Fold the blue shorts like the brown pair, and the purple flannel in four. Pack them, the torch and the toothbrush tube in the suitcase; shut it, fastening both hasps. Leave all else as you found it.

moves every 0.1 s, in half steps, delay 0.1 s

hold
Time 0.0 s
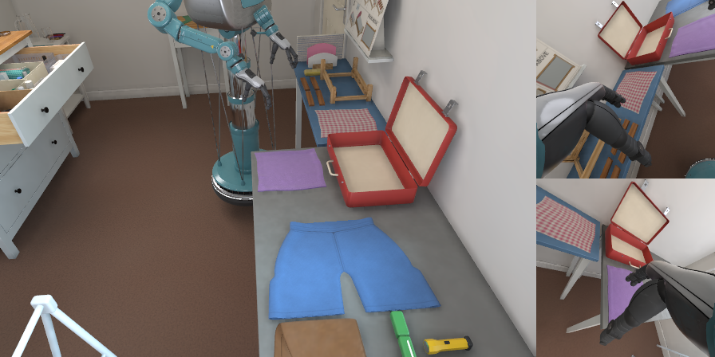C538 R480664584500600500586500449096t515488623i521606624m504606625e395590617 L509656665500600500414500551096t515512623i521394624m504394625e487608752

Le511500499
Le530500499
Le541500499
hold
hold
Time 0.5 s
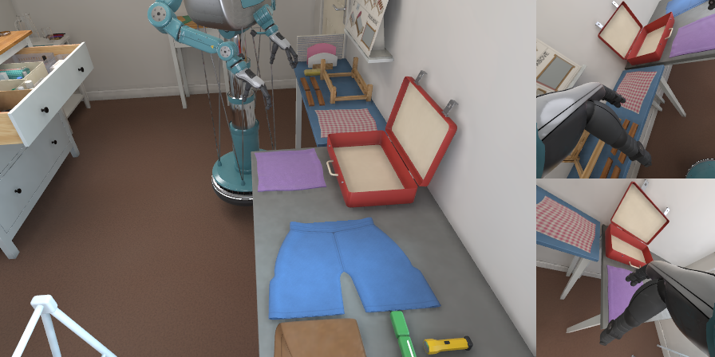C538 R480664584500600500586500449096t515488623i521606624m504606625e395590617 L509656665500600500414500551096t515512623i521394624m504394625e493608752

hold
B500499499
B503495494
B508489484
B512480473
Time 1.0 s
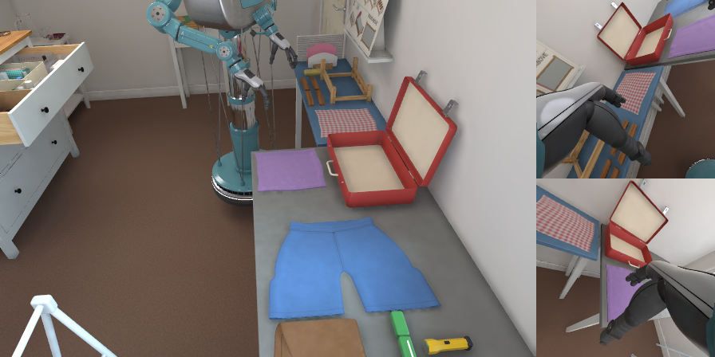C538 R478664582500600500585500447096t515488623i521606624m504606625e393590615 L508656662500600500415500553096t515512623i521394624m504394625e494608748

B517472463
B521465454
B524459446
B526453439
B529448433
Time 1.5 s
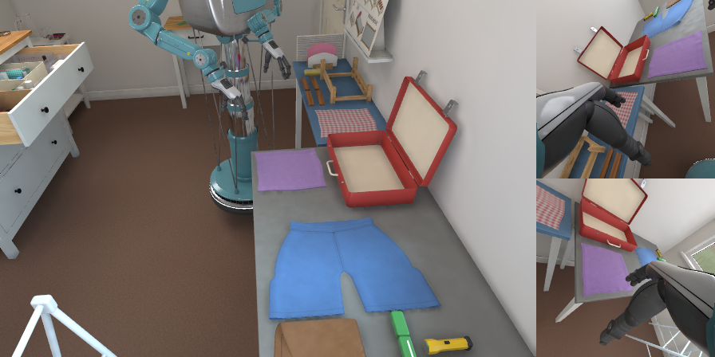C538 R452664556500600500573500432096t515488623i521606624m504606625e375590605 L497656629500600500427500568096t515512623i521394624m504394625e499608716

B531445428
B532442424
B532441423
B532440423
B532441424
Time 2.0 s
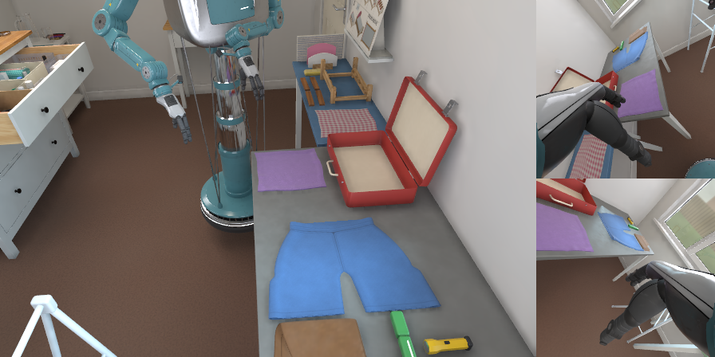C538 R404664526500600500551500414096t515488623i521606624m504606625e344590595 L467656583500600500449500586096t515512623i521394624m504394625e495608666

B531444426
B529447430
B527451436
B525456443
B522463450
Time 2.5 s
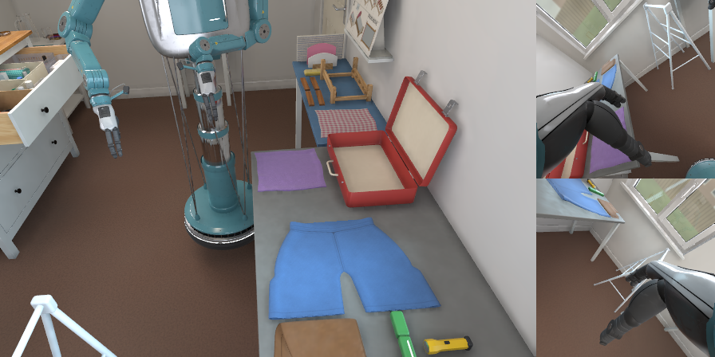C538 R355664512500600500527500404096t515488623i521606624m504606625e315590595 L431656551500600500473500596096t515512623i521394624m504394625e479608625

B518470459
B514477469
B510484479
B505492489
hold
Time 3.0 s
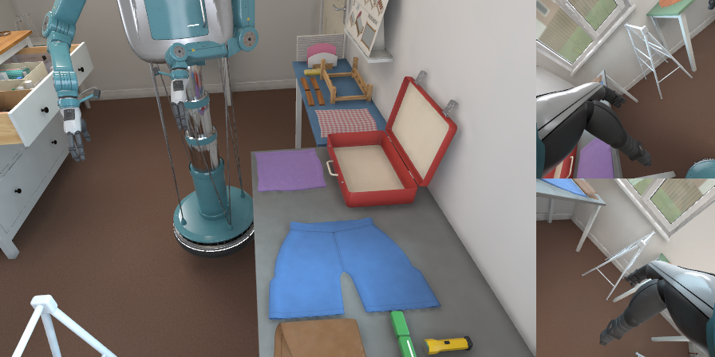C538 R334664510500600500516500401096t515488623i521606624m504606625e303590597 L413656541500600500484500599096t515512623i521394624m504394625e470608609

hold
hold
hold
hold
hold
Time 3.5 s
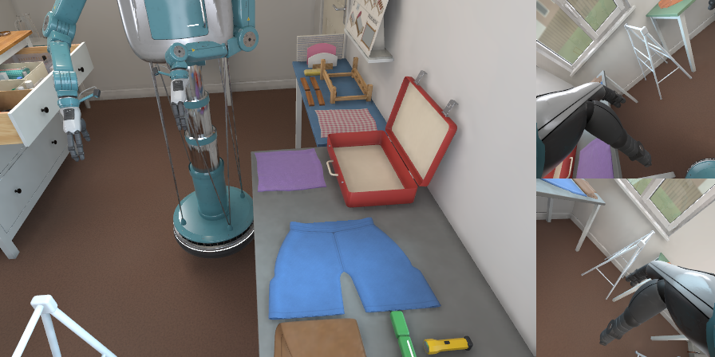C538 R334664511500600500516500401096t515488623i521606624m504606625e304590597 L414656541500600500484500599096t515512623i521394624m504394625e470608609

hold
hold
B502499502
B506495508
B512491516
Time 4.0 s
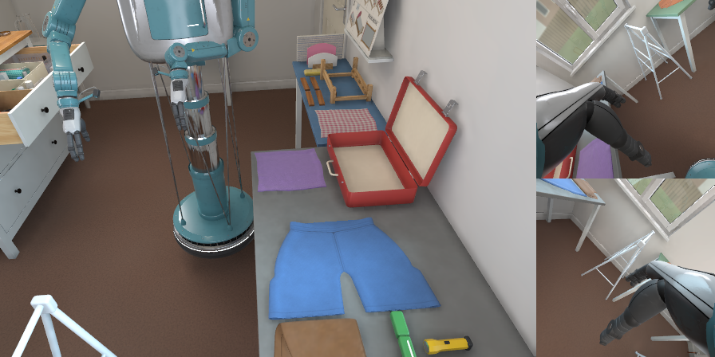C538 R335664509500600500517500402096t515488623i521606624m504606625e303590594 L414656540500600500483500598096t515512623i521394624m504394625e469608608

B518486524
B525482531
B530478538
B535474545
B540471551
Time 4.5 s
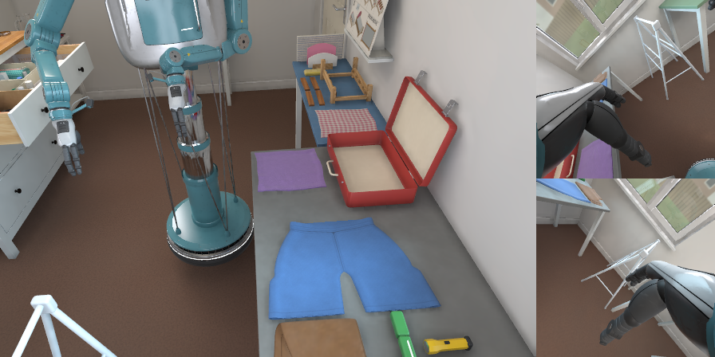C538 R341664484500600500530500405096t515488623i521606624m504606625e299590564 L416656525500600500470500595096t515512623i521394624m504394625e462608600

B545468557
B549466561
B552464565
B554463568
B556462571
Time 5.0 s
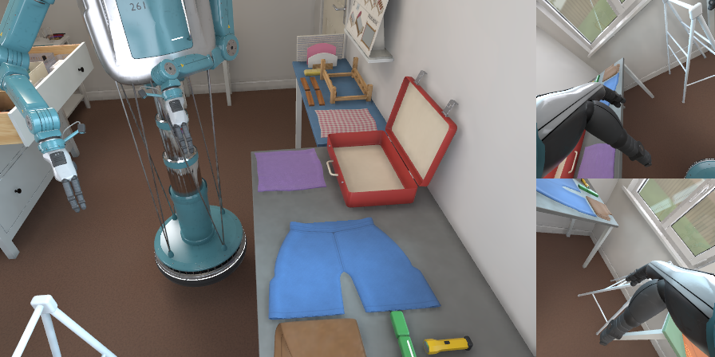C538 R361664439500600500552500414096t515488623i521606624m504606625e301590508 L424656497500600500448500586096t515512623i521394624m504394625e451608581

B557461572
B558460573
B557461572
B556461571
B555462569
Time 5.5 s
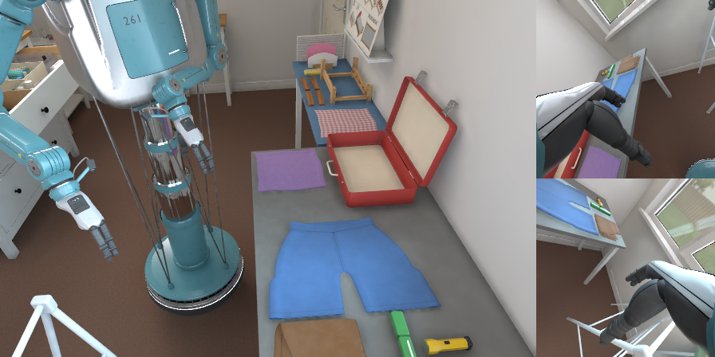C538 R397664396500600500573500432096t515488623i521606624m504606625e320590445 L441656469500600500427500568096t515512623i521394624m504394625e444608557

B553464567
B550466563
B546468558
B541470553
B536473547
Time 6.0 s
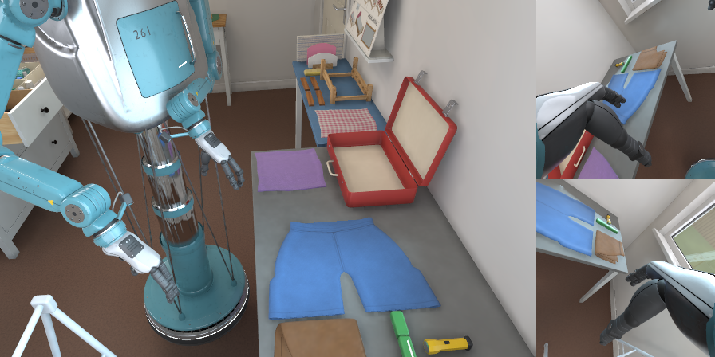C538 R436664368500600500587500451096t515488623i521606624m504606625e350590398 L462656449500600500413500549096t515512623i521394624m504394625e444608536

B531477540
B526481534
B521485527
B515489519
B508493511
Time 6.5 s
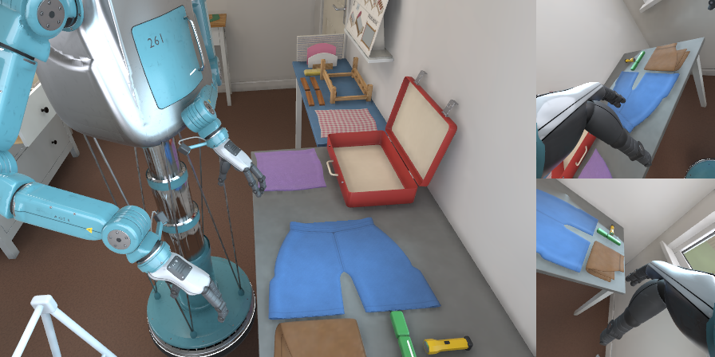C538 R458664358500600500593500462096t515488623i521606624m504606625e369590377 L474656442500600500407500538096t515512623i521394624m504394625e446608525

hold
hold
hold
hold
hold
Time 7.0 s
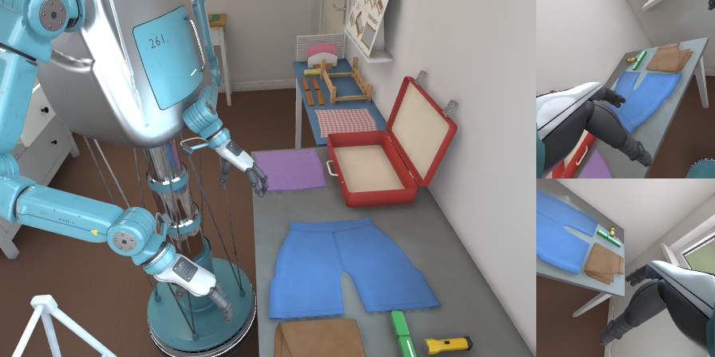C538 R459664358500600500593500463096t515488623i521606624m504606625e370590376 L475656442500600500407500537096t515512623i521394624m504394625e446608525

hold
hold
hold
B502498505
B508492518
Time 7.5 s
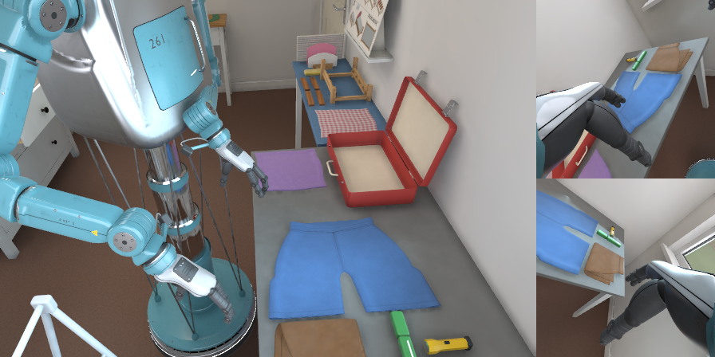C538 R460664358500600500593500463096t515488623i521606624m504606625e370590375 L475656442500600500407500537096t515512623i521394624m504394625e445608524

B516485534
B523479549
B529475559
B532472565
B533471567
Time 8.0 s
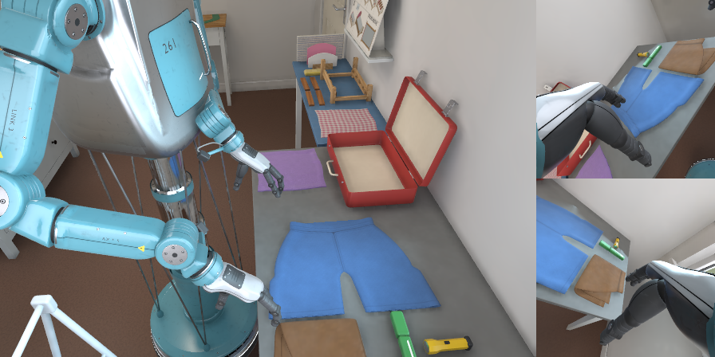C538 R486664353500600500598500479096t515488623i521606624m504606625e390590359 L487656439500600500402500521096t515512623i521394624m504394625e444608517

B531472565
B528475559
B523480549
B516486536
B509492520
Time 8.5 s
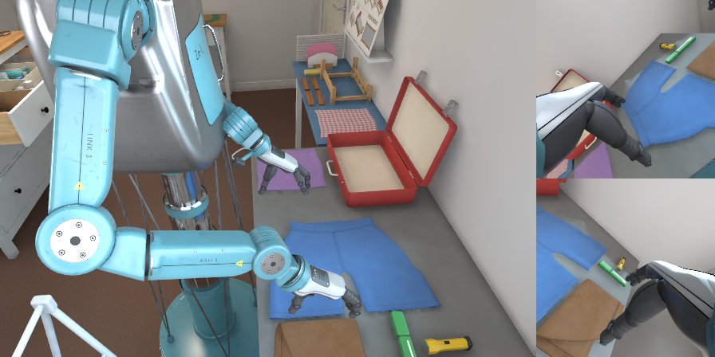C538 R524664355500600500600500502096t515488623i521606624m504606625e434590337 L505656438500600500400500498096t515512623i521394624m504394625e445608503

hold
hold
hold
hold
hold
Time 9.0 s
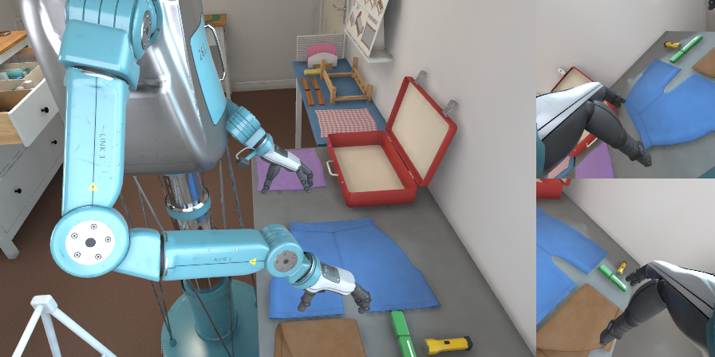C538 R524664356500600500600500503096t515488623i521606624m504606625e435590336 L505656439500600500400500497096t515512623i521394624m504394625e445608503

hold
hold
R518490510t500502501i500498501m500498500 L516494506t500498501i500502501m500502500
R537482519t500507501i500493501m500492500 L535486512t500493501i500507501m500508500
R548478524t500511501i500489501m500488500 L546482514t500489501i500511501m500512500
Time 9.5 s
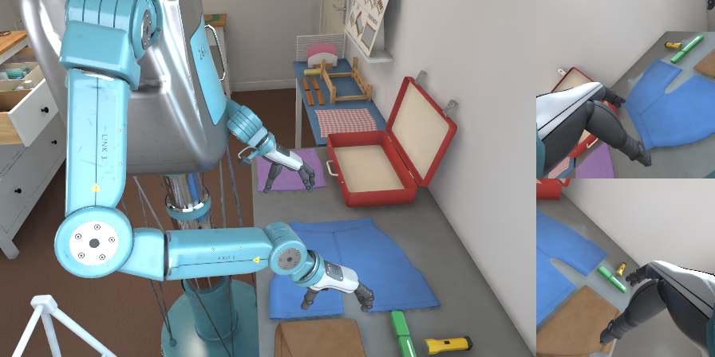C538 R528662357500600500600500503096t515490624i521603625m504604625e438591337 L508655440500600500400500497096t515509624i521397625m504396625e447608503

R553478525t500512501i500487500m500488500 L548482515t500488500i500513500m500512500
R557474526500498500500t500512500i500489500m500488500 L552480516500498500500t500488500i500511500m500512500
R562470530t500512500i500489500m500488500 L558478519t500488500i500511500m500512500
R570466535t500511500i500488500m500488500 L567474521t500486500i500512500m500512500
R576464537t500512500i500488500m500488500 L571472522t500487500i500512500m500512500e550488507
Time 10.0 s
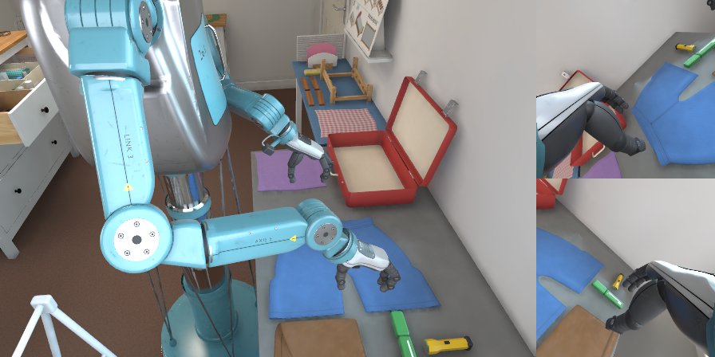C538 R544655365500600500600500504060t515509625i521584626m504584625e452594342 L523649444500600500400500496059t515491624i521416626m504416625e456606503

R582462540t500511500i500488500m500488500 L575470523t500489500i500512500m500512500
R584460541t500510500i500495500m500490500 L578470526500498500500t500491500i500505500m500510500
R586458541500498500500t500508500i500495500m500495500 L580468527t500498500i500505500m500505500
R586458541t500503500i500497500m500497500 L580468524t500498500i500503500m500503500
R584460541t500499500i500499500m500499500 L578470523t500501500i500501500m500501500
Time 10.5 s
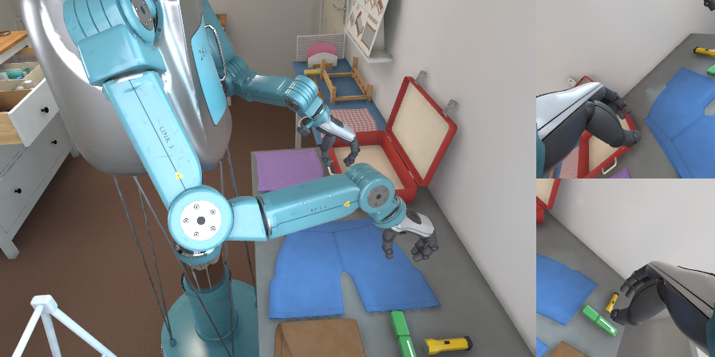C538 R567644376499600500600501505035t515522625i521572626m504572625e474593353 L544641451500600500400500495036t515480624i521428626m504428625e470601504

R578462539t500504499i500496499m500497499 L572472524t500494499i500504499m500503499
R570466535t500502500i500499500m500499500 L565472523t500499500i500501500m500501500
R566468531500498497500t500504500i500497500m500499500 L562474520t500497500i500503500m500501500
R560472529t500499500i500501500m500501500 L556478518498498499500t500493499i500506499m500502500e540474500
R554474526t500499500 L549480517t500499500i500499500m500499500e536474502
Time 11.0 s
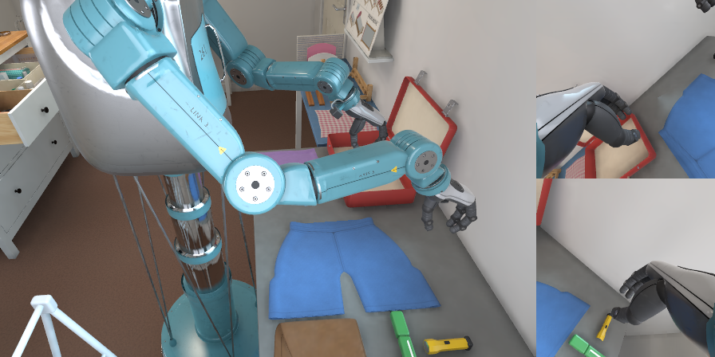C538 R586635385500600500600500506030t515524624i521569625m504570625e492586365 L562634457500600500400500495029t515476624i521432625m504431625e482595503

R548476524i500501500 L545482515t500501500i500498500m500499500
R541478520500500500500 L538484512
R525488511 L523490507
hold
R500500500
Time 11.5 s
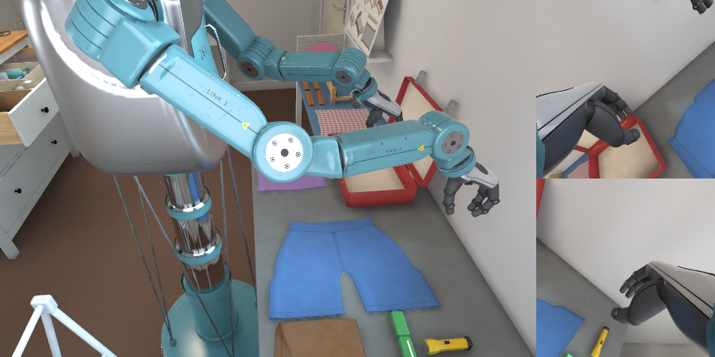C538 R594631389500600500600500506032t515523624i521570625m504571625e500579371 L570631459500600499400500494031t515476624i521430625m504430625e487590503

hold
hold
R500506500 L500506500
R501514498e500516500 L500514500e495518493
R500522500e499528502 L498524499e495530490
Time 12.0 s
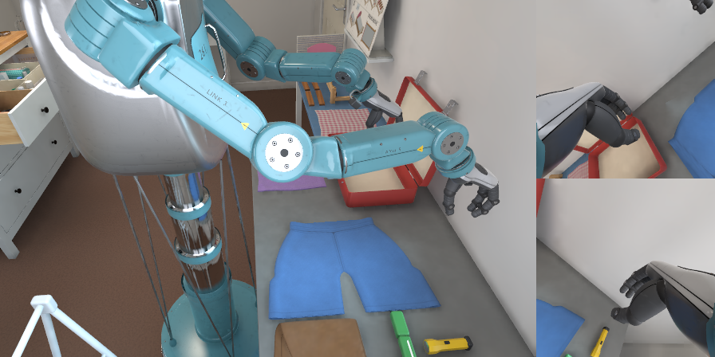C538 R594632389500600500600500506032t515523624i521570625m504571625e500579371 L570632459500600499400500494031t515476624i521430625m504430625e487590503

R500530500e499538502 L499532502e495538490
R500538500e500542503 L502536501e495542490
R500548500e499546504 L500546500e495546490
R500552500e499546504 L498550499e495546490
R500548500e500544503 L500548500e497544492
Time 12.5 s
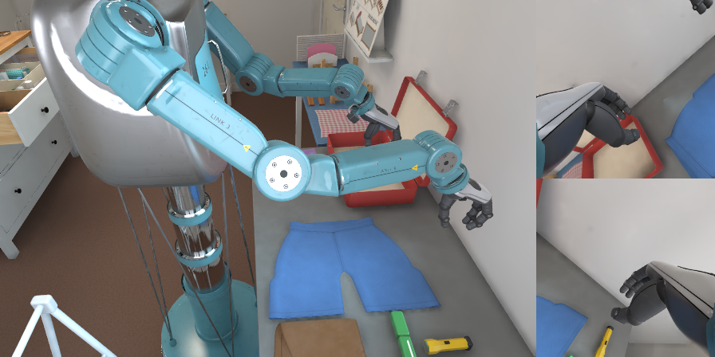C538 R594644389500600500600500506032t515523624i521570625m504571625e500592372 L569644459500600499400500494031t515476624i521430625m504430625e485603500

R500540500e500544500 L500542500e500542494
R500538500e500544500 L500538500e501542496
R500540500e500544500 L500540500e498544496
R500540500e500544500 L500540500e500544494
R500542500e500544500 L500542500e500544494
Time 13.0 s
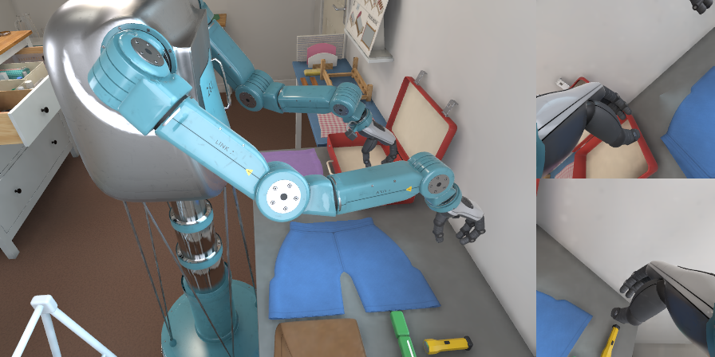C538 R594655389500600500600500506032t515523624i521570625m504571625e499603372 L570655459500600499400500494031t515476624i521430625m504430625e485615499

R500540500e501544498 L500540500e501544496
R500538500e501546498 L500540500e500544497
R500538500e501546498 L500538500e501544496
R500542500e501546498 L500542500e500544494
R500542500e501546498 L500542500e500544497
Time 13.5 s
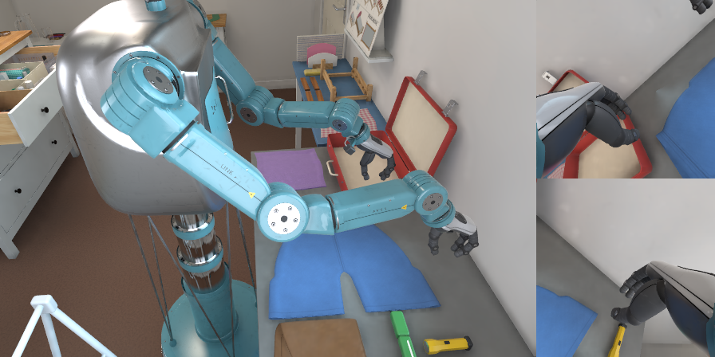C538 R594666389500600500600500506032t515523624i521570625m504571625e499616372 L570666459500600499400500494031t515476624i521430625m504430625e484627498

R500540500e501546498 L500540500e500544497
R500538500e501546498 L500538500502500501500e501544496
R500542500e501546498 L500540500e501546496
R500542500e501548498 L500540500e500546497
R500542500e501548498 L500542500e498548499
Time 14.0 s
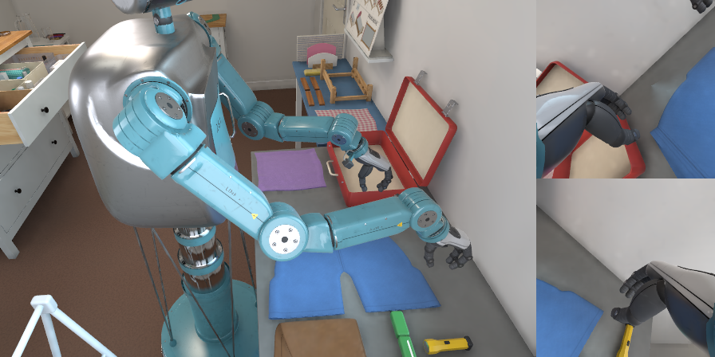C538 R594677389500600500600500506032t515523624i521570625m504571625e500628372 L570677459499600500400499494031t515476624i521430625m504430625e484639497

R500542500e501548498 L500540500e500548497
R500540500e501548498 L500540500e498548496
R500540500e501548498 L500542500e498548496
R500542500e501548498 L500542500e498548496
R500540500e501548498 L500540500e498548496
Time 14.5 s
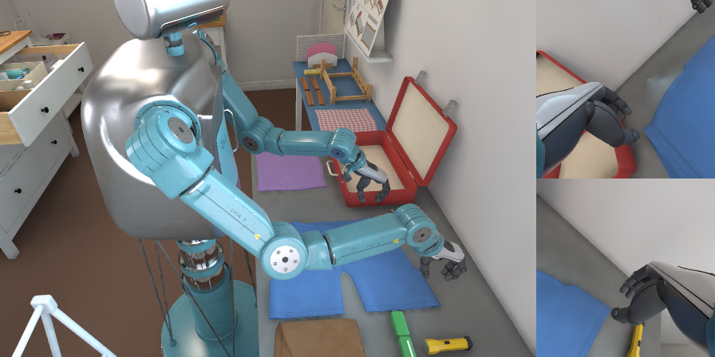C538 R594687389500600500600500506032t515523624i521570625m504571625e500639371 L570687459499600500400499494031t515476624i521430625m504430625e484649496

R500538500e501548498 L500540500e498548496
R500540500e501550498 L500540500e497548495
R500538500e501550498 L500538500e498548493
R500530500e503548497 L500530500e500548494
R500520500e503538497 L500520500e498538493
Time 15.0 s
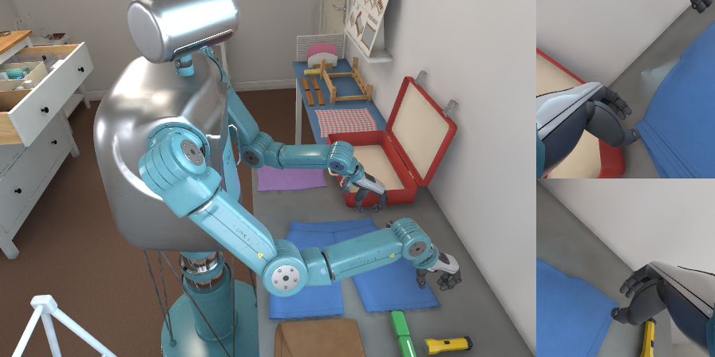C538 R594697389500600500600500506032t515523624i521570625m504571625e500655370 L569698459499600500400499494031t515476624i521430625m504430625e484664495

R500510500e501522498 L500510500e497520492
hold
hold
L500502500
hold
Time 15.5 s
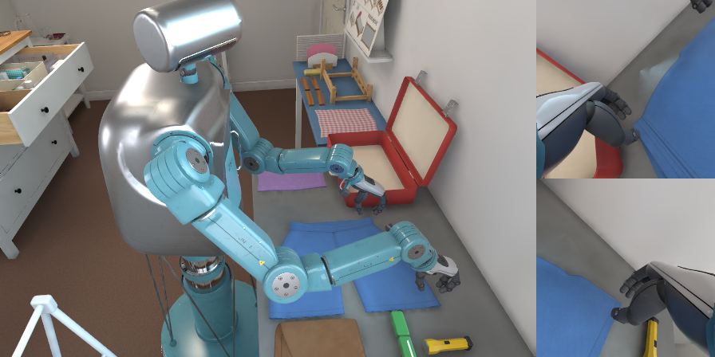C538 R594698389500600500600500506032t515523624i521570625m504571625e500657370 L569699459499600500400499494031t515476624i521430625m504430625e483667493

hold
R500508500 L500508500500500497500
R500516500 L500516500e501502511
R500524500 L500526500e504502517
R500528500 L502528501e505500515
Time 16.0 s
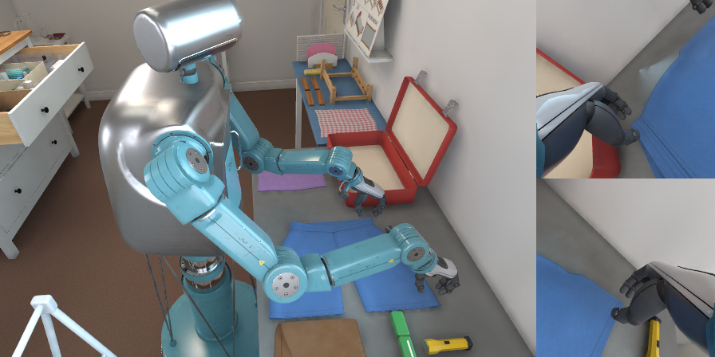C538 R594701389500600500600500506032t515523624i521570625m504571625e500657371 L570702459500600500400500494031t515476624i521430625m504430625e483667495

R500530500 L501528498e504500514
R502528501 L500528500500498500500e504500514
R502526501 L500524500e505500512
R500520500 L502520501e504500511
Le502500507
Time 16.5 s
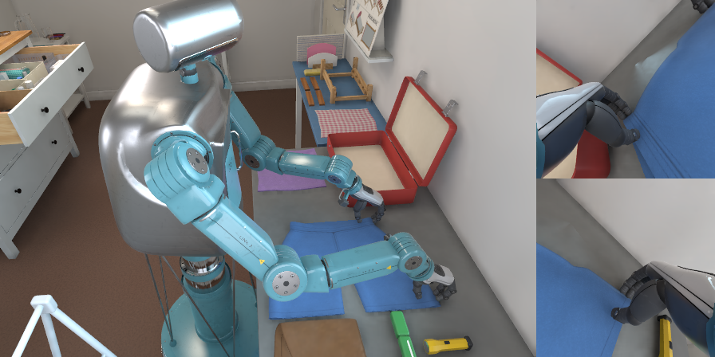C538 R595708389500600500600500506032t515523624i521570625m504571625e500658372 L570708459500600500400500493031t515476624i521430625m504430625e485667499

hold
R501500498
hold
hold
R500502500 L498504499
R500504500 Le505498510
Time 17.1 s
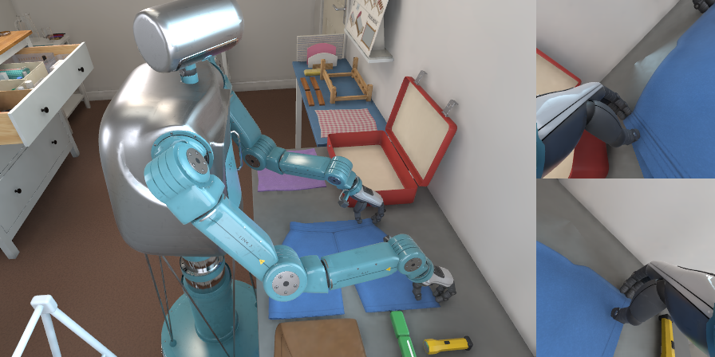C538 R595709389500600500600500506032t515523624i521570625m504571625e500658372 L570709459500600500400500493031t515476624i521430625m504430625e485667499

R500506500 L501506498
R500506500 L502506501e508496515
hold
hold
Lt500501501
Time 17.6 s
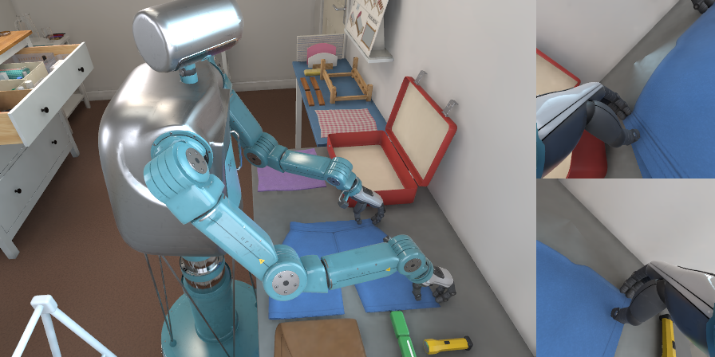C538 R595709389500600500600500506032t515523624i521570625m504571625e500658372 L570709459501600500400501493031t515477624i521430625m504430625e486666501

hold
Rt500503500i500498500m500498500 Lt500498500i500502500m500502500
R497504500t500505500i500495500m500496500 L497506500t500495500i500504500m500505500
R494504500 L496506502e501500511
Rt500505500i500495500m500496500 L494506500t500495500i500504500m500505500e504498517
R496504499t500505500i500495500m500496500 L496506502t500495500i500504500m500505500e504498517
R496506499t500505500i500495500m500496500 L496506502t500495500i500504500m500505500
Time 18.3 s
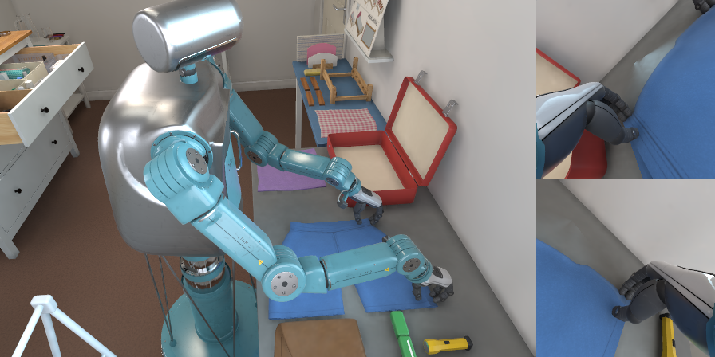C538 R594709389500600500600500506023t515527625i521565625m504566625e499658372 L569709459501600500400501494022t515472624i521434625m504435625e487666503

R494506498t500505500i500495500m500496500 L496506502t501495500i500504500m500505500
R494506498t500505500i500495500m500496500 L494506500t500495500i500505500m500505500
R494506500t500505500i500495500m500496500 L494506500t500494500i500505500m500505500
R494506500t500506500i500494500m500496501 L496506502t500494500i500505500m500505500
R496506499t500506500i500494500m500496501 L495506503t501494500i500505500m500506500
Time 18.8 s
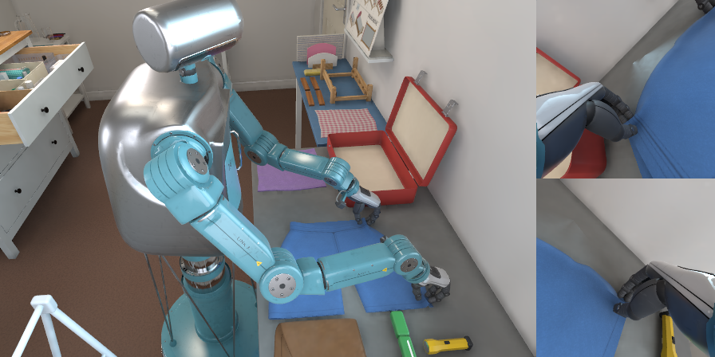C538 R592709389500600500600500506011t515533625i521558626m504560625e498659371 L568709459501600500400501494010t514467625i521441626m504442626e487666504

R496506499t500506500i500494500m500495500 L493506502t501493500i500506500m500506500
R496506499t500507499i500493499m500494499 Lt501493499i500507499m500506499
R496506499t500508499i500493498m500494499 L496508502i500508499m500507499
Rm500495500 Li500505499m500503499
Rt500503499i500497499m500495500 Lt502481494i499512495m500506496
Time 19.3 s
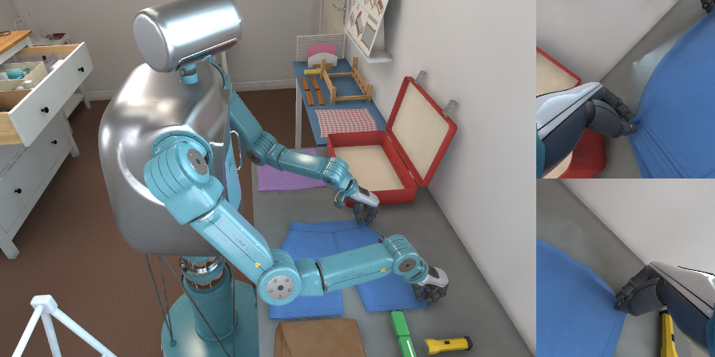C538 R592709389500600500600500506000t515537626i522552626m504552625e497660371 L567709459501600500400501494004t514465626i522444627m504447627e486667505

Rm500495500 Lt504469488i498519491m501510494
Rt500511497i499494498m500498499 Lt505462482i497524488m501513493
Rt501523491i498486494m500495496
Rt503534485i497479490m501492494 Li495521490
Rt504536482i497477488m501490494
Li497522489
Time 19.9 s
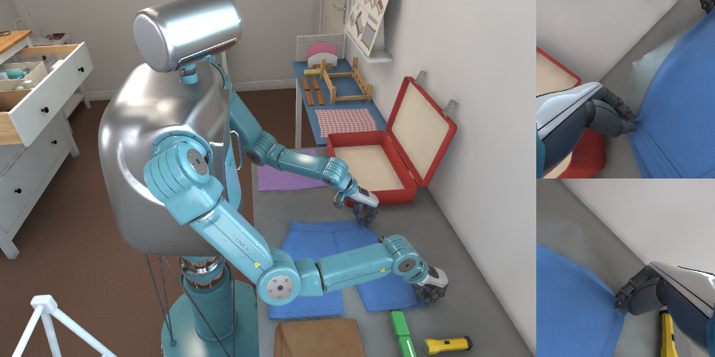C538 R592709389500600500600500506000t516538625i522552626m504550625e497660371 L567709459501600500400501494000t514462625i522447626m504447626e486667505

hold
hold
R493498499 L496504505
R487492499 L492500503
R483482498 L490494502
R480474498 L489488501
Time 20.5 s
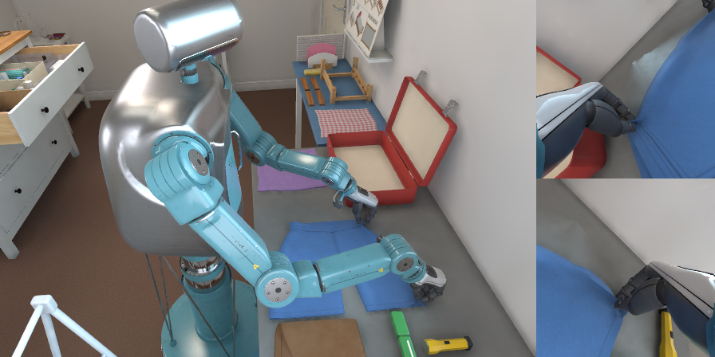C538 R589707389500600500600500506000t516539625i522552626m505550625e495661370 L565708459501600500400501493000t513462625i521447626m504448626e485667505

R477472499 L487486499
R477472499 L486484501
R477472499 L486484501e498500511
R479474497 L489486501e504498514
R483478498 L490488499e507496514
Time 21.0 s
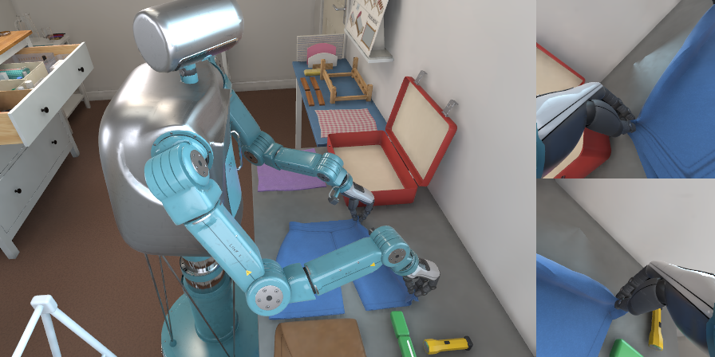C538 R583699389500600500600500506000t516539625i522552626m505550625e490663366 L562704459501600500400501493000t513462625i521447626m504448626e484668507

R487484499 L491490498e505496512
R492490501
hold
hold
hold
hold
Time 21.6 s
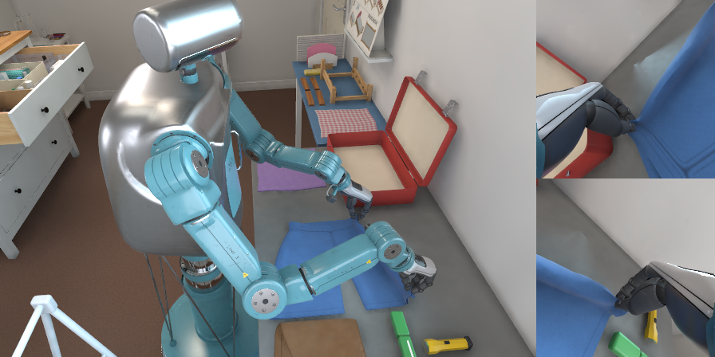C538 R581697389500600500600500506000t516539625i522552626m505550625e489663365 L561703459500600500400500493000t513462625i521447626m504448626e485667509

R492492501 L494496500
R482484500 L490490499
R476480497 L484488500
R471478496 L484490500
R469474499 L483488498
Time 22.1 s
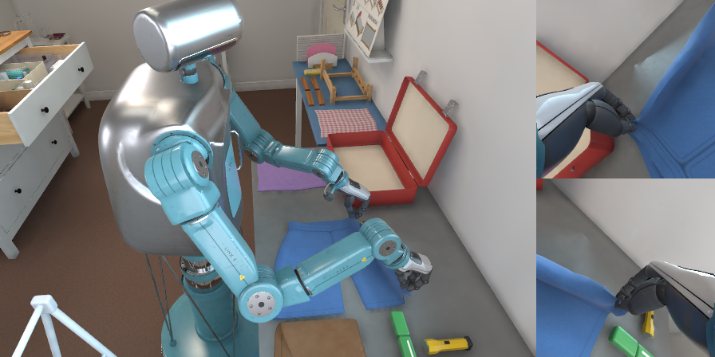C538 R576693388500600500600500506000t516539625i522552626m505550625e486664363 L558700458501600500400501493000t513462625i521447626m504448626e484668509

R466472499 L480486498
R462468498 L477484499
R459466496 L477482499
R457464497 L477480499
R457462497 L474480499
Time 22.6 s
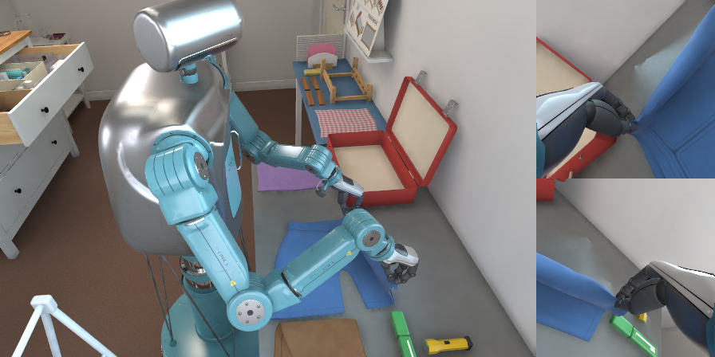C538 R566684388500600500600500506000t516539625i522552626m505550625e481665359 L552696458501600500400501493000t513462625i521447626m504448626e481669510

R457462497 L474480499
R457466497 L477482499
R460468497 L477484499
R464470498 L479484500
R469472499 L482486500
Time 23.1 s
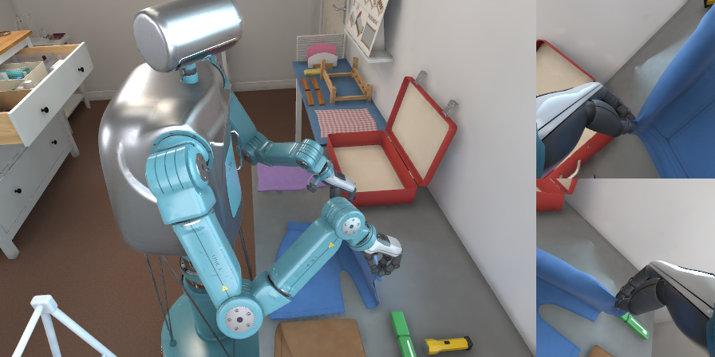C538 R556676387500600500600500506000t516539625i522552626m505550625e478666356 L547691458501600500400501493000t513462625i521447626m504448626e479670510

R472476499 L484488500
R474478499 L486490498
R477482499 L489490498
R487488499 L493494499
R496496499
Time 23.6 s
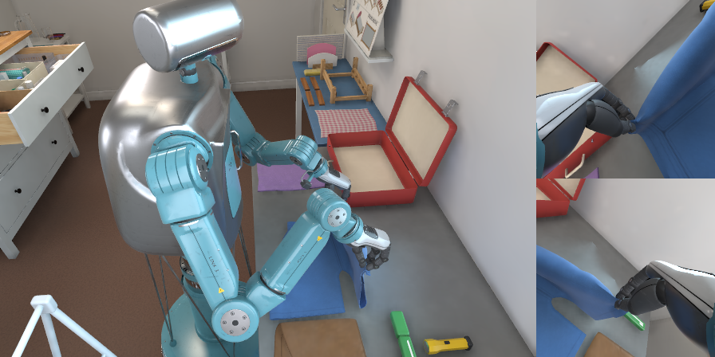C538 R549670387500600500600500506000t516539625i522552626m505550625e476665355 L543688457501600500400501493000t513462625i521447626m504448626e478670510

hold
hold
hold
hold
Le502494507
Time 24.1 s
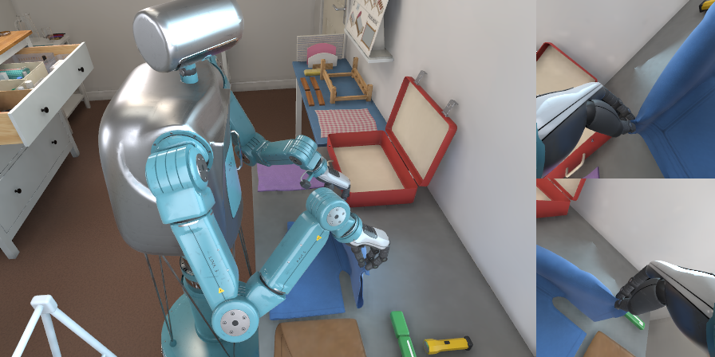C538 R549670387500600500600500506000t516539625i522552626m505550625e476665354 L543688457500600500400500493000t513462625i521447626m504448626e478670510

hold
R500502500e489488501 L500502500e495486506
Re483482501 Le489480506
Re480478501 Le486474507
Re479476503 Le485474505
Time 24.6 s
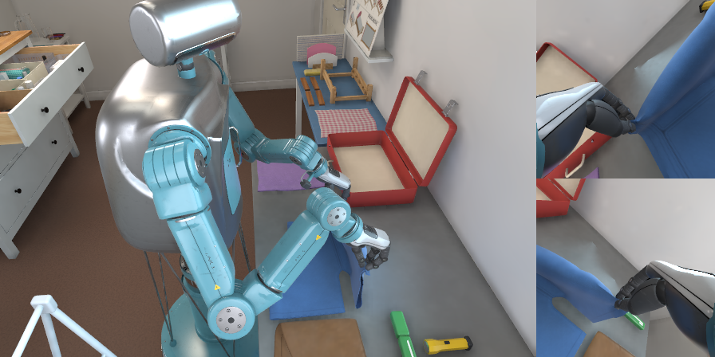C538 R549670387500600500600500506000t516539625i522552626m505550625e473662355 L543688457501600500400501493000t513462625i521447626m504448626e477666511

R500502500e477474501 Le485470505
Re476470503 Le485466505
Re476466503 Le483464504
Re476464503 Le483460504
Re475464505 L499502502e483460504
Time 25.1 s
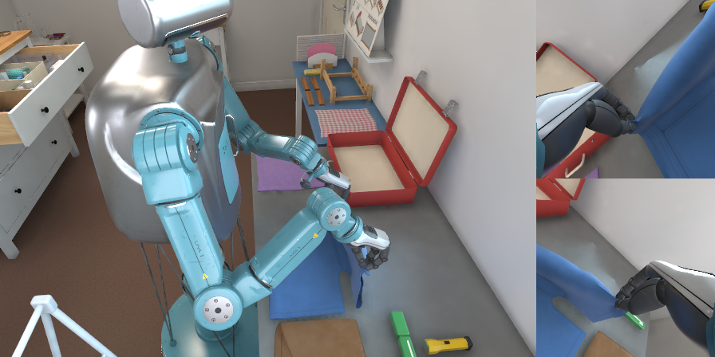C538 R549670387500600500600500506000t516539625i522552626m505550625e467653355 L543689457500600500400500493000t513462625i521447626m504448626e473657512

Re478464504 Le486460504
Re480464504 Le487460502
Re482464505 Le487460499
Re482462505 Le489460498
Re485462505 Le491458498
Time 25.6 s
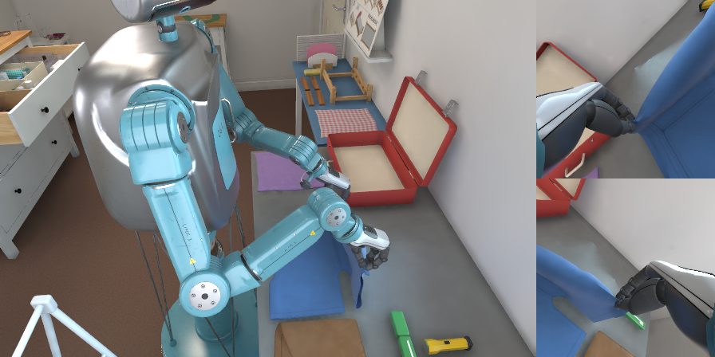C538 R549670387500600500600500506000t516539625i522552626m505550625e462643357 L543689457500600500400500493000t513462625i521447626m504448626e470646512

Re485462505 Le491458498
Re486462507 Le493458496
Re486462507 Le494458495
R500498500e489462506 L500498500e494458495
Re492468506 Le495464493
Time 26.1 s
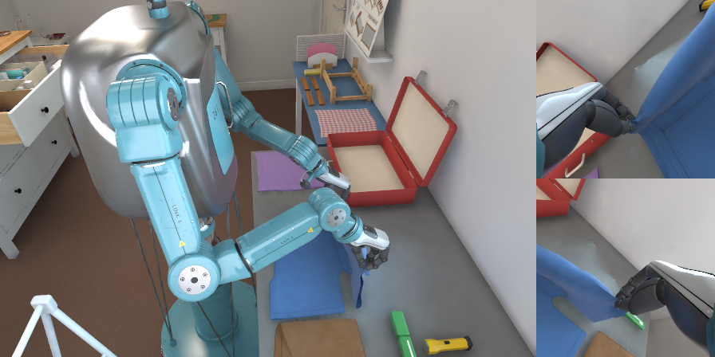C538 R549670387500600500600500506000t516539625i522552626m505550625e459635358 L543689457500600500400500493000t513462625i521447626m504448626e469637511

Re493474505 Le497472495
Re495480503 Le497478497
Re496484502 Le497482497
R500498500
L500498500
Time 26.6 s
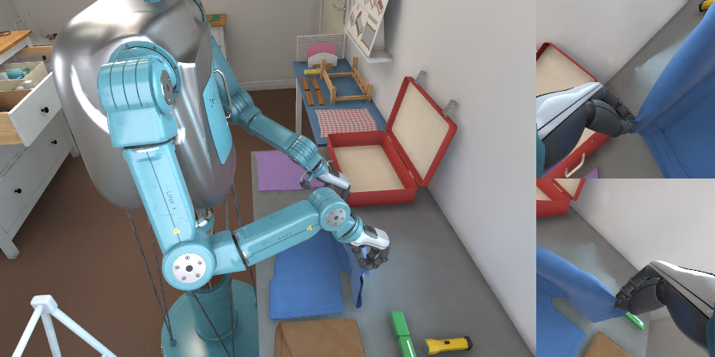C538 R549670387500600500600500506000t516539625i522552626m505550625e457628359 L543689457500600500400500493000t513462625i521447626m504448626e468629509

hold
hold
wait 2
R490502499498500499500 L494502500
R479508497500500497500 L487504499
R473512498501500496500 L484506500500500497500
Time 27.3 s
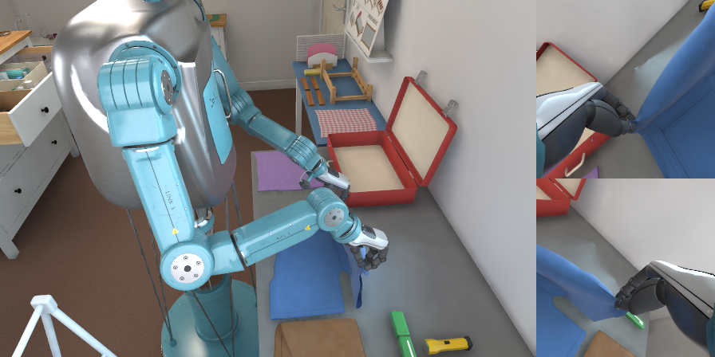C538 R548670387500600500600500506000t516539625i522552626m505550625e456628359 L542689457500600500400500493000t513462625i521447626m504448626e467629509

R472512499501500496500 L484506500
R470512498500500497500 L482508500
R470514498500500494500 L482508500
R467518498 L480508498500500497500
R463518500501500496500 L480508498
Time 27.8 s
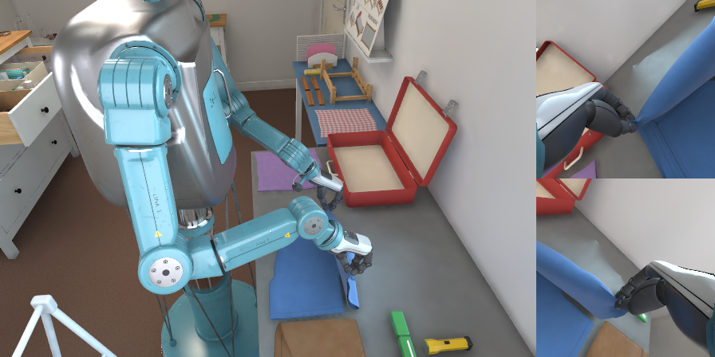C538 R539675386505600500600495506000t516539625i522552626m505550625e445629358 L537691457503600500400503493000t513462625i521447626m504448626e463631510

R460520497500500494500 L479510500
R460524497500500494500 L477512499501500498500
R459526498500500494500 L476512497
R456526499501500493500 L476512497500500497500
R454528497501500493500 L476514497500500497500
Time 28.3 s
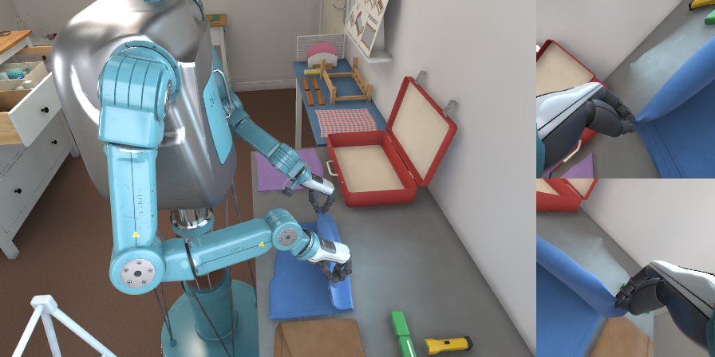C538 R529680385510600500599490506000t516539625i522552626m505550625e434628358 L531694457504600500400504493000t513462625i521447626m504448626e459632511

R456530496501500493500 L477514499500500497500
R456532496500500494500 L477516499500500497500e485496502
R456532499500498494500 L479516500500500497500
R459532498501500493500 L479516500500500497500
R460534497501500493500 L479518500500500497500
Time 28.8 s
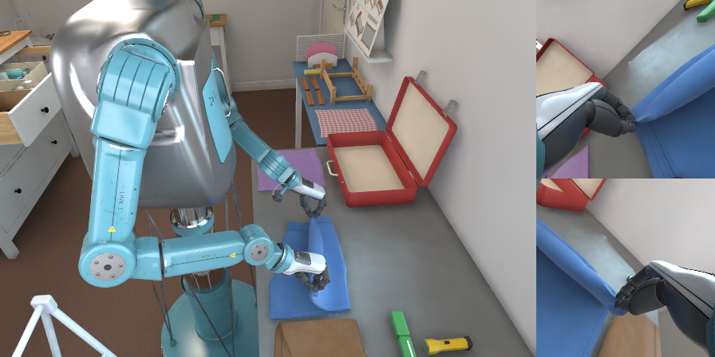C538 R518688385516599501599484507000t516539625i522552626m505550625e421625360 L525698456507600500400507494000t513462625i521447626m504448626e454632511

R462532498500500494500 L482516500
R464532498500500494500 L484514500501500498500
R467530498500500494500 L484514500501500498500
R469530496501500496500 L486514498500500497500
R473528498501500496500 L487512499500500497500
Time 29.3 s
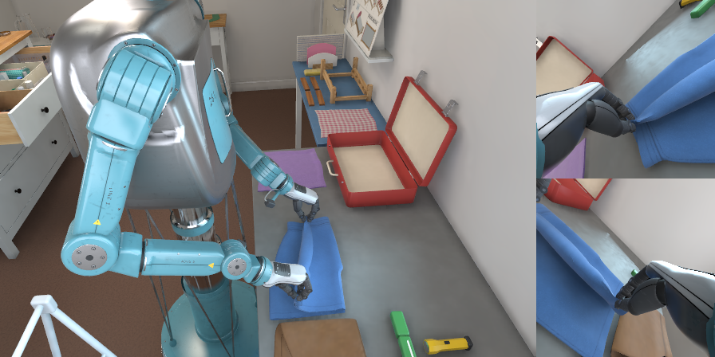C538 R508698384522598501597478506000t516539625i522552626m505550625e411623366 L520702456509600500401509493000t513462625i521447626m504448626e450633511

R474526499 L489512501
R477524499498500496500 L490512499501500498500
R479522497 L490510499
R480522498500500497500 L490510499500500497500
R483520498501500496500 L493510499
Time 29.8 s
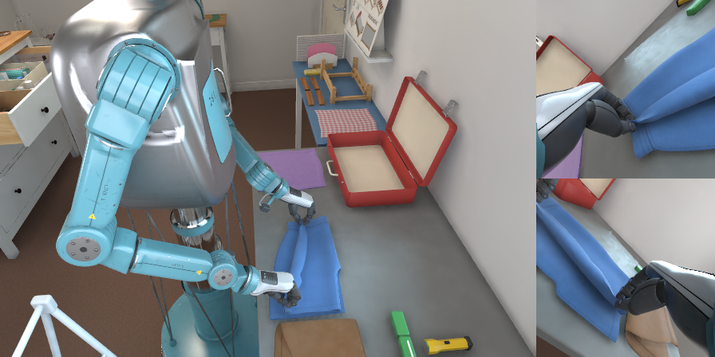C538 R502704384525597501597475506000t516539625i522552626m505550625e408623371 L518705456511599501401511494000t513462625i521447626m504448626e448633510

R489512498 L497506500
R496504499
hold
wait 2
R498500499t503529486i498481491m500494496 L497500500500500503500t506469486i499517492m500509495
R494500498499500502500t501511495i499498498m499505499 L494500500t504488494i500503497m500497498
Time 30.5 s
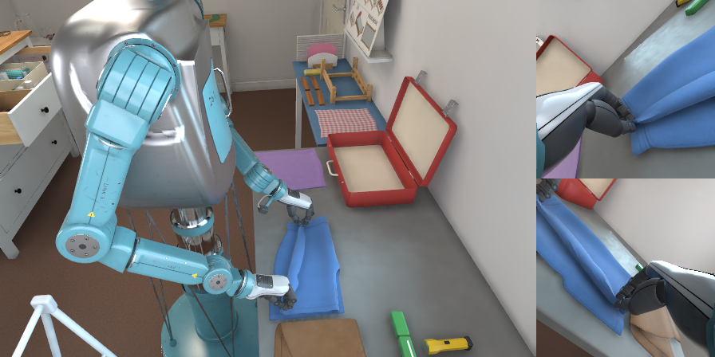C538 R500706384526597502596474506000t516539625i522552626m505550625e408623372 L517706456511599501401511494000t513462625i521447626m504447626e448633510

R491500498500500503500t500490499i500514500m499516500 L494500500500500503500t503509499i501487500m500485500
R493500499500500503500t500483500i501517500m499519501 L492502501499500504500t503515500i503485500m501487500
R493500502t499480500i500517499m500517501 L493502499499500504500t502517500i501483500m500484500
R493500502500500503500t499488500i500509499m500508500 L493500499499500504500t500511500i501490500m500492500
R492500501t500496500i500503499m500502500 L493500499500500506500t500503500i500496500m500496500
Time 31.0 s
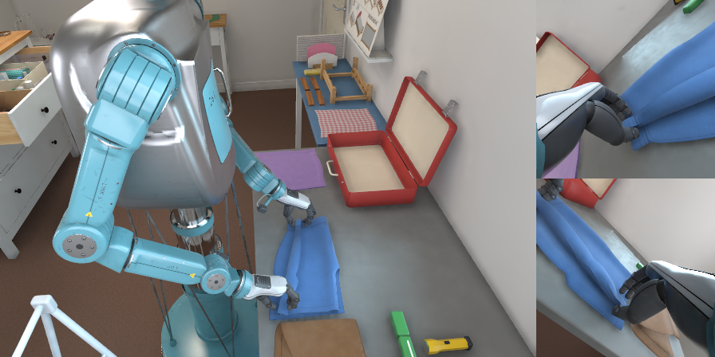C538 R498706383524597501597476506033t515523624i521571625m504571625e406622371 L515706456507600500400507494033t515477624i521429625m504429625e447633510

R493500499i500499500 L493500499i500501500
R493500499499500502500t500501500 L494500498500500503500m500501500
R494498500500500503500t500501500 L493502499499500504500i500501500
R494500500 L493502499499500504500
R493500499500500503500 L493500499500500503500
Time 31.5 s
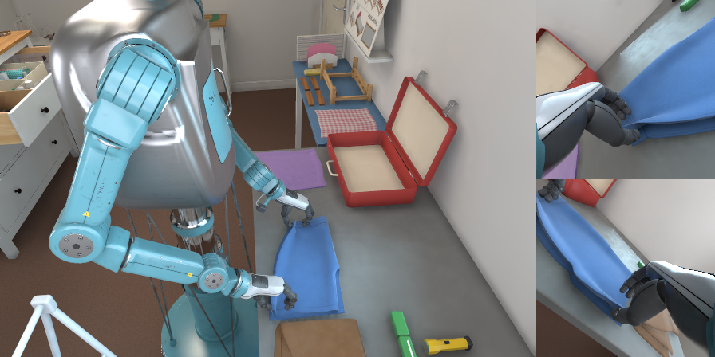C538 R496705383522598501597478506032t515523624i521570625m504570625e406621371 L513706456504600500400504493032t515477625i521430625m504430625e447633510

R493500499 L493500499500500503500
R493500499 L494500500499500504500
hold
hold
L500500500
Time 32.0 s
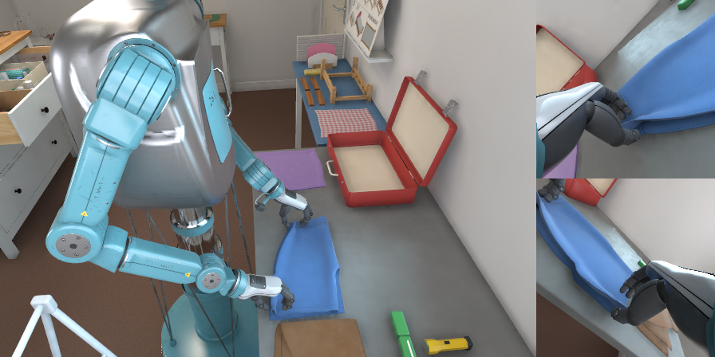C538 R495706383521598501598479506032t515523624i521570625m504570625e405620370 L512706456501600499400501494032t515477625i521430625m504430625e446633511

hold
R500498500 L500498500
R502486501500500503500 L500488500
R503472500499500507500 L497476500502500501500
R506460500498500509500 L497466500e501500514
R507452501499500510500 L497458500
R506448502501500508500 L500454500
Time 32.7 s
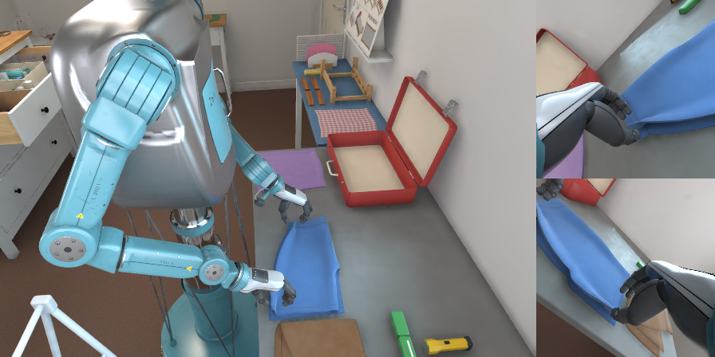C538 R496699383516599500598484506032t515523624i521570625m504570625e404619367 L511701456501600500400501493032t515477625i521430625m504430625e446633512

R504450501501500508500 L497456500
R503458500501500508500 L497462500
R504466501499500507500 L498470499
R503480500499500504500 L500484500
hold
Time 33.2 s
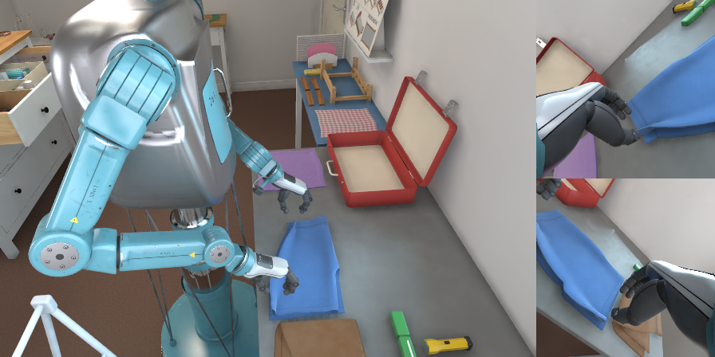C538 R496688383509600500599491506032t515523624i521570625m504570625e404616359 L511690456500600500400500494032t515477625i521430625m504430625e445633515

hold
hold
R500508500 L501504498500500503500
R500514500500500503500 L504508501500500506500
R502518501 L506512502499500507500
R502518501500500503500 L506512502498500509500
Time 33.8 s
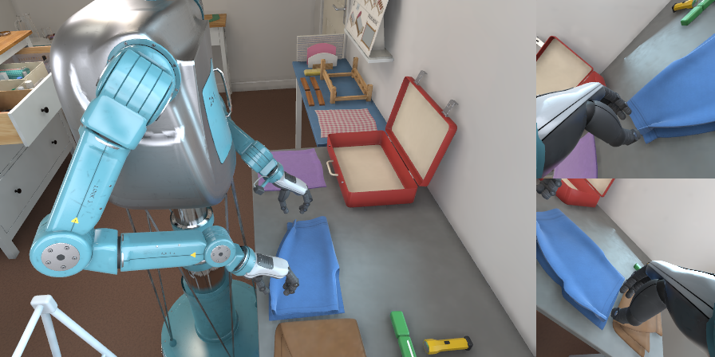C538 R496689383508600500600492506032t515523624i521570625m504570625e405617359 L511692456498600500400498494032t515477625i521430625m504430625e446633514

R500518500500500503500 L504512501498500509500
R500518500500500503500 L504514501501500508500
R500522500500500503500 L503516500499500510500
R500522500499500504500 L504516501499500510500
R499524502499500504500 L503518503499500510500
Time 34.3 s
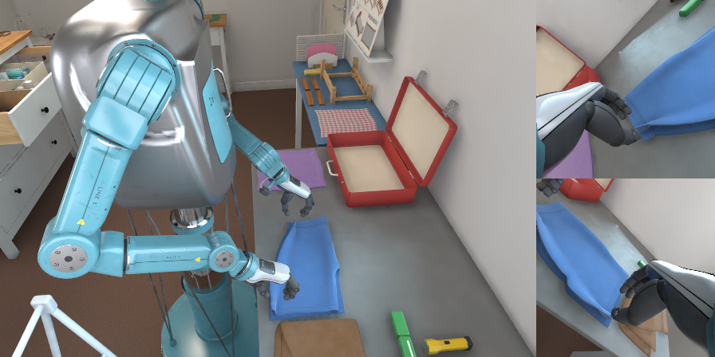C538 R496694383505600500600495506032t515523624i521570625m504570625e407618360 L512695456490600499401490494032t515477625i521430625m504430625e448633513

R499526502500500503500 L503520503499500513500
R497526500500500503500 L503522500499500513500
R498528499499500504500 L503524500499500513500
R497530500499500504500 L502526501498500511500
R497530500500500503500 L499528502499500510500
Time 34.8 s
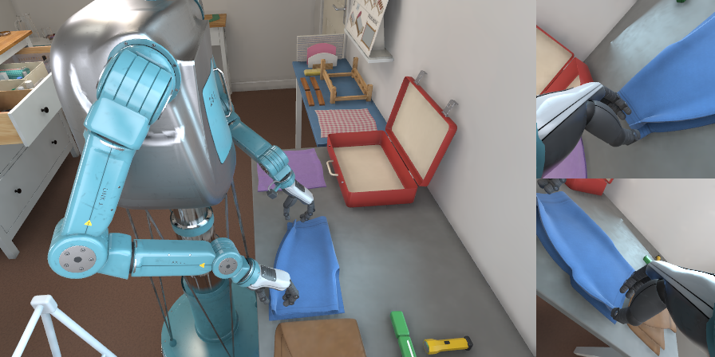C538 R496702383501600500600499506032t515523624i521570625m504570625e410621362 L512701456478598499403478494032t515477625i521430625m504430625e453632510

R492526501 L493524499
R484520500 L484518500
R473512498 L472512499e488502508
R466504497 L463506500
R460502497 L459502498
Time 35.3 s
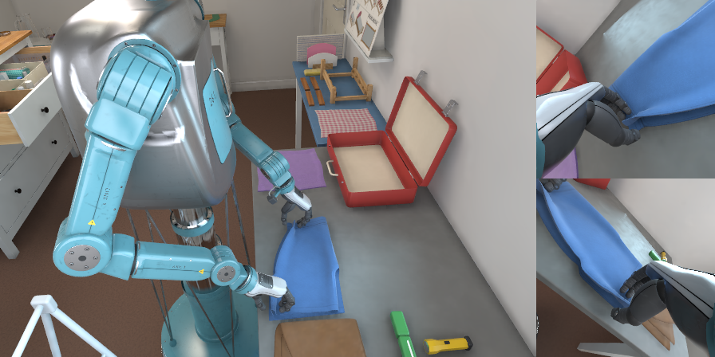C538 R491707383500600500600500506032t515523624i521570625m504570625e408620363 L508706456475597499403475494032t515477625i521430625m504430625e451633511

R459502498 L457502497
R464500498 L464502498
R476500497 L474502499
R487498499 L486498498
R496494499 L493494499
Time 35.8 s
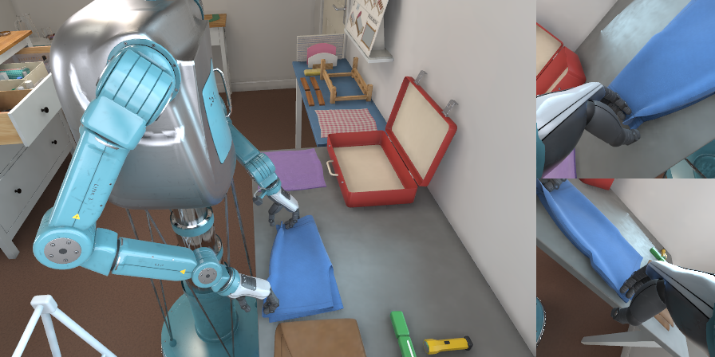C538 R483707383501600500600499506032t515523624i521570625m504570625e402617364 L500707456475597498403475494032t515477625i521429625m504430625e445633512

R500488500 L497490500
R502482501 L498486499
R500478500 L500482500
R500476500 L500478500
R500476500 L500476500
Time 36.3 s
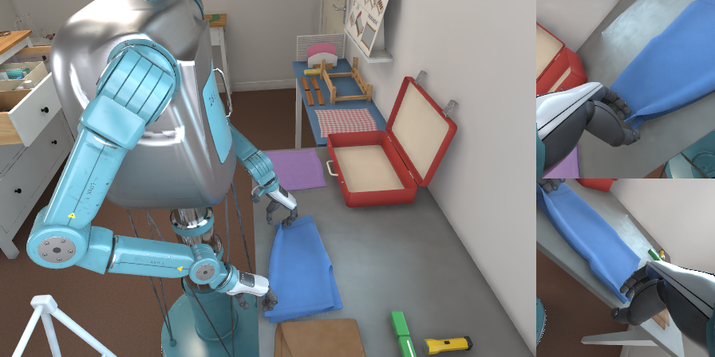C538 R483703383501600500600499506032t515523624i521570625m504570625e400615363 L499703456475597498403475494032t515477625i521430625m504430625e444633513

R500476500 L500476500
R500474500 L500478500
R500474500 L500478500
R502474501e499490483 L500478500
R503476500e499492483 L500478500
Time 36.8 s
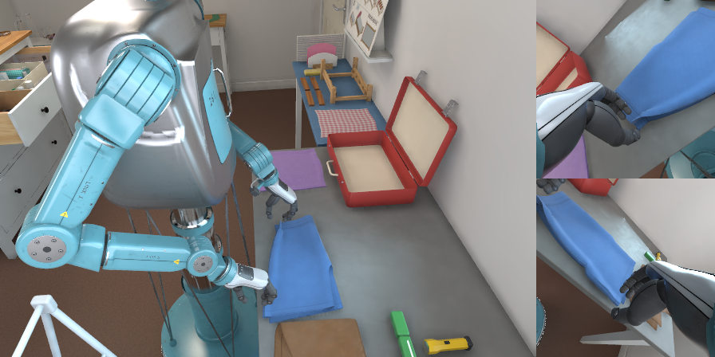C538 R483696383501600500600499506032t515523624i521570625m504570625e398612360 L498697455475597498403475494032t515477625i521430625m504430625e444633514

R501486498e499494492
Re498498499 L500496500
hold
hold
R506494508500492500500t500498500i500502500m500502500 L502492510
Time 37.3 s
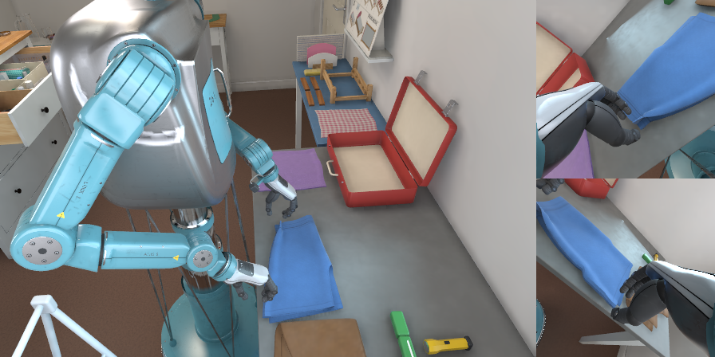C538 R483694383501600500600499506032t515523624i521570625m504570625e398612359 L498694455475597498403475494032t515477625i521430625m504430625e443633514

R512488516500486500500 L503486518500500497500
R517486520499482502500 L504484522501500496500
R518486521502482501500 L506484524501500496500
R517486523502480501500 L505482525500500497500
R519486524500478500500 L505482528498500496500e499494531
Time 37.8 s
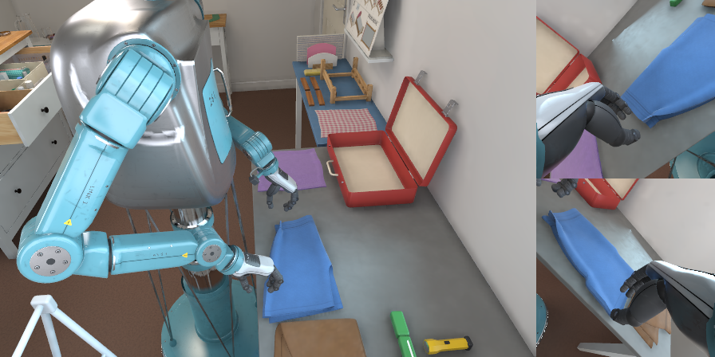C538 R486691387500600500598500520036t515521624i521572625m504572625e403612354 L500690461478597499403478494032t515477625i521430625m504430625e443633518

R520484528500478500500 L506482529500500494500
R522482530500476500500 L508480531501500496500
R520484531500474500500 L506480532501500496500
R521484534502474501500 L508478533500500494500
R524482540502472501500 L508476536501500493500
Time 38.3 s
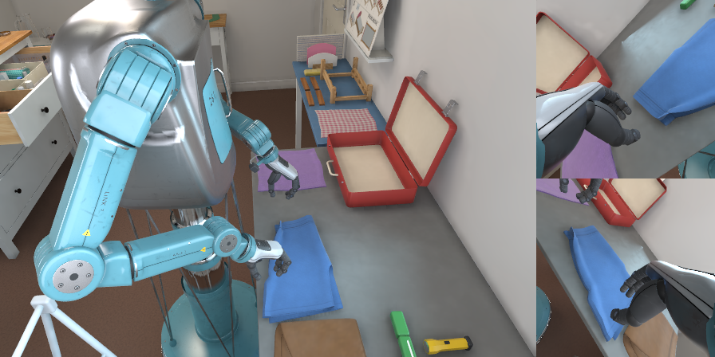C538 R492687395500600499591500541036t515521624i521572625m504572625e413614346 L501685469482598499402482494032t515477625i521430625m504430625e441631526

R525482541502470501500 L510476540501500493500
R527484542500468500500 L510476543501500493500
R524486545500468500500 L510476543501500493500
R524488548502466501500 L511476545501500493500
R525490551502466501500 L510478546500502494500e500478545
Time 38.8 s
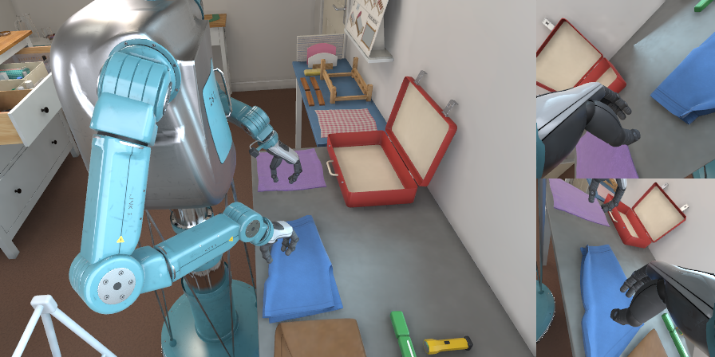C538 R499682408500600499574501568036t515521624i521572625m504572625e433618341 L505678481490599499401490494032t515477625i521430625m504430625e439627538

R526492552500466500500 L512478547500506494500e505472552
R525494554500464500500 L513476549501510496500
R523494555499464502500 L513478549500512497500
R522494557499466502500 L513480549500514497500
R521494558499466502500 L513480546500514497500
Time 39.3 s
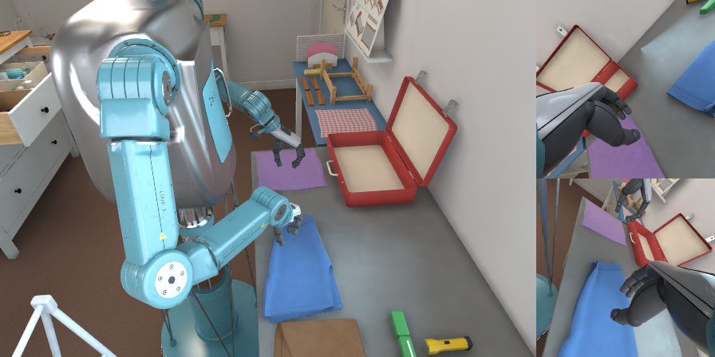C538 R505681421499600498551502586036t515521624i521572625m504572625e448621344 L508673493493600500400493502032t515477625i521430625m504430625e440620549

R521496558499466502500 L513480546500512497500
R521496555499468502500 L513482543498512496500
R519496554499470502500 L513484543498512496500
R518496553497472500500 L511484542500512497500
R516496551497472500500 L511486539500510497500
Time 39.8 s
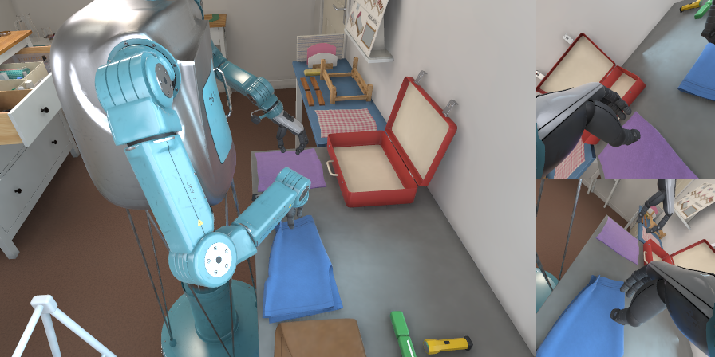C538 R510680437499600495521505598036t515521624i521572625m504572625e468623357 L511667506496600500401496515032t515477625i521430625m504430625e441607564

R513496549499474502500 L511486536500510497500
R513498546499476502500 L509488535500510497500
R511498545500478500500 L509490532498508499500
R511498542500480500500 L508492531500508500500
R508500539500480500500 L509492529501508498500
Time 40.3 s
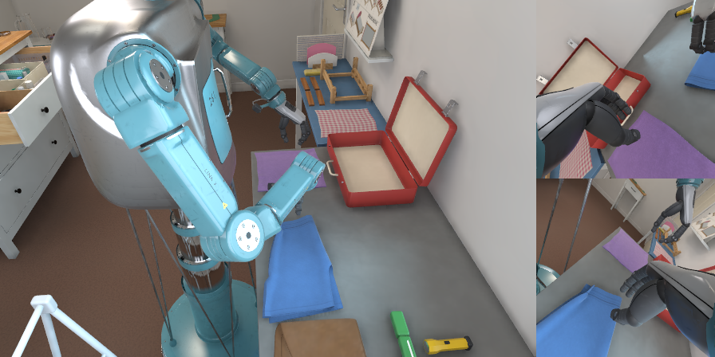C538 R514679450500600494498506600036t515521624i521572625m504572625e479623369 L514664515498600500403498523032t515477625i521430625m504430625e442597571

R510500538499482502500 L509492526500508497500
R509500535499482502500 L507492525500506497500
R508498533500484500500 L506492524498506499500
R506498521500490500500 L505496515
R502500507
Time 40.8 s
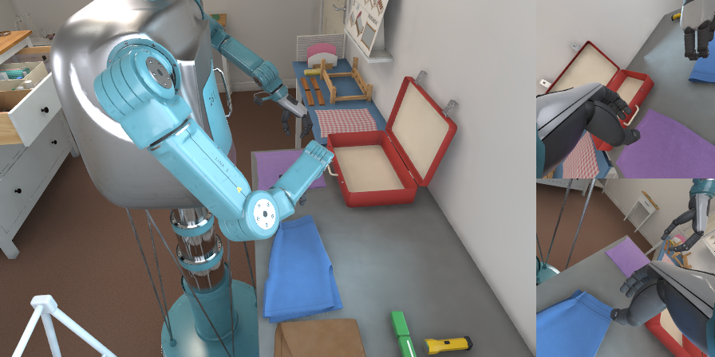C538 R516679458500600493484507598036t515521624i521572625m504572625e485621378 L516662521500600500404500529032t515477625i521430625m504430625e442589575

hold
L498500499
hold
hold
R500504500 L500504500
R500516500e497520500 L500518500e498518499
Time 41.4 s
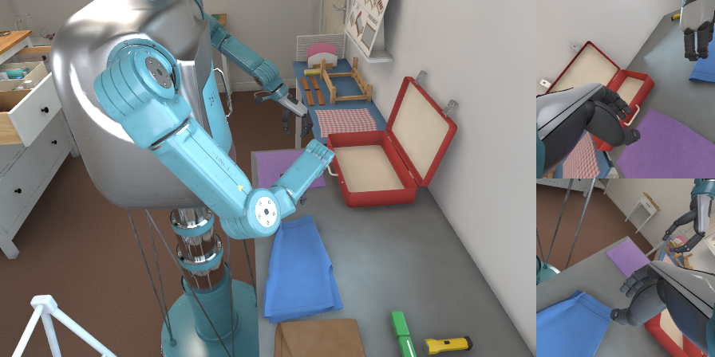C538 R516679458500600493483507598036t515521624i521572625m504572625e485621378 L516662521500600500404500528032t515477625i521430625m504430625e442590575

R499534502e498538499 L500534500e497538497
R500548500e500548500 L500548500e495552496
R501554498e500546500 L500554500e494556495
R500550500e500546500 L500550500e495552496
R500542500e503544497 L500542500e498546499
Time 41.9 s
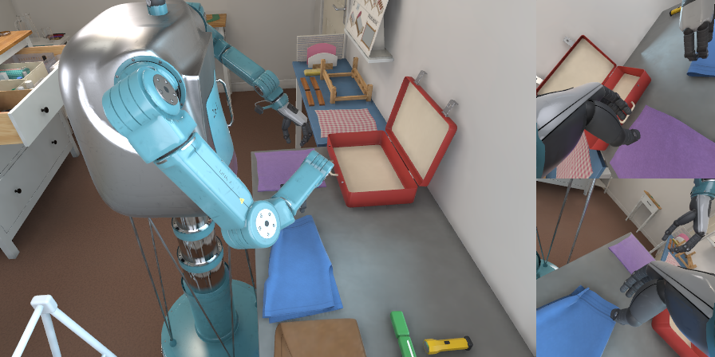C538 R516689458500600493484507598036t515521624i521572625m504572625e485630379 L516672521500600499404500529032t515477625i521430625m504430625e441600574

R500538500e504544498 L500540500e498544499
R500536500e504544495 L502536501e497544500
R500528500e505542494 L500526500e497536503
Le499520502
hold
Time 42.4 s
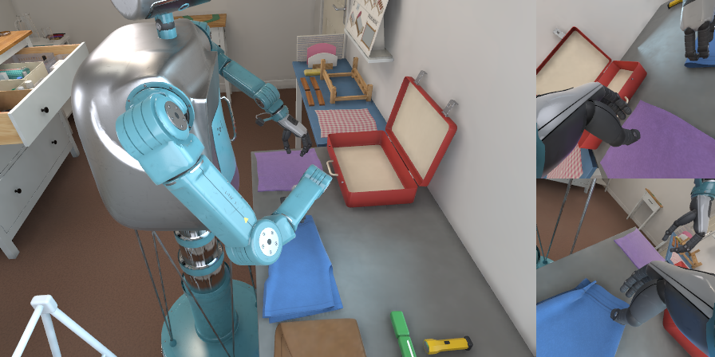C538 R516699458500600493483507598036t515521624i521572625m504572625e486643377 L516683521500600500404500528032t515477625i521430625m504430625e440612574

hold
hold
hold
R500506500
R498512499
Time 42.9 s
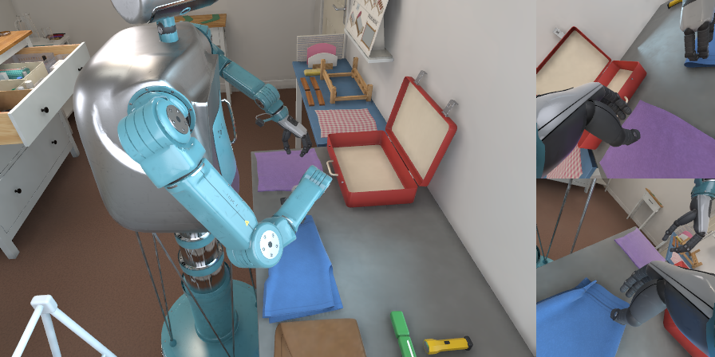C538 R516699458500600493484507598036t515521624i521572625m504572625e486642378 L516682521500600500404500528032t515477625i521430625m504430625e440612574

R497518500498500499500
R496522499
R496524499
R496524499
R496524499
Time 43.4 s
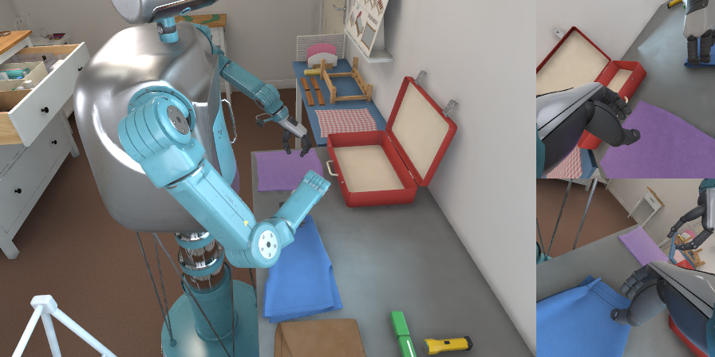C538 R515704458501600493484507598036t515521624i521572625m504572625e485643379 L516682521500600500404500528032t515477625i521430625m504430625e440612574

R496522499
R497518500501500498500
R498514499
R500510500
hold
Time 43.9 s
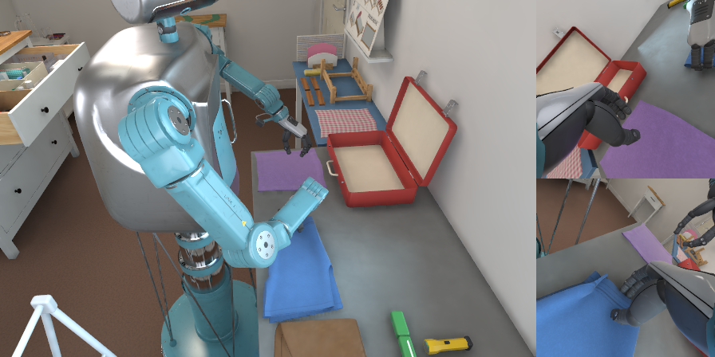C538 R514709458501600493484507598036t515521624i521572625m504572625e483644379 L516682521500600500404500528032t515477625i521430625m504430625e440612574

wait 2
Rt500505500i500496500m500495500
R500504497
Rm500495500
Rt500505500i500496500m500495500
Rt500505500i500496500m500495500
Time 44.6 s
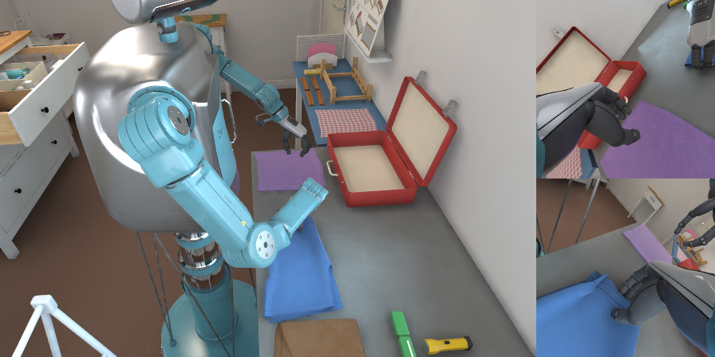C538 R514709458502600493484507598030t515523624i521568625m504567625e483644379 L516682521500600500404500528032t515477625i521430625m504430625e440612574

Rt500505500m500495500
Rt500501500i500496500m500495500
Ri500496501m500495500
Ri500496500m500494499
Ri500495500m500494500
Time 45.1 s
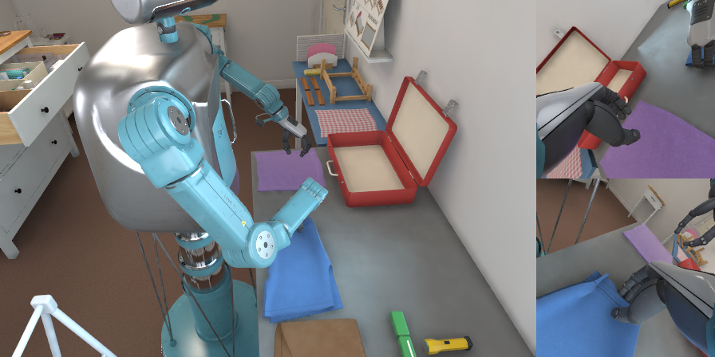C538 R514709458502600493484507598024t515523625i521563626m504561626e483644379 L516682521500600500404500528032t515477625i521430625m504430625e440612574

Ri500493499m500494499
Ri500494500m500494500
Ri500494500m500493499
Ri500494499m500493499
Ri500493499m500492499
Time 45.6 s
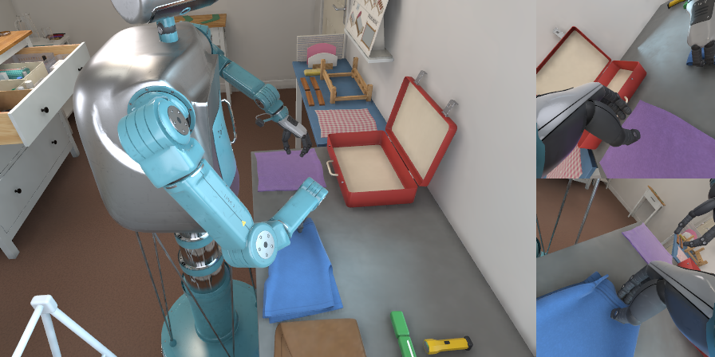C538 R514709458502600493484507598019t515522625i521557626m504555627e483644379 L516682521500600500404500528032t515477625i521430625m504430625e440612574

Ri500493499m500493499
Ri500493499m501493499
Ri500493498
Rt501519496i499491496m501493496
Rt503532492i498484493m501490494
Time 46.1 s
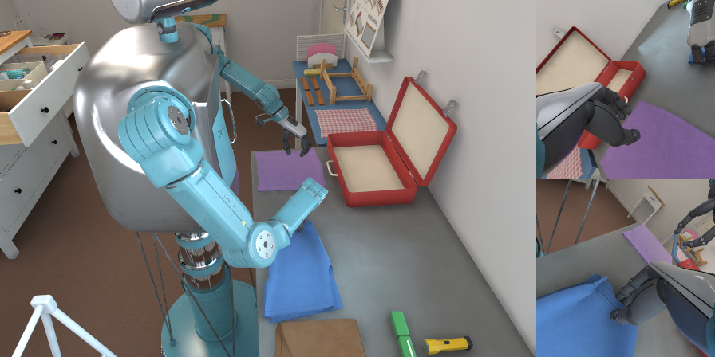C538 R514709458502600493484507598015t515520625i522550626m504549627e483644379 L516682521500600500404500528032t515477625i521430625m504430625e440612574

Rt504541486i497480490m501487492
hold
Ri500480490
R500506497t506533486
Rt506534487i498481490
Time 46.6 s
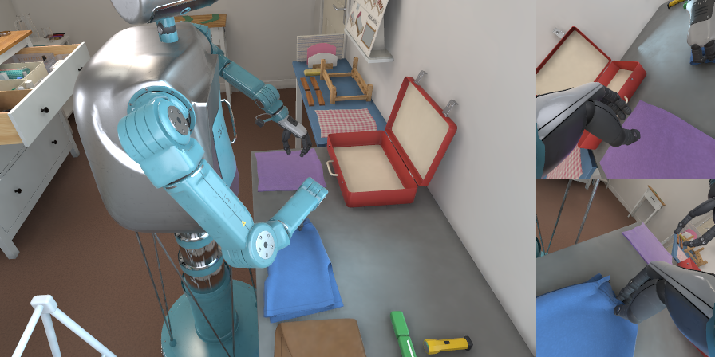C538 R514709458502600493484507598001t513529624i521546624m504545624e483644379 L516682521500600500404500528032t515477625i521430625m504430625e440612574

Rt506534486
R500506494i497480489
Rt506535486
R500508494
R500508494
hold
R501508493
hold
R499508492
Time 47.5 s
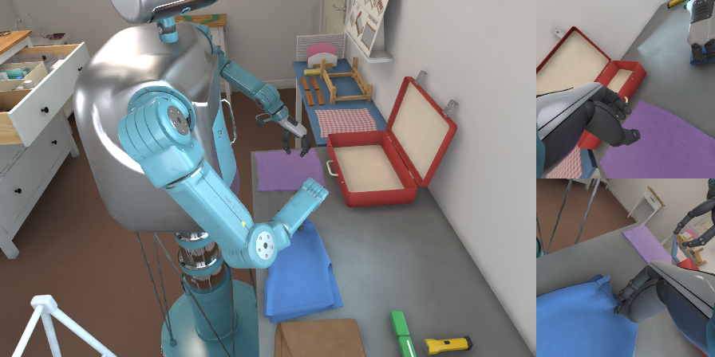C538 R514709457502600494484507598001t513530624i521545624m504546624e483644379 L516682521500600500404500528032t515477625i521430625m504430625e440612574

hold
hold
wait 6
R500502494
R500496494
R501490496
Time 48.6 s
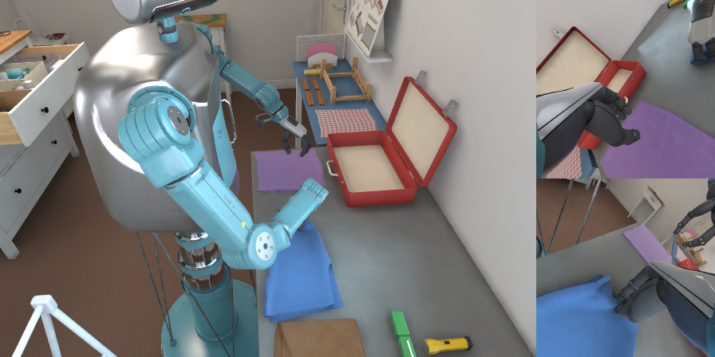C538 R514708457501600493484507598001t513530624i521545624m504546624e483644378 L516683521500600500404500528032t515477625i521430625m504430625e440612574

R501484498
R502480501
R502480501
R500482503
R500486503
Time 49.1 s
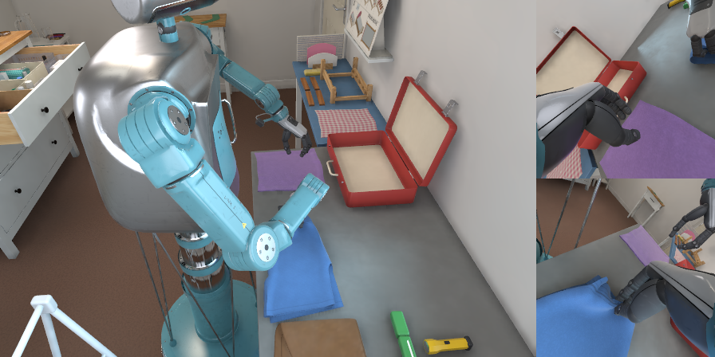C538 R515704457502600493484507598000t512530624i521545624m504546625e484643377 L516682521500600500404500528032t515477625i521430625m504430625e440612574

hold
R500498500
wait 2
R500504500
R499510502
R499516502
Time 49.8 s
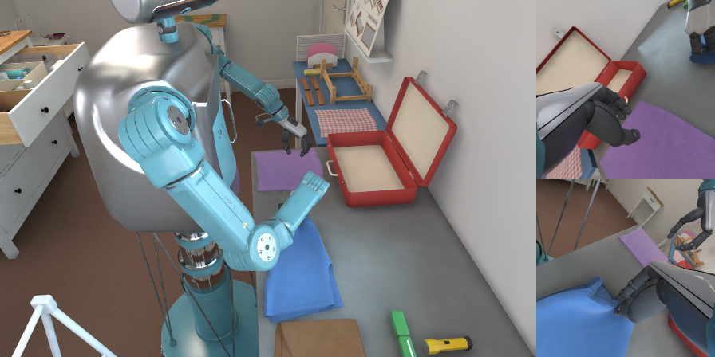C538 R515703457501600493484507598000t512530624i521545624m504546625e484643377 L516682521500600500404500528032t515477625i521430625m504430625e440612574

R499516502
R500514503
R500512503
R500508500
hold
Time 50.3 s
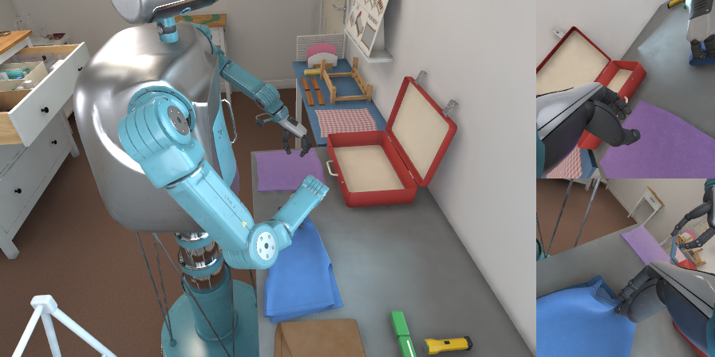C538 R514707457501600493484507598000t512530624i521545624m504546625e484644378 L516682521500600500404500528032t515477625i521430625m504430625e440612574

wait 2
Rt506531488i497485492m501494496
R501500498t504514496i499503500m500508500
Rt503495500i500523503m500521502
R500500497t503486501i500527502m500523501
R500498497t503481501i499524500m501519500
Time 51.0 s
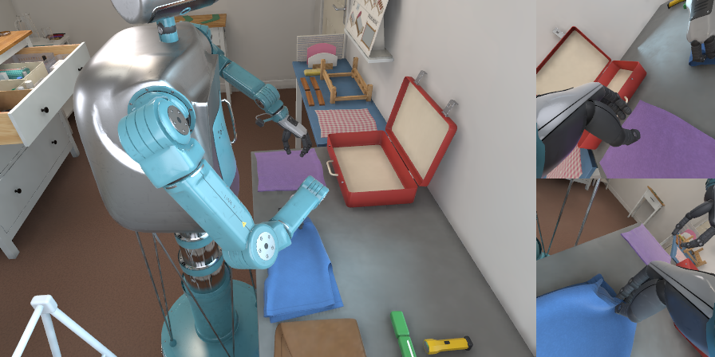C538 R515707457501600493484507598012t514531624i521557626m504559626e484644378 L516682521500600500404500528032t515477625i521430625m504430625e440612574

Rt501488500i500515498m500514499
R501500498502500501500t500496500i500506499m500508500
R500500497m500504500
R500500497
R500500497t500501500
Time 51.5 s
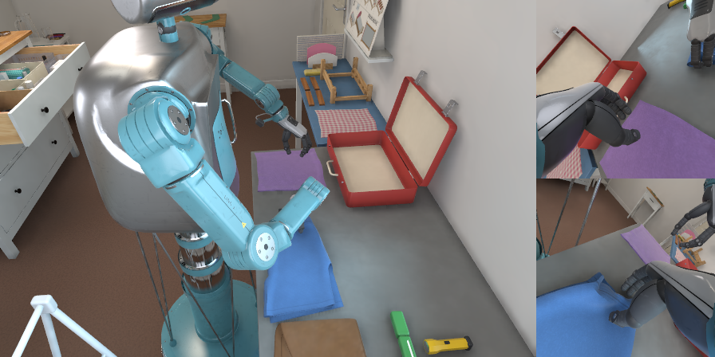C538 R515707456501600494484506598045t515516625i521577625m504577625e484644377 L516683521500600500404500528032t515477625i521430625m504430625e440612574

hold
R501498498
R501498498501500498500
hold
R498500499
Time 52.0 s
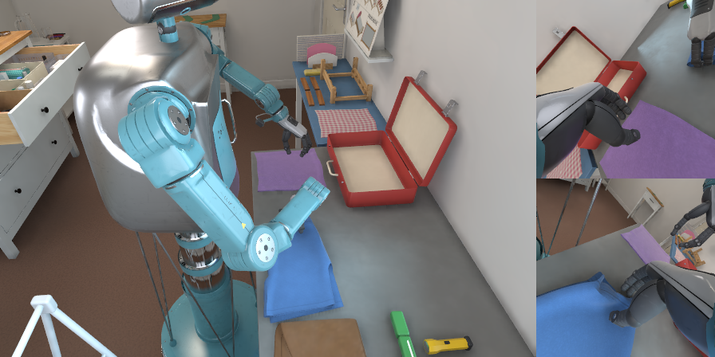C538 R515707456501600494484506598044t515517625i521576625m504577625e483644376 L516683521500600500404500528032t515477625i521430625m504430625e440612574

hold
hold
hold
R500504497
R501508493
R502510491
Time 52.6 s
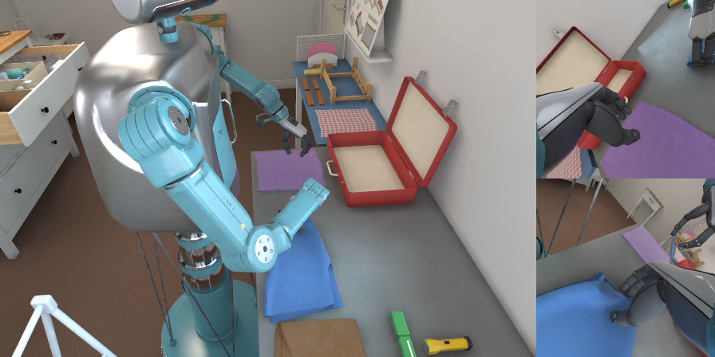C538 R515707455502600494484506598044t515517625i521576625m504577625e483644376 L516683521500600500404500528032t515477625i521430625m504430625e440612574

R502510491
R501510490499500502500
R499508492
hold
hold
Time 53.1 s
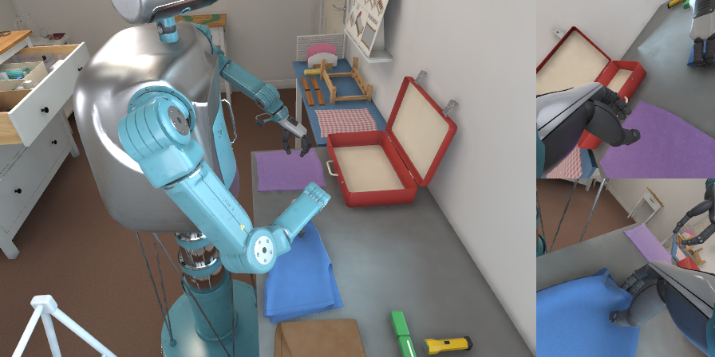C538 R515709453501600494484506598044t515517625i521576625m504577625e483644375 L516683521500600500404500528032t515477625i521430625m504430625e440612574

R500504497
Rt500506500i500495500m500495500
R501504496497500500500t500511500i500489500m500489500
R501504496496500499500t500511500i500489500m500488500
R500504497496500499500t500507499i500496499m500499500
R500504497496500499500t501520494i499488496m500495498
Rt503530489i499481494m500491497
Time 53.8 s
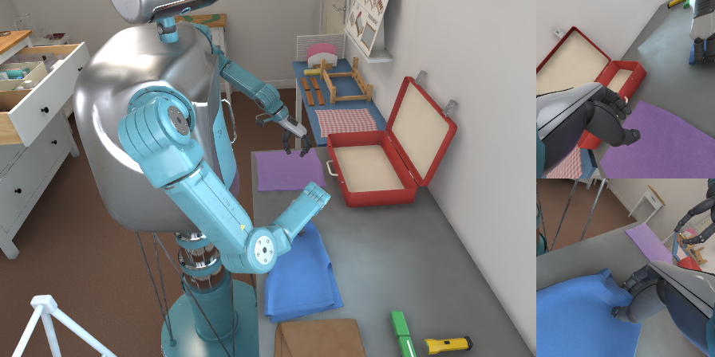C538 R515709453502600492484508598026t515527624i521567625m504568625e483644375 L516683521500600500404500528032t515477625i521430625m504430625e440612574

R498502499497500500500t503528490
R500502500497500500500t502516494i500489497
R501500498497500500500t501511496i500491497m500497500
R500502497497500500500t501507498i500493498m500499500
R500502497497500500500t500503500i500496500m500500501
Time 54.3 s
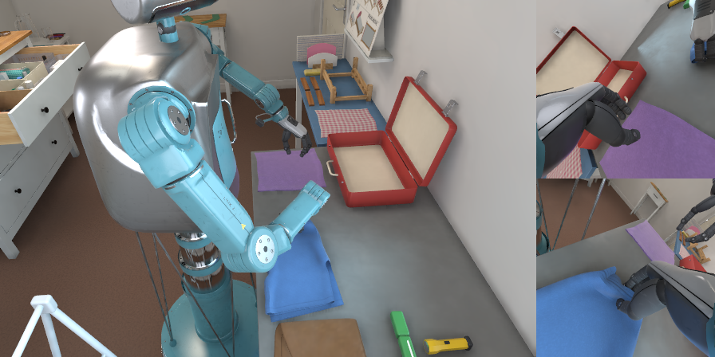C538 R515709452502599490484510598004t516541621i521559623m504560623e484644376 L516682521500600500404500528032t515477625i521430625m504430625e440612574

Rt500500501i500497500
Rt499499501i500498500m500500501
Rt499498501i500499500
Rt500498501
R500502500498500499500t500505499i500495499m500498500
Rt502516494i499488496m500494498
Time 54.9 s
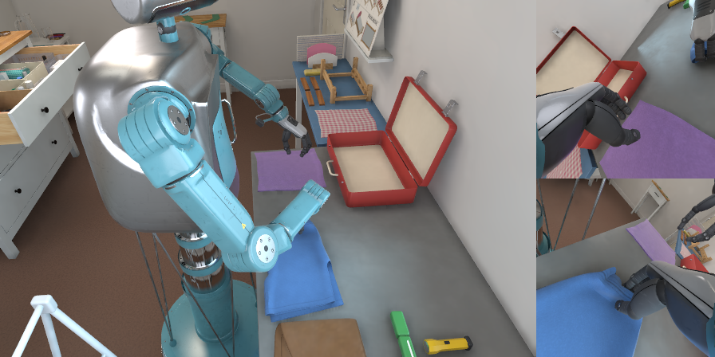C538 R515709452502599488484512598006t516538623i521559624m504560624e484644376 L516683521500600500404500528032t515477625i521430625m504430625e440612574

R500504500497500500500t503526487i499482492m500491496
R500504500497500500500t503526487i499482492m500491496
R500504500496500499500
hold
R501504498497500500500t503525488
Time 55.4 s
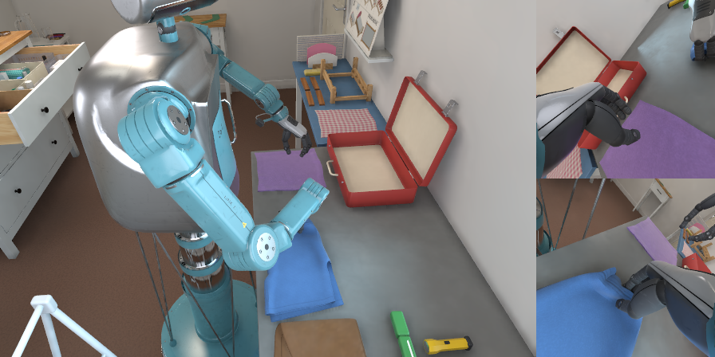C538 R515709452503599486484514598002t516540622i521557624m503557623e484643377 L516682521500600500404500528032t515477625i521430625m504430625e440612574

R500504500497500500500i499482492
Rm501493497
Rt503526487i500481492
hold
hold
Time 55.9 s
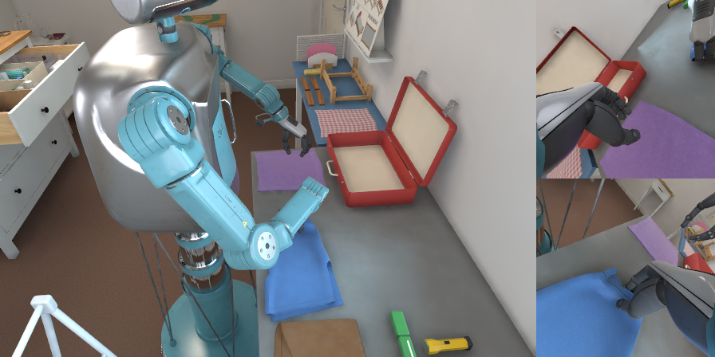C538 R515709452503599485484515597001t516540623i522557624m504557623e484643377 L516682521500600500404500528032t515477625i521430625m504430625e440612574

Rm501492497
hold
Rt503526487
R498502499
R498496499
R498490499t503527487
R502482501
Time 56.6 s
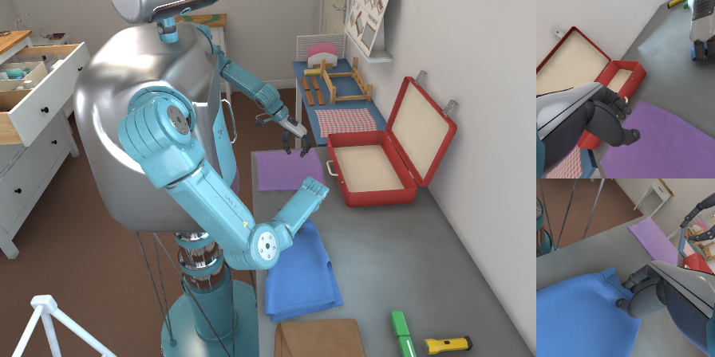C538 R515708452503599485484515597001t516540623i523556624m505556624e484643377 L516683521500600500404500528032t515477625i521430625m504430625e440612574

R500478503
R500478503
R502480501i497481492m500492496
R503482503
R502488501m500491496
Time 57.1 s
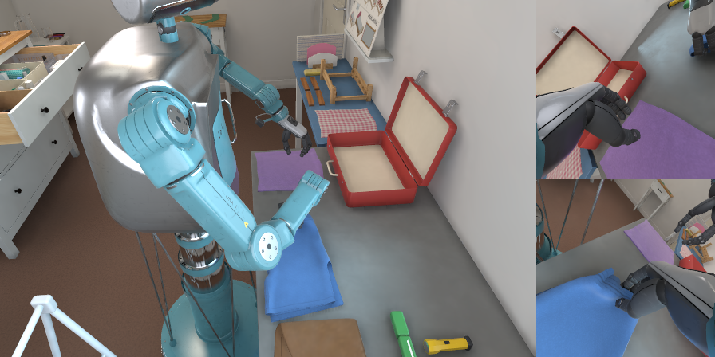C538 R515703453503599485484515597000t516541623i527554624m505556624e485643376 L516682521500600500404500528032t515477625i521430625m504430625e440612574

Rt503527487i491486494
hold
Ri493485493
Ri498482491m501489495
Ri500481491m501487494
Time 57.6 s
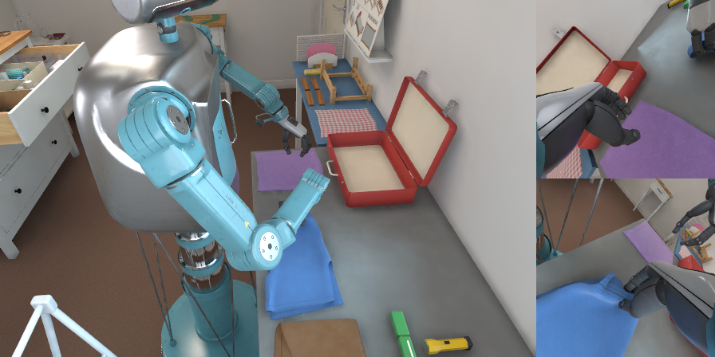C538 R515702453503599485484515597000t511542622i522554625m504559625e486642376 L516682521500600500404500528032t515477625i521430625m504430625e440612574

hold
Rt506526487i494484493
Ri495484492
Ri497483492
Ri498482491
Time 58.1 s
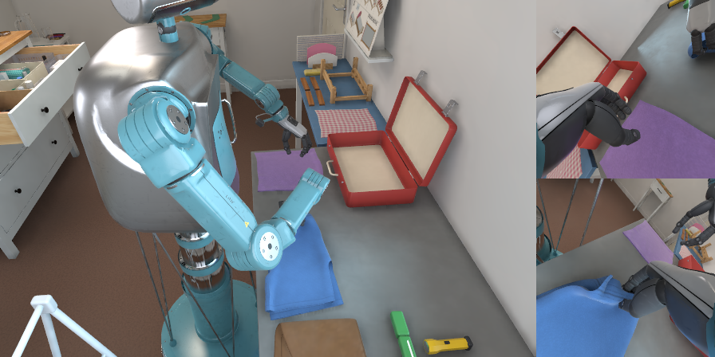C538 R515702453503599485484515597000t511542622i522553624m504559625e486642376 L516682521500600500404500528032t515477625i521430625m504430625e440612574

Rt508527487
Rm501486494
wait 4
R502500507
R504500514498502499500
R507498519
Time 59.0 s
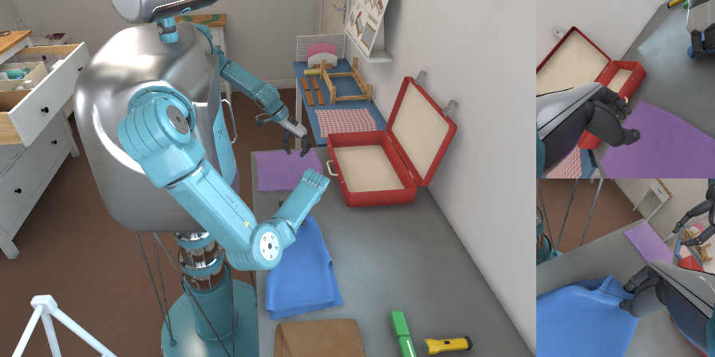C538 R516702453503599485484515597000t509542622i520553624m503559626e486642377 L516682521500600500404500528032t515477625i521430625m504430625e440612574

R507498522500504500500
R510500525
R510500528500504500500
R510500528500504500500
R510498528500504500500
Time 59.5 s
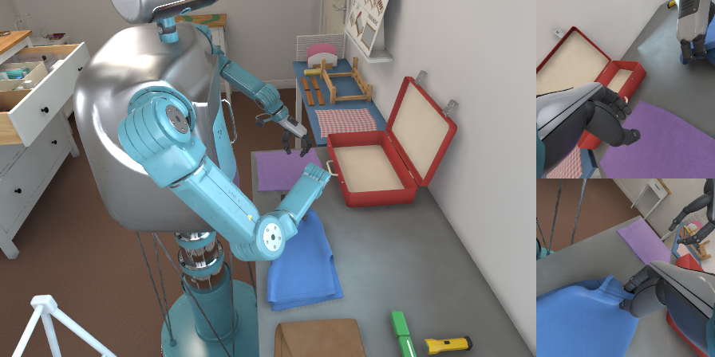C538 R518702460502599484487516598000t509542622i520553624m503560626e488642384 L516682521500600500404500528032t515477625i521430625m504430625e440612574

R510498525500504500500
R509498524
R507500519501502498500
R505500515501502498500
R502500510
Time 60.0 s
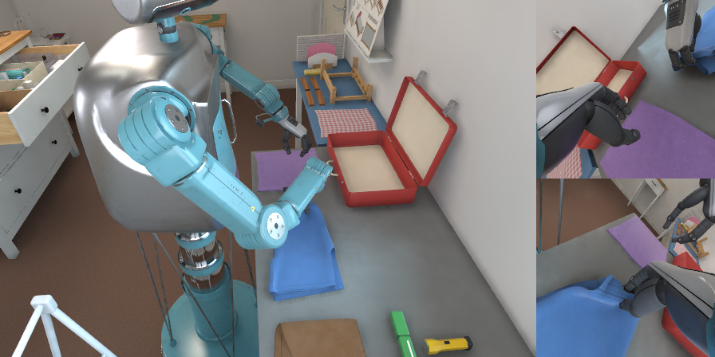C538 R520702466502599484490516598000t509542622i520553624m503560626e489641390 L516683521500600500404500528032t515477625i521430625m504430625e440612574

hold
hold
hold
R501492490502500501500
R502484480504500501500
R503482476507500501500
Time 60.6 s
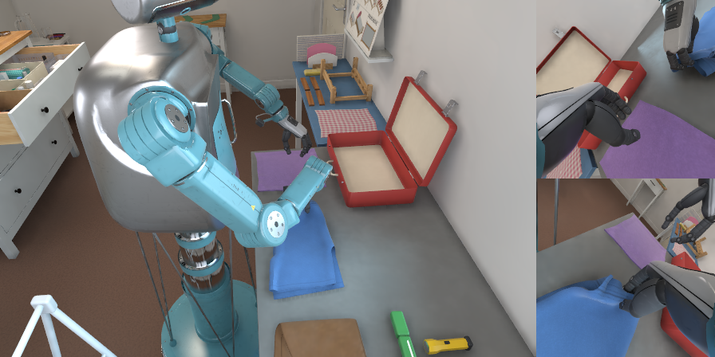C538 R521701466502599485490515598000t509543622i520553624m503560626e489641388 L516683521500600500404500528032t515477625i521430625m504430625e440612574

R501484474507500501500
R500482473507500501500
R501480472507500501500
R504480469507500501500
R503480466507500501500
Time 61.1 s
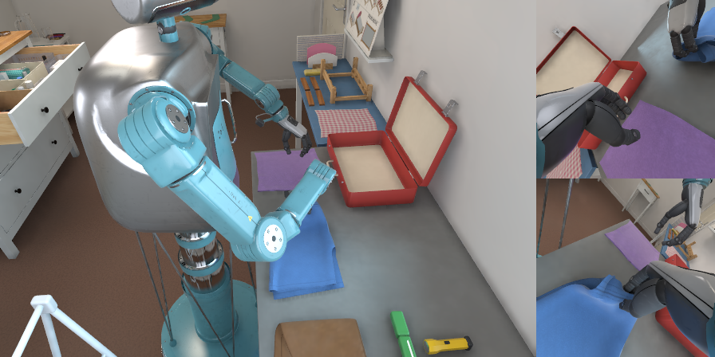C538 R521696460501600492490508599000t509543622i520553625m503560626e488641380 L516683521500600500404500528032t515477625i521430625m504430625e440612574

R503480463509500502500
R502478462509500502500
R502476459511500502500
R501476456514500502500
R502474452517500502500
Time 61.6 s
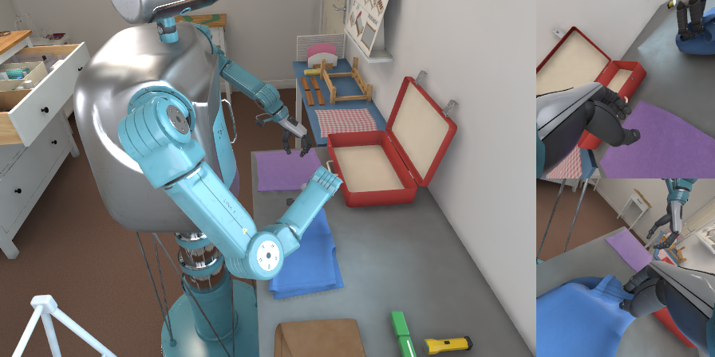C538 R522690449500600502490498600000t509543622i520553625m503560626e485640365 L516683521500600499404500528032t515477625i521430625m504430625e440612574

R504472450517500502500
R504474447519500503500
R505476446520500502500
R505484446520500502500
R505494446520500504500
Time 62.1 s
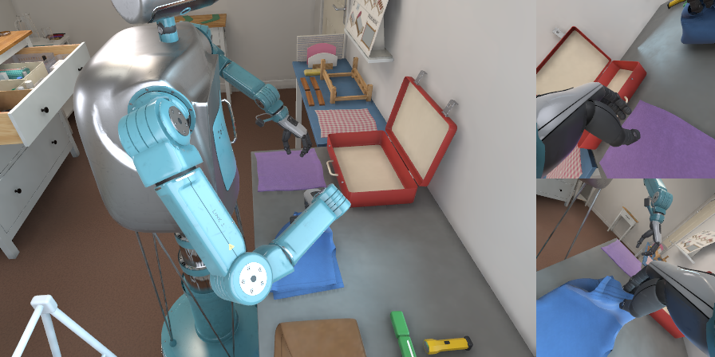C538 R522683437499599517491483598000t509543622i520553625m503560627e480638354 L516683521500600499404500528032t515477625i521430625m504430625e440612574

R503506444520500504500
R505516446521500503500
R505526446523500501500
R505530449520500502500
R504532453520500502500
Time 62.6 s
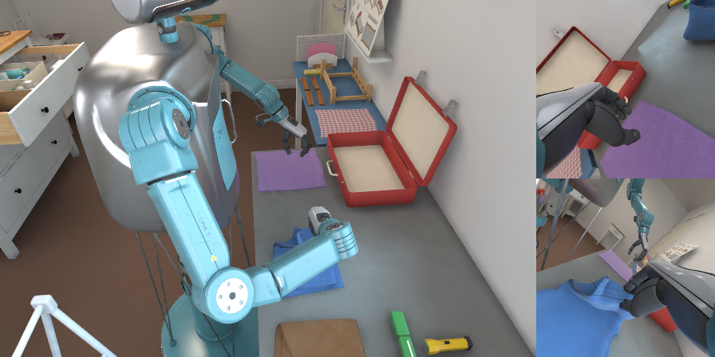C538 R524686422497592538491462592000t509543622i520554625m503560627e471637346 L516682521500600500404500528032t515477625i521430625m504430625e440612574

R503534457520500502500
R502532462517500502500
R502530464513500501500
R502528467511500502500
R501528472511500502500
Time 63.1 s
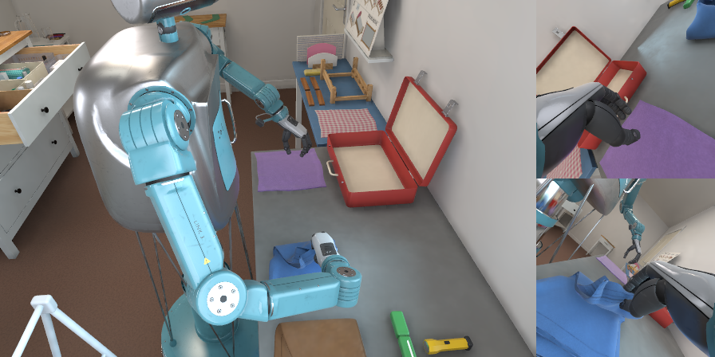C538 R524693412496586551492449585000t508543622i520554625m503560627e470639348 L516682521500600500404500528032t515477625i521430625m504430625e440612574

R501526474510500501500
R503526476508500499500
R501526477508500499500
R503526479509500502500
R502526480509500502500
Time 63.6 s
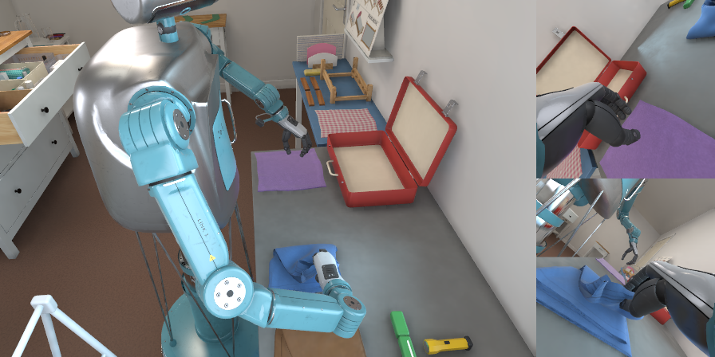C538 R525701405495579560493439579000t508543622i520554625m503560627e475641353 L516682521500600500404500528032t515477625i521430625m504430625e440612574

R502522483507498501500
R501514490
R500504497500500500500
hold
hold
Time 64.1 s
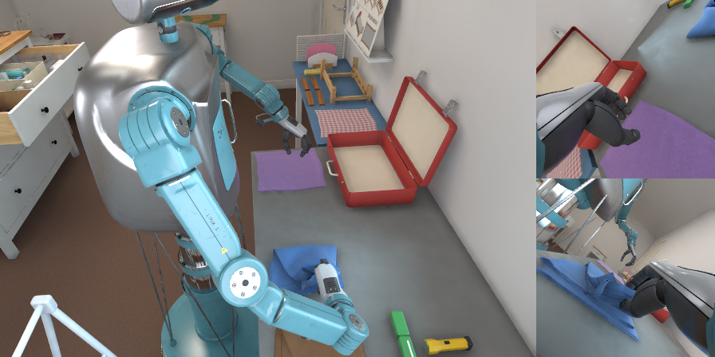C538 R525704402494577564492436576000t508543622i520554625m503560627e479640357 L516683521500600500404500528032t515477625i521430625m504430625e440612574

hold
R501502496
R501502490
R501502487
R501502487
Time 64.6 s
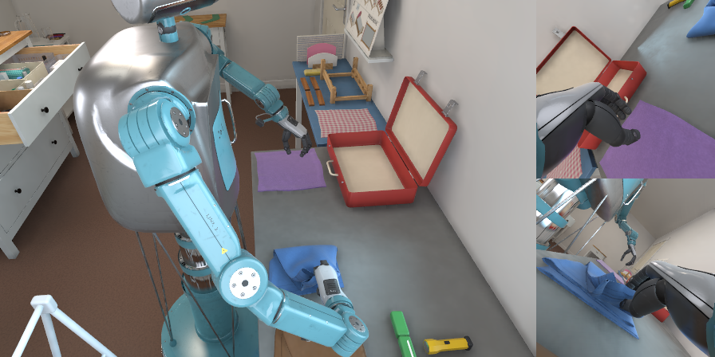C538 R525705401494577564493436576000t508543622i520554625m503560627e480640357 L516683521500600500404500528032t515477625i521430625m504430625e440612574

hold
hold
hold
R501498493497500500500
R501498487493500499500t509515493i500490495m501492495
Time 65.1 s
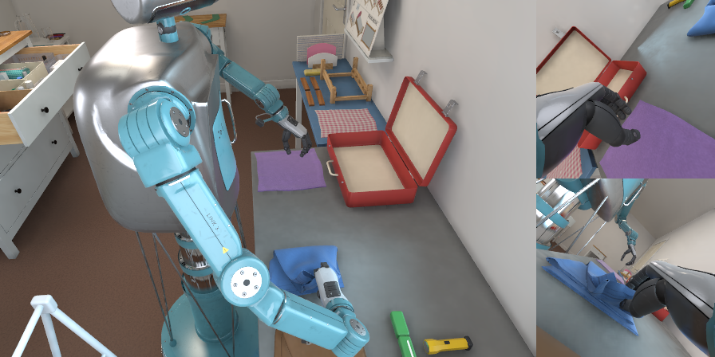C538 R525705399494577563493437577000t508543622i520554625m503560627e480640356 L516683521500600500404500528032t515477625i521430625m504430625e440612574

R500496484490500499500t507495500i501506499m501503497
R501496487490500499500t507480502i501517500m501511498
R502496486490500499500t506477503i500519501m501513499
R501496487492500501500t504478502i499516501
R499496486492500501500t501491501i500506501m500504501
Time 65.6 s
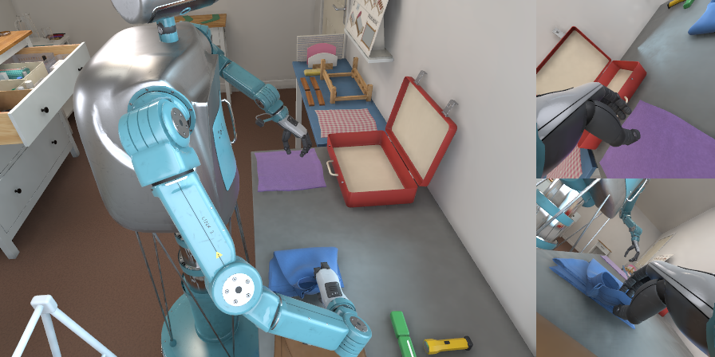C538 R526704395495583556492444582035t515522624i521572625m504572625e476639351 L516683521500600500404500528032t515477625i521430625m504430625e440612574

R501498487491500498500t500499500i500501500
R501498487491500498500i500498500
R501498487490500499500
R501498487490500499500
R499498489490500499500
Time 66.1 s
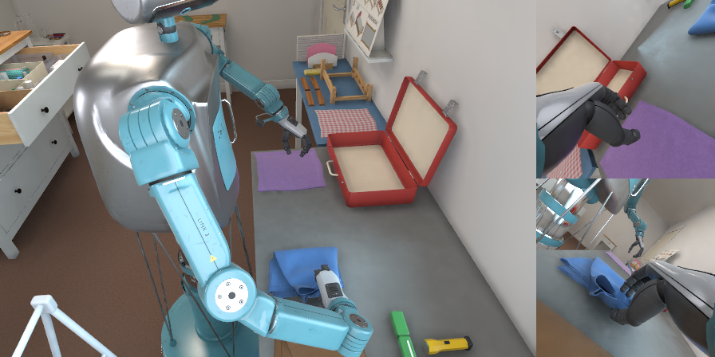C538 R526704391496587548492451587037t516521624i521572625m504573626e474637347 L516683521500600500404500528032t515477625i521430625m504430625e440612574

R501498490493500499500
R501498490493500499500e498490485
R502498489490500499500
R501498490490500499500
R500500494
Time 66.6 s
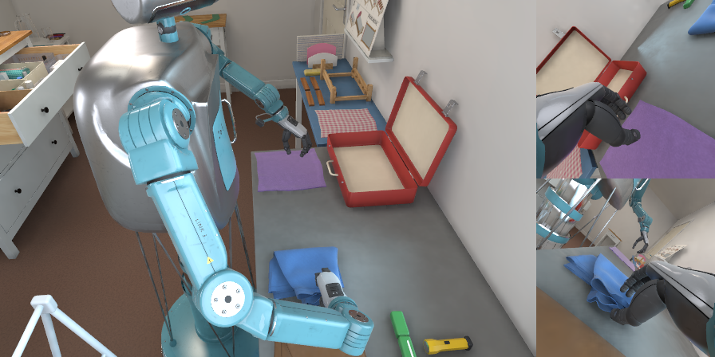C538 R526703388496591541491459591036t516521624i521572625m504573626e473635343 L516683521500600500404500528032t515477625i521430625m504430625e440612574

hold
hold
hold
R500486497493500499500
R501472496486500498500
R502460494479500497500
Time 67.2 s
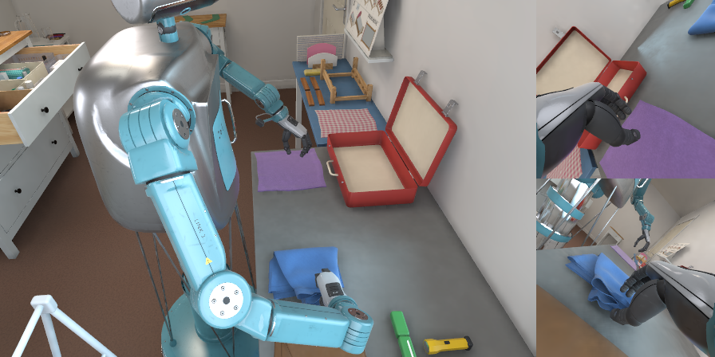C538 R526701388497593537491463592036t516521624i521572625m504573626e471633340 L516683521500600500404500528032t515477625i521430625m504430625e440612574

R501454496474500499500
R501450496473500498500
R501450496476500497500
R501458496479500497500
R500468497483500498500
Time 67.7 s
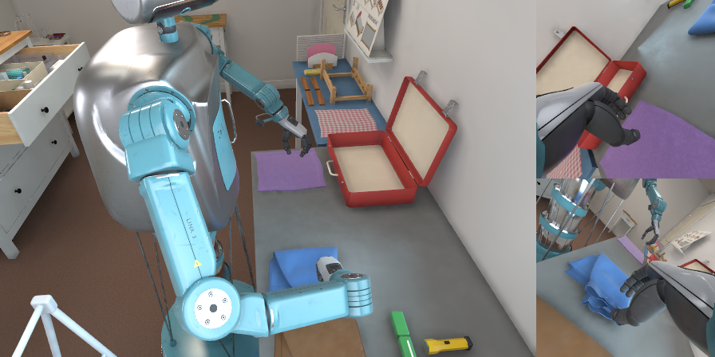C538 R526689386499599515491485598036t516521624i521572625m504573626e469625331 L516683521500600500404500528032t515477625i521430625m504430625e440612574

R501482498490500499500
hold
R500500500
hold
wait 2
B499502500
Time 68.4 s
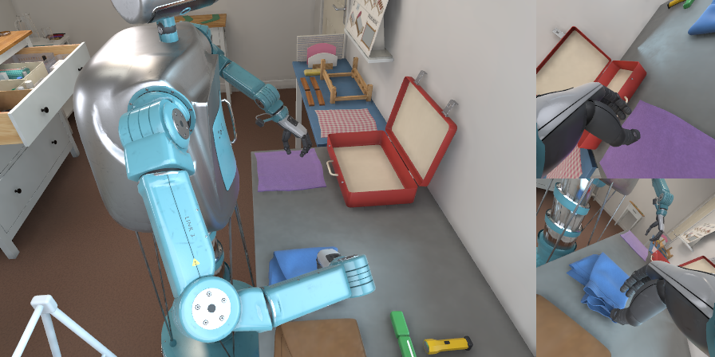C538 R526686385500600508491492599036t516521624i521572625m504573626e470624330 L516682521500600500404500528032t515477625i521430625m504430625e440612574

B495508500
B490517501
B485526501
B481533502
B477540502
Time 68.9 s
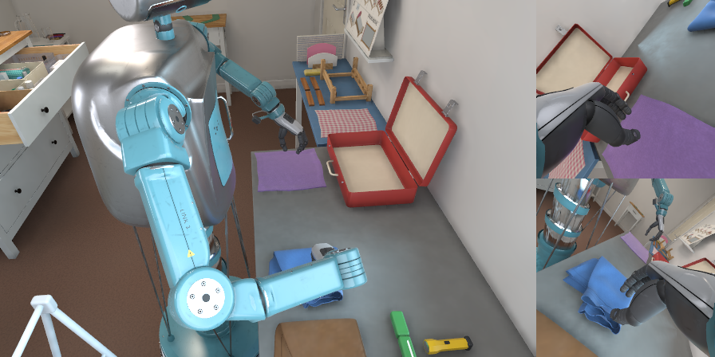C538 R521686394500600509490491599036t516521624i521572625m504573626e463624341 L510682529500600500404500528032t515477625i521430625m504430625e433612584

B474546502
R499498502 B471551502
B469554503
B467556503
B467557503
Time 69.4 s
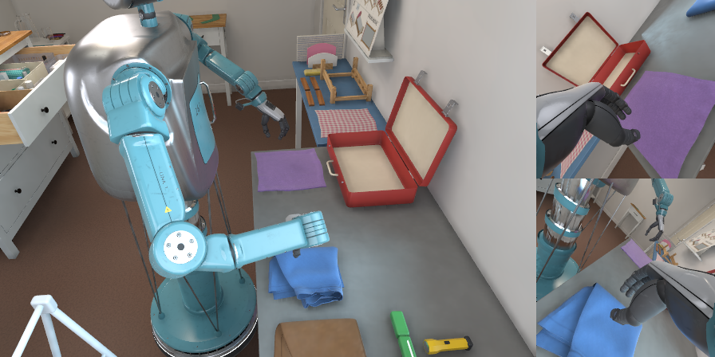C538 R507686418500600508489492599036t516521624i521572625m504573626e451624362 L495683554500600500404500527032t515477625i521430625m504430625e419612606

B467557503
B468556503
B470553503
B472549502
B475544502
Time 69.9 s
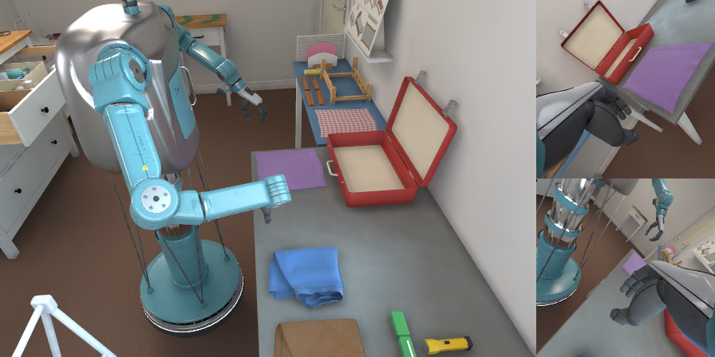C538 R487686453500600508488492599036t516521624i521572625m504573626e430624398 L473683588500600499403500526032t515477625i521430625m504430625e395612642

B478537502
B483530502
B488522501
B492513500
B497505500
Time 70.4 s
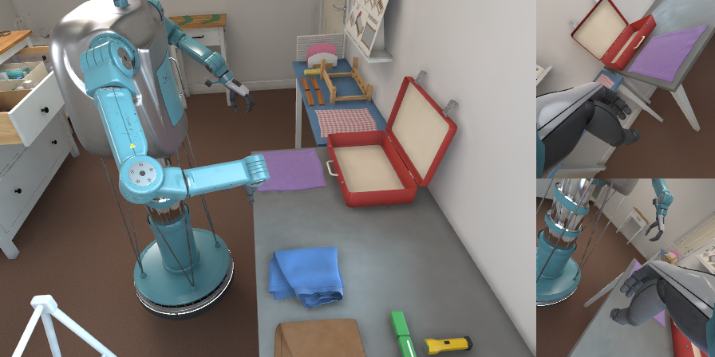C538 R476686470500600508488492599036t516521624i521572625m504573626e421624413 L462683605500600499403500526032t515477625i521430625m504430625e384612656

hold
hold
hold
hold
R508498507500508500500t499503500i500498500m500497500 L509498492t500498500i500502500m500502500
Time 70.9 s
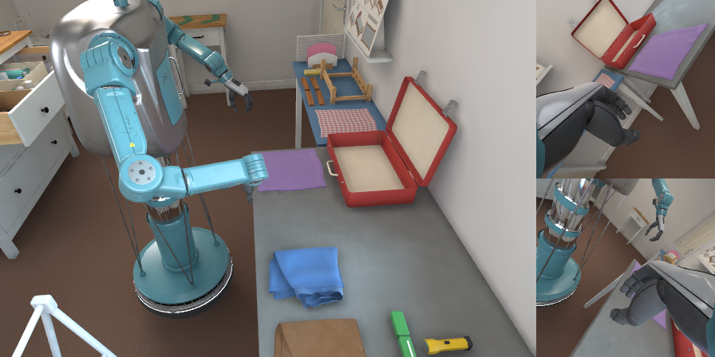C538 R476686470500600508488492599036t516521624i521572625m504573626e421624413 L462683605500600500403500526032t515477625i521430625m504430625e385612656

R516498512500516500500t500503500m500498500 L523498483t500496499i500501500m500501500
R519496514499518502500t501512498i500493499m500495499 L528500480t501491498i500504499m500503499
R518496516499518502500t500501500i500499500m500499500 L528500480t500499500i499500500m500501500
R520496517500520500500t500509498i500495499m500496499 L527498478t500497500i500502500m500502500
R521496516500522500500t499497501i500501501m500499500 L528498477500502500500t499504501i500499501m500500501
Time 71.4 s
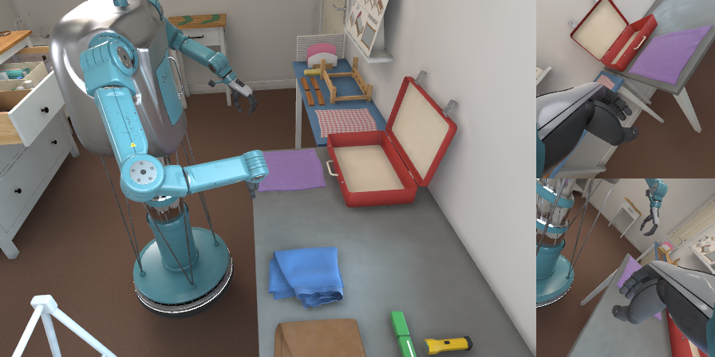C538 R480685473500600508502492600026t516528624i521568625m504569625e421625415 L468682601500600500403500526024t516472624i521432625m504432625e389620652

R522496517498522499500 L531498477
R524494518498524499500 L534498476m500499500
R525494520499526502500 L535498475t500501500
R528494519499526502500 L537498473
R530496521498528499500 L541498472
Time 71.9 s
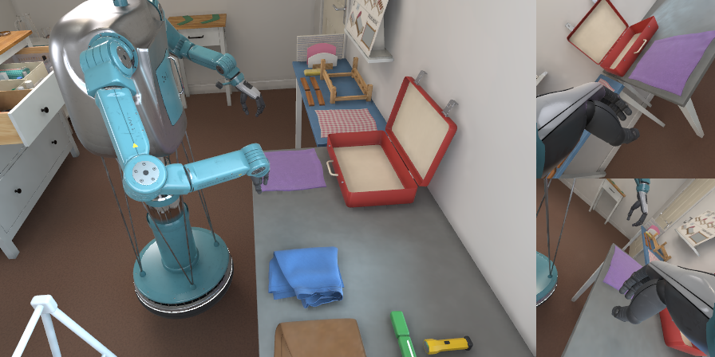C538 R487684478501600506524494597027t515526624i521569626m504568625e423627417 L476682595500600500404500527028t515475624i521431626m504432625e397627646

R531496522498530499500 L541498472
R531494525500532500500 L542498470500502500500
R534494527499532502500 L545498470
R536496526497534500500 L546498469
R537498524497536500500 L545498470
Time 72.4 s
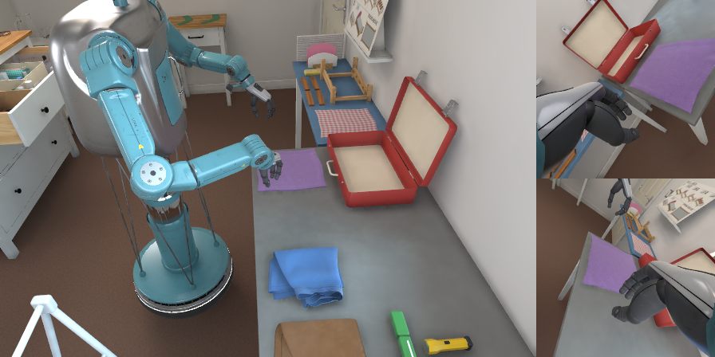C538 R496683485502600504550495586027t515526624i521569626m504568625e426630422 L488681587499600500404499527028t515475624i521431626m504432625e408633637

R537498527498536499500 L545498470
R539498529500536500500 L548500470501502498500
R540498527499538502500 L549500471
R540500527499538502500 L548500473
R540498527500538500500 L545500473
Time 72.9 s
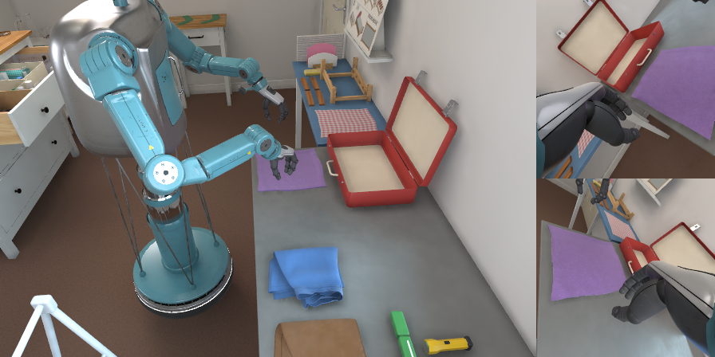C538 R506682492502600502577497564027t515526624i521569626m504568625e430636433 L501681579499600500404499528028t515475624i521431626m504432625e420636627

R539500526499538502500 L545500473
R539500526499536502500 L545500473
R539500526499536502500 L545500476500500500500
R537498524500534500500 L542500476
R534500525500532500500 L540500479
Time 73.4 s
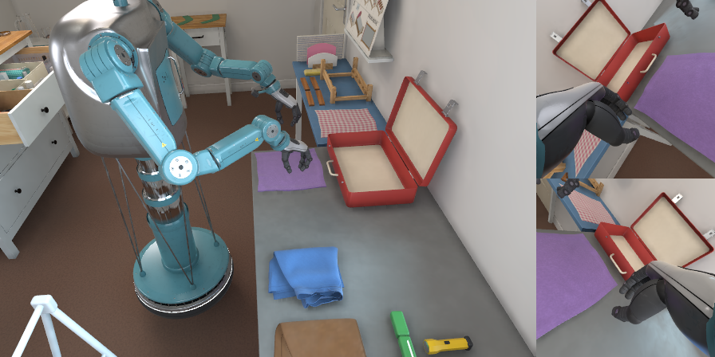C538 R516682499501600502594499535027t515526624i521569626m504568625e435640448 L513681572499600500404499528028t515475624i521431626m504432625e430635618

R536500523499532502500 L537502479
R534500522499530502500 L536502481
R531500522497528500500e528488541 L534500482500500500500
R528500519497528500500e530482532 L533500484
R528498517500526500500e528482535 L530502484
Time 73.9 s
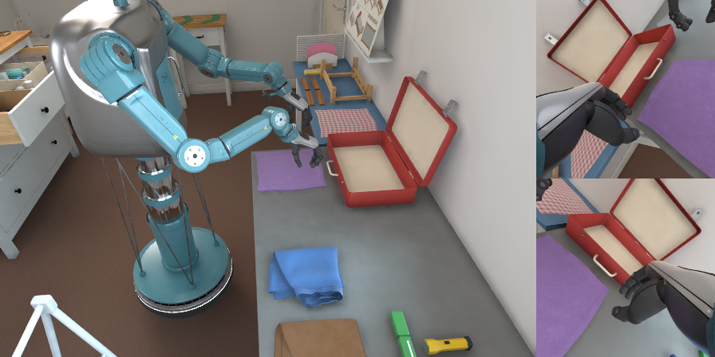C538 R524682504500600501600500510027t515526624i521569626m504568625e441639459 L522682567499600500404499528028t515475624i521431626m504432625e436633611

R528500517500524500500e524486540 L529502485
R525500517500522500500 L525500487
R524500515500522500500 L523502489
R522498514500520500500 L523500489500500500500
R522500514499520502500 L522502490
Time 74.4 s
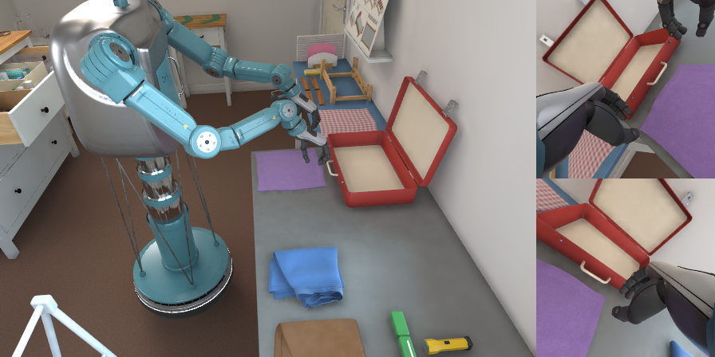C538 R532682509499600501599501485027t515526625i521569626m504568625e448634471 L530682563499600500404499528028t515475624i521431626m504432625e444629603

R521500513499520502500 L522500490
R519500511500518500500 L518502492
R512500508 L510500495
L504500498
hold
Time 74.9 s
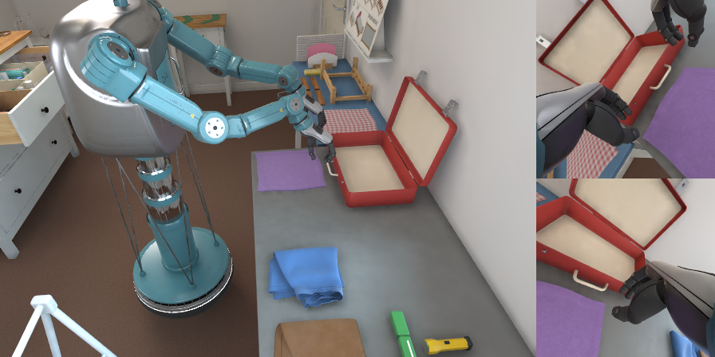C538 R537682512498600501596502472027t515526625i521569626m504568625e452629478 L534682561498600500404498528028t515475624i521431626m504432625e446627599

R500500500500500500500 L500500500
hold
hold
R500510500e496514507 L500512500e498514496
R500528500e492538515 L500530500e497536492
R498548499e490554518 L500546500e496554489
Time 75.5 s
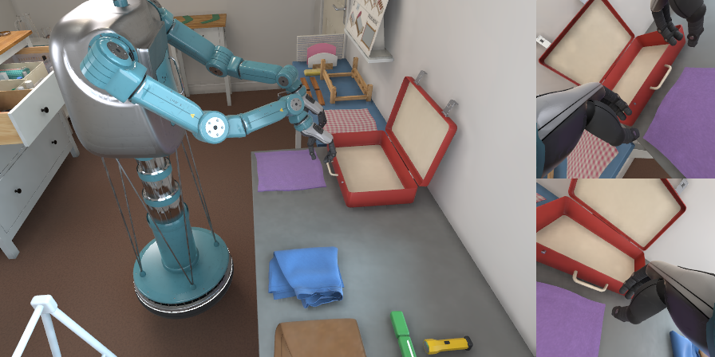C538 R537684512498600501596502472027t515526624i521569626m504568625e451633480 L534684561498600500404498528028t515475624i521431626m504432625e446630598

R500554500e490556518 L500552500e495558488
R500548500e493552517 L500548500e496554489
R500538500e494550513 L500540500e498552493
R500534500e494550513 L500534500e498552496
R500526500e494550513 L500524500e500552497
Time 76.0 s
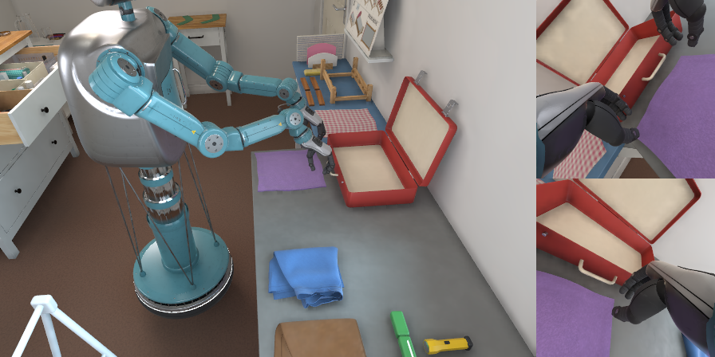C538 R536696512498600501596502472027t515526625i521569626m504568625e448647484 L534697561498600500404498528028t515475624i521431626m504432625e445645596

R500510500e494534513 Le498534496
R500500500e496512510
hold
hold
hold
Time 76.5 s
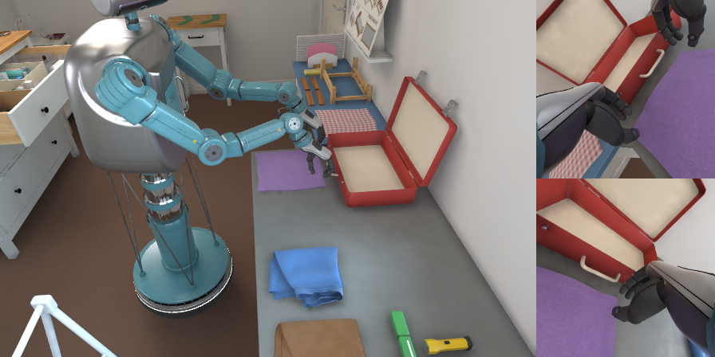C538 R537698511499600501596502472027t515526625i521569626m504568625e448651486 L534698561499600500404498528028t515475624i521431626m504432625e445649596

R502508501 L502510501
R500518500e505498491 L502518501
R500526500e508498485 L502524501
R501530498e510496485 L502528501
R503532500e512494486 L500532503
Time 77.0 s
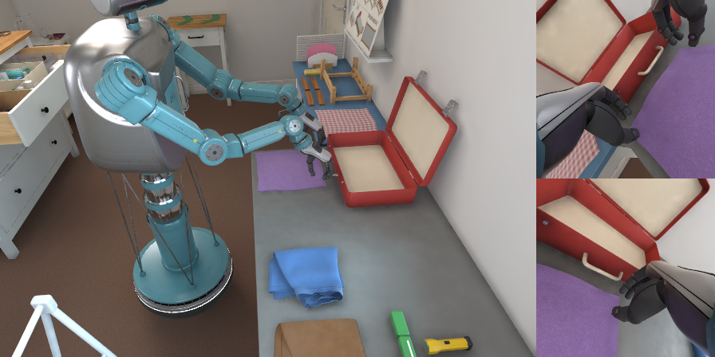C538 R537702511499600501596502472027t515526624i521569626m504568625e449650484 L534702561498600500404498528028t515475624i521431626m504432625e445649595

R503530500e513492488 L500532503
R501528498e509494492 L499528502
R500522500e508494497 L500520500
R500512500e504496498 L500512500
Re503500500
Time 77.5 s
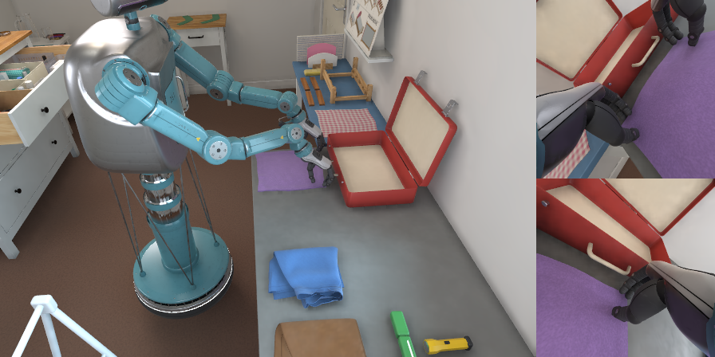C538 R537709511499600500596501472027t515526625i521568626m504568625e451649482 L534709562499600500404499528028t515475624i521432625m504432625e445649593

Rm500501501
L499506502
Rt500504500i500497500m500498501 Lt500497500i500503500m500503500
Rt500506500i500495500m500495500 Lt500495500i500505500m500505500
R497506500i500494500m500495500 L496506502
R494506500t500506500i500494500m500494500e502500491 Lt500495500i500506500m500505500
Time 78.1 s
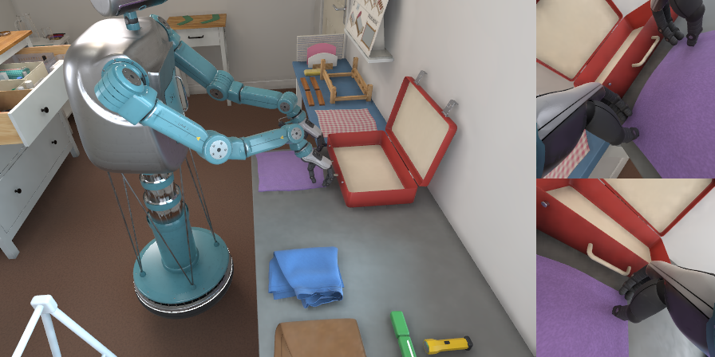C538 R537709512499600501596501472019t515529625i521564626m504564625e451649482 L534709562499600500404499528021t515472624i521436626m504436625e445649593

Rt500506500i500494500m500495500e505500488 L495506503t500496500i500505500m500505500
R494506500i500494500m500495500 Lt500496500i500506500m500505500
R494506500t500506500i500494500m500495500e501500493 L495506503t500495500i500506500m500505500
R494506500t500506500i500493500m500495500e504498490 Lt500495500i500506500m500505500
Rt501506500i500493500m500495500e504500493 L495506503t500495500i500506500m500505500
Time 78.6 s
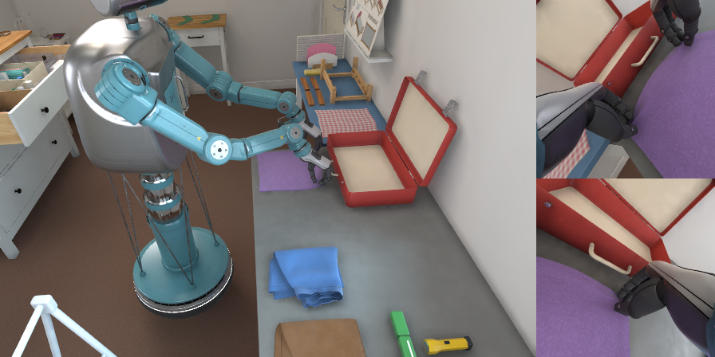C538 R536709512499600501596501472005t515536625i521556626m504556625e452648479 L533709562499600500404499528008t515466625i521443626m504442626e444650594

R494506500t500507499i500492499m500495500 L495506503t500495500i500507500m500506500
Rt500509499i500492498m500495500 Lt500494500i500507499m500506500
Rt500504499i500495499m500494500 Lt500494499i500508498m500506499
R496508499m500493499 Lt500497499m500507499
Rt502517494i499488496m500494497 Lt501489497i499508497m500504498
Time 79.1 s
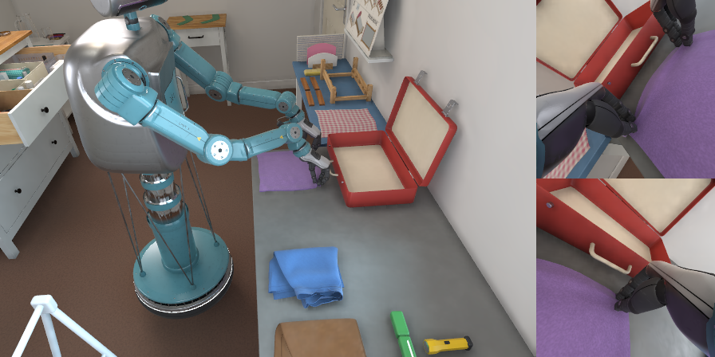C538 R536709512499600501596501472001t514536626i521552626m504551627e452649478 L533709562499600500404499528001t515465626i522448626m504448627e444651594

Rt503530488i498481492m501492495 Lt502476492i498515494m501508496
Rt505540481i497475487m501489492 Lt504465484i497522489m501510493
Ri497476488m501489493 Lt504463482i497524488m501512493
Li496524488
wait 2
R493498499 L493498502
R486490498 L486490501
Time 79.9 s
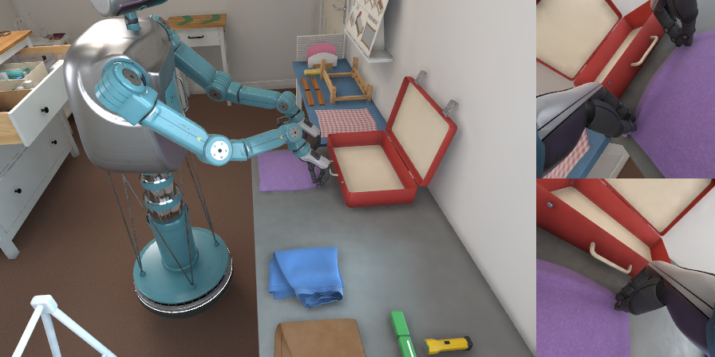C538 R536708512499600501596501472000t515537626i521551626m505552626e452649478 L533709562499600500404499528000t516463625i522448626m505449626e443651595

R481480497 L482480500
R481472497 L482472500
R483474498 L484474500
R487480499 L487480499
R493490499 L491490498
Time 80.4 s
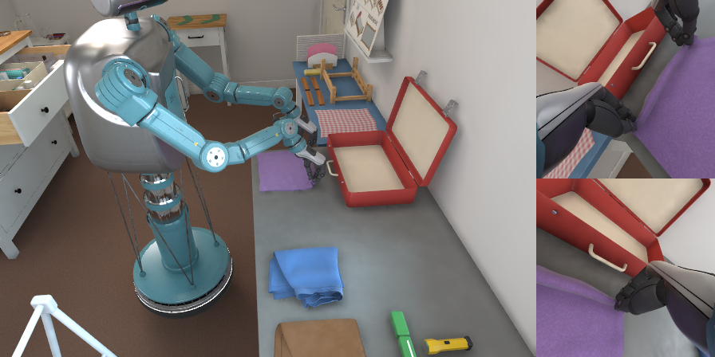C538 R531703511499600501596501472000t515537626i521551626m505552626e449653474 L528703562499600500404499528000t516463625i522448626m505449626e439654598

hold
hold
hold
hold
hold
L501500498
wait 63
R492490501500500497500 L492490501500498497500e495500514
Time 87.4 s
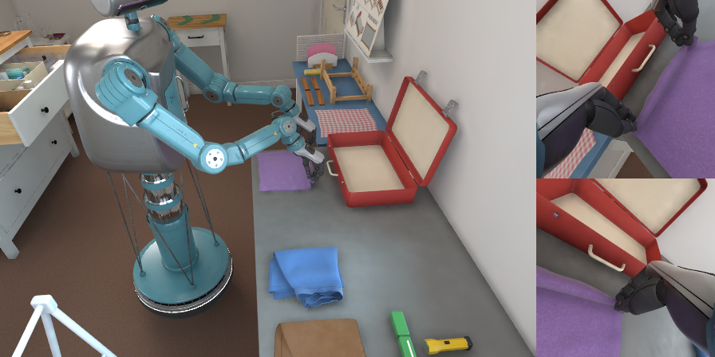C538 R531702511499600501596502472000t514537626i521551626m505552626e448653474 L528702562498600500404498528000t516463625i522448626m505449626e439654598

R483478501500500494500 L484480500501498496500e491502529
R477474499500500494500 L479476500501500493500
R477478496500500494500 L477476499501502493500
R476478497501500493500 L476476497501500493500
R473478498499500492500 L473478498499500492500
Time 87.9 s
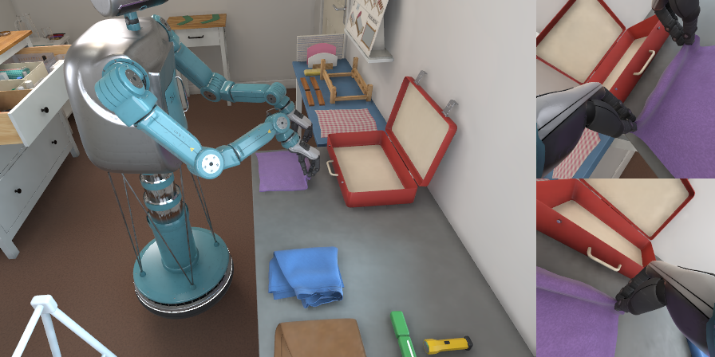C538 R526697511504600501596497472000t514537626i521551626m505552626e444657470 L523697561504600501404503528000t516463625i522448626m505449626e435656604

R472478499501500490500e480512477 L470480498499500492500
R469482499501500490500 L470482498501500490500
R466486497501500490500 L466484497501500490500
R463488497501500490500 L463486497501500490500
R460490497501500487500 L460490497501500487500
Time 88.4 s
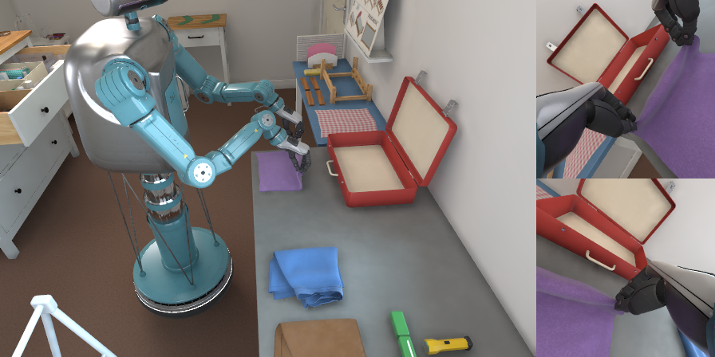C538 R518692511513599502595488472000t514537626i521551626m505552626e437661464 L515692561513599501405512528000t516463625i522448626m505449626e426660608

R460496497500500484500 L459498496502500486500
R459506496500502482500 L456506496502500480500
R456514496501502477500 L456514496501500477500
R454520497501500474500 L454520497501500474500
R454526497501500474500e447512470 L454526497502500473500
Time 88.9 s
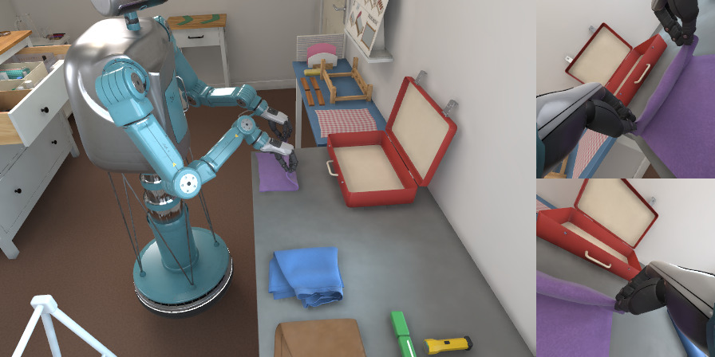C538 R507692510530595502591472471000t514537626i521551626m505552626e423666458 L505692560530595502408528528000t516462625i522448626m505449626e409665610

R459528496501500474500 L457528497503500476500
R463528497501500477500 L461528495501500477500
R467528498502500480500 L466526497502500480500
R470526498502500483500i497476488 L470526498502500483500
R474526499500498484500 L474524496500500484500
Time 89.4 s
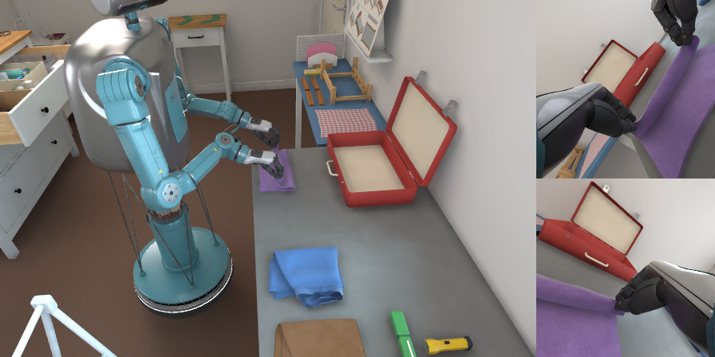C538 R498699509550587504584453471000t515540625i521545624m505553626e412667452 L495699559549587504416546529000t515462625i522449626m505449626e391668607

R477524499499500486500 L477524499500500484500
R480524498501500487500 L480522498502500486500e456502472
R480522498502500489500i497482490 L482522500502500489500i496524488e461500469
R484520497501500490500 L483522498501500490500e462500464
R486520498501500490500 L483522498501500490500e466498463
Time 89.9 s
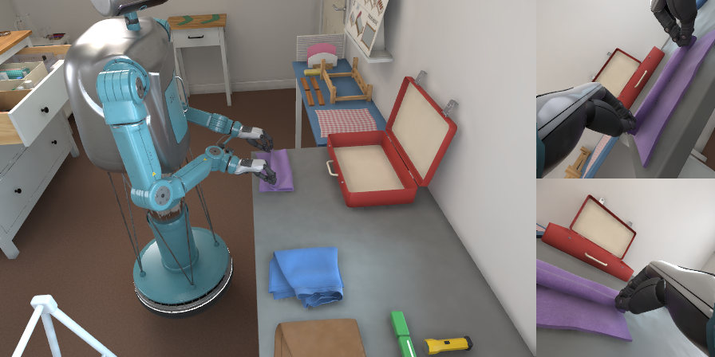C538 R492705508560580505577444471000t514540625i521545624m505553626e407668451 L490705558560580505423556529000t516459624i521453625m504448626e379668599

R490514499 L490514499e480498477
Le494500492
hold
L500500500
hold
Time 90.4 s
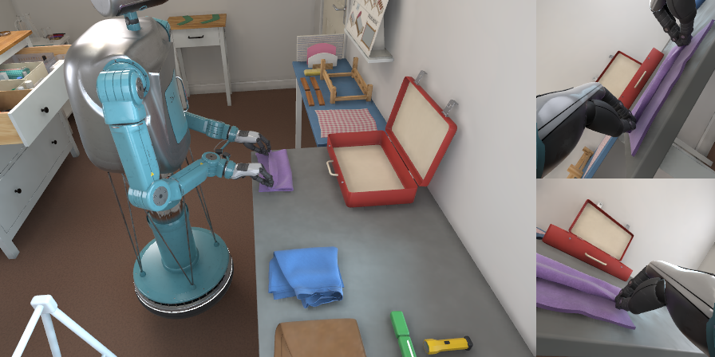C538 R491707508563578505575441470000t514540625i521545624m505553626e406668452 L488707558563578505425559529000t516459624i522453625m504448626e376668596

hold
R501500498
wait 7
R497502497 L497500500e499498504
R494502498 L493502502e498498509
R491502498 L490502502e498498511
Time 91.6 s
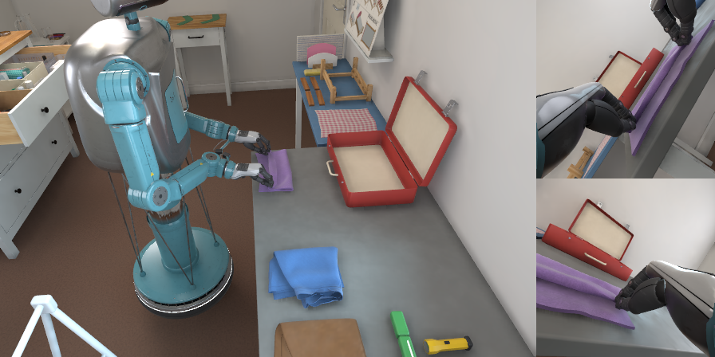C538 R491707508563578505575441470000t514540625i521545624m505553626e406668451 L487707558563578505425559529000t516459624i522453625m504448626e376668596

R493502496 L492502501e498498511
Le499498507
L499500502
hold
hold
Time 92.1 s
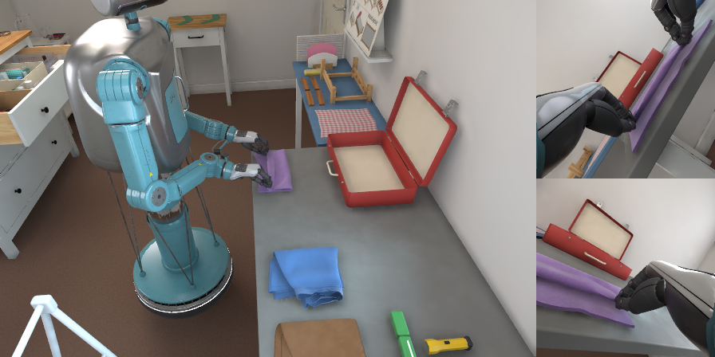C538 R490707508563578505575441470000t514540625i521545624m505553626e405668451 L486707559563578505425559529000t516459624i522453625m504448626e376668598

hold
R496500502499500510500t505534483 L499498502498500509500t504468484
R493498502498500520500t504526488i498490495m500491495 L495498503497500519500t502476489i498512494m500508495
R492498503499500523500t502507496i500506501m499502498 L492498506499500523500t501495497i500498499m500497498
R490498502499500523500t501491500i500516502m499510499 L490500505500500524500t500510500i501485501m500488500
R490498502499500523500t501487500i500515501m500510499 L490500502500500524500t500513500i501484500m500488499
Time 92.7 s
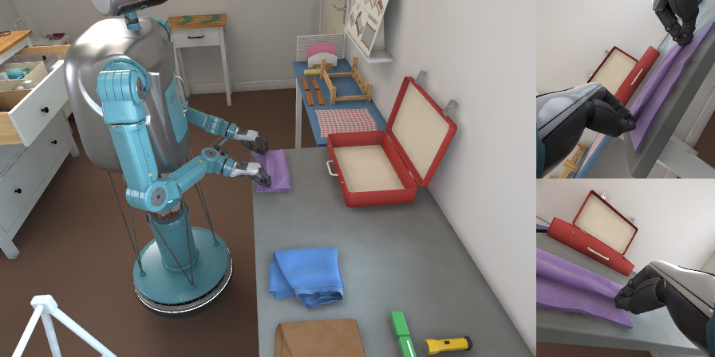C538 R488707508554584504581450471000t515541625i522547624m505554626e404668451 L485707559554584504419551529000t515459624i520451625m504447626e380667606

R492498501497500524500t501486500i499517500m500510499 L490498502499500526500t500513501i500484500m500490500
R492498503497500524500t500493500i499508500m500504500 L490498502497500524500t500506500i500493500m500496499
R490500502499500523500t500496500i499503500e513502503 L489500501499500523500t500503500i500499500m500499500
R490500502499500523500e513500503 L489500501499500523500m500501500
R489500501499500523500t499498500m500499500e512500508 L489500501497500524500t500500501i500499500m500499500
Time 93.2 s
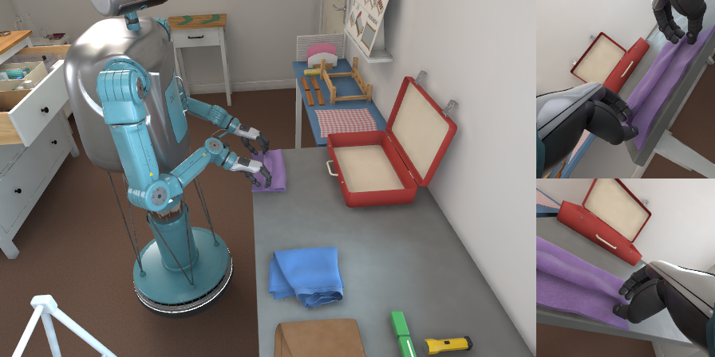C538 R484707508532595502591470472021t516529624i521565625m504565625e406668452 L481707560532595503409530528020t515470624i521435625m504435625e389666614

R487500502499500523500 L489498501497500524500t500495500i500501500m500501500
R489500501499500523500t499499500 L489500501499500523500t501490498i499503499m500502499
R494500500500500516500t500504500i500497500 L494500500501500514500t501490497i499505499m500503499
Rt501509498i500495498m500498499 L499500502500500506500t500504501i500500501m500500501
Rt501511498i500493498m500497499 L500500500m500499501
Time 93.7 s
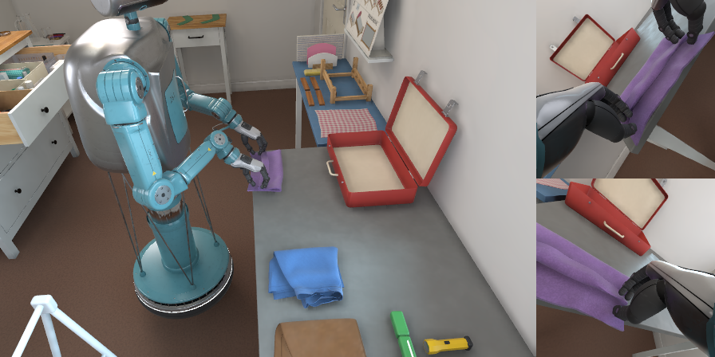C538 R481707508516599502595485472021t515528624i521564625m504564625e408668454 L478707560516599502405515528011t516463623i521438624m504436624e394665616

Rt501507498 Lt499508502m500499501
Rt500502500i500499500m500499500 Li500499500
R500500500t500499501
R500498500t499497501 L500498500t500502500i500498500m500498500
R500484500497498503500t499496501i500502501m500501501 L503484500497498503500t500502500
R503472500495496506500t499493501i500505501m500503501 L504470501495496506500t500502500i500498500
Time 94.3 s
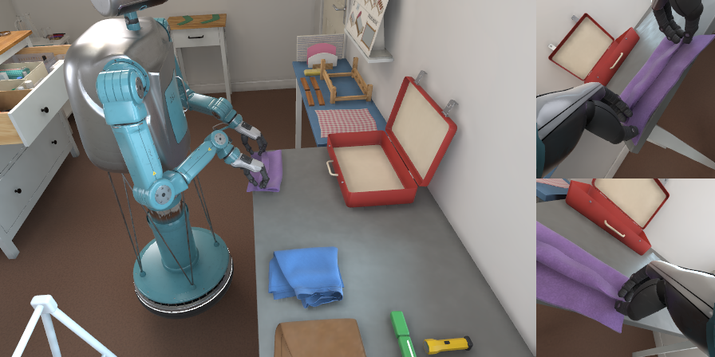C538 R481707508515599501595486472010t516536623i521559624m504562624e409668454 L477707560515599501405514528021t515471624i521435626m504435625e394665616

R507468501493494508500t500492501i500506501m500504501 L507468501493494508500
R510472501494494510500i500505501 L509472502494492510500
R516476500498492511500 L518476500498490511500
R524482500501488511500m500501500 L530482499501488511500
R533486499502486510500 L545486500502488510500
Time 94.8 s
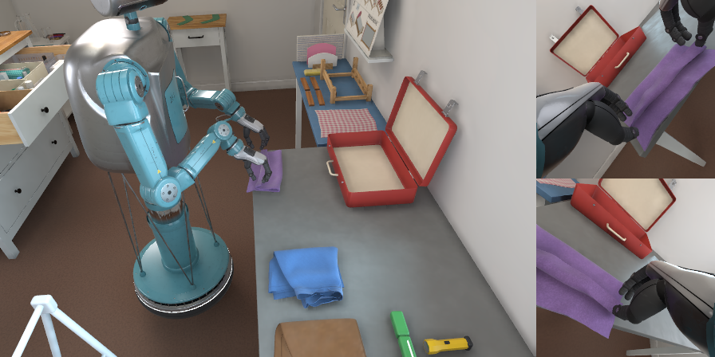C538 R483700509507600498598493479023t515528624i521566626m504566625e415667455 L481700560507600498402507520023t515472624i521434625m504434625e401666613

R540488500502486510500 L555488501502488510500
R544490501501488508500 L561492500502488510500
R544494501502490507500 L562494502502490507500
R541496499502492507500e538488499 L557496502500492506500
R535498499500494506500e535488499 L550498501500492506500
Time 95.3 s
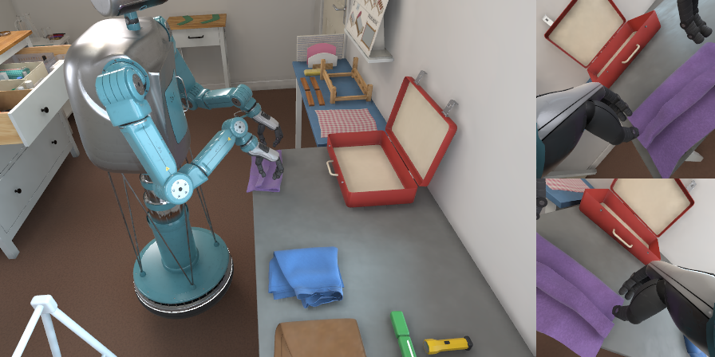C538 R494697509498600500599502490023t515528624i521566626m504566625e425665456 L495697560498600500401498510023t515472624i521434625m504434625e416665605

R521498500500496503500 L530498499
R507500501
hold
L500500500
hold
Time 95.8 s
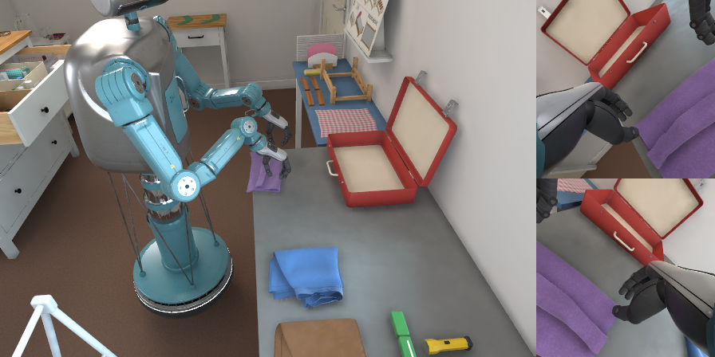C538 R498697509496600500600504492024t515528624i521566626m504566625e428664456 L500697560496600500400496507023t515472624i521434625m504434625e420664603

R500506500 L502508501
R500514500500500503500 L502514501502500501500
R501522498 L502522501500500503500
R501524498500500503500 L503524500499500504500
R501528498502500504500 L503528500499500504500
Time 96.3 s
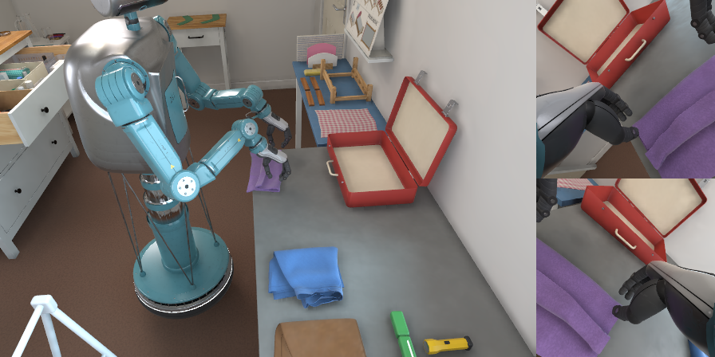C538 R498700509495600500600505492024t515528624i521566626m504566625e428664456 L501700560495600500400495507023t515472624i521434625m504434625e420664603

R503528500502500504500 L503530500502500504500
R501528498500500503500 L502528501502500504500
R501526498500500503500 L502524501
R500522500500500503500 L502522501500500503500
R500518500500500503500 L503518500
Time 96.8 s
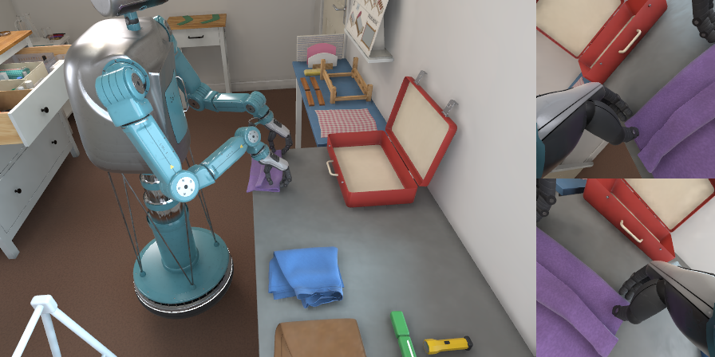C538 R498708508491600500599509492024t515528624i521566626m504566625e427664457 L501708561491600501401491507023t515472624i521434625m504434625e420664601

R500510500 L503510500
R500506500
hold
Ri500501500
Rt500502500i500497500m500497500 Lt500496500i500503500m500503500e502498507
R498506499500500503500t500504500i500495500m500495500 L499506502500500503500t500494500i500505500m500505500
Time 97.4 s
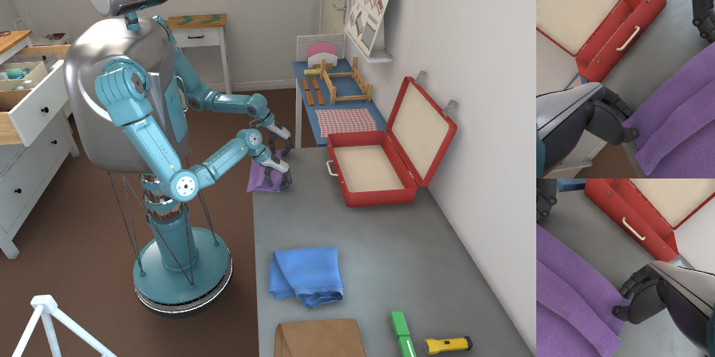C538 R498709508491600501599509492024t515527624i521565625m504566625e427664457 L502709560490600501401490507024t515474624i521434625m504434625e421664602

R498506499500500506500 L499506502500500506500i500505500m500505500e509494511
R498506499500500506500t500504500i500494500m500495500 L497506500500500506500t500496500i500505500m500505500e512492513
R497506500500500506500t500505500i500494500m500495500 L499506502500500506500t501499500i500506500m500505500e512492513
R497506500499500507500i500494500m500495500 L497506503i500506500m500505500
Rt501505500i500494500m500495500 L496506502500500506500i500506500m500506500
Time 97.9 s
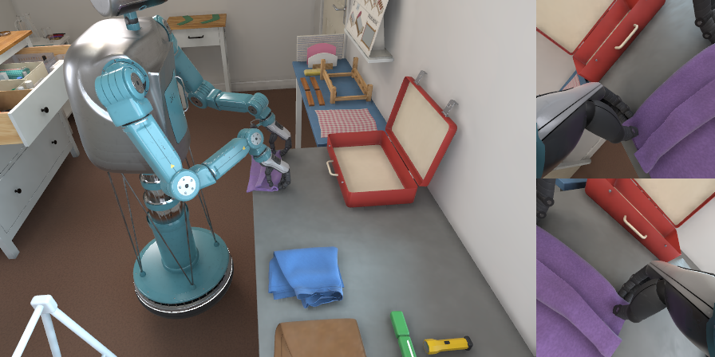C538 R498709509487599502599513492013t514530625i521558626m504559626e428664458 L501709560486599501401486508014t514471625i521441626m504441626e424662604

R496506499499500504500t501504500i500493500m500494500 L496506502500500506500i500507500m500506500
R494508498499500507500t501502500i500492499m500494500 L496506502500500506500i500507499m500506499
R494508498499500507500i500491498m500493499 L496506502500500506500i500508498m500506499
R494508500500500506500t500502499i500494498m500493499 L496506502500500506500m500506500
Rt500506499i500495499m500497499 Li500505499m500505500
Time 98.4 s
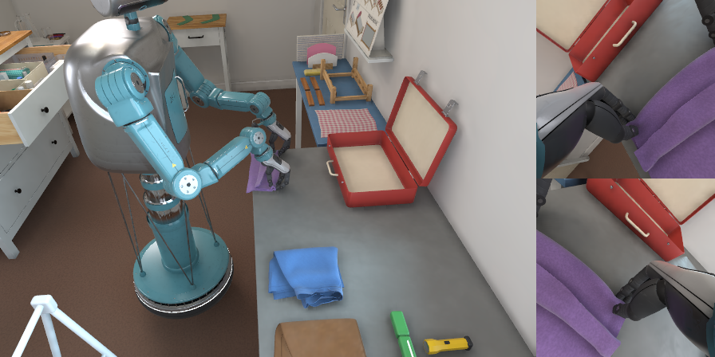C538 R497709509482598502598518492009t515528625i522552626m504553626e429664458 L501709561482598501402482508006t515471625i521449626m504449625e425662603

Rt501519495i499489496m501495497 Lt501485496i499508497m501503498
R496506499499500502500t503531490i498482492m501492495 Lt502472491i498516493m501506495
Rt504539484i496476488m501489493 Lt504463485i497521489m501510494
Rm501489494
hold
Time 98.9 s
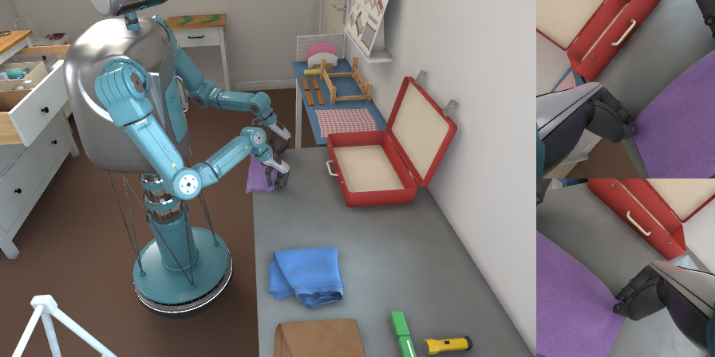C538 R497709509481598502598519492003t515532625i521549625m505550625e429664459 L500709561481598501402481508001t515468625i520452625m505453624e425662603

Lt504465485i498522489
Ri496478488 Li497522488m500510494
Rt503536484
R503504497 L500504500502498501500t504464484
R508502497500498500500 L504500498
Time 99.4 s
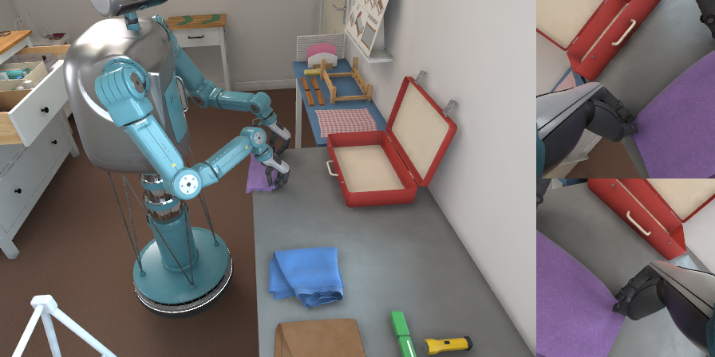C538 R497709509481598502598519492003t516532625i522549625m508550625e429664458 L500709561481598501402481508000t516467625i521451625m504453624e425661603

R515498495500496500500 L510496495500498500500
R519494493m497489494 L512494495500496500500i496523488e513494501
R522494493500496500500 L512494495500496500500e517490502
R524496491500494500500 L514496493500494500500e518490500
R528496490498494499500 L516496490500494500500m502510495e518490495
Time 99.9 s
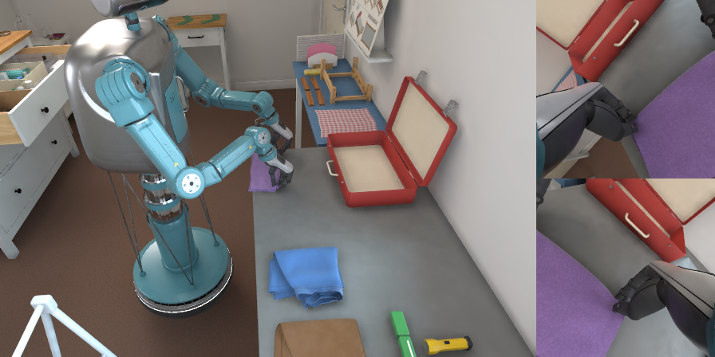C538 R501708507480598501598520496003t516532625i522549625m508550625e433662458 L503708559480598501402480504000t516467625i522451625m503454624e429660602

R529498491500494500500 L518500492500494500500e516492490
R532500491500494500500 L521500492500494497500
R529500491500494500500 L519500490500494500500t503464484m502510494
R528500492500494500500 L518500492500494500500
R526500491501496498500 L517500493
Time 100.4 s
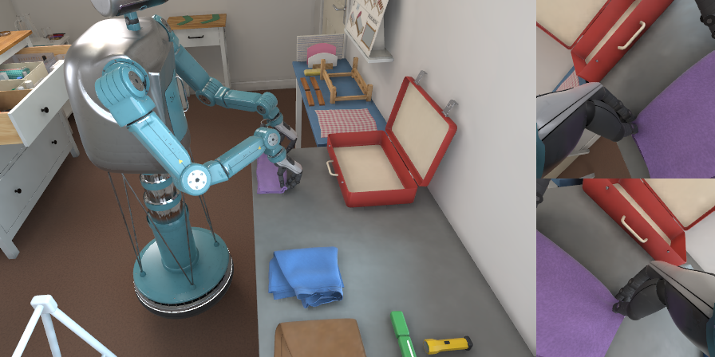C538 R509708505480598500598520501003t517532625i522549625m508550625e438659458 L508707557480598500402480499000t516467625i522451625m503454625e434658599

R522502493501496498500 L514502493500496500500
R519502493500496500500 L512502495500496500500
R515500495500496500500 L510500495
L504500498500498500500
hold
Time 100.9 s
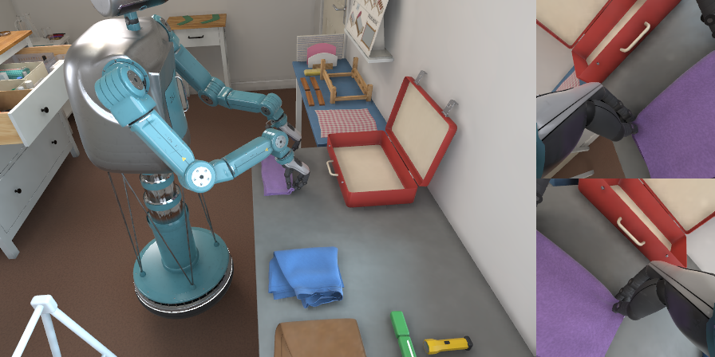C538 R514708503480598499598520504003t517532625i522549625m508550625e441657458 L511708555480598499402480496000t516467625i522451625m503454625e436657596

R500502500
hold
hold
R500500500500500497500 L501500498500500497500
R503498500500500494500t501529489i497485493m497493496 L503500500500500494500t502472489i497515492m501504496
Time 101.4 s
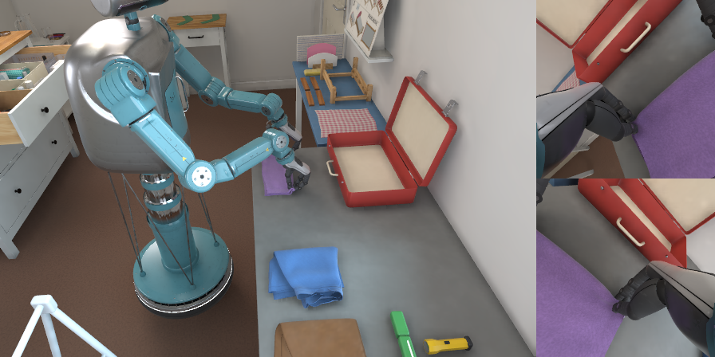C538 R514708503481598499598519504003t517532625i522549625m508550625e441658458 L511708555480598499402480495000t516467625i522451625m503454625e436657596

R503498500500500494500t500512496i499502499m497504499 L503500500501500493500t500489496i499499499m500491500
R503498500500500494500t499499499i500514501m497512500 L503500500501500493500t499503499i500486501m500482502
R502500501501500493500t498496499i499516500m498513500 L503500500500500494500t499506500i499484500m501487500
R502500501501500493500t498494500i499514499m498513500 L502498501500500494500t499508500i498485499m501486500
R503500500500500494500i499507499m499507500 L502498501501500493500t500505500i499493499m501494499
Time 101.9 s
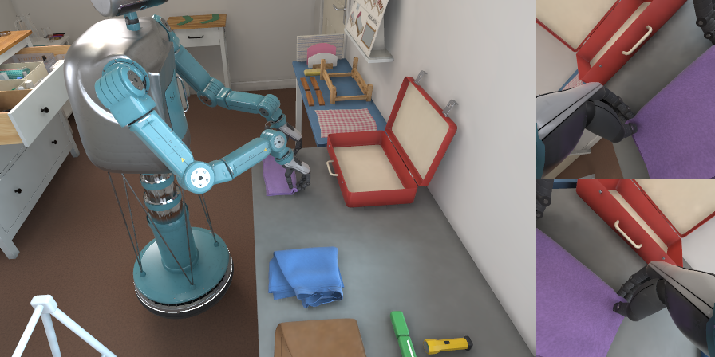C538 R515708503487599499599513504017t516530624i522563626m505562625e439658457 L512708555486599499401486495016t515469624i522438626m504438625e434658597

R503498500500500494500t500499500i500501500m500502500 L503498500t500502500i499499500m500497500
L503500500500500497500
R500500500i500498500 Li500502500
Lt500499500m500501500
hold
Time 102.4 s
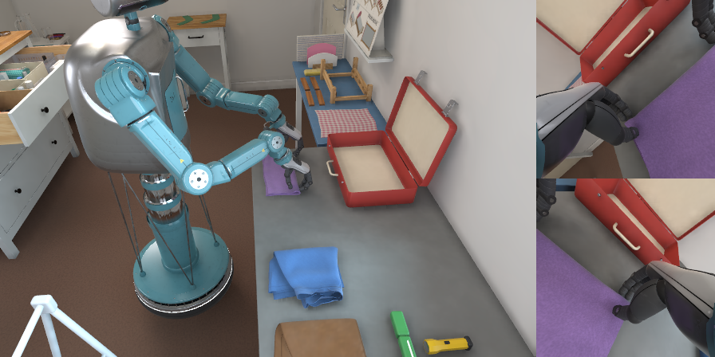C538 R515707503490599499599510504022t515528624i521565625m504566625e439659457 L512707555489599499401489495022t515472624i521435625m504435625e433658597

R500498500 L499498502
R498486499500500497500 L499486502500502497500
R498470499501498493500 L497470500501504493500
R496458499501498490500 L496456499501506490500
R496452499501498490500 L496450499501508490500
R497454497501498490500e500496482 L497454500501508490500
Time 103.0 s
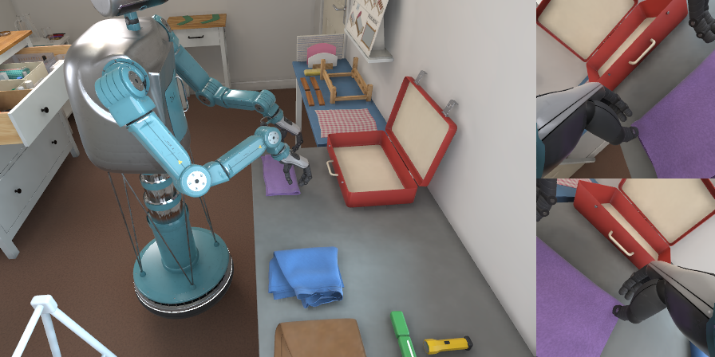C538 R515699503496600500600504506022t515528624i521565625m504566625e437659454 L512699556496600500400496499021t515472624i521435625m504435625e432658600

R498462499501498493500 L500464500499506492500
R498480499 L500480500
R500494500
hold
hold
R496496489498494499500t500496500i500504500m500503500 L497498495500508500500t500504500i500496500m500496500
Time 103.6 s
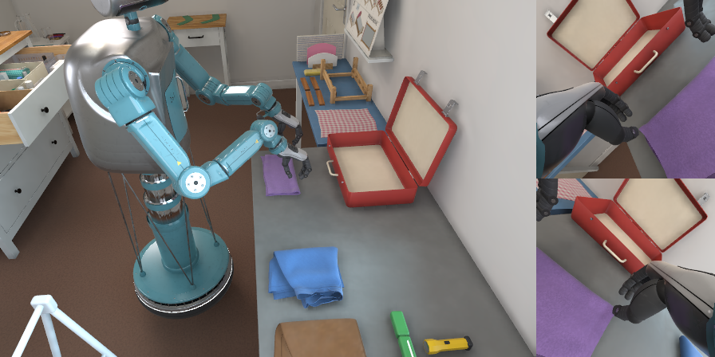C538 R515694503499600500600501506022t515528624i521565625m504566625e438658452 L512694556500600500400500502021t515472624i521435625m504435625e432658602

R493492478498488499500t500491500i500509500m500509500 L495494490500516500500t500509500i500491500m500491500
R490492472500486500500t500486500i500514500m500514500 L494494489500520500500t500511500i500489500m500489500
R491492474502486501500t500484500i500515500m500515500 L494494489500520500500t500508500
R491492471500484500500 L494496489500522500500
R491490468500482500500 L492496488500524500500m500499500
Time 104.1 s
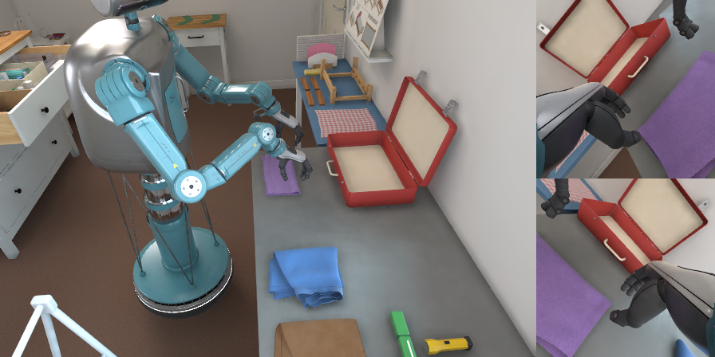C538 R513692497500600500598500517052t515513624i521581625m504581625e435657443 L510693553500600500401500517043t515482624i521424625m504424625e432657605

R488490468500480500500i500502500m500502500 L492496485500526500500
R488490468500480500500 L492496482500528500500
R488490465502478501500 L492496482500530500500
R486490464502476501500 L492496482499532502500
R485492463500474500500 L490498481499534502500
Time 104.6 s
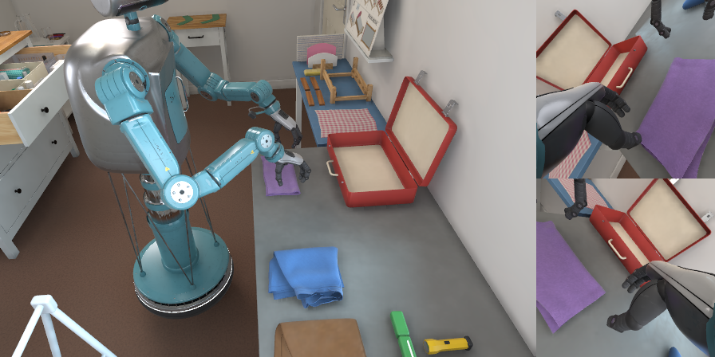C538 R510689488500600500593500536060t515509624i521584625m504584625e432652431 L508691549500600501409500542044t515483624i521423625m504423625e434655608

R483492464500474500500 L490500478498536499500
R484494467500472500500 L490500478500536500500
R484494470500472500500 L491500476500536500500
R484496470502472501500 L491502476499538502500
R483496471502470501500 L491504476499538502500
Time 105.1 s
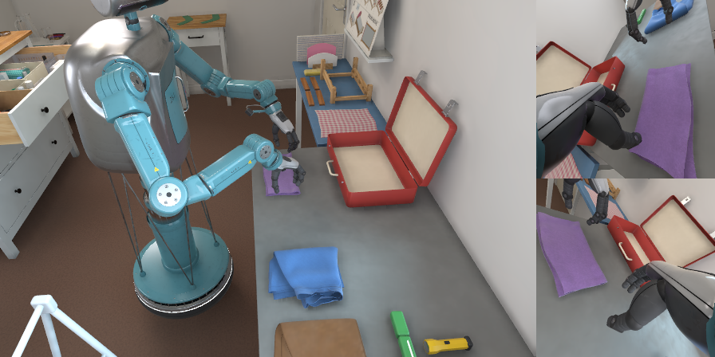C538 R506687480501600500583500556060t515509624i521584625m504584625e429646422 L506691543500600500426500567044t515483624i521423625m504423625e437653609

R483498471499472502500 L493506475500538500500
R484498473499472502500 L493508475498536499500
R486498477500474500500 L493512475497534500500
R486498480500474500500 L491512476499532502500
R485500481502476501500 L493512478500530500500
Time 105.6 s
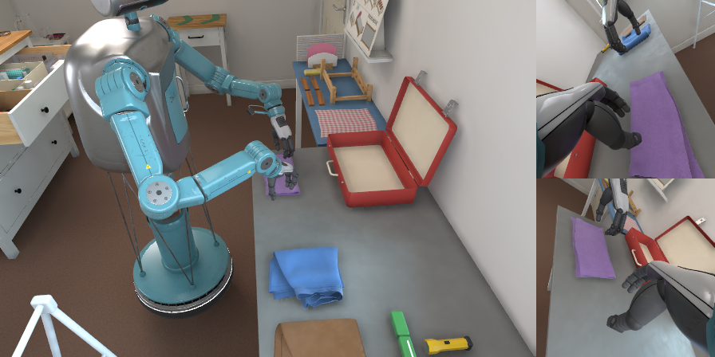C538 R501687473501600500563500577060t515509624i521584625m504584625e427639414 L504694536500600499455501589044t515483624i521423625m504423625e442649606

R486500482502478501500 L494514479500528500500
R486500488500480500500 L494514479500526500500
R489498488499480502500 L496512480500526500500
R489498491499482502500 L496512483500524500500
R491500492500484500500 L496512483500520500500
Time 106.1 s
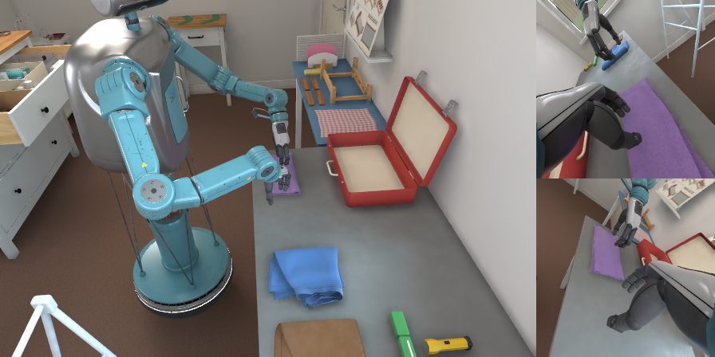C538 R498686469500600500547500588060t515509624i521584625m504584625e427636411 L502697531500600499479501598044t515483624i521423625m504423625e446647601

R490500494500484500500 L496510483500518500500
R492500493500486500500 L496510486500518500500
R495500496
L500502497500504500500
hold
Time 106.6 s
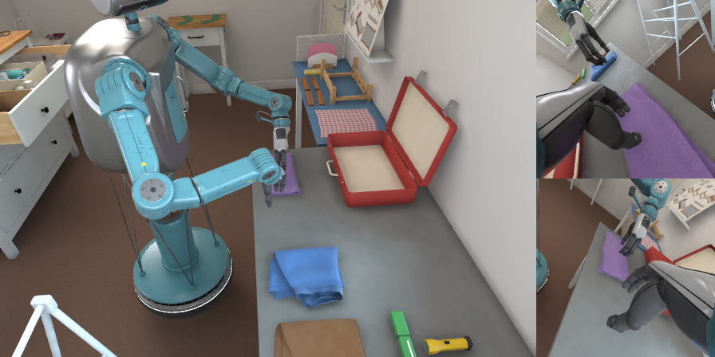C538 R496686467500600500537500593060t515509624i521584625m504584625e427635411 L501700527500600499493501600044t515483624i521423625m504423625e448646597

L500500500
hold
L500508500
L500516500
L498522499
L497526497
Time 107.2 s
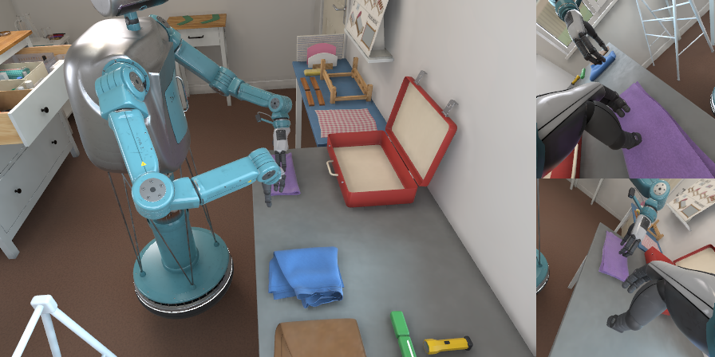C538 R496686467500600500537500593060t515509624i521584625m504584625e427635411 L501702527500600499493501600044t515483624i521423625m504423625e448647596

L497528497
L497526500
L498522499
L498518499
L498510499
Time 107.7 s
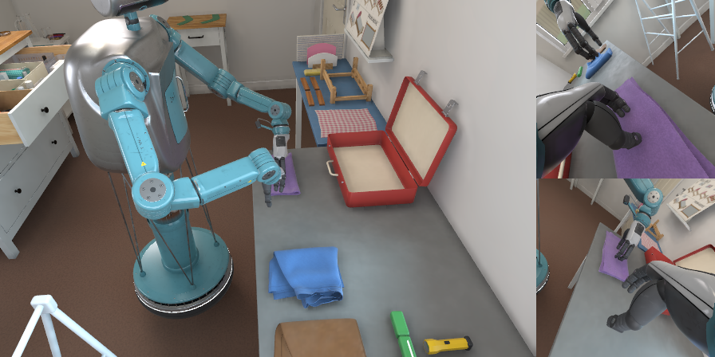C538 R496686467500600500537500593060t515509624i521584625m504584625e427635411 L501708527500600499493501600044t515483624i521424625m504424625e447648593

hold
hold
Lt500495500i500504500m500504500
hold
hold
Lt500495500i500504500m500504500
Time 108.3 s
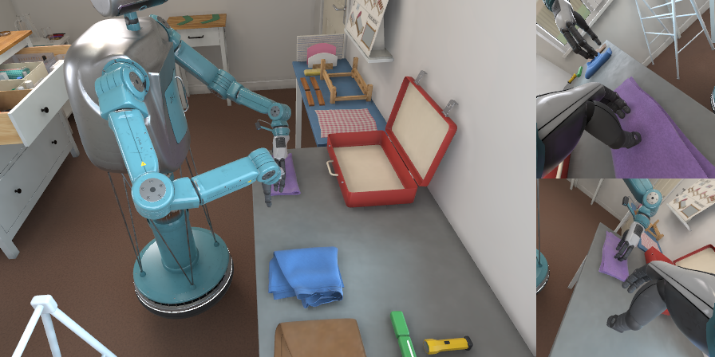C538 R496686467500600500537500593060t515509624i521584625m504584625e427635411 L501708527500600499493501600038t515481624i521427625m504427625e447648593

hold
Lt501496500i500504500m500504500
Lt501496500i500504500m500504500
Lt501495500
Li500504500m500504500
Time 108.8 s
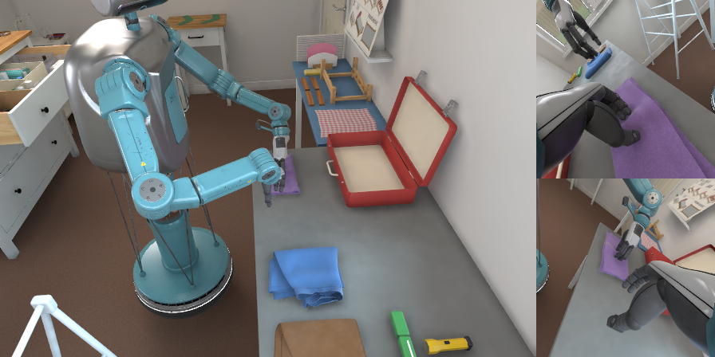C538 R496686467500600500537500593060t515509624i521584625m504584625e427635411 L501708527500600499493501600030t515477624i521431625m504432625e447648593

Lt500495500i500504500m500504501
Lt500495500i500504500
Lt500495500i500504500m500504500
L500508503t500494500i500504500m500505500
Lt500494500i500504500m500505500
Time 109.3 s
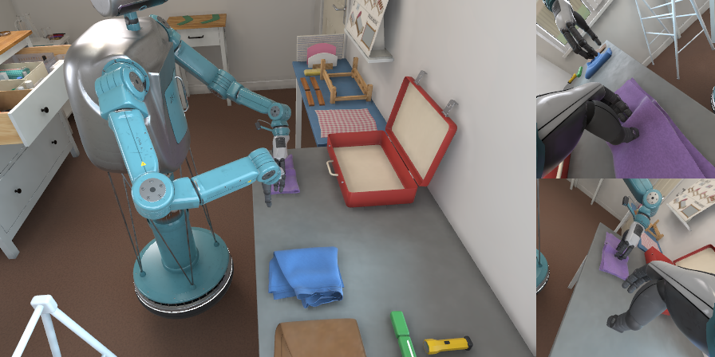C538 R496686467500600500537500593060t515509624i521584625m504584625e427635411 L501708527500600499493501600021t515473625i521436625m504436625e447648593

Lt500494500i500505500m500505500
Lt500493499i500505500m500505500
Lt500493499i500505500m500505500
Lt500493499i500506500m500506500
Lt500498500i500506500m500506500
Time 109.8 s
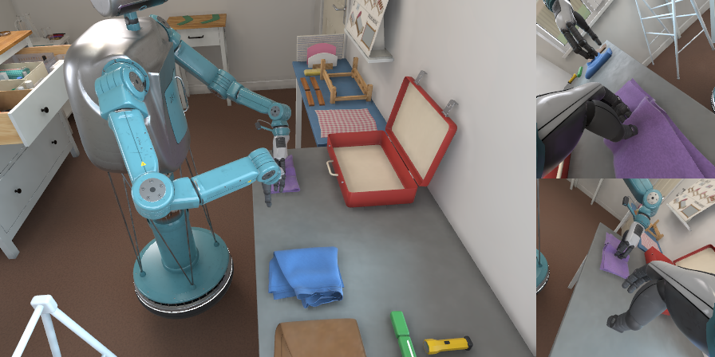C538 R496686467500600500537500593060t515509624i521584625m504584625e427635411 L501708527500600499493501600011t515468625i521442626m504442626e447648593

Li500507499m500501499
Li500508499
Li500508499
Lt501490497i500506497m500504499
Lt502477493i499513494m500508498
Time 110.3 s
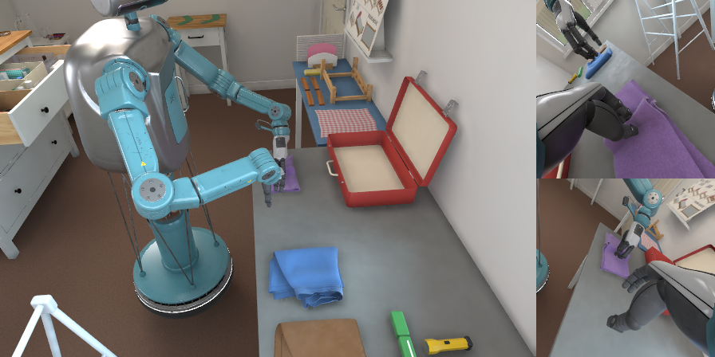C538 R496686467500600500537500593060t515509624i521584625m504584625e427635411 L501708526500600499493501600008t515469625i521447626m504443625e447648593

Lt504466486i498520490m501511495
L499508504500500500500t504465484i498522489m501512494
hold
hold
Lt504467484i498522489
hold
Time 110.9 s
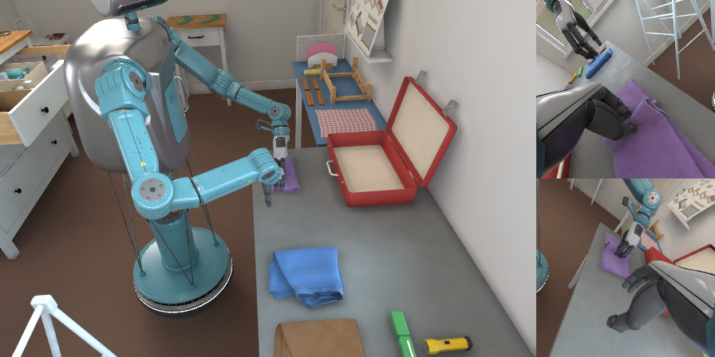C538 R496686467500600500537500593060t515509624i521584625m504584625e427635411 L501708527500600499493501600004t515465625i521447626m504445625e446648593

Li498523489
Lt504467484
hold
hold
Lt504466484m500512494
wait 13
L499500502
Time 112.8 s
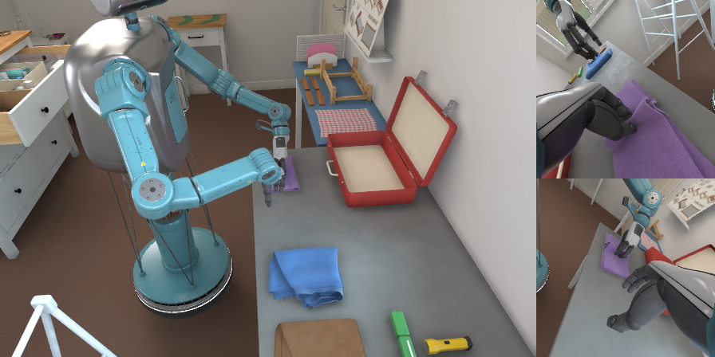C538 R496686467500600500537500593060t515509624i521584625m504584625e427635411 L501708527500600499493501600003t515465625i521447626m502446625e446648593

L500492500499500502500
L500484497497500500500
L501478496497500500500
L501472496497500500500
L502468494496500499500e505492512
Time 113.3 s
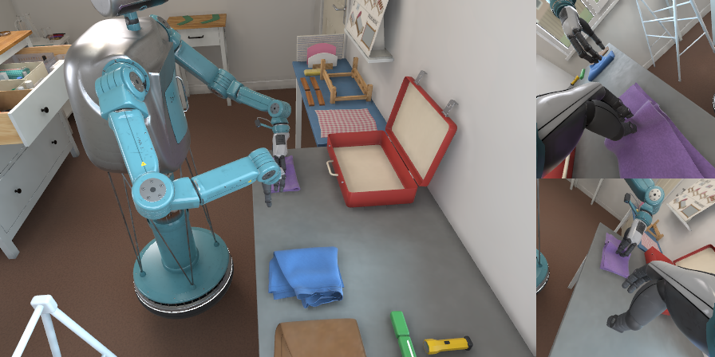C538 R496686467500600500537500593060t515509624i521584625m504584625e427635411 L501704526500600497494503600003t515465624i521447626m502447625e447648595

L501470493496500499500e505492512
L500474494494500500500
L498478496
L500482497
L501490498i498524488
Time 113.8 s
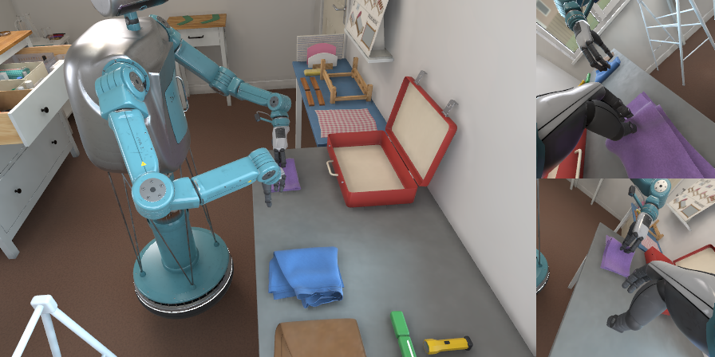C538 R496686467500600500537500593060t515509624i521584625m504584625e427635411 L501697524500600493493507600003t515465624i521447626m502447625e448647597

hold
hold
hold
L501492496497500500500
L501486490493500499500
L501480487493500499500
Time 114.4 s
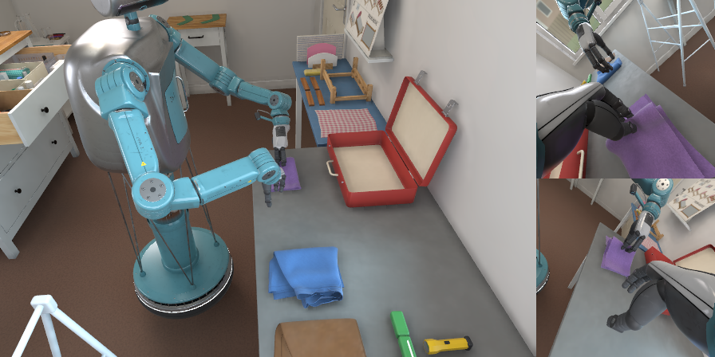C538 R496686467500600500537500593060t515509624i521584625m504584625e427635411 L501695523500600491493509599003t515465624i521447626m502447625e448646597

L499478486493500499500
L502474483490500499500
L502472480489500501500
L502470480487500499500
L502470480489500498500
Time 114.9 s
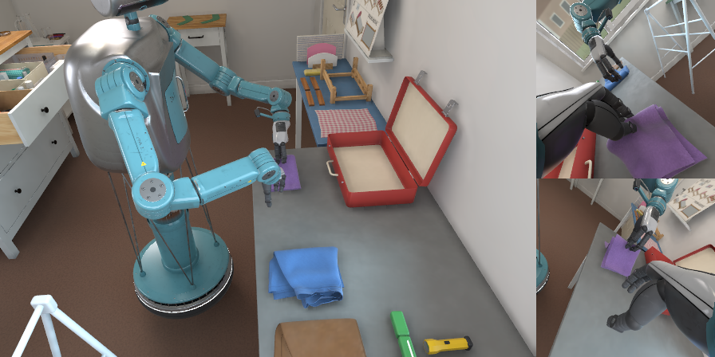C538 R496686467500600500537500593060t515509624i521584625m504584625e427635411 L501688518501598482493518598003t515464624i521447626m502446625e448646596

L500474482490500499500
L500476484492500501500
L501480487492500501500
L502484489493500499500
L501490493
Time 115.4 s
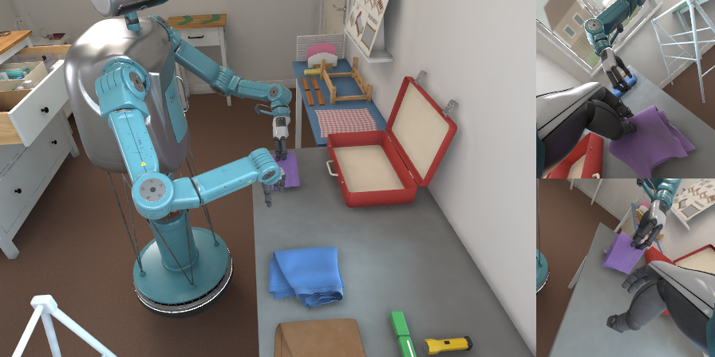C538 R496686467500600500537500593060t515509624i521584625m504584625e427635411 L502682514501597475494526596002t515464624i521446626m502446625e448646595

hold
hold
hold
hold
hold
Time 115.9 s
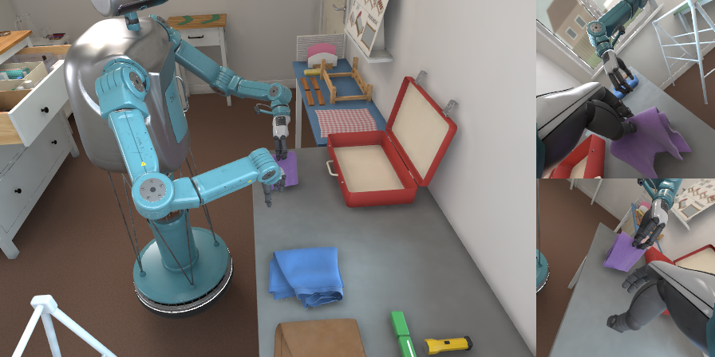C538 R496686467500600500537500593060t515509624i521584625m504584625e427635411 L502681514502597474494526596002t515464624i521446626m502446625e448646595

hold
hold
hold
hold
hold
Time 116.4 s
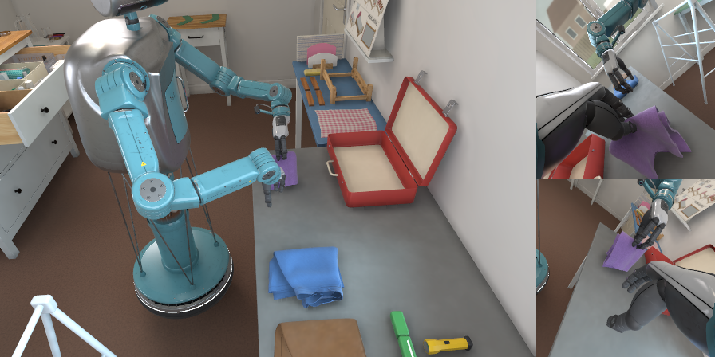C538 R496686467500600500537500593060t515509624i521584625m504584625e427635411 L502681514502597474494526596002t515464624i521446626m502446625e448646595

L500500500497500500500
L499500502492500501500
L500502503484500500500
L500502503480500498500
L500502506476500497500
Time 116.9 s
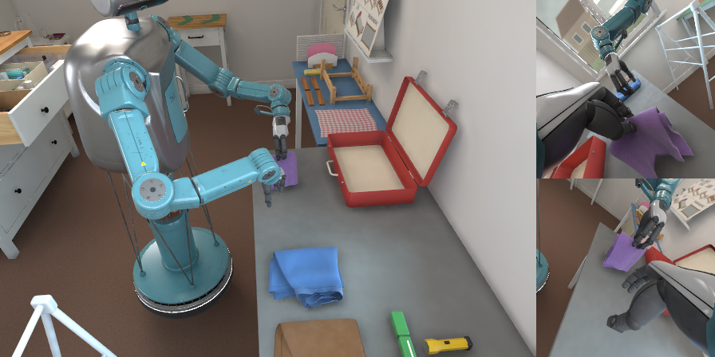C538 R496686467500600500537500593060t515509624i521584625m504584625e427635411 L502681514502594465494535593002t515464624i521446626m502446625e446648596

L499502504473500498500
L499504504472500499500
L499504504470500498500
L500504506467500498500
L499506507463500497500
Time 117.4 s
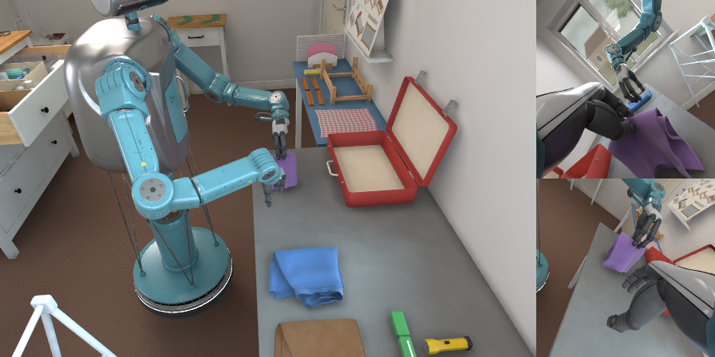C538 R496686467500600500537500593060t515509624i521584625m504584625e427635411 L502682514504581441495559581002t515463624i521446626m502446625e440654595

L499508507463500497500
L499510507470500498500
L499510510479500500500
L498514514484500500500
L498520520490500499500
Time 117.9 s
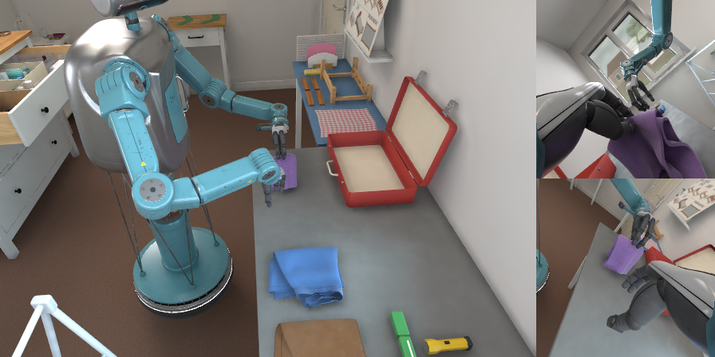C538 R496686467500600500537500593060t515509624i521584625m504584625e427635411 L501683516505565424496576564001t515463624i521446626m502446625e437656592

L499522523492500501500
L499522523492500501500
L499522523493500499500
L499520523493500499500
L500520521
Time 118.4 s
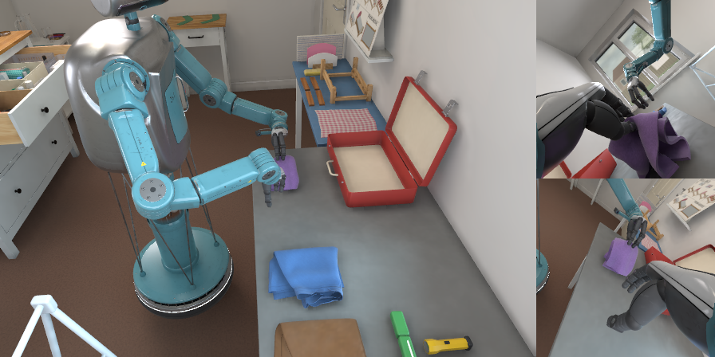C538 R496686467500600500537500593060t515509624i521584625m504584625e427635411 L501689522505558418496582557001t514463624i521446626m502446625e438656591

L500518518496500499500
L499510510
hold
L500500500
hold
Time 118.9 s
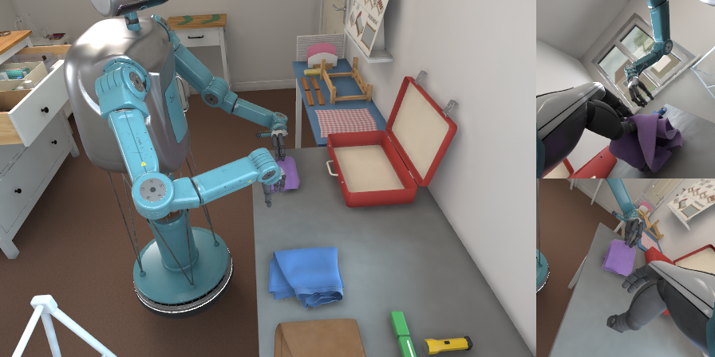C538 R496686467500600500537500593060t515509624i521584625m504584625e427635411 L501692525506556417496583556001t514462624i521446626m502446625e439654590

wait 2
L500490503507500501500
L500480506514500502500
L498476509519500503500
L499476510520500502500
L498476511521500500500e491500540
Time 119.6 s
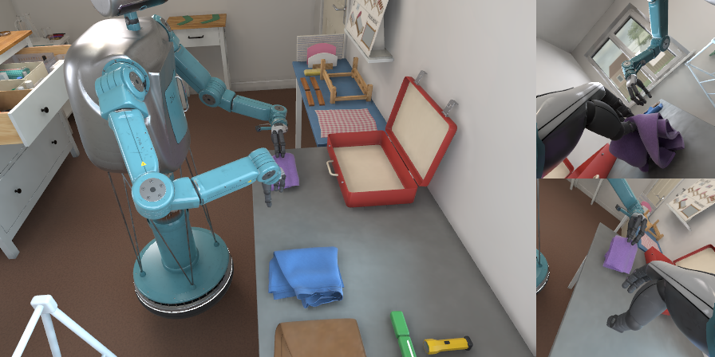C538 R496686467500600500537500593060t515509624i521584625m504584625e427635411 L501688526505565424495576565001t514463624i521446626m502446625e436657595

L498476514521500500500
L498476517523500501500
L500478521524500503500
L499480526527500502500
L498484530527500502500
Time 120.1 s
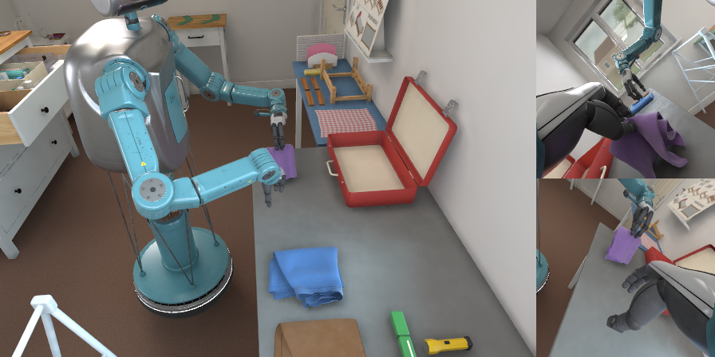C538 R496686467500600500537500593060t515509624i521584625m504584625e427635411 L500683531504580440494560580002t514463624i521446626m502446625e435655605

L497486537527500502500
L497488546527502502500
L498490557528502501500
L496492565530500502500
L495492573530500502500
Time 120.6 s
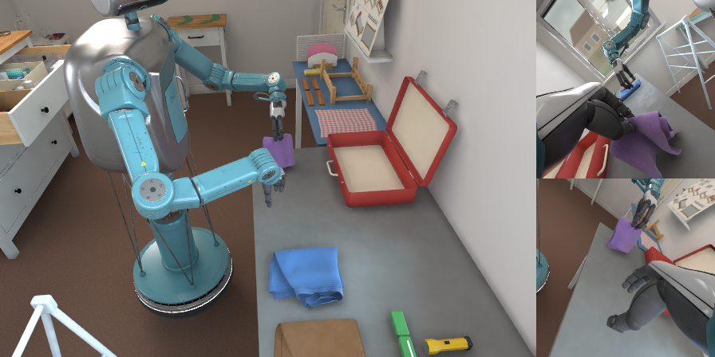C538 R496686467500600500537500593060t515509624i521584625m504584625e427635411 L499680547502594466493534594001t514464624i521447626m502447625e437648618

L495494575530500502500
L496496574527500502500
L495498573524502503500
L494502577520502502500
L495506581516500500500
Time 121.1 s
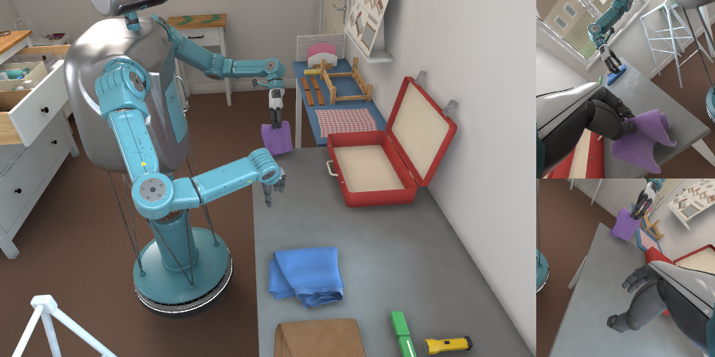C538 R496686467500600500537500593060t515509624i521584625m504584625e427635411 L498679568501599489494511599001t514464624i521448626m502447624e437642629

L494510577513500501500
L495512567511500502500
L498514548511500502500
L499516531510500501500
L500522516510500501500
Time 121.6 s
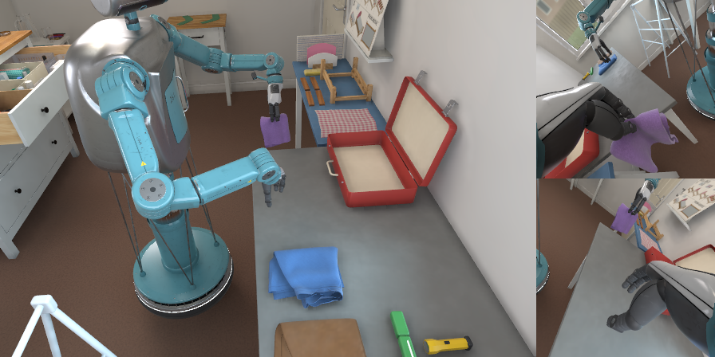C538 R496686467500600500537500593060t515509624i521584625m504584625e427635411 L497683584500600499493501600001t514464624i521448626m502447624e433639635

L500530506510500501500
L502536501508500499500t505466484
L500542500506500500500
L499544502506500500500
L500546500506500500500
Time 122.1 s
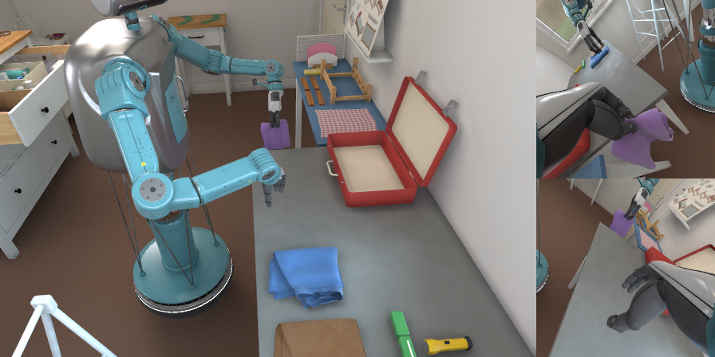C538 R496686467500600500537500593060t515509624i521584625m504584625e427635411 L497691585499600505493495600001t514464624i521448626m502448624e434641633

L500548500506500500500
L498546499504500501500
L500528500
hold
L500500500501500498500
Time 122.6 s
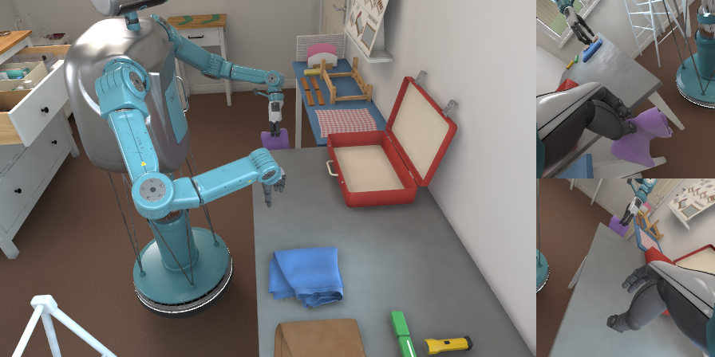C538 R496686467500600500537500593060t515509624i521584625m504584625e427635411 L497701585499600508493492599001t514464625i521448626m503448624e434644630

hold
hold
hold
hold
hold
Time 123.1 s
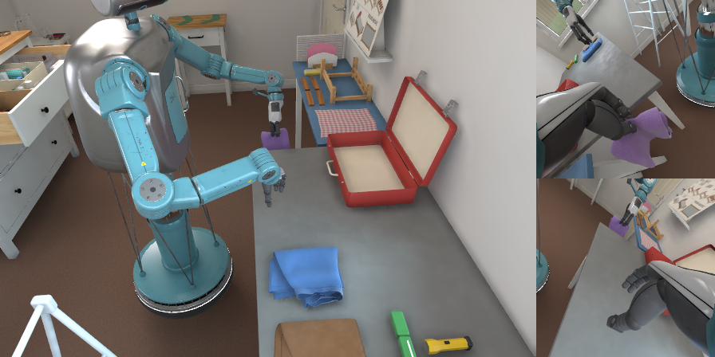C538 R496686467500600500537500593060t515509624i521584625m504584625e427635411 L497701585499600509493491599001t514464625i521448626m503448624e433644630

hold
hold
hold
hold
hold
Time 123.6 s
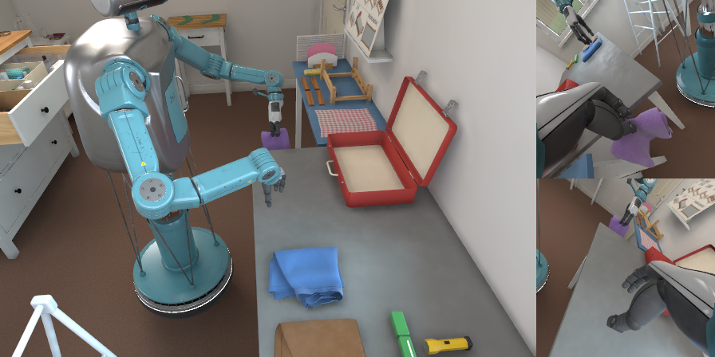C538 R496686467500600500537500593060t515509624i521584625m504584625e427635411 L497701585499600509493491599001t514464625i521448626m503448624e433644630

hold
hold
L501500490504500501500e508494499
L502502480507500501500
L503502476508500499500m502510496
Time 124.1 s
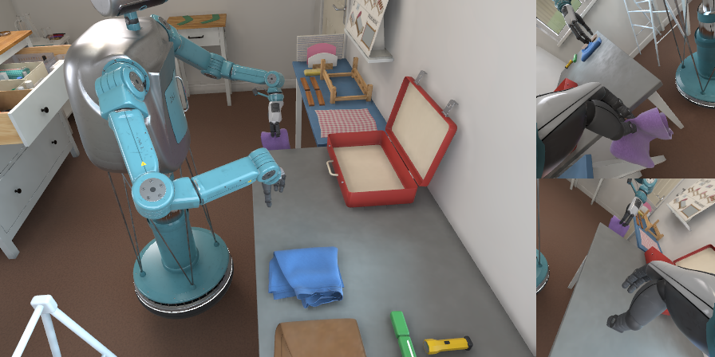C538 R496686467500600500537500593060t515509624i521584625m504584625e427635411 L497702583499599511493489599001t514465625i521448626m503448624e435643630

L501502474508500499500
L502502473508500499500
L501502472510500501500m502510495
L501504469510500501500
L502504467511500502500
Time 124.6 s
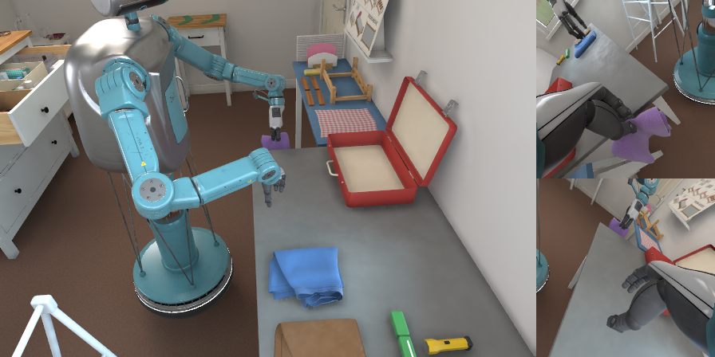C538 R496686467500600500537500593060t515509624i521584625m504584625e427635411 L497702576499598519493480598001t515465625i521449625m504448625e438644625

L502504464513500501500
L503504463513500501500
L503504460513502501500
L503504457513502501500
L501504456510500501500
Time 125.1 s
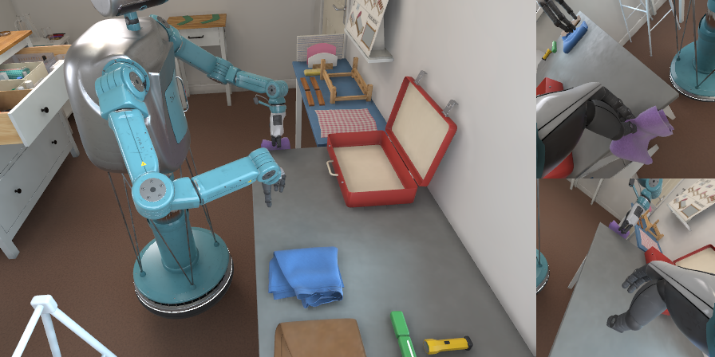C538 R496686467500600500537500593060t515509624i521584625m504584625e427635411 L498703566498595531494469595001t515465625i521449625m504448625e444644616

L501504456507500501500
L504504456508500499500
L503504454508500499500
L503504454507500501500
L503504454507500501500
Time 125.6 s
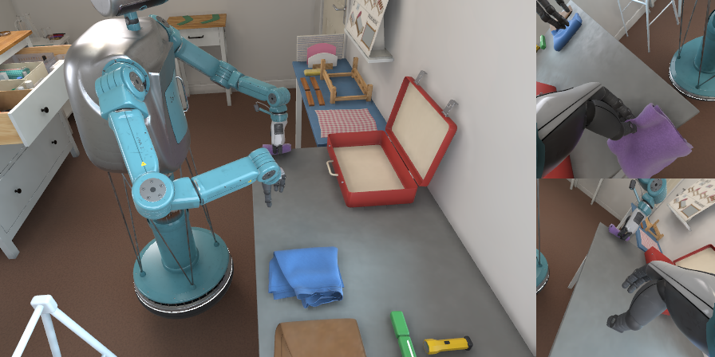C538 R496686467500600500537500593060t515509624i521584625m504584625e427635411 L499705555497593538494462592001t515465625i521449625m504448625e448644605

L503502457506500500500
L502502459
L503502460
L503502463
L503502466
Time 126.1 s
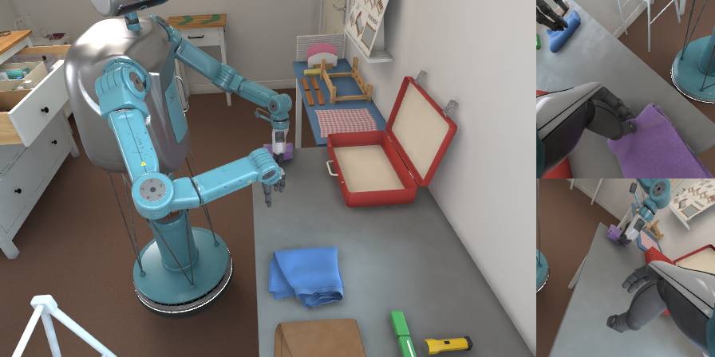C538 R496686467500600500537500593060t515509624i521584625m504584625e427635411 L500705544497592540494460591001t515465625i521449625m504448625e451643595

L502502467
L502500470
L501500472
L501502474
L501502477
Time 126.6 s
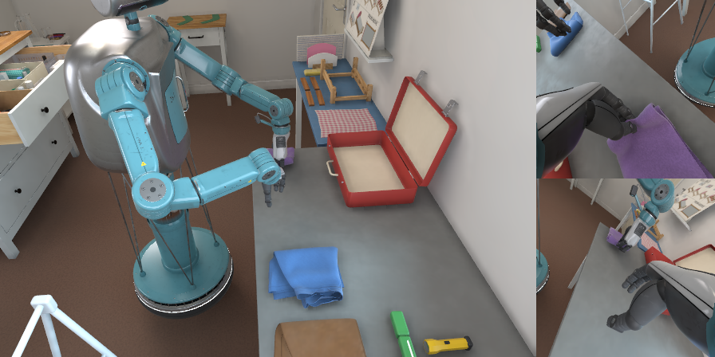C538 R496686467500600500537500593060t515509624i521584625m504584625e427635411 L500706536497592540494460591001t515465625i521449625m504448625e452642587

L501500477
L500500479e510488482
L501500487
hold
R500500500 L500500500502500501500
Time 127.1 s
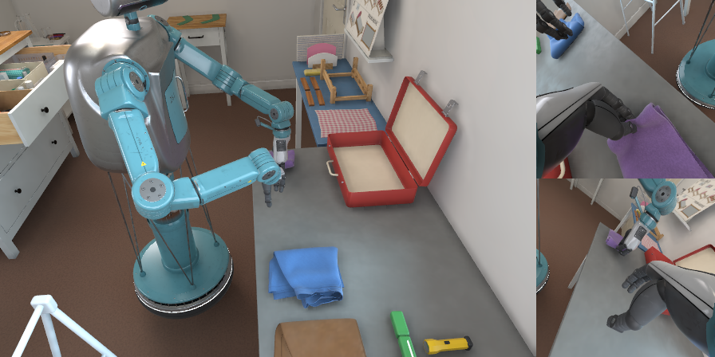C538 R496686467500600500537500593060t515509624i521584625m504584625e427635411 L500706532497592540494460591001t515465625i521449625m504448625e454640584

hold
hold
L501500487
L501500474e506488478
L502500470e508484475
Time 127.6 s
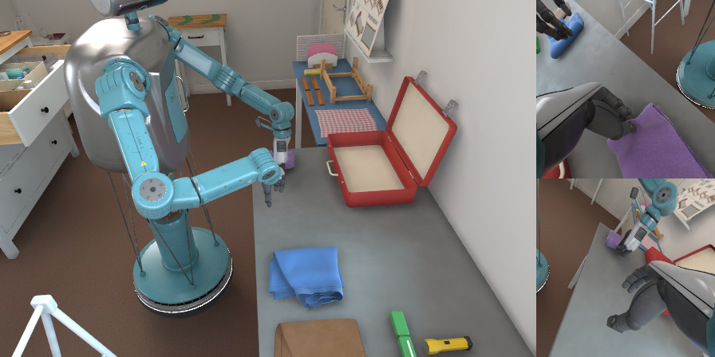C538 R496686467500600500537500593060t515509624i521584625m504584625e427635411 L500706529497591541494459591001t515465625i521449625m504448625e454639581

L502500473e505484476
L500500484
hold
L500500500
hold
L501500498498500499500i497522490
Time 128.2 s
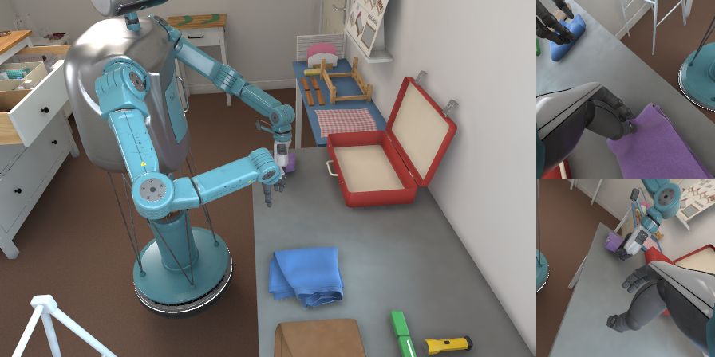C538 R496686467500600500537500593060t515509624i521584625m504584625e427635411 L501706526497591541494459591001t515465625i521449625m504448625e455637578

L501500496496500499500t503475490i498513494m500503497
L501500493493500499500t501495497i499495499m500492500
L501498490490500499500t500509500i500483500m500484501e504498511
L501498490487500499500t502512500i502482500m500485501e505496515
L501498490487500499500t502514500i501484499m500487500e504498514
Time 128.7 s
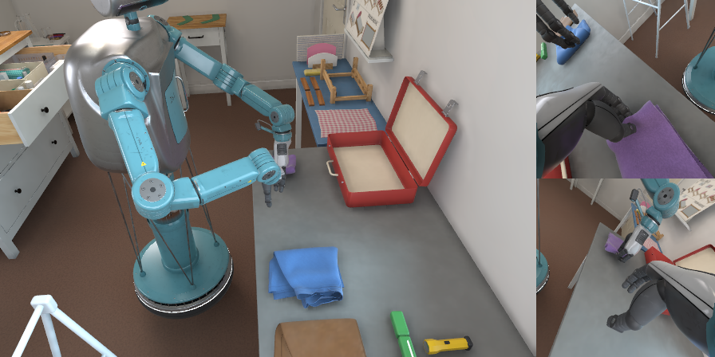C538 R496686467500600500537500593060t515509624i521584625m504584625e427635411 L501705523498594534494466594020t515470624i521436626m504435626e455637580

L501500490490500499500t501507500i500493500m500495500e501500511
L501500490490500499500t500501500i500499500m500499500e502500510
L501500490489500501500i500502500e501498508
L502500491489500501500i500502500e499496510
L501500493489500498500m500501500e501500511
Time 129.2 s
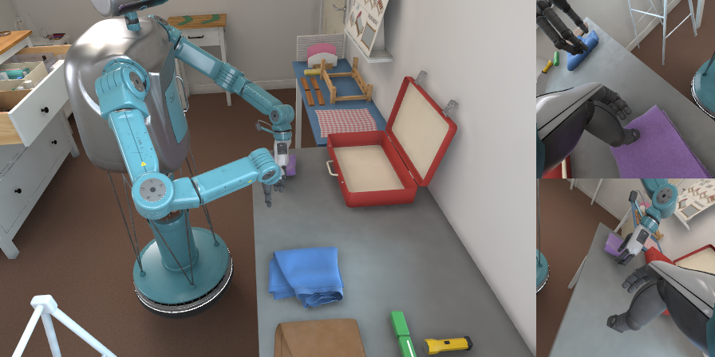C538 R496686467500600500537500593060t515509624i521584625m504584625e427635411 L501705520498597524494476597031t515476624i521430625m504430625e456636582

L501498490489500498500
L501498490490500499500
L500500494494500500500
hold
hold
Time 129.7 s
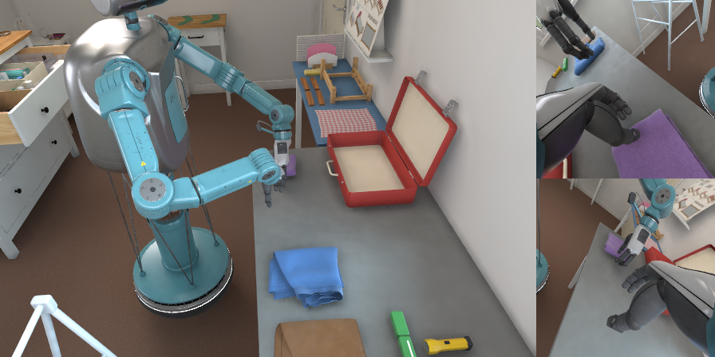C538 R496686467500600500537500593060t515509624i521584625m504584625e427635411 L501705518499598518494482598030t515476624i521430625m504431625e455637584

hold
L500488500496500499500e505496515
L500474500492500501500
L500462503487500499500
L500456503487500499500
L500454503487500499500
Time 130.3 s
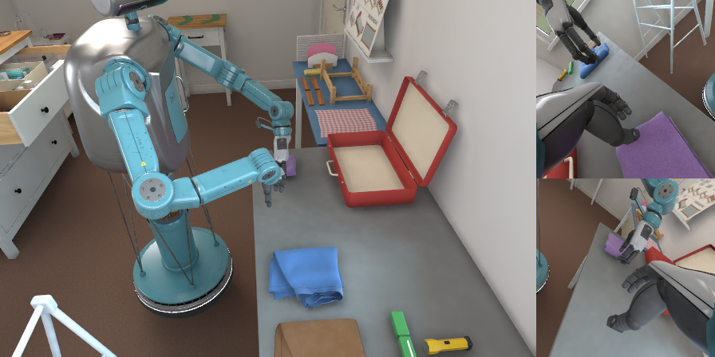C538 R496686467500600500537500593060t515509624i521584625m504584625e427635411 L501699518499599511494489599030t515476624i521430625m504431625e456636590

L502454501486500498500
L500460503487500499500
L499468502489500501500
L500482500
hold
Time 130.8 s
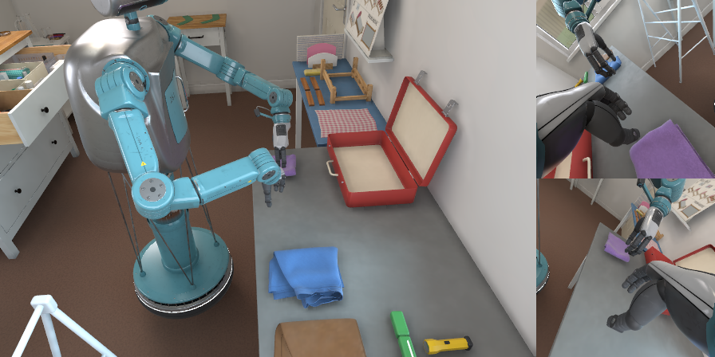C538 R496686467500600500537500593060t515509624i521584625m504584625e427635411 L501689518500600500493500600030t515476624i521430625m504431625e456636596

hold
hold
R496494480500498500500 L489498488t500506500i500494500m500494500
R493486457 L478494473497498500500t500511500i500489500m500489500
R489482440500498500500 L471492464496498499500
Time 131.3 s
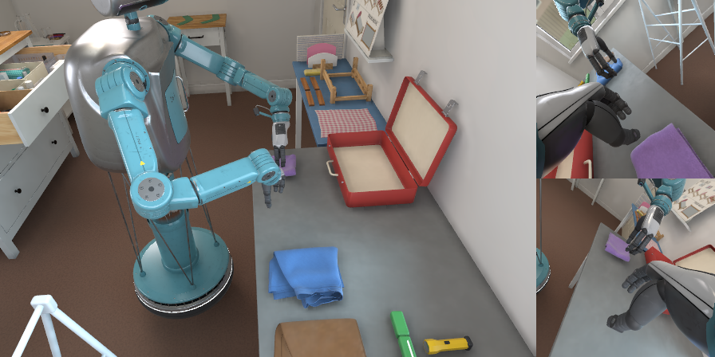C538 R495685463500600500536500593060t515509624i521584625m504584625e425633409 L499688516500600499493501600039t515480624i521425625m504426625e456636596

R486480434 L467492458493498499500
R485476426500498500500 L461490453493498499500
R484472415500496500500 L457488446493498499500
R483470408 L455486442493496499500e496506483
R482470405500498503500 L454488441492496501500
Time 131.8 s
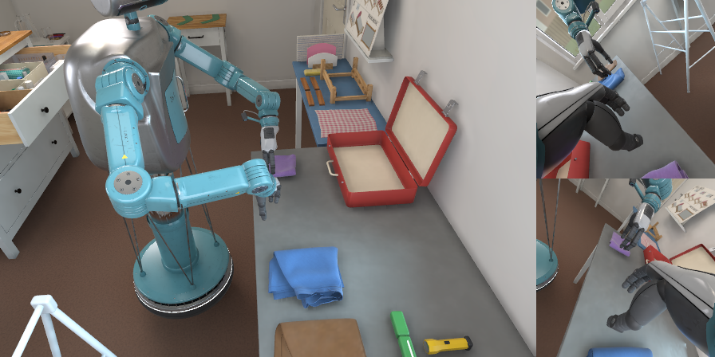C538 R491678442501600500534500594060t515509624i521584625m504584625e418621400 L489685502501600493490507599051t515487624i521420625m504420625e454639592

R483472408499496502500 L452488442492498501500
R483472410500496500500 L455488445493498499500
R483474419 L461488450493498499500
R487478430499498502500e491460489 L464490456494498500500
R489482440499498502500e495472493 L469492462494498500500
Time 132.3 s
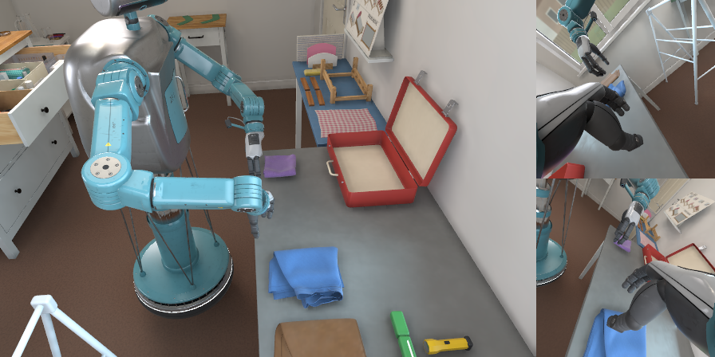C538 R487671421500600500532499595060t515509624i521584625m504584625e413612396 L479682489501599487488513598052t515487624i521420625m504420625e452641587

R491484450e495482496 L475494470496498499500
R494490471e500488497 L486496482
Re501492498
R500500500 L500500500
hold
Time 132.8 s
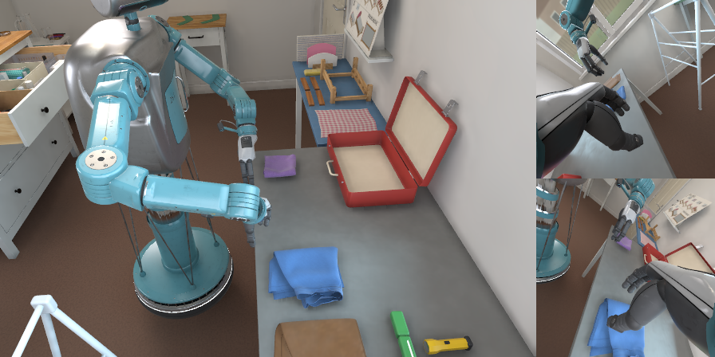C538 R485669412500600500531500595060t515509624i521584625m504584625e413607395 L474681484502599485487515598052t515487624i521420625m504420625e451643583

B501499500
B505495499
B513487497
B521479496
B529471494
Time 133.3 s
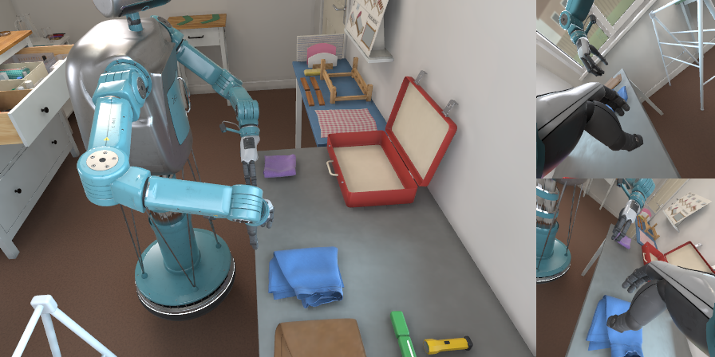C538 R488668409500600500532500595060t515509624i521584625m504584625e415606393 L478681480502599484488516598052t515487624i521420625m504420625e454643581

B536464493
B541459492
B544457491
B544456491
B543457492
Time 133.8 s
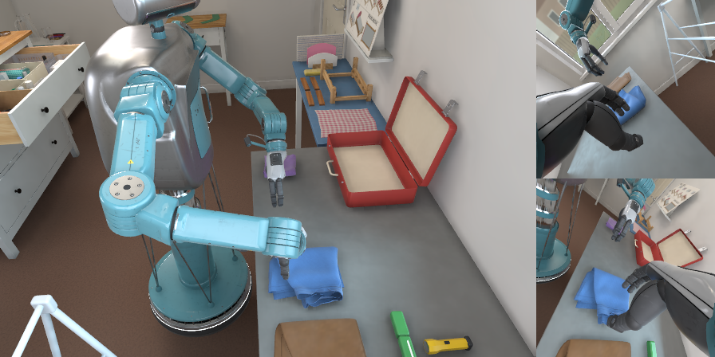C538 R508669385500600500534500594060t515509624i521584625m504584625e432606373 L499681457501599485491515598052t515487624i521420625m504420625e477643560

B541460492
B536464493
L499500502 B530470494
B522478495
B514487497
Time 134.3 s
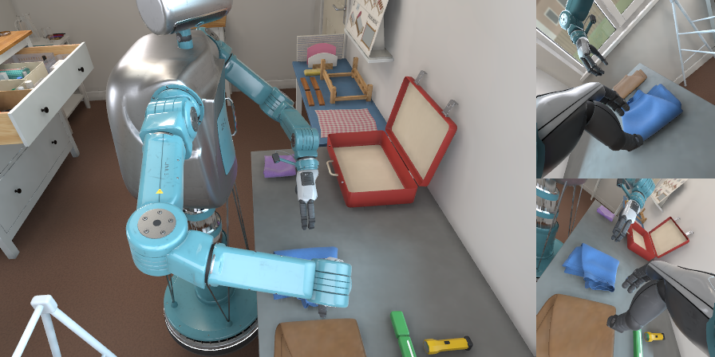C538 R526669361500600500537500593060t515509624i521584625m504584625e452607349 L519681433501599485494515599052t515487624i521420625m504420625e502643534

B506495499
hold
hold
hold
hold
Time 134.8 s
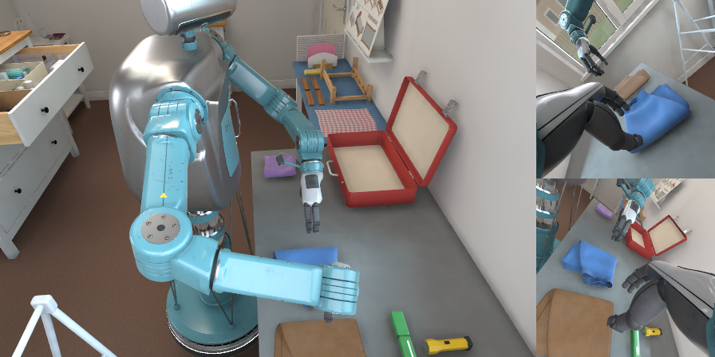C538 R526669360500600500537500593060t515509624i521584625m504584625e453607348 L520681432501599485494515599052t515487624i521420625m504420625e504643533

R500502500 L500502500
R500510500e500518500 L500510500e496518499
R500528500e500542503 L500528500e493542496
R502544501e500562503 L501544498e493558496
R503552500e500576506 L501550498e493562496
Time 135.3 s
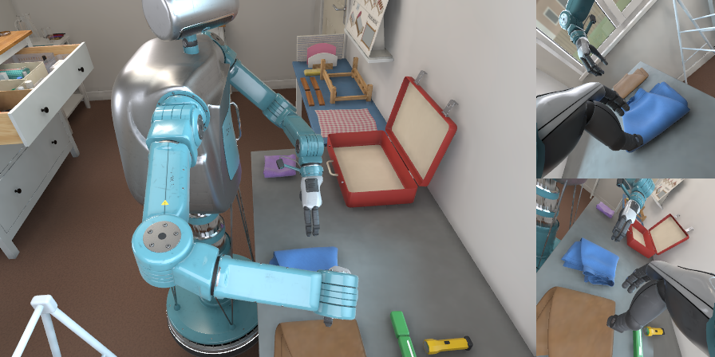C538 R527674360500600500537500593060t515509624i521584625m504584625e453614348 L520687432501599485494515599052t515487624i521420625m504420625e502651532

R500552500e499586510 L500552500e493562496
R500544500e499586510 L500544500e497556497
R500532500e501582511 L500532500e501552498
Re501570511 L500514500e503540497
Le500518497
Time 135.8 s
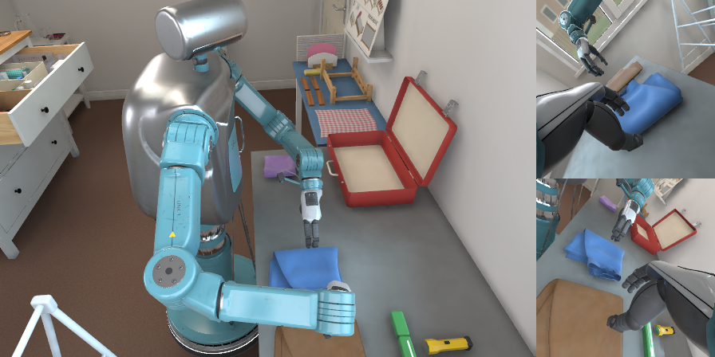C538 R527684360500600500537500593060t515509624i521584625m504584625e452633350 L520697432501599485494515599052t515487624i521420625m504420625e502663532

hold
hold
hold
R500502500 L497506495
L492508488e504496495
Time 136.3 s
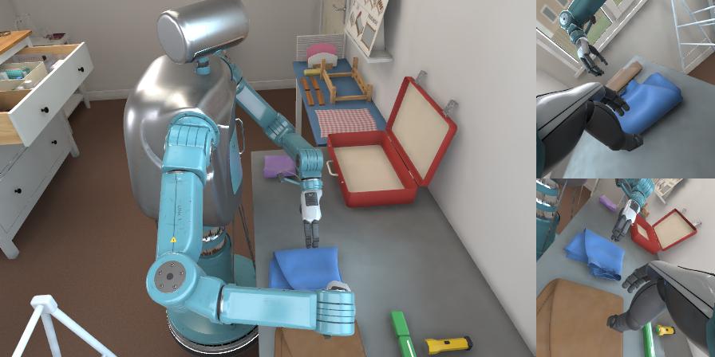C538 R527684360500600500537500593060t515509624i521584625m504584625e453637351 L520697432501599485494515599052t515487624i521420625m504420625e502665531

L490510481497500500500e507494492
L490512481e504494493
L490518484497500500500e501498496
L494520489496500499500e501498498
L495524493e502498501
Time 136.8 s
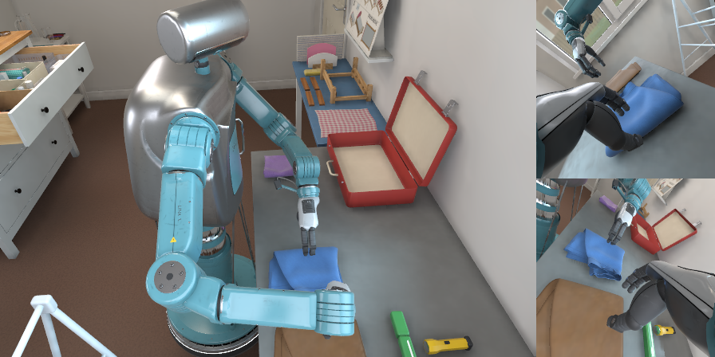C538 R527684360500600500537500593060t515509624i521584625m504584625e453637351 L518701427501598482494518598052t515487624i521420625m504420625e503664529

L498526496e503498500
L498528496e503498500
L500526497e503496500
L498522499e503496500
L499520502e504496501
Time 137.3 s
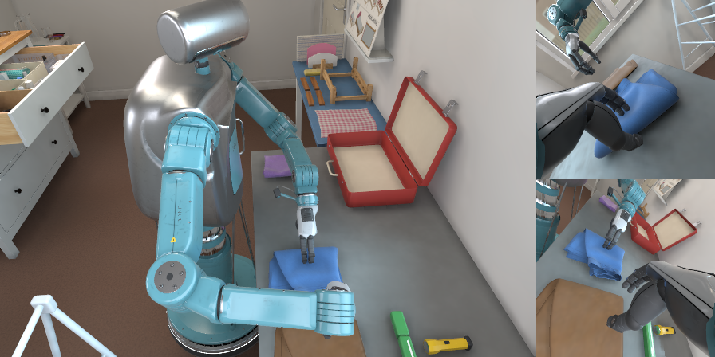C538 R527684360500600500537500593060t515509624i521584625m504584625e453637351 L517707426501598482494518598052t515487624i521420625m504420625e503663529

L500514500e504498501
hold
hold
hold
L500510500497500500500t500494500i500506500m500506500
L500510500494500500500t500488500i500511500m500511500e502500507
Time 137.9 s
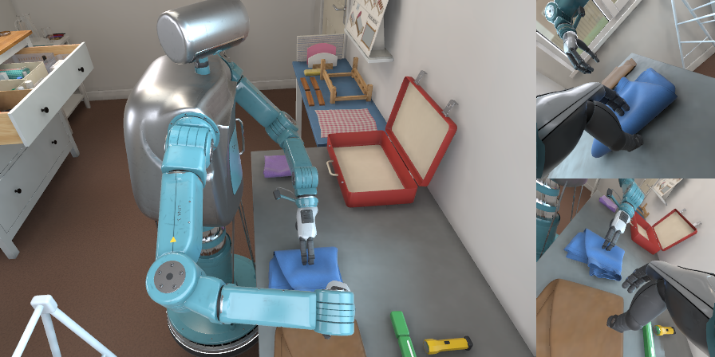C538 R527684360500600500537500593060t515509624i521584625m504584625e453637351 L517708426501598482494518598052t515487624i521420625m504420625e504662529

Li500512500m500512500e505496510
L500512500493500499500t500488500i500505500m500505500
L501510498493500499500t500497500i500504500m500504500e501502508
L500510500494500500500t500498500e499502507
L500510497494500500500t500497500e496506505
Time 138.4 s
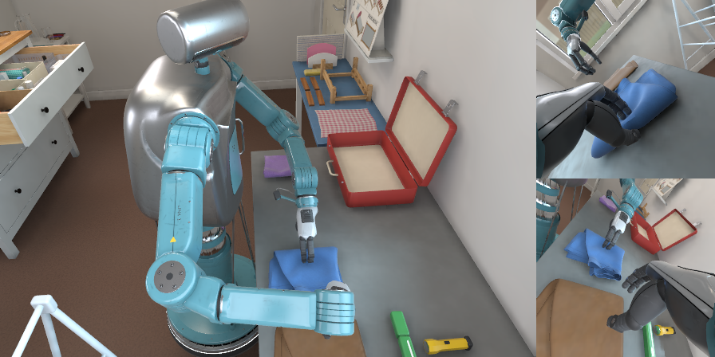C538 R527684360500600500537500593060t515509624i521584625m504584625e453637351 L517708426501597478494522597031t516477624i521431626m504431626e506661531

L500510497493500499500t500490498i500507498m500504498e493508505
L500512497493500499500t501479495i499513496m500507497
Lt502478494i499514496m500508497
L500506500497500500500t501488497i500509498
Lt500496499i500505499m500503500
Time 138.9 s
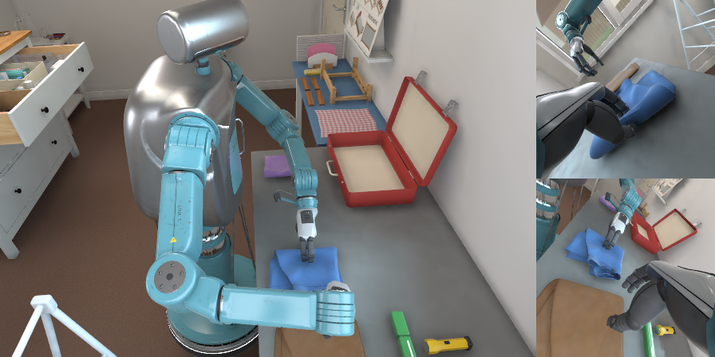C538 R527684360500600500537500593060t515509624i521584625m504584625e453637351 L517709425502596473494527596010t516464622i520439624m504438623e505662532

Lt500500501i500503500m500501501
Lt500501501i500502500
Lt500502501i500501501
Lt500500501i500502500m500501501
L499506502500500500500t501491497i500508498m500504499
L499506502497500500500t502479492i499515494m500508497
Lt503473488i499519492m500511496
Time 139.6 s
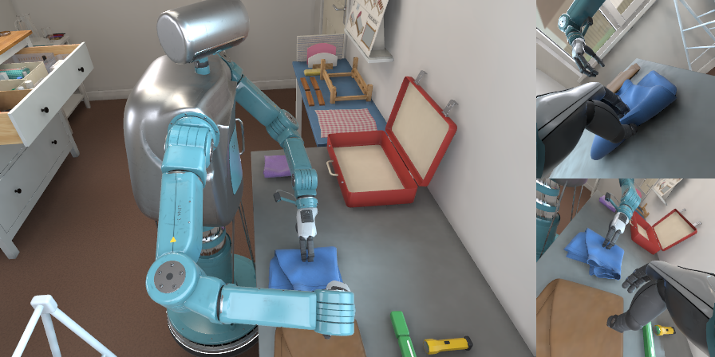C538 R527684360500600500537500593060t515509624i521584625m504584625e453637351 L517709425502596471494529596009t516465623i521441624m504440624e505663532

L499506502497500500500
hold
L500508500497500500500i500519493
Lt504476489i500519492
L499508502498500499500t504475489i499520492m501509496
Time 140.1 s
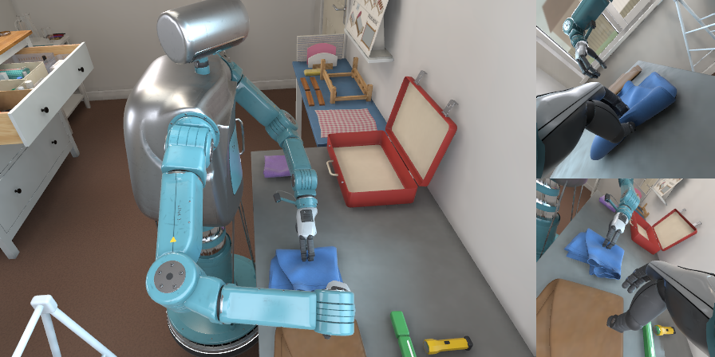C538 R527684360500600500537500593060t515509624i521584625m504584625e453637351 L518708425502595468494532595005t515463622i522442625m503442624e504663533

Lm501510497
L499508502
L499508502502500501500m501510496
Lt504474488i502520491
hold
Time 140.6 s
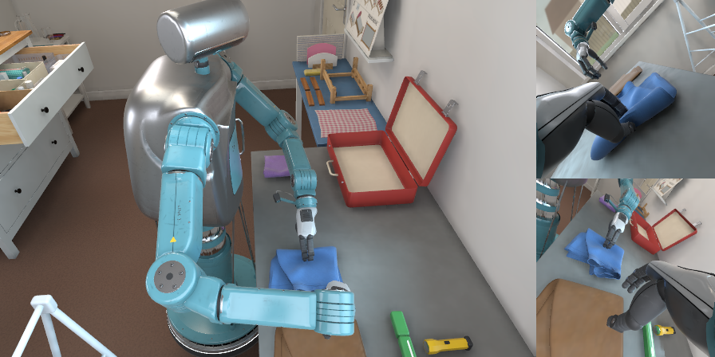C538 R527684360500600500537500593060t515509624i521584625m504584625e453637351 L517708425502594467494533594005t515463622i521442625m504443625e504664534

hold
L499510502t503473488i492516493m500510495
L499508502i491514494
L500500503503500500500
L502492501i497519492
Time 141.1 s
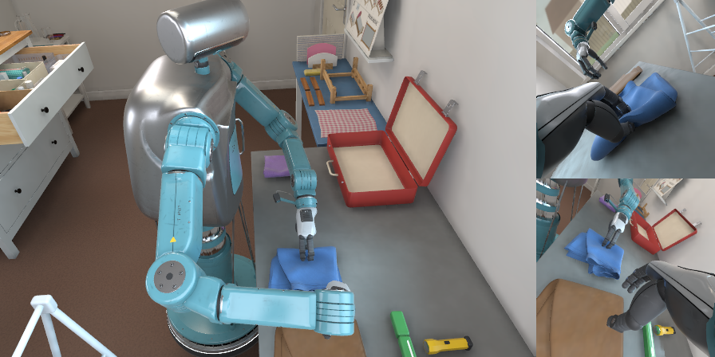C538 R527684360500600500537500593060t515509624i521584625m504584625e453637351 L517708425502594467494533594003t513462622i522444625m503443624e504664534

L502484501503500500500m502511495
L502478501504500501500t506473488m502511496
L502474501i499520491
L501470498503500500500
L502468501503500500500m500512495
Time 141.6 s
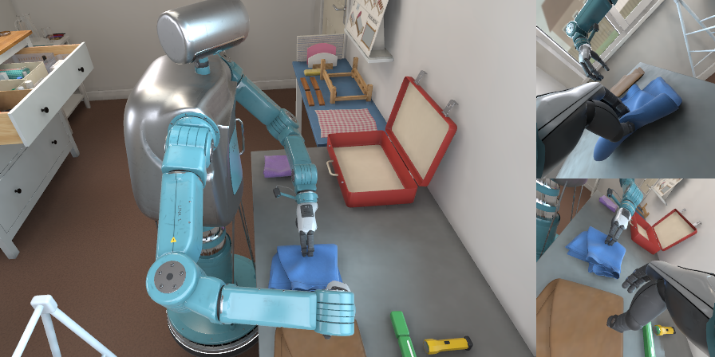C538 R527684360500600500537500593060t515509624i521584625m504584625e453637351 L517703425502595470494530595003t513462623i519444625m505443625e505662534

L500468500503500500500t506472487i502520491m500512494
L500472500503500500500
L501476498503500500500
L501478498i501520491
L500484500502500501500t506471487
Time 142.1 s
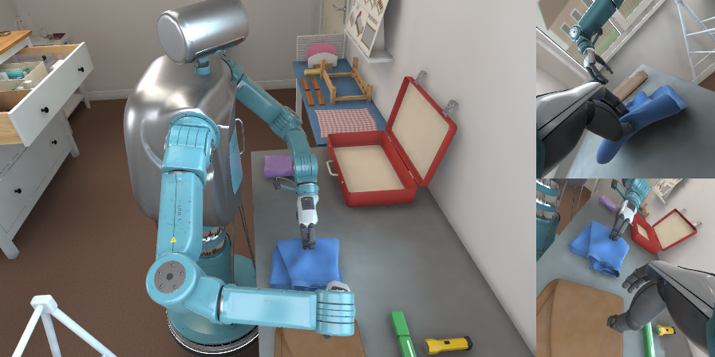C538 R527684360500600500537500593060t515509624i521584625m504584625e453637351 L518695425502596472494528596003t512463623i519445625m504444626e508659533

L500492500
L500498500
Lm501512494
Li501521491
hold
hold
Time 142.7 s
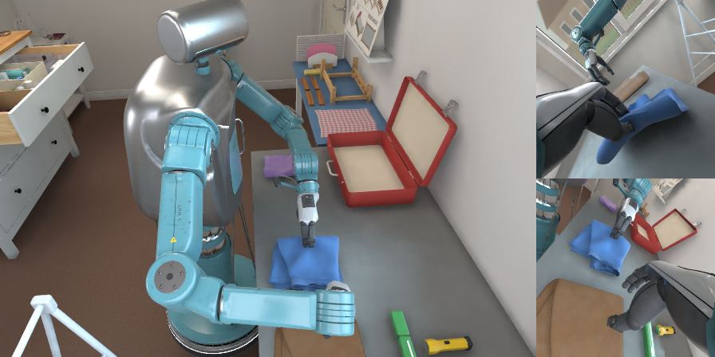C538 R527684360500600500537500593060t515509624i521584625m504584625e453637351 L518694425502596473494528596003t513463623i522445625m505443626e508659533

L499500502t505470486i498520490m499513494
L497500503t505470486
Lm500513494
hold
Li499521490
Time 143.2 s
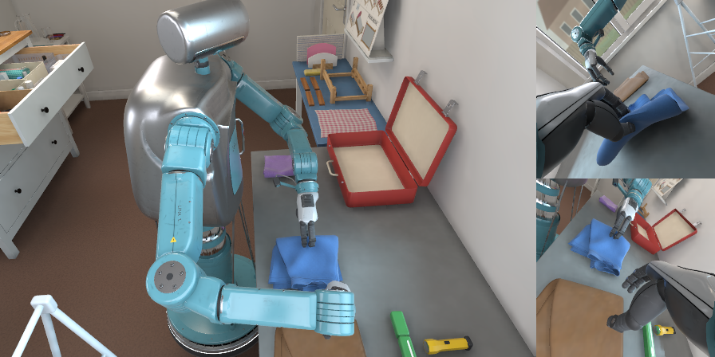C538 R527684360500600500537500593060t515509624i521584625m504584625e453637351 L517694425502596472494528596003t513463623i520445625m504444626e508659533

hold
hold
L502492501503500500500
L502482501
L502474501504500501500e518476497
L503470503507500501500e528462498
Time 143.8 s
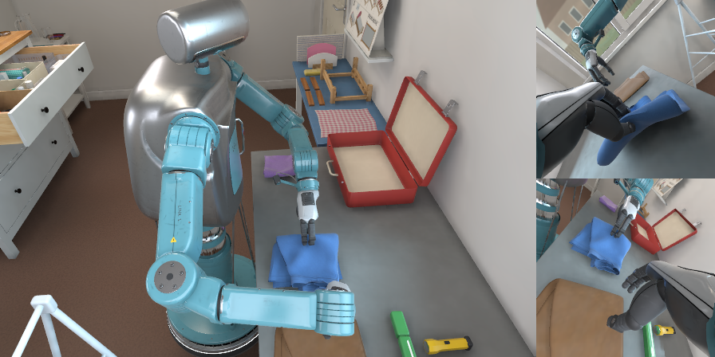C538 R527684360500600500537500593060t515509624i521584625m504584625e453637351 L518691426501597475494525596003t513463623i521445625m504444626e510656533

L506468505507500501500e534452498
L509466505507500501500e534446498
L510462506508500499500e534442498
L510460506510500501500e531438495
L512460508510500501500e525442495
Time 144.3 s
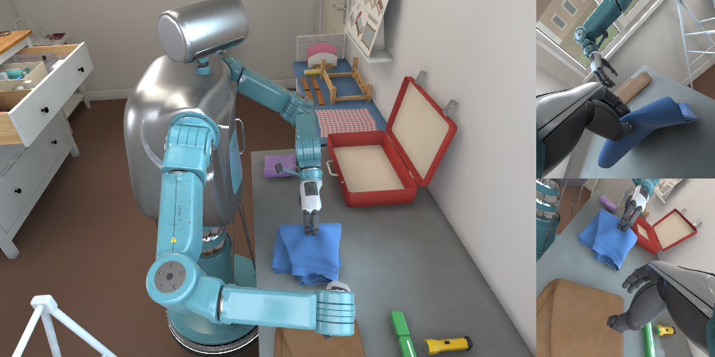C538 R527684360500600500537500593060t515509624i521584625m504584625e453637351 L520682428501598482493518598003t513463623i521445625m504444626e519642532

L516458509510500501500
L518460510507500501500e516458500
L521462513504500501500e519450506
L525464514504500501500e516452509
L528464514
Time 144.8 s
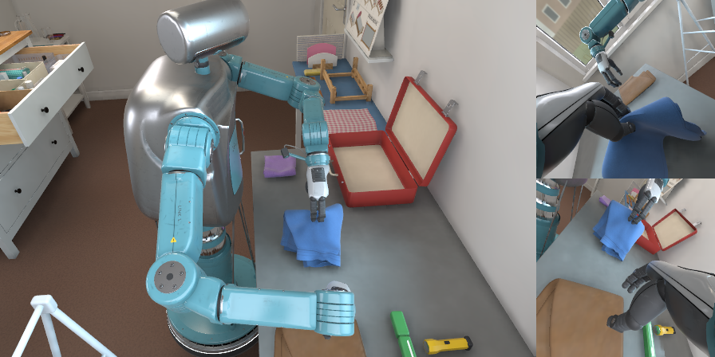C538 R527684360500600500537500593060t515509624i521584625m504584625e453637351 L525672431501599488493512599003t513463623i521445625m504444626e524629533

L526468512503498500500
L526474512503498500500
L526476512503498500500
L526480512503500500500
L524482513503500500500
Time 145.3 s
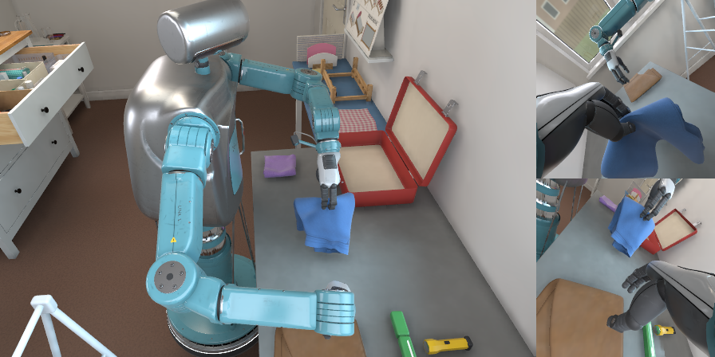C538 R527684360500600500537500593060t515509624i521584625m504584625e453637351 L532665434501600490492510599003t513463623i521445625m504444626e525625535

L521484510
L515488508
hold
hold
hold
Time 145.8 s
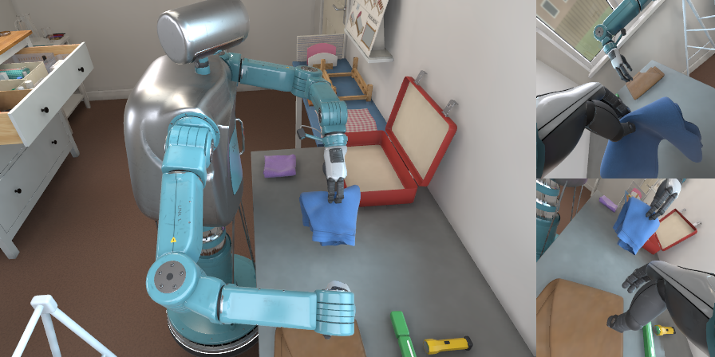C538 R527684360500600500537500593060t515509624i521584625m504584625e453637351 L535662436501600491492509599003t513463623i521445625m504444626e525623536

hold
hold
hold
hold
hold
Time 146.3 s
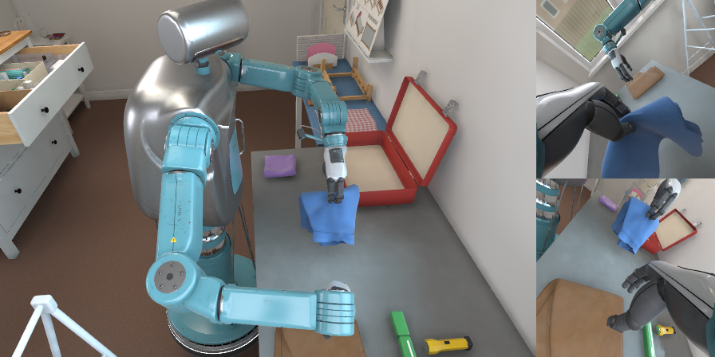C538 R527684360500600500537500593060t515509624i521584625m504584625e453637351 L535662436501600491492509599003t513463623i521445625m504444626e525623535

hold
hold
hold
hold
hold
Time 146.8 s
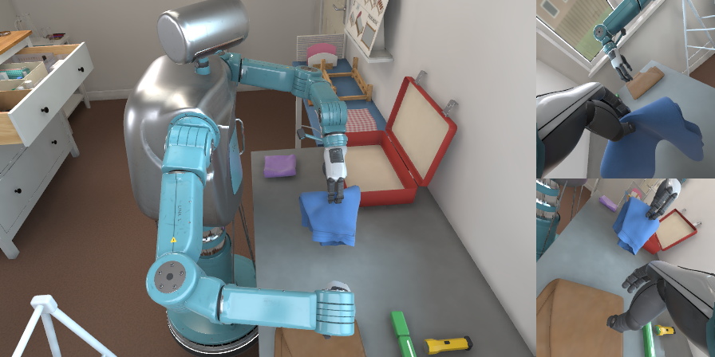C538 R527684360500600500537500593060t515509624i521584625m504584625e453637351 L535662436501600491492509599003t513463623i521445625m504444626e525623535

hold
hold
hold
hold
hold
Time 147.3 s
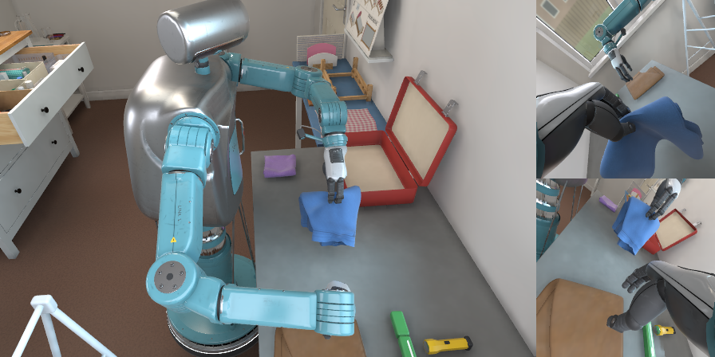C538 R527684360500600500537500593060t515509624i521584625m504584625e453637351 L535662436501600491492509599003t513463623i521445625m504444626e525623535

hold
hold
hold
hold
hold
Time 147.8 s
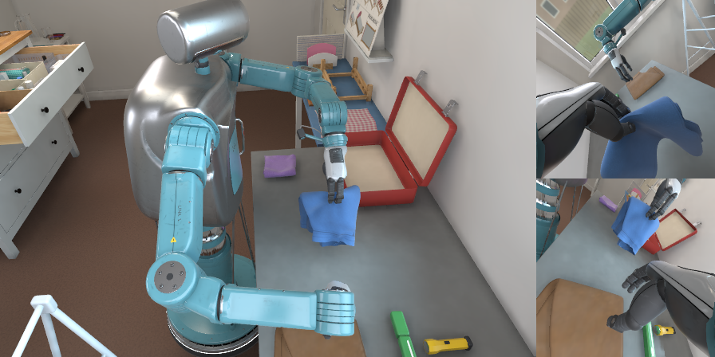C538 R527684360500600500537500593060t515509624i521584625m504584625e453637351 L535662436501600491492509599003t513463623i521445625m504444626e525623535

hold
hold
hold
hold
hold
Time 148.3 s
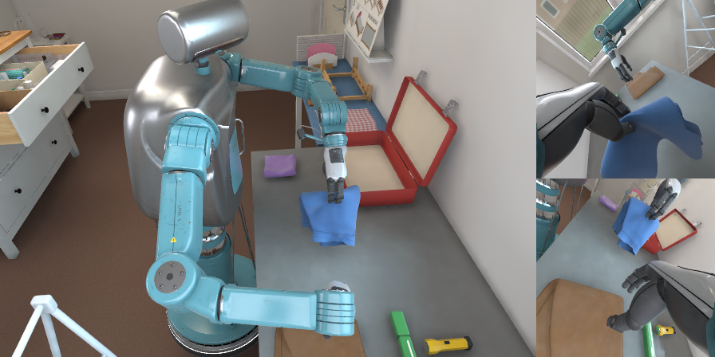C538 R527684360500600500537500593060t515509624i521584625m504584625e453637351 L535662436501600491492509599003t513463623i521445625m504444626e525623535

hold
hold
hold
hold
hold
L512500505500498500500
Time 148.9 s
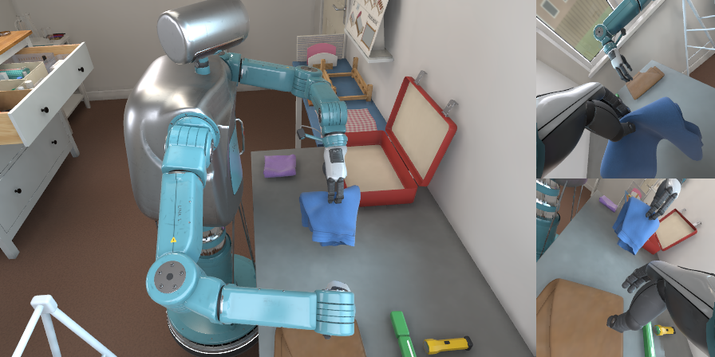C538 R527684360500600500537500593060t515509624i521584625m504584625e453637351 L535662436501600491492509599003t513463623i521445625m504444626e525623535

L522500508501498498500
L528500511500498497500
L530500511
L532500512498500496500
L531500514498500496500
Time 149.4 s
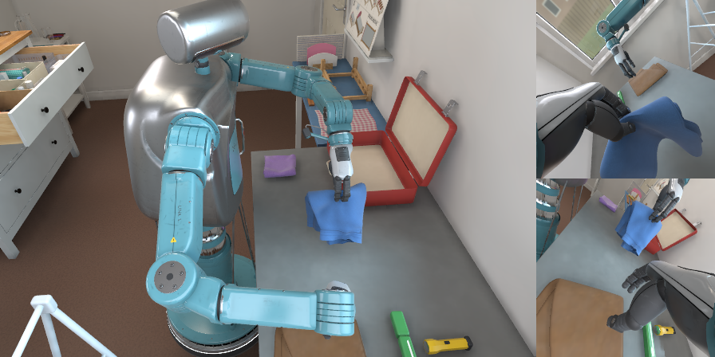C538 R527684360500600500537500593060t515509624i521584625m504584625e453637351 L542663438502600491491510599003t513463623i521445625m504444626e525624537

L532502515498498496500
L535504515
L539504516498498496500
L541504517498498496500
L542506518498498496500e499500510
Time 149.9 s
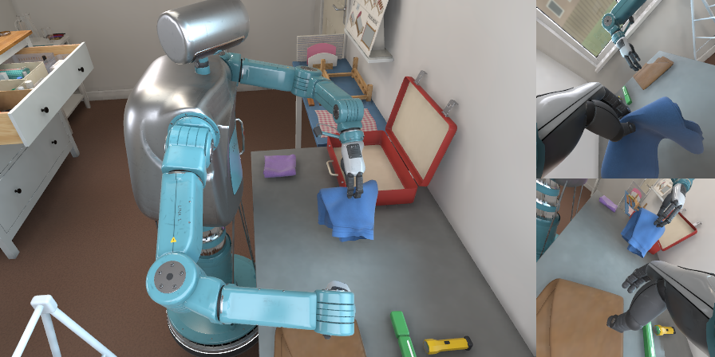C538 R527684360500600500537500593060t515509624i521584625m504584625e453637351 L551663442506599489490512599003t513463623i521445625m504444626e525625539

L544506520497498495500e499500510
L547506522497498495500e499502510
L548508524497498495500
L551512524497500495500
L554512523494500495500
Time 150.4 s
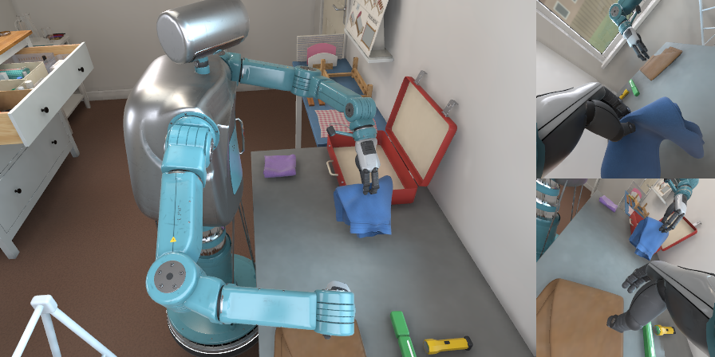C538 R527684360500600500537500593060t515509624i521584625m504584625e453637351 L564666448510599486490515598003t513463623i521445625m504444626e525626541

L557514523494500495500
L560518526494500495500
L555520525492502493500
L550522525492502493500
L543522524494500495500
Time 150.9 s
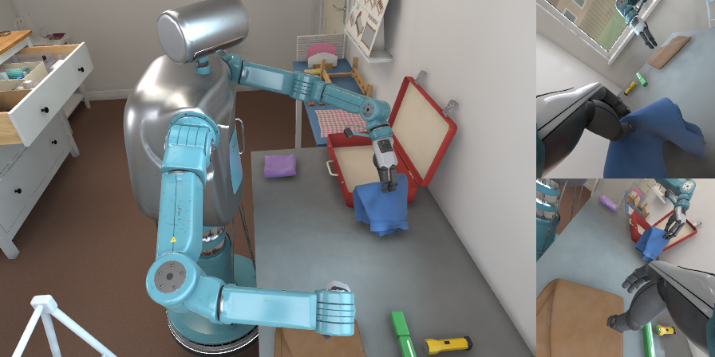C538 R527684360500600500537500593060t515509624i521584625m504584625e453637351 L578670454514597481491521597003t513463623i521445625m504444626e524630540

L533522526494500495500
L522520527494500495500
L510518528493500496500
L503518530491500498500
L502516531491502498500
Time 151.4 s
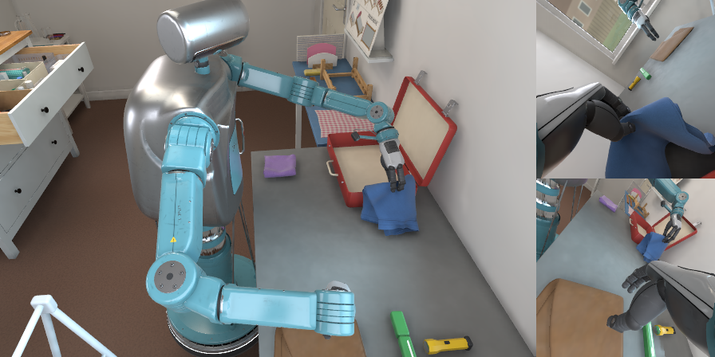C538 R527684360500600500537500593060t515509624i521584625m504584625e453637351 L585676461518595474493528596003t513463623i521445625m504444626e522636542

L501516533493502499500
L501514533493500499500
L499514534493500499500t506469486
L498514533494502500500e493512529
L498514533494502500500
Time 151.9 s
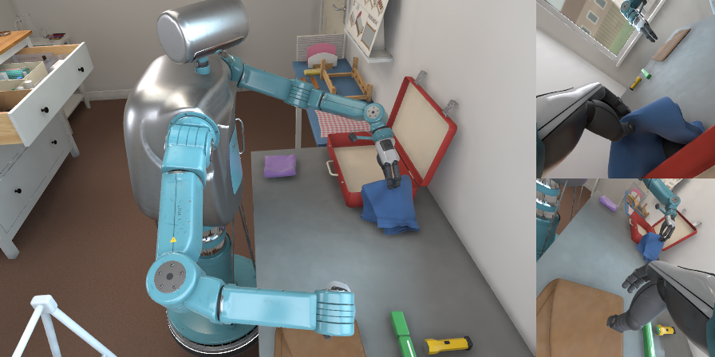C538 R527684360500600500537500593060t515509624i521584625m504584625e453637351 L586680470519592467494535594003t513463623i521445625m504444626e520641550

L498512530494500500500
L500506518
L500502506
hold
hold
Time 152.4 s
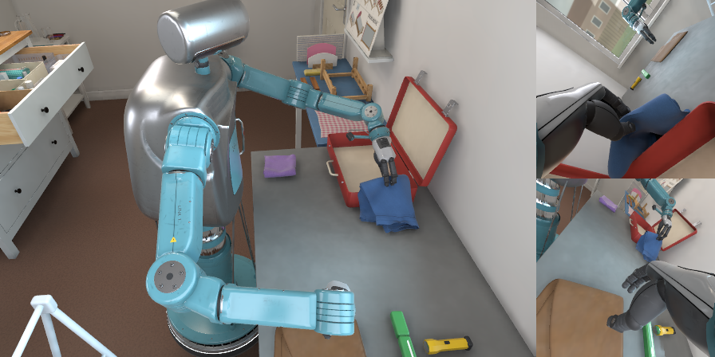C538 R527684360500600500537500593060t515509624i521584625m504584625e453637351 L585682475519591464495537593003t514463624i521445626m504444626e519642553

hold
L499500510498502499500
L498502520497502500500
L499504526497500500500
L499504526497500500500
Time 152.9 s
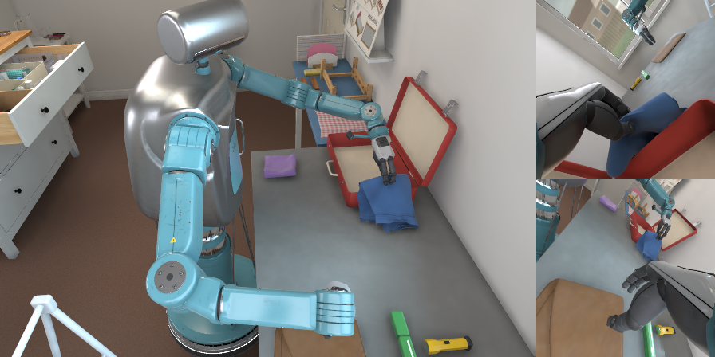C538 R527684360500600500537500593060t515509624i521584625m504584625e453637351 L585682478519591463495539592003t514463624i521445626m504444626e518644555

L499504526497500500500
L499506528496500502500
L499508531496500502500
L499508534497500500500
L498508536494502500500
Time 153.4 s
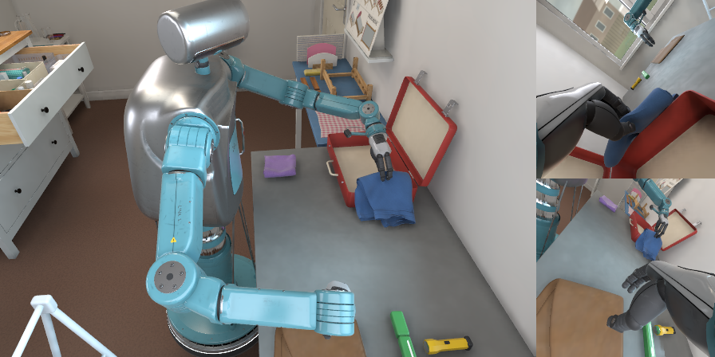C538 R527684360500600500537500593060t515509624i521584625m504584625e453637351 L585684486518590460495542591003t514463624i521445626m504444626e516646560

L497512537
L498514538497500500500
L498514541499500502500
L498516541500500503500
L497518543500500503500
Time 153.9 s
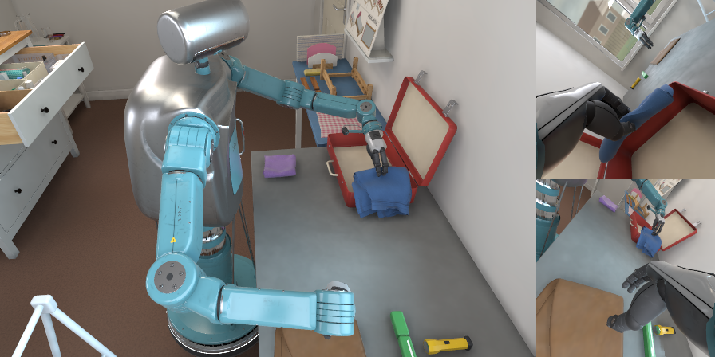C538 R527684360500600500537500593060t515509624i521584625m504584625e453637351 L584687496517589457495544590003t514463624i521445626m504444626e513648564

L497520543500500503500e494498516
L497520543500500503500e495498514
L498520541e495500512
L497520540500500503500e496502510
L498518541502500504500
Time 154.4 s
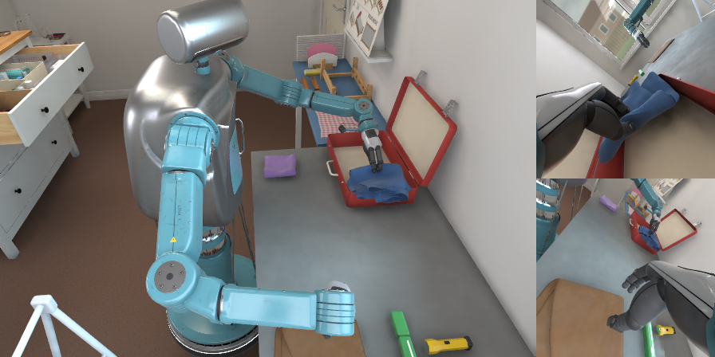C538 R527684360500600500537500593060t515509624i521584625m504584625e453637351 L583692506515589457495544590003t514462624i521445626m504444626e512648567

L497518540503500503500
L500514537504500501500
L498514536504500501500m501513494
L498512533504498501500
L498512530
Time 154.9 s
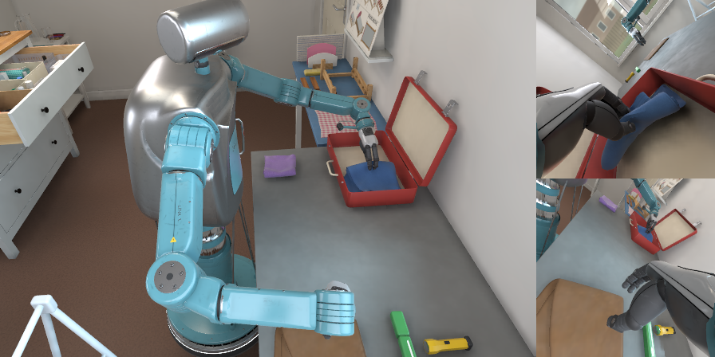C538 R527684360500600500537500593060t515509624i521584625m504584625e453637351 L583697517513591460493541591003t514462624i521445626m504444626e510648570

L499510528504500501500i498522489
L499510528
L499510526
L497510524503500503500m500514493
L499508523i496521490
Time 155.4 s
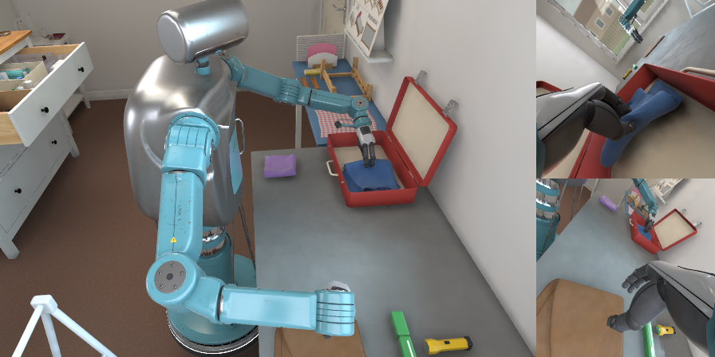C538 R527684360500600500537500593060t515509624i521584625m504584625e453637351 L582700524512592462493539592003t514463624i523445625m504444626e510648571

L498506520503500500500
L499504513
Lt505469485
hold
hold
hold
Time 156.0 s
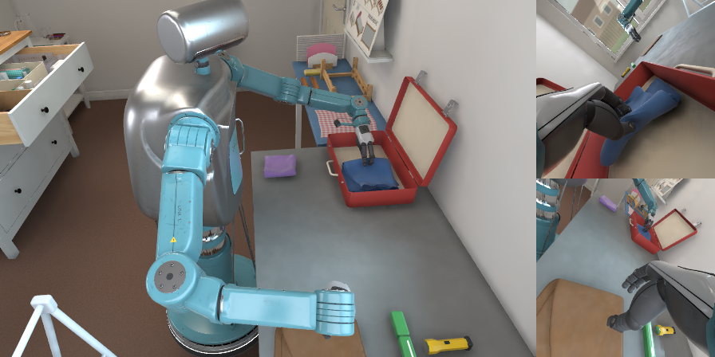C538 R527684360500600500537500593060t515509624i521584625m504584625e453637351 L582701527512592463493538592002t514463624i523445626m503444626e510647571

hold
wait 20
L499502510502500501500
L500504521504498501500
L501506530507498501500
L499506534509500502500
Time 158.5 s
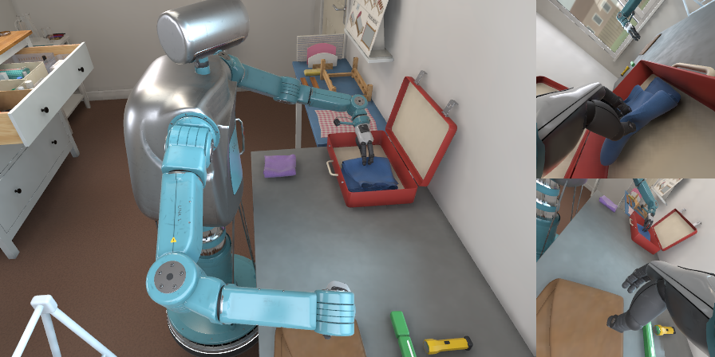C538 R527684360500600500537500593060t515509624i521584625m504584625e453637351 L582702531512593466492535593002t514463624i523445626m503445626e510647572

L497506540509500502500
L499506544510500504500
L498506548511498502500
L498506548511498502500
L496508547513500503500
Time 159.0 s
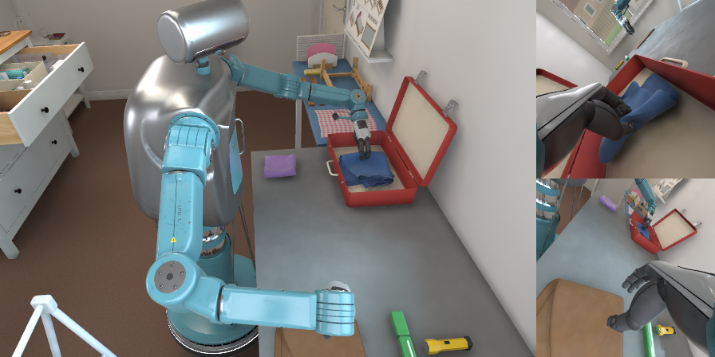C538 R527684360500600500537500593060t515509624i521584625m504584625e453637351 L581703542511596474490527596002t514463624i523445626m503445626e511645574

L499504544516500503500
L498504541514498502500
L498504538513498501500
L496504531510500501500
L499502526509500502500
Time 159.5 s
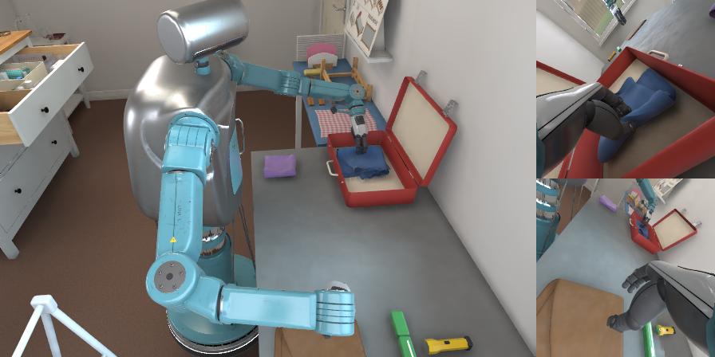C538 R527684360500600500537500593060t515509624i521584625m504584625e453637351 L581705554509599486490515598002t514463624i523446626m503445626e510642577

L500502516
L500500506503500500500
hold
hold
hold
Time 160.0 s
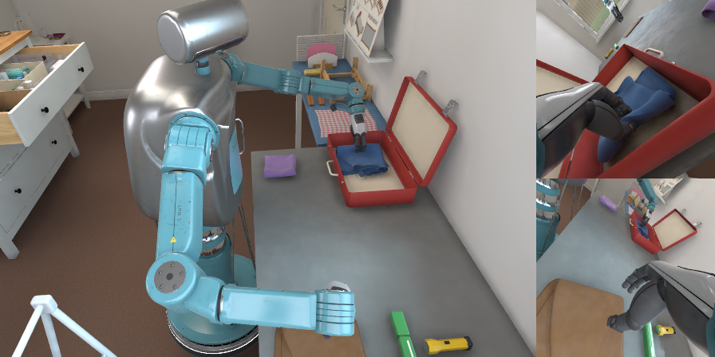C538 R527684360500600500537500593060t515509624i521584625m504584625e453637351 L580705556508599488489513599002t514463624i523446626m503445626e511641577

L501502496502500501500t504471487i496519491m501511494
L501502493504500501500t503485494i497508496m501503497
L501500493506500500500t501503499i498494499m501492499e495496512
L500498494506500500500t500510501i498487500m501488500e495494514
L500494494504500501500t501512501i498487500m501489500
L500492497504500501500t501511501i499490500
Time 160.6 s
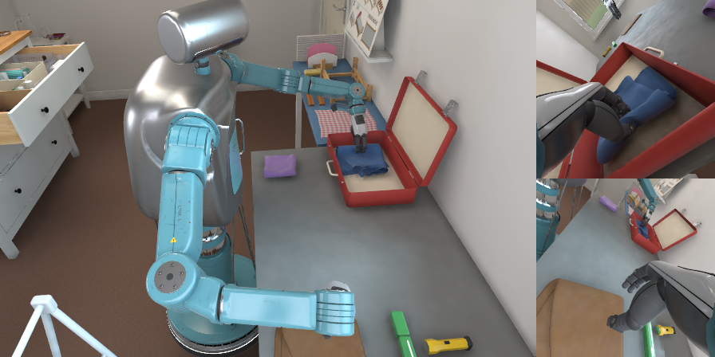C538 R527684360500600500537500593060t515509624i521584625m504584625e453637351 L581704555508599492489509599016t515469624i522438625m504436625e510640579

L500488500504498501500t501505500i499497500m500498500
L500486503504498501500t500501500
L500484506503500500500t500498500
L499482507503500500500i500501500
L499478507506500500500
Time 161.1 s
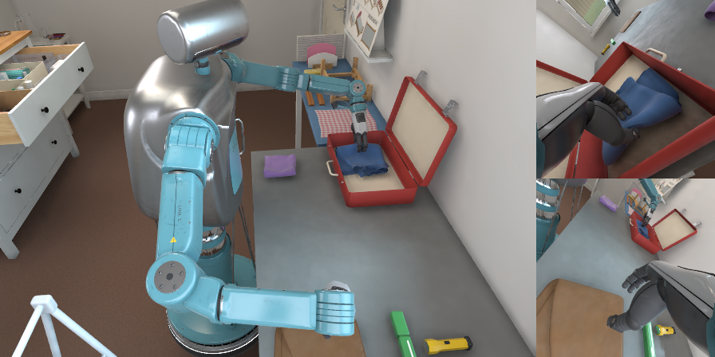C538 R527684360500600500537500593060t515509624i521584625m504584625e453637351 L580701555507600496488505599028t515475624i521432625m504432625e509639582

L499474504
L500470503504500501500
L500466503504500501500
L500460500
L500454497
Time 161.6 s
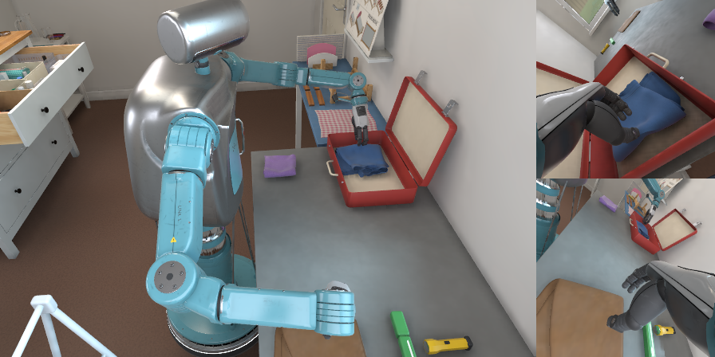C538 R527684360500600500537500593060t515509624i521584625m504584625e453637351 L580693557507600500488500599026t516474624i521433625m504432625e508635586

L501450493
L501452493
L501470496
hold
hold
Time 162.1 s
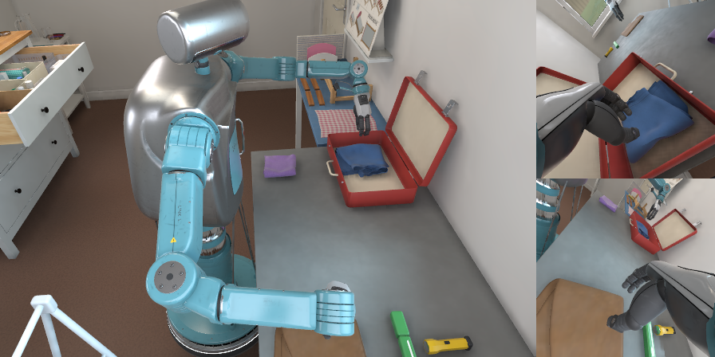C538 R527684360500600500537500593060t515509624i521584625m504584625e453637351 L580683555507600500488500599026t516474624i521433625m504432625e508632587

L500500500
L497500500t500503500i500497500m500497500
L480496496502500501500t500509500i500491500m500492500
L461494490503502503500m500492500
L448492489502502504500
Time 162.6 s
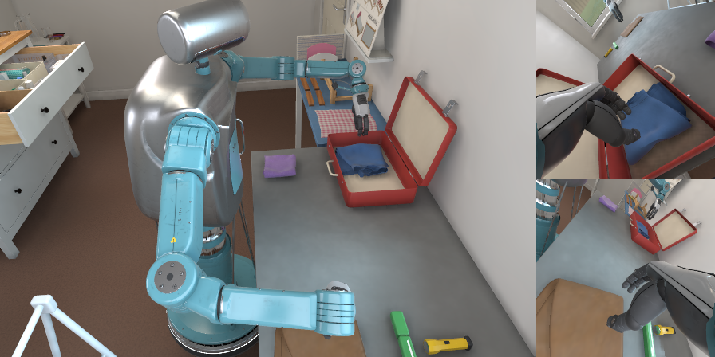C538 R527684360500600500537500593060t515509624i521584625m504584625e453637351 L576682554506600502489499599039t515480625i521426625m504426625e505632591

L442492487e462494541
L439494484502500504500
L434496482503502505500
L426498478503502505500
L421498478502502507500
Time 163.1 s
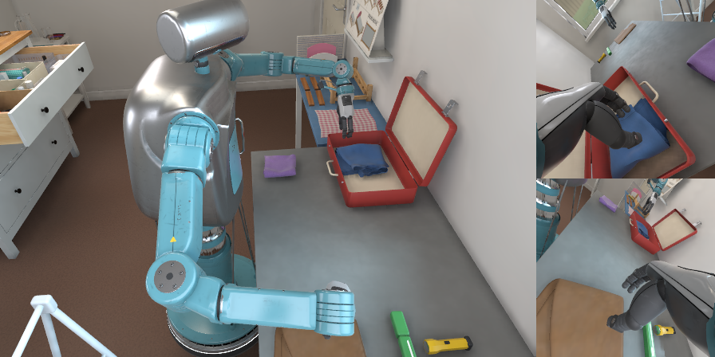C538 R527684360500600500537500593060t515509624i521584625m504584625e453637351 L559681550503600504490496599044t515483624i521424625m504424625e494631601

L415498476502504507500
L410500472503504505500
L407504466505502504500
L406506465504502501500
L404512464504502501500e466486521
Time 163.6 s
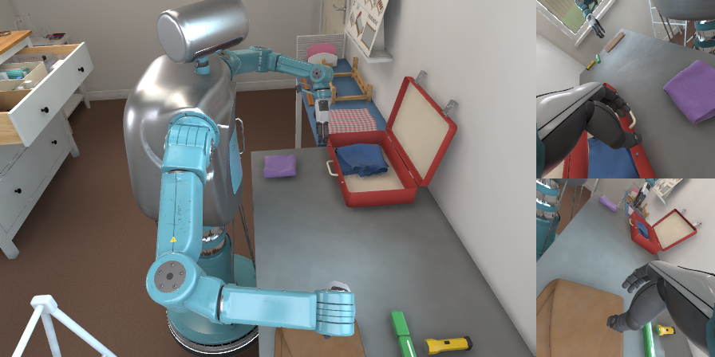C538 R527684360500600500537500593060t515509624i521584625m504584625e453637351 L535681542500600508492492599044t515483624i521424625m504424625e482628609

L407518464506502502500e473490516
L415520463506502502500e481498510
L423524467
L433524470504500501500
L442526476
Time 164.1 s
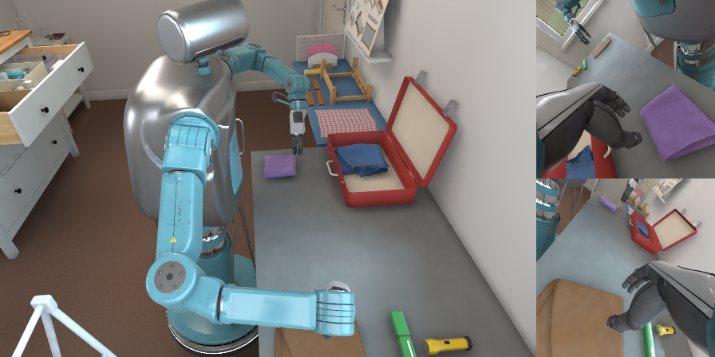C538 R527684360500600500537500593060t515509624i521584625m504584625e453637351 L513687533499599513493487599044t515483624i521424625m504424625e477628611

L452530479503502503500
L459536483502502501500
L465540482503500500500
L469540486
L481524491
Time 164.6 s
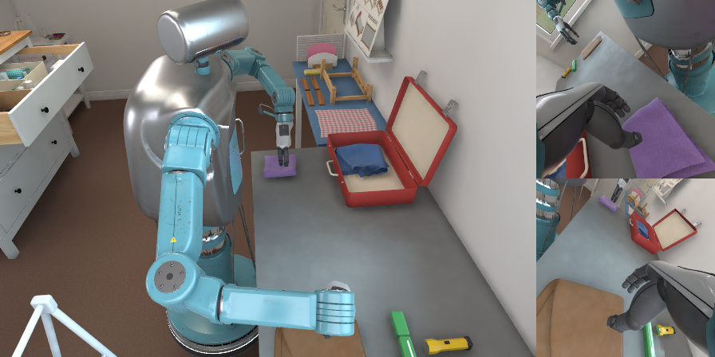C538 R527684360500600500537500593060t515509624i521584625m504584625e453637351 L502696528499599516493484599044t515483624i521424625m504424625e476634610

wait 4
L502500501
hold
L502500501
hold
hold
hold
L501510498
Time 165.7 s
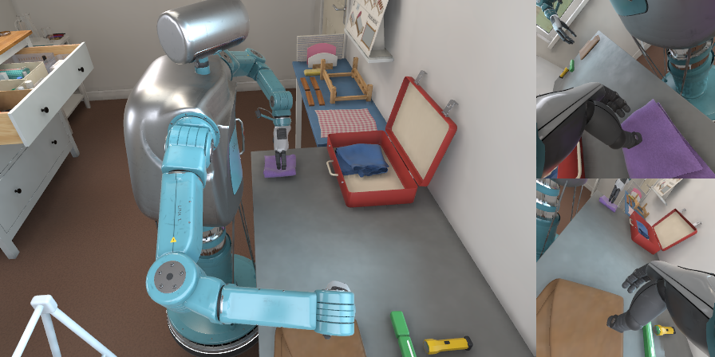C538 R527684360500600500537500593060t515509624i521584625m504584625e453637351 L502697528499599516494484599044t515483624i521424625m504424625e476634610

L501520496500502500500
L500526494
L500530494500502500500
L500534494500504500500
L501534493
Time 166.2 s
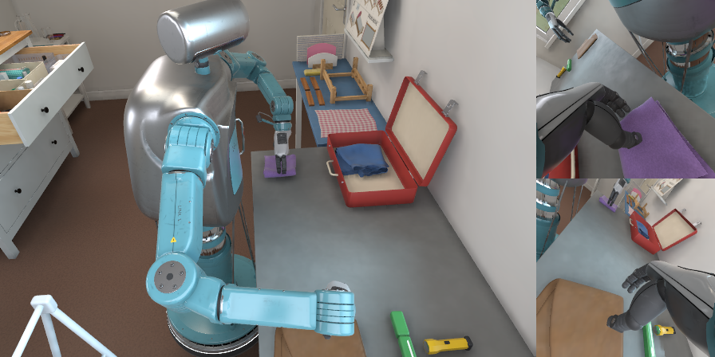C538 R527684360500600500537500593060t515509624i521584625m504584625e453637351 L502702527499599516495484599044t515483624i521424625m504424625e477637608

L501528496500502500500
L500522497500502500500
L500514497
hold
hold
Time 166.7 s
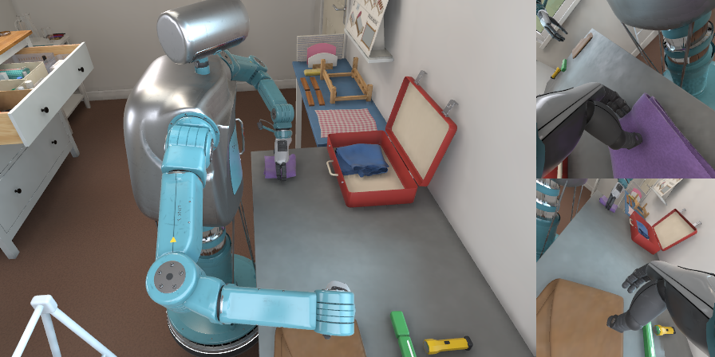C538 R527684360500600500537500593060t515509624i521584625m504584625e453637351 L502708526499599516497484599045t515484624i521425625m504424625e478640607

Lt499498500i500499501
Lt500495500i500502501m500502500
L500506503503500500500t500490500i500507500m500508500
L500506503506500500500t500487500i500510500m500511500
L500506503506500500500t500488500i500506500m500505500
L502506501504500501500t500501499i500505500m500505500
L502506501506500500500t500491498i500504499m500503499
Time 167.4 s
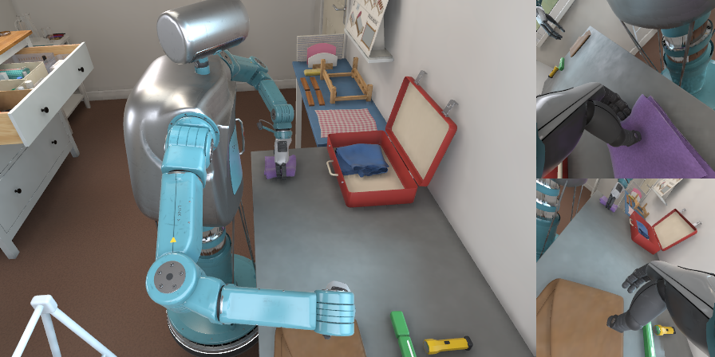C538 R527684360500600500537500593060t515509624i521584625m504584625e453637351 L502708526500598519497481598031t515479625i521432626m504432625e479641606

L500506503507500501500t501478495i500512497m500508498
L500504503507500501500t503467490i499518494m500510496
L500504500504500501500t503467488i499517493m500510496
L500504500504500501500t503474491i499513495
L500504500506500500500t503481494i500510497m500506499
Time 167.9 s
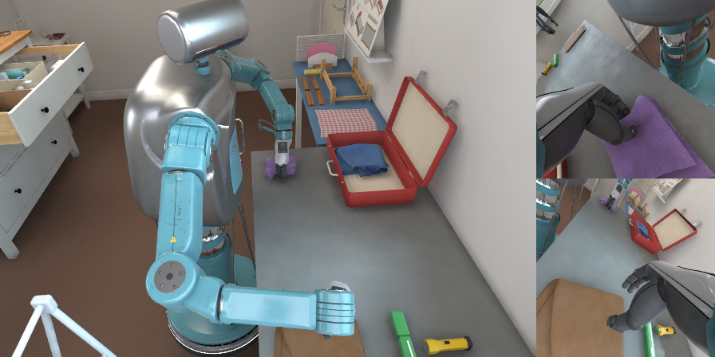C538 R527684360500600500537500593060t515509624i521584625m504584625e453637351 L502709527499597524497476597013t514468623i520441623m504438624e481643604

Lt503484495i500508498m500505499
Lt502488497i500506499
Lt502491498i500504499m500504499
Lt501494499i500503500m500503500
L500504503t501492498
Lt502482495i500510497m501507498
L500504503503500500500t504471489i500517493m501511496
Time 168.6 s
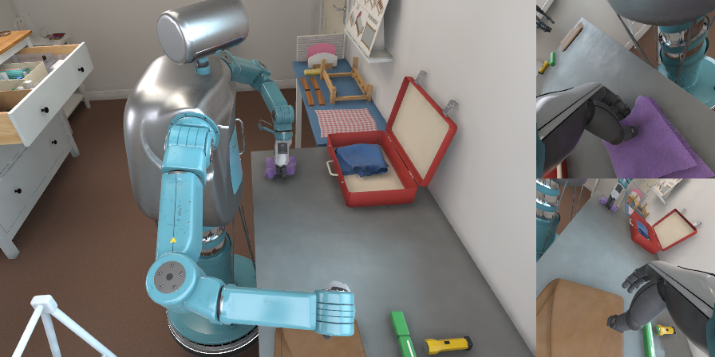C538 R527684360500600500537500593060t515509624i521584625m504584625e453637351 L502709526499597526497474596015t514470624i521440625m504438625e481643604

L500504503506500500500t504469487i499518492m501511495
L499504502506500500500i499518492m500511495
L499504502504500501500i499517493
L502504501504500501500
L500504503504500501500t504470488i498518493m501511496
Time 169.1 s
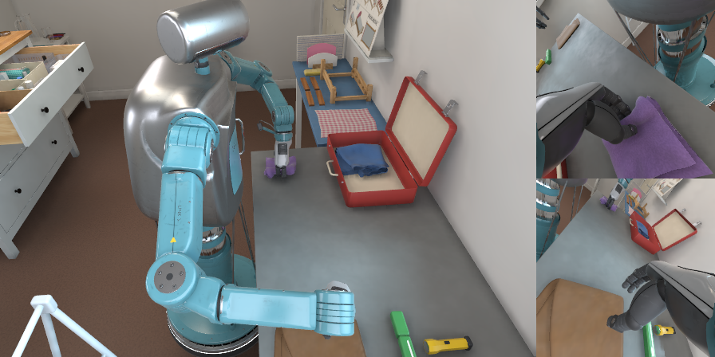C538 R527684360500600500537500593060t515509624i521584625m504584625e453637351 L502709527499595530497470595011t515468623i522443624m504440625e483644602

L500504503506500500500t504470487
Lt504469487
Li500519492m500512495
hold
hold
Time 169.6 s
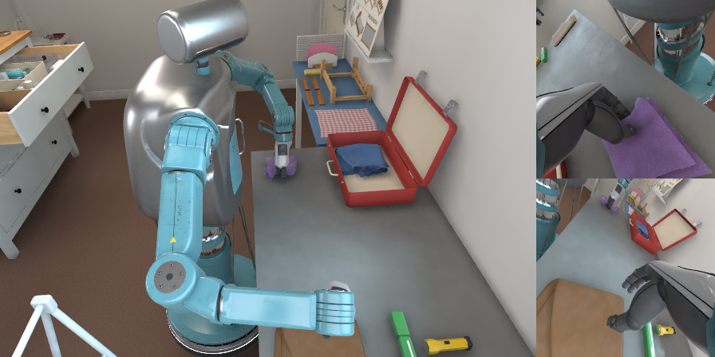C538 R527684360500600500537500593060t515509624i521584625m504584625e453637351 L502709527499594533497467594010t512468624i516444624m504442625e484645601

L502496501497500500500t507467486
L502488501
L502482501494500500500
L503476500492500501500
L503470500490500499500
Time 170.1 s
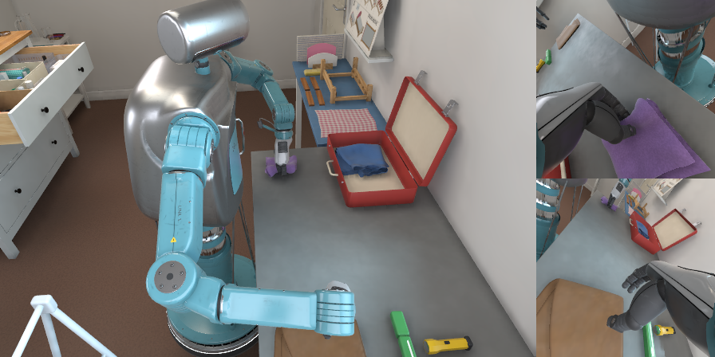C538 R527684360500600500537500593060t515509624i521584625m504584625e453637351 L502705527499596529498471596010t512468624i517444624m504442625e483642603

L501468498493498499500
L501470498493498499500m501512495
L503474500492500501500
L501478498i503519492
L501482498494500500500
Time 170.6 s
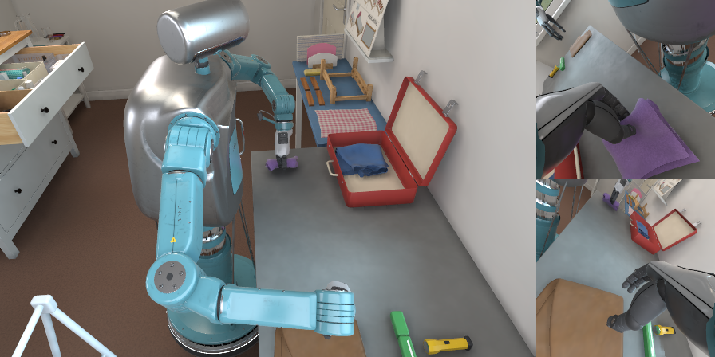C538 R527684360500600500537500593060t515509624i521584625m504584625e453637351 L503698526499597523497477597009t512467624i517444624m504442626e481639606

L501490498
L500496500
hold
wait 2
L504484493497500500500
L508468485493500499500
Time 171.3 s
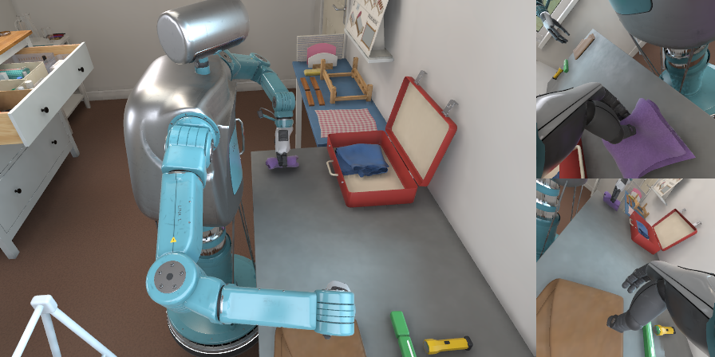C538 R527684360500600500537500593060t515509624i521584625m504584625e453637351 L503696526499598521497479598009t512467624i517444624m504441626e481637606

L509460481493500499500
L510460479493500499500e517486499
L511460478492500501500
L513460476490500499500
L514464475490500499500
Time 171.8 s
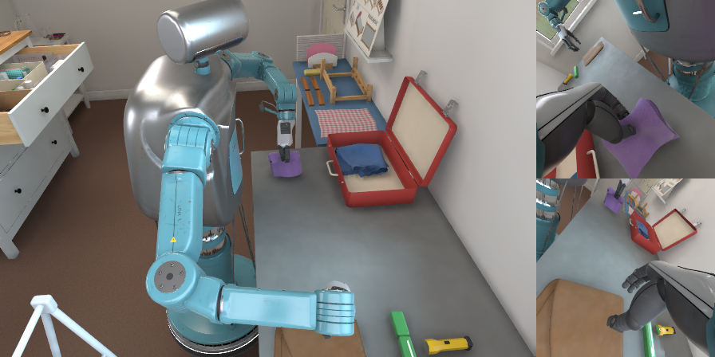C538 R527684360500600500537500593060t515509624i521584625m504584625e453637351 L505685520499599514497486599009t512467624i517443625m504441626e485634605

L515468473490500499500t507468486m501513494
L515476471490500499500i503520491
L518484468490498499500
L520490462493498499500
L521494455496500499500t505468486
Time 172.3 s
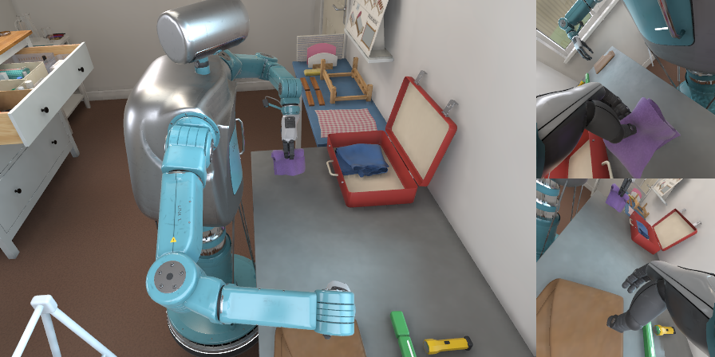C538 R527684360500600500537500593060t515509624i521584625m504584625e453637351 L509679513500600506497494600009t514467624i521443625m505441626e490635602

L524494449497500497500
L526494443495500496500
L530496436495500496500
L531496431494500498500m500514493
L534496428494498498500
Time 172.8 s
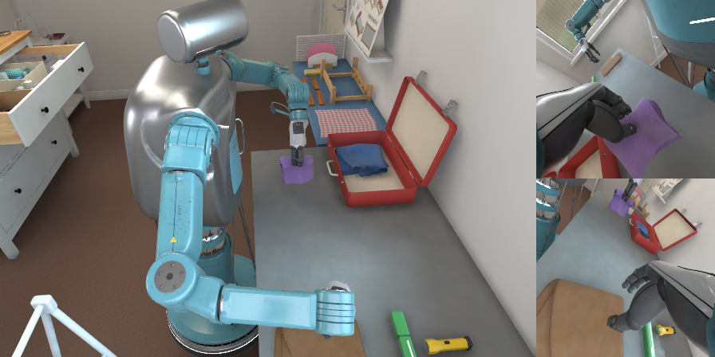C538 R527684360500600500537500593060t515509624i521584625m504584625e453637351 L517677497502600502497498600009t514466624i523444625m505441626e503642587

L538496427495498496500
L540496426495500496500
L542498431495500496500
L545498436494500495500
L547498440494500495500
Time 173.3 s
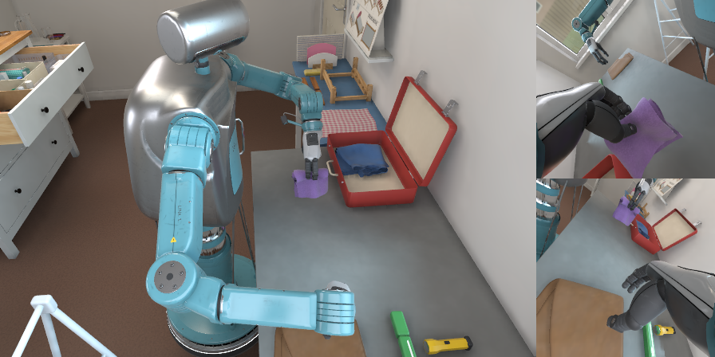C538 R527684360500600500537500593060t515509624i521584625m504584625e453637351 L528677477505600499496502600009t514466624i523444625m505441626e513644569

L549498450494498495500
L551500460494498495500
L557500468494498492500
L563502470492498491500
L569504473494498492500
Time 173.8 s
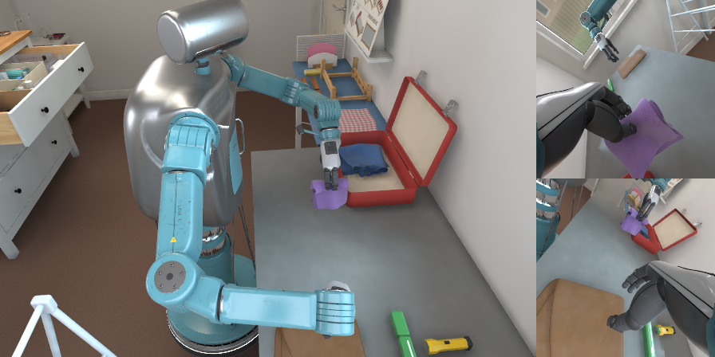C538 R527684360500600500537500593060t515509624i521584625m504584625e453637351 L542677465510599494495506600009t514466624i523444625m505441626e517643558

L572504475495498490500
L572504478495498490500e512488468
L573504484495498490500e511488470
L571506488494498492500e508490470
L566506491494498492500
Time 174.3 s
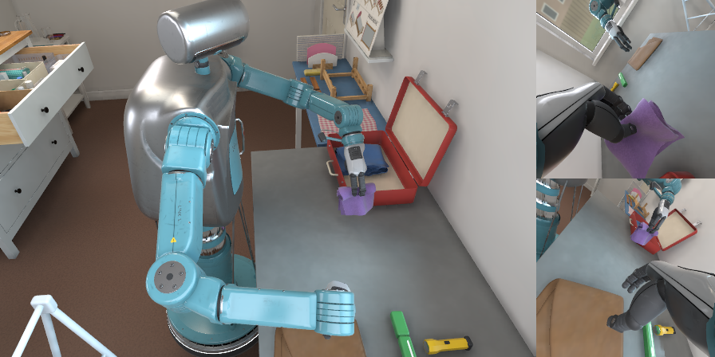C538 R527684360500600500537500593060t515509624i521584625m504584625e453637351 L562678460517598490494511599008t514466624i523444625m505441626e520641549

L562506496495496490500
L558506500495498490500
L553506504494498492500
L549508508494498492500
L546510511494500492500
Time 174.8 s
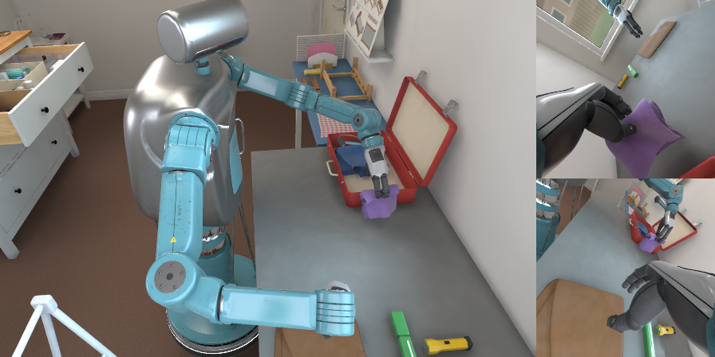C538 R527684360500600500537500593060t515509624i521584625m504584625e453637351 L578680459524596486493516598008t513466624i523444625m505441626e521640543

L543512511494500492500
L541512514494500492500
L539514516494500492500
L536512516494500492500
L535512518495498493500
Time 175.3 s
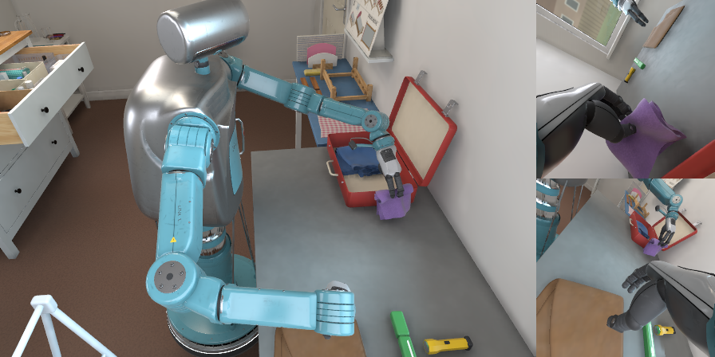C538 R527684360500600500537500593060t515509624i521584625m504584625e453637351 L589683463530593481495522597008t513466624i523444625m505441627e520640539

L534512519495498493500
L532512518495500493500
L522508511
hold
hold
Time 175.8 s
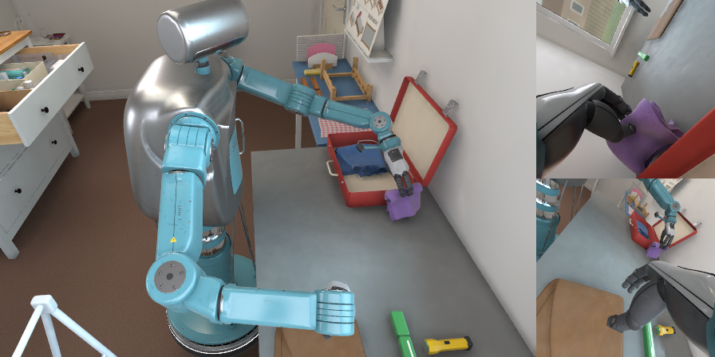C538 R527684360500600500537500593060t515509624i521584625m504584625e453637351 L597685466534591478495525597008t513466624i523444625m505440627e520639535

hold
hold
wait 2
L499500502498500499500
hold
L500500500
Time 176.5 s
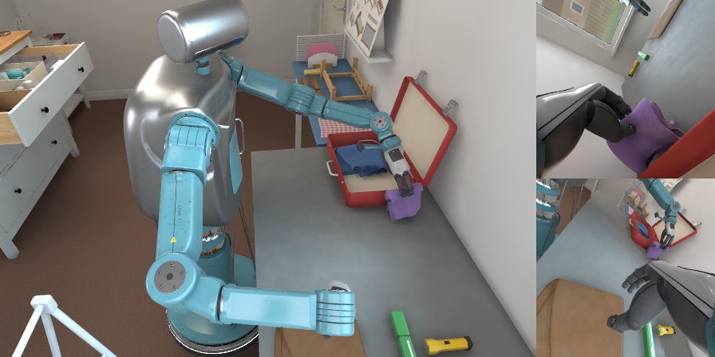C538 R527684360500600500537500593060t515509624i521584625m504584625e453637351 L597685467535591478495525597008t513466624i523444625m505440627e520640536

hold
hold
hold
L499500507
L500500516499502502500
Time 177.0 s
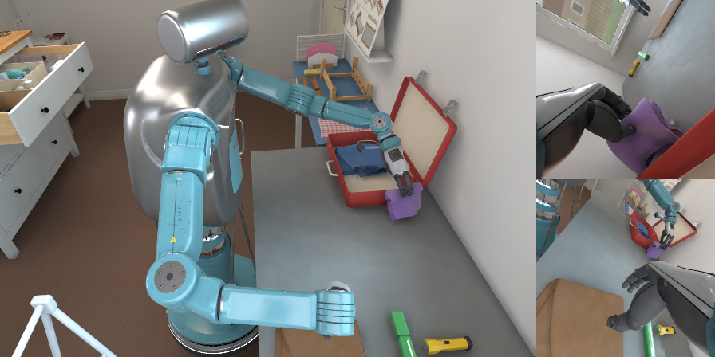C538 R527684360500600500537500593060t515509624i521584625m504584625e453637351 L597685467535591478495525597008t513466624i523444625m505440627e520640536

L498500520497502503500
L498500520496502502500
L499500523496502502500
L499500526496502502500
L498500527496502502500
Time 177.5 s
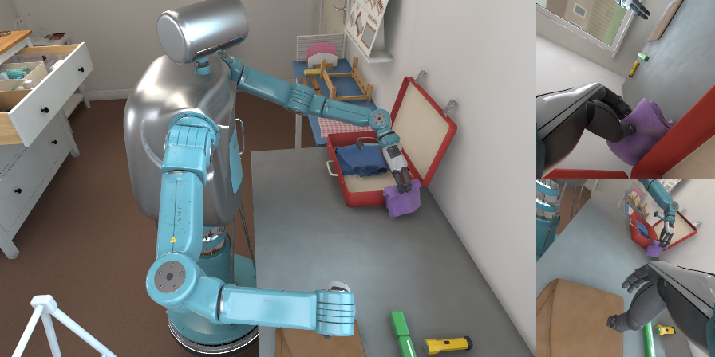C538 R527684360500600500537500593060t515509624i521584625m504584625e453637351 L596685472533591475496527596008t513466624i523444625m505440627e520641540

L498500530496502502500
L499500531496504502500
L499502534496504502500
L498504536495502503500
L498504536495502503500
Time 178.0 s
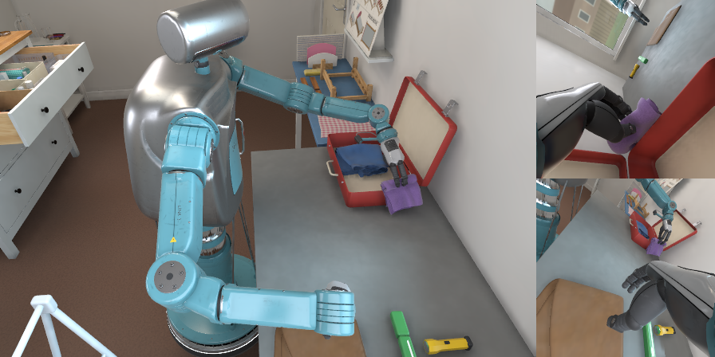C538 R527684360500600500537500593060t515509624i521584625m504584625e453637351 L596686480531591472498530595008t513466624i523444625m505440627e519643546

L498506536496504502500
L498508533497504503500
L499510531497502503500
L499508528497502503500
L497510524
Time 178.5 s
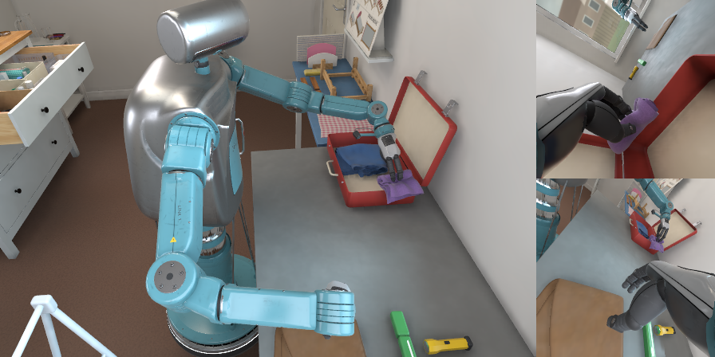C538 R527684360500600500537500593060t515509624i521584625m504584625e453637351 L595687489528591468499533594008t513465624i523444625m505440627e519643549

L497510521
L498512520500502503500
L500512518
L501512514
L499512513
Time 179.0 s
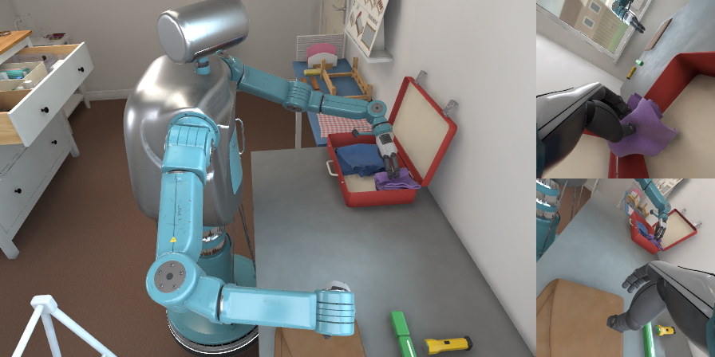C538 R527684360500600500537500593060t515509624i521584625m504584625e453637351 L595690494526591468500533594008t513465624i523444625m505440627e518643550

L499506507
hold
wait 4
L498500499
hold
hold
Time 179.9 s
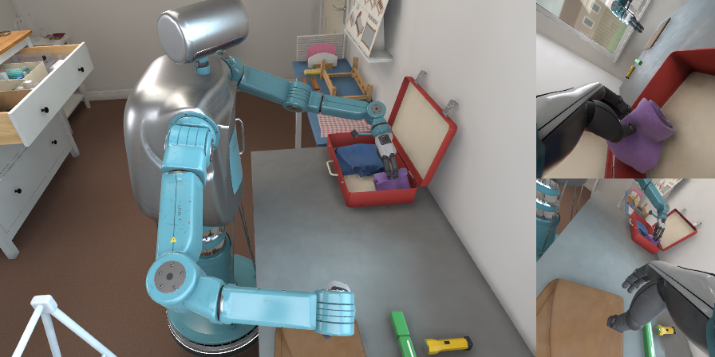C538 R527684360500600500537500593060t515509624i521584625m504584625e453637351 L595692496526591468500533594008t513465624i523444625m505440627e518644550

hold
L498504506497502500500
L498508511
L499510513497500497500
L499512513497498497500
L497514516496498499500
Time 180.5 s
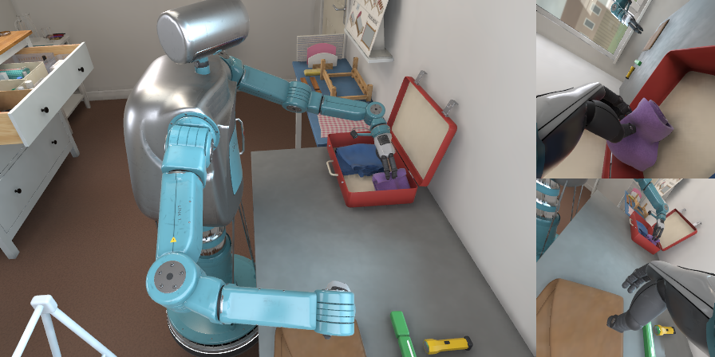C538 R527684360500600500537500593060t515509624i521584625m504584625e453637351 L594693498526590466501535594008t513465623i523444625m505440627e518645551

L495514517494498498500
L496516520494498498500
L497516521494498498500
L496518523
L496518523
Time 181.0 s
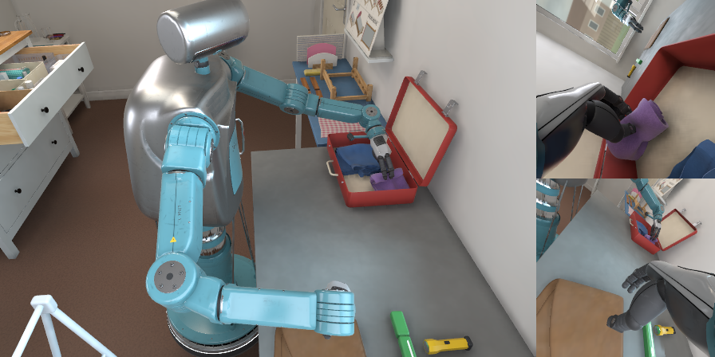C538 R527684360500600500537500593060t515509624i521584625m504584625e453637351 L594698503529588463499539592008t513465623i523444625m505440627e515648554

L497516521498502499500
L497516521497502497500
L497514521
L497514521
L498510517
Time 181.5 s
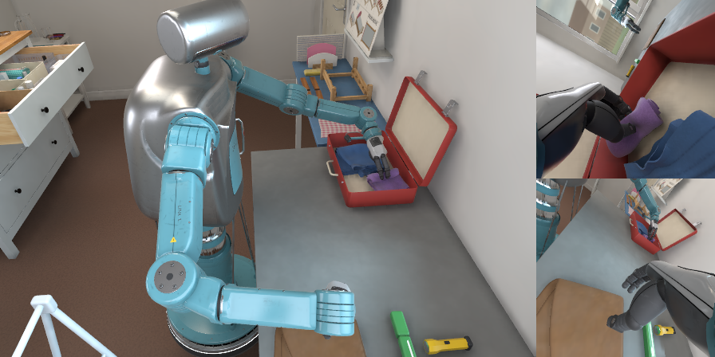C538 R527684360500600500537500593060t515509624i521584625m504584625e453637351 L593702509529588462501540592008t513465623i523444625m505440627e516648554

L498510514
L498510514
L498508514498500499500
L498506509
hold
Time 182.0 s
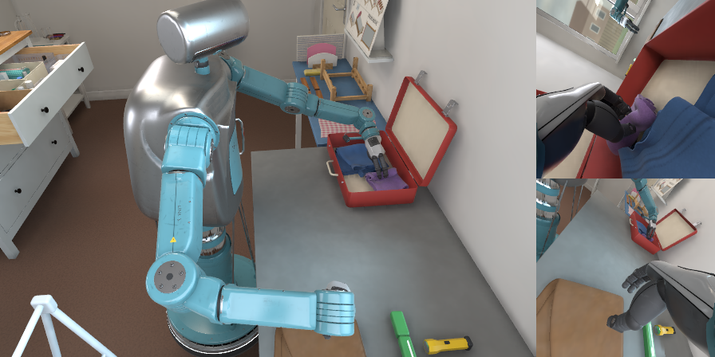C538 R527684360500600500537500593060t515509624i521584625m504584625e453637351 L593704512530587461501540591008t513465623i523444625m505440627e516647554

hold
L498506499
L498510496
L498512493
L497512492
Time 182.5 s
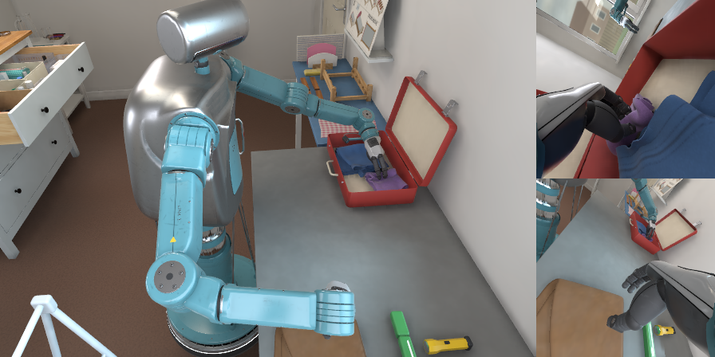C538 R527684360500600500537500593060t515509624i521584625m504584625e453637351 L592705512530587461501541591008t513465623i523444625m505440627e517646552

L498512487
L498512485
L497512482
L495512482
L495512482
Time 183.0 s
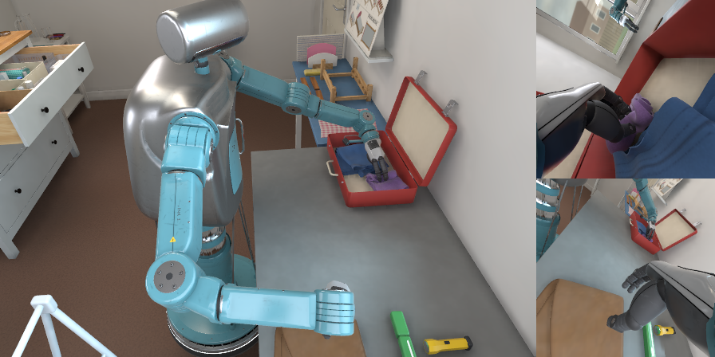C538 R526684360500600500537500593060t515509624i521584625m504584625e453637351 L592705509530587461501541591008t513465623i523444625m504440627e517645550

L496512486
L496512489
hold
hold
hold
L497508497506500502500t505472489i497517493m500513494
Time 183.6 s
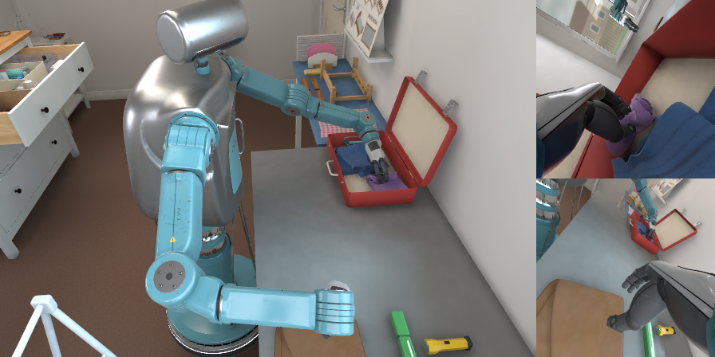C538 R526684360500600500537500593060t515509624i521584625m504584625e453637351 L592706508530587461501541591008t513465623i523444625m504440627e517647550

L497506497510498504500t504487495i497505497m500504496
L497504500511496502500t502504500i498492500m500494498e485518532
L499500502513496501500t502510501i498487501m500491499
L500498503514496502500t503510501i499487501m500492499
L500496503517496502500t502509500i500489500m500494499
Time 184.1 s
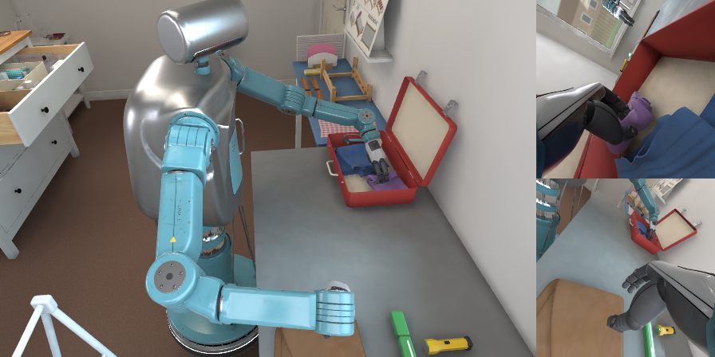C538 R527684360500600500537500593060t515509624i521584625m504584625e453637351 L592705509529592472497530595026t515474624i521433626m504431625e514650557

L500492506518494500500t502506500m500497500
L499492507520494502500t500501500m500501500
L499494507521494503500t500498500i500499500
L500494506521494503500t499497500i500503500
L501492508519494503500i500504500
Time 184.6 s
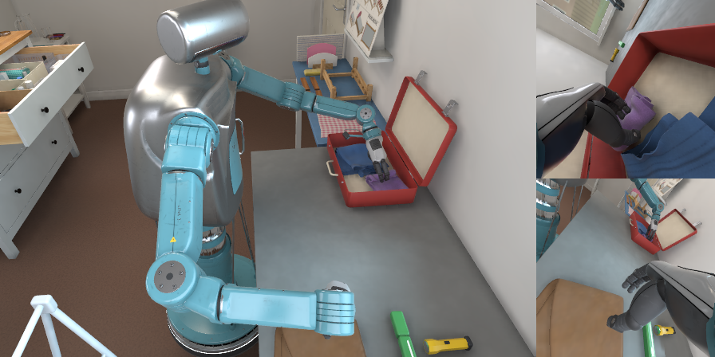C538 R527684360500600500537500593060t515509624i521584625m504584625e453637351 L592704511528595492492511599033t516477624i521427625m504430625e514648562

L499492510514494502500m500501500
L499494510511496502500
L499494510510498501500
L499494510507500501500
L501494508504500501500
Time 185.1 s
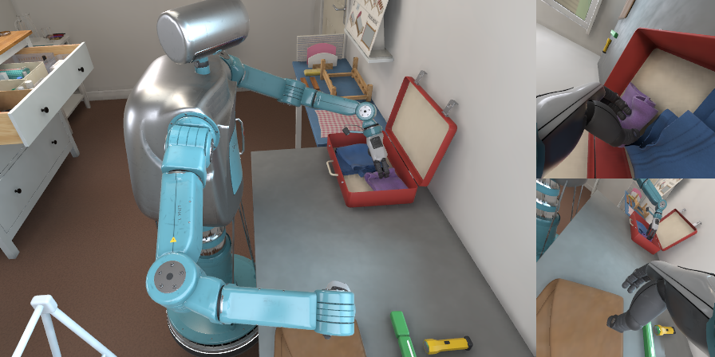C538 R527684360500600500537500593060t515509624i521584625m504584625e453637351 L592702514527596503488500599030t515476624i521430625m504431625e514645564

L499494507504498501500
L499492507
L496482507
L491470508
L485460508497502500500e494486534
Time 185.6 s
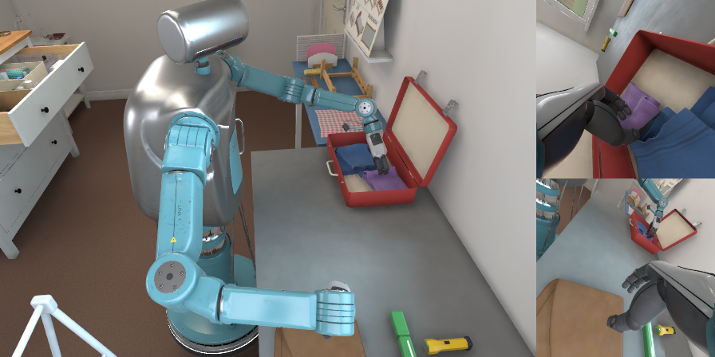C538 R527684360500600500537500593060t515509624i521584625m504584625e453637351 L591698516527596505488498599030t515476624i521430625m504431625e514644568

L484452510496502499500e493484539
L482446511494502500500e490484539
L479444511493502502500e488486535
L477446511490502502500e487486533
L478450510489502504500
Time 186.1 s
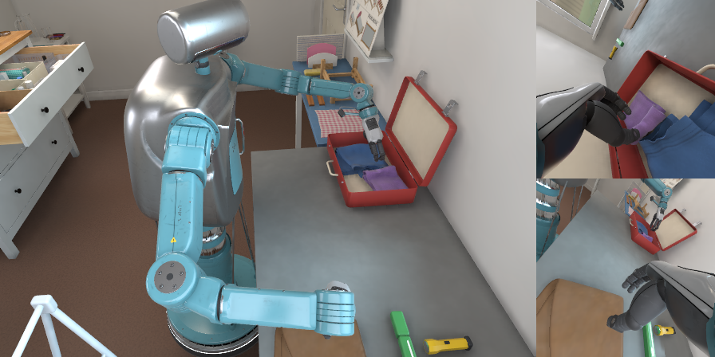C538 R527684360500600500537500593060t515509624i521584625m504584625e453637351 L586684519527596499489504599030t515476624i521430625m504431625e511640578

L481458510490502505500
L485468508492502503500
L490482505
hold
L500500500
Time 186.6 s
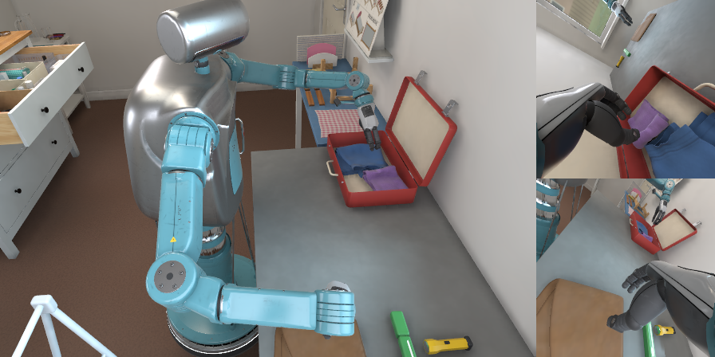C538 R527684360500600500537500593060t515509624i521584625m504584625e453637351 L582676521525597493490510599030t515476624i521430625m504431625e509638582

hold
L503502497
L512512489503500497500
L524522481504500495500
L532532475505500494500
L535542472505498491500
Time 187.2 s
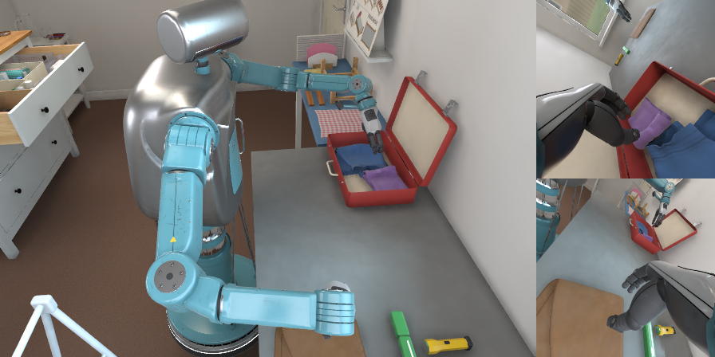C538 R527684360500600500537500593060t515509624i521584625m504584625e453637351 L587681517527596495491507599030t515476624i521430625m504431625e512639577

L534550471506498490500
L531556474508498491500
L527558478507498492500
L520556483504498493500
L515550489504498495500
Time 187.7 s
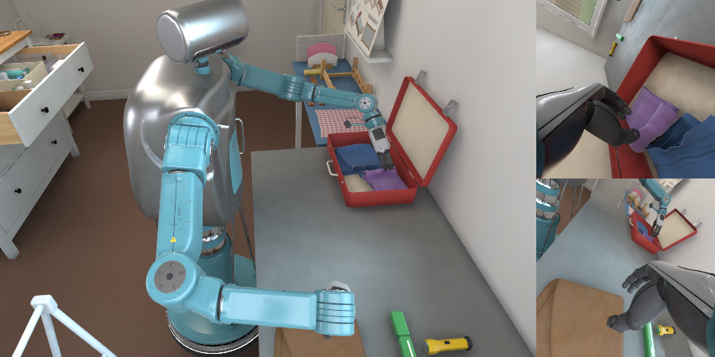C538 R527684360500600500537500593060t515509624i521584625m504584625e453637351 L595695511534594501489503599030t515476624i521430625m504431625e515644565

L511542494503498497500
L505528494
L501516498
L500510500
L500512500
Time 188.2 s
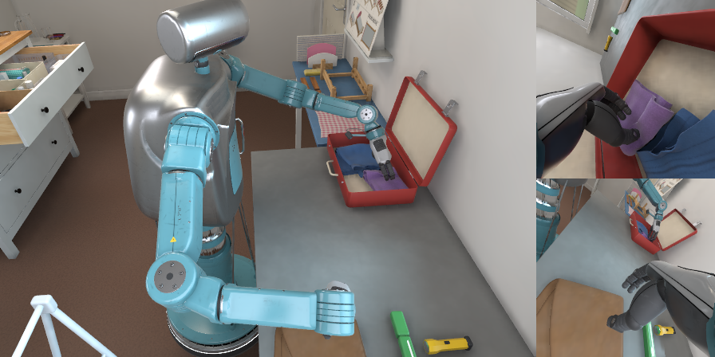C538 R527684360500600500537500593060t515509624i521584625m504584625e453637351 L596702510535594502489502599030t515476624i521430625m504431625e515646561

L500514500
L500512500i500499500
L500510497t501496499i500501500m500501500
L500510497t501493499i500503500m500502500
L500508500
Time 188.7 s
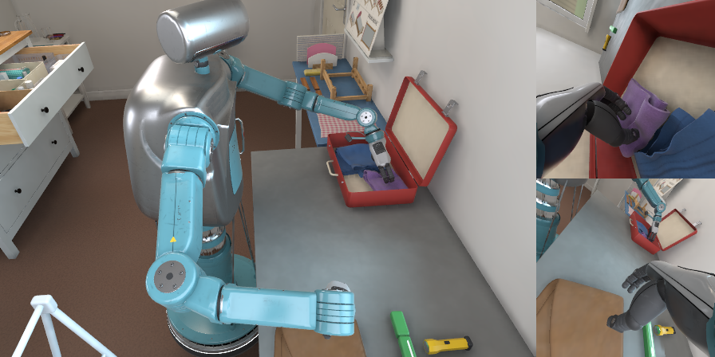C538 R527684360500600500537500593060t515509624i521584625m504584625e453637351 L596705510536593502488502599027t515474624i521431625m504432625e515647559

hold
Li500502500m500502500
Lt500499500i500501500m500501500
Lt501500500
L498504499
L495504496t501500500
L494504495
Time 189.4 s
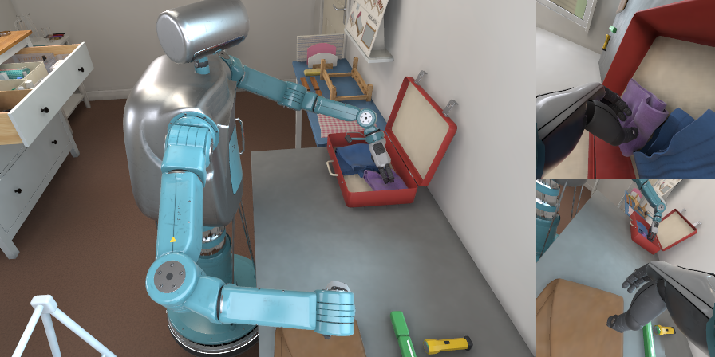C538 R527684360500600500537500593060t515509624i521584625m504584625e453637351 L596705509536593502488502599024t515473624i521433625m504434625e515647559

L492504493t501500500i500499500
L492504491
L491504489
L489504491
L491504492
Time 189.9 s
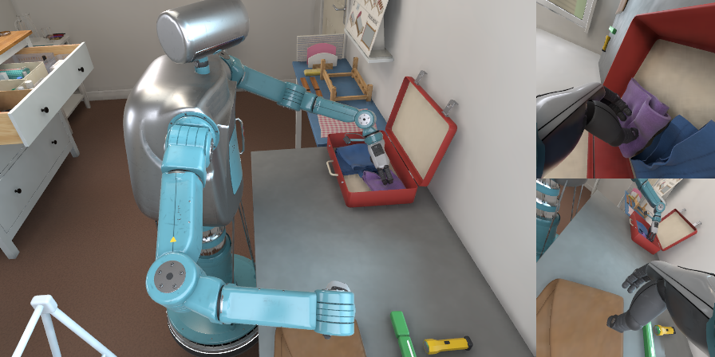C538 R527684360500600500537500593060t515509624i521584625m504584625e453637351 L594705507536593502488502599025t514473624i521433625m504434625e514648560

L492504493
L494502495
L494490498
L494476500t501500500
L496466502e504484522
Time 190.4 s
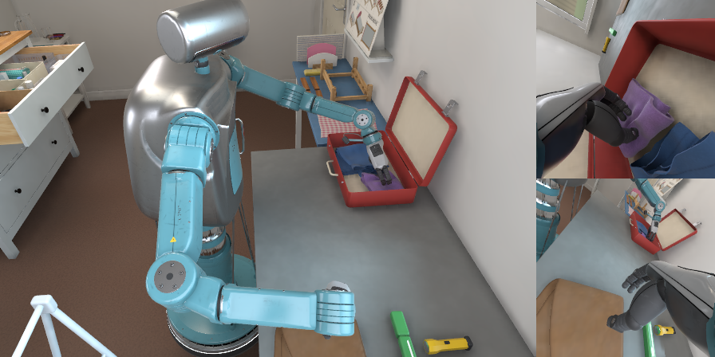C538 R527684360500600500537500593060t515509624i521584625m504584625e453637351 L593703506536593502488502599025t515473624i521432625m504434625e513648562

L496460505
L493454508497498503500t500502500i500499500m500497500
L491450511493496505500
L487450518492494506500
L483450525492494506500
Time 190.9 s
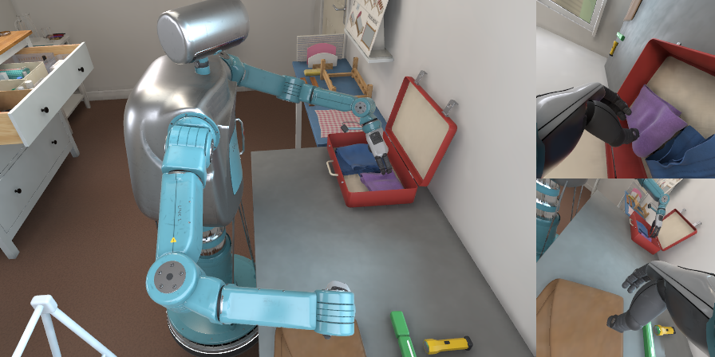C538 R527684360500600500537500593060t515509624i521584625m504584625e453637351 L590691509533594500486505599029t515475624i521431625m504431625e513644570

L479450530491494508500
L478454531491496508500
L479462533493496508500
L481468531495496506500
L482474530496496505500
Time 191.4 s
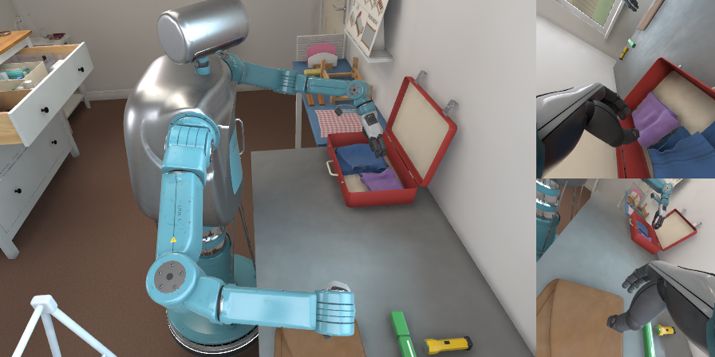C538 R527684360500600500537500593060t515509624i521584625m504584625e453637351 L585679517527596495481511597029t515475624i521431625m504431625e509641580

L483480525495498503500
L488490516
hold
hold
hold
R506498500501508498500t500502500i500499500 L500494500500496500500t500507500i500493500m500494500
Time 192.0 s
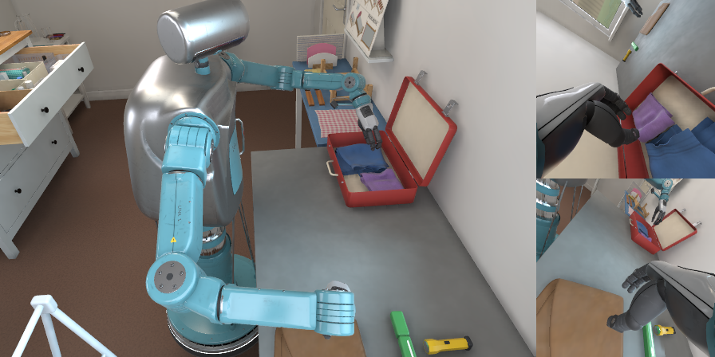C538 R527684360500600500537500593060t515509624i521584625m504584625e453637351 L582677520526596493479513597029t515475624i521431625m504431625e507640584

R511498499501516498500t500508500i500495500m500498500 L500490503497492500500t500508500i500492500m500492500
R513498501501518498500t500503500i500498500 L500488503496490499500
R514496499501518498500t500505500i500497500m500498500 L500490503496490499500
R514496499501518498500t501512499i500492500m500495500 L500488503497490500500
R516496500503520497500t500501500i500499500m500499500 L500488503497490500500
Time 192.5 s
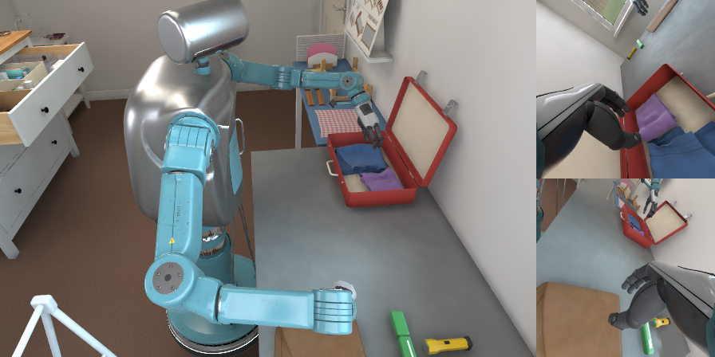C538 R530683360501600501550499587052t515514624i521581625m504582625e451638352 L582674521527596492472515595044t515483624i521423625m504423625e505640586

R516498500503520497500t500497500m500499500 L502488504497490497500
R516498500503522497500 L500488506496490499500
R517496499503522497500 L500486506496490499500
R517498499501522498500 L500486503496490499500e494490513
R517498499501524498500 L500486503496488499500e495490512
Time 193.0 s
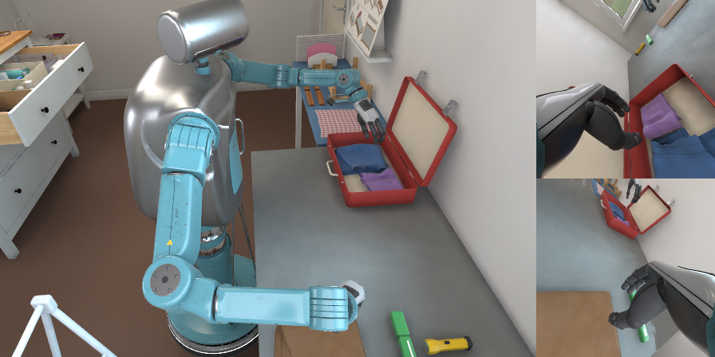C538 R534683360504600503566495575051t515514624i521580625m504581625e450640352 L582671522529595492464519591045t515483624i521423625m504423625e504639589

R520498499503526497500 L502484504496486499500
R521498500501526496500 L500484506496486499500
R521498500501526496500 L500484506496488499500
R521498500503528497500 L502482504494486498500
R523498499504530495500 L502482504494486498500
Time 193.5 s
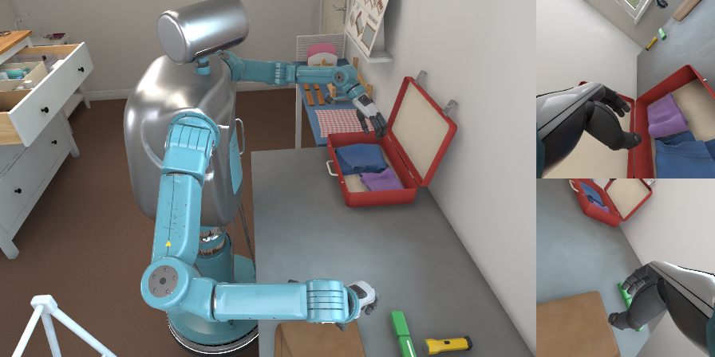C538 R540682360507600503582492557051t515514624i521580625m504581625e449642353 L583666523531595491453523585045t515483624i521423625m504423625e502638591

R523498499504532495500 L502482504493486499500
R524498500503532497500 L500480506493484499500
R527498500501532496500 L502478507496484499500
R527498500502534494500 L502478507496484499500
R525500498504534495500 L503480505494482498500
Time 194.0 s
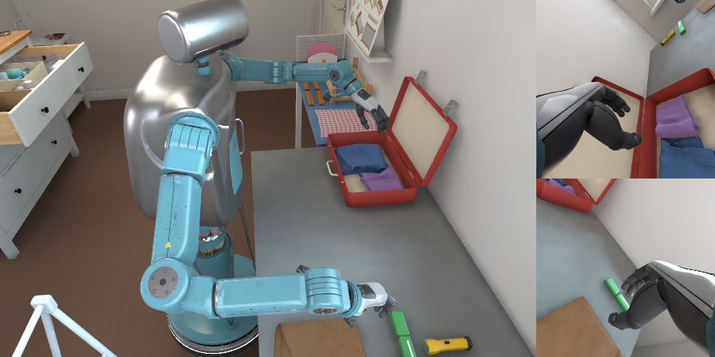C538 R546682360510599503594489533051t515514624i521580625m504581625e448643354 L583661525533594491443528577045t515483624i521423625m504423625e500637593

R525502498503536497500 L502480504493482499500
R527502500503536497500 L503478505493482499500
R530498499504536495500 L502476507494482498500
R528498498504536495500 L502478507494482498500
R528500498504538495500 L503478505494482498500
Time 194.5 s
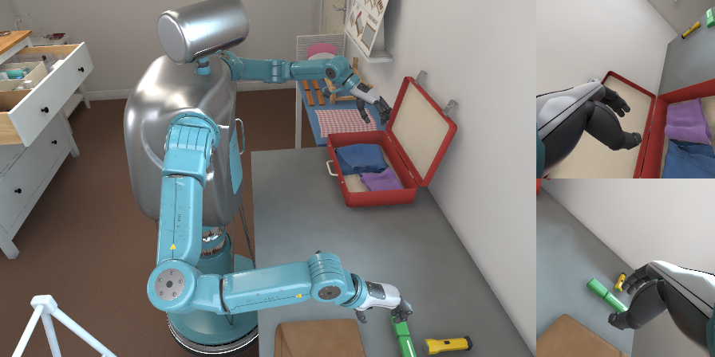C538 R554682359515599502599485498051t515514624i521580625m504581625e452647356 L584655526536593491430533564045t515483624i521423625m504423625e499637594

R530502499507538495500 L503478505493482496500
R530502499508536497500 L503478505494482495500
R528502498508536497500 L500478506494482495500
R527504497508536497500 L502476504494482495500
R527506497508534497500 L503476505494482495500
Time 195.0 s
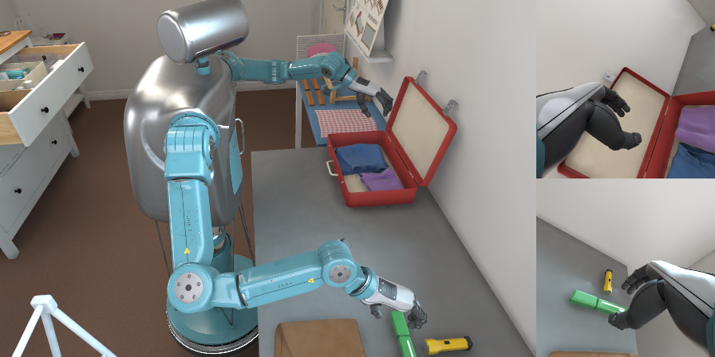C538 R562682359519598503591483463051t515514624i521580625m504581625e460655362 L585649528541591492422540549045t515483624i521423625m504423625e499638594

R530506497508534497500 L503478505494484495500
R528506498508534497500 L503480505494484495500
R525506498508534497500 L503480505495484496500
R525506498508532497500 L505480504495484496500
R525508498508532497500 L505478504495484493500
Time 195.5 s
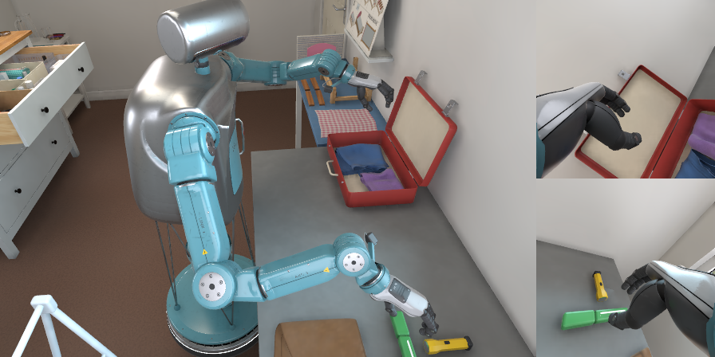C538 R569683358523597505575485435051t515514624i521580625m504581625e470661370 L586643529546588494418545534045t515483624i521423625m504423625e500639592

R525510498508530497500 L505480504494484495500
R524508497507528498500 L503482505495484496500
R523508499505528497500 L503482505495486496500
R521508497505528497500 L505482504495488496500
R521510497507526498500 L505484504495488496500
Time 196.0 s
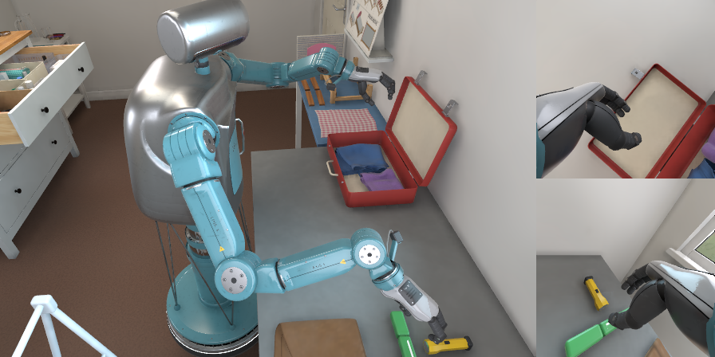C538 R576686358528596505554489417051t515514624i521580625m504581625e479664377 L587637531551586497416550520045t515483624i521423625m504423625e502640590

R521508497507524498500 L505484504498486496500
R520508499505524497500 L505484504498488496500e508494494
R517508499505522497500 L503484503495490496500
R517508499505522497500 L503486503495490496500
R517508499504522498500 L503488503497490497500
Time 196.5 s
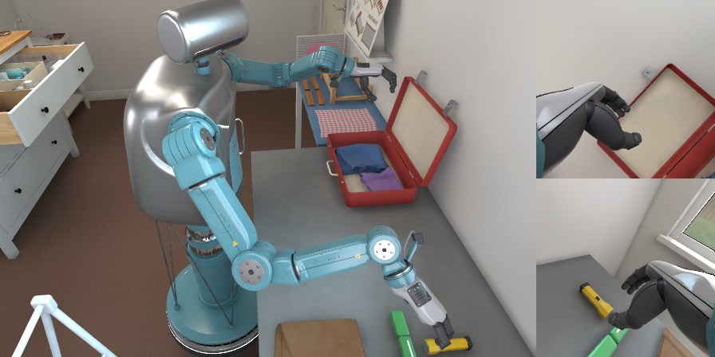C538 R581688357531595504534493406051t515514624i521580625m504581625e488664384 L588633532554584499416554509045t515483624i521423625m504423625e504639588

R518508497504520498500 L505488504497490497500
R515506498504518498500 L505488504497490497500
R514506499505518497500 L503488503497490497500
R515508498505518497500 L503488503497490497500
R515508498506518500500 L503488503497490497500
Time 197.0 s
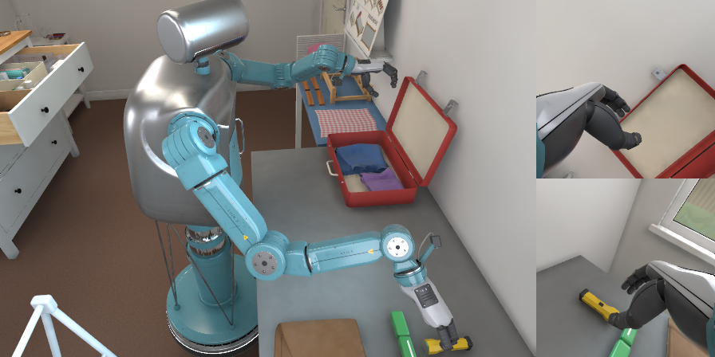C538 R585690356533594503516498401051t515514624i521580625m504581625e495661389 L589630533556583502417556500045t515483624i521423625m504423625e506639585

R514506499504516498500 L503488503497492497500
R508504499501510498500
R503502500500504500500
hold
hold
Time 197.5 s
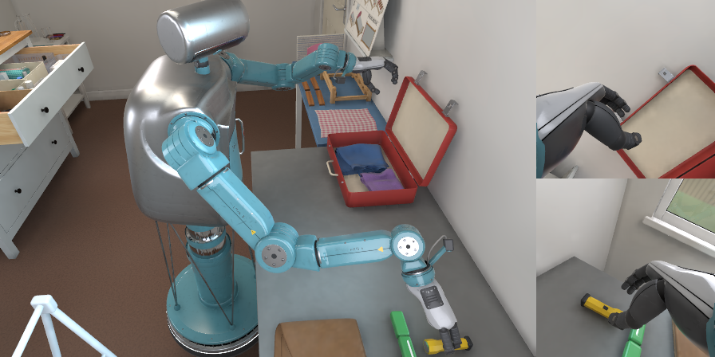C538 R588691356534594502507500400051t515514624i521580625m504581625e498660391 L590628533557582503418557495045t515483624i521423625m504423625e507639584

hold
hold
R499500502
hold
R499500502
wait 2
R503508500t500503500i500497500m500497500
R506516500t500505500i500495500m500495500
R509522502t500501500i500499500m499500500
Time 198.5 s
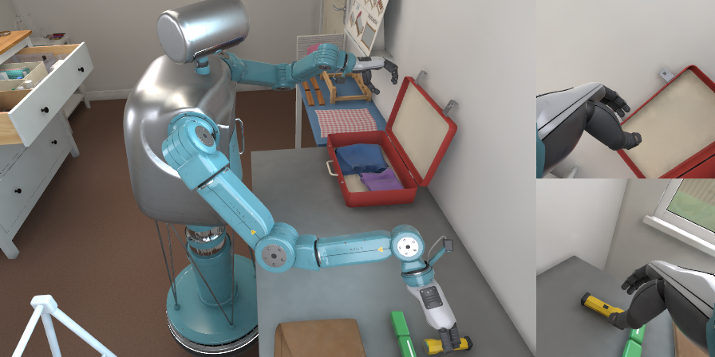C538 R588693356534594502507500400047t515516624i521578625m504578625e498660392 L590628533557582503418557495045t515483624i521423625m504423625e507639584

R510524501t500508500i500496500m500498500
R513528501500502500500t500501500i500499500m500498500
R514532502t500505500i500496500
R514534502t500498500i500501500
R513534501t500499500i500501500
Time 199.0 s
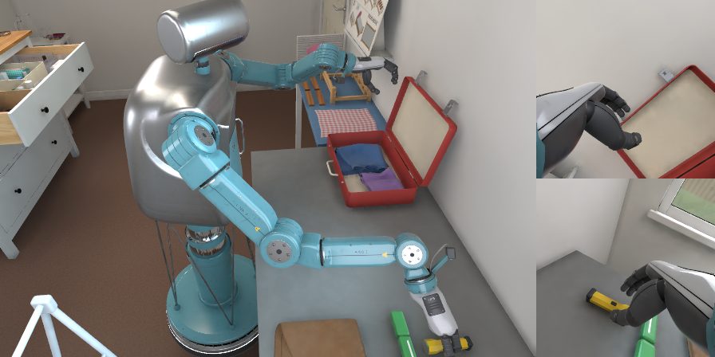C538 R592701357534594502506500400040t515520624i521574625m504575625e501658394 L590628533557582503418557495045t515483624i521423625m504423625e507639584

R513530501i500501500
R511526502501502498500
R509522502
R507518501500500500500
R503512500
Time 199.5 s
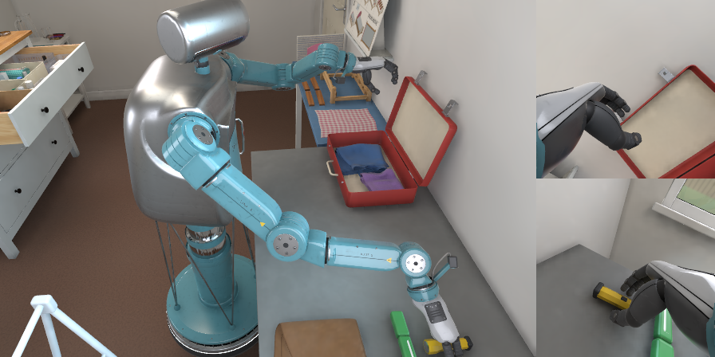C538 R594707357534594502505501400042t515519624i521575625m504575625e504656396 L590628533557582503418557495045t515483624i521423625m504423625e507639584

hold
R500500500
hold
Rt500503500i500497500m500498500
Rt500505500i500495500m500495500
Ri500495500
Rt500504500i500495500m500495500
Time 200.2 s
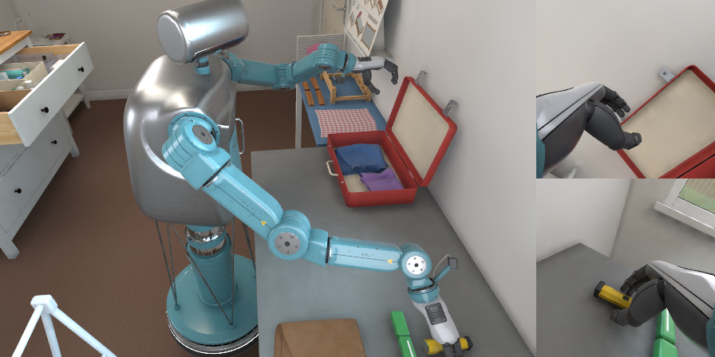C538 R595708357534594502505501400035t515522624i521572625m504572625e505655397 L590628533557582503418557495045t515483624i521423625m504423625e507639584

Rt500504500i500495500m500495500
Ri500495500m500495500
Rt500504500i500495500m500495500
Rt500504500i500495500m500495500
Rt500504500i500495500m500495500
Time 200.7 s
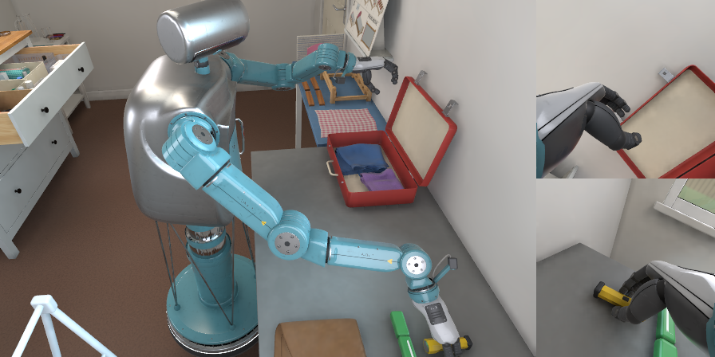C538 R595708357534594502505501400023t515527624i521565625m504565625e505655397 L590628533557582503418557495045t515483624i521423625m504423625e507639584

Rt500499500i500499500m500495500
Rt500507498i500496498m500499499
Rt501515496i499492497m500497498
Rt502522493i499488496m500496497
Rt502520494m500495498
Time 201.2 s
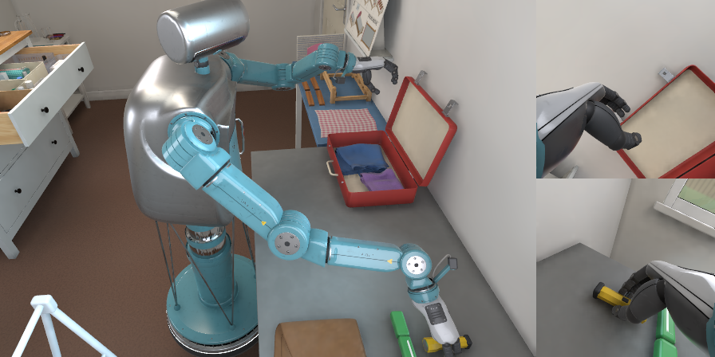C538 R594708357534594502505501400019t515529624i521562625m504563625e505655397 L590628533557582503418557495045t515483624i521423625m504423625e507639584

Ri500487496m500494498
hold
hold
R499478502
R496456502
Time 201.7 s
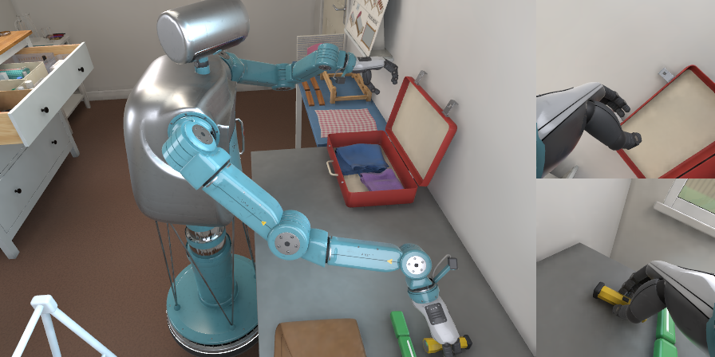C538 R594708357534594502505501400018t515529624i522562625m504563625e505656396 L590628533557582503418557495045t515483624i521423625m504423625e507639584

R495448503 L500498500
R493454505
R494460510500496500500
R493462517500490500500
R489464530500486500500
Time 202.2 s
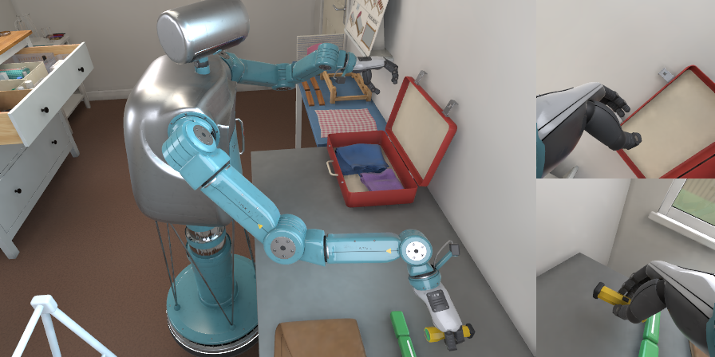C538 R593695359534594503507500400018t515529624i522562625m504563625e502658395 L590628533557582503418557495045t515483624i521423625m504423625e507639584

R487466542502486501500e483516493
R488466556502484501500
R489468565500482500500
R489474573500482500500 L500500500
R491480577500480500500
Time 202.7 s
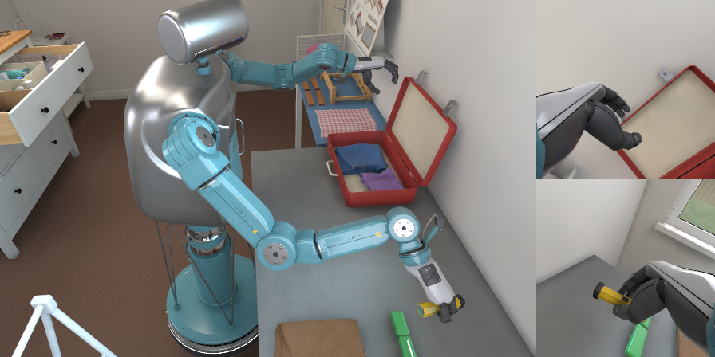C538 R590686373534594508522500402018t515529624i522562625m504563625e497663395 L590628533557582503418557495045t515483624i521423625m504423625e507639584

R492486578502476501500
R494490577502472501500
R495492578500470500500
R497494582500468500500
R497494588500468500500e496506510
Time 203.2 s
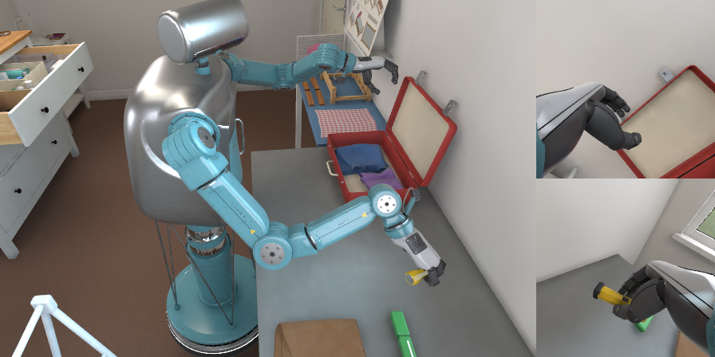C538 R588683392531594515542500409018t515529624i522562625m504563625e495667399 L590628533557582503418557495045t515483624i521423625m504423625e507639584

R496494592502466501500
R496494592502466501500
R496496595500466500500
R498496597500464500500
R497496598502464501500
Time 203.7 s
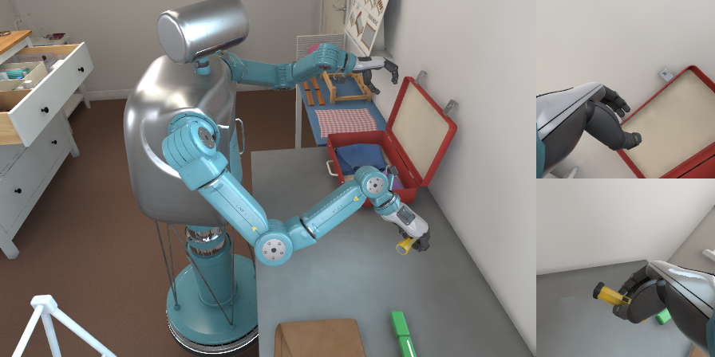C538 R586682420524594524570500429018t515529624i522562625m504563625e495669405 L590628533557582503418557495045t515483624i521423625m504423625e507639584

R497496598503464500500
R497496598501466498500e511496521
R498496597500466500500e520486504
R499498592500466500500e524482503
R500500588502468501500e526478501
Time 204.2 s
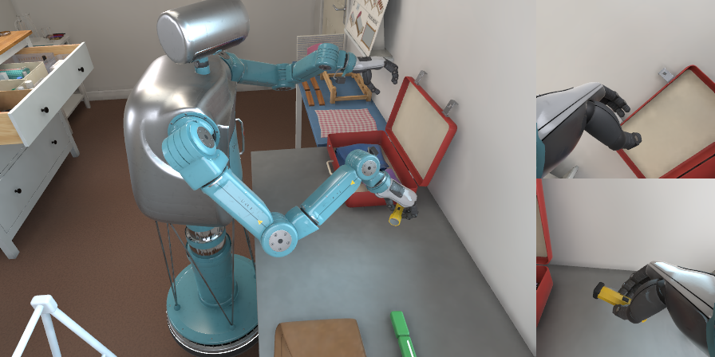C538 R585681444516594530588500452018t515529624i522562625m504563625e498668409 L590628533557582503418557495045t515483624i521423625m504423625e507639584

R500498588503470500500e526478510
R504500589501472498500e532470509
R507502589500474500500e537462509
R513502583502476501500e534466522
R515502580503478500500e527476539
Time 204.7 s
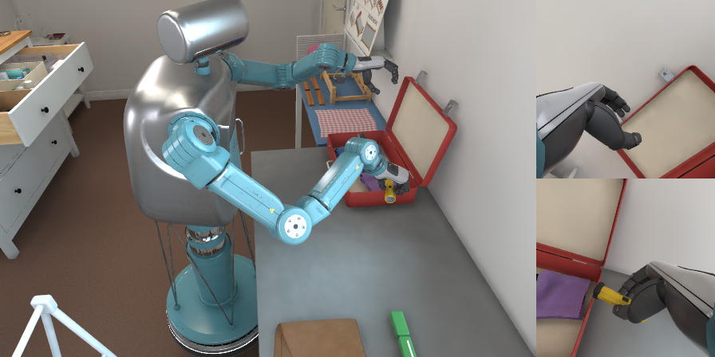C538 R586681470506594533598501480018t515529624i522562625m504563625e508658413 L590628533557582503418557495045t515483624i521423625m504423625e507639584

R515504577501478498500
R514506568500480500500
R514506560500480500500
R512506553501482498500
R509508545501484498500
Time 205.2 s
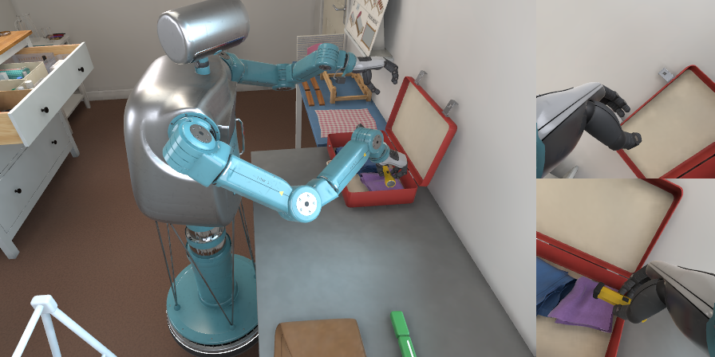C538 R589683489499594534600501499018t515529624i522562625m504563625e513653425 L590628533557582503418557495045t515483624i521423625m504423625e507639584

R508510539501488498500
R506522532500494500500e508484521
R505534528500498500500e508484515
R506542521e504488514
R504546520e502494515
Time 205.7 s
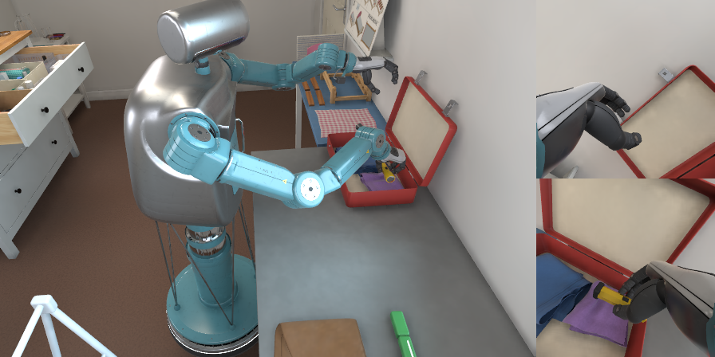C538 R591688498497594534600501507018t515529624i522562625m504563625e514650430 L590628533557582503418557495045t515483624i521423625m504423625e507639584

R502530510e501496508
hold
hold
hold
R502504501
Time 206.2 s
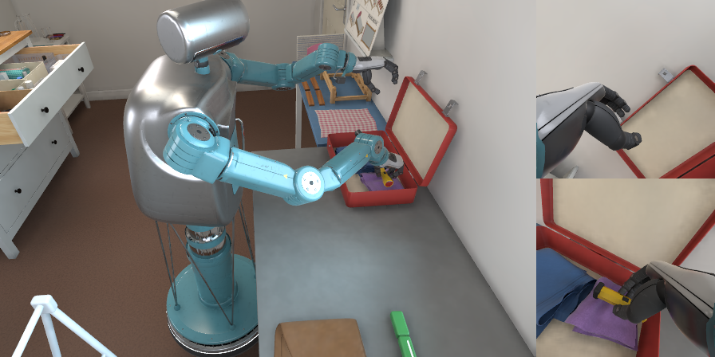C538 R591694500497594534600501507018t515529624i522562625m504563625e514649432 L590628533557582503418557495045t515483624i521423625m504423625e507639584

R502510501e503498500
R500514503e504496498
R500518500e503496500
R499520502e502496501
R499520502e500498503
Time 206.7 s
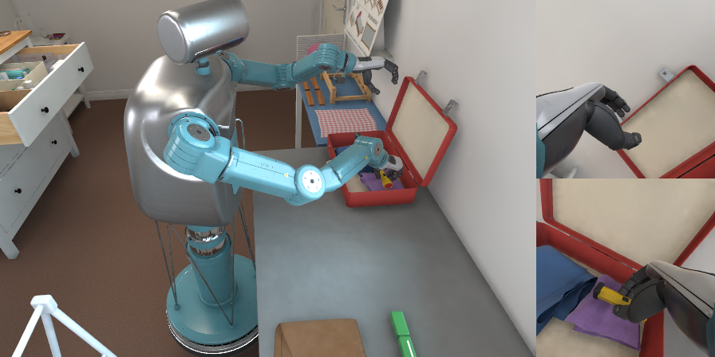C538 R592698500497594534600501507018t515529624i522562625m504563625e515648432 L590628533557582503418557495045t515483624i521423625m504423625e507639584

R500520503e502498504
R500518503e502498504
R500514500e500496503
R500512500e500496503
R500508500
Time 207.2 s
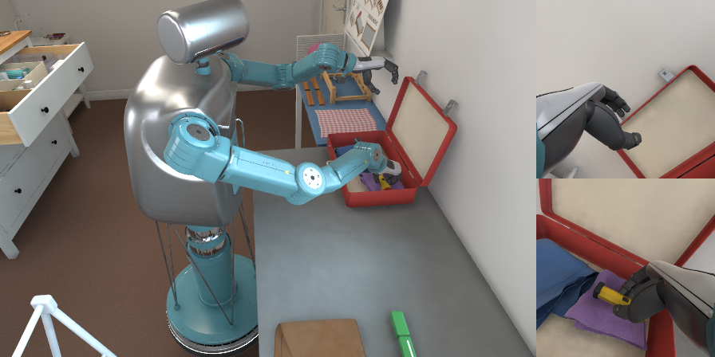C538 R592702501497594534600501507018t515529624i522562625m504563625e515647433 L590628533557582503418557495045t515483624i521423625m504423625e507639584

L500502500500498500500
hold
hold
hold
Rt501513496i499493497m501497498
Rt500501500i499503500m500505500
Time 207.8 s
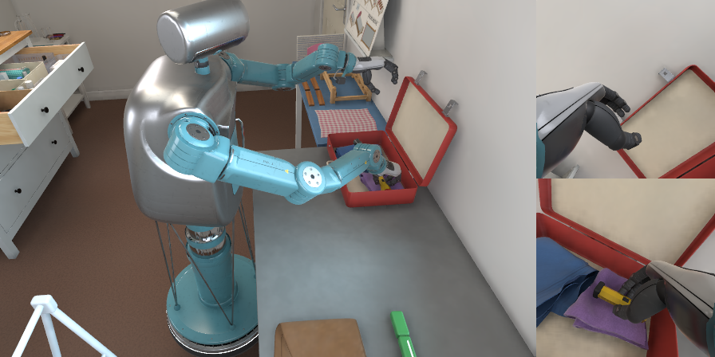C538 R592703501497594534600501507018t515529624i522562625m504563625e515647433 L590628533557582504418557494045t515483624i521423625m504423625e507639584

Rt500492500i500510500m500510500
Rt500490500i500511500m500510500
Ri500509500m500508500
Rt500496500i500504500m500503500
Ri500500501
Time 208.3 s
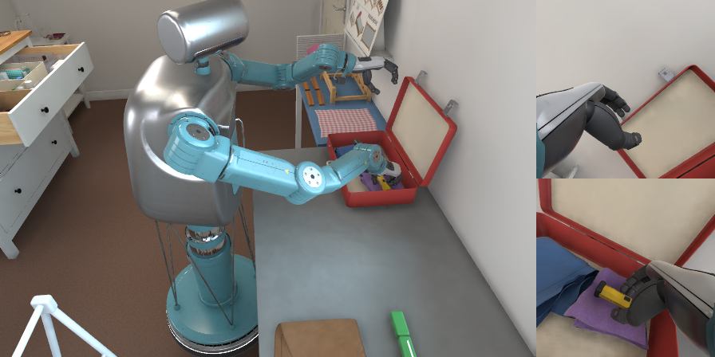C538 R591703501497594534600501507038t515520624i521574625m504574625e515647433 L590628533557582504418557494045t515483624i521423625m504423625e507639584

Ri500499500
Ri500499500
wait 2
R498476499t500494500i500507500m500506500e509488484
R497454495m500507500e516478469
R496446489t500494500
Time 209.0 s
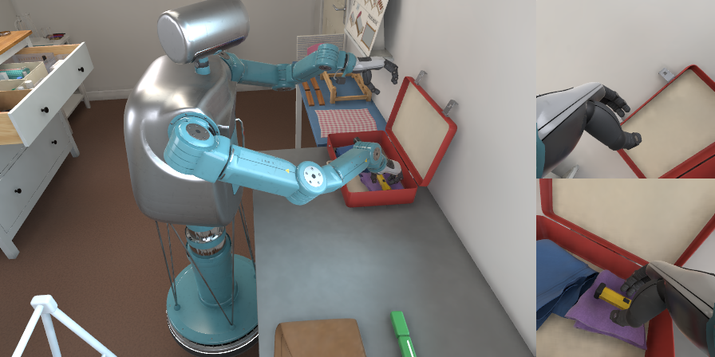C538 R591700501497594534600500507044t515517624i521576625m504576625e516646432 L590628533557582504418557494045t515483624i521423625m504423625e507639584

R492452485
R489452477
R482452466
R479456455
R475464446
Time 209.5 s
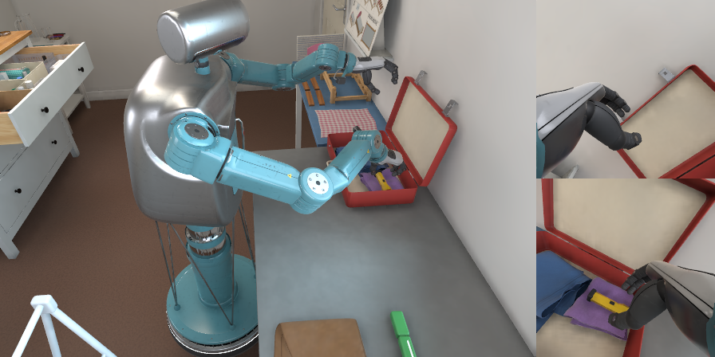C538 R587685493498594534600500506052t515513624i521580625m504581625e518643417 L590628533557582504418557494045t515483624i521423625m504423625e507639584

R478480441
R482492436499500502500
R484496430496500502500
R483498422
R484498415497500500500
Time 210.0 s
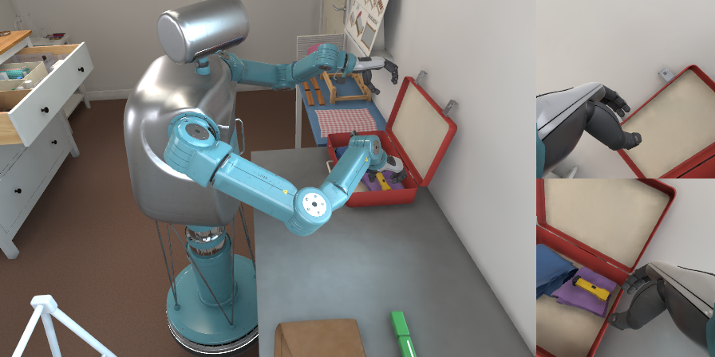C538 R582682475497595532600501506052t515513624i521580625m504581625e514644400 L590628533557582504418557494045t515483624i521423625m504423625e507639584

R484498409497502500500
R485498402
R486500397497502503500
R487498393496502502500e460480428
R487498390496500502500e457474428
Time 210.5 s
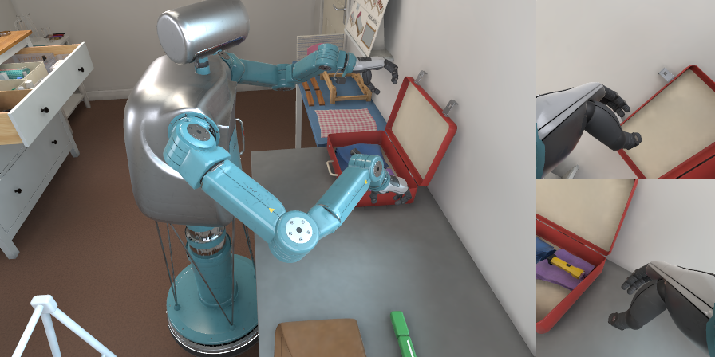C538 R578682448498595530600501504052t515513624i521580625m504581625e504642380 L590628533557582504418557494045t515483624i521423625m504423625e507639584

R488500389496500502500
R488500389
R490500390497502500500
R490500393496502502500
R490502393
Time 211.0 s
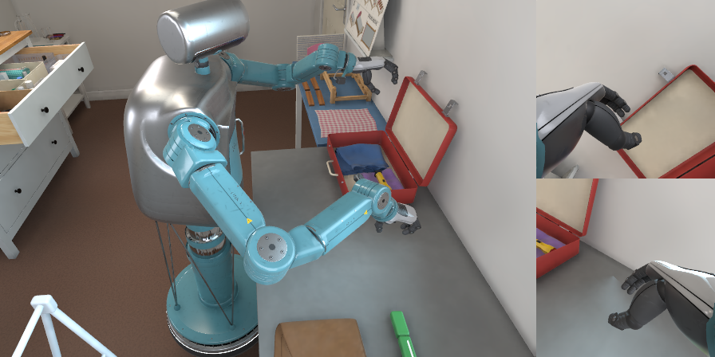C538 R575682418497596527600502504052t515513624i521580625m504581625e491636364 L590628533557582504418557494045t515483624i521423625m504423625e507639584

R490504393497500503500
R492504394
R492506397497500503500
R492506403
R494508410497502500500e479482484
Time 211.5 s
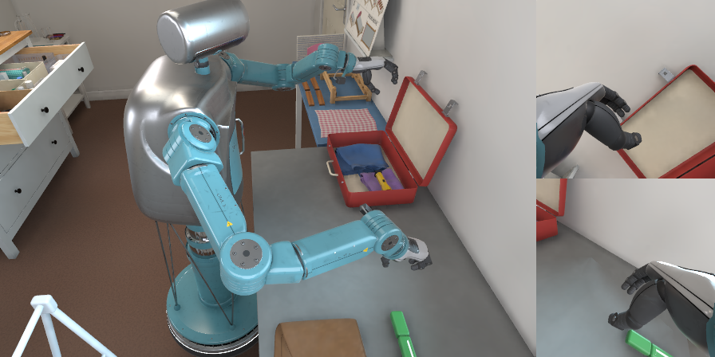C538 R573683391495597525600504504052t515513624i521580625m504581625e482631357 L590628533557582504418557494045t515483624i521423625m504423625e507639584

R494510415497502500500
R496508422
R497510431499500502500
R496512438497500503500
R496510446496500502500
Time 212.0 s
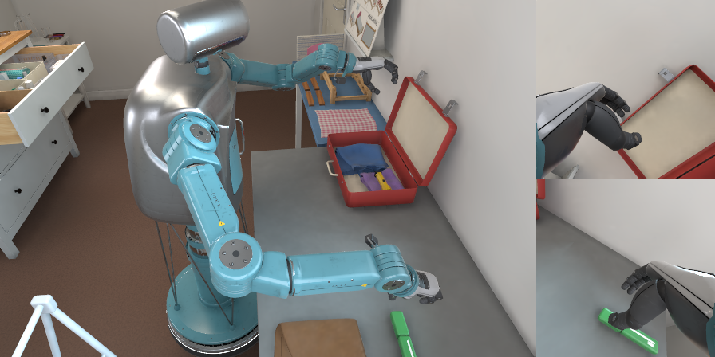C538 R572685370495597524600505503052t515513624i521580625m504581625e479629355 L590628533557582504418557494045t515483624i521423625m504423625e507639584

R498512451
R497522455
R499532462
R501540466
R499544470
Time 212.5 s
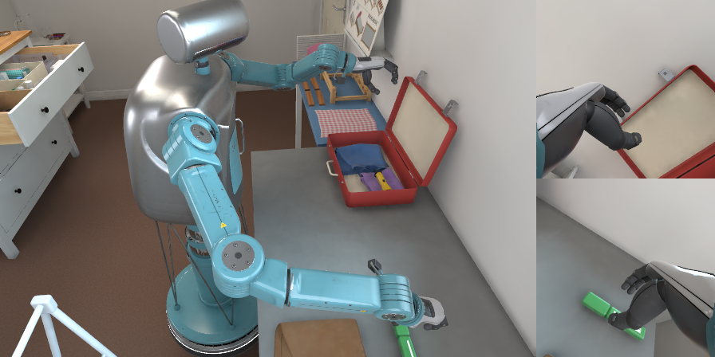C538 R571692359494597523600505503052t515513624i521580625m504581625e481632356 L590628533557582504418557494045t515483624i521423625m504423625e507639584

R499530483
R498510493
hold
hold
R500510500t500504500i500497500m500498500
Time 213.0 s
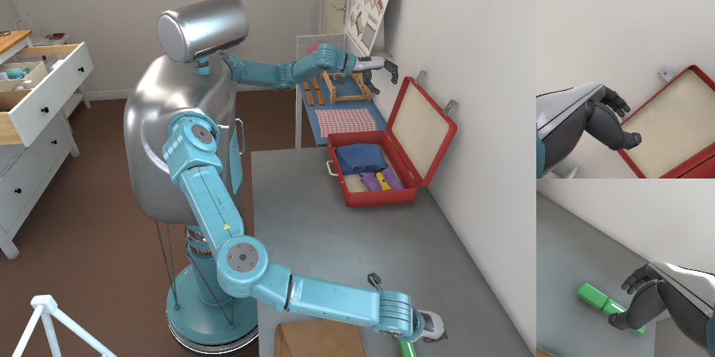C538 R571696357494597523600505503052t515513624i521580625m504581625e481634357 L590628533557582504418557494045t515483624i521423625m504423625e507639584

R500520500i500498500m500499500
R500528503t501510500i500495500m500497500
R497530503t500502500i500498500m500497500
R497534503t500506500i500496500
R499534502t499497500i500501500
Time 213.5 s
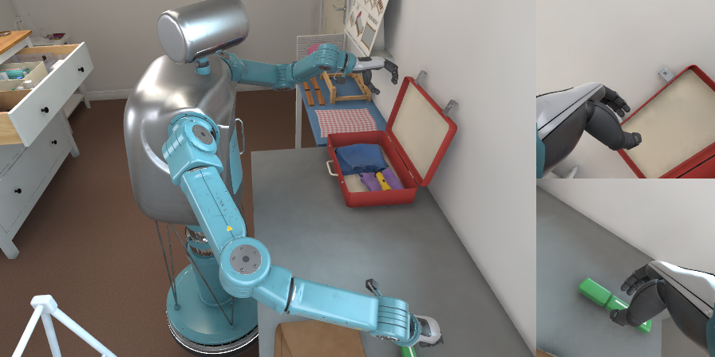C538 R571703357494597522600505503042t516520624i521576625m504577625e482637359 L590628533557582504418557494045t515483624i521423625m504423625e507639584

R499528502i500501500
R499522502
R499514502
hold
hold
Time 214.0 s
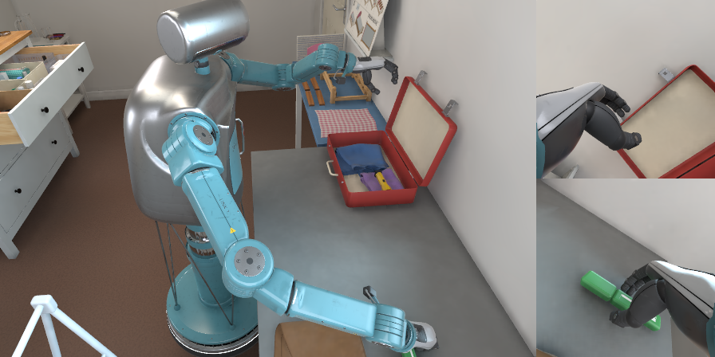C538 R571708357494597522600505503044t515517624i521576625m504577625e483640361 L590628533557582504418557494045t515483624i521423625m504423625e507639584

hold
Rt500505500i500495500m500496500
hold
Ri500495500m500496500
Rt500504500i500495500m500496500
Rt500504500i500495500m500496500
Ri500495500m500496500
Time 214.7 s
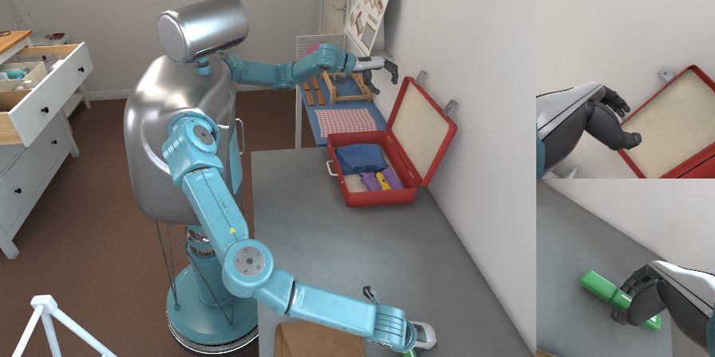C538 R571708357494597522600505503033t515523624i521570625m504571625e483640361 L590628533557582504418557494045t515483624i521423625m504423625e507639584

Rt500504500i500495500m500496500
Rt500504500i500495500m500496500
Rt500499500i500499500m500496500
Rt500499500m500496500
Rt500505499i500496499m500500499
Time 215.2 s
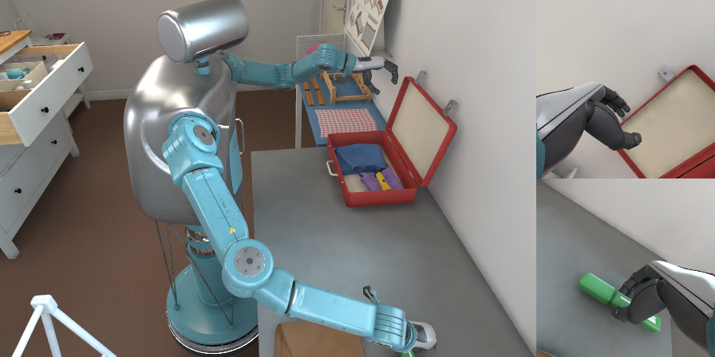C538 R571708357495597522600505503026t515525625i521566626m504566625e483640361 L590628533557582504418557494045t515483624i521423625m504423625e507639584

Rt501513497i500492498m500499499
Rt501518496i500489497m500498499
Rt502517496m500496499
Ri499489497
hold
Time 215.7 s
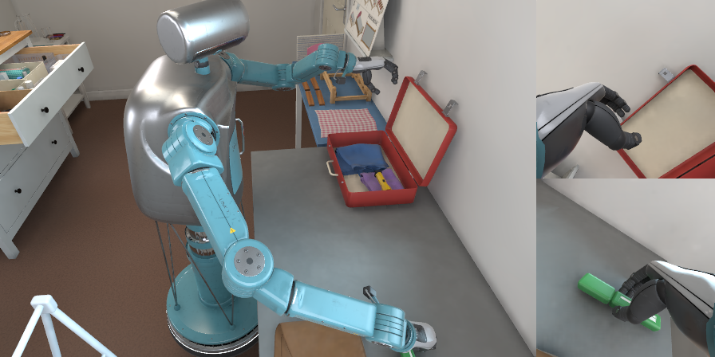C538 R571708357495597522600505503023t515527624i521565626m504566625e483640361 L590628533557582504418557494045t515483624i521423625m504423625e507639584

hold
hold
R500476503
R499454504
R499446504e489466479
R499452510
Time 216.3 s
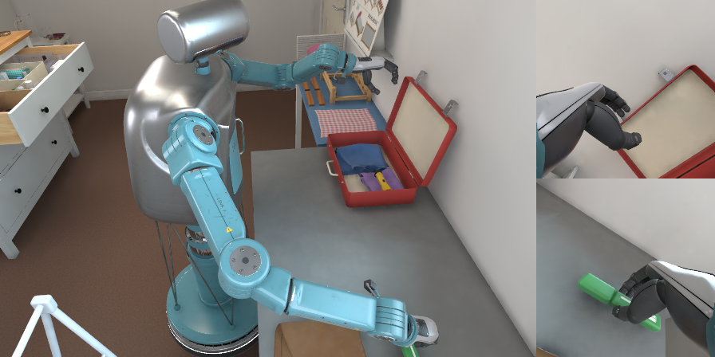C538 R570700358494597522600505503023t515527624i521565626m504566625e481635358 L590628533557582504418557494045t515483624i521423625m504423625e507639584

R501456517
R500460527500500503500
R500462540
R502462552500500503500
R501466565
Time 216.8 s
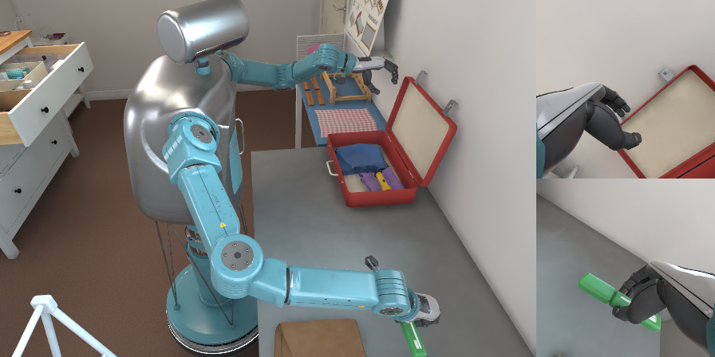C538 R571690367493597522600507503023t515527624i521565626m504566625e479630355 L590628533557582504418557494045t515483624i521423625m504423625e507639584

R501470575500498503500
R501478578
R501486578502498504500
R501490581
R501492584502498504500
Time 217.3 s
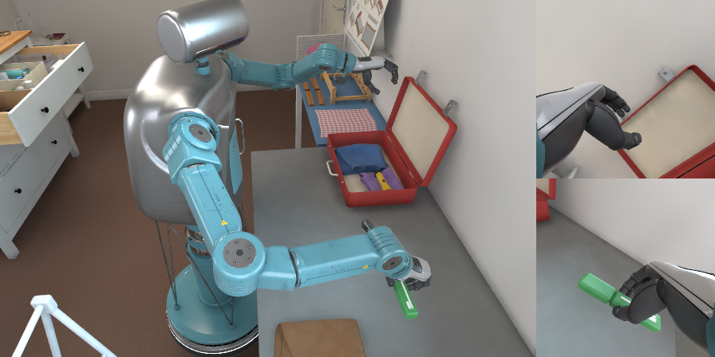C538 R571684387490597522600509504023t515527624i521565626m504566625e481630356 L590628533557582504418557494045t515483624i521423625m504423625e507639584

R500494588
R499496592500500503500
R499494595499500504500e536508523
R499494598499498504500
R501496602502498504500
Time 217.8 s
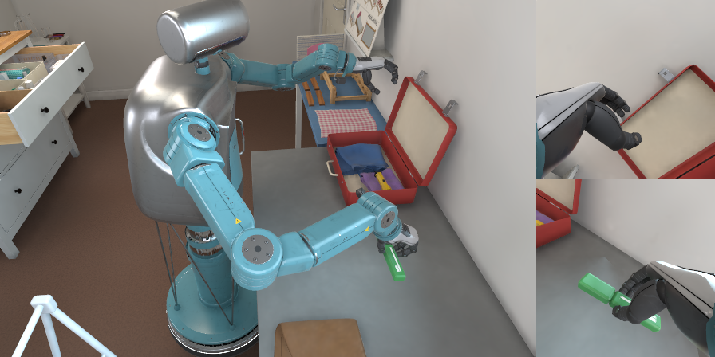C538 R570683412487597522599512504023t515527624i521565626m504566625e490633362 L590628533557582504418557494045t515483624i521423625m504423625e507639584

R500496603502498504500
R500496603499498504500
R498496605
R498498605500500503500
R498498602502500504500e548508561
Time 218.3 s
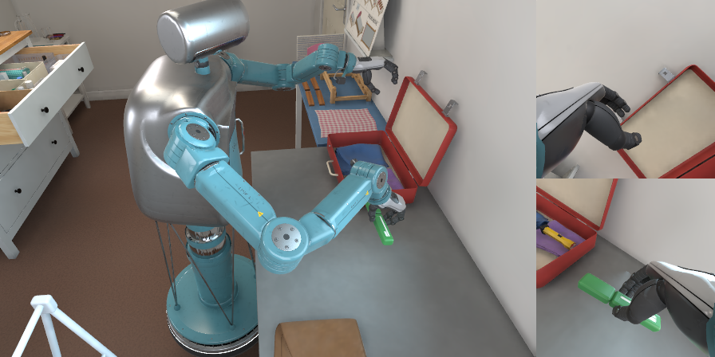C538 R570682440483596522599516505023t515527624i521565626m504566625e503638375 L590628533557582504418557494045t515483624i521423625m504423625e507639584

R499498598500498506500
R499498595
R501500594500498503500
R498500591500500503500
R499500589500500503500
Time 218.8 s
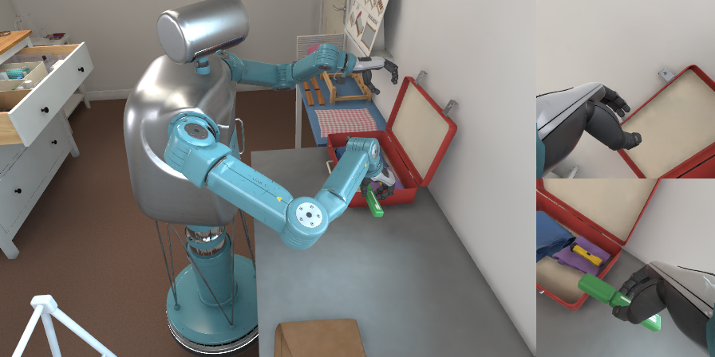C538 R570682463479595521598520507023t515527624i521565626m504566625e512640390 L590628533557582504418557494045t515483624i521423625m504423625e507639584

R499500589
R499502587500498503500e525494572
R497502582e522492569
R498502575500500503500
R499506568
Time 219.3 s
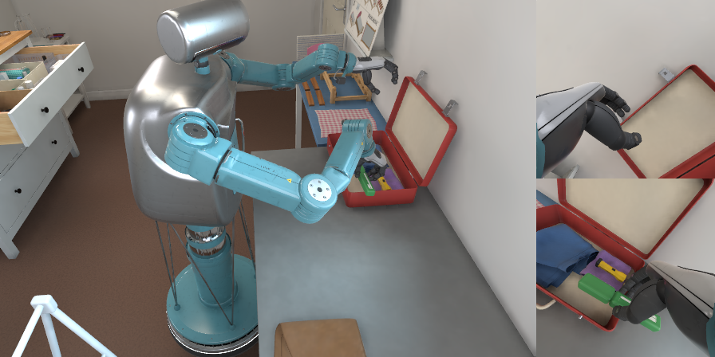C538 R569682488476595521597523507023t515527624i521565626m504566625e519639413 L590628533557582504418557494045t515483624i521423625m504423625e507639584

R500506558
R499506550502498501500
R498508538
R498514530
R499532523
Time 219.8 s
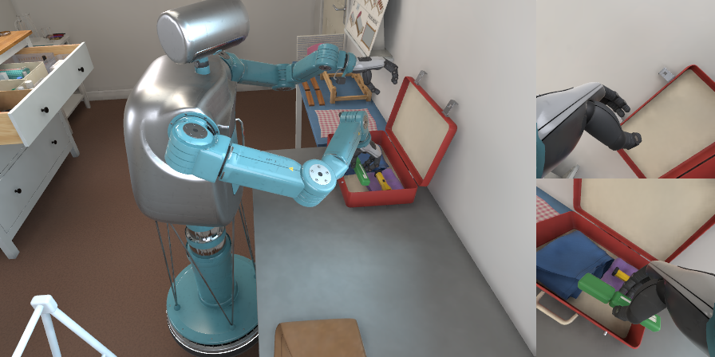C538 R568685500475594521597524508023t515527624i521565626m504566625e520640424 L590628533557582504418557494045t515483624i521423625m504423625e507639584

R498544517500500500500
R499532510
hold
R500500500
hold
R500502500
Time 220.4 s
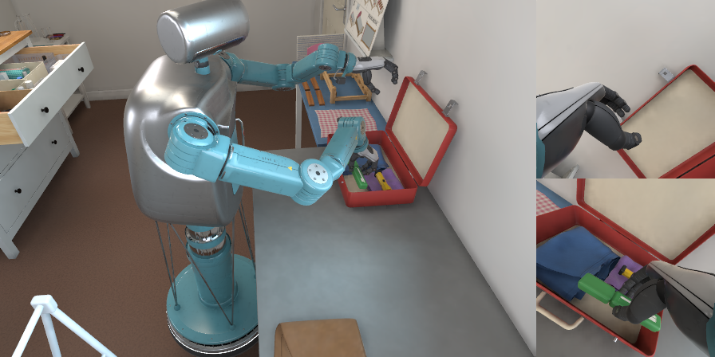C538 R568691503475594521597524508023t515527624i521565626m504566625e519642427 L590628533557582504418557494045t515483624i521423625m504423625e507639584

R500508500
R500514500
R500518500
R500522500
R500524500
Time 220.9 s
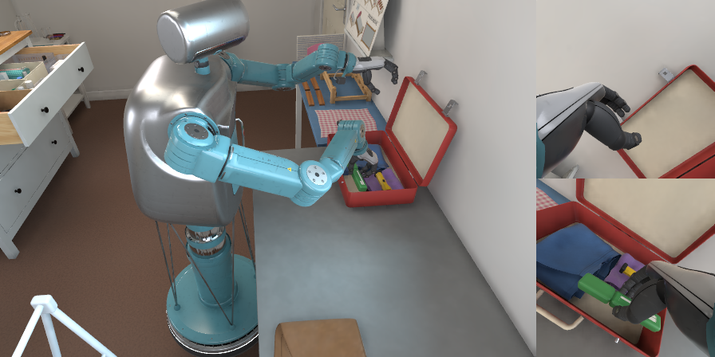C538 R568695503475594521597524508023t515527624i521565626m504566625e518644428 L590628533557582504418557494045t515483624i521423625m504423625e507639584

R500528500
R500530500
R500530500e497504503
R500526500
R500522500
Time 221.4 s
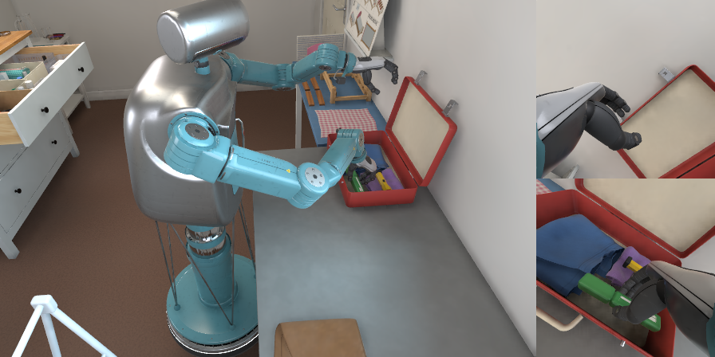C538 R568702503475594521597524508023t515527624i521565626m504566625e517646429 L590628533557582504418557494045t515483624i521423625m504423625e507639584

R497520500t503515496i499488496m500495498
R500516500t502516495
R500510500
hold
hold
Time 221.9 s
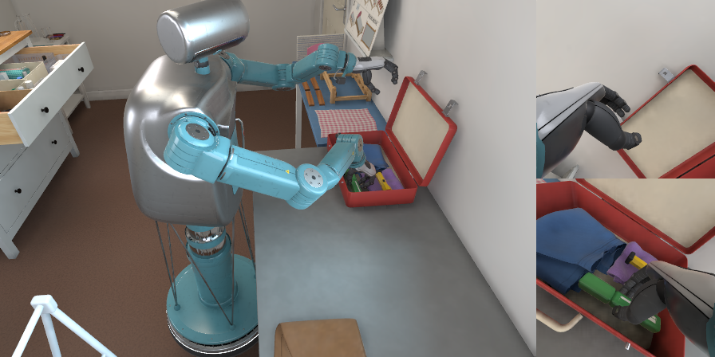C538 R568706503475594521597524508023t515527624i521564625m504566625e516647430 L590628533557582504418557494045t515483624i521423625m504423625e507639584

hold
Rt501516496i500488497
Rt501512497i500492498m500498499
Rt501503499i500500499m500502500
Rt500495500i500507499m500506500
Rt500494501i500507500m500506501
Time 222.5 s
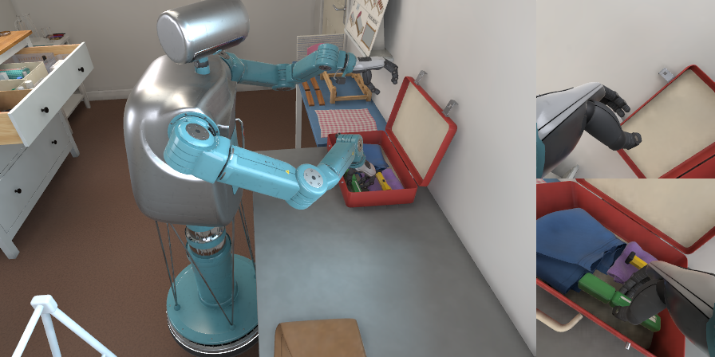C538 R568706503475594521597524508026t515526624i521567625m504568625e516647429 L590628533557582504418557494045t515483624i521423625m504423625e507639584

Rt500494500i500507500m501505500
Rt500497500i500503500
Rm500501500
Ri500499500
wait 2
R501482498
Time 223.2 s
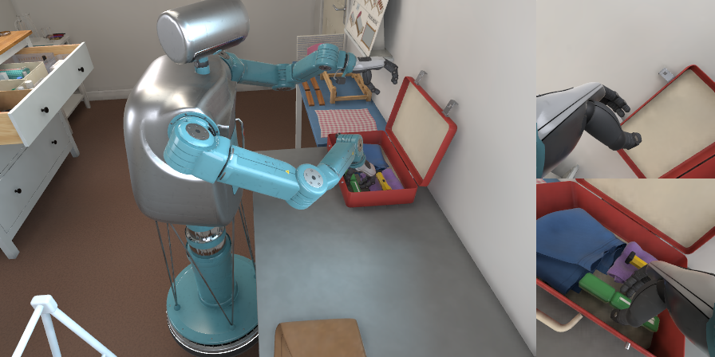C538 R568706503475594521597524508037t515521624i521572625m504573625e516647430 L590628533557582504418557494045t515483624i521423625m504423625e507639584

R501462498
R503452497
R501452496
R499450492498498496500
R496448486498494490500
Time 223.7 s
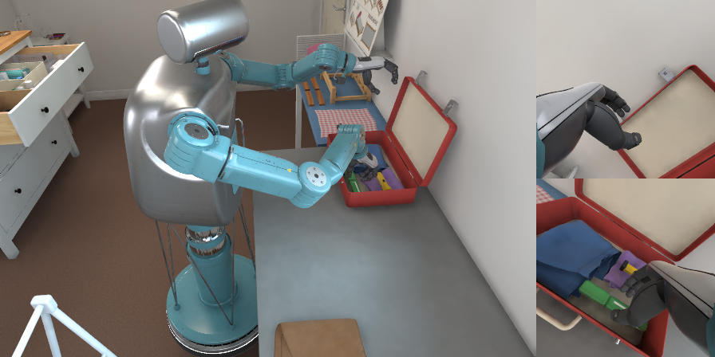C538 R568694502476595521597522508037t515521624i521572625m504573625e518643426 L590628533557582504418557494045t515483624i521423625m504423625e507639584

R489444477499488483500
R481444467499484477500
R476454460500482473500e499490425
R470466458498480472500
R464476456498480472500
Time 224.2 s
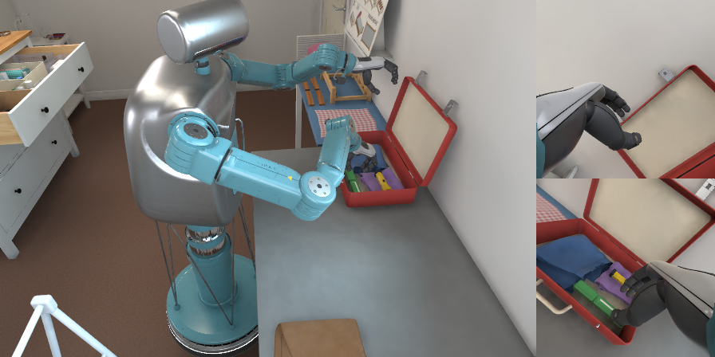C538 R564681493495598518597501522037t515521624i521572625m504573625e518641409 L590628533557582504418557494045t515483624i521423625m504423625e507639584

R460484454498480472500
R457488455500480473500
R453490456498482475500
R452492458499484477500
R452494461500486479500
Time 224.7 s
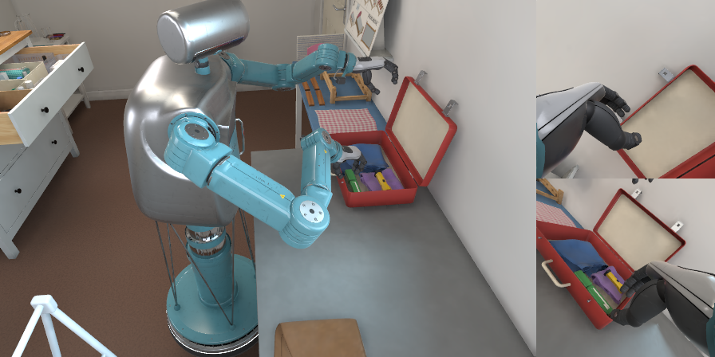C538 R553677481517597518589477538037t515521624i521572625m504573625e510643390 L590628533557582504418557494045t515483624i521423625m504423625e507639584

R455498463499486480500
R458500466497488482500
R461498469499488483500e467496455
R464500471499490486500
R479500484
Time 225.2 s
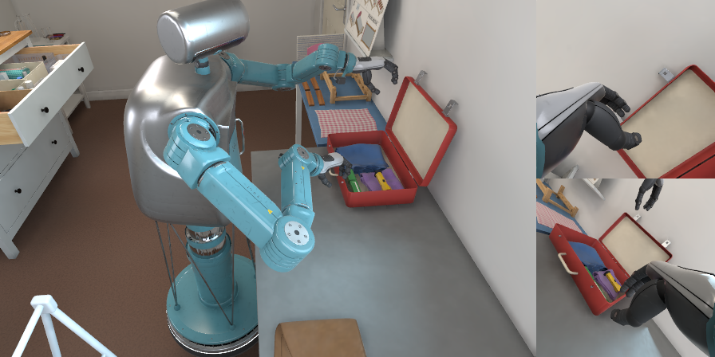C538 R543676472531593520579463548037t515521624i521572625m504573625e501644377 L590628533557582504418557494045t515483624i521423625m504423625e507639584

R493502496
hold
hold
L510502501501500496500t500497500i500502500m500503500
L520504502501500493500t500495500i500504500m500505500
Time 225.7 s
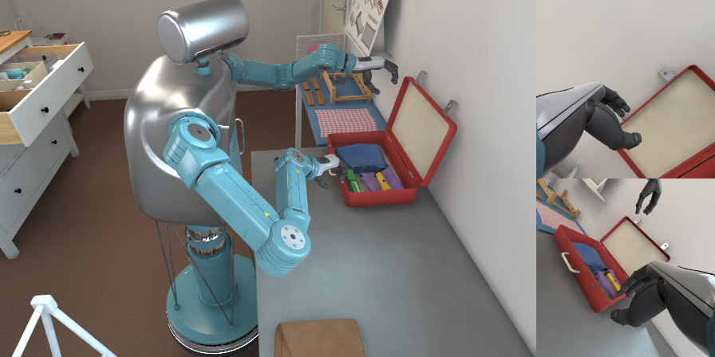C538 R542676471532593520579463549037t515521624i521572625m504573625e500644376 L590628533557582504418557494045t515483624i521423625m504423625e507639584

L528508501501502493500
L531508501501502490500t500496500i500504500m500505500
L533508502501500487500t500497500i500504500m500505500
L536510502501500487500i500504500
L541514502501500487500t500497500i500504500
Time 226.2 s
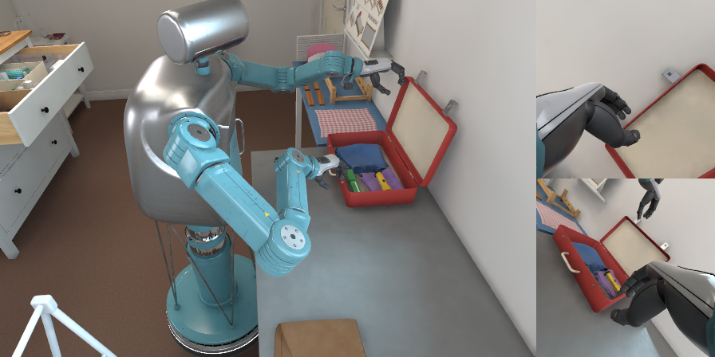C538 R542676471532593520579463549037t515521624i521572625m504573625e500644376 L599630534565576504424565495031t515477624i521430625m504431625e507642582

L543516503500500484500t500499500i500501500e501510490
L544516504500500484500t501491498i500505499m500503499
L544516504500500484500t500501500i500499500m499500500
L541516502t500494499i500504499m500502499
L538516502t500503502i500499501m500499501
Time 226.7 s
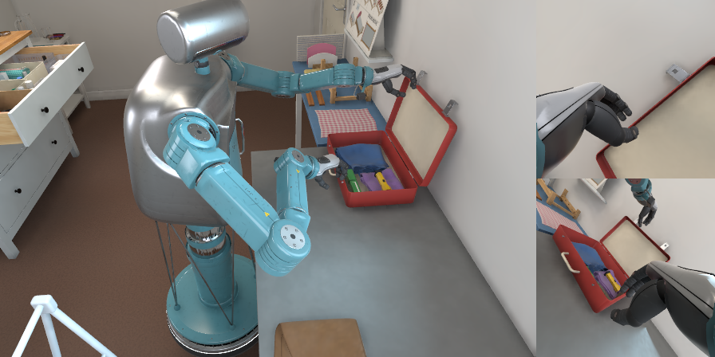C538 R542676471532593520579463549037t515521624i521572625m504573625e500644377 L611634535574567505433574496025t515473623i521433625m504433625e508645578

L536514502t500498500i500501500m500501500
L530512502t500503501i500498501m500499501
L526510501
L521510503
L513508501t500501500
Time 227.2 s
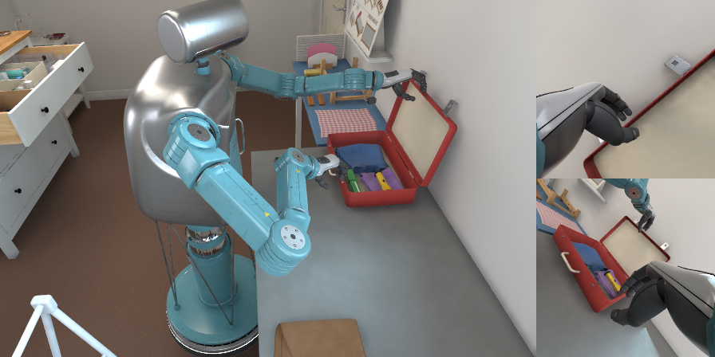C538 R542676471532593520579463549037t515521624i521572625m504573625e500644377 L619637535574567505433574496026t515474624i521432625m504432625e511644574

L503506500
L500506500
L499506502
L497508500
L497508500
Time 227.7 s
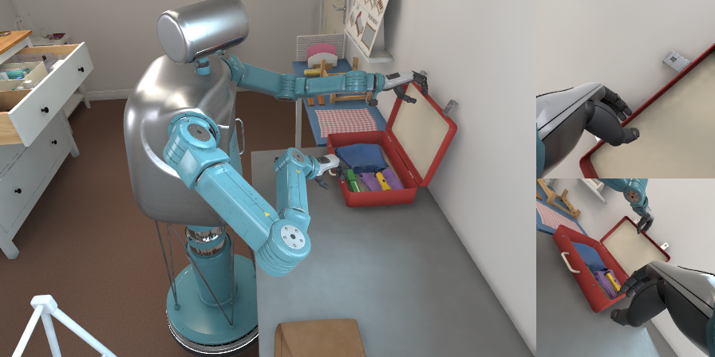C538 R542676471532593520579463549037t515521624i521572625m504573625e500644376 L620639535574567505433574496027t515474624i521432626m504432626e510645573

L500508500
L500508500500500500500
hold
Li501502499m500502499
hold
Li500503499m500503499
Li500503500
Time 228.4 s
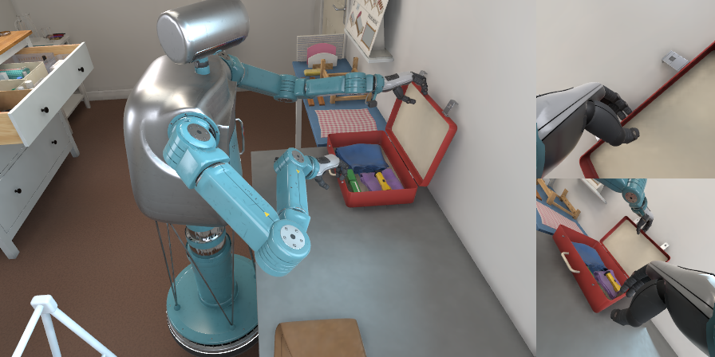C538 R542676471532593520579463549037t515521624i521572625m504573625e500644376 L619639535574567505434575496028t515474624i521431625m504430626e510646573

L496504499m500504499
L492504501i500504500
L487504499
L486504498
L483504498m501504499e494500513
L479504497
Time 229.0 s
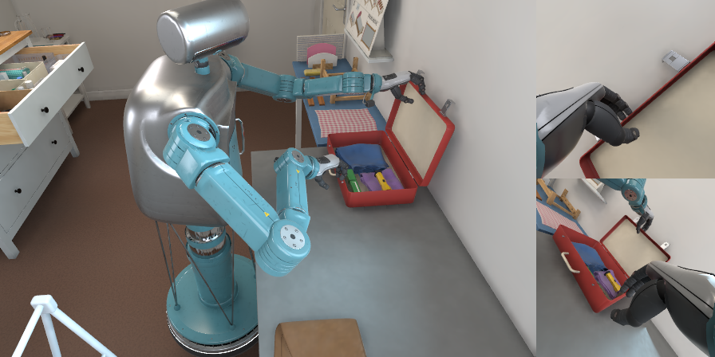C538 R542676471532593520579463549037t515521624i521572625m504573625e500644376 L617639535575566505434575496028t515474624i521432626m504431625e509646575

L474504499
L471504496m500505499
L469504496i499503499
L466504497
L463506497
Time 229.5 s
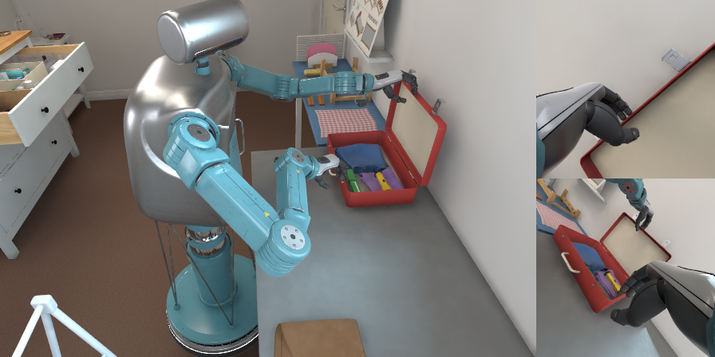C538 R542676471532593520579463549037t515521624i521572625m504573625e500644376 L609638535575566505434575496026t515474624i521433625m504432625e505648579

L460508497
L463510497
L464510498
L467512498e484502515
L470512498i501499500
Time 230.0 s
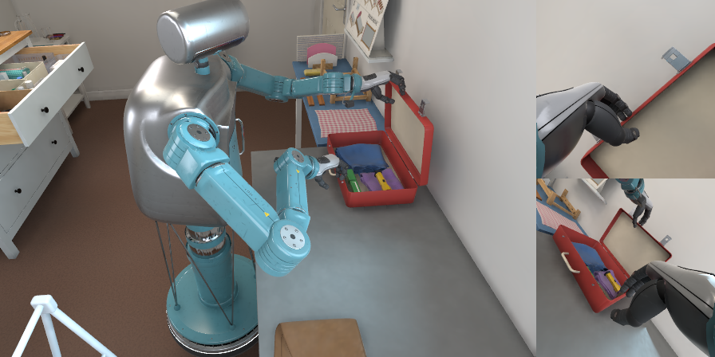C538 R542676471532593520579463549037t515521624i521572625m504573625e500644376 L599638534575566505434575496026t515474624i521434625m504433625e501650583

L473512498i501498500
L479512497
L483510498
L486510498m500502499
L489510498
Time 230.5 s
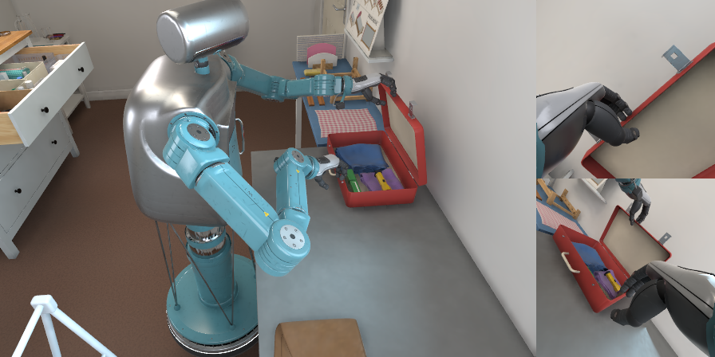C538 R542676471532593520579463549037t515521624i521572625m504573625e500644376 L593639534575566505434575496026t515474624i521432625m504434625e498651585

L491510498
L496508499
Lm500501500
hold
Lm500500501
Lt500504500i500496500m500496501
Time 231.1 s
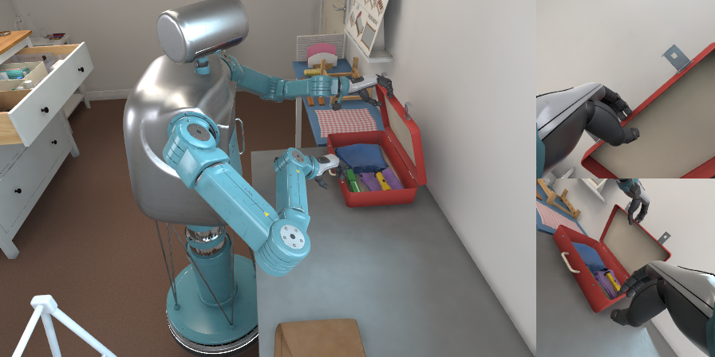C538 R542676471532593520579463549037t515521624i521572625m504573625e500644376 L591640534575567505434575496026t515474624i521432625m504433624e497652585

L501502498t500509500i500491500m500490501
L501498498i500491500m500489500
L503492500t500506500m500491500
L502488501m500497500
L504488501m500501500
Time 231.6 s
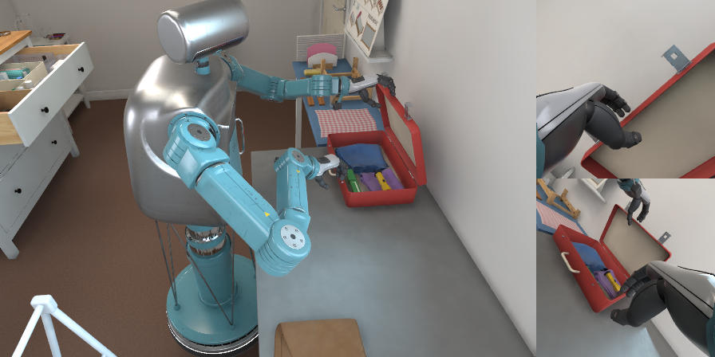C538 R542676471532593520579463549037t515521624i521572625m504573625e500644376 L591639533574567505433574496045t515483624i522423625m504421625e498651585

L507490501
L510492501
L508492499
hold
hold
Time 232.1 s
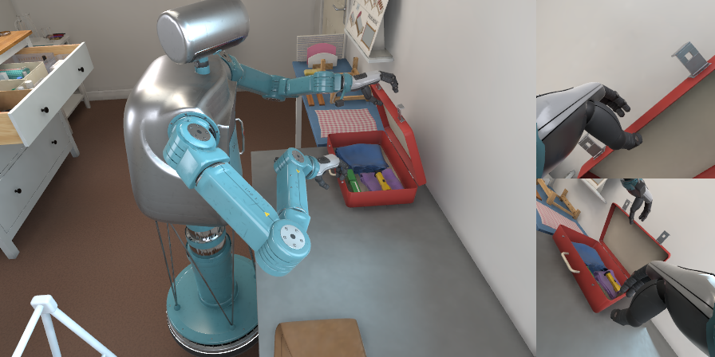C538 R542676471532593520579463549037t515521624i521572625m504573625e500644376 L593637534574567505433574496047t515485624i522423625m504423625e499650585

hold
L494504500t500498500
L490508499
L487508499t500499500
L487508499
L486508501
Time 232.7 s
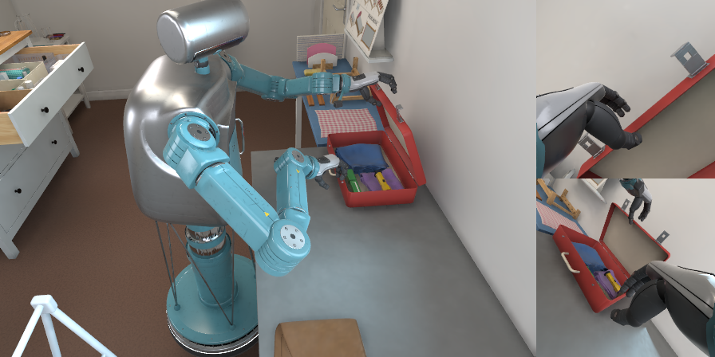C538 R542676471532593520579463549037t515521624i521572625m504573625e500644376 L591638533574567505433574496045t515483624i522423625m504423625e498651585

L482510500
L480512498
L480514498e489502509
L477516499
L474518499
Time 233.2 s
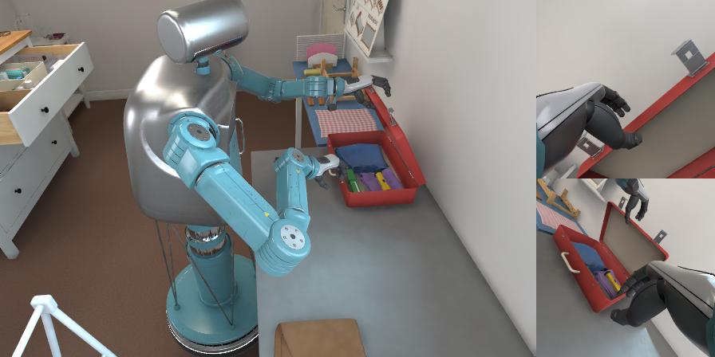C538 R542676471532593520579463549037t515521624i521572625m504573625e500644376 L586641533574567505433574496045t515484624i522423625m504423625e494653587

L470522498
L470524498
L469526496
L467528498
L467532498
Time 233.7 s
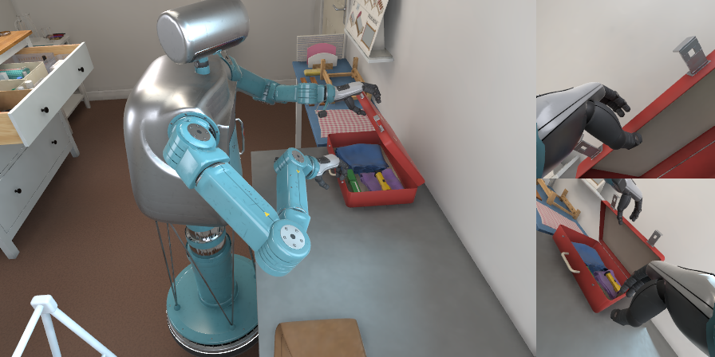C538 R542676471532593520579463549037t515521624i521572625m504573625e500644376 L578647532574567505433574496046t515484624i522423625m504423625e488657589

L467534498
L467536498
L470540498e474510509
L473540498
L474542499
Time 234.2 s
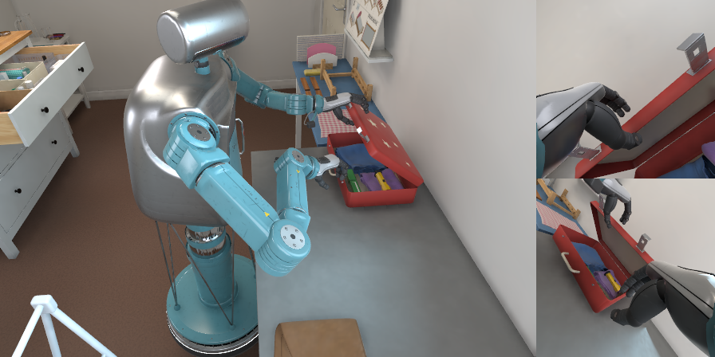C538 R542676471532593520579463549037t515521624i521572625m504573625e500644376 L569657532574567505433574496046t515484624i522423625m504423625e480660591

L477542499
L480540498
L482538500
L484536500
L487534499
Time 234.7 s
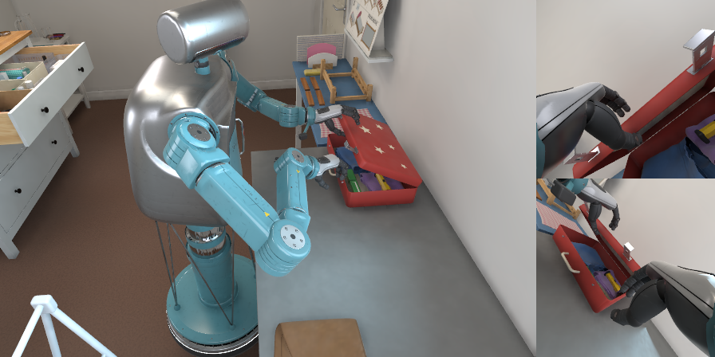C538 R542676471532593520579463549037t515521624i521572625m504573625e500644376 L563668532574567505433574496046t515484624i522423625m504423625e473663592

L490532499
L493530499t500498500e492502501
L493526499
L494522500
L496520499
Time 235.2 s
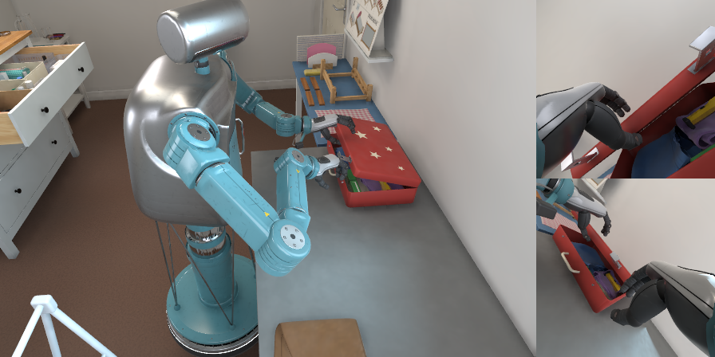C538 R542676471532593520579463549037t515521624i521572625m504573625e500644376 L561675532574567505433574496046t515484624i522423625m504423625e470665591

L497518500
L497516500
L500514500
L500512500t501497500
hold
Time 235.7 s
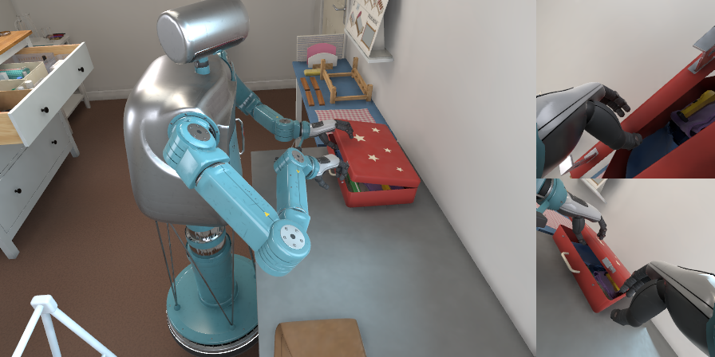C538 R542676471532593520579463549037t515521624i521572625m504573625e500644376 L560680531574567505433574496046t515484624i522423625m504423625e469666591

hold
L500500500
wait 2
L500502500
L497506500t500498499
L497508500
L496508499
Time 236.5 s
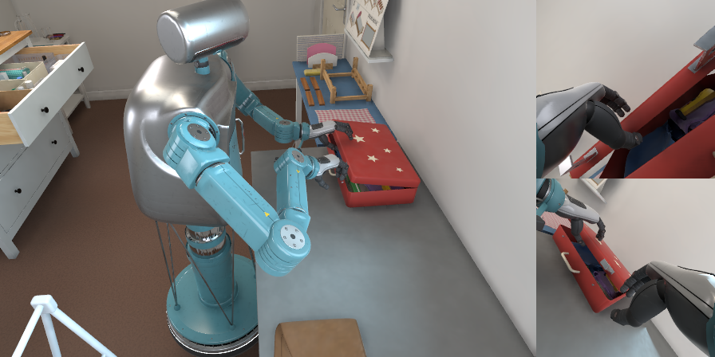C538 R542676471532593520579463549037t515521624i521572625m504573625e500644376 L560681532574567505433574496045t516483624i522423625m504423625e468666591

L496508499
L494508500
L493510499t499499500
L490510499
L489510498t499500501
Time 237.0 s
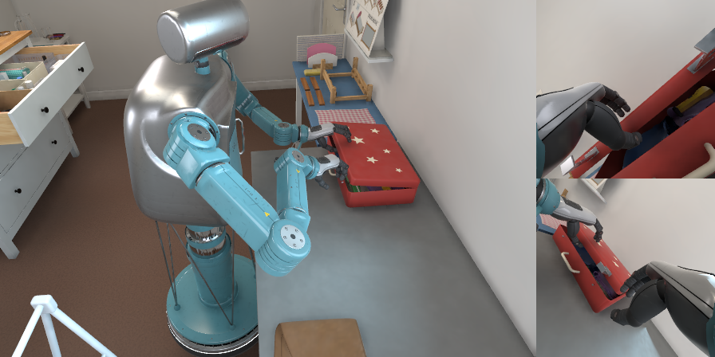C538 R542676471532593520579463549037t515521624i521572625m504573625e500644376 L559683531574567505433574496045t515483624i522423625m504423625e467667590

L487510499
L489510501
L490508499
L490508499
L493510499t501499500
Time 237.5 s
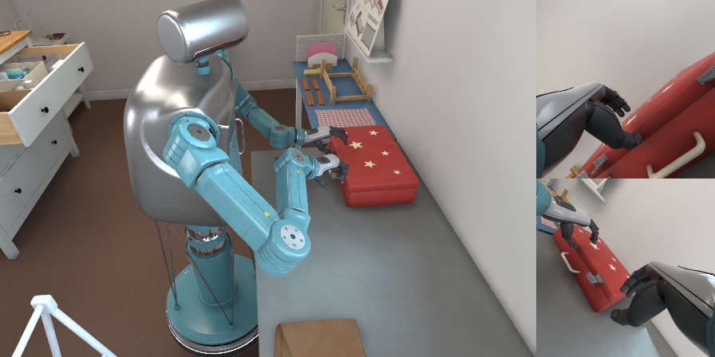C538 R542676471532593520579463549037t515521624i521572625m504573625e500644376 L555686531574567505433574496045t515483625i522423625m504423625e464667591

L494510500t501500499
L494508500
L496508499t500501500
L496506499
hold
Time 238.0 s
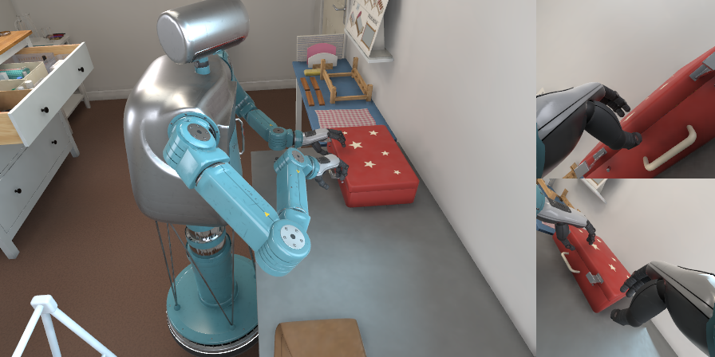C538 R542676471532593520579463549037t515521624i521572625m504573625e500644376 L554688531574567505433574496045t515484624i522423625m504423625e463668590

hold
L500500500
hold
R502500501t500497500i500504500m500503500
R506498511t500491500i500509500m500509500
R516496522501502498500t500486500i500514500m500514500
R520496528t501483500i500517500m500517500
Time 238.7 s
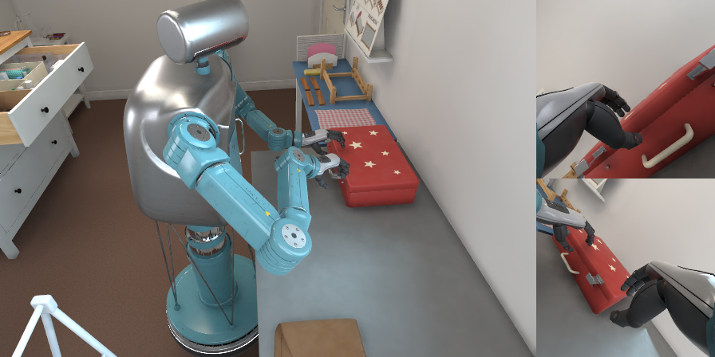C538 R543676474532593520579462548052t515514624i521580625m504581625e502644379 L554689531574567505433574496046t515484625i522423625m504423625e463668590

R520496531501502498500t501483500i500517500m500517500
R519494533501504498500
R522494533500504497500t500493500 L500502500
R525496535500504497500
R525496538501504498500
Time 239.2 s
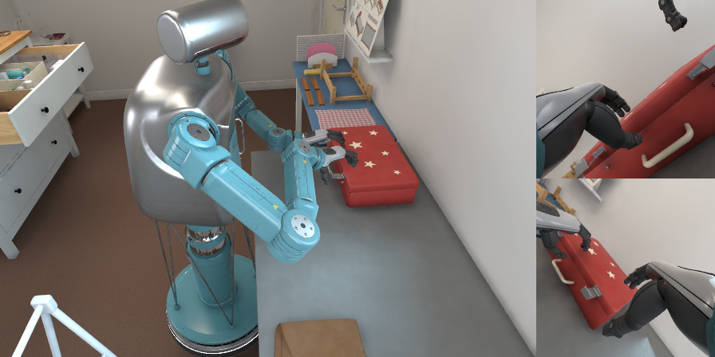C538 R549675482534592519580461545086t515496624i521597625m504597625e507647389 L554689531574567505433574496046t515484625i522423625m504423625e463668590

R524496537503506497500e521502543 L500502500500500503500
R524496537
R522498535503504497500
R519498533503506497500 L500502500
R517498529500506497500
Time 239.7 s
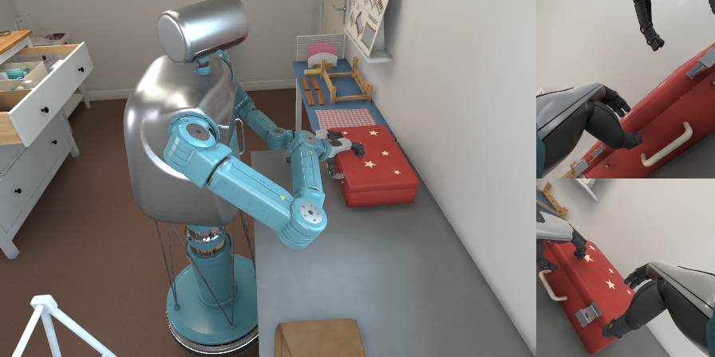C538 R556674492537591519581458541086t515496624i521597625m504598625e512648399 L554689531573568505432573496046t515484625i522423625m504423625e463668590

R514500526500506497500 L500504500
R513500522
R510500519503504497500 L500504500
R508500515503504497500 Le506496502
R505506512 L500504500500500503500
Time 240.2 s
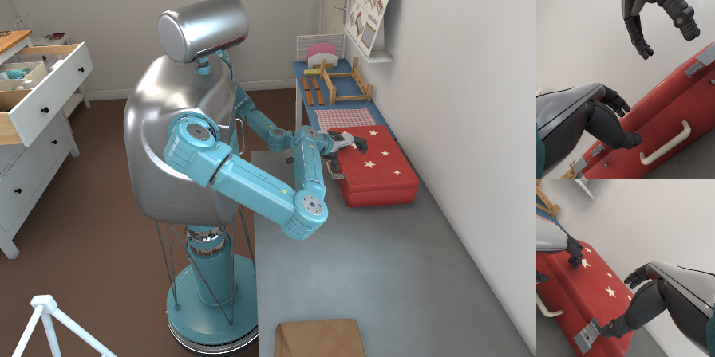C538 R559674498540590518582456537086t515496624i521597625m504598625e513649407 L554690531573568505432573496046t515484625i522423625m504423625e463668590

R503514508500502500500 L502504501
R502522507 L500506500
R500524506 L500506500499500502500
R502524504e497506503 L500506500
R502516501
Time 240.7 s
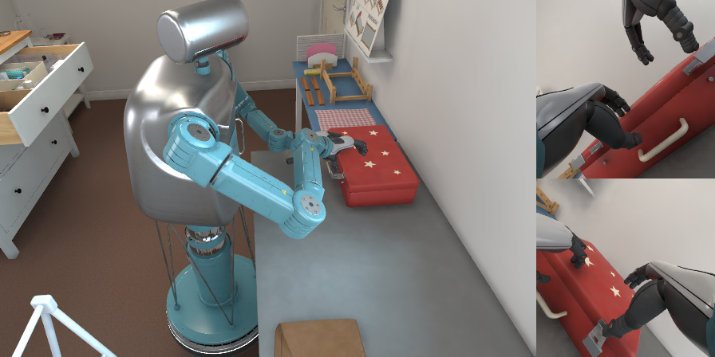C538 R559679499540590518582456536086t515496624i521597625m504598625e512651408 L554691531572569505431572495046t515484625i522423625m504422625e464668590

hold
Li499500501
hold
R500502500 Li499501501
R502508501 L500506500i500501500
R503512503 Lm500502500
R502510501
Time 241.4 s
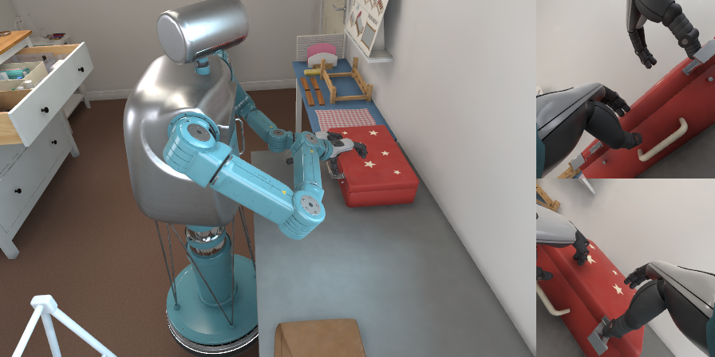C538 R560681500540590518582456536086t515496624i521597625m504598625e512652409 L554691531572569505431573495047t515484625i521422626m504421625e463668590

R500506500 L502506501500500503500
R498506499 Li500502500
R497506500 Li500502499
R497508500 Lm501503500
R497510500
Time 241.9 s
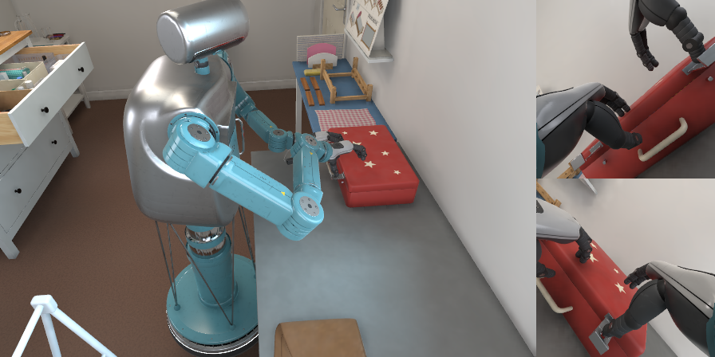C538 R559683500540590518582456536086t515496624i521597625m504598625e511653409 L554691531572569505431572495047t515484625i521422625m504422625e463668590

R498512499
R500514500 Li500502500m500503500
R503514500 L501508498m500504500
R504514501
R506514500
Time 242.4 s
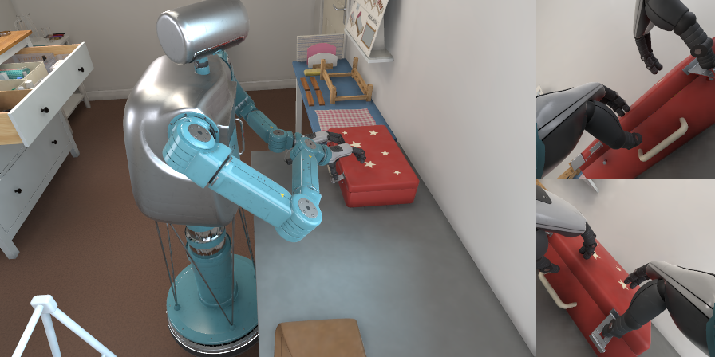C538 R559686500540590518582456536086t515496624i521597625m504598625e510655409 L554691531572569505431573495046t515484625i521423625m504422625e463668590

R507514501
R507510501t500501500
R507508501
R507506501
R507506501
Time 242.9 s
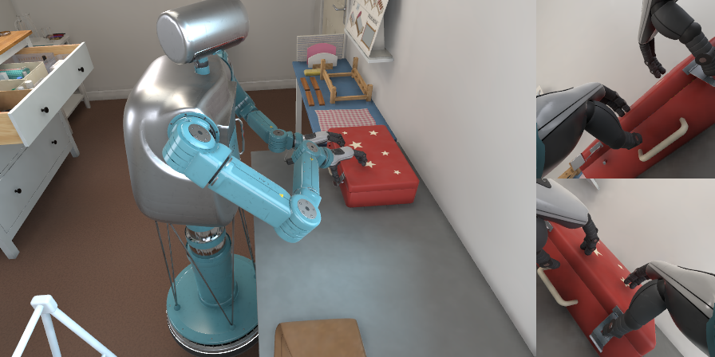C538 R561689500540590518582456536086t515497624i521597625m504598625e510655409 L554691531572569505431573495046t515484625i521423625m504422625e463668590

Li500502501m500504501
R504502501
hold
R503502500 Lm500504500
Rt500499500
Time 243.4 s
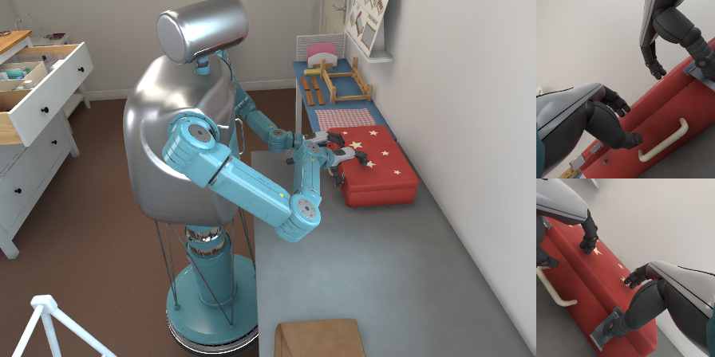C538 R562689500540590518582456536086t515497624i521597625m504598625e510655410 L554691531573569505432573495046t515484625i521423626m504422626e463668590

Li501501499m500504499
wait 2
Rt500501500 L500508500
Li500501500
R503502500
Lm500505499
R502500501 Li499501500
hold
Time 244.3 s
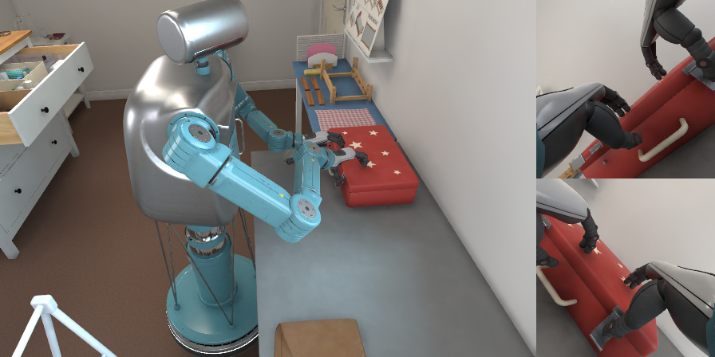C538 R562689500540590518582456536086t515496624i521597625m504598625e510655409 L554691531572569505431573495046t515484625i522423625m504422625e464668590

hold
R503500500
R504500501
R506500500
R506498500
R506498500t499502501
R507498501t499503501e506492500
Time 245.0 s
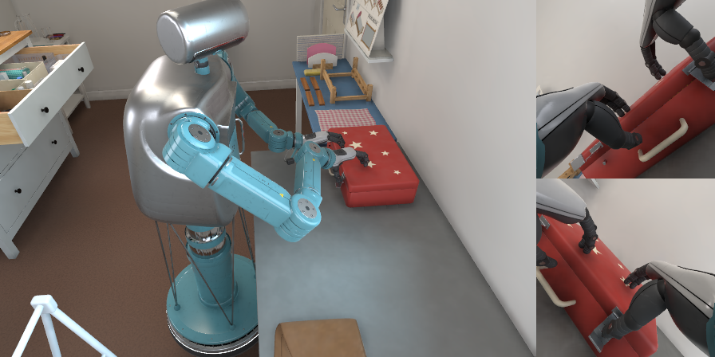C538 R562689500540590518582457536088t516494624i521597625m504598625e510655410 L554691531572569505431573495046t515484625i521423625m504422625e464668590

Rt499504501
Rt499506501 Lm501506499
hold
Rt498507501
Rt498507501
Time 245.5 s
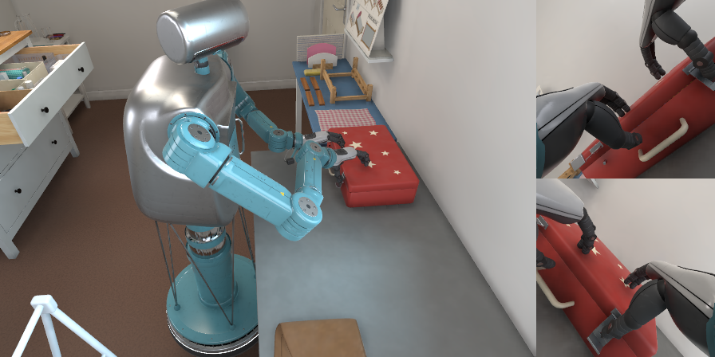C538 R563689500540590518583457536089t516493624i521597625m504598625e511654410 L554691531572569505431573495046t515484625i521423625m504422625e464668590

Rt498508501
Rt498508501 Li501501500
R506500500t498508501
Rt498509501 Lm500506499
R508498499 Li500501500
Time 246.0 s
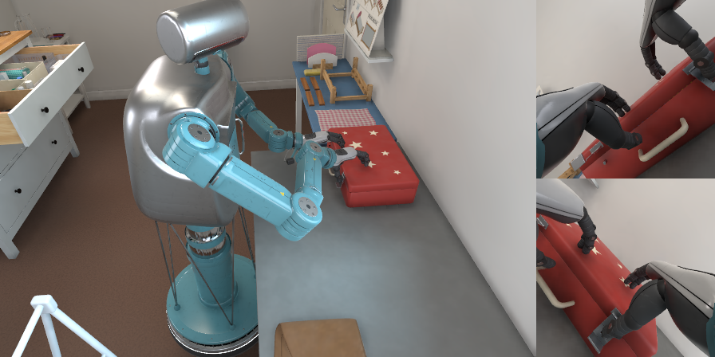C538 R563689500540590518583457536086t515496624i521597625m504598625e511654410 L554691531572569505431573495046t515484625i522423625m504422625e464668590

R510498501 L500510500
R510498501
R510498501 Li499501500
Lm500507499
R507498501t498508501
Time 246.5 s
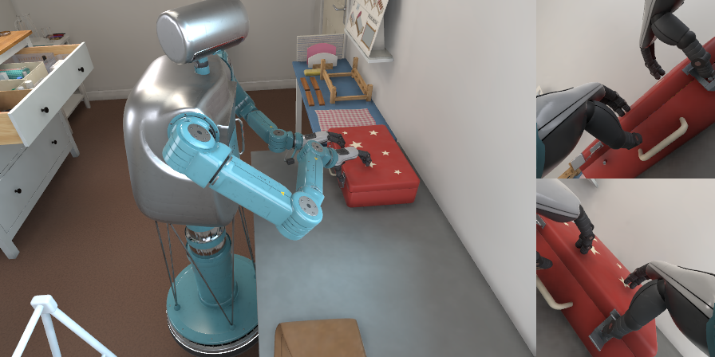C538 R564689500539590518583457536087t515495624i521597625m504598625e511654410 L554691531573569505431573496047t515484625i521422626m504422625e464668590

R507498501t498509501
hold
hold
Rt499509502 L498510499
R503498500t499510502 L498508499t500502500i500500499m500506499
R497496500 L497502500499502504500t500508500i500493500m500500499
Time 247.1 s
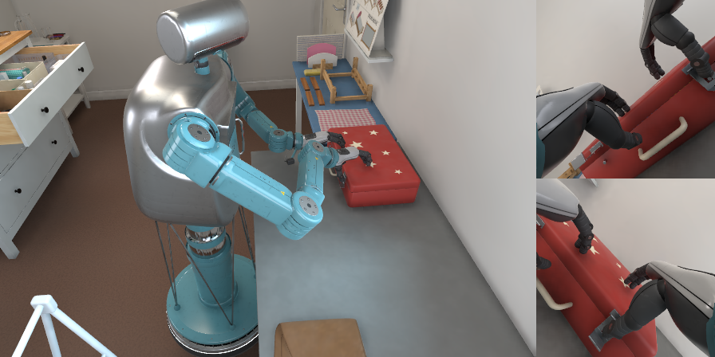C538 R565689500539590518583457536087t515495624i521597625m504598625e511654410 L554691531573569505432573496047t515484625i521422626m504421626e464668590

R492494501 L496492502499504507500t500513500i500486500m500492499
R487492499 L497482503501504508500t500517500i500481500m500487500
R486492498 L499474504499504507500t500513500i500487500m500483500
R489494501499500502500t499504500 L499472507501506508500m500488500
R492498503497500503500t500498499 L502470510501508511500
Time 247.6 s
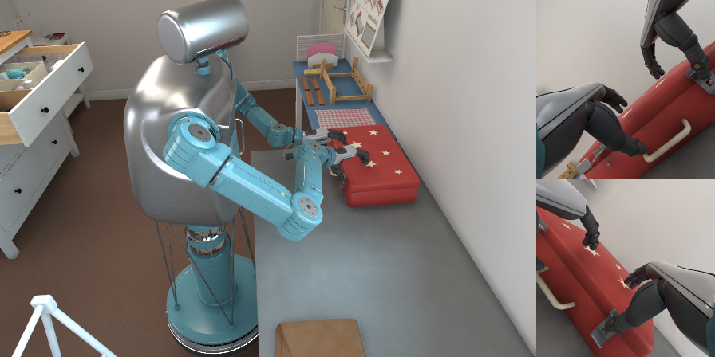C538 R562687500540590518582456536078t514504626i521597625m504598625e511654410 L553688532568573502427568498082t515502625i521403625m504407625e465664594

R494498510498500506500t501493499 L505468515501510511500
R494498516496500507500t501492499 L508464521499512513500
R494498522496500507500 L509462526501512514500
R496500526496500507500 L509460532502512515500
R498500527498500509500e512488529 L511466533502514515500
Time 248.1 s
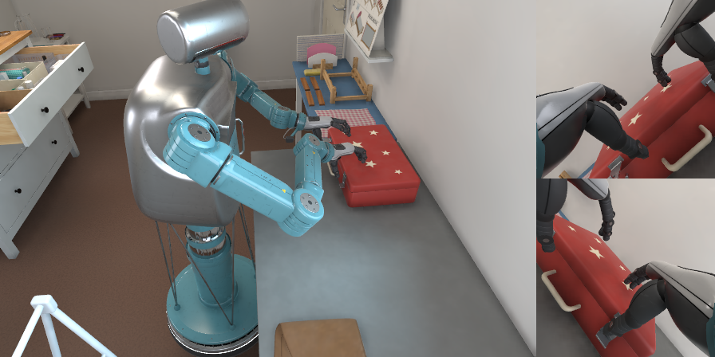C538 R560687503535592515585461537085t515497625i521597625m504598625e512653413 L554680536560580497420560505085t515504625i521402626m504403625e467654602

R498498527498500509500 L512470535500514516500
R497498524496500507500 L509480532500512516500
R498500520498500506500 L506488529501510511500
R500502516499500504500 L505500525501510508500
R499506510 L504510522501508508500
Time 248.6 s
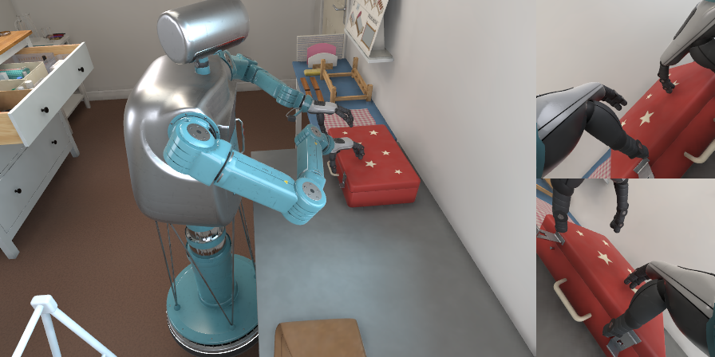C538 R559687510528595513587469538086t515497625i521597625m504598625e514651422 L556673545548587492414549516085t515504625i521402626m504403625e467636612

R499510510499500502500 L503518518500506506500
R499512507 L501522517502506504500
R500512506499498502500 L500524516502506504500
R499512504 L501524514500504503500
L501516508
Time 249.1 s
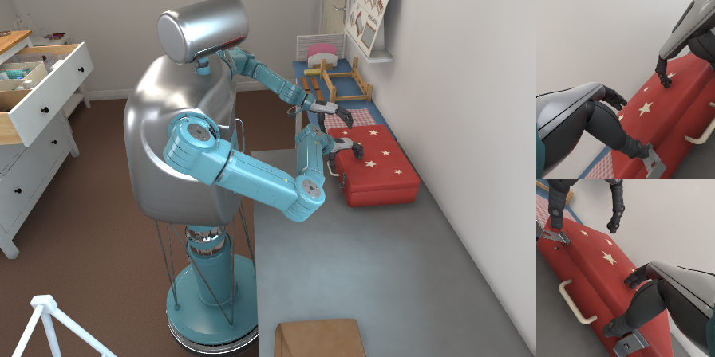C538 R559689512527595512587470539086t515497625i521597625m503598625e513652424 L556678550543590490413544522085t515504625i521402626m504403625e466633613

R499508502500500503500m501499500
hold
hold
R500510500m502498501 L508508499
R500512500 L514514502
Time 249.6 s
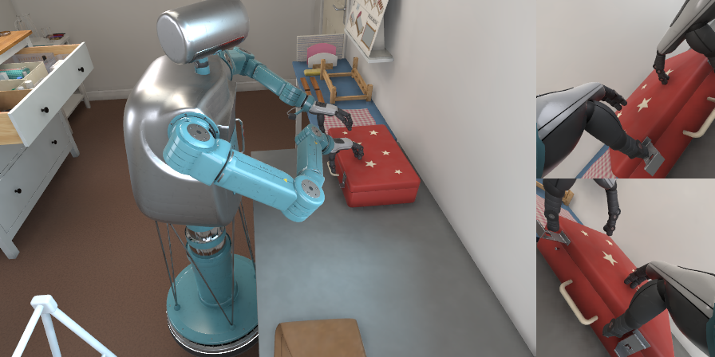C538 R559689512528595512587470538086t515497625i521597625m503598625e513652424 L557680550543590489413544522085t515504625i521402626m504403625e466633613

L510512501
R499512502 L503506500
Rm502497502 L499506502
L499508502
L499508502
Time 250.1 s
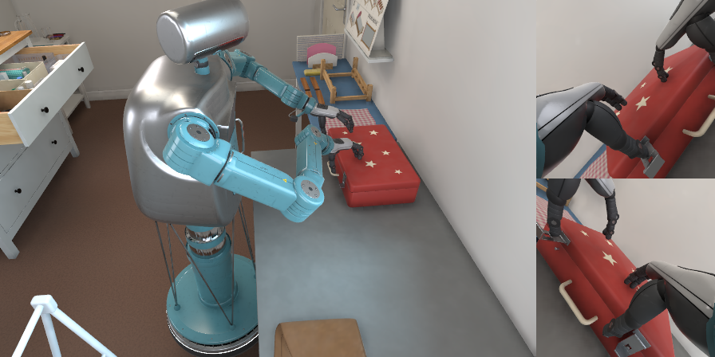C538 R559689512529595513587469538086t515497625i521597625m504598625e513652424 L558683550543590489413544522085t515503625i521402626m504403625e466635612

L497510500
Rm502497501 L499512502t500501499
L500514500
L502514501
L504514501
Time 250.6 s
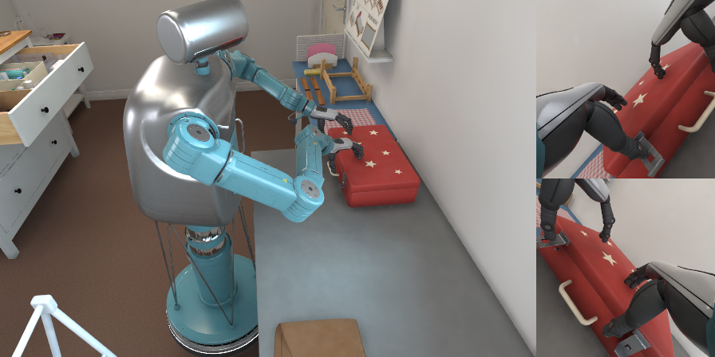C538 R559689512529595513587469538086t515497625i521597625m504598625e513652424 L557685550543590489413544522086t515504624i521402626m504403625e466636612

L506514502
Rm502496501 L507514501
L507512501
L507508501
L507506501t501500501
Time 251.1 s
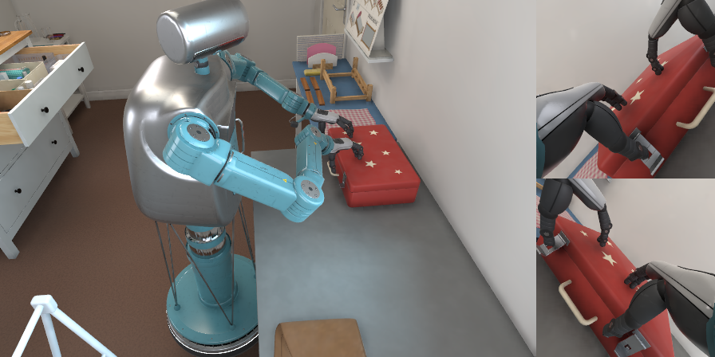C538 R559689512529595513587469538086t515497625i521597625m504598625e513652424 L559688550543590489413544522086t515504624i521402626m504403625e466639611

L507506501
L507506501t501499501
hold
L506500500t500498500e507494501
L507500501
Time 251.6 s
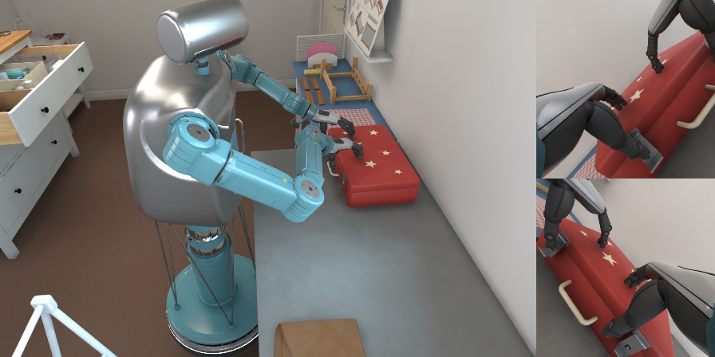C538 R559689512529595513587469538086t515497625i521597625m504598625e513652424 L560689550543590489413544522087t516506624i521402626m504403625e467639611

L509500502t499497500
L509500502
L510498501t499495501
Rm503495501 L510498501t499493501
L511498502t498492502
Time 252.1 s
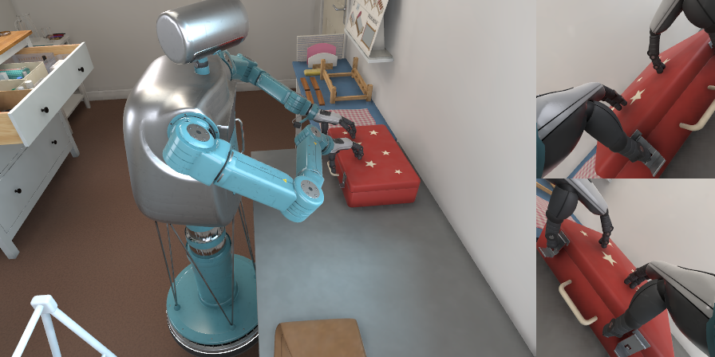C538 R559689512529595513587469538086t515497625i521597625m504598625e513652424 L561689550542590489413544522091t516509623i521402626m504403625e468639610

Lt498490502
L507500501500502500500t498491501
L509500502t498490501
Rm501495501 Lt498489501
Rm500494500 Lt498489502
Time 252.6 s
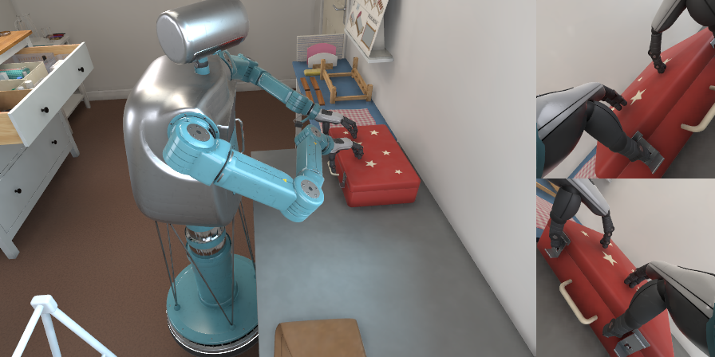C538 R559689512529595513587469538086t515497625i521597625m506599625e513652424 L562689551542590489413543522088t515507624i521402626m504403625e469639610

Lt498489502
Rm500493500 Lt498489502
R498510499t500496500i500504500m500496501 L503498500t498491502i500497500m500497500
R498502499t500495500i500505500m500497501 L496496499t499493502i500496500m500495500
R496492499m500498501 L487492499t499494502
R496484499i500501500 L483488498t500496501
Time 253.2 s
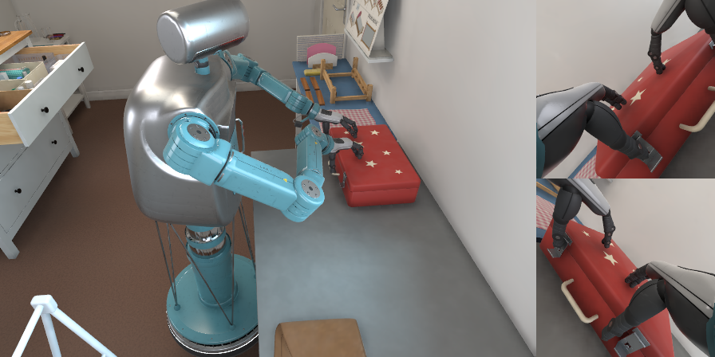C538 R559689512527595512587470539093t515492624i521603625m505598626e513652424 L561688551542590489413544522088t514502625i521398625m504399625e468638611

R496476499m499501500 L479488497t500499501
R494474498500500500500i500499500m499504500 L477488499t501505499
R493474496 L476486500t501507499
R489474491500498497500e508486488 L473482500500500503500
R488474487 L472480499
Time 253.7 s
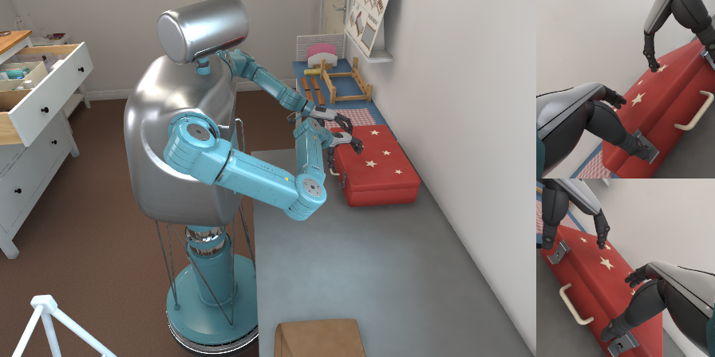C538 R557682511528595512587470539094t515492624i521601625m504601626e515649422 L555684550542590489413543522093t515507625i521398626m504398625e465633613

R485474481501498498500 L473480500t500501500
R483472477501498498500 L475478502502500501500
R481474470 L476476503
R481478467501500498500 L476476503500500503500
R481482467501498498500 L480478504
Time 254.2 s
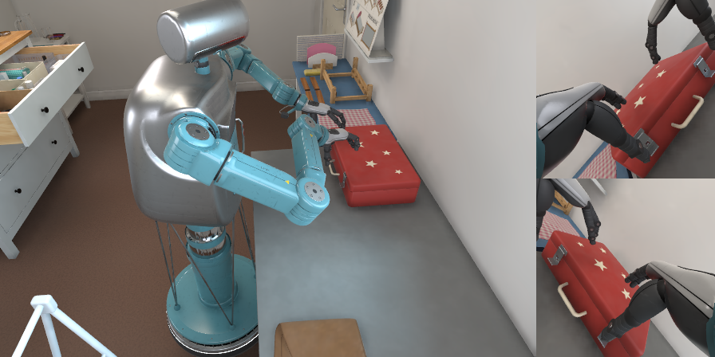C538 R552675504529595514586468540095t515492624i521602625m504601626e515648415 L548678551541591490412542523094t515508624i521398626m504398625e461625616

R481486467500498497500 L483478504
R480490469 L486480504
R481492470e498494469 L489482504500500503500
R483494471501500498500 L490484505
R486496474 L493484505
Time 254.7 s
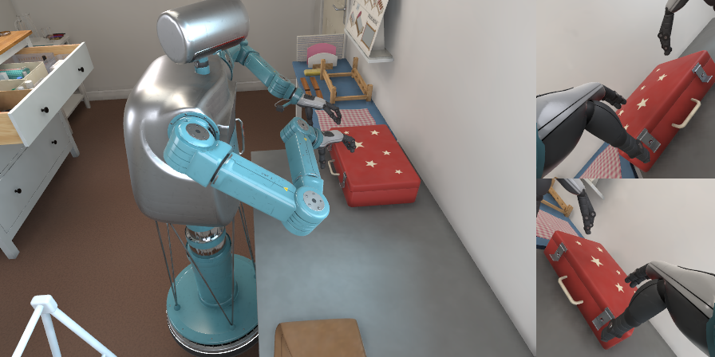C538 R547672496531594515585466541095t515492624i521602625m504601626e514647406 L544673552539591490411541523094t515508624i521398626m504398625e459618617

R492498485 L496490502
hold
R500500500
hold
L500498500
R500490500500498500500e483516504 L500490500e497494500
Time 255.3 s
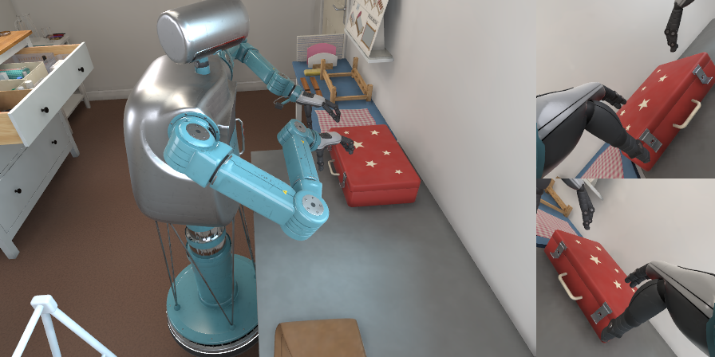C538 R546671494531594515585466540095t515492624i521602625m504601626e513648404 L544671552539591490411540523094t515508624i521398626m504398625e459617618

R499474502e463526512 L500474500e494484500
R497458500e452520519 L497460500501500498500e491472498
R497448500e453508523 L497448500e490466499
R500448500e459498523 L500448500e491468498
R503454500e464490519 L500454500e491472498
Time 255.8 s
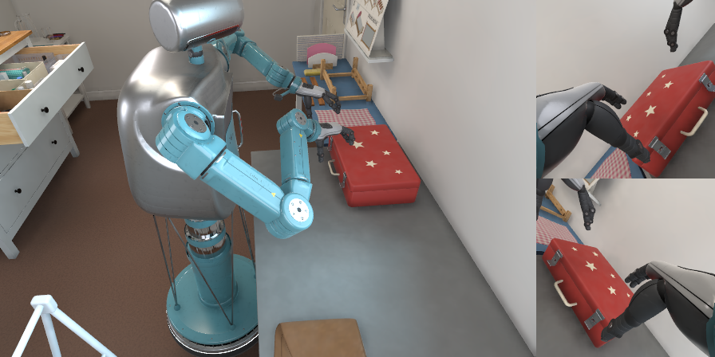C538 R546660494531594515584466541095t515492624i521602625m504601626e503651409 L543660552540591490412541523094t515508624i521398626m504398625e457609617

R501460498e467484516 L502458501e491474498
R500462500e467482516 L500462500e494476498
R500462500e463484521 L501462498e493478496
R500468500e459488523 L500468500e493482496
R500480500e459496523 L500480500499500502500e493492496
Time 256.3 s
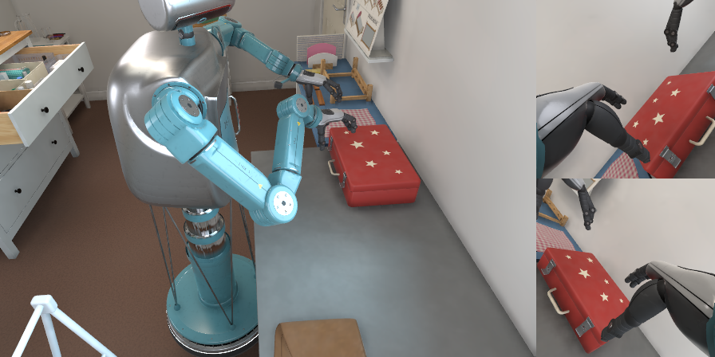C538 R546650494531594515584466541095t515492624i521602625m504601626e493647414 L544650552540591490412541523094t515508624i521398626m504398625e455603616

Re470506519 L502494501
hold
R502502501
hold
hold
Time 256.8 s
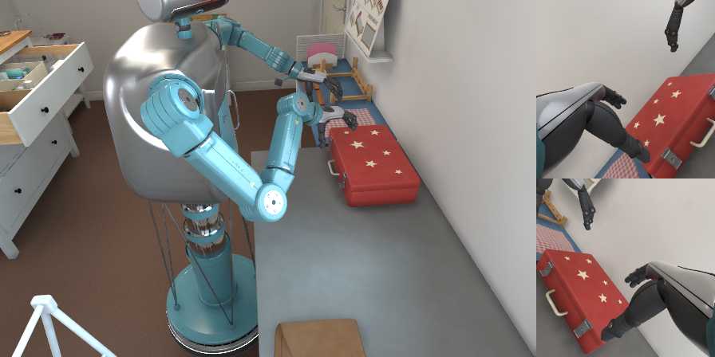C538 R546649494531594515585466541095t515492624i521602625m504601626e489648416 L544649552539591490411541523094t515508624i521398626m504398625e454603616

hold
hold
hold
hold
hold
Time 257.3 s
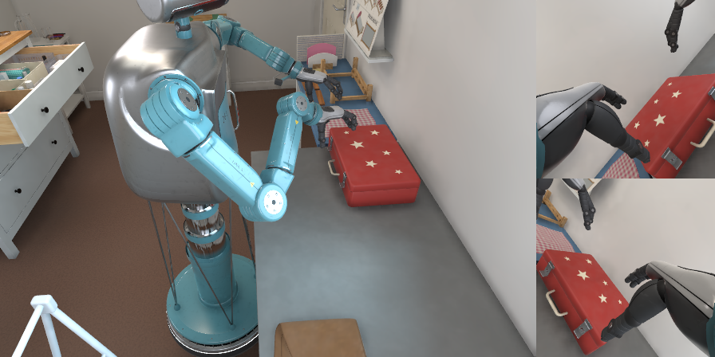C538 R546649494531594515584466541095t515492624i521602625m504601626e489648416 L544649552539591490411541523094t515508624i521398626m504398625e454603616

hold
hold
hold
hold
hold
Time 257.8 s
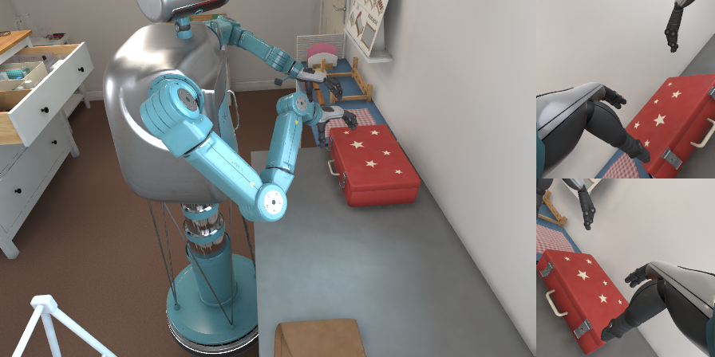C538 R546649494531594515584466541095t515492624i521602625m504601626e489648416 L544649552539591490411541523094t515508624i521398626m504398625e454603616

done
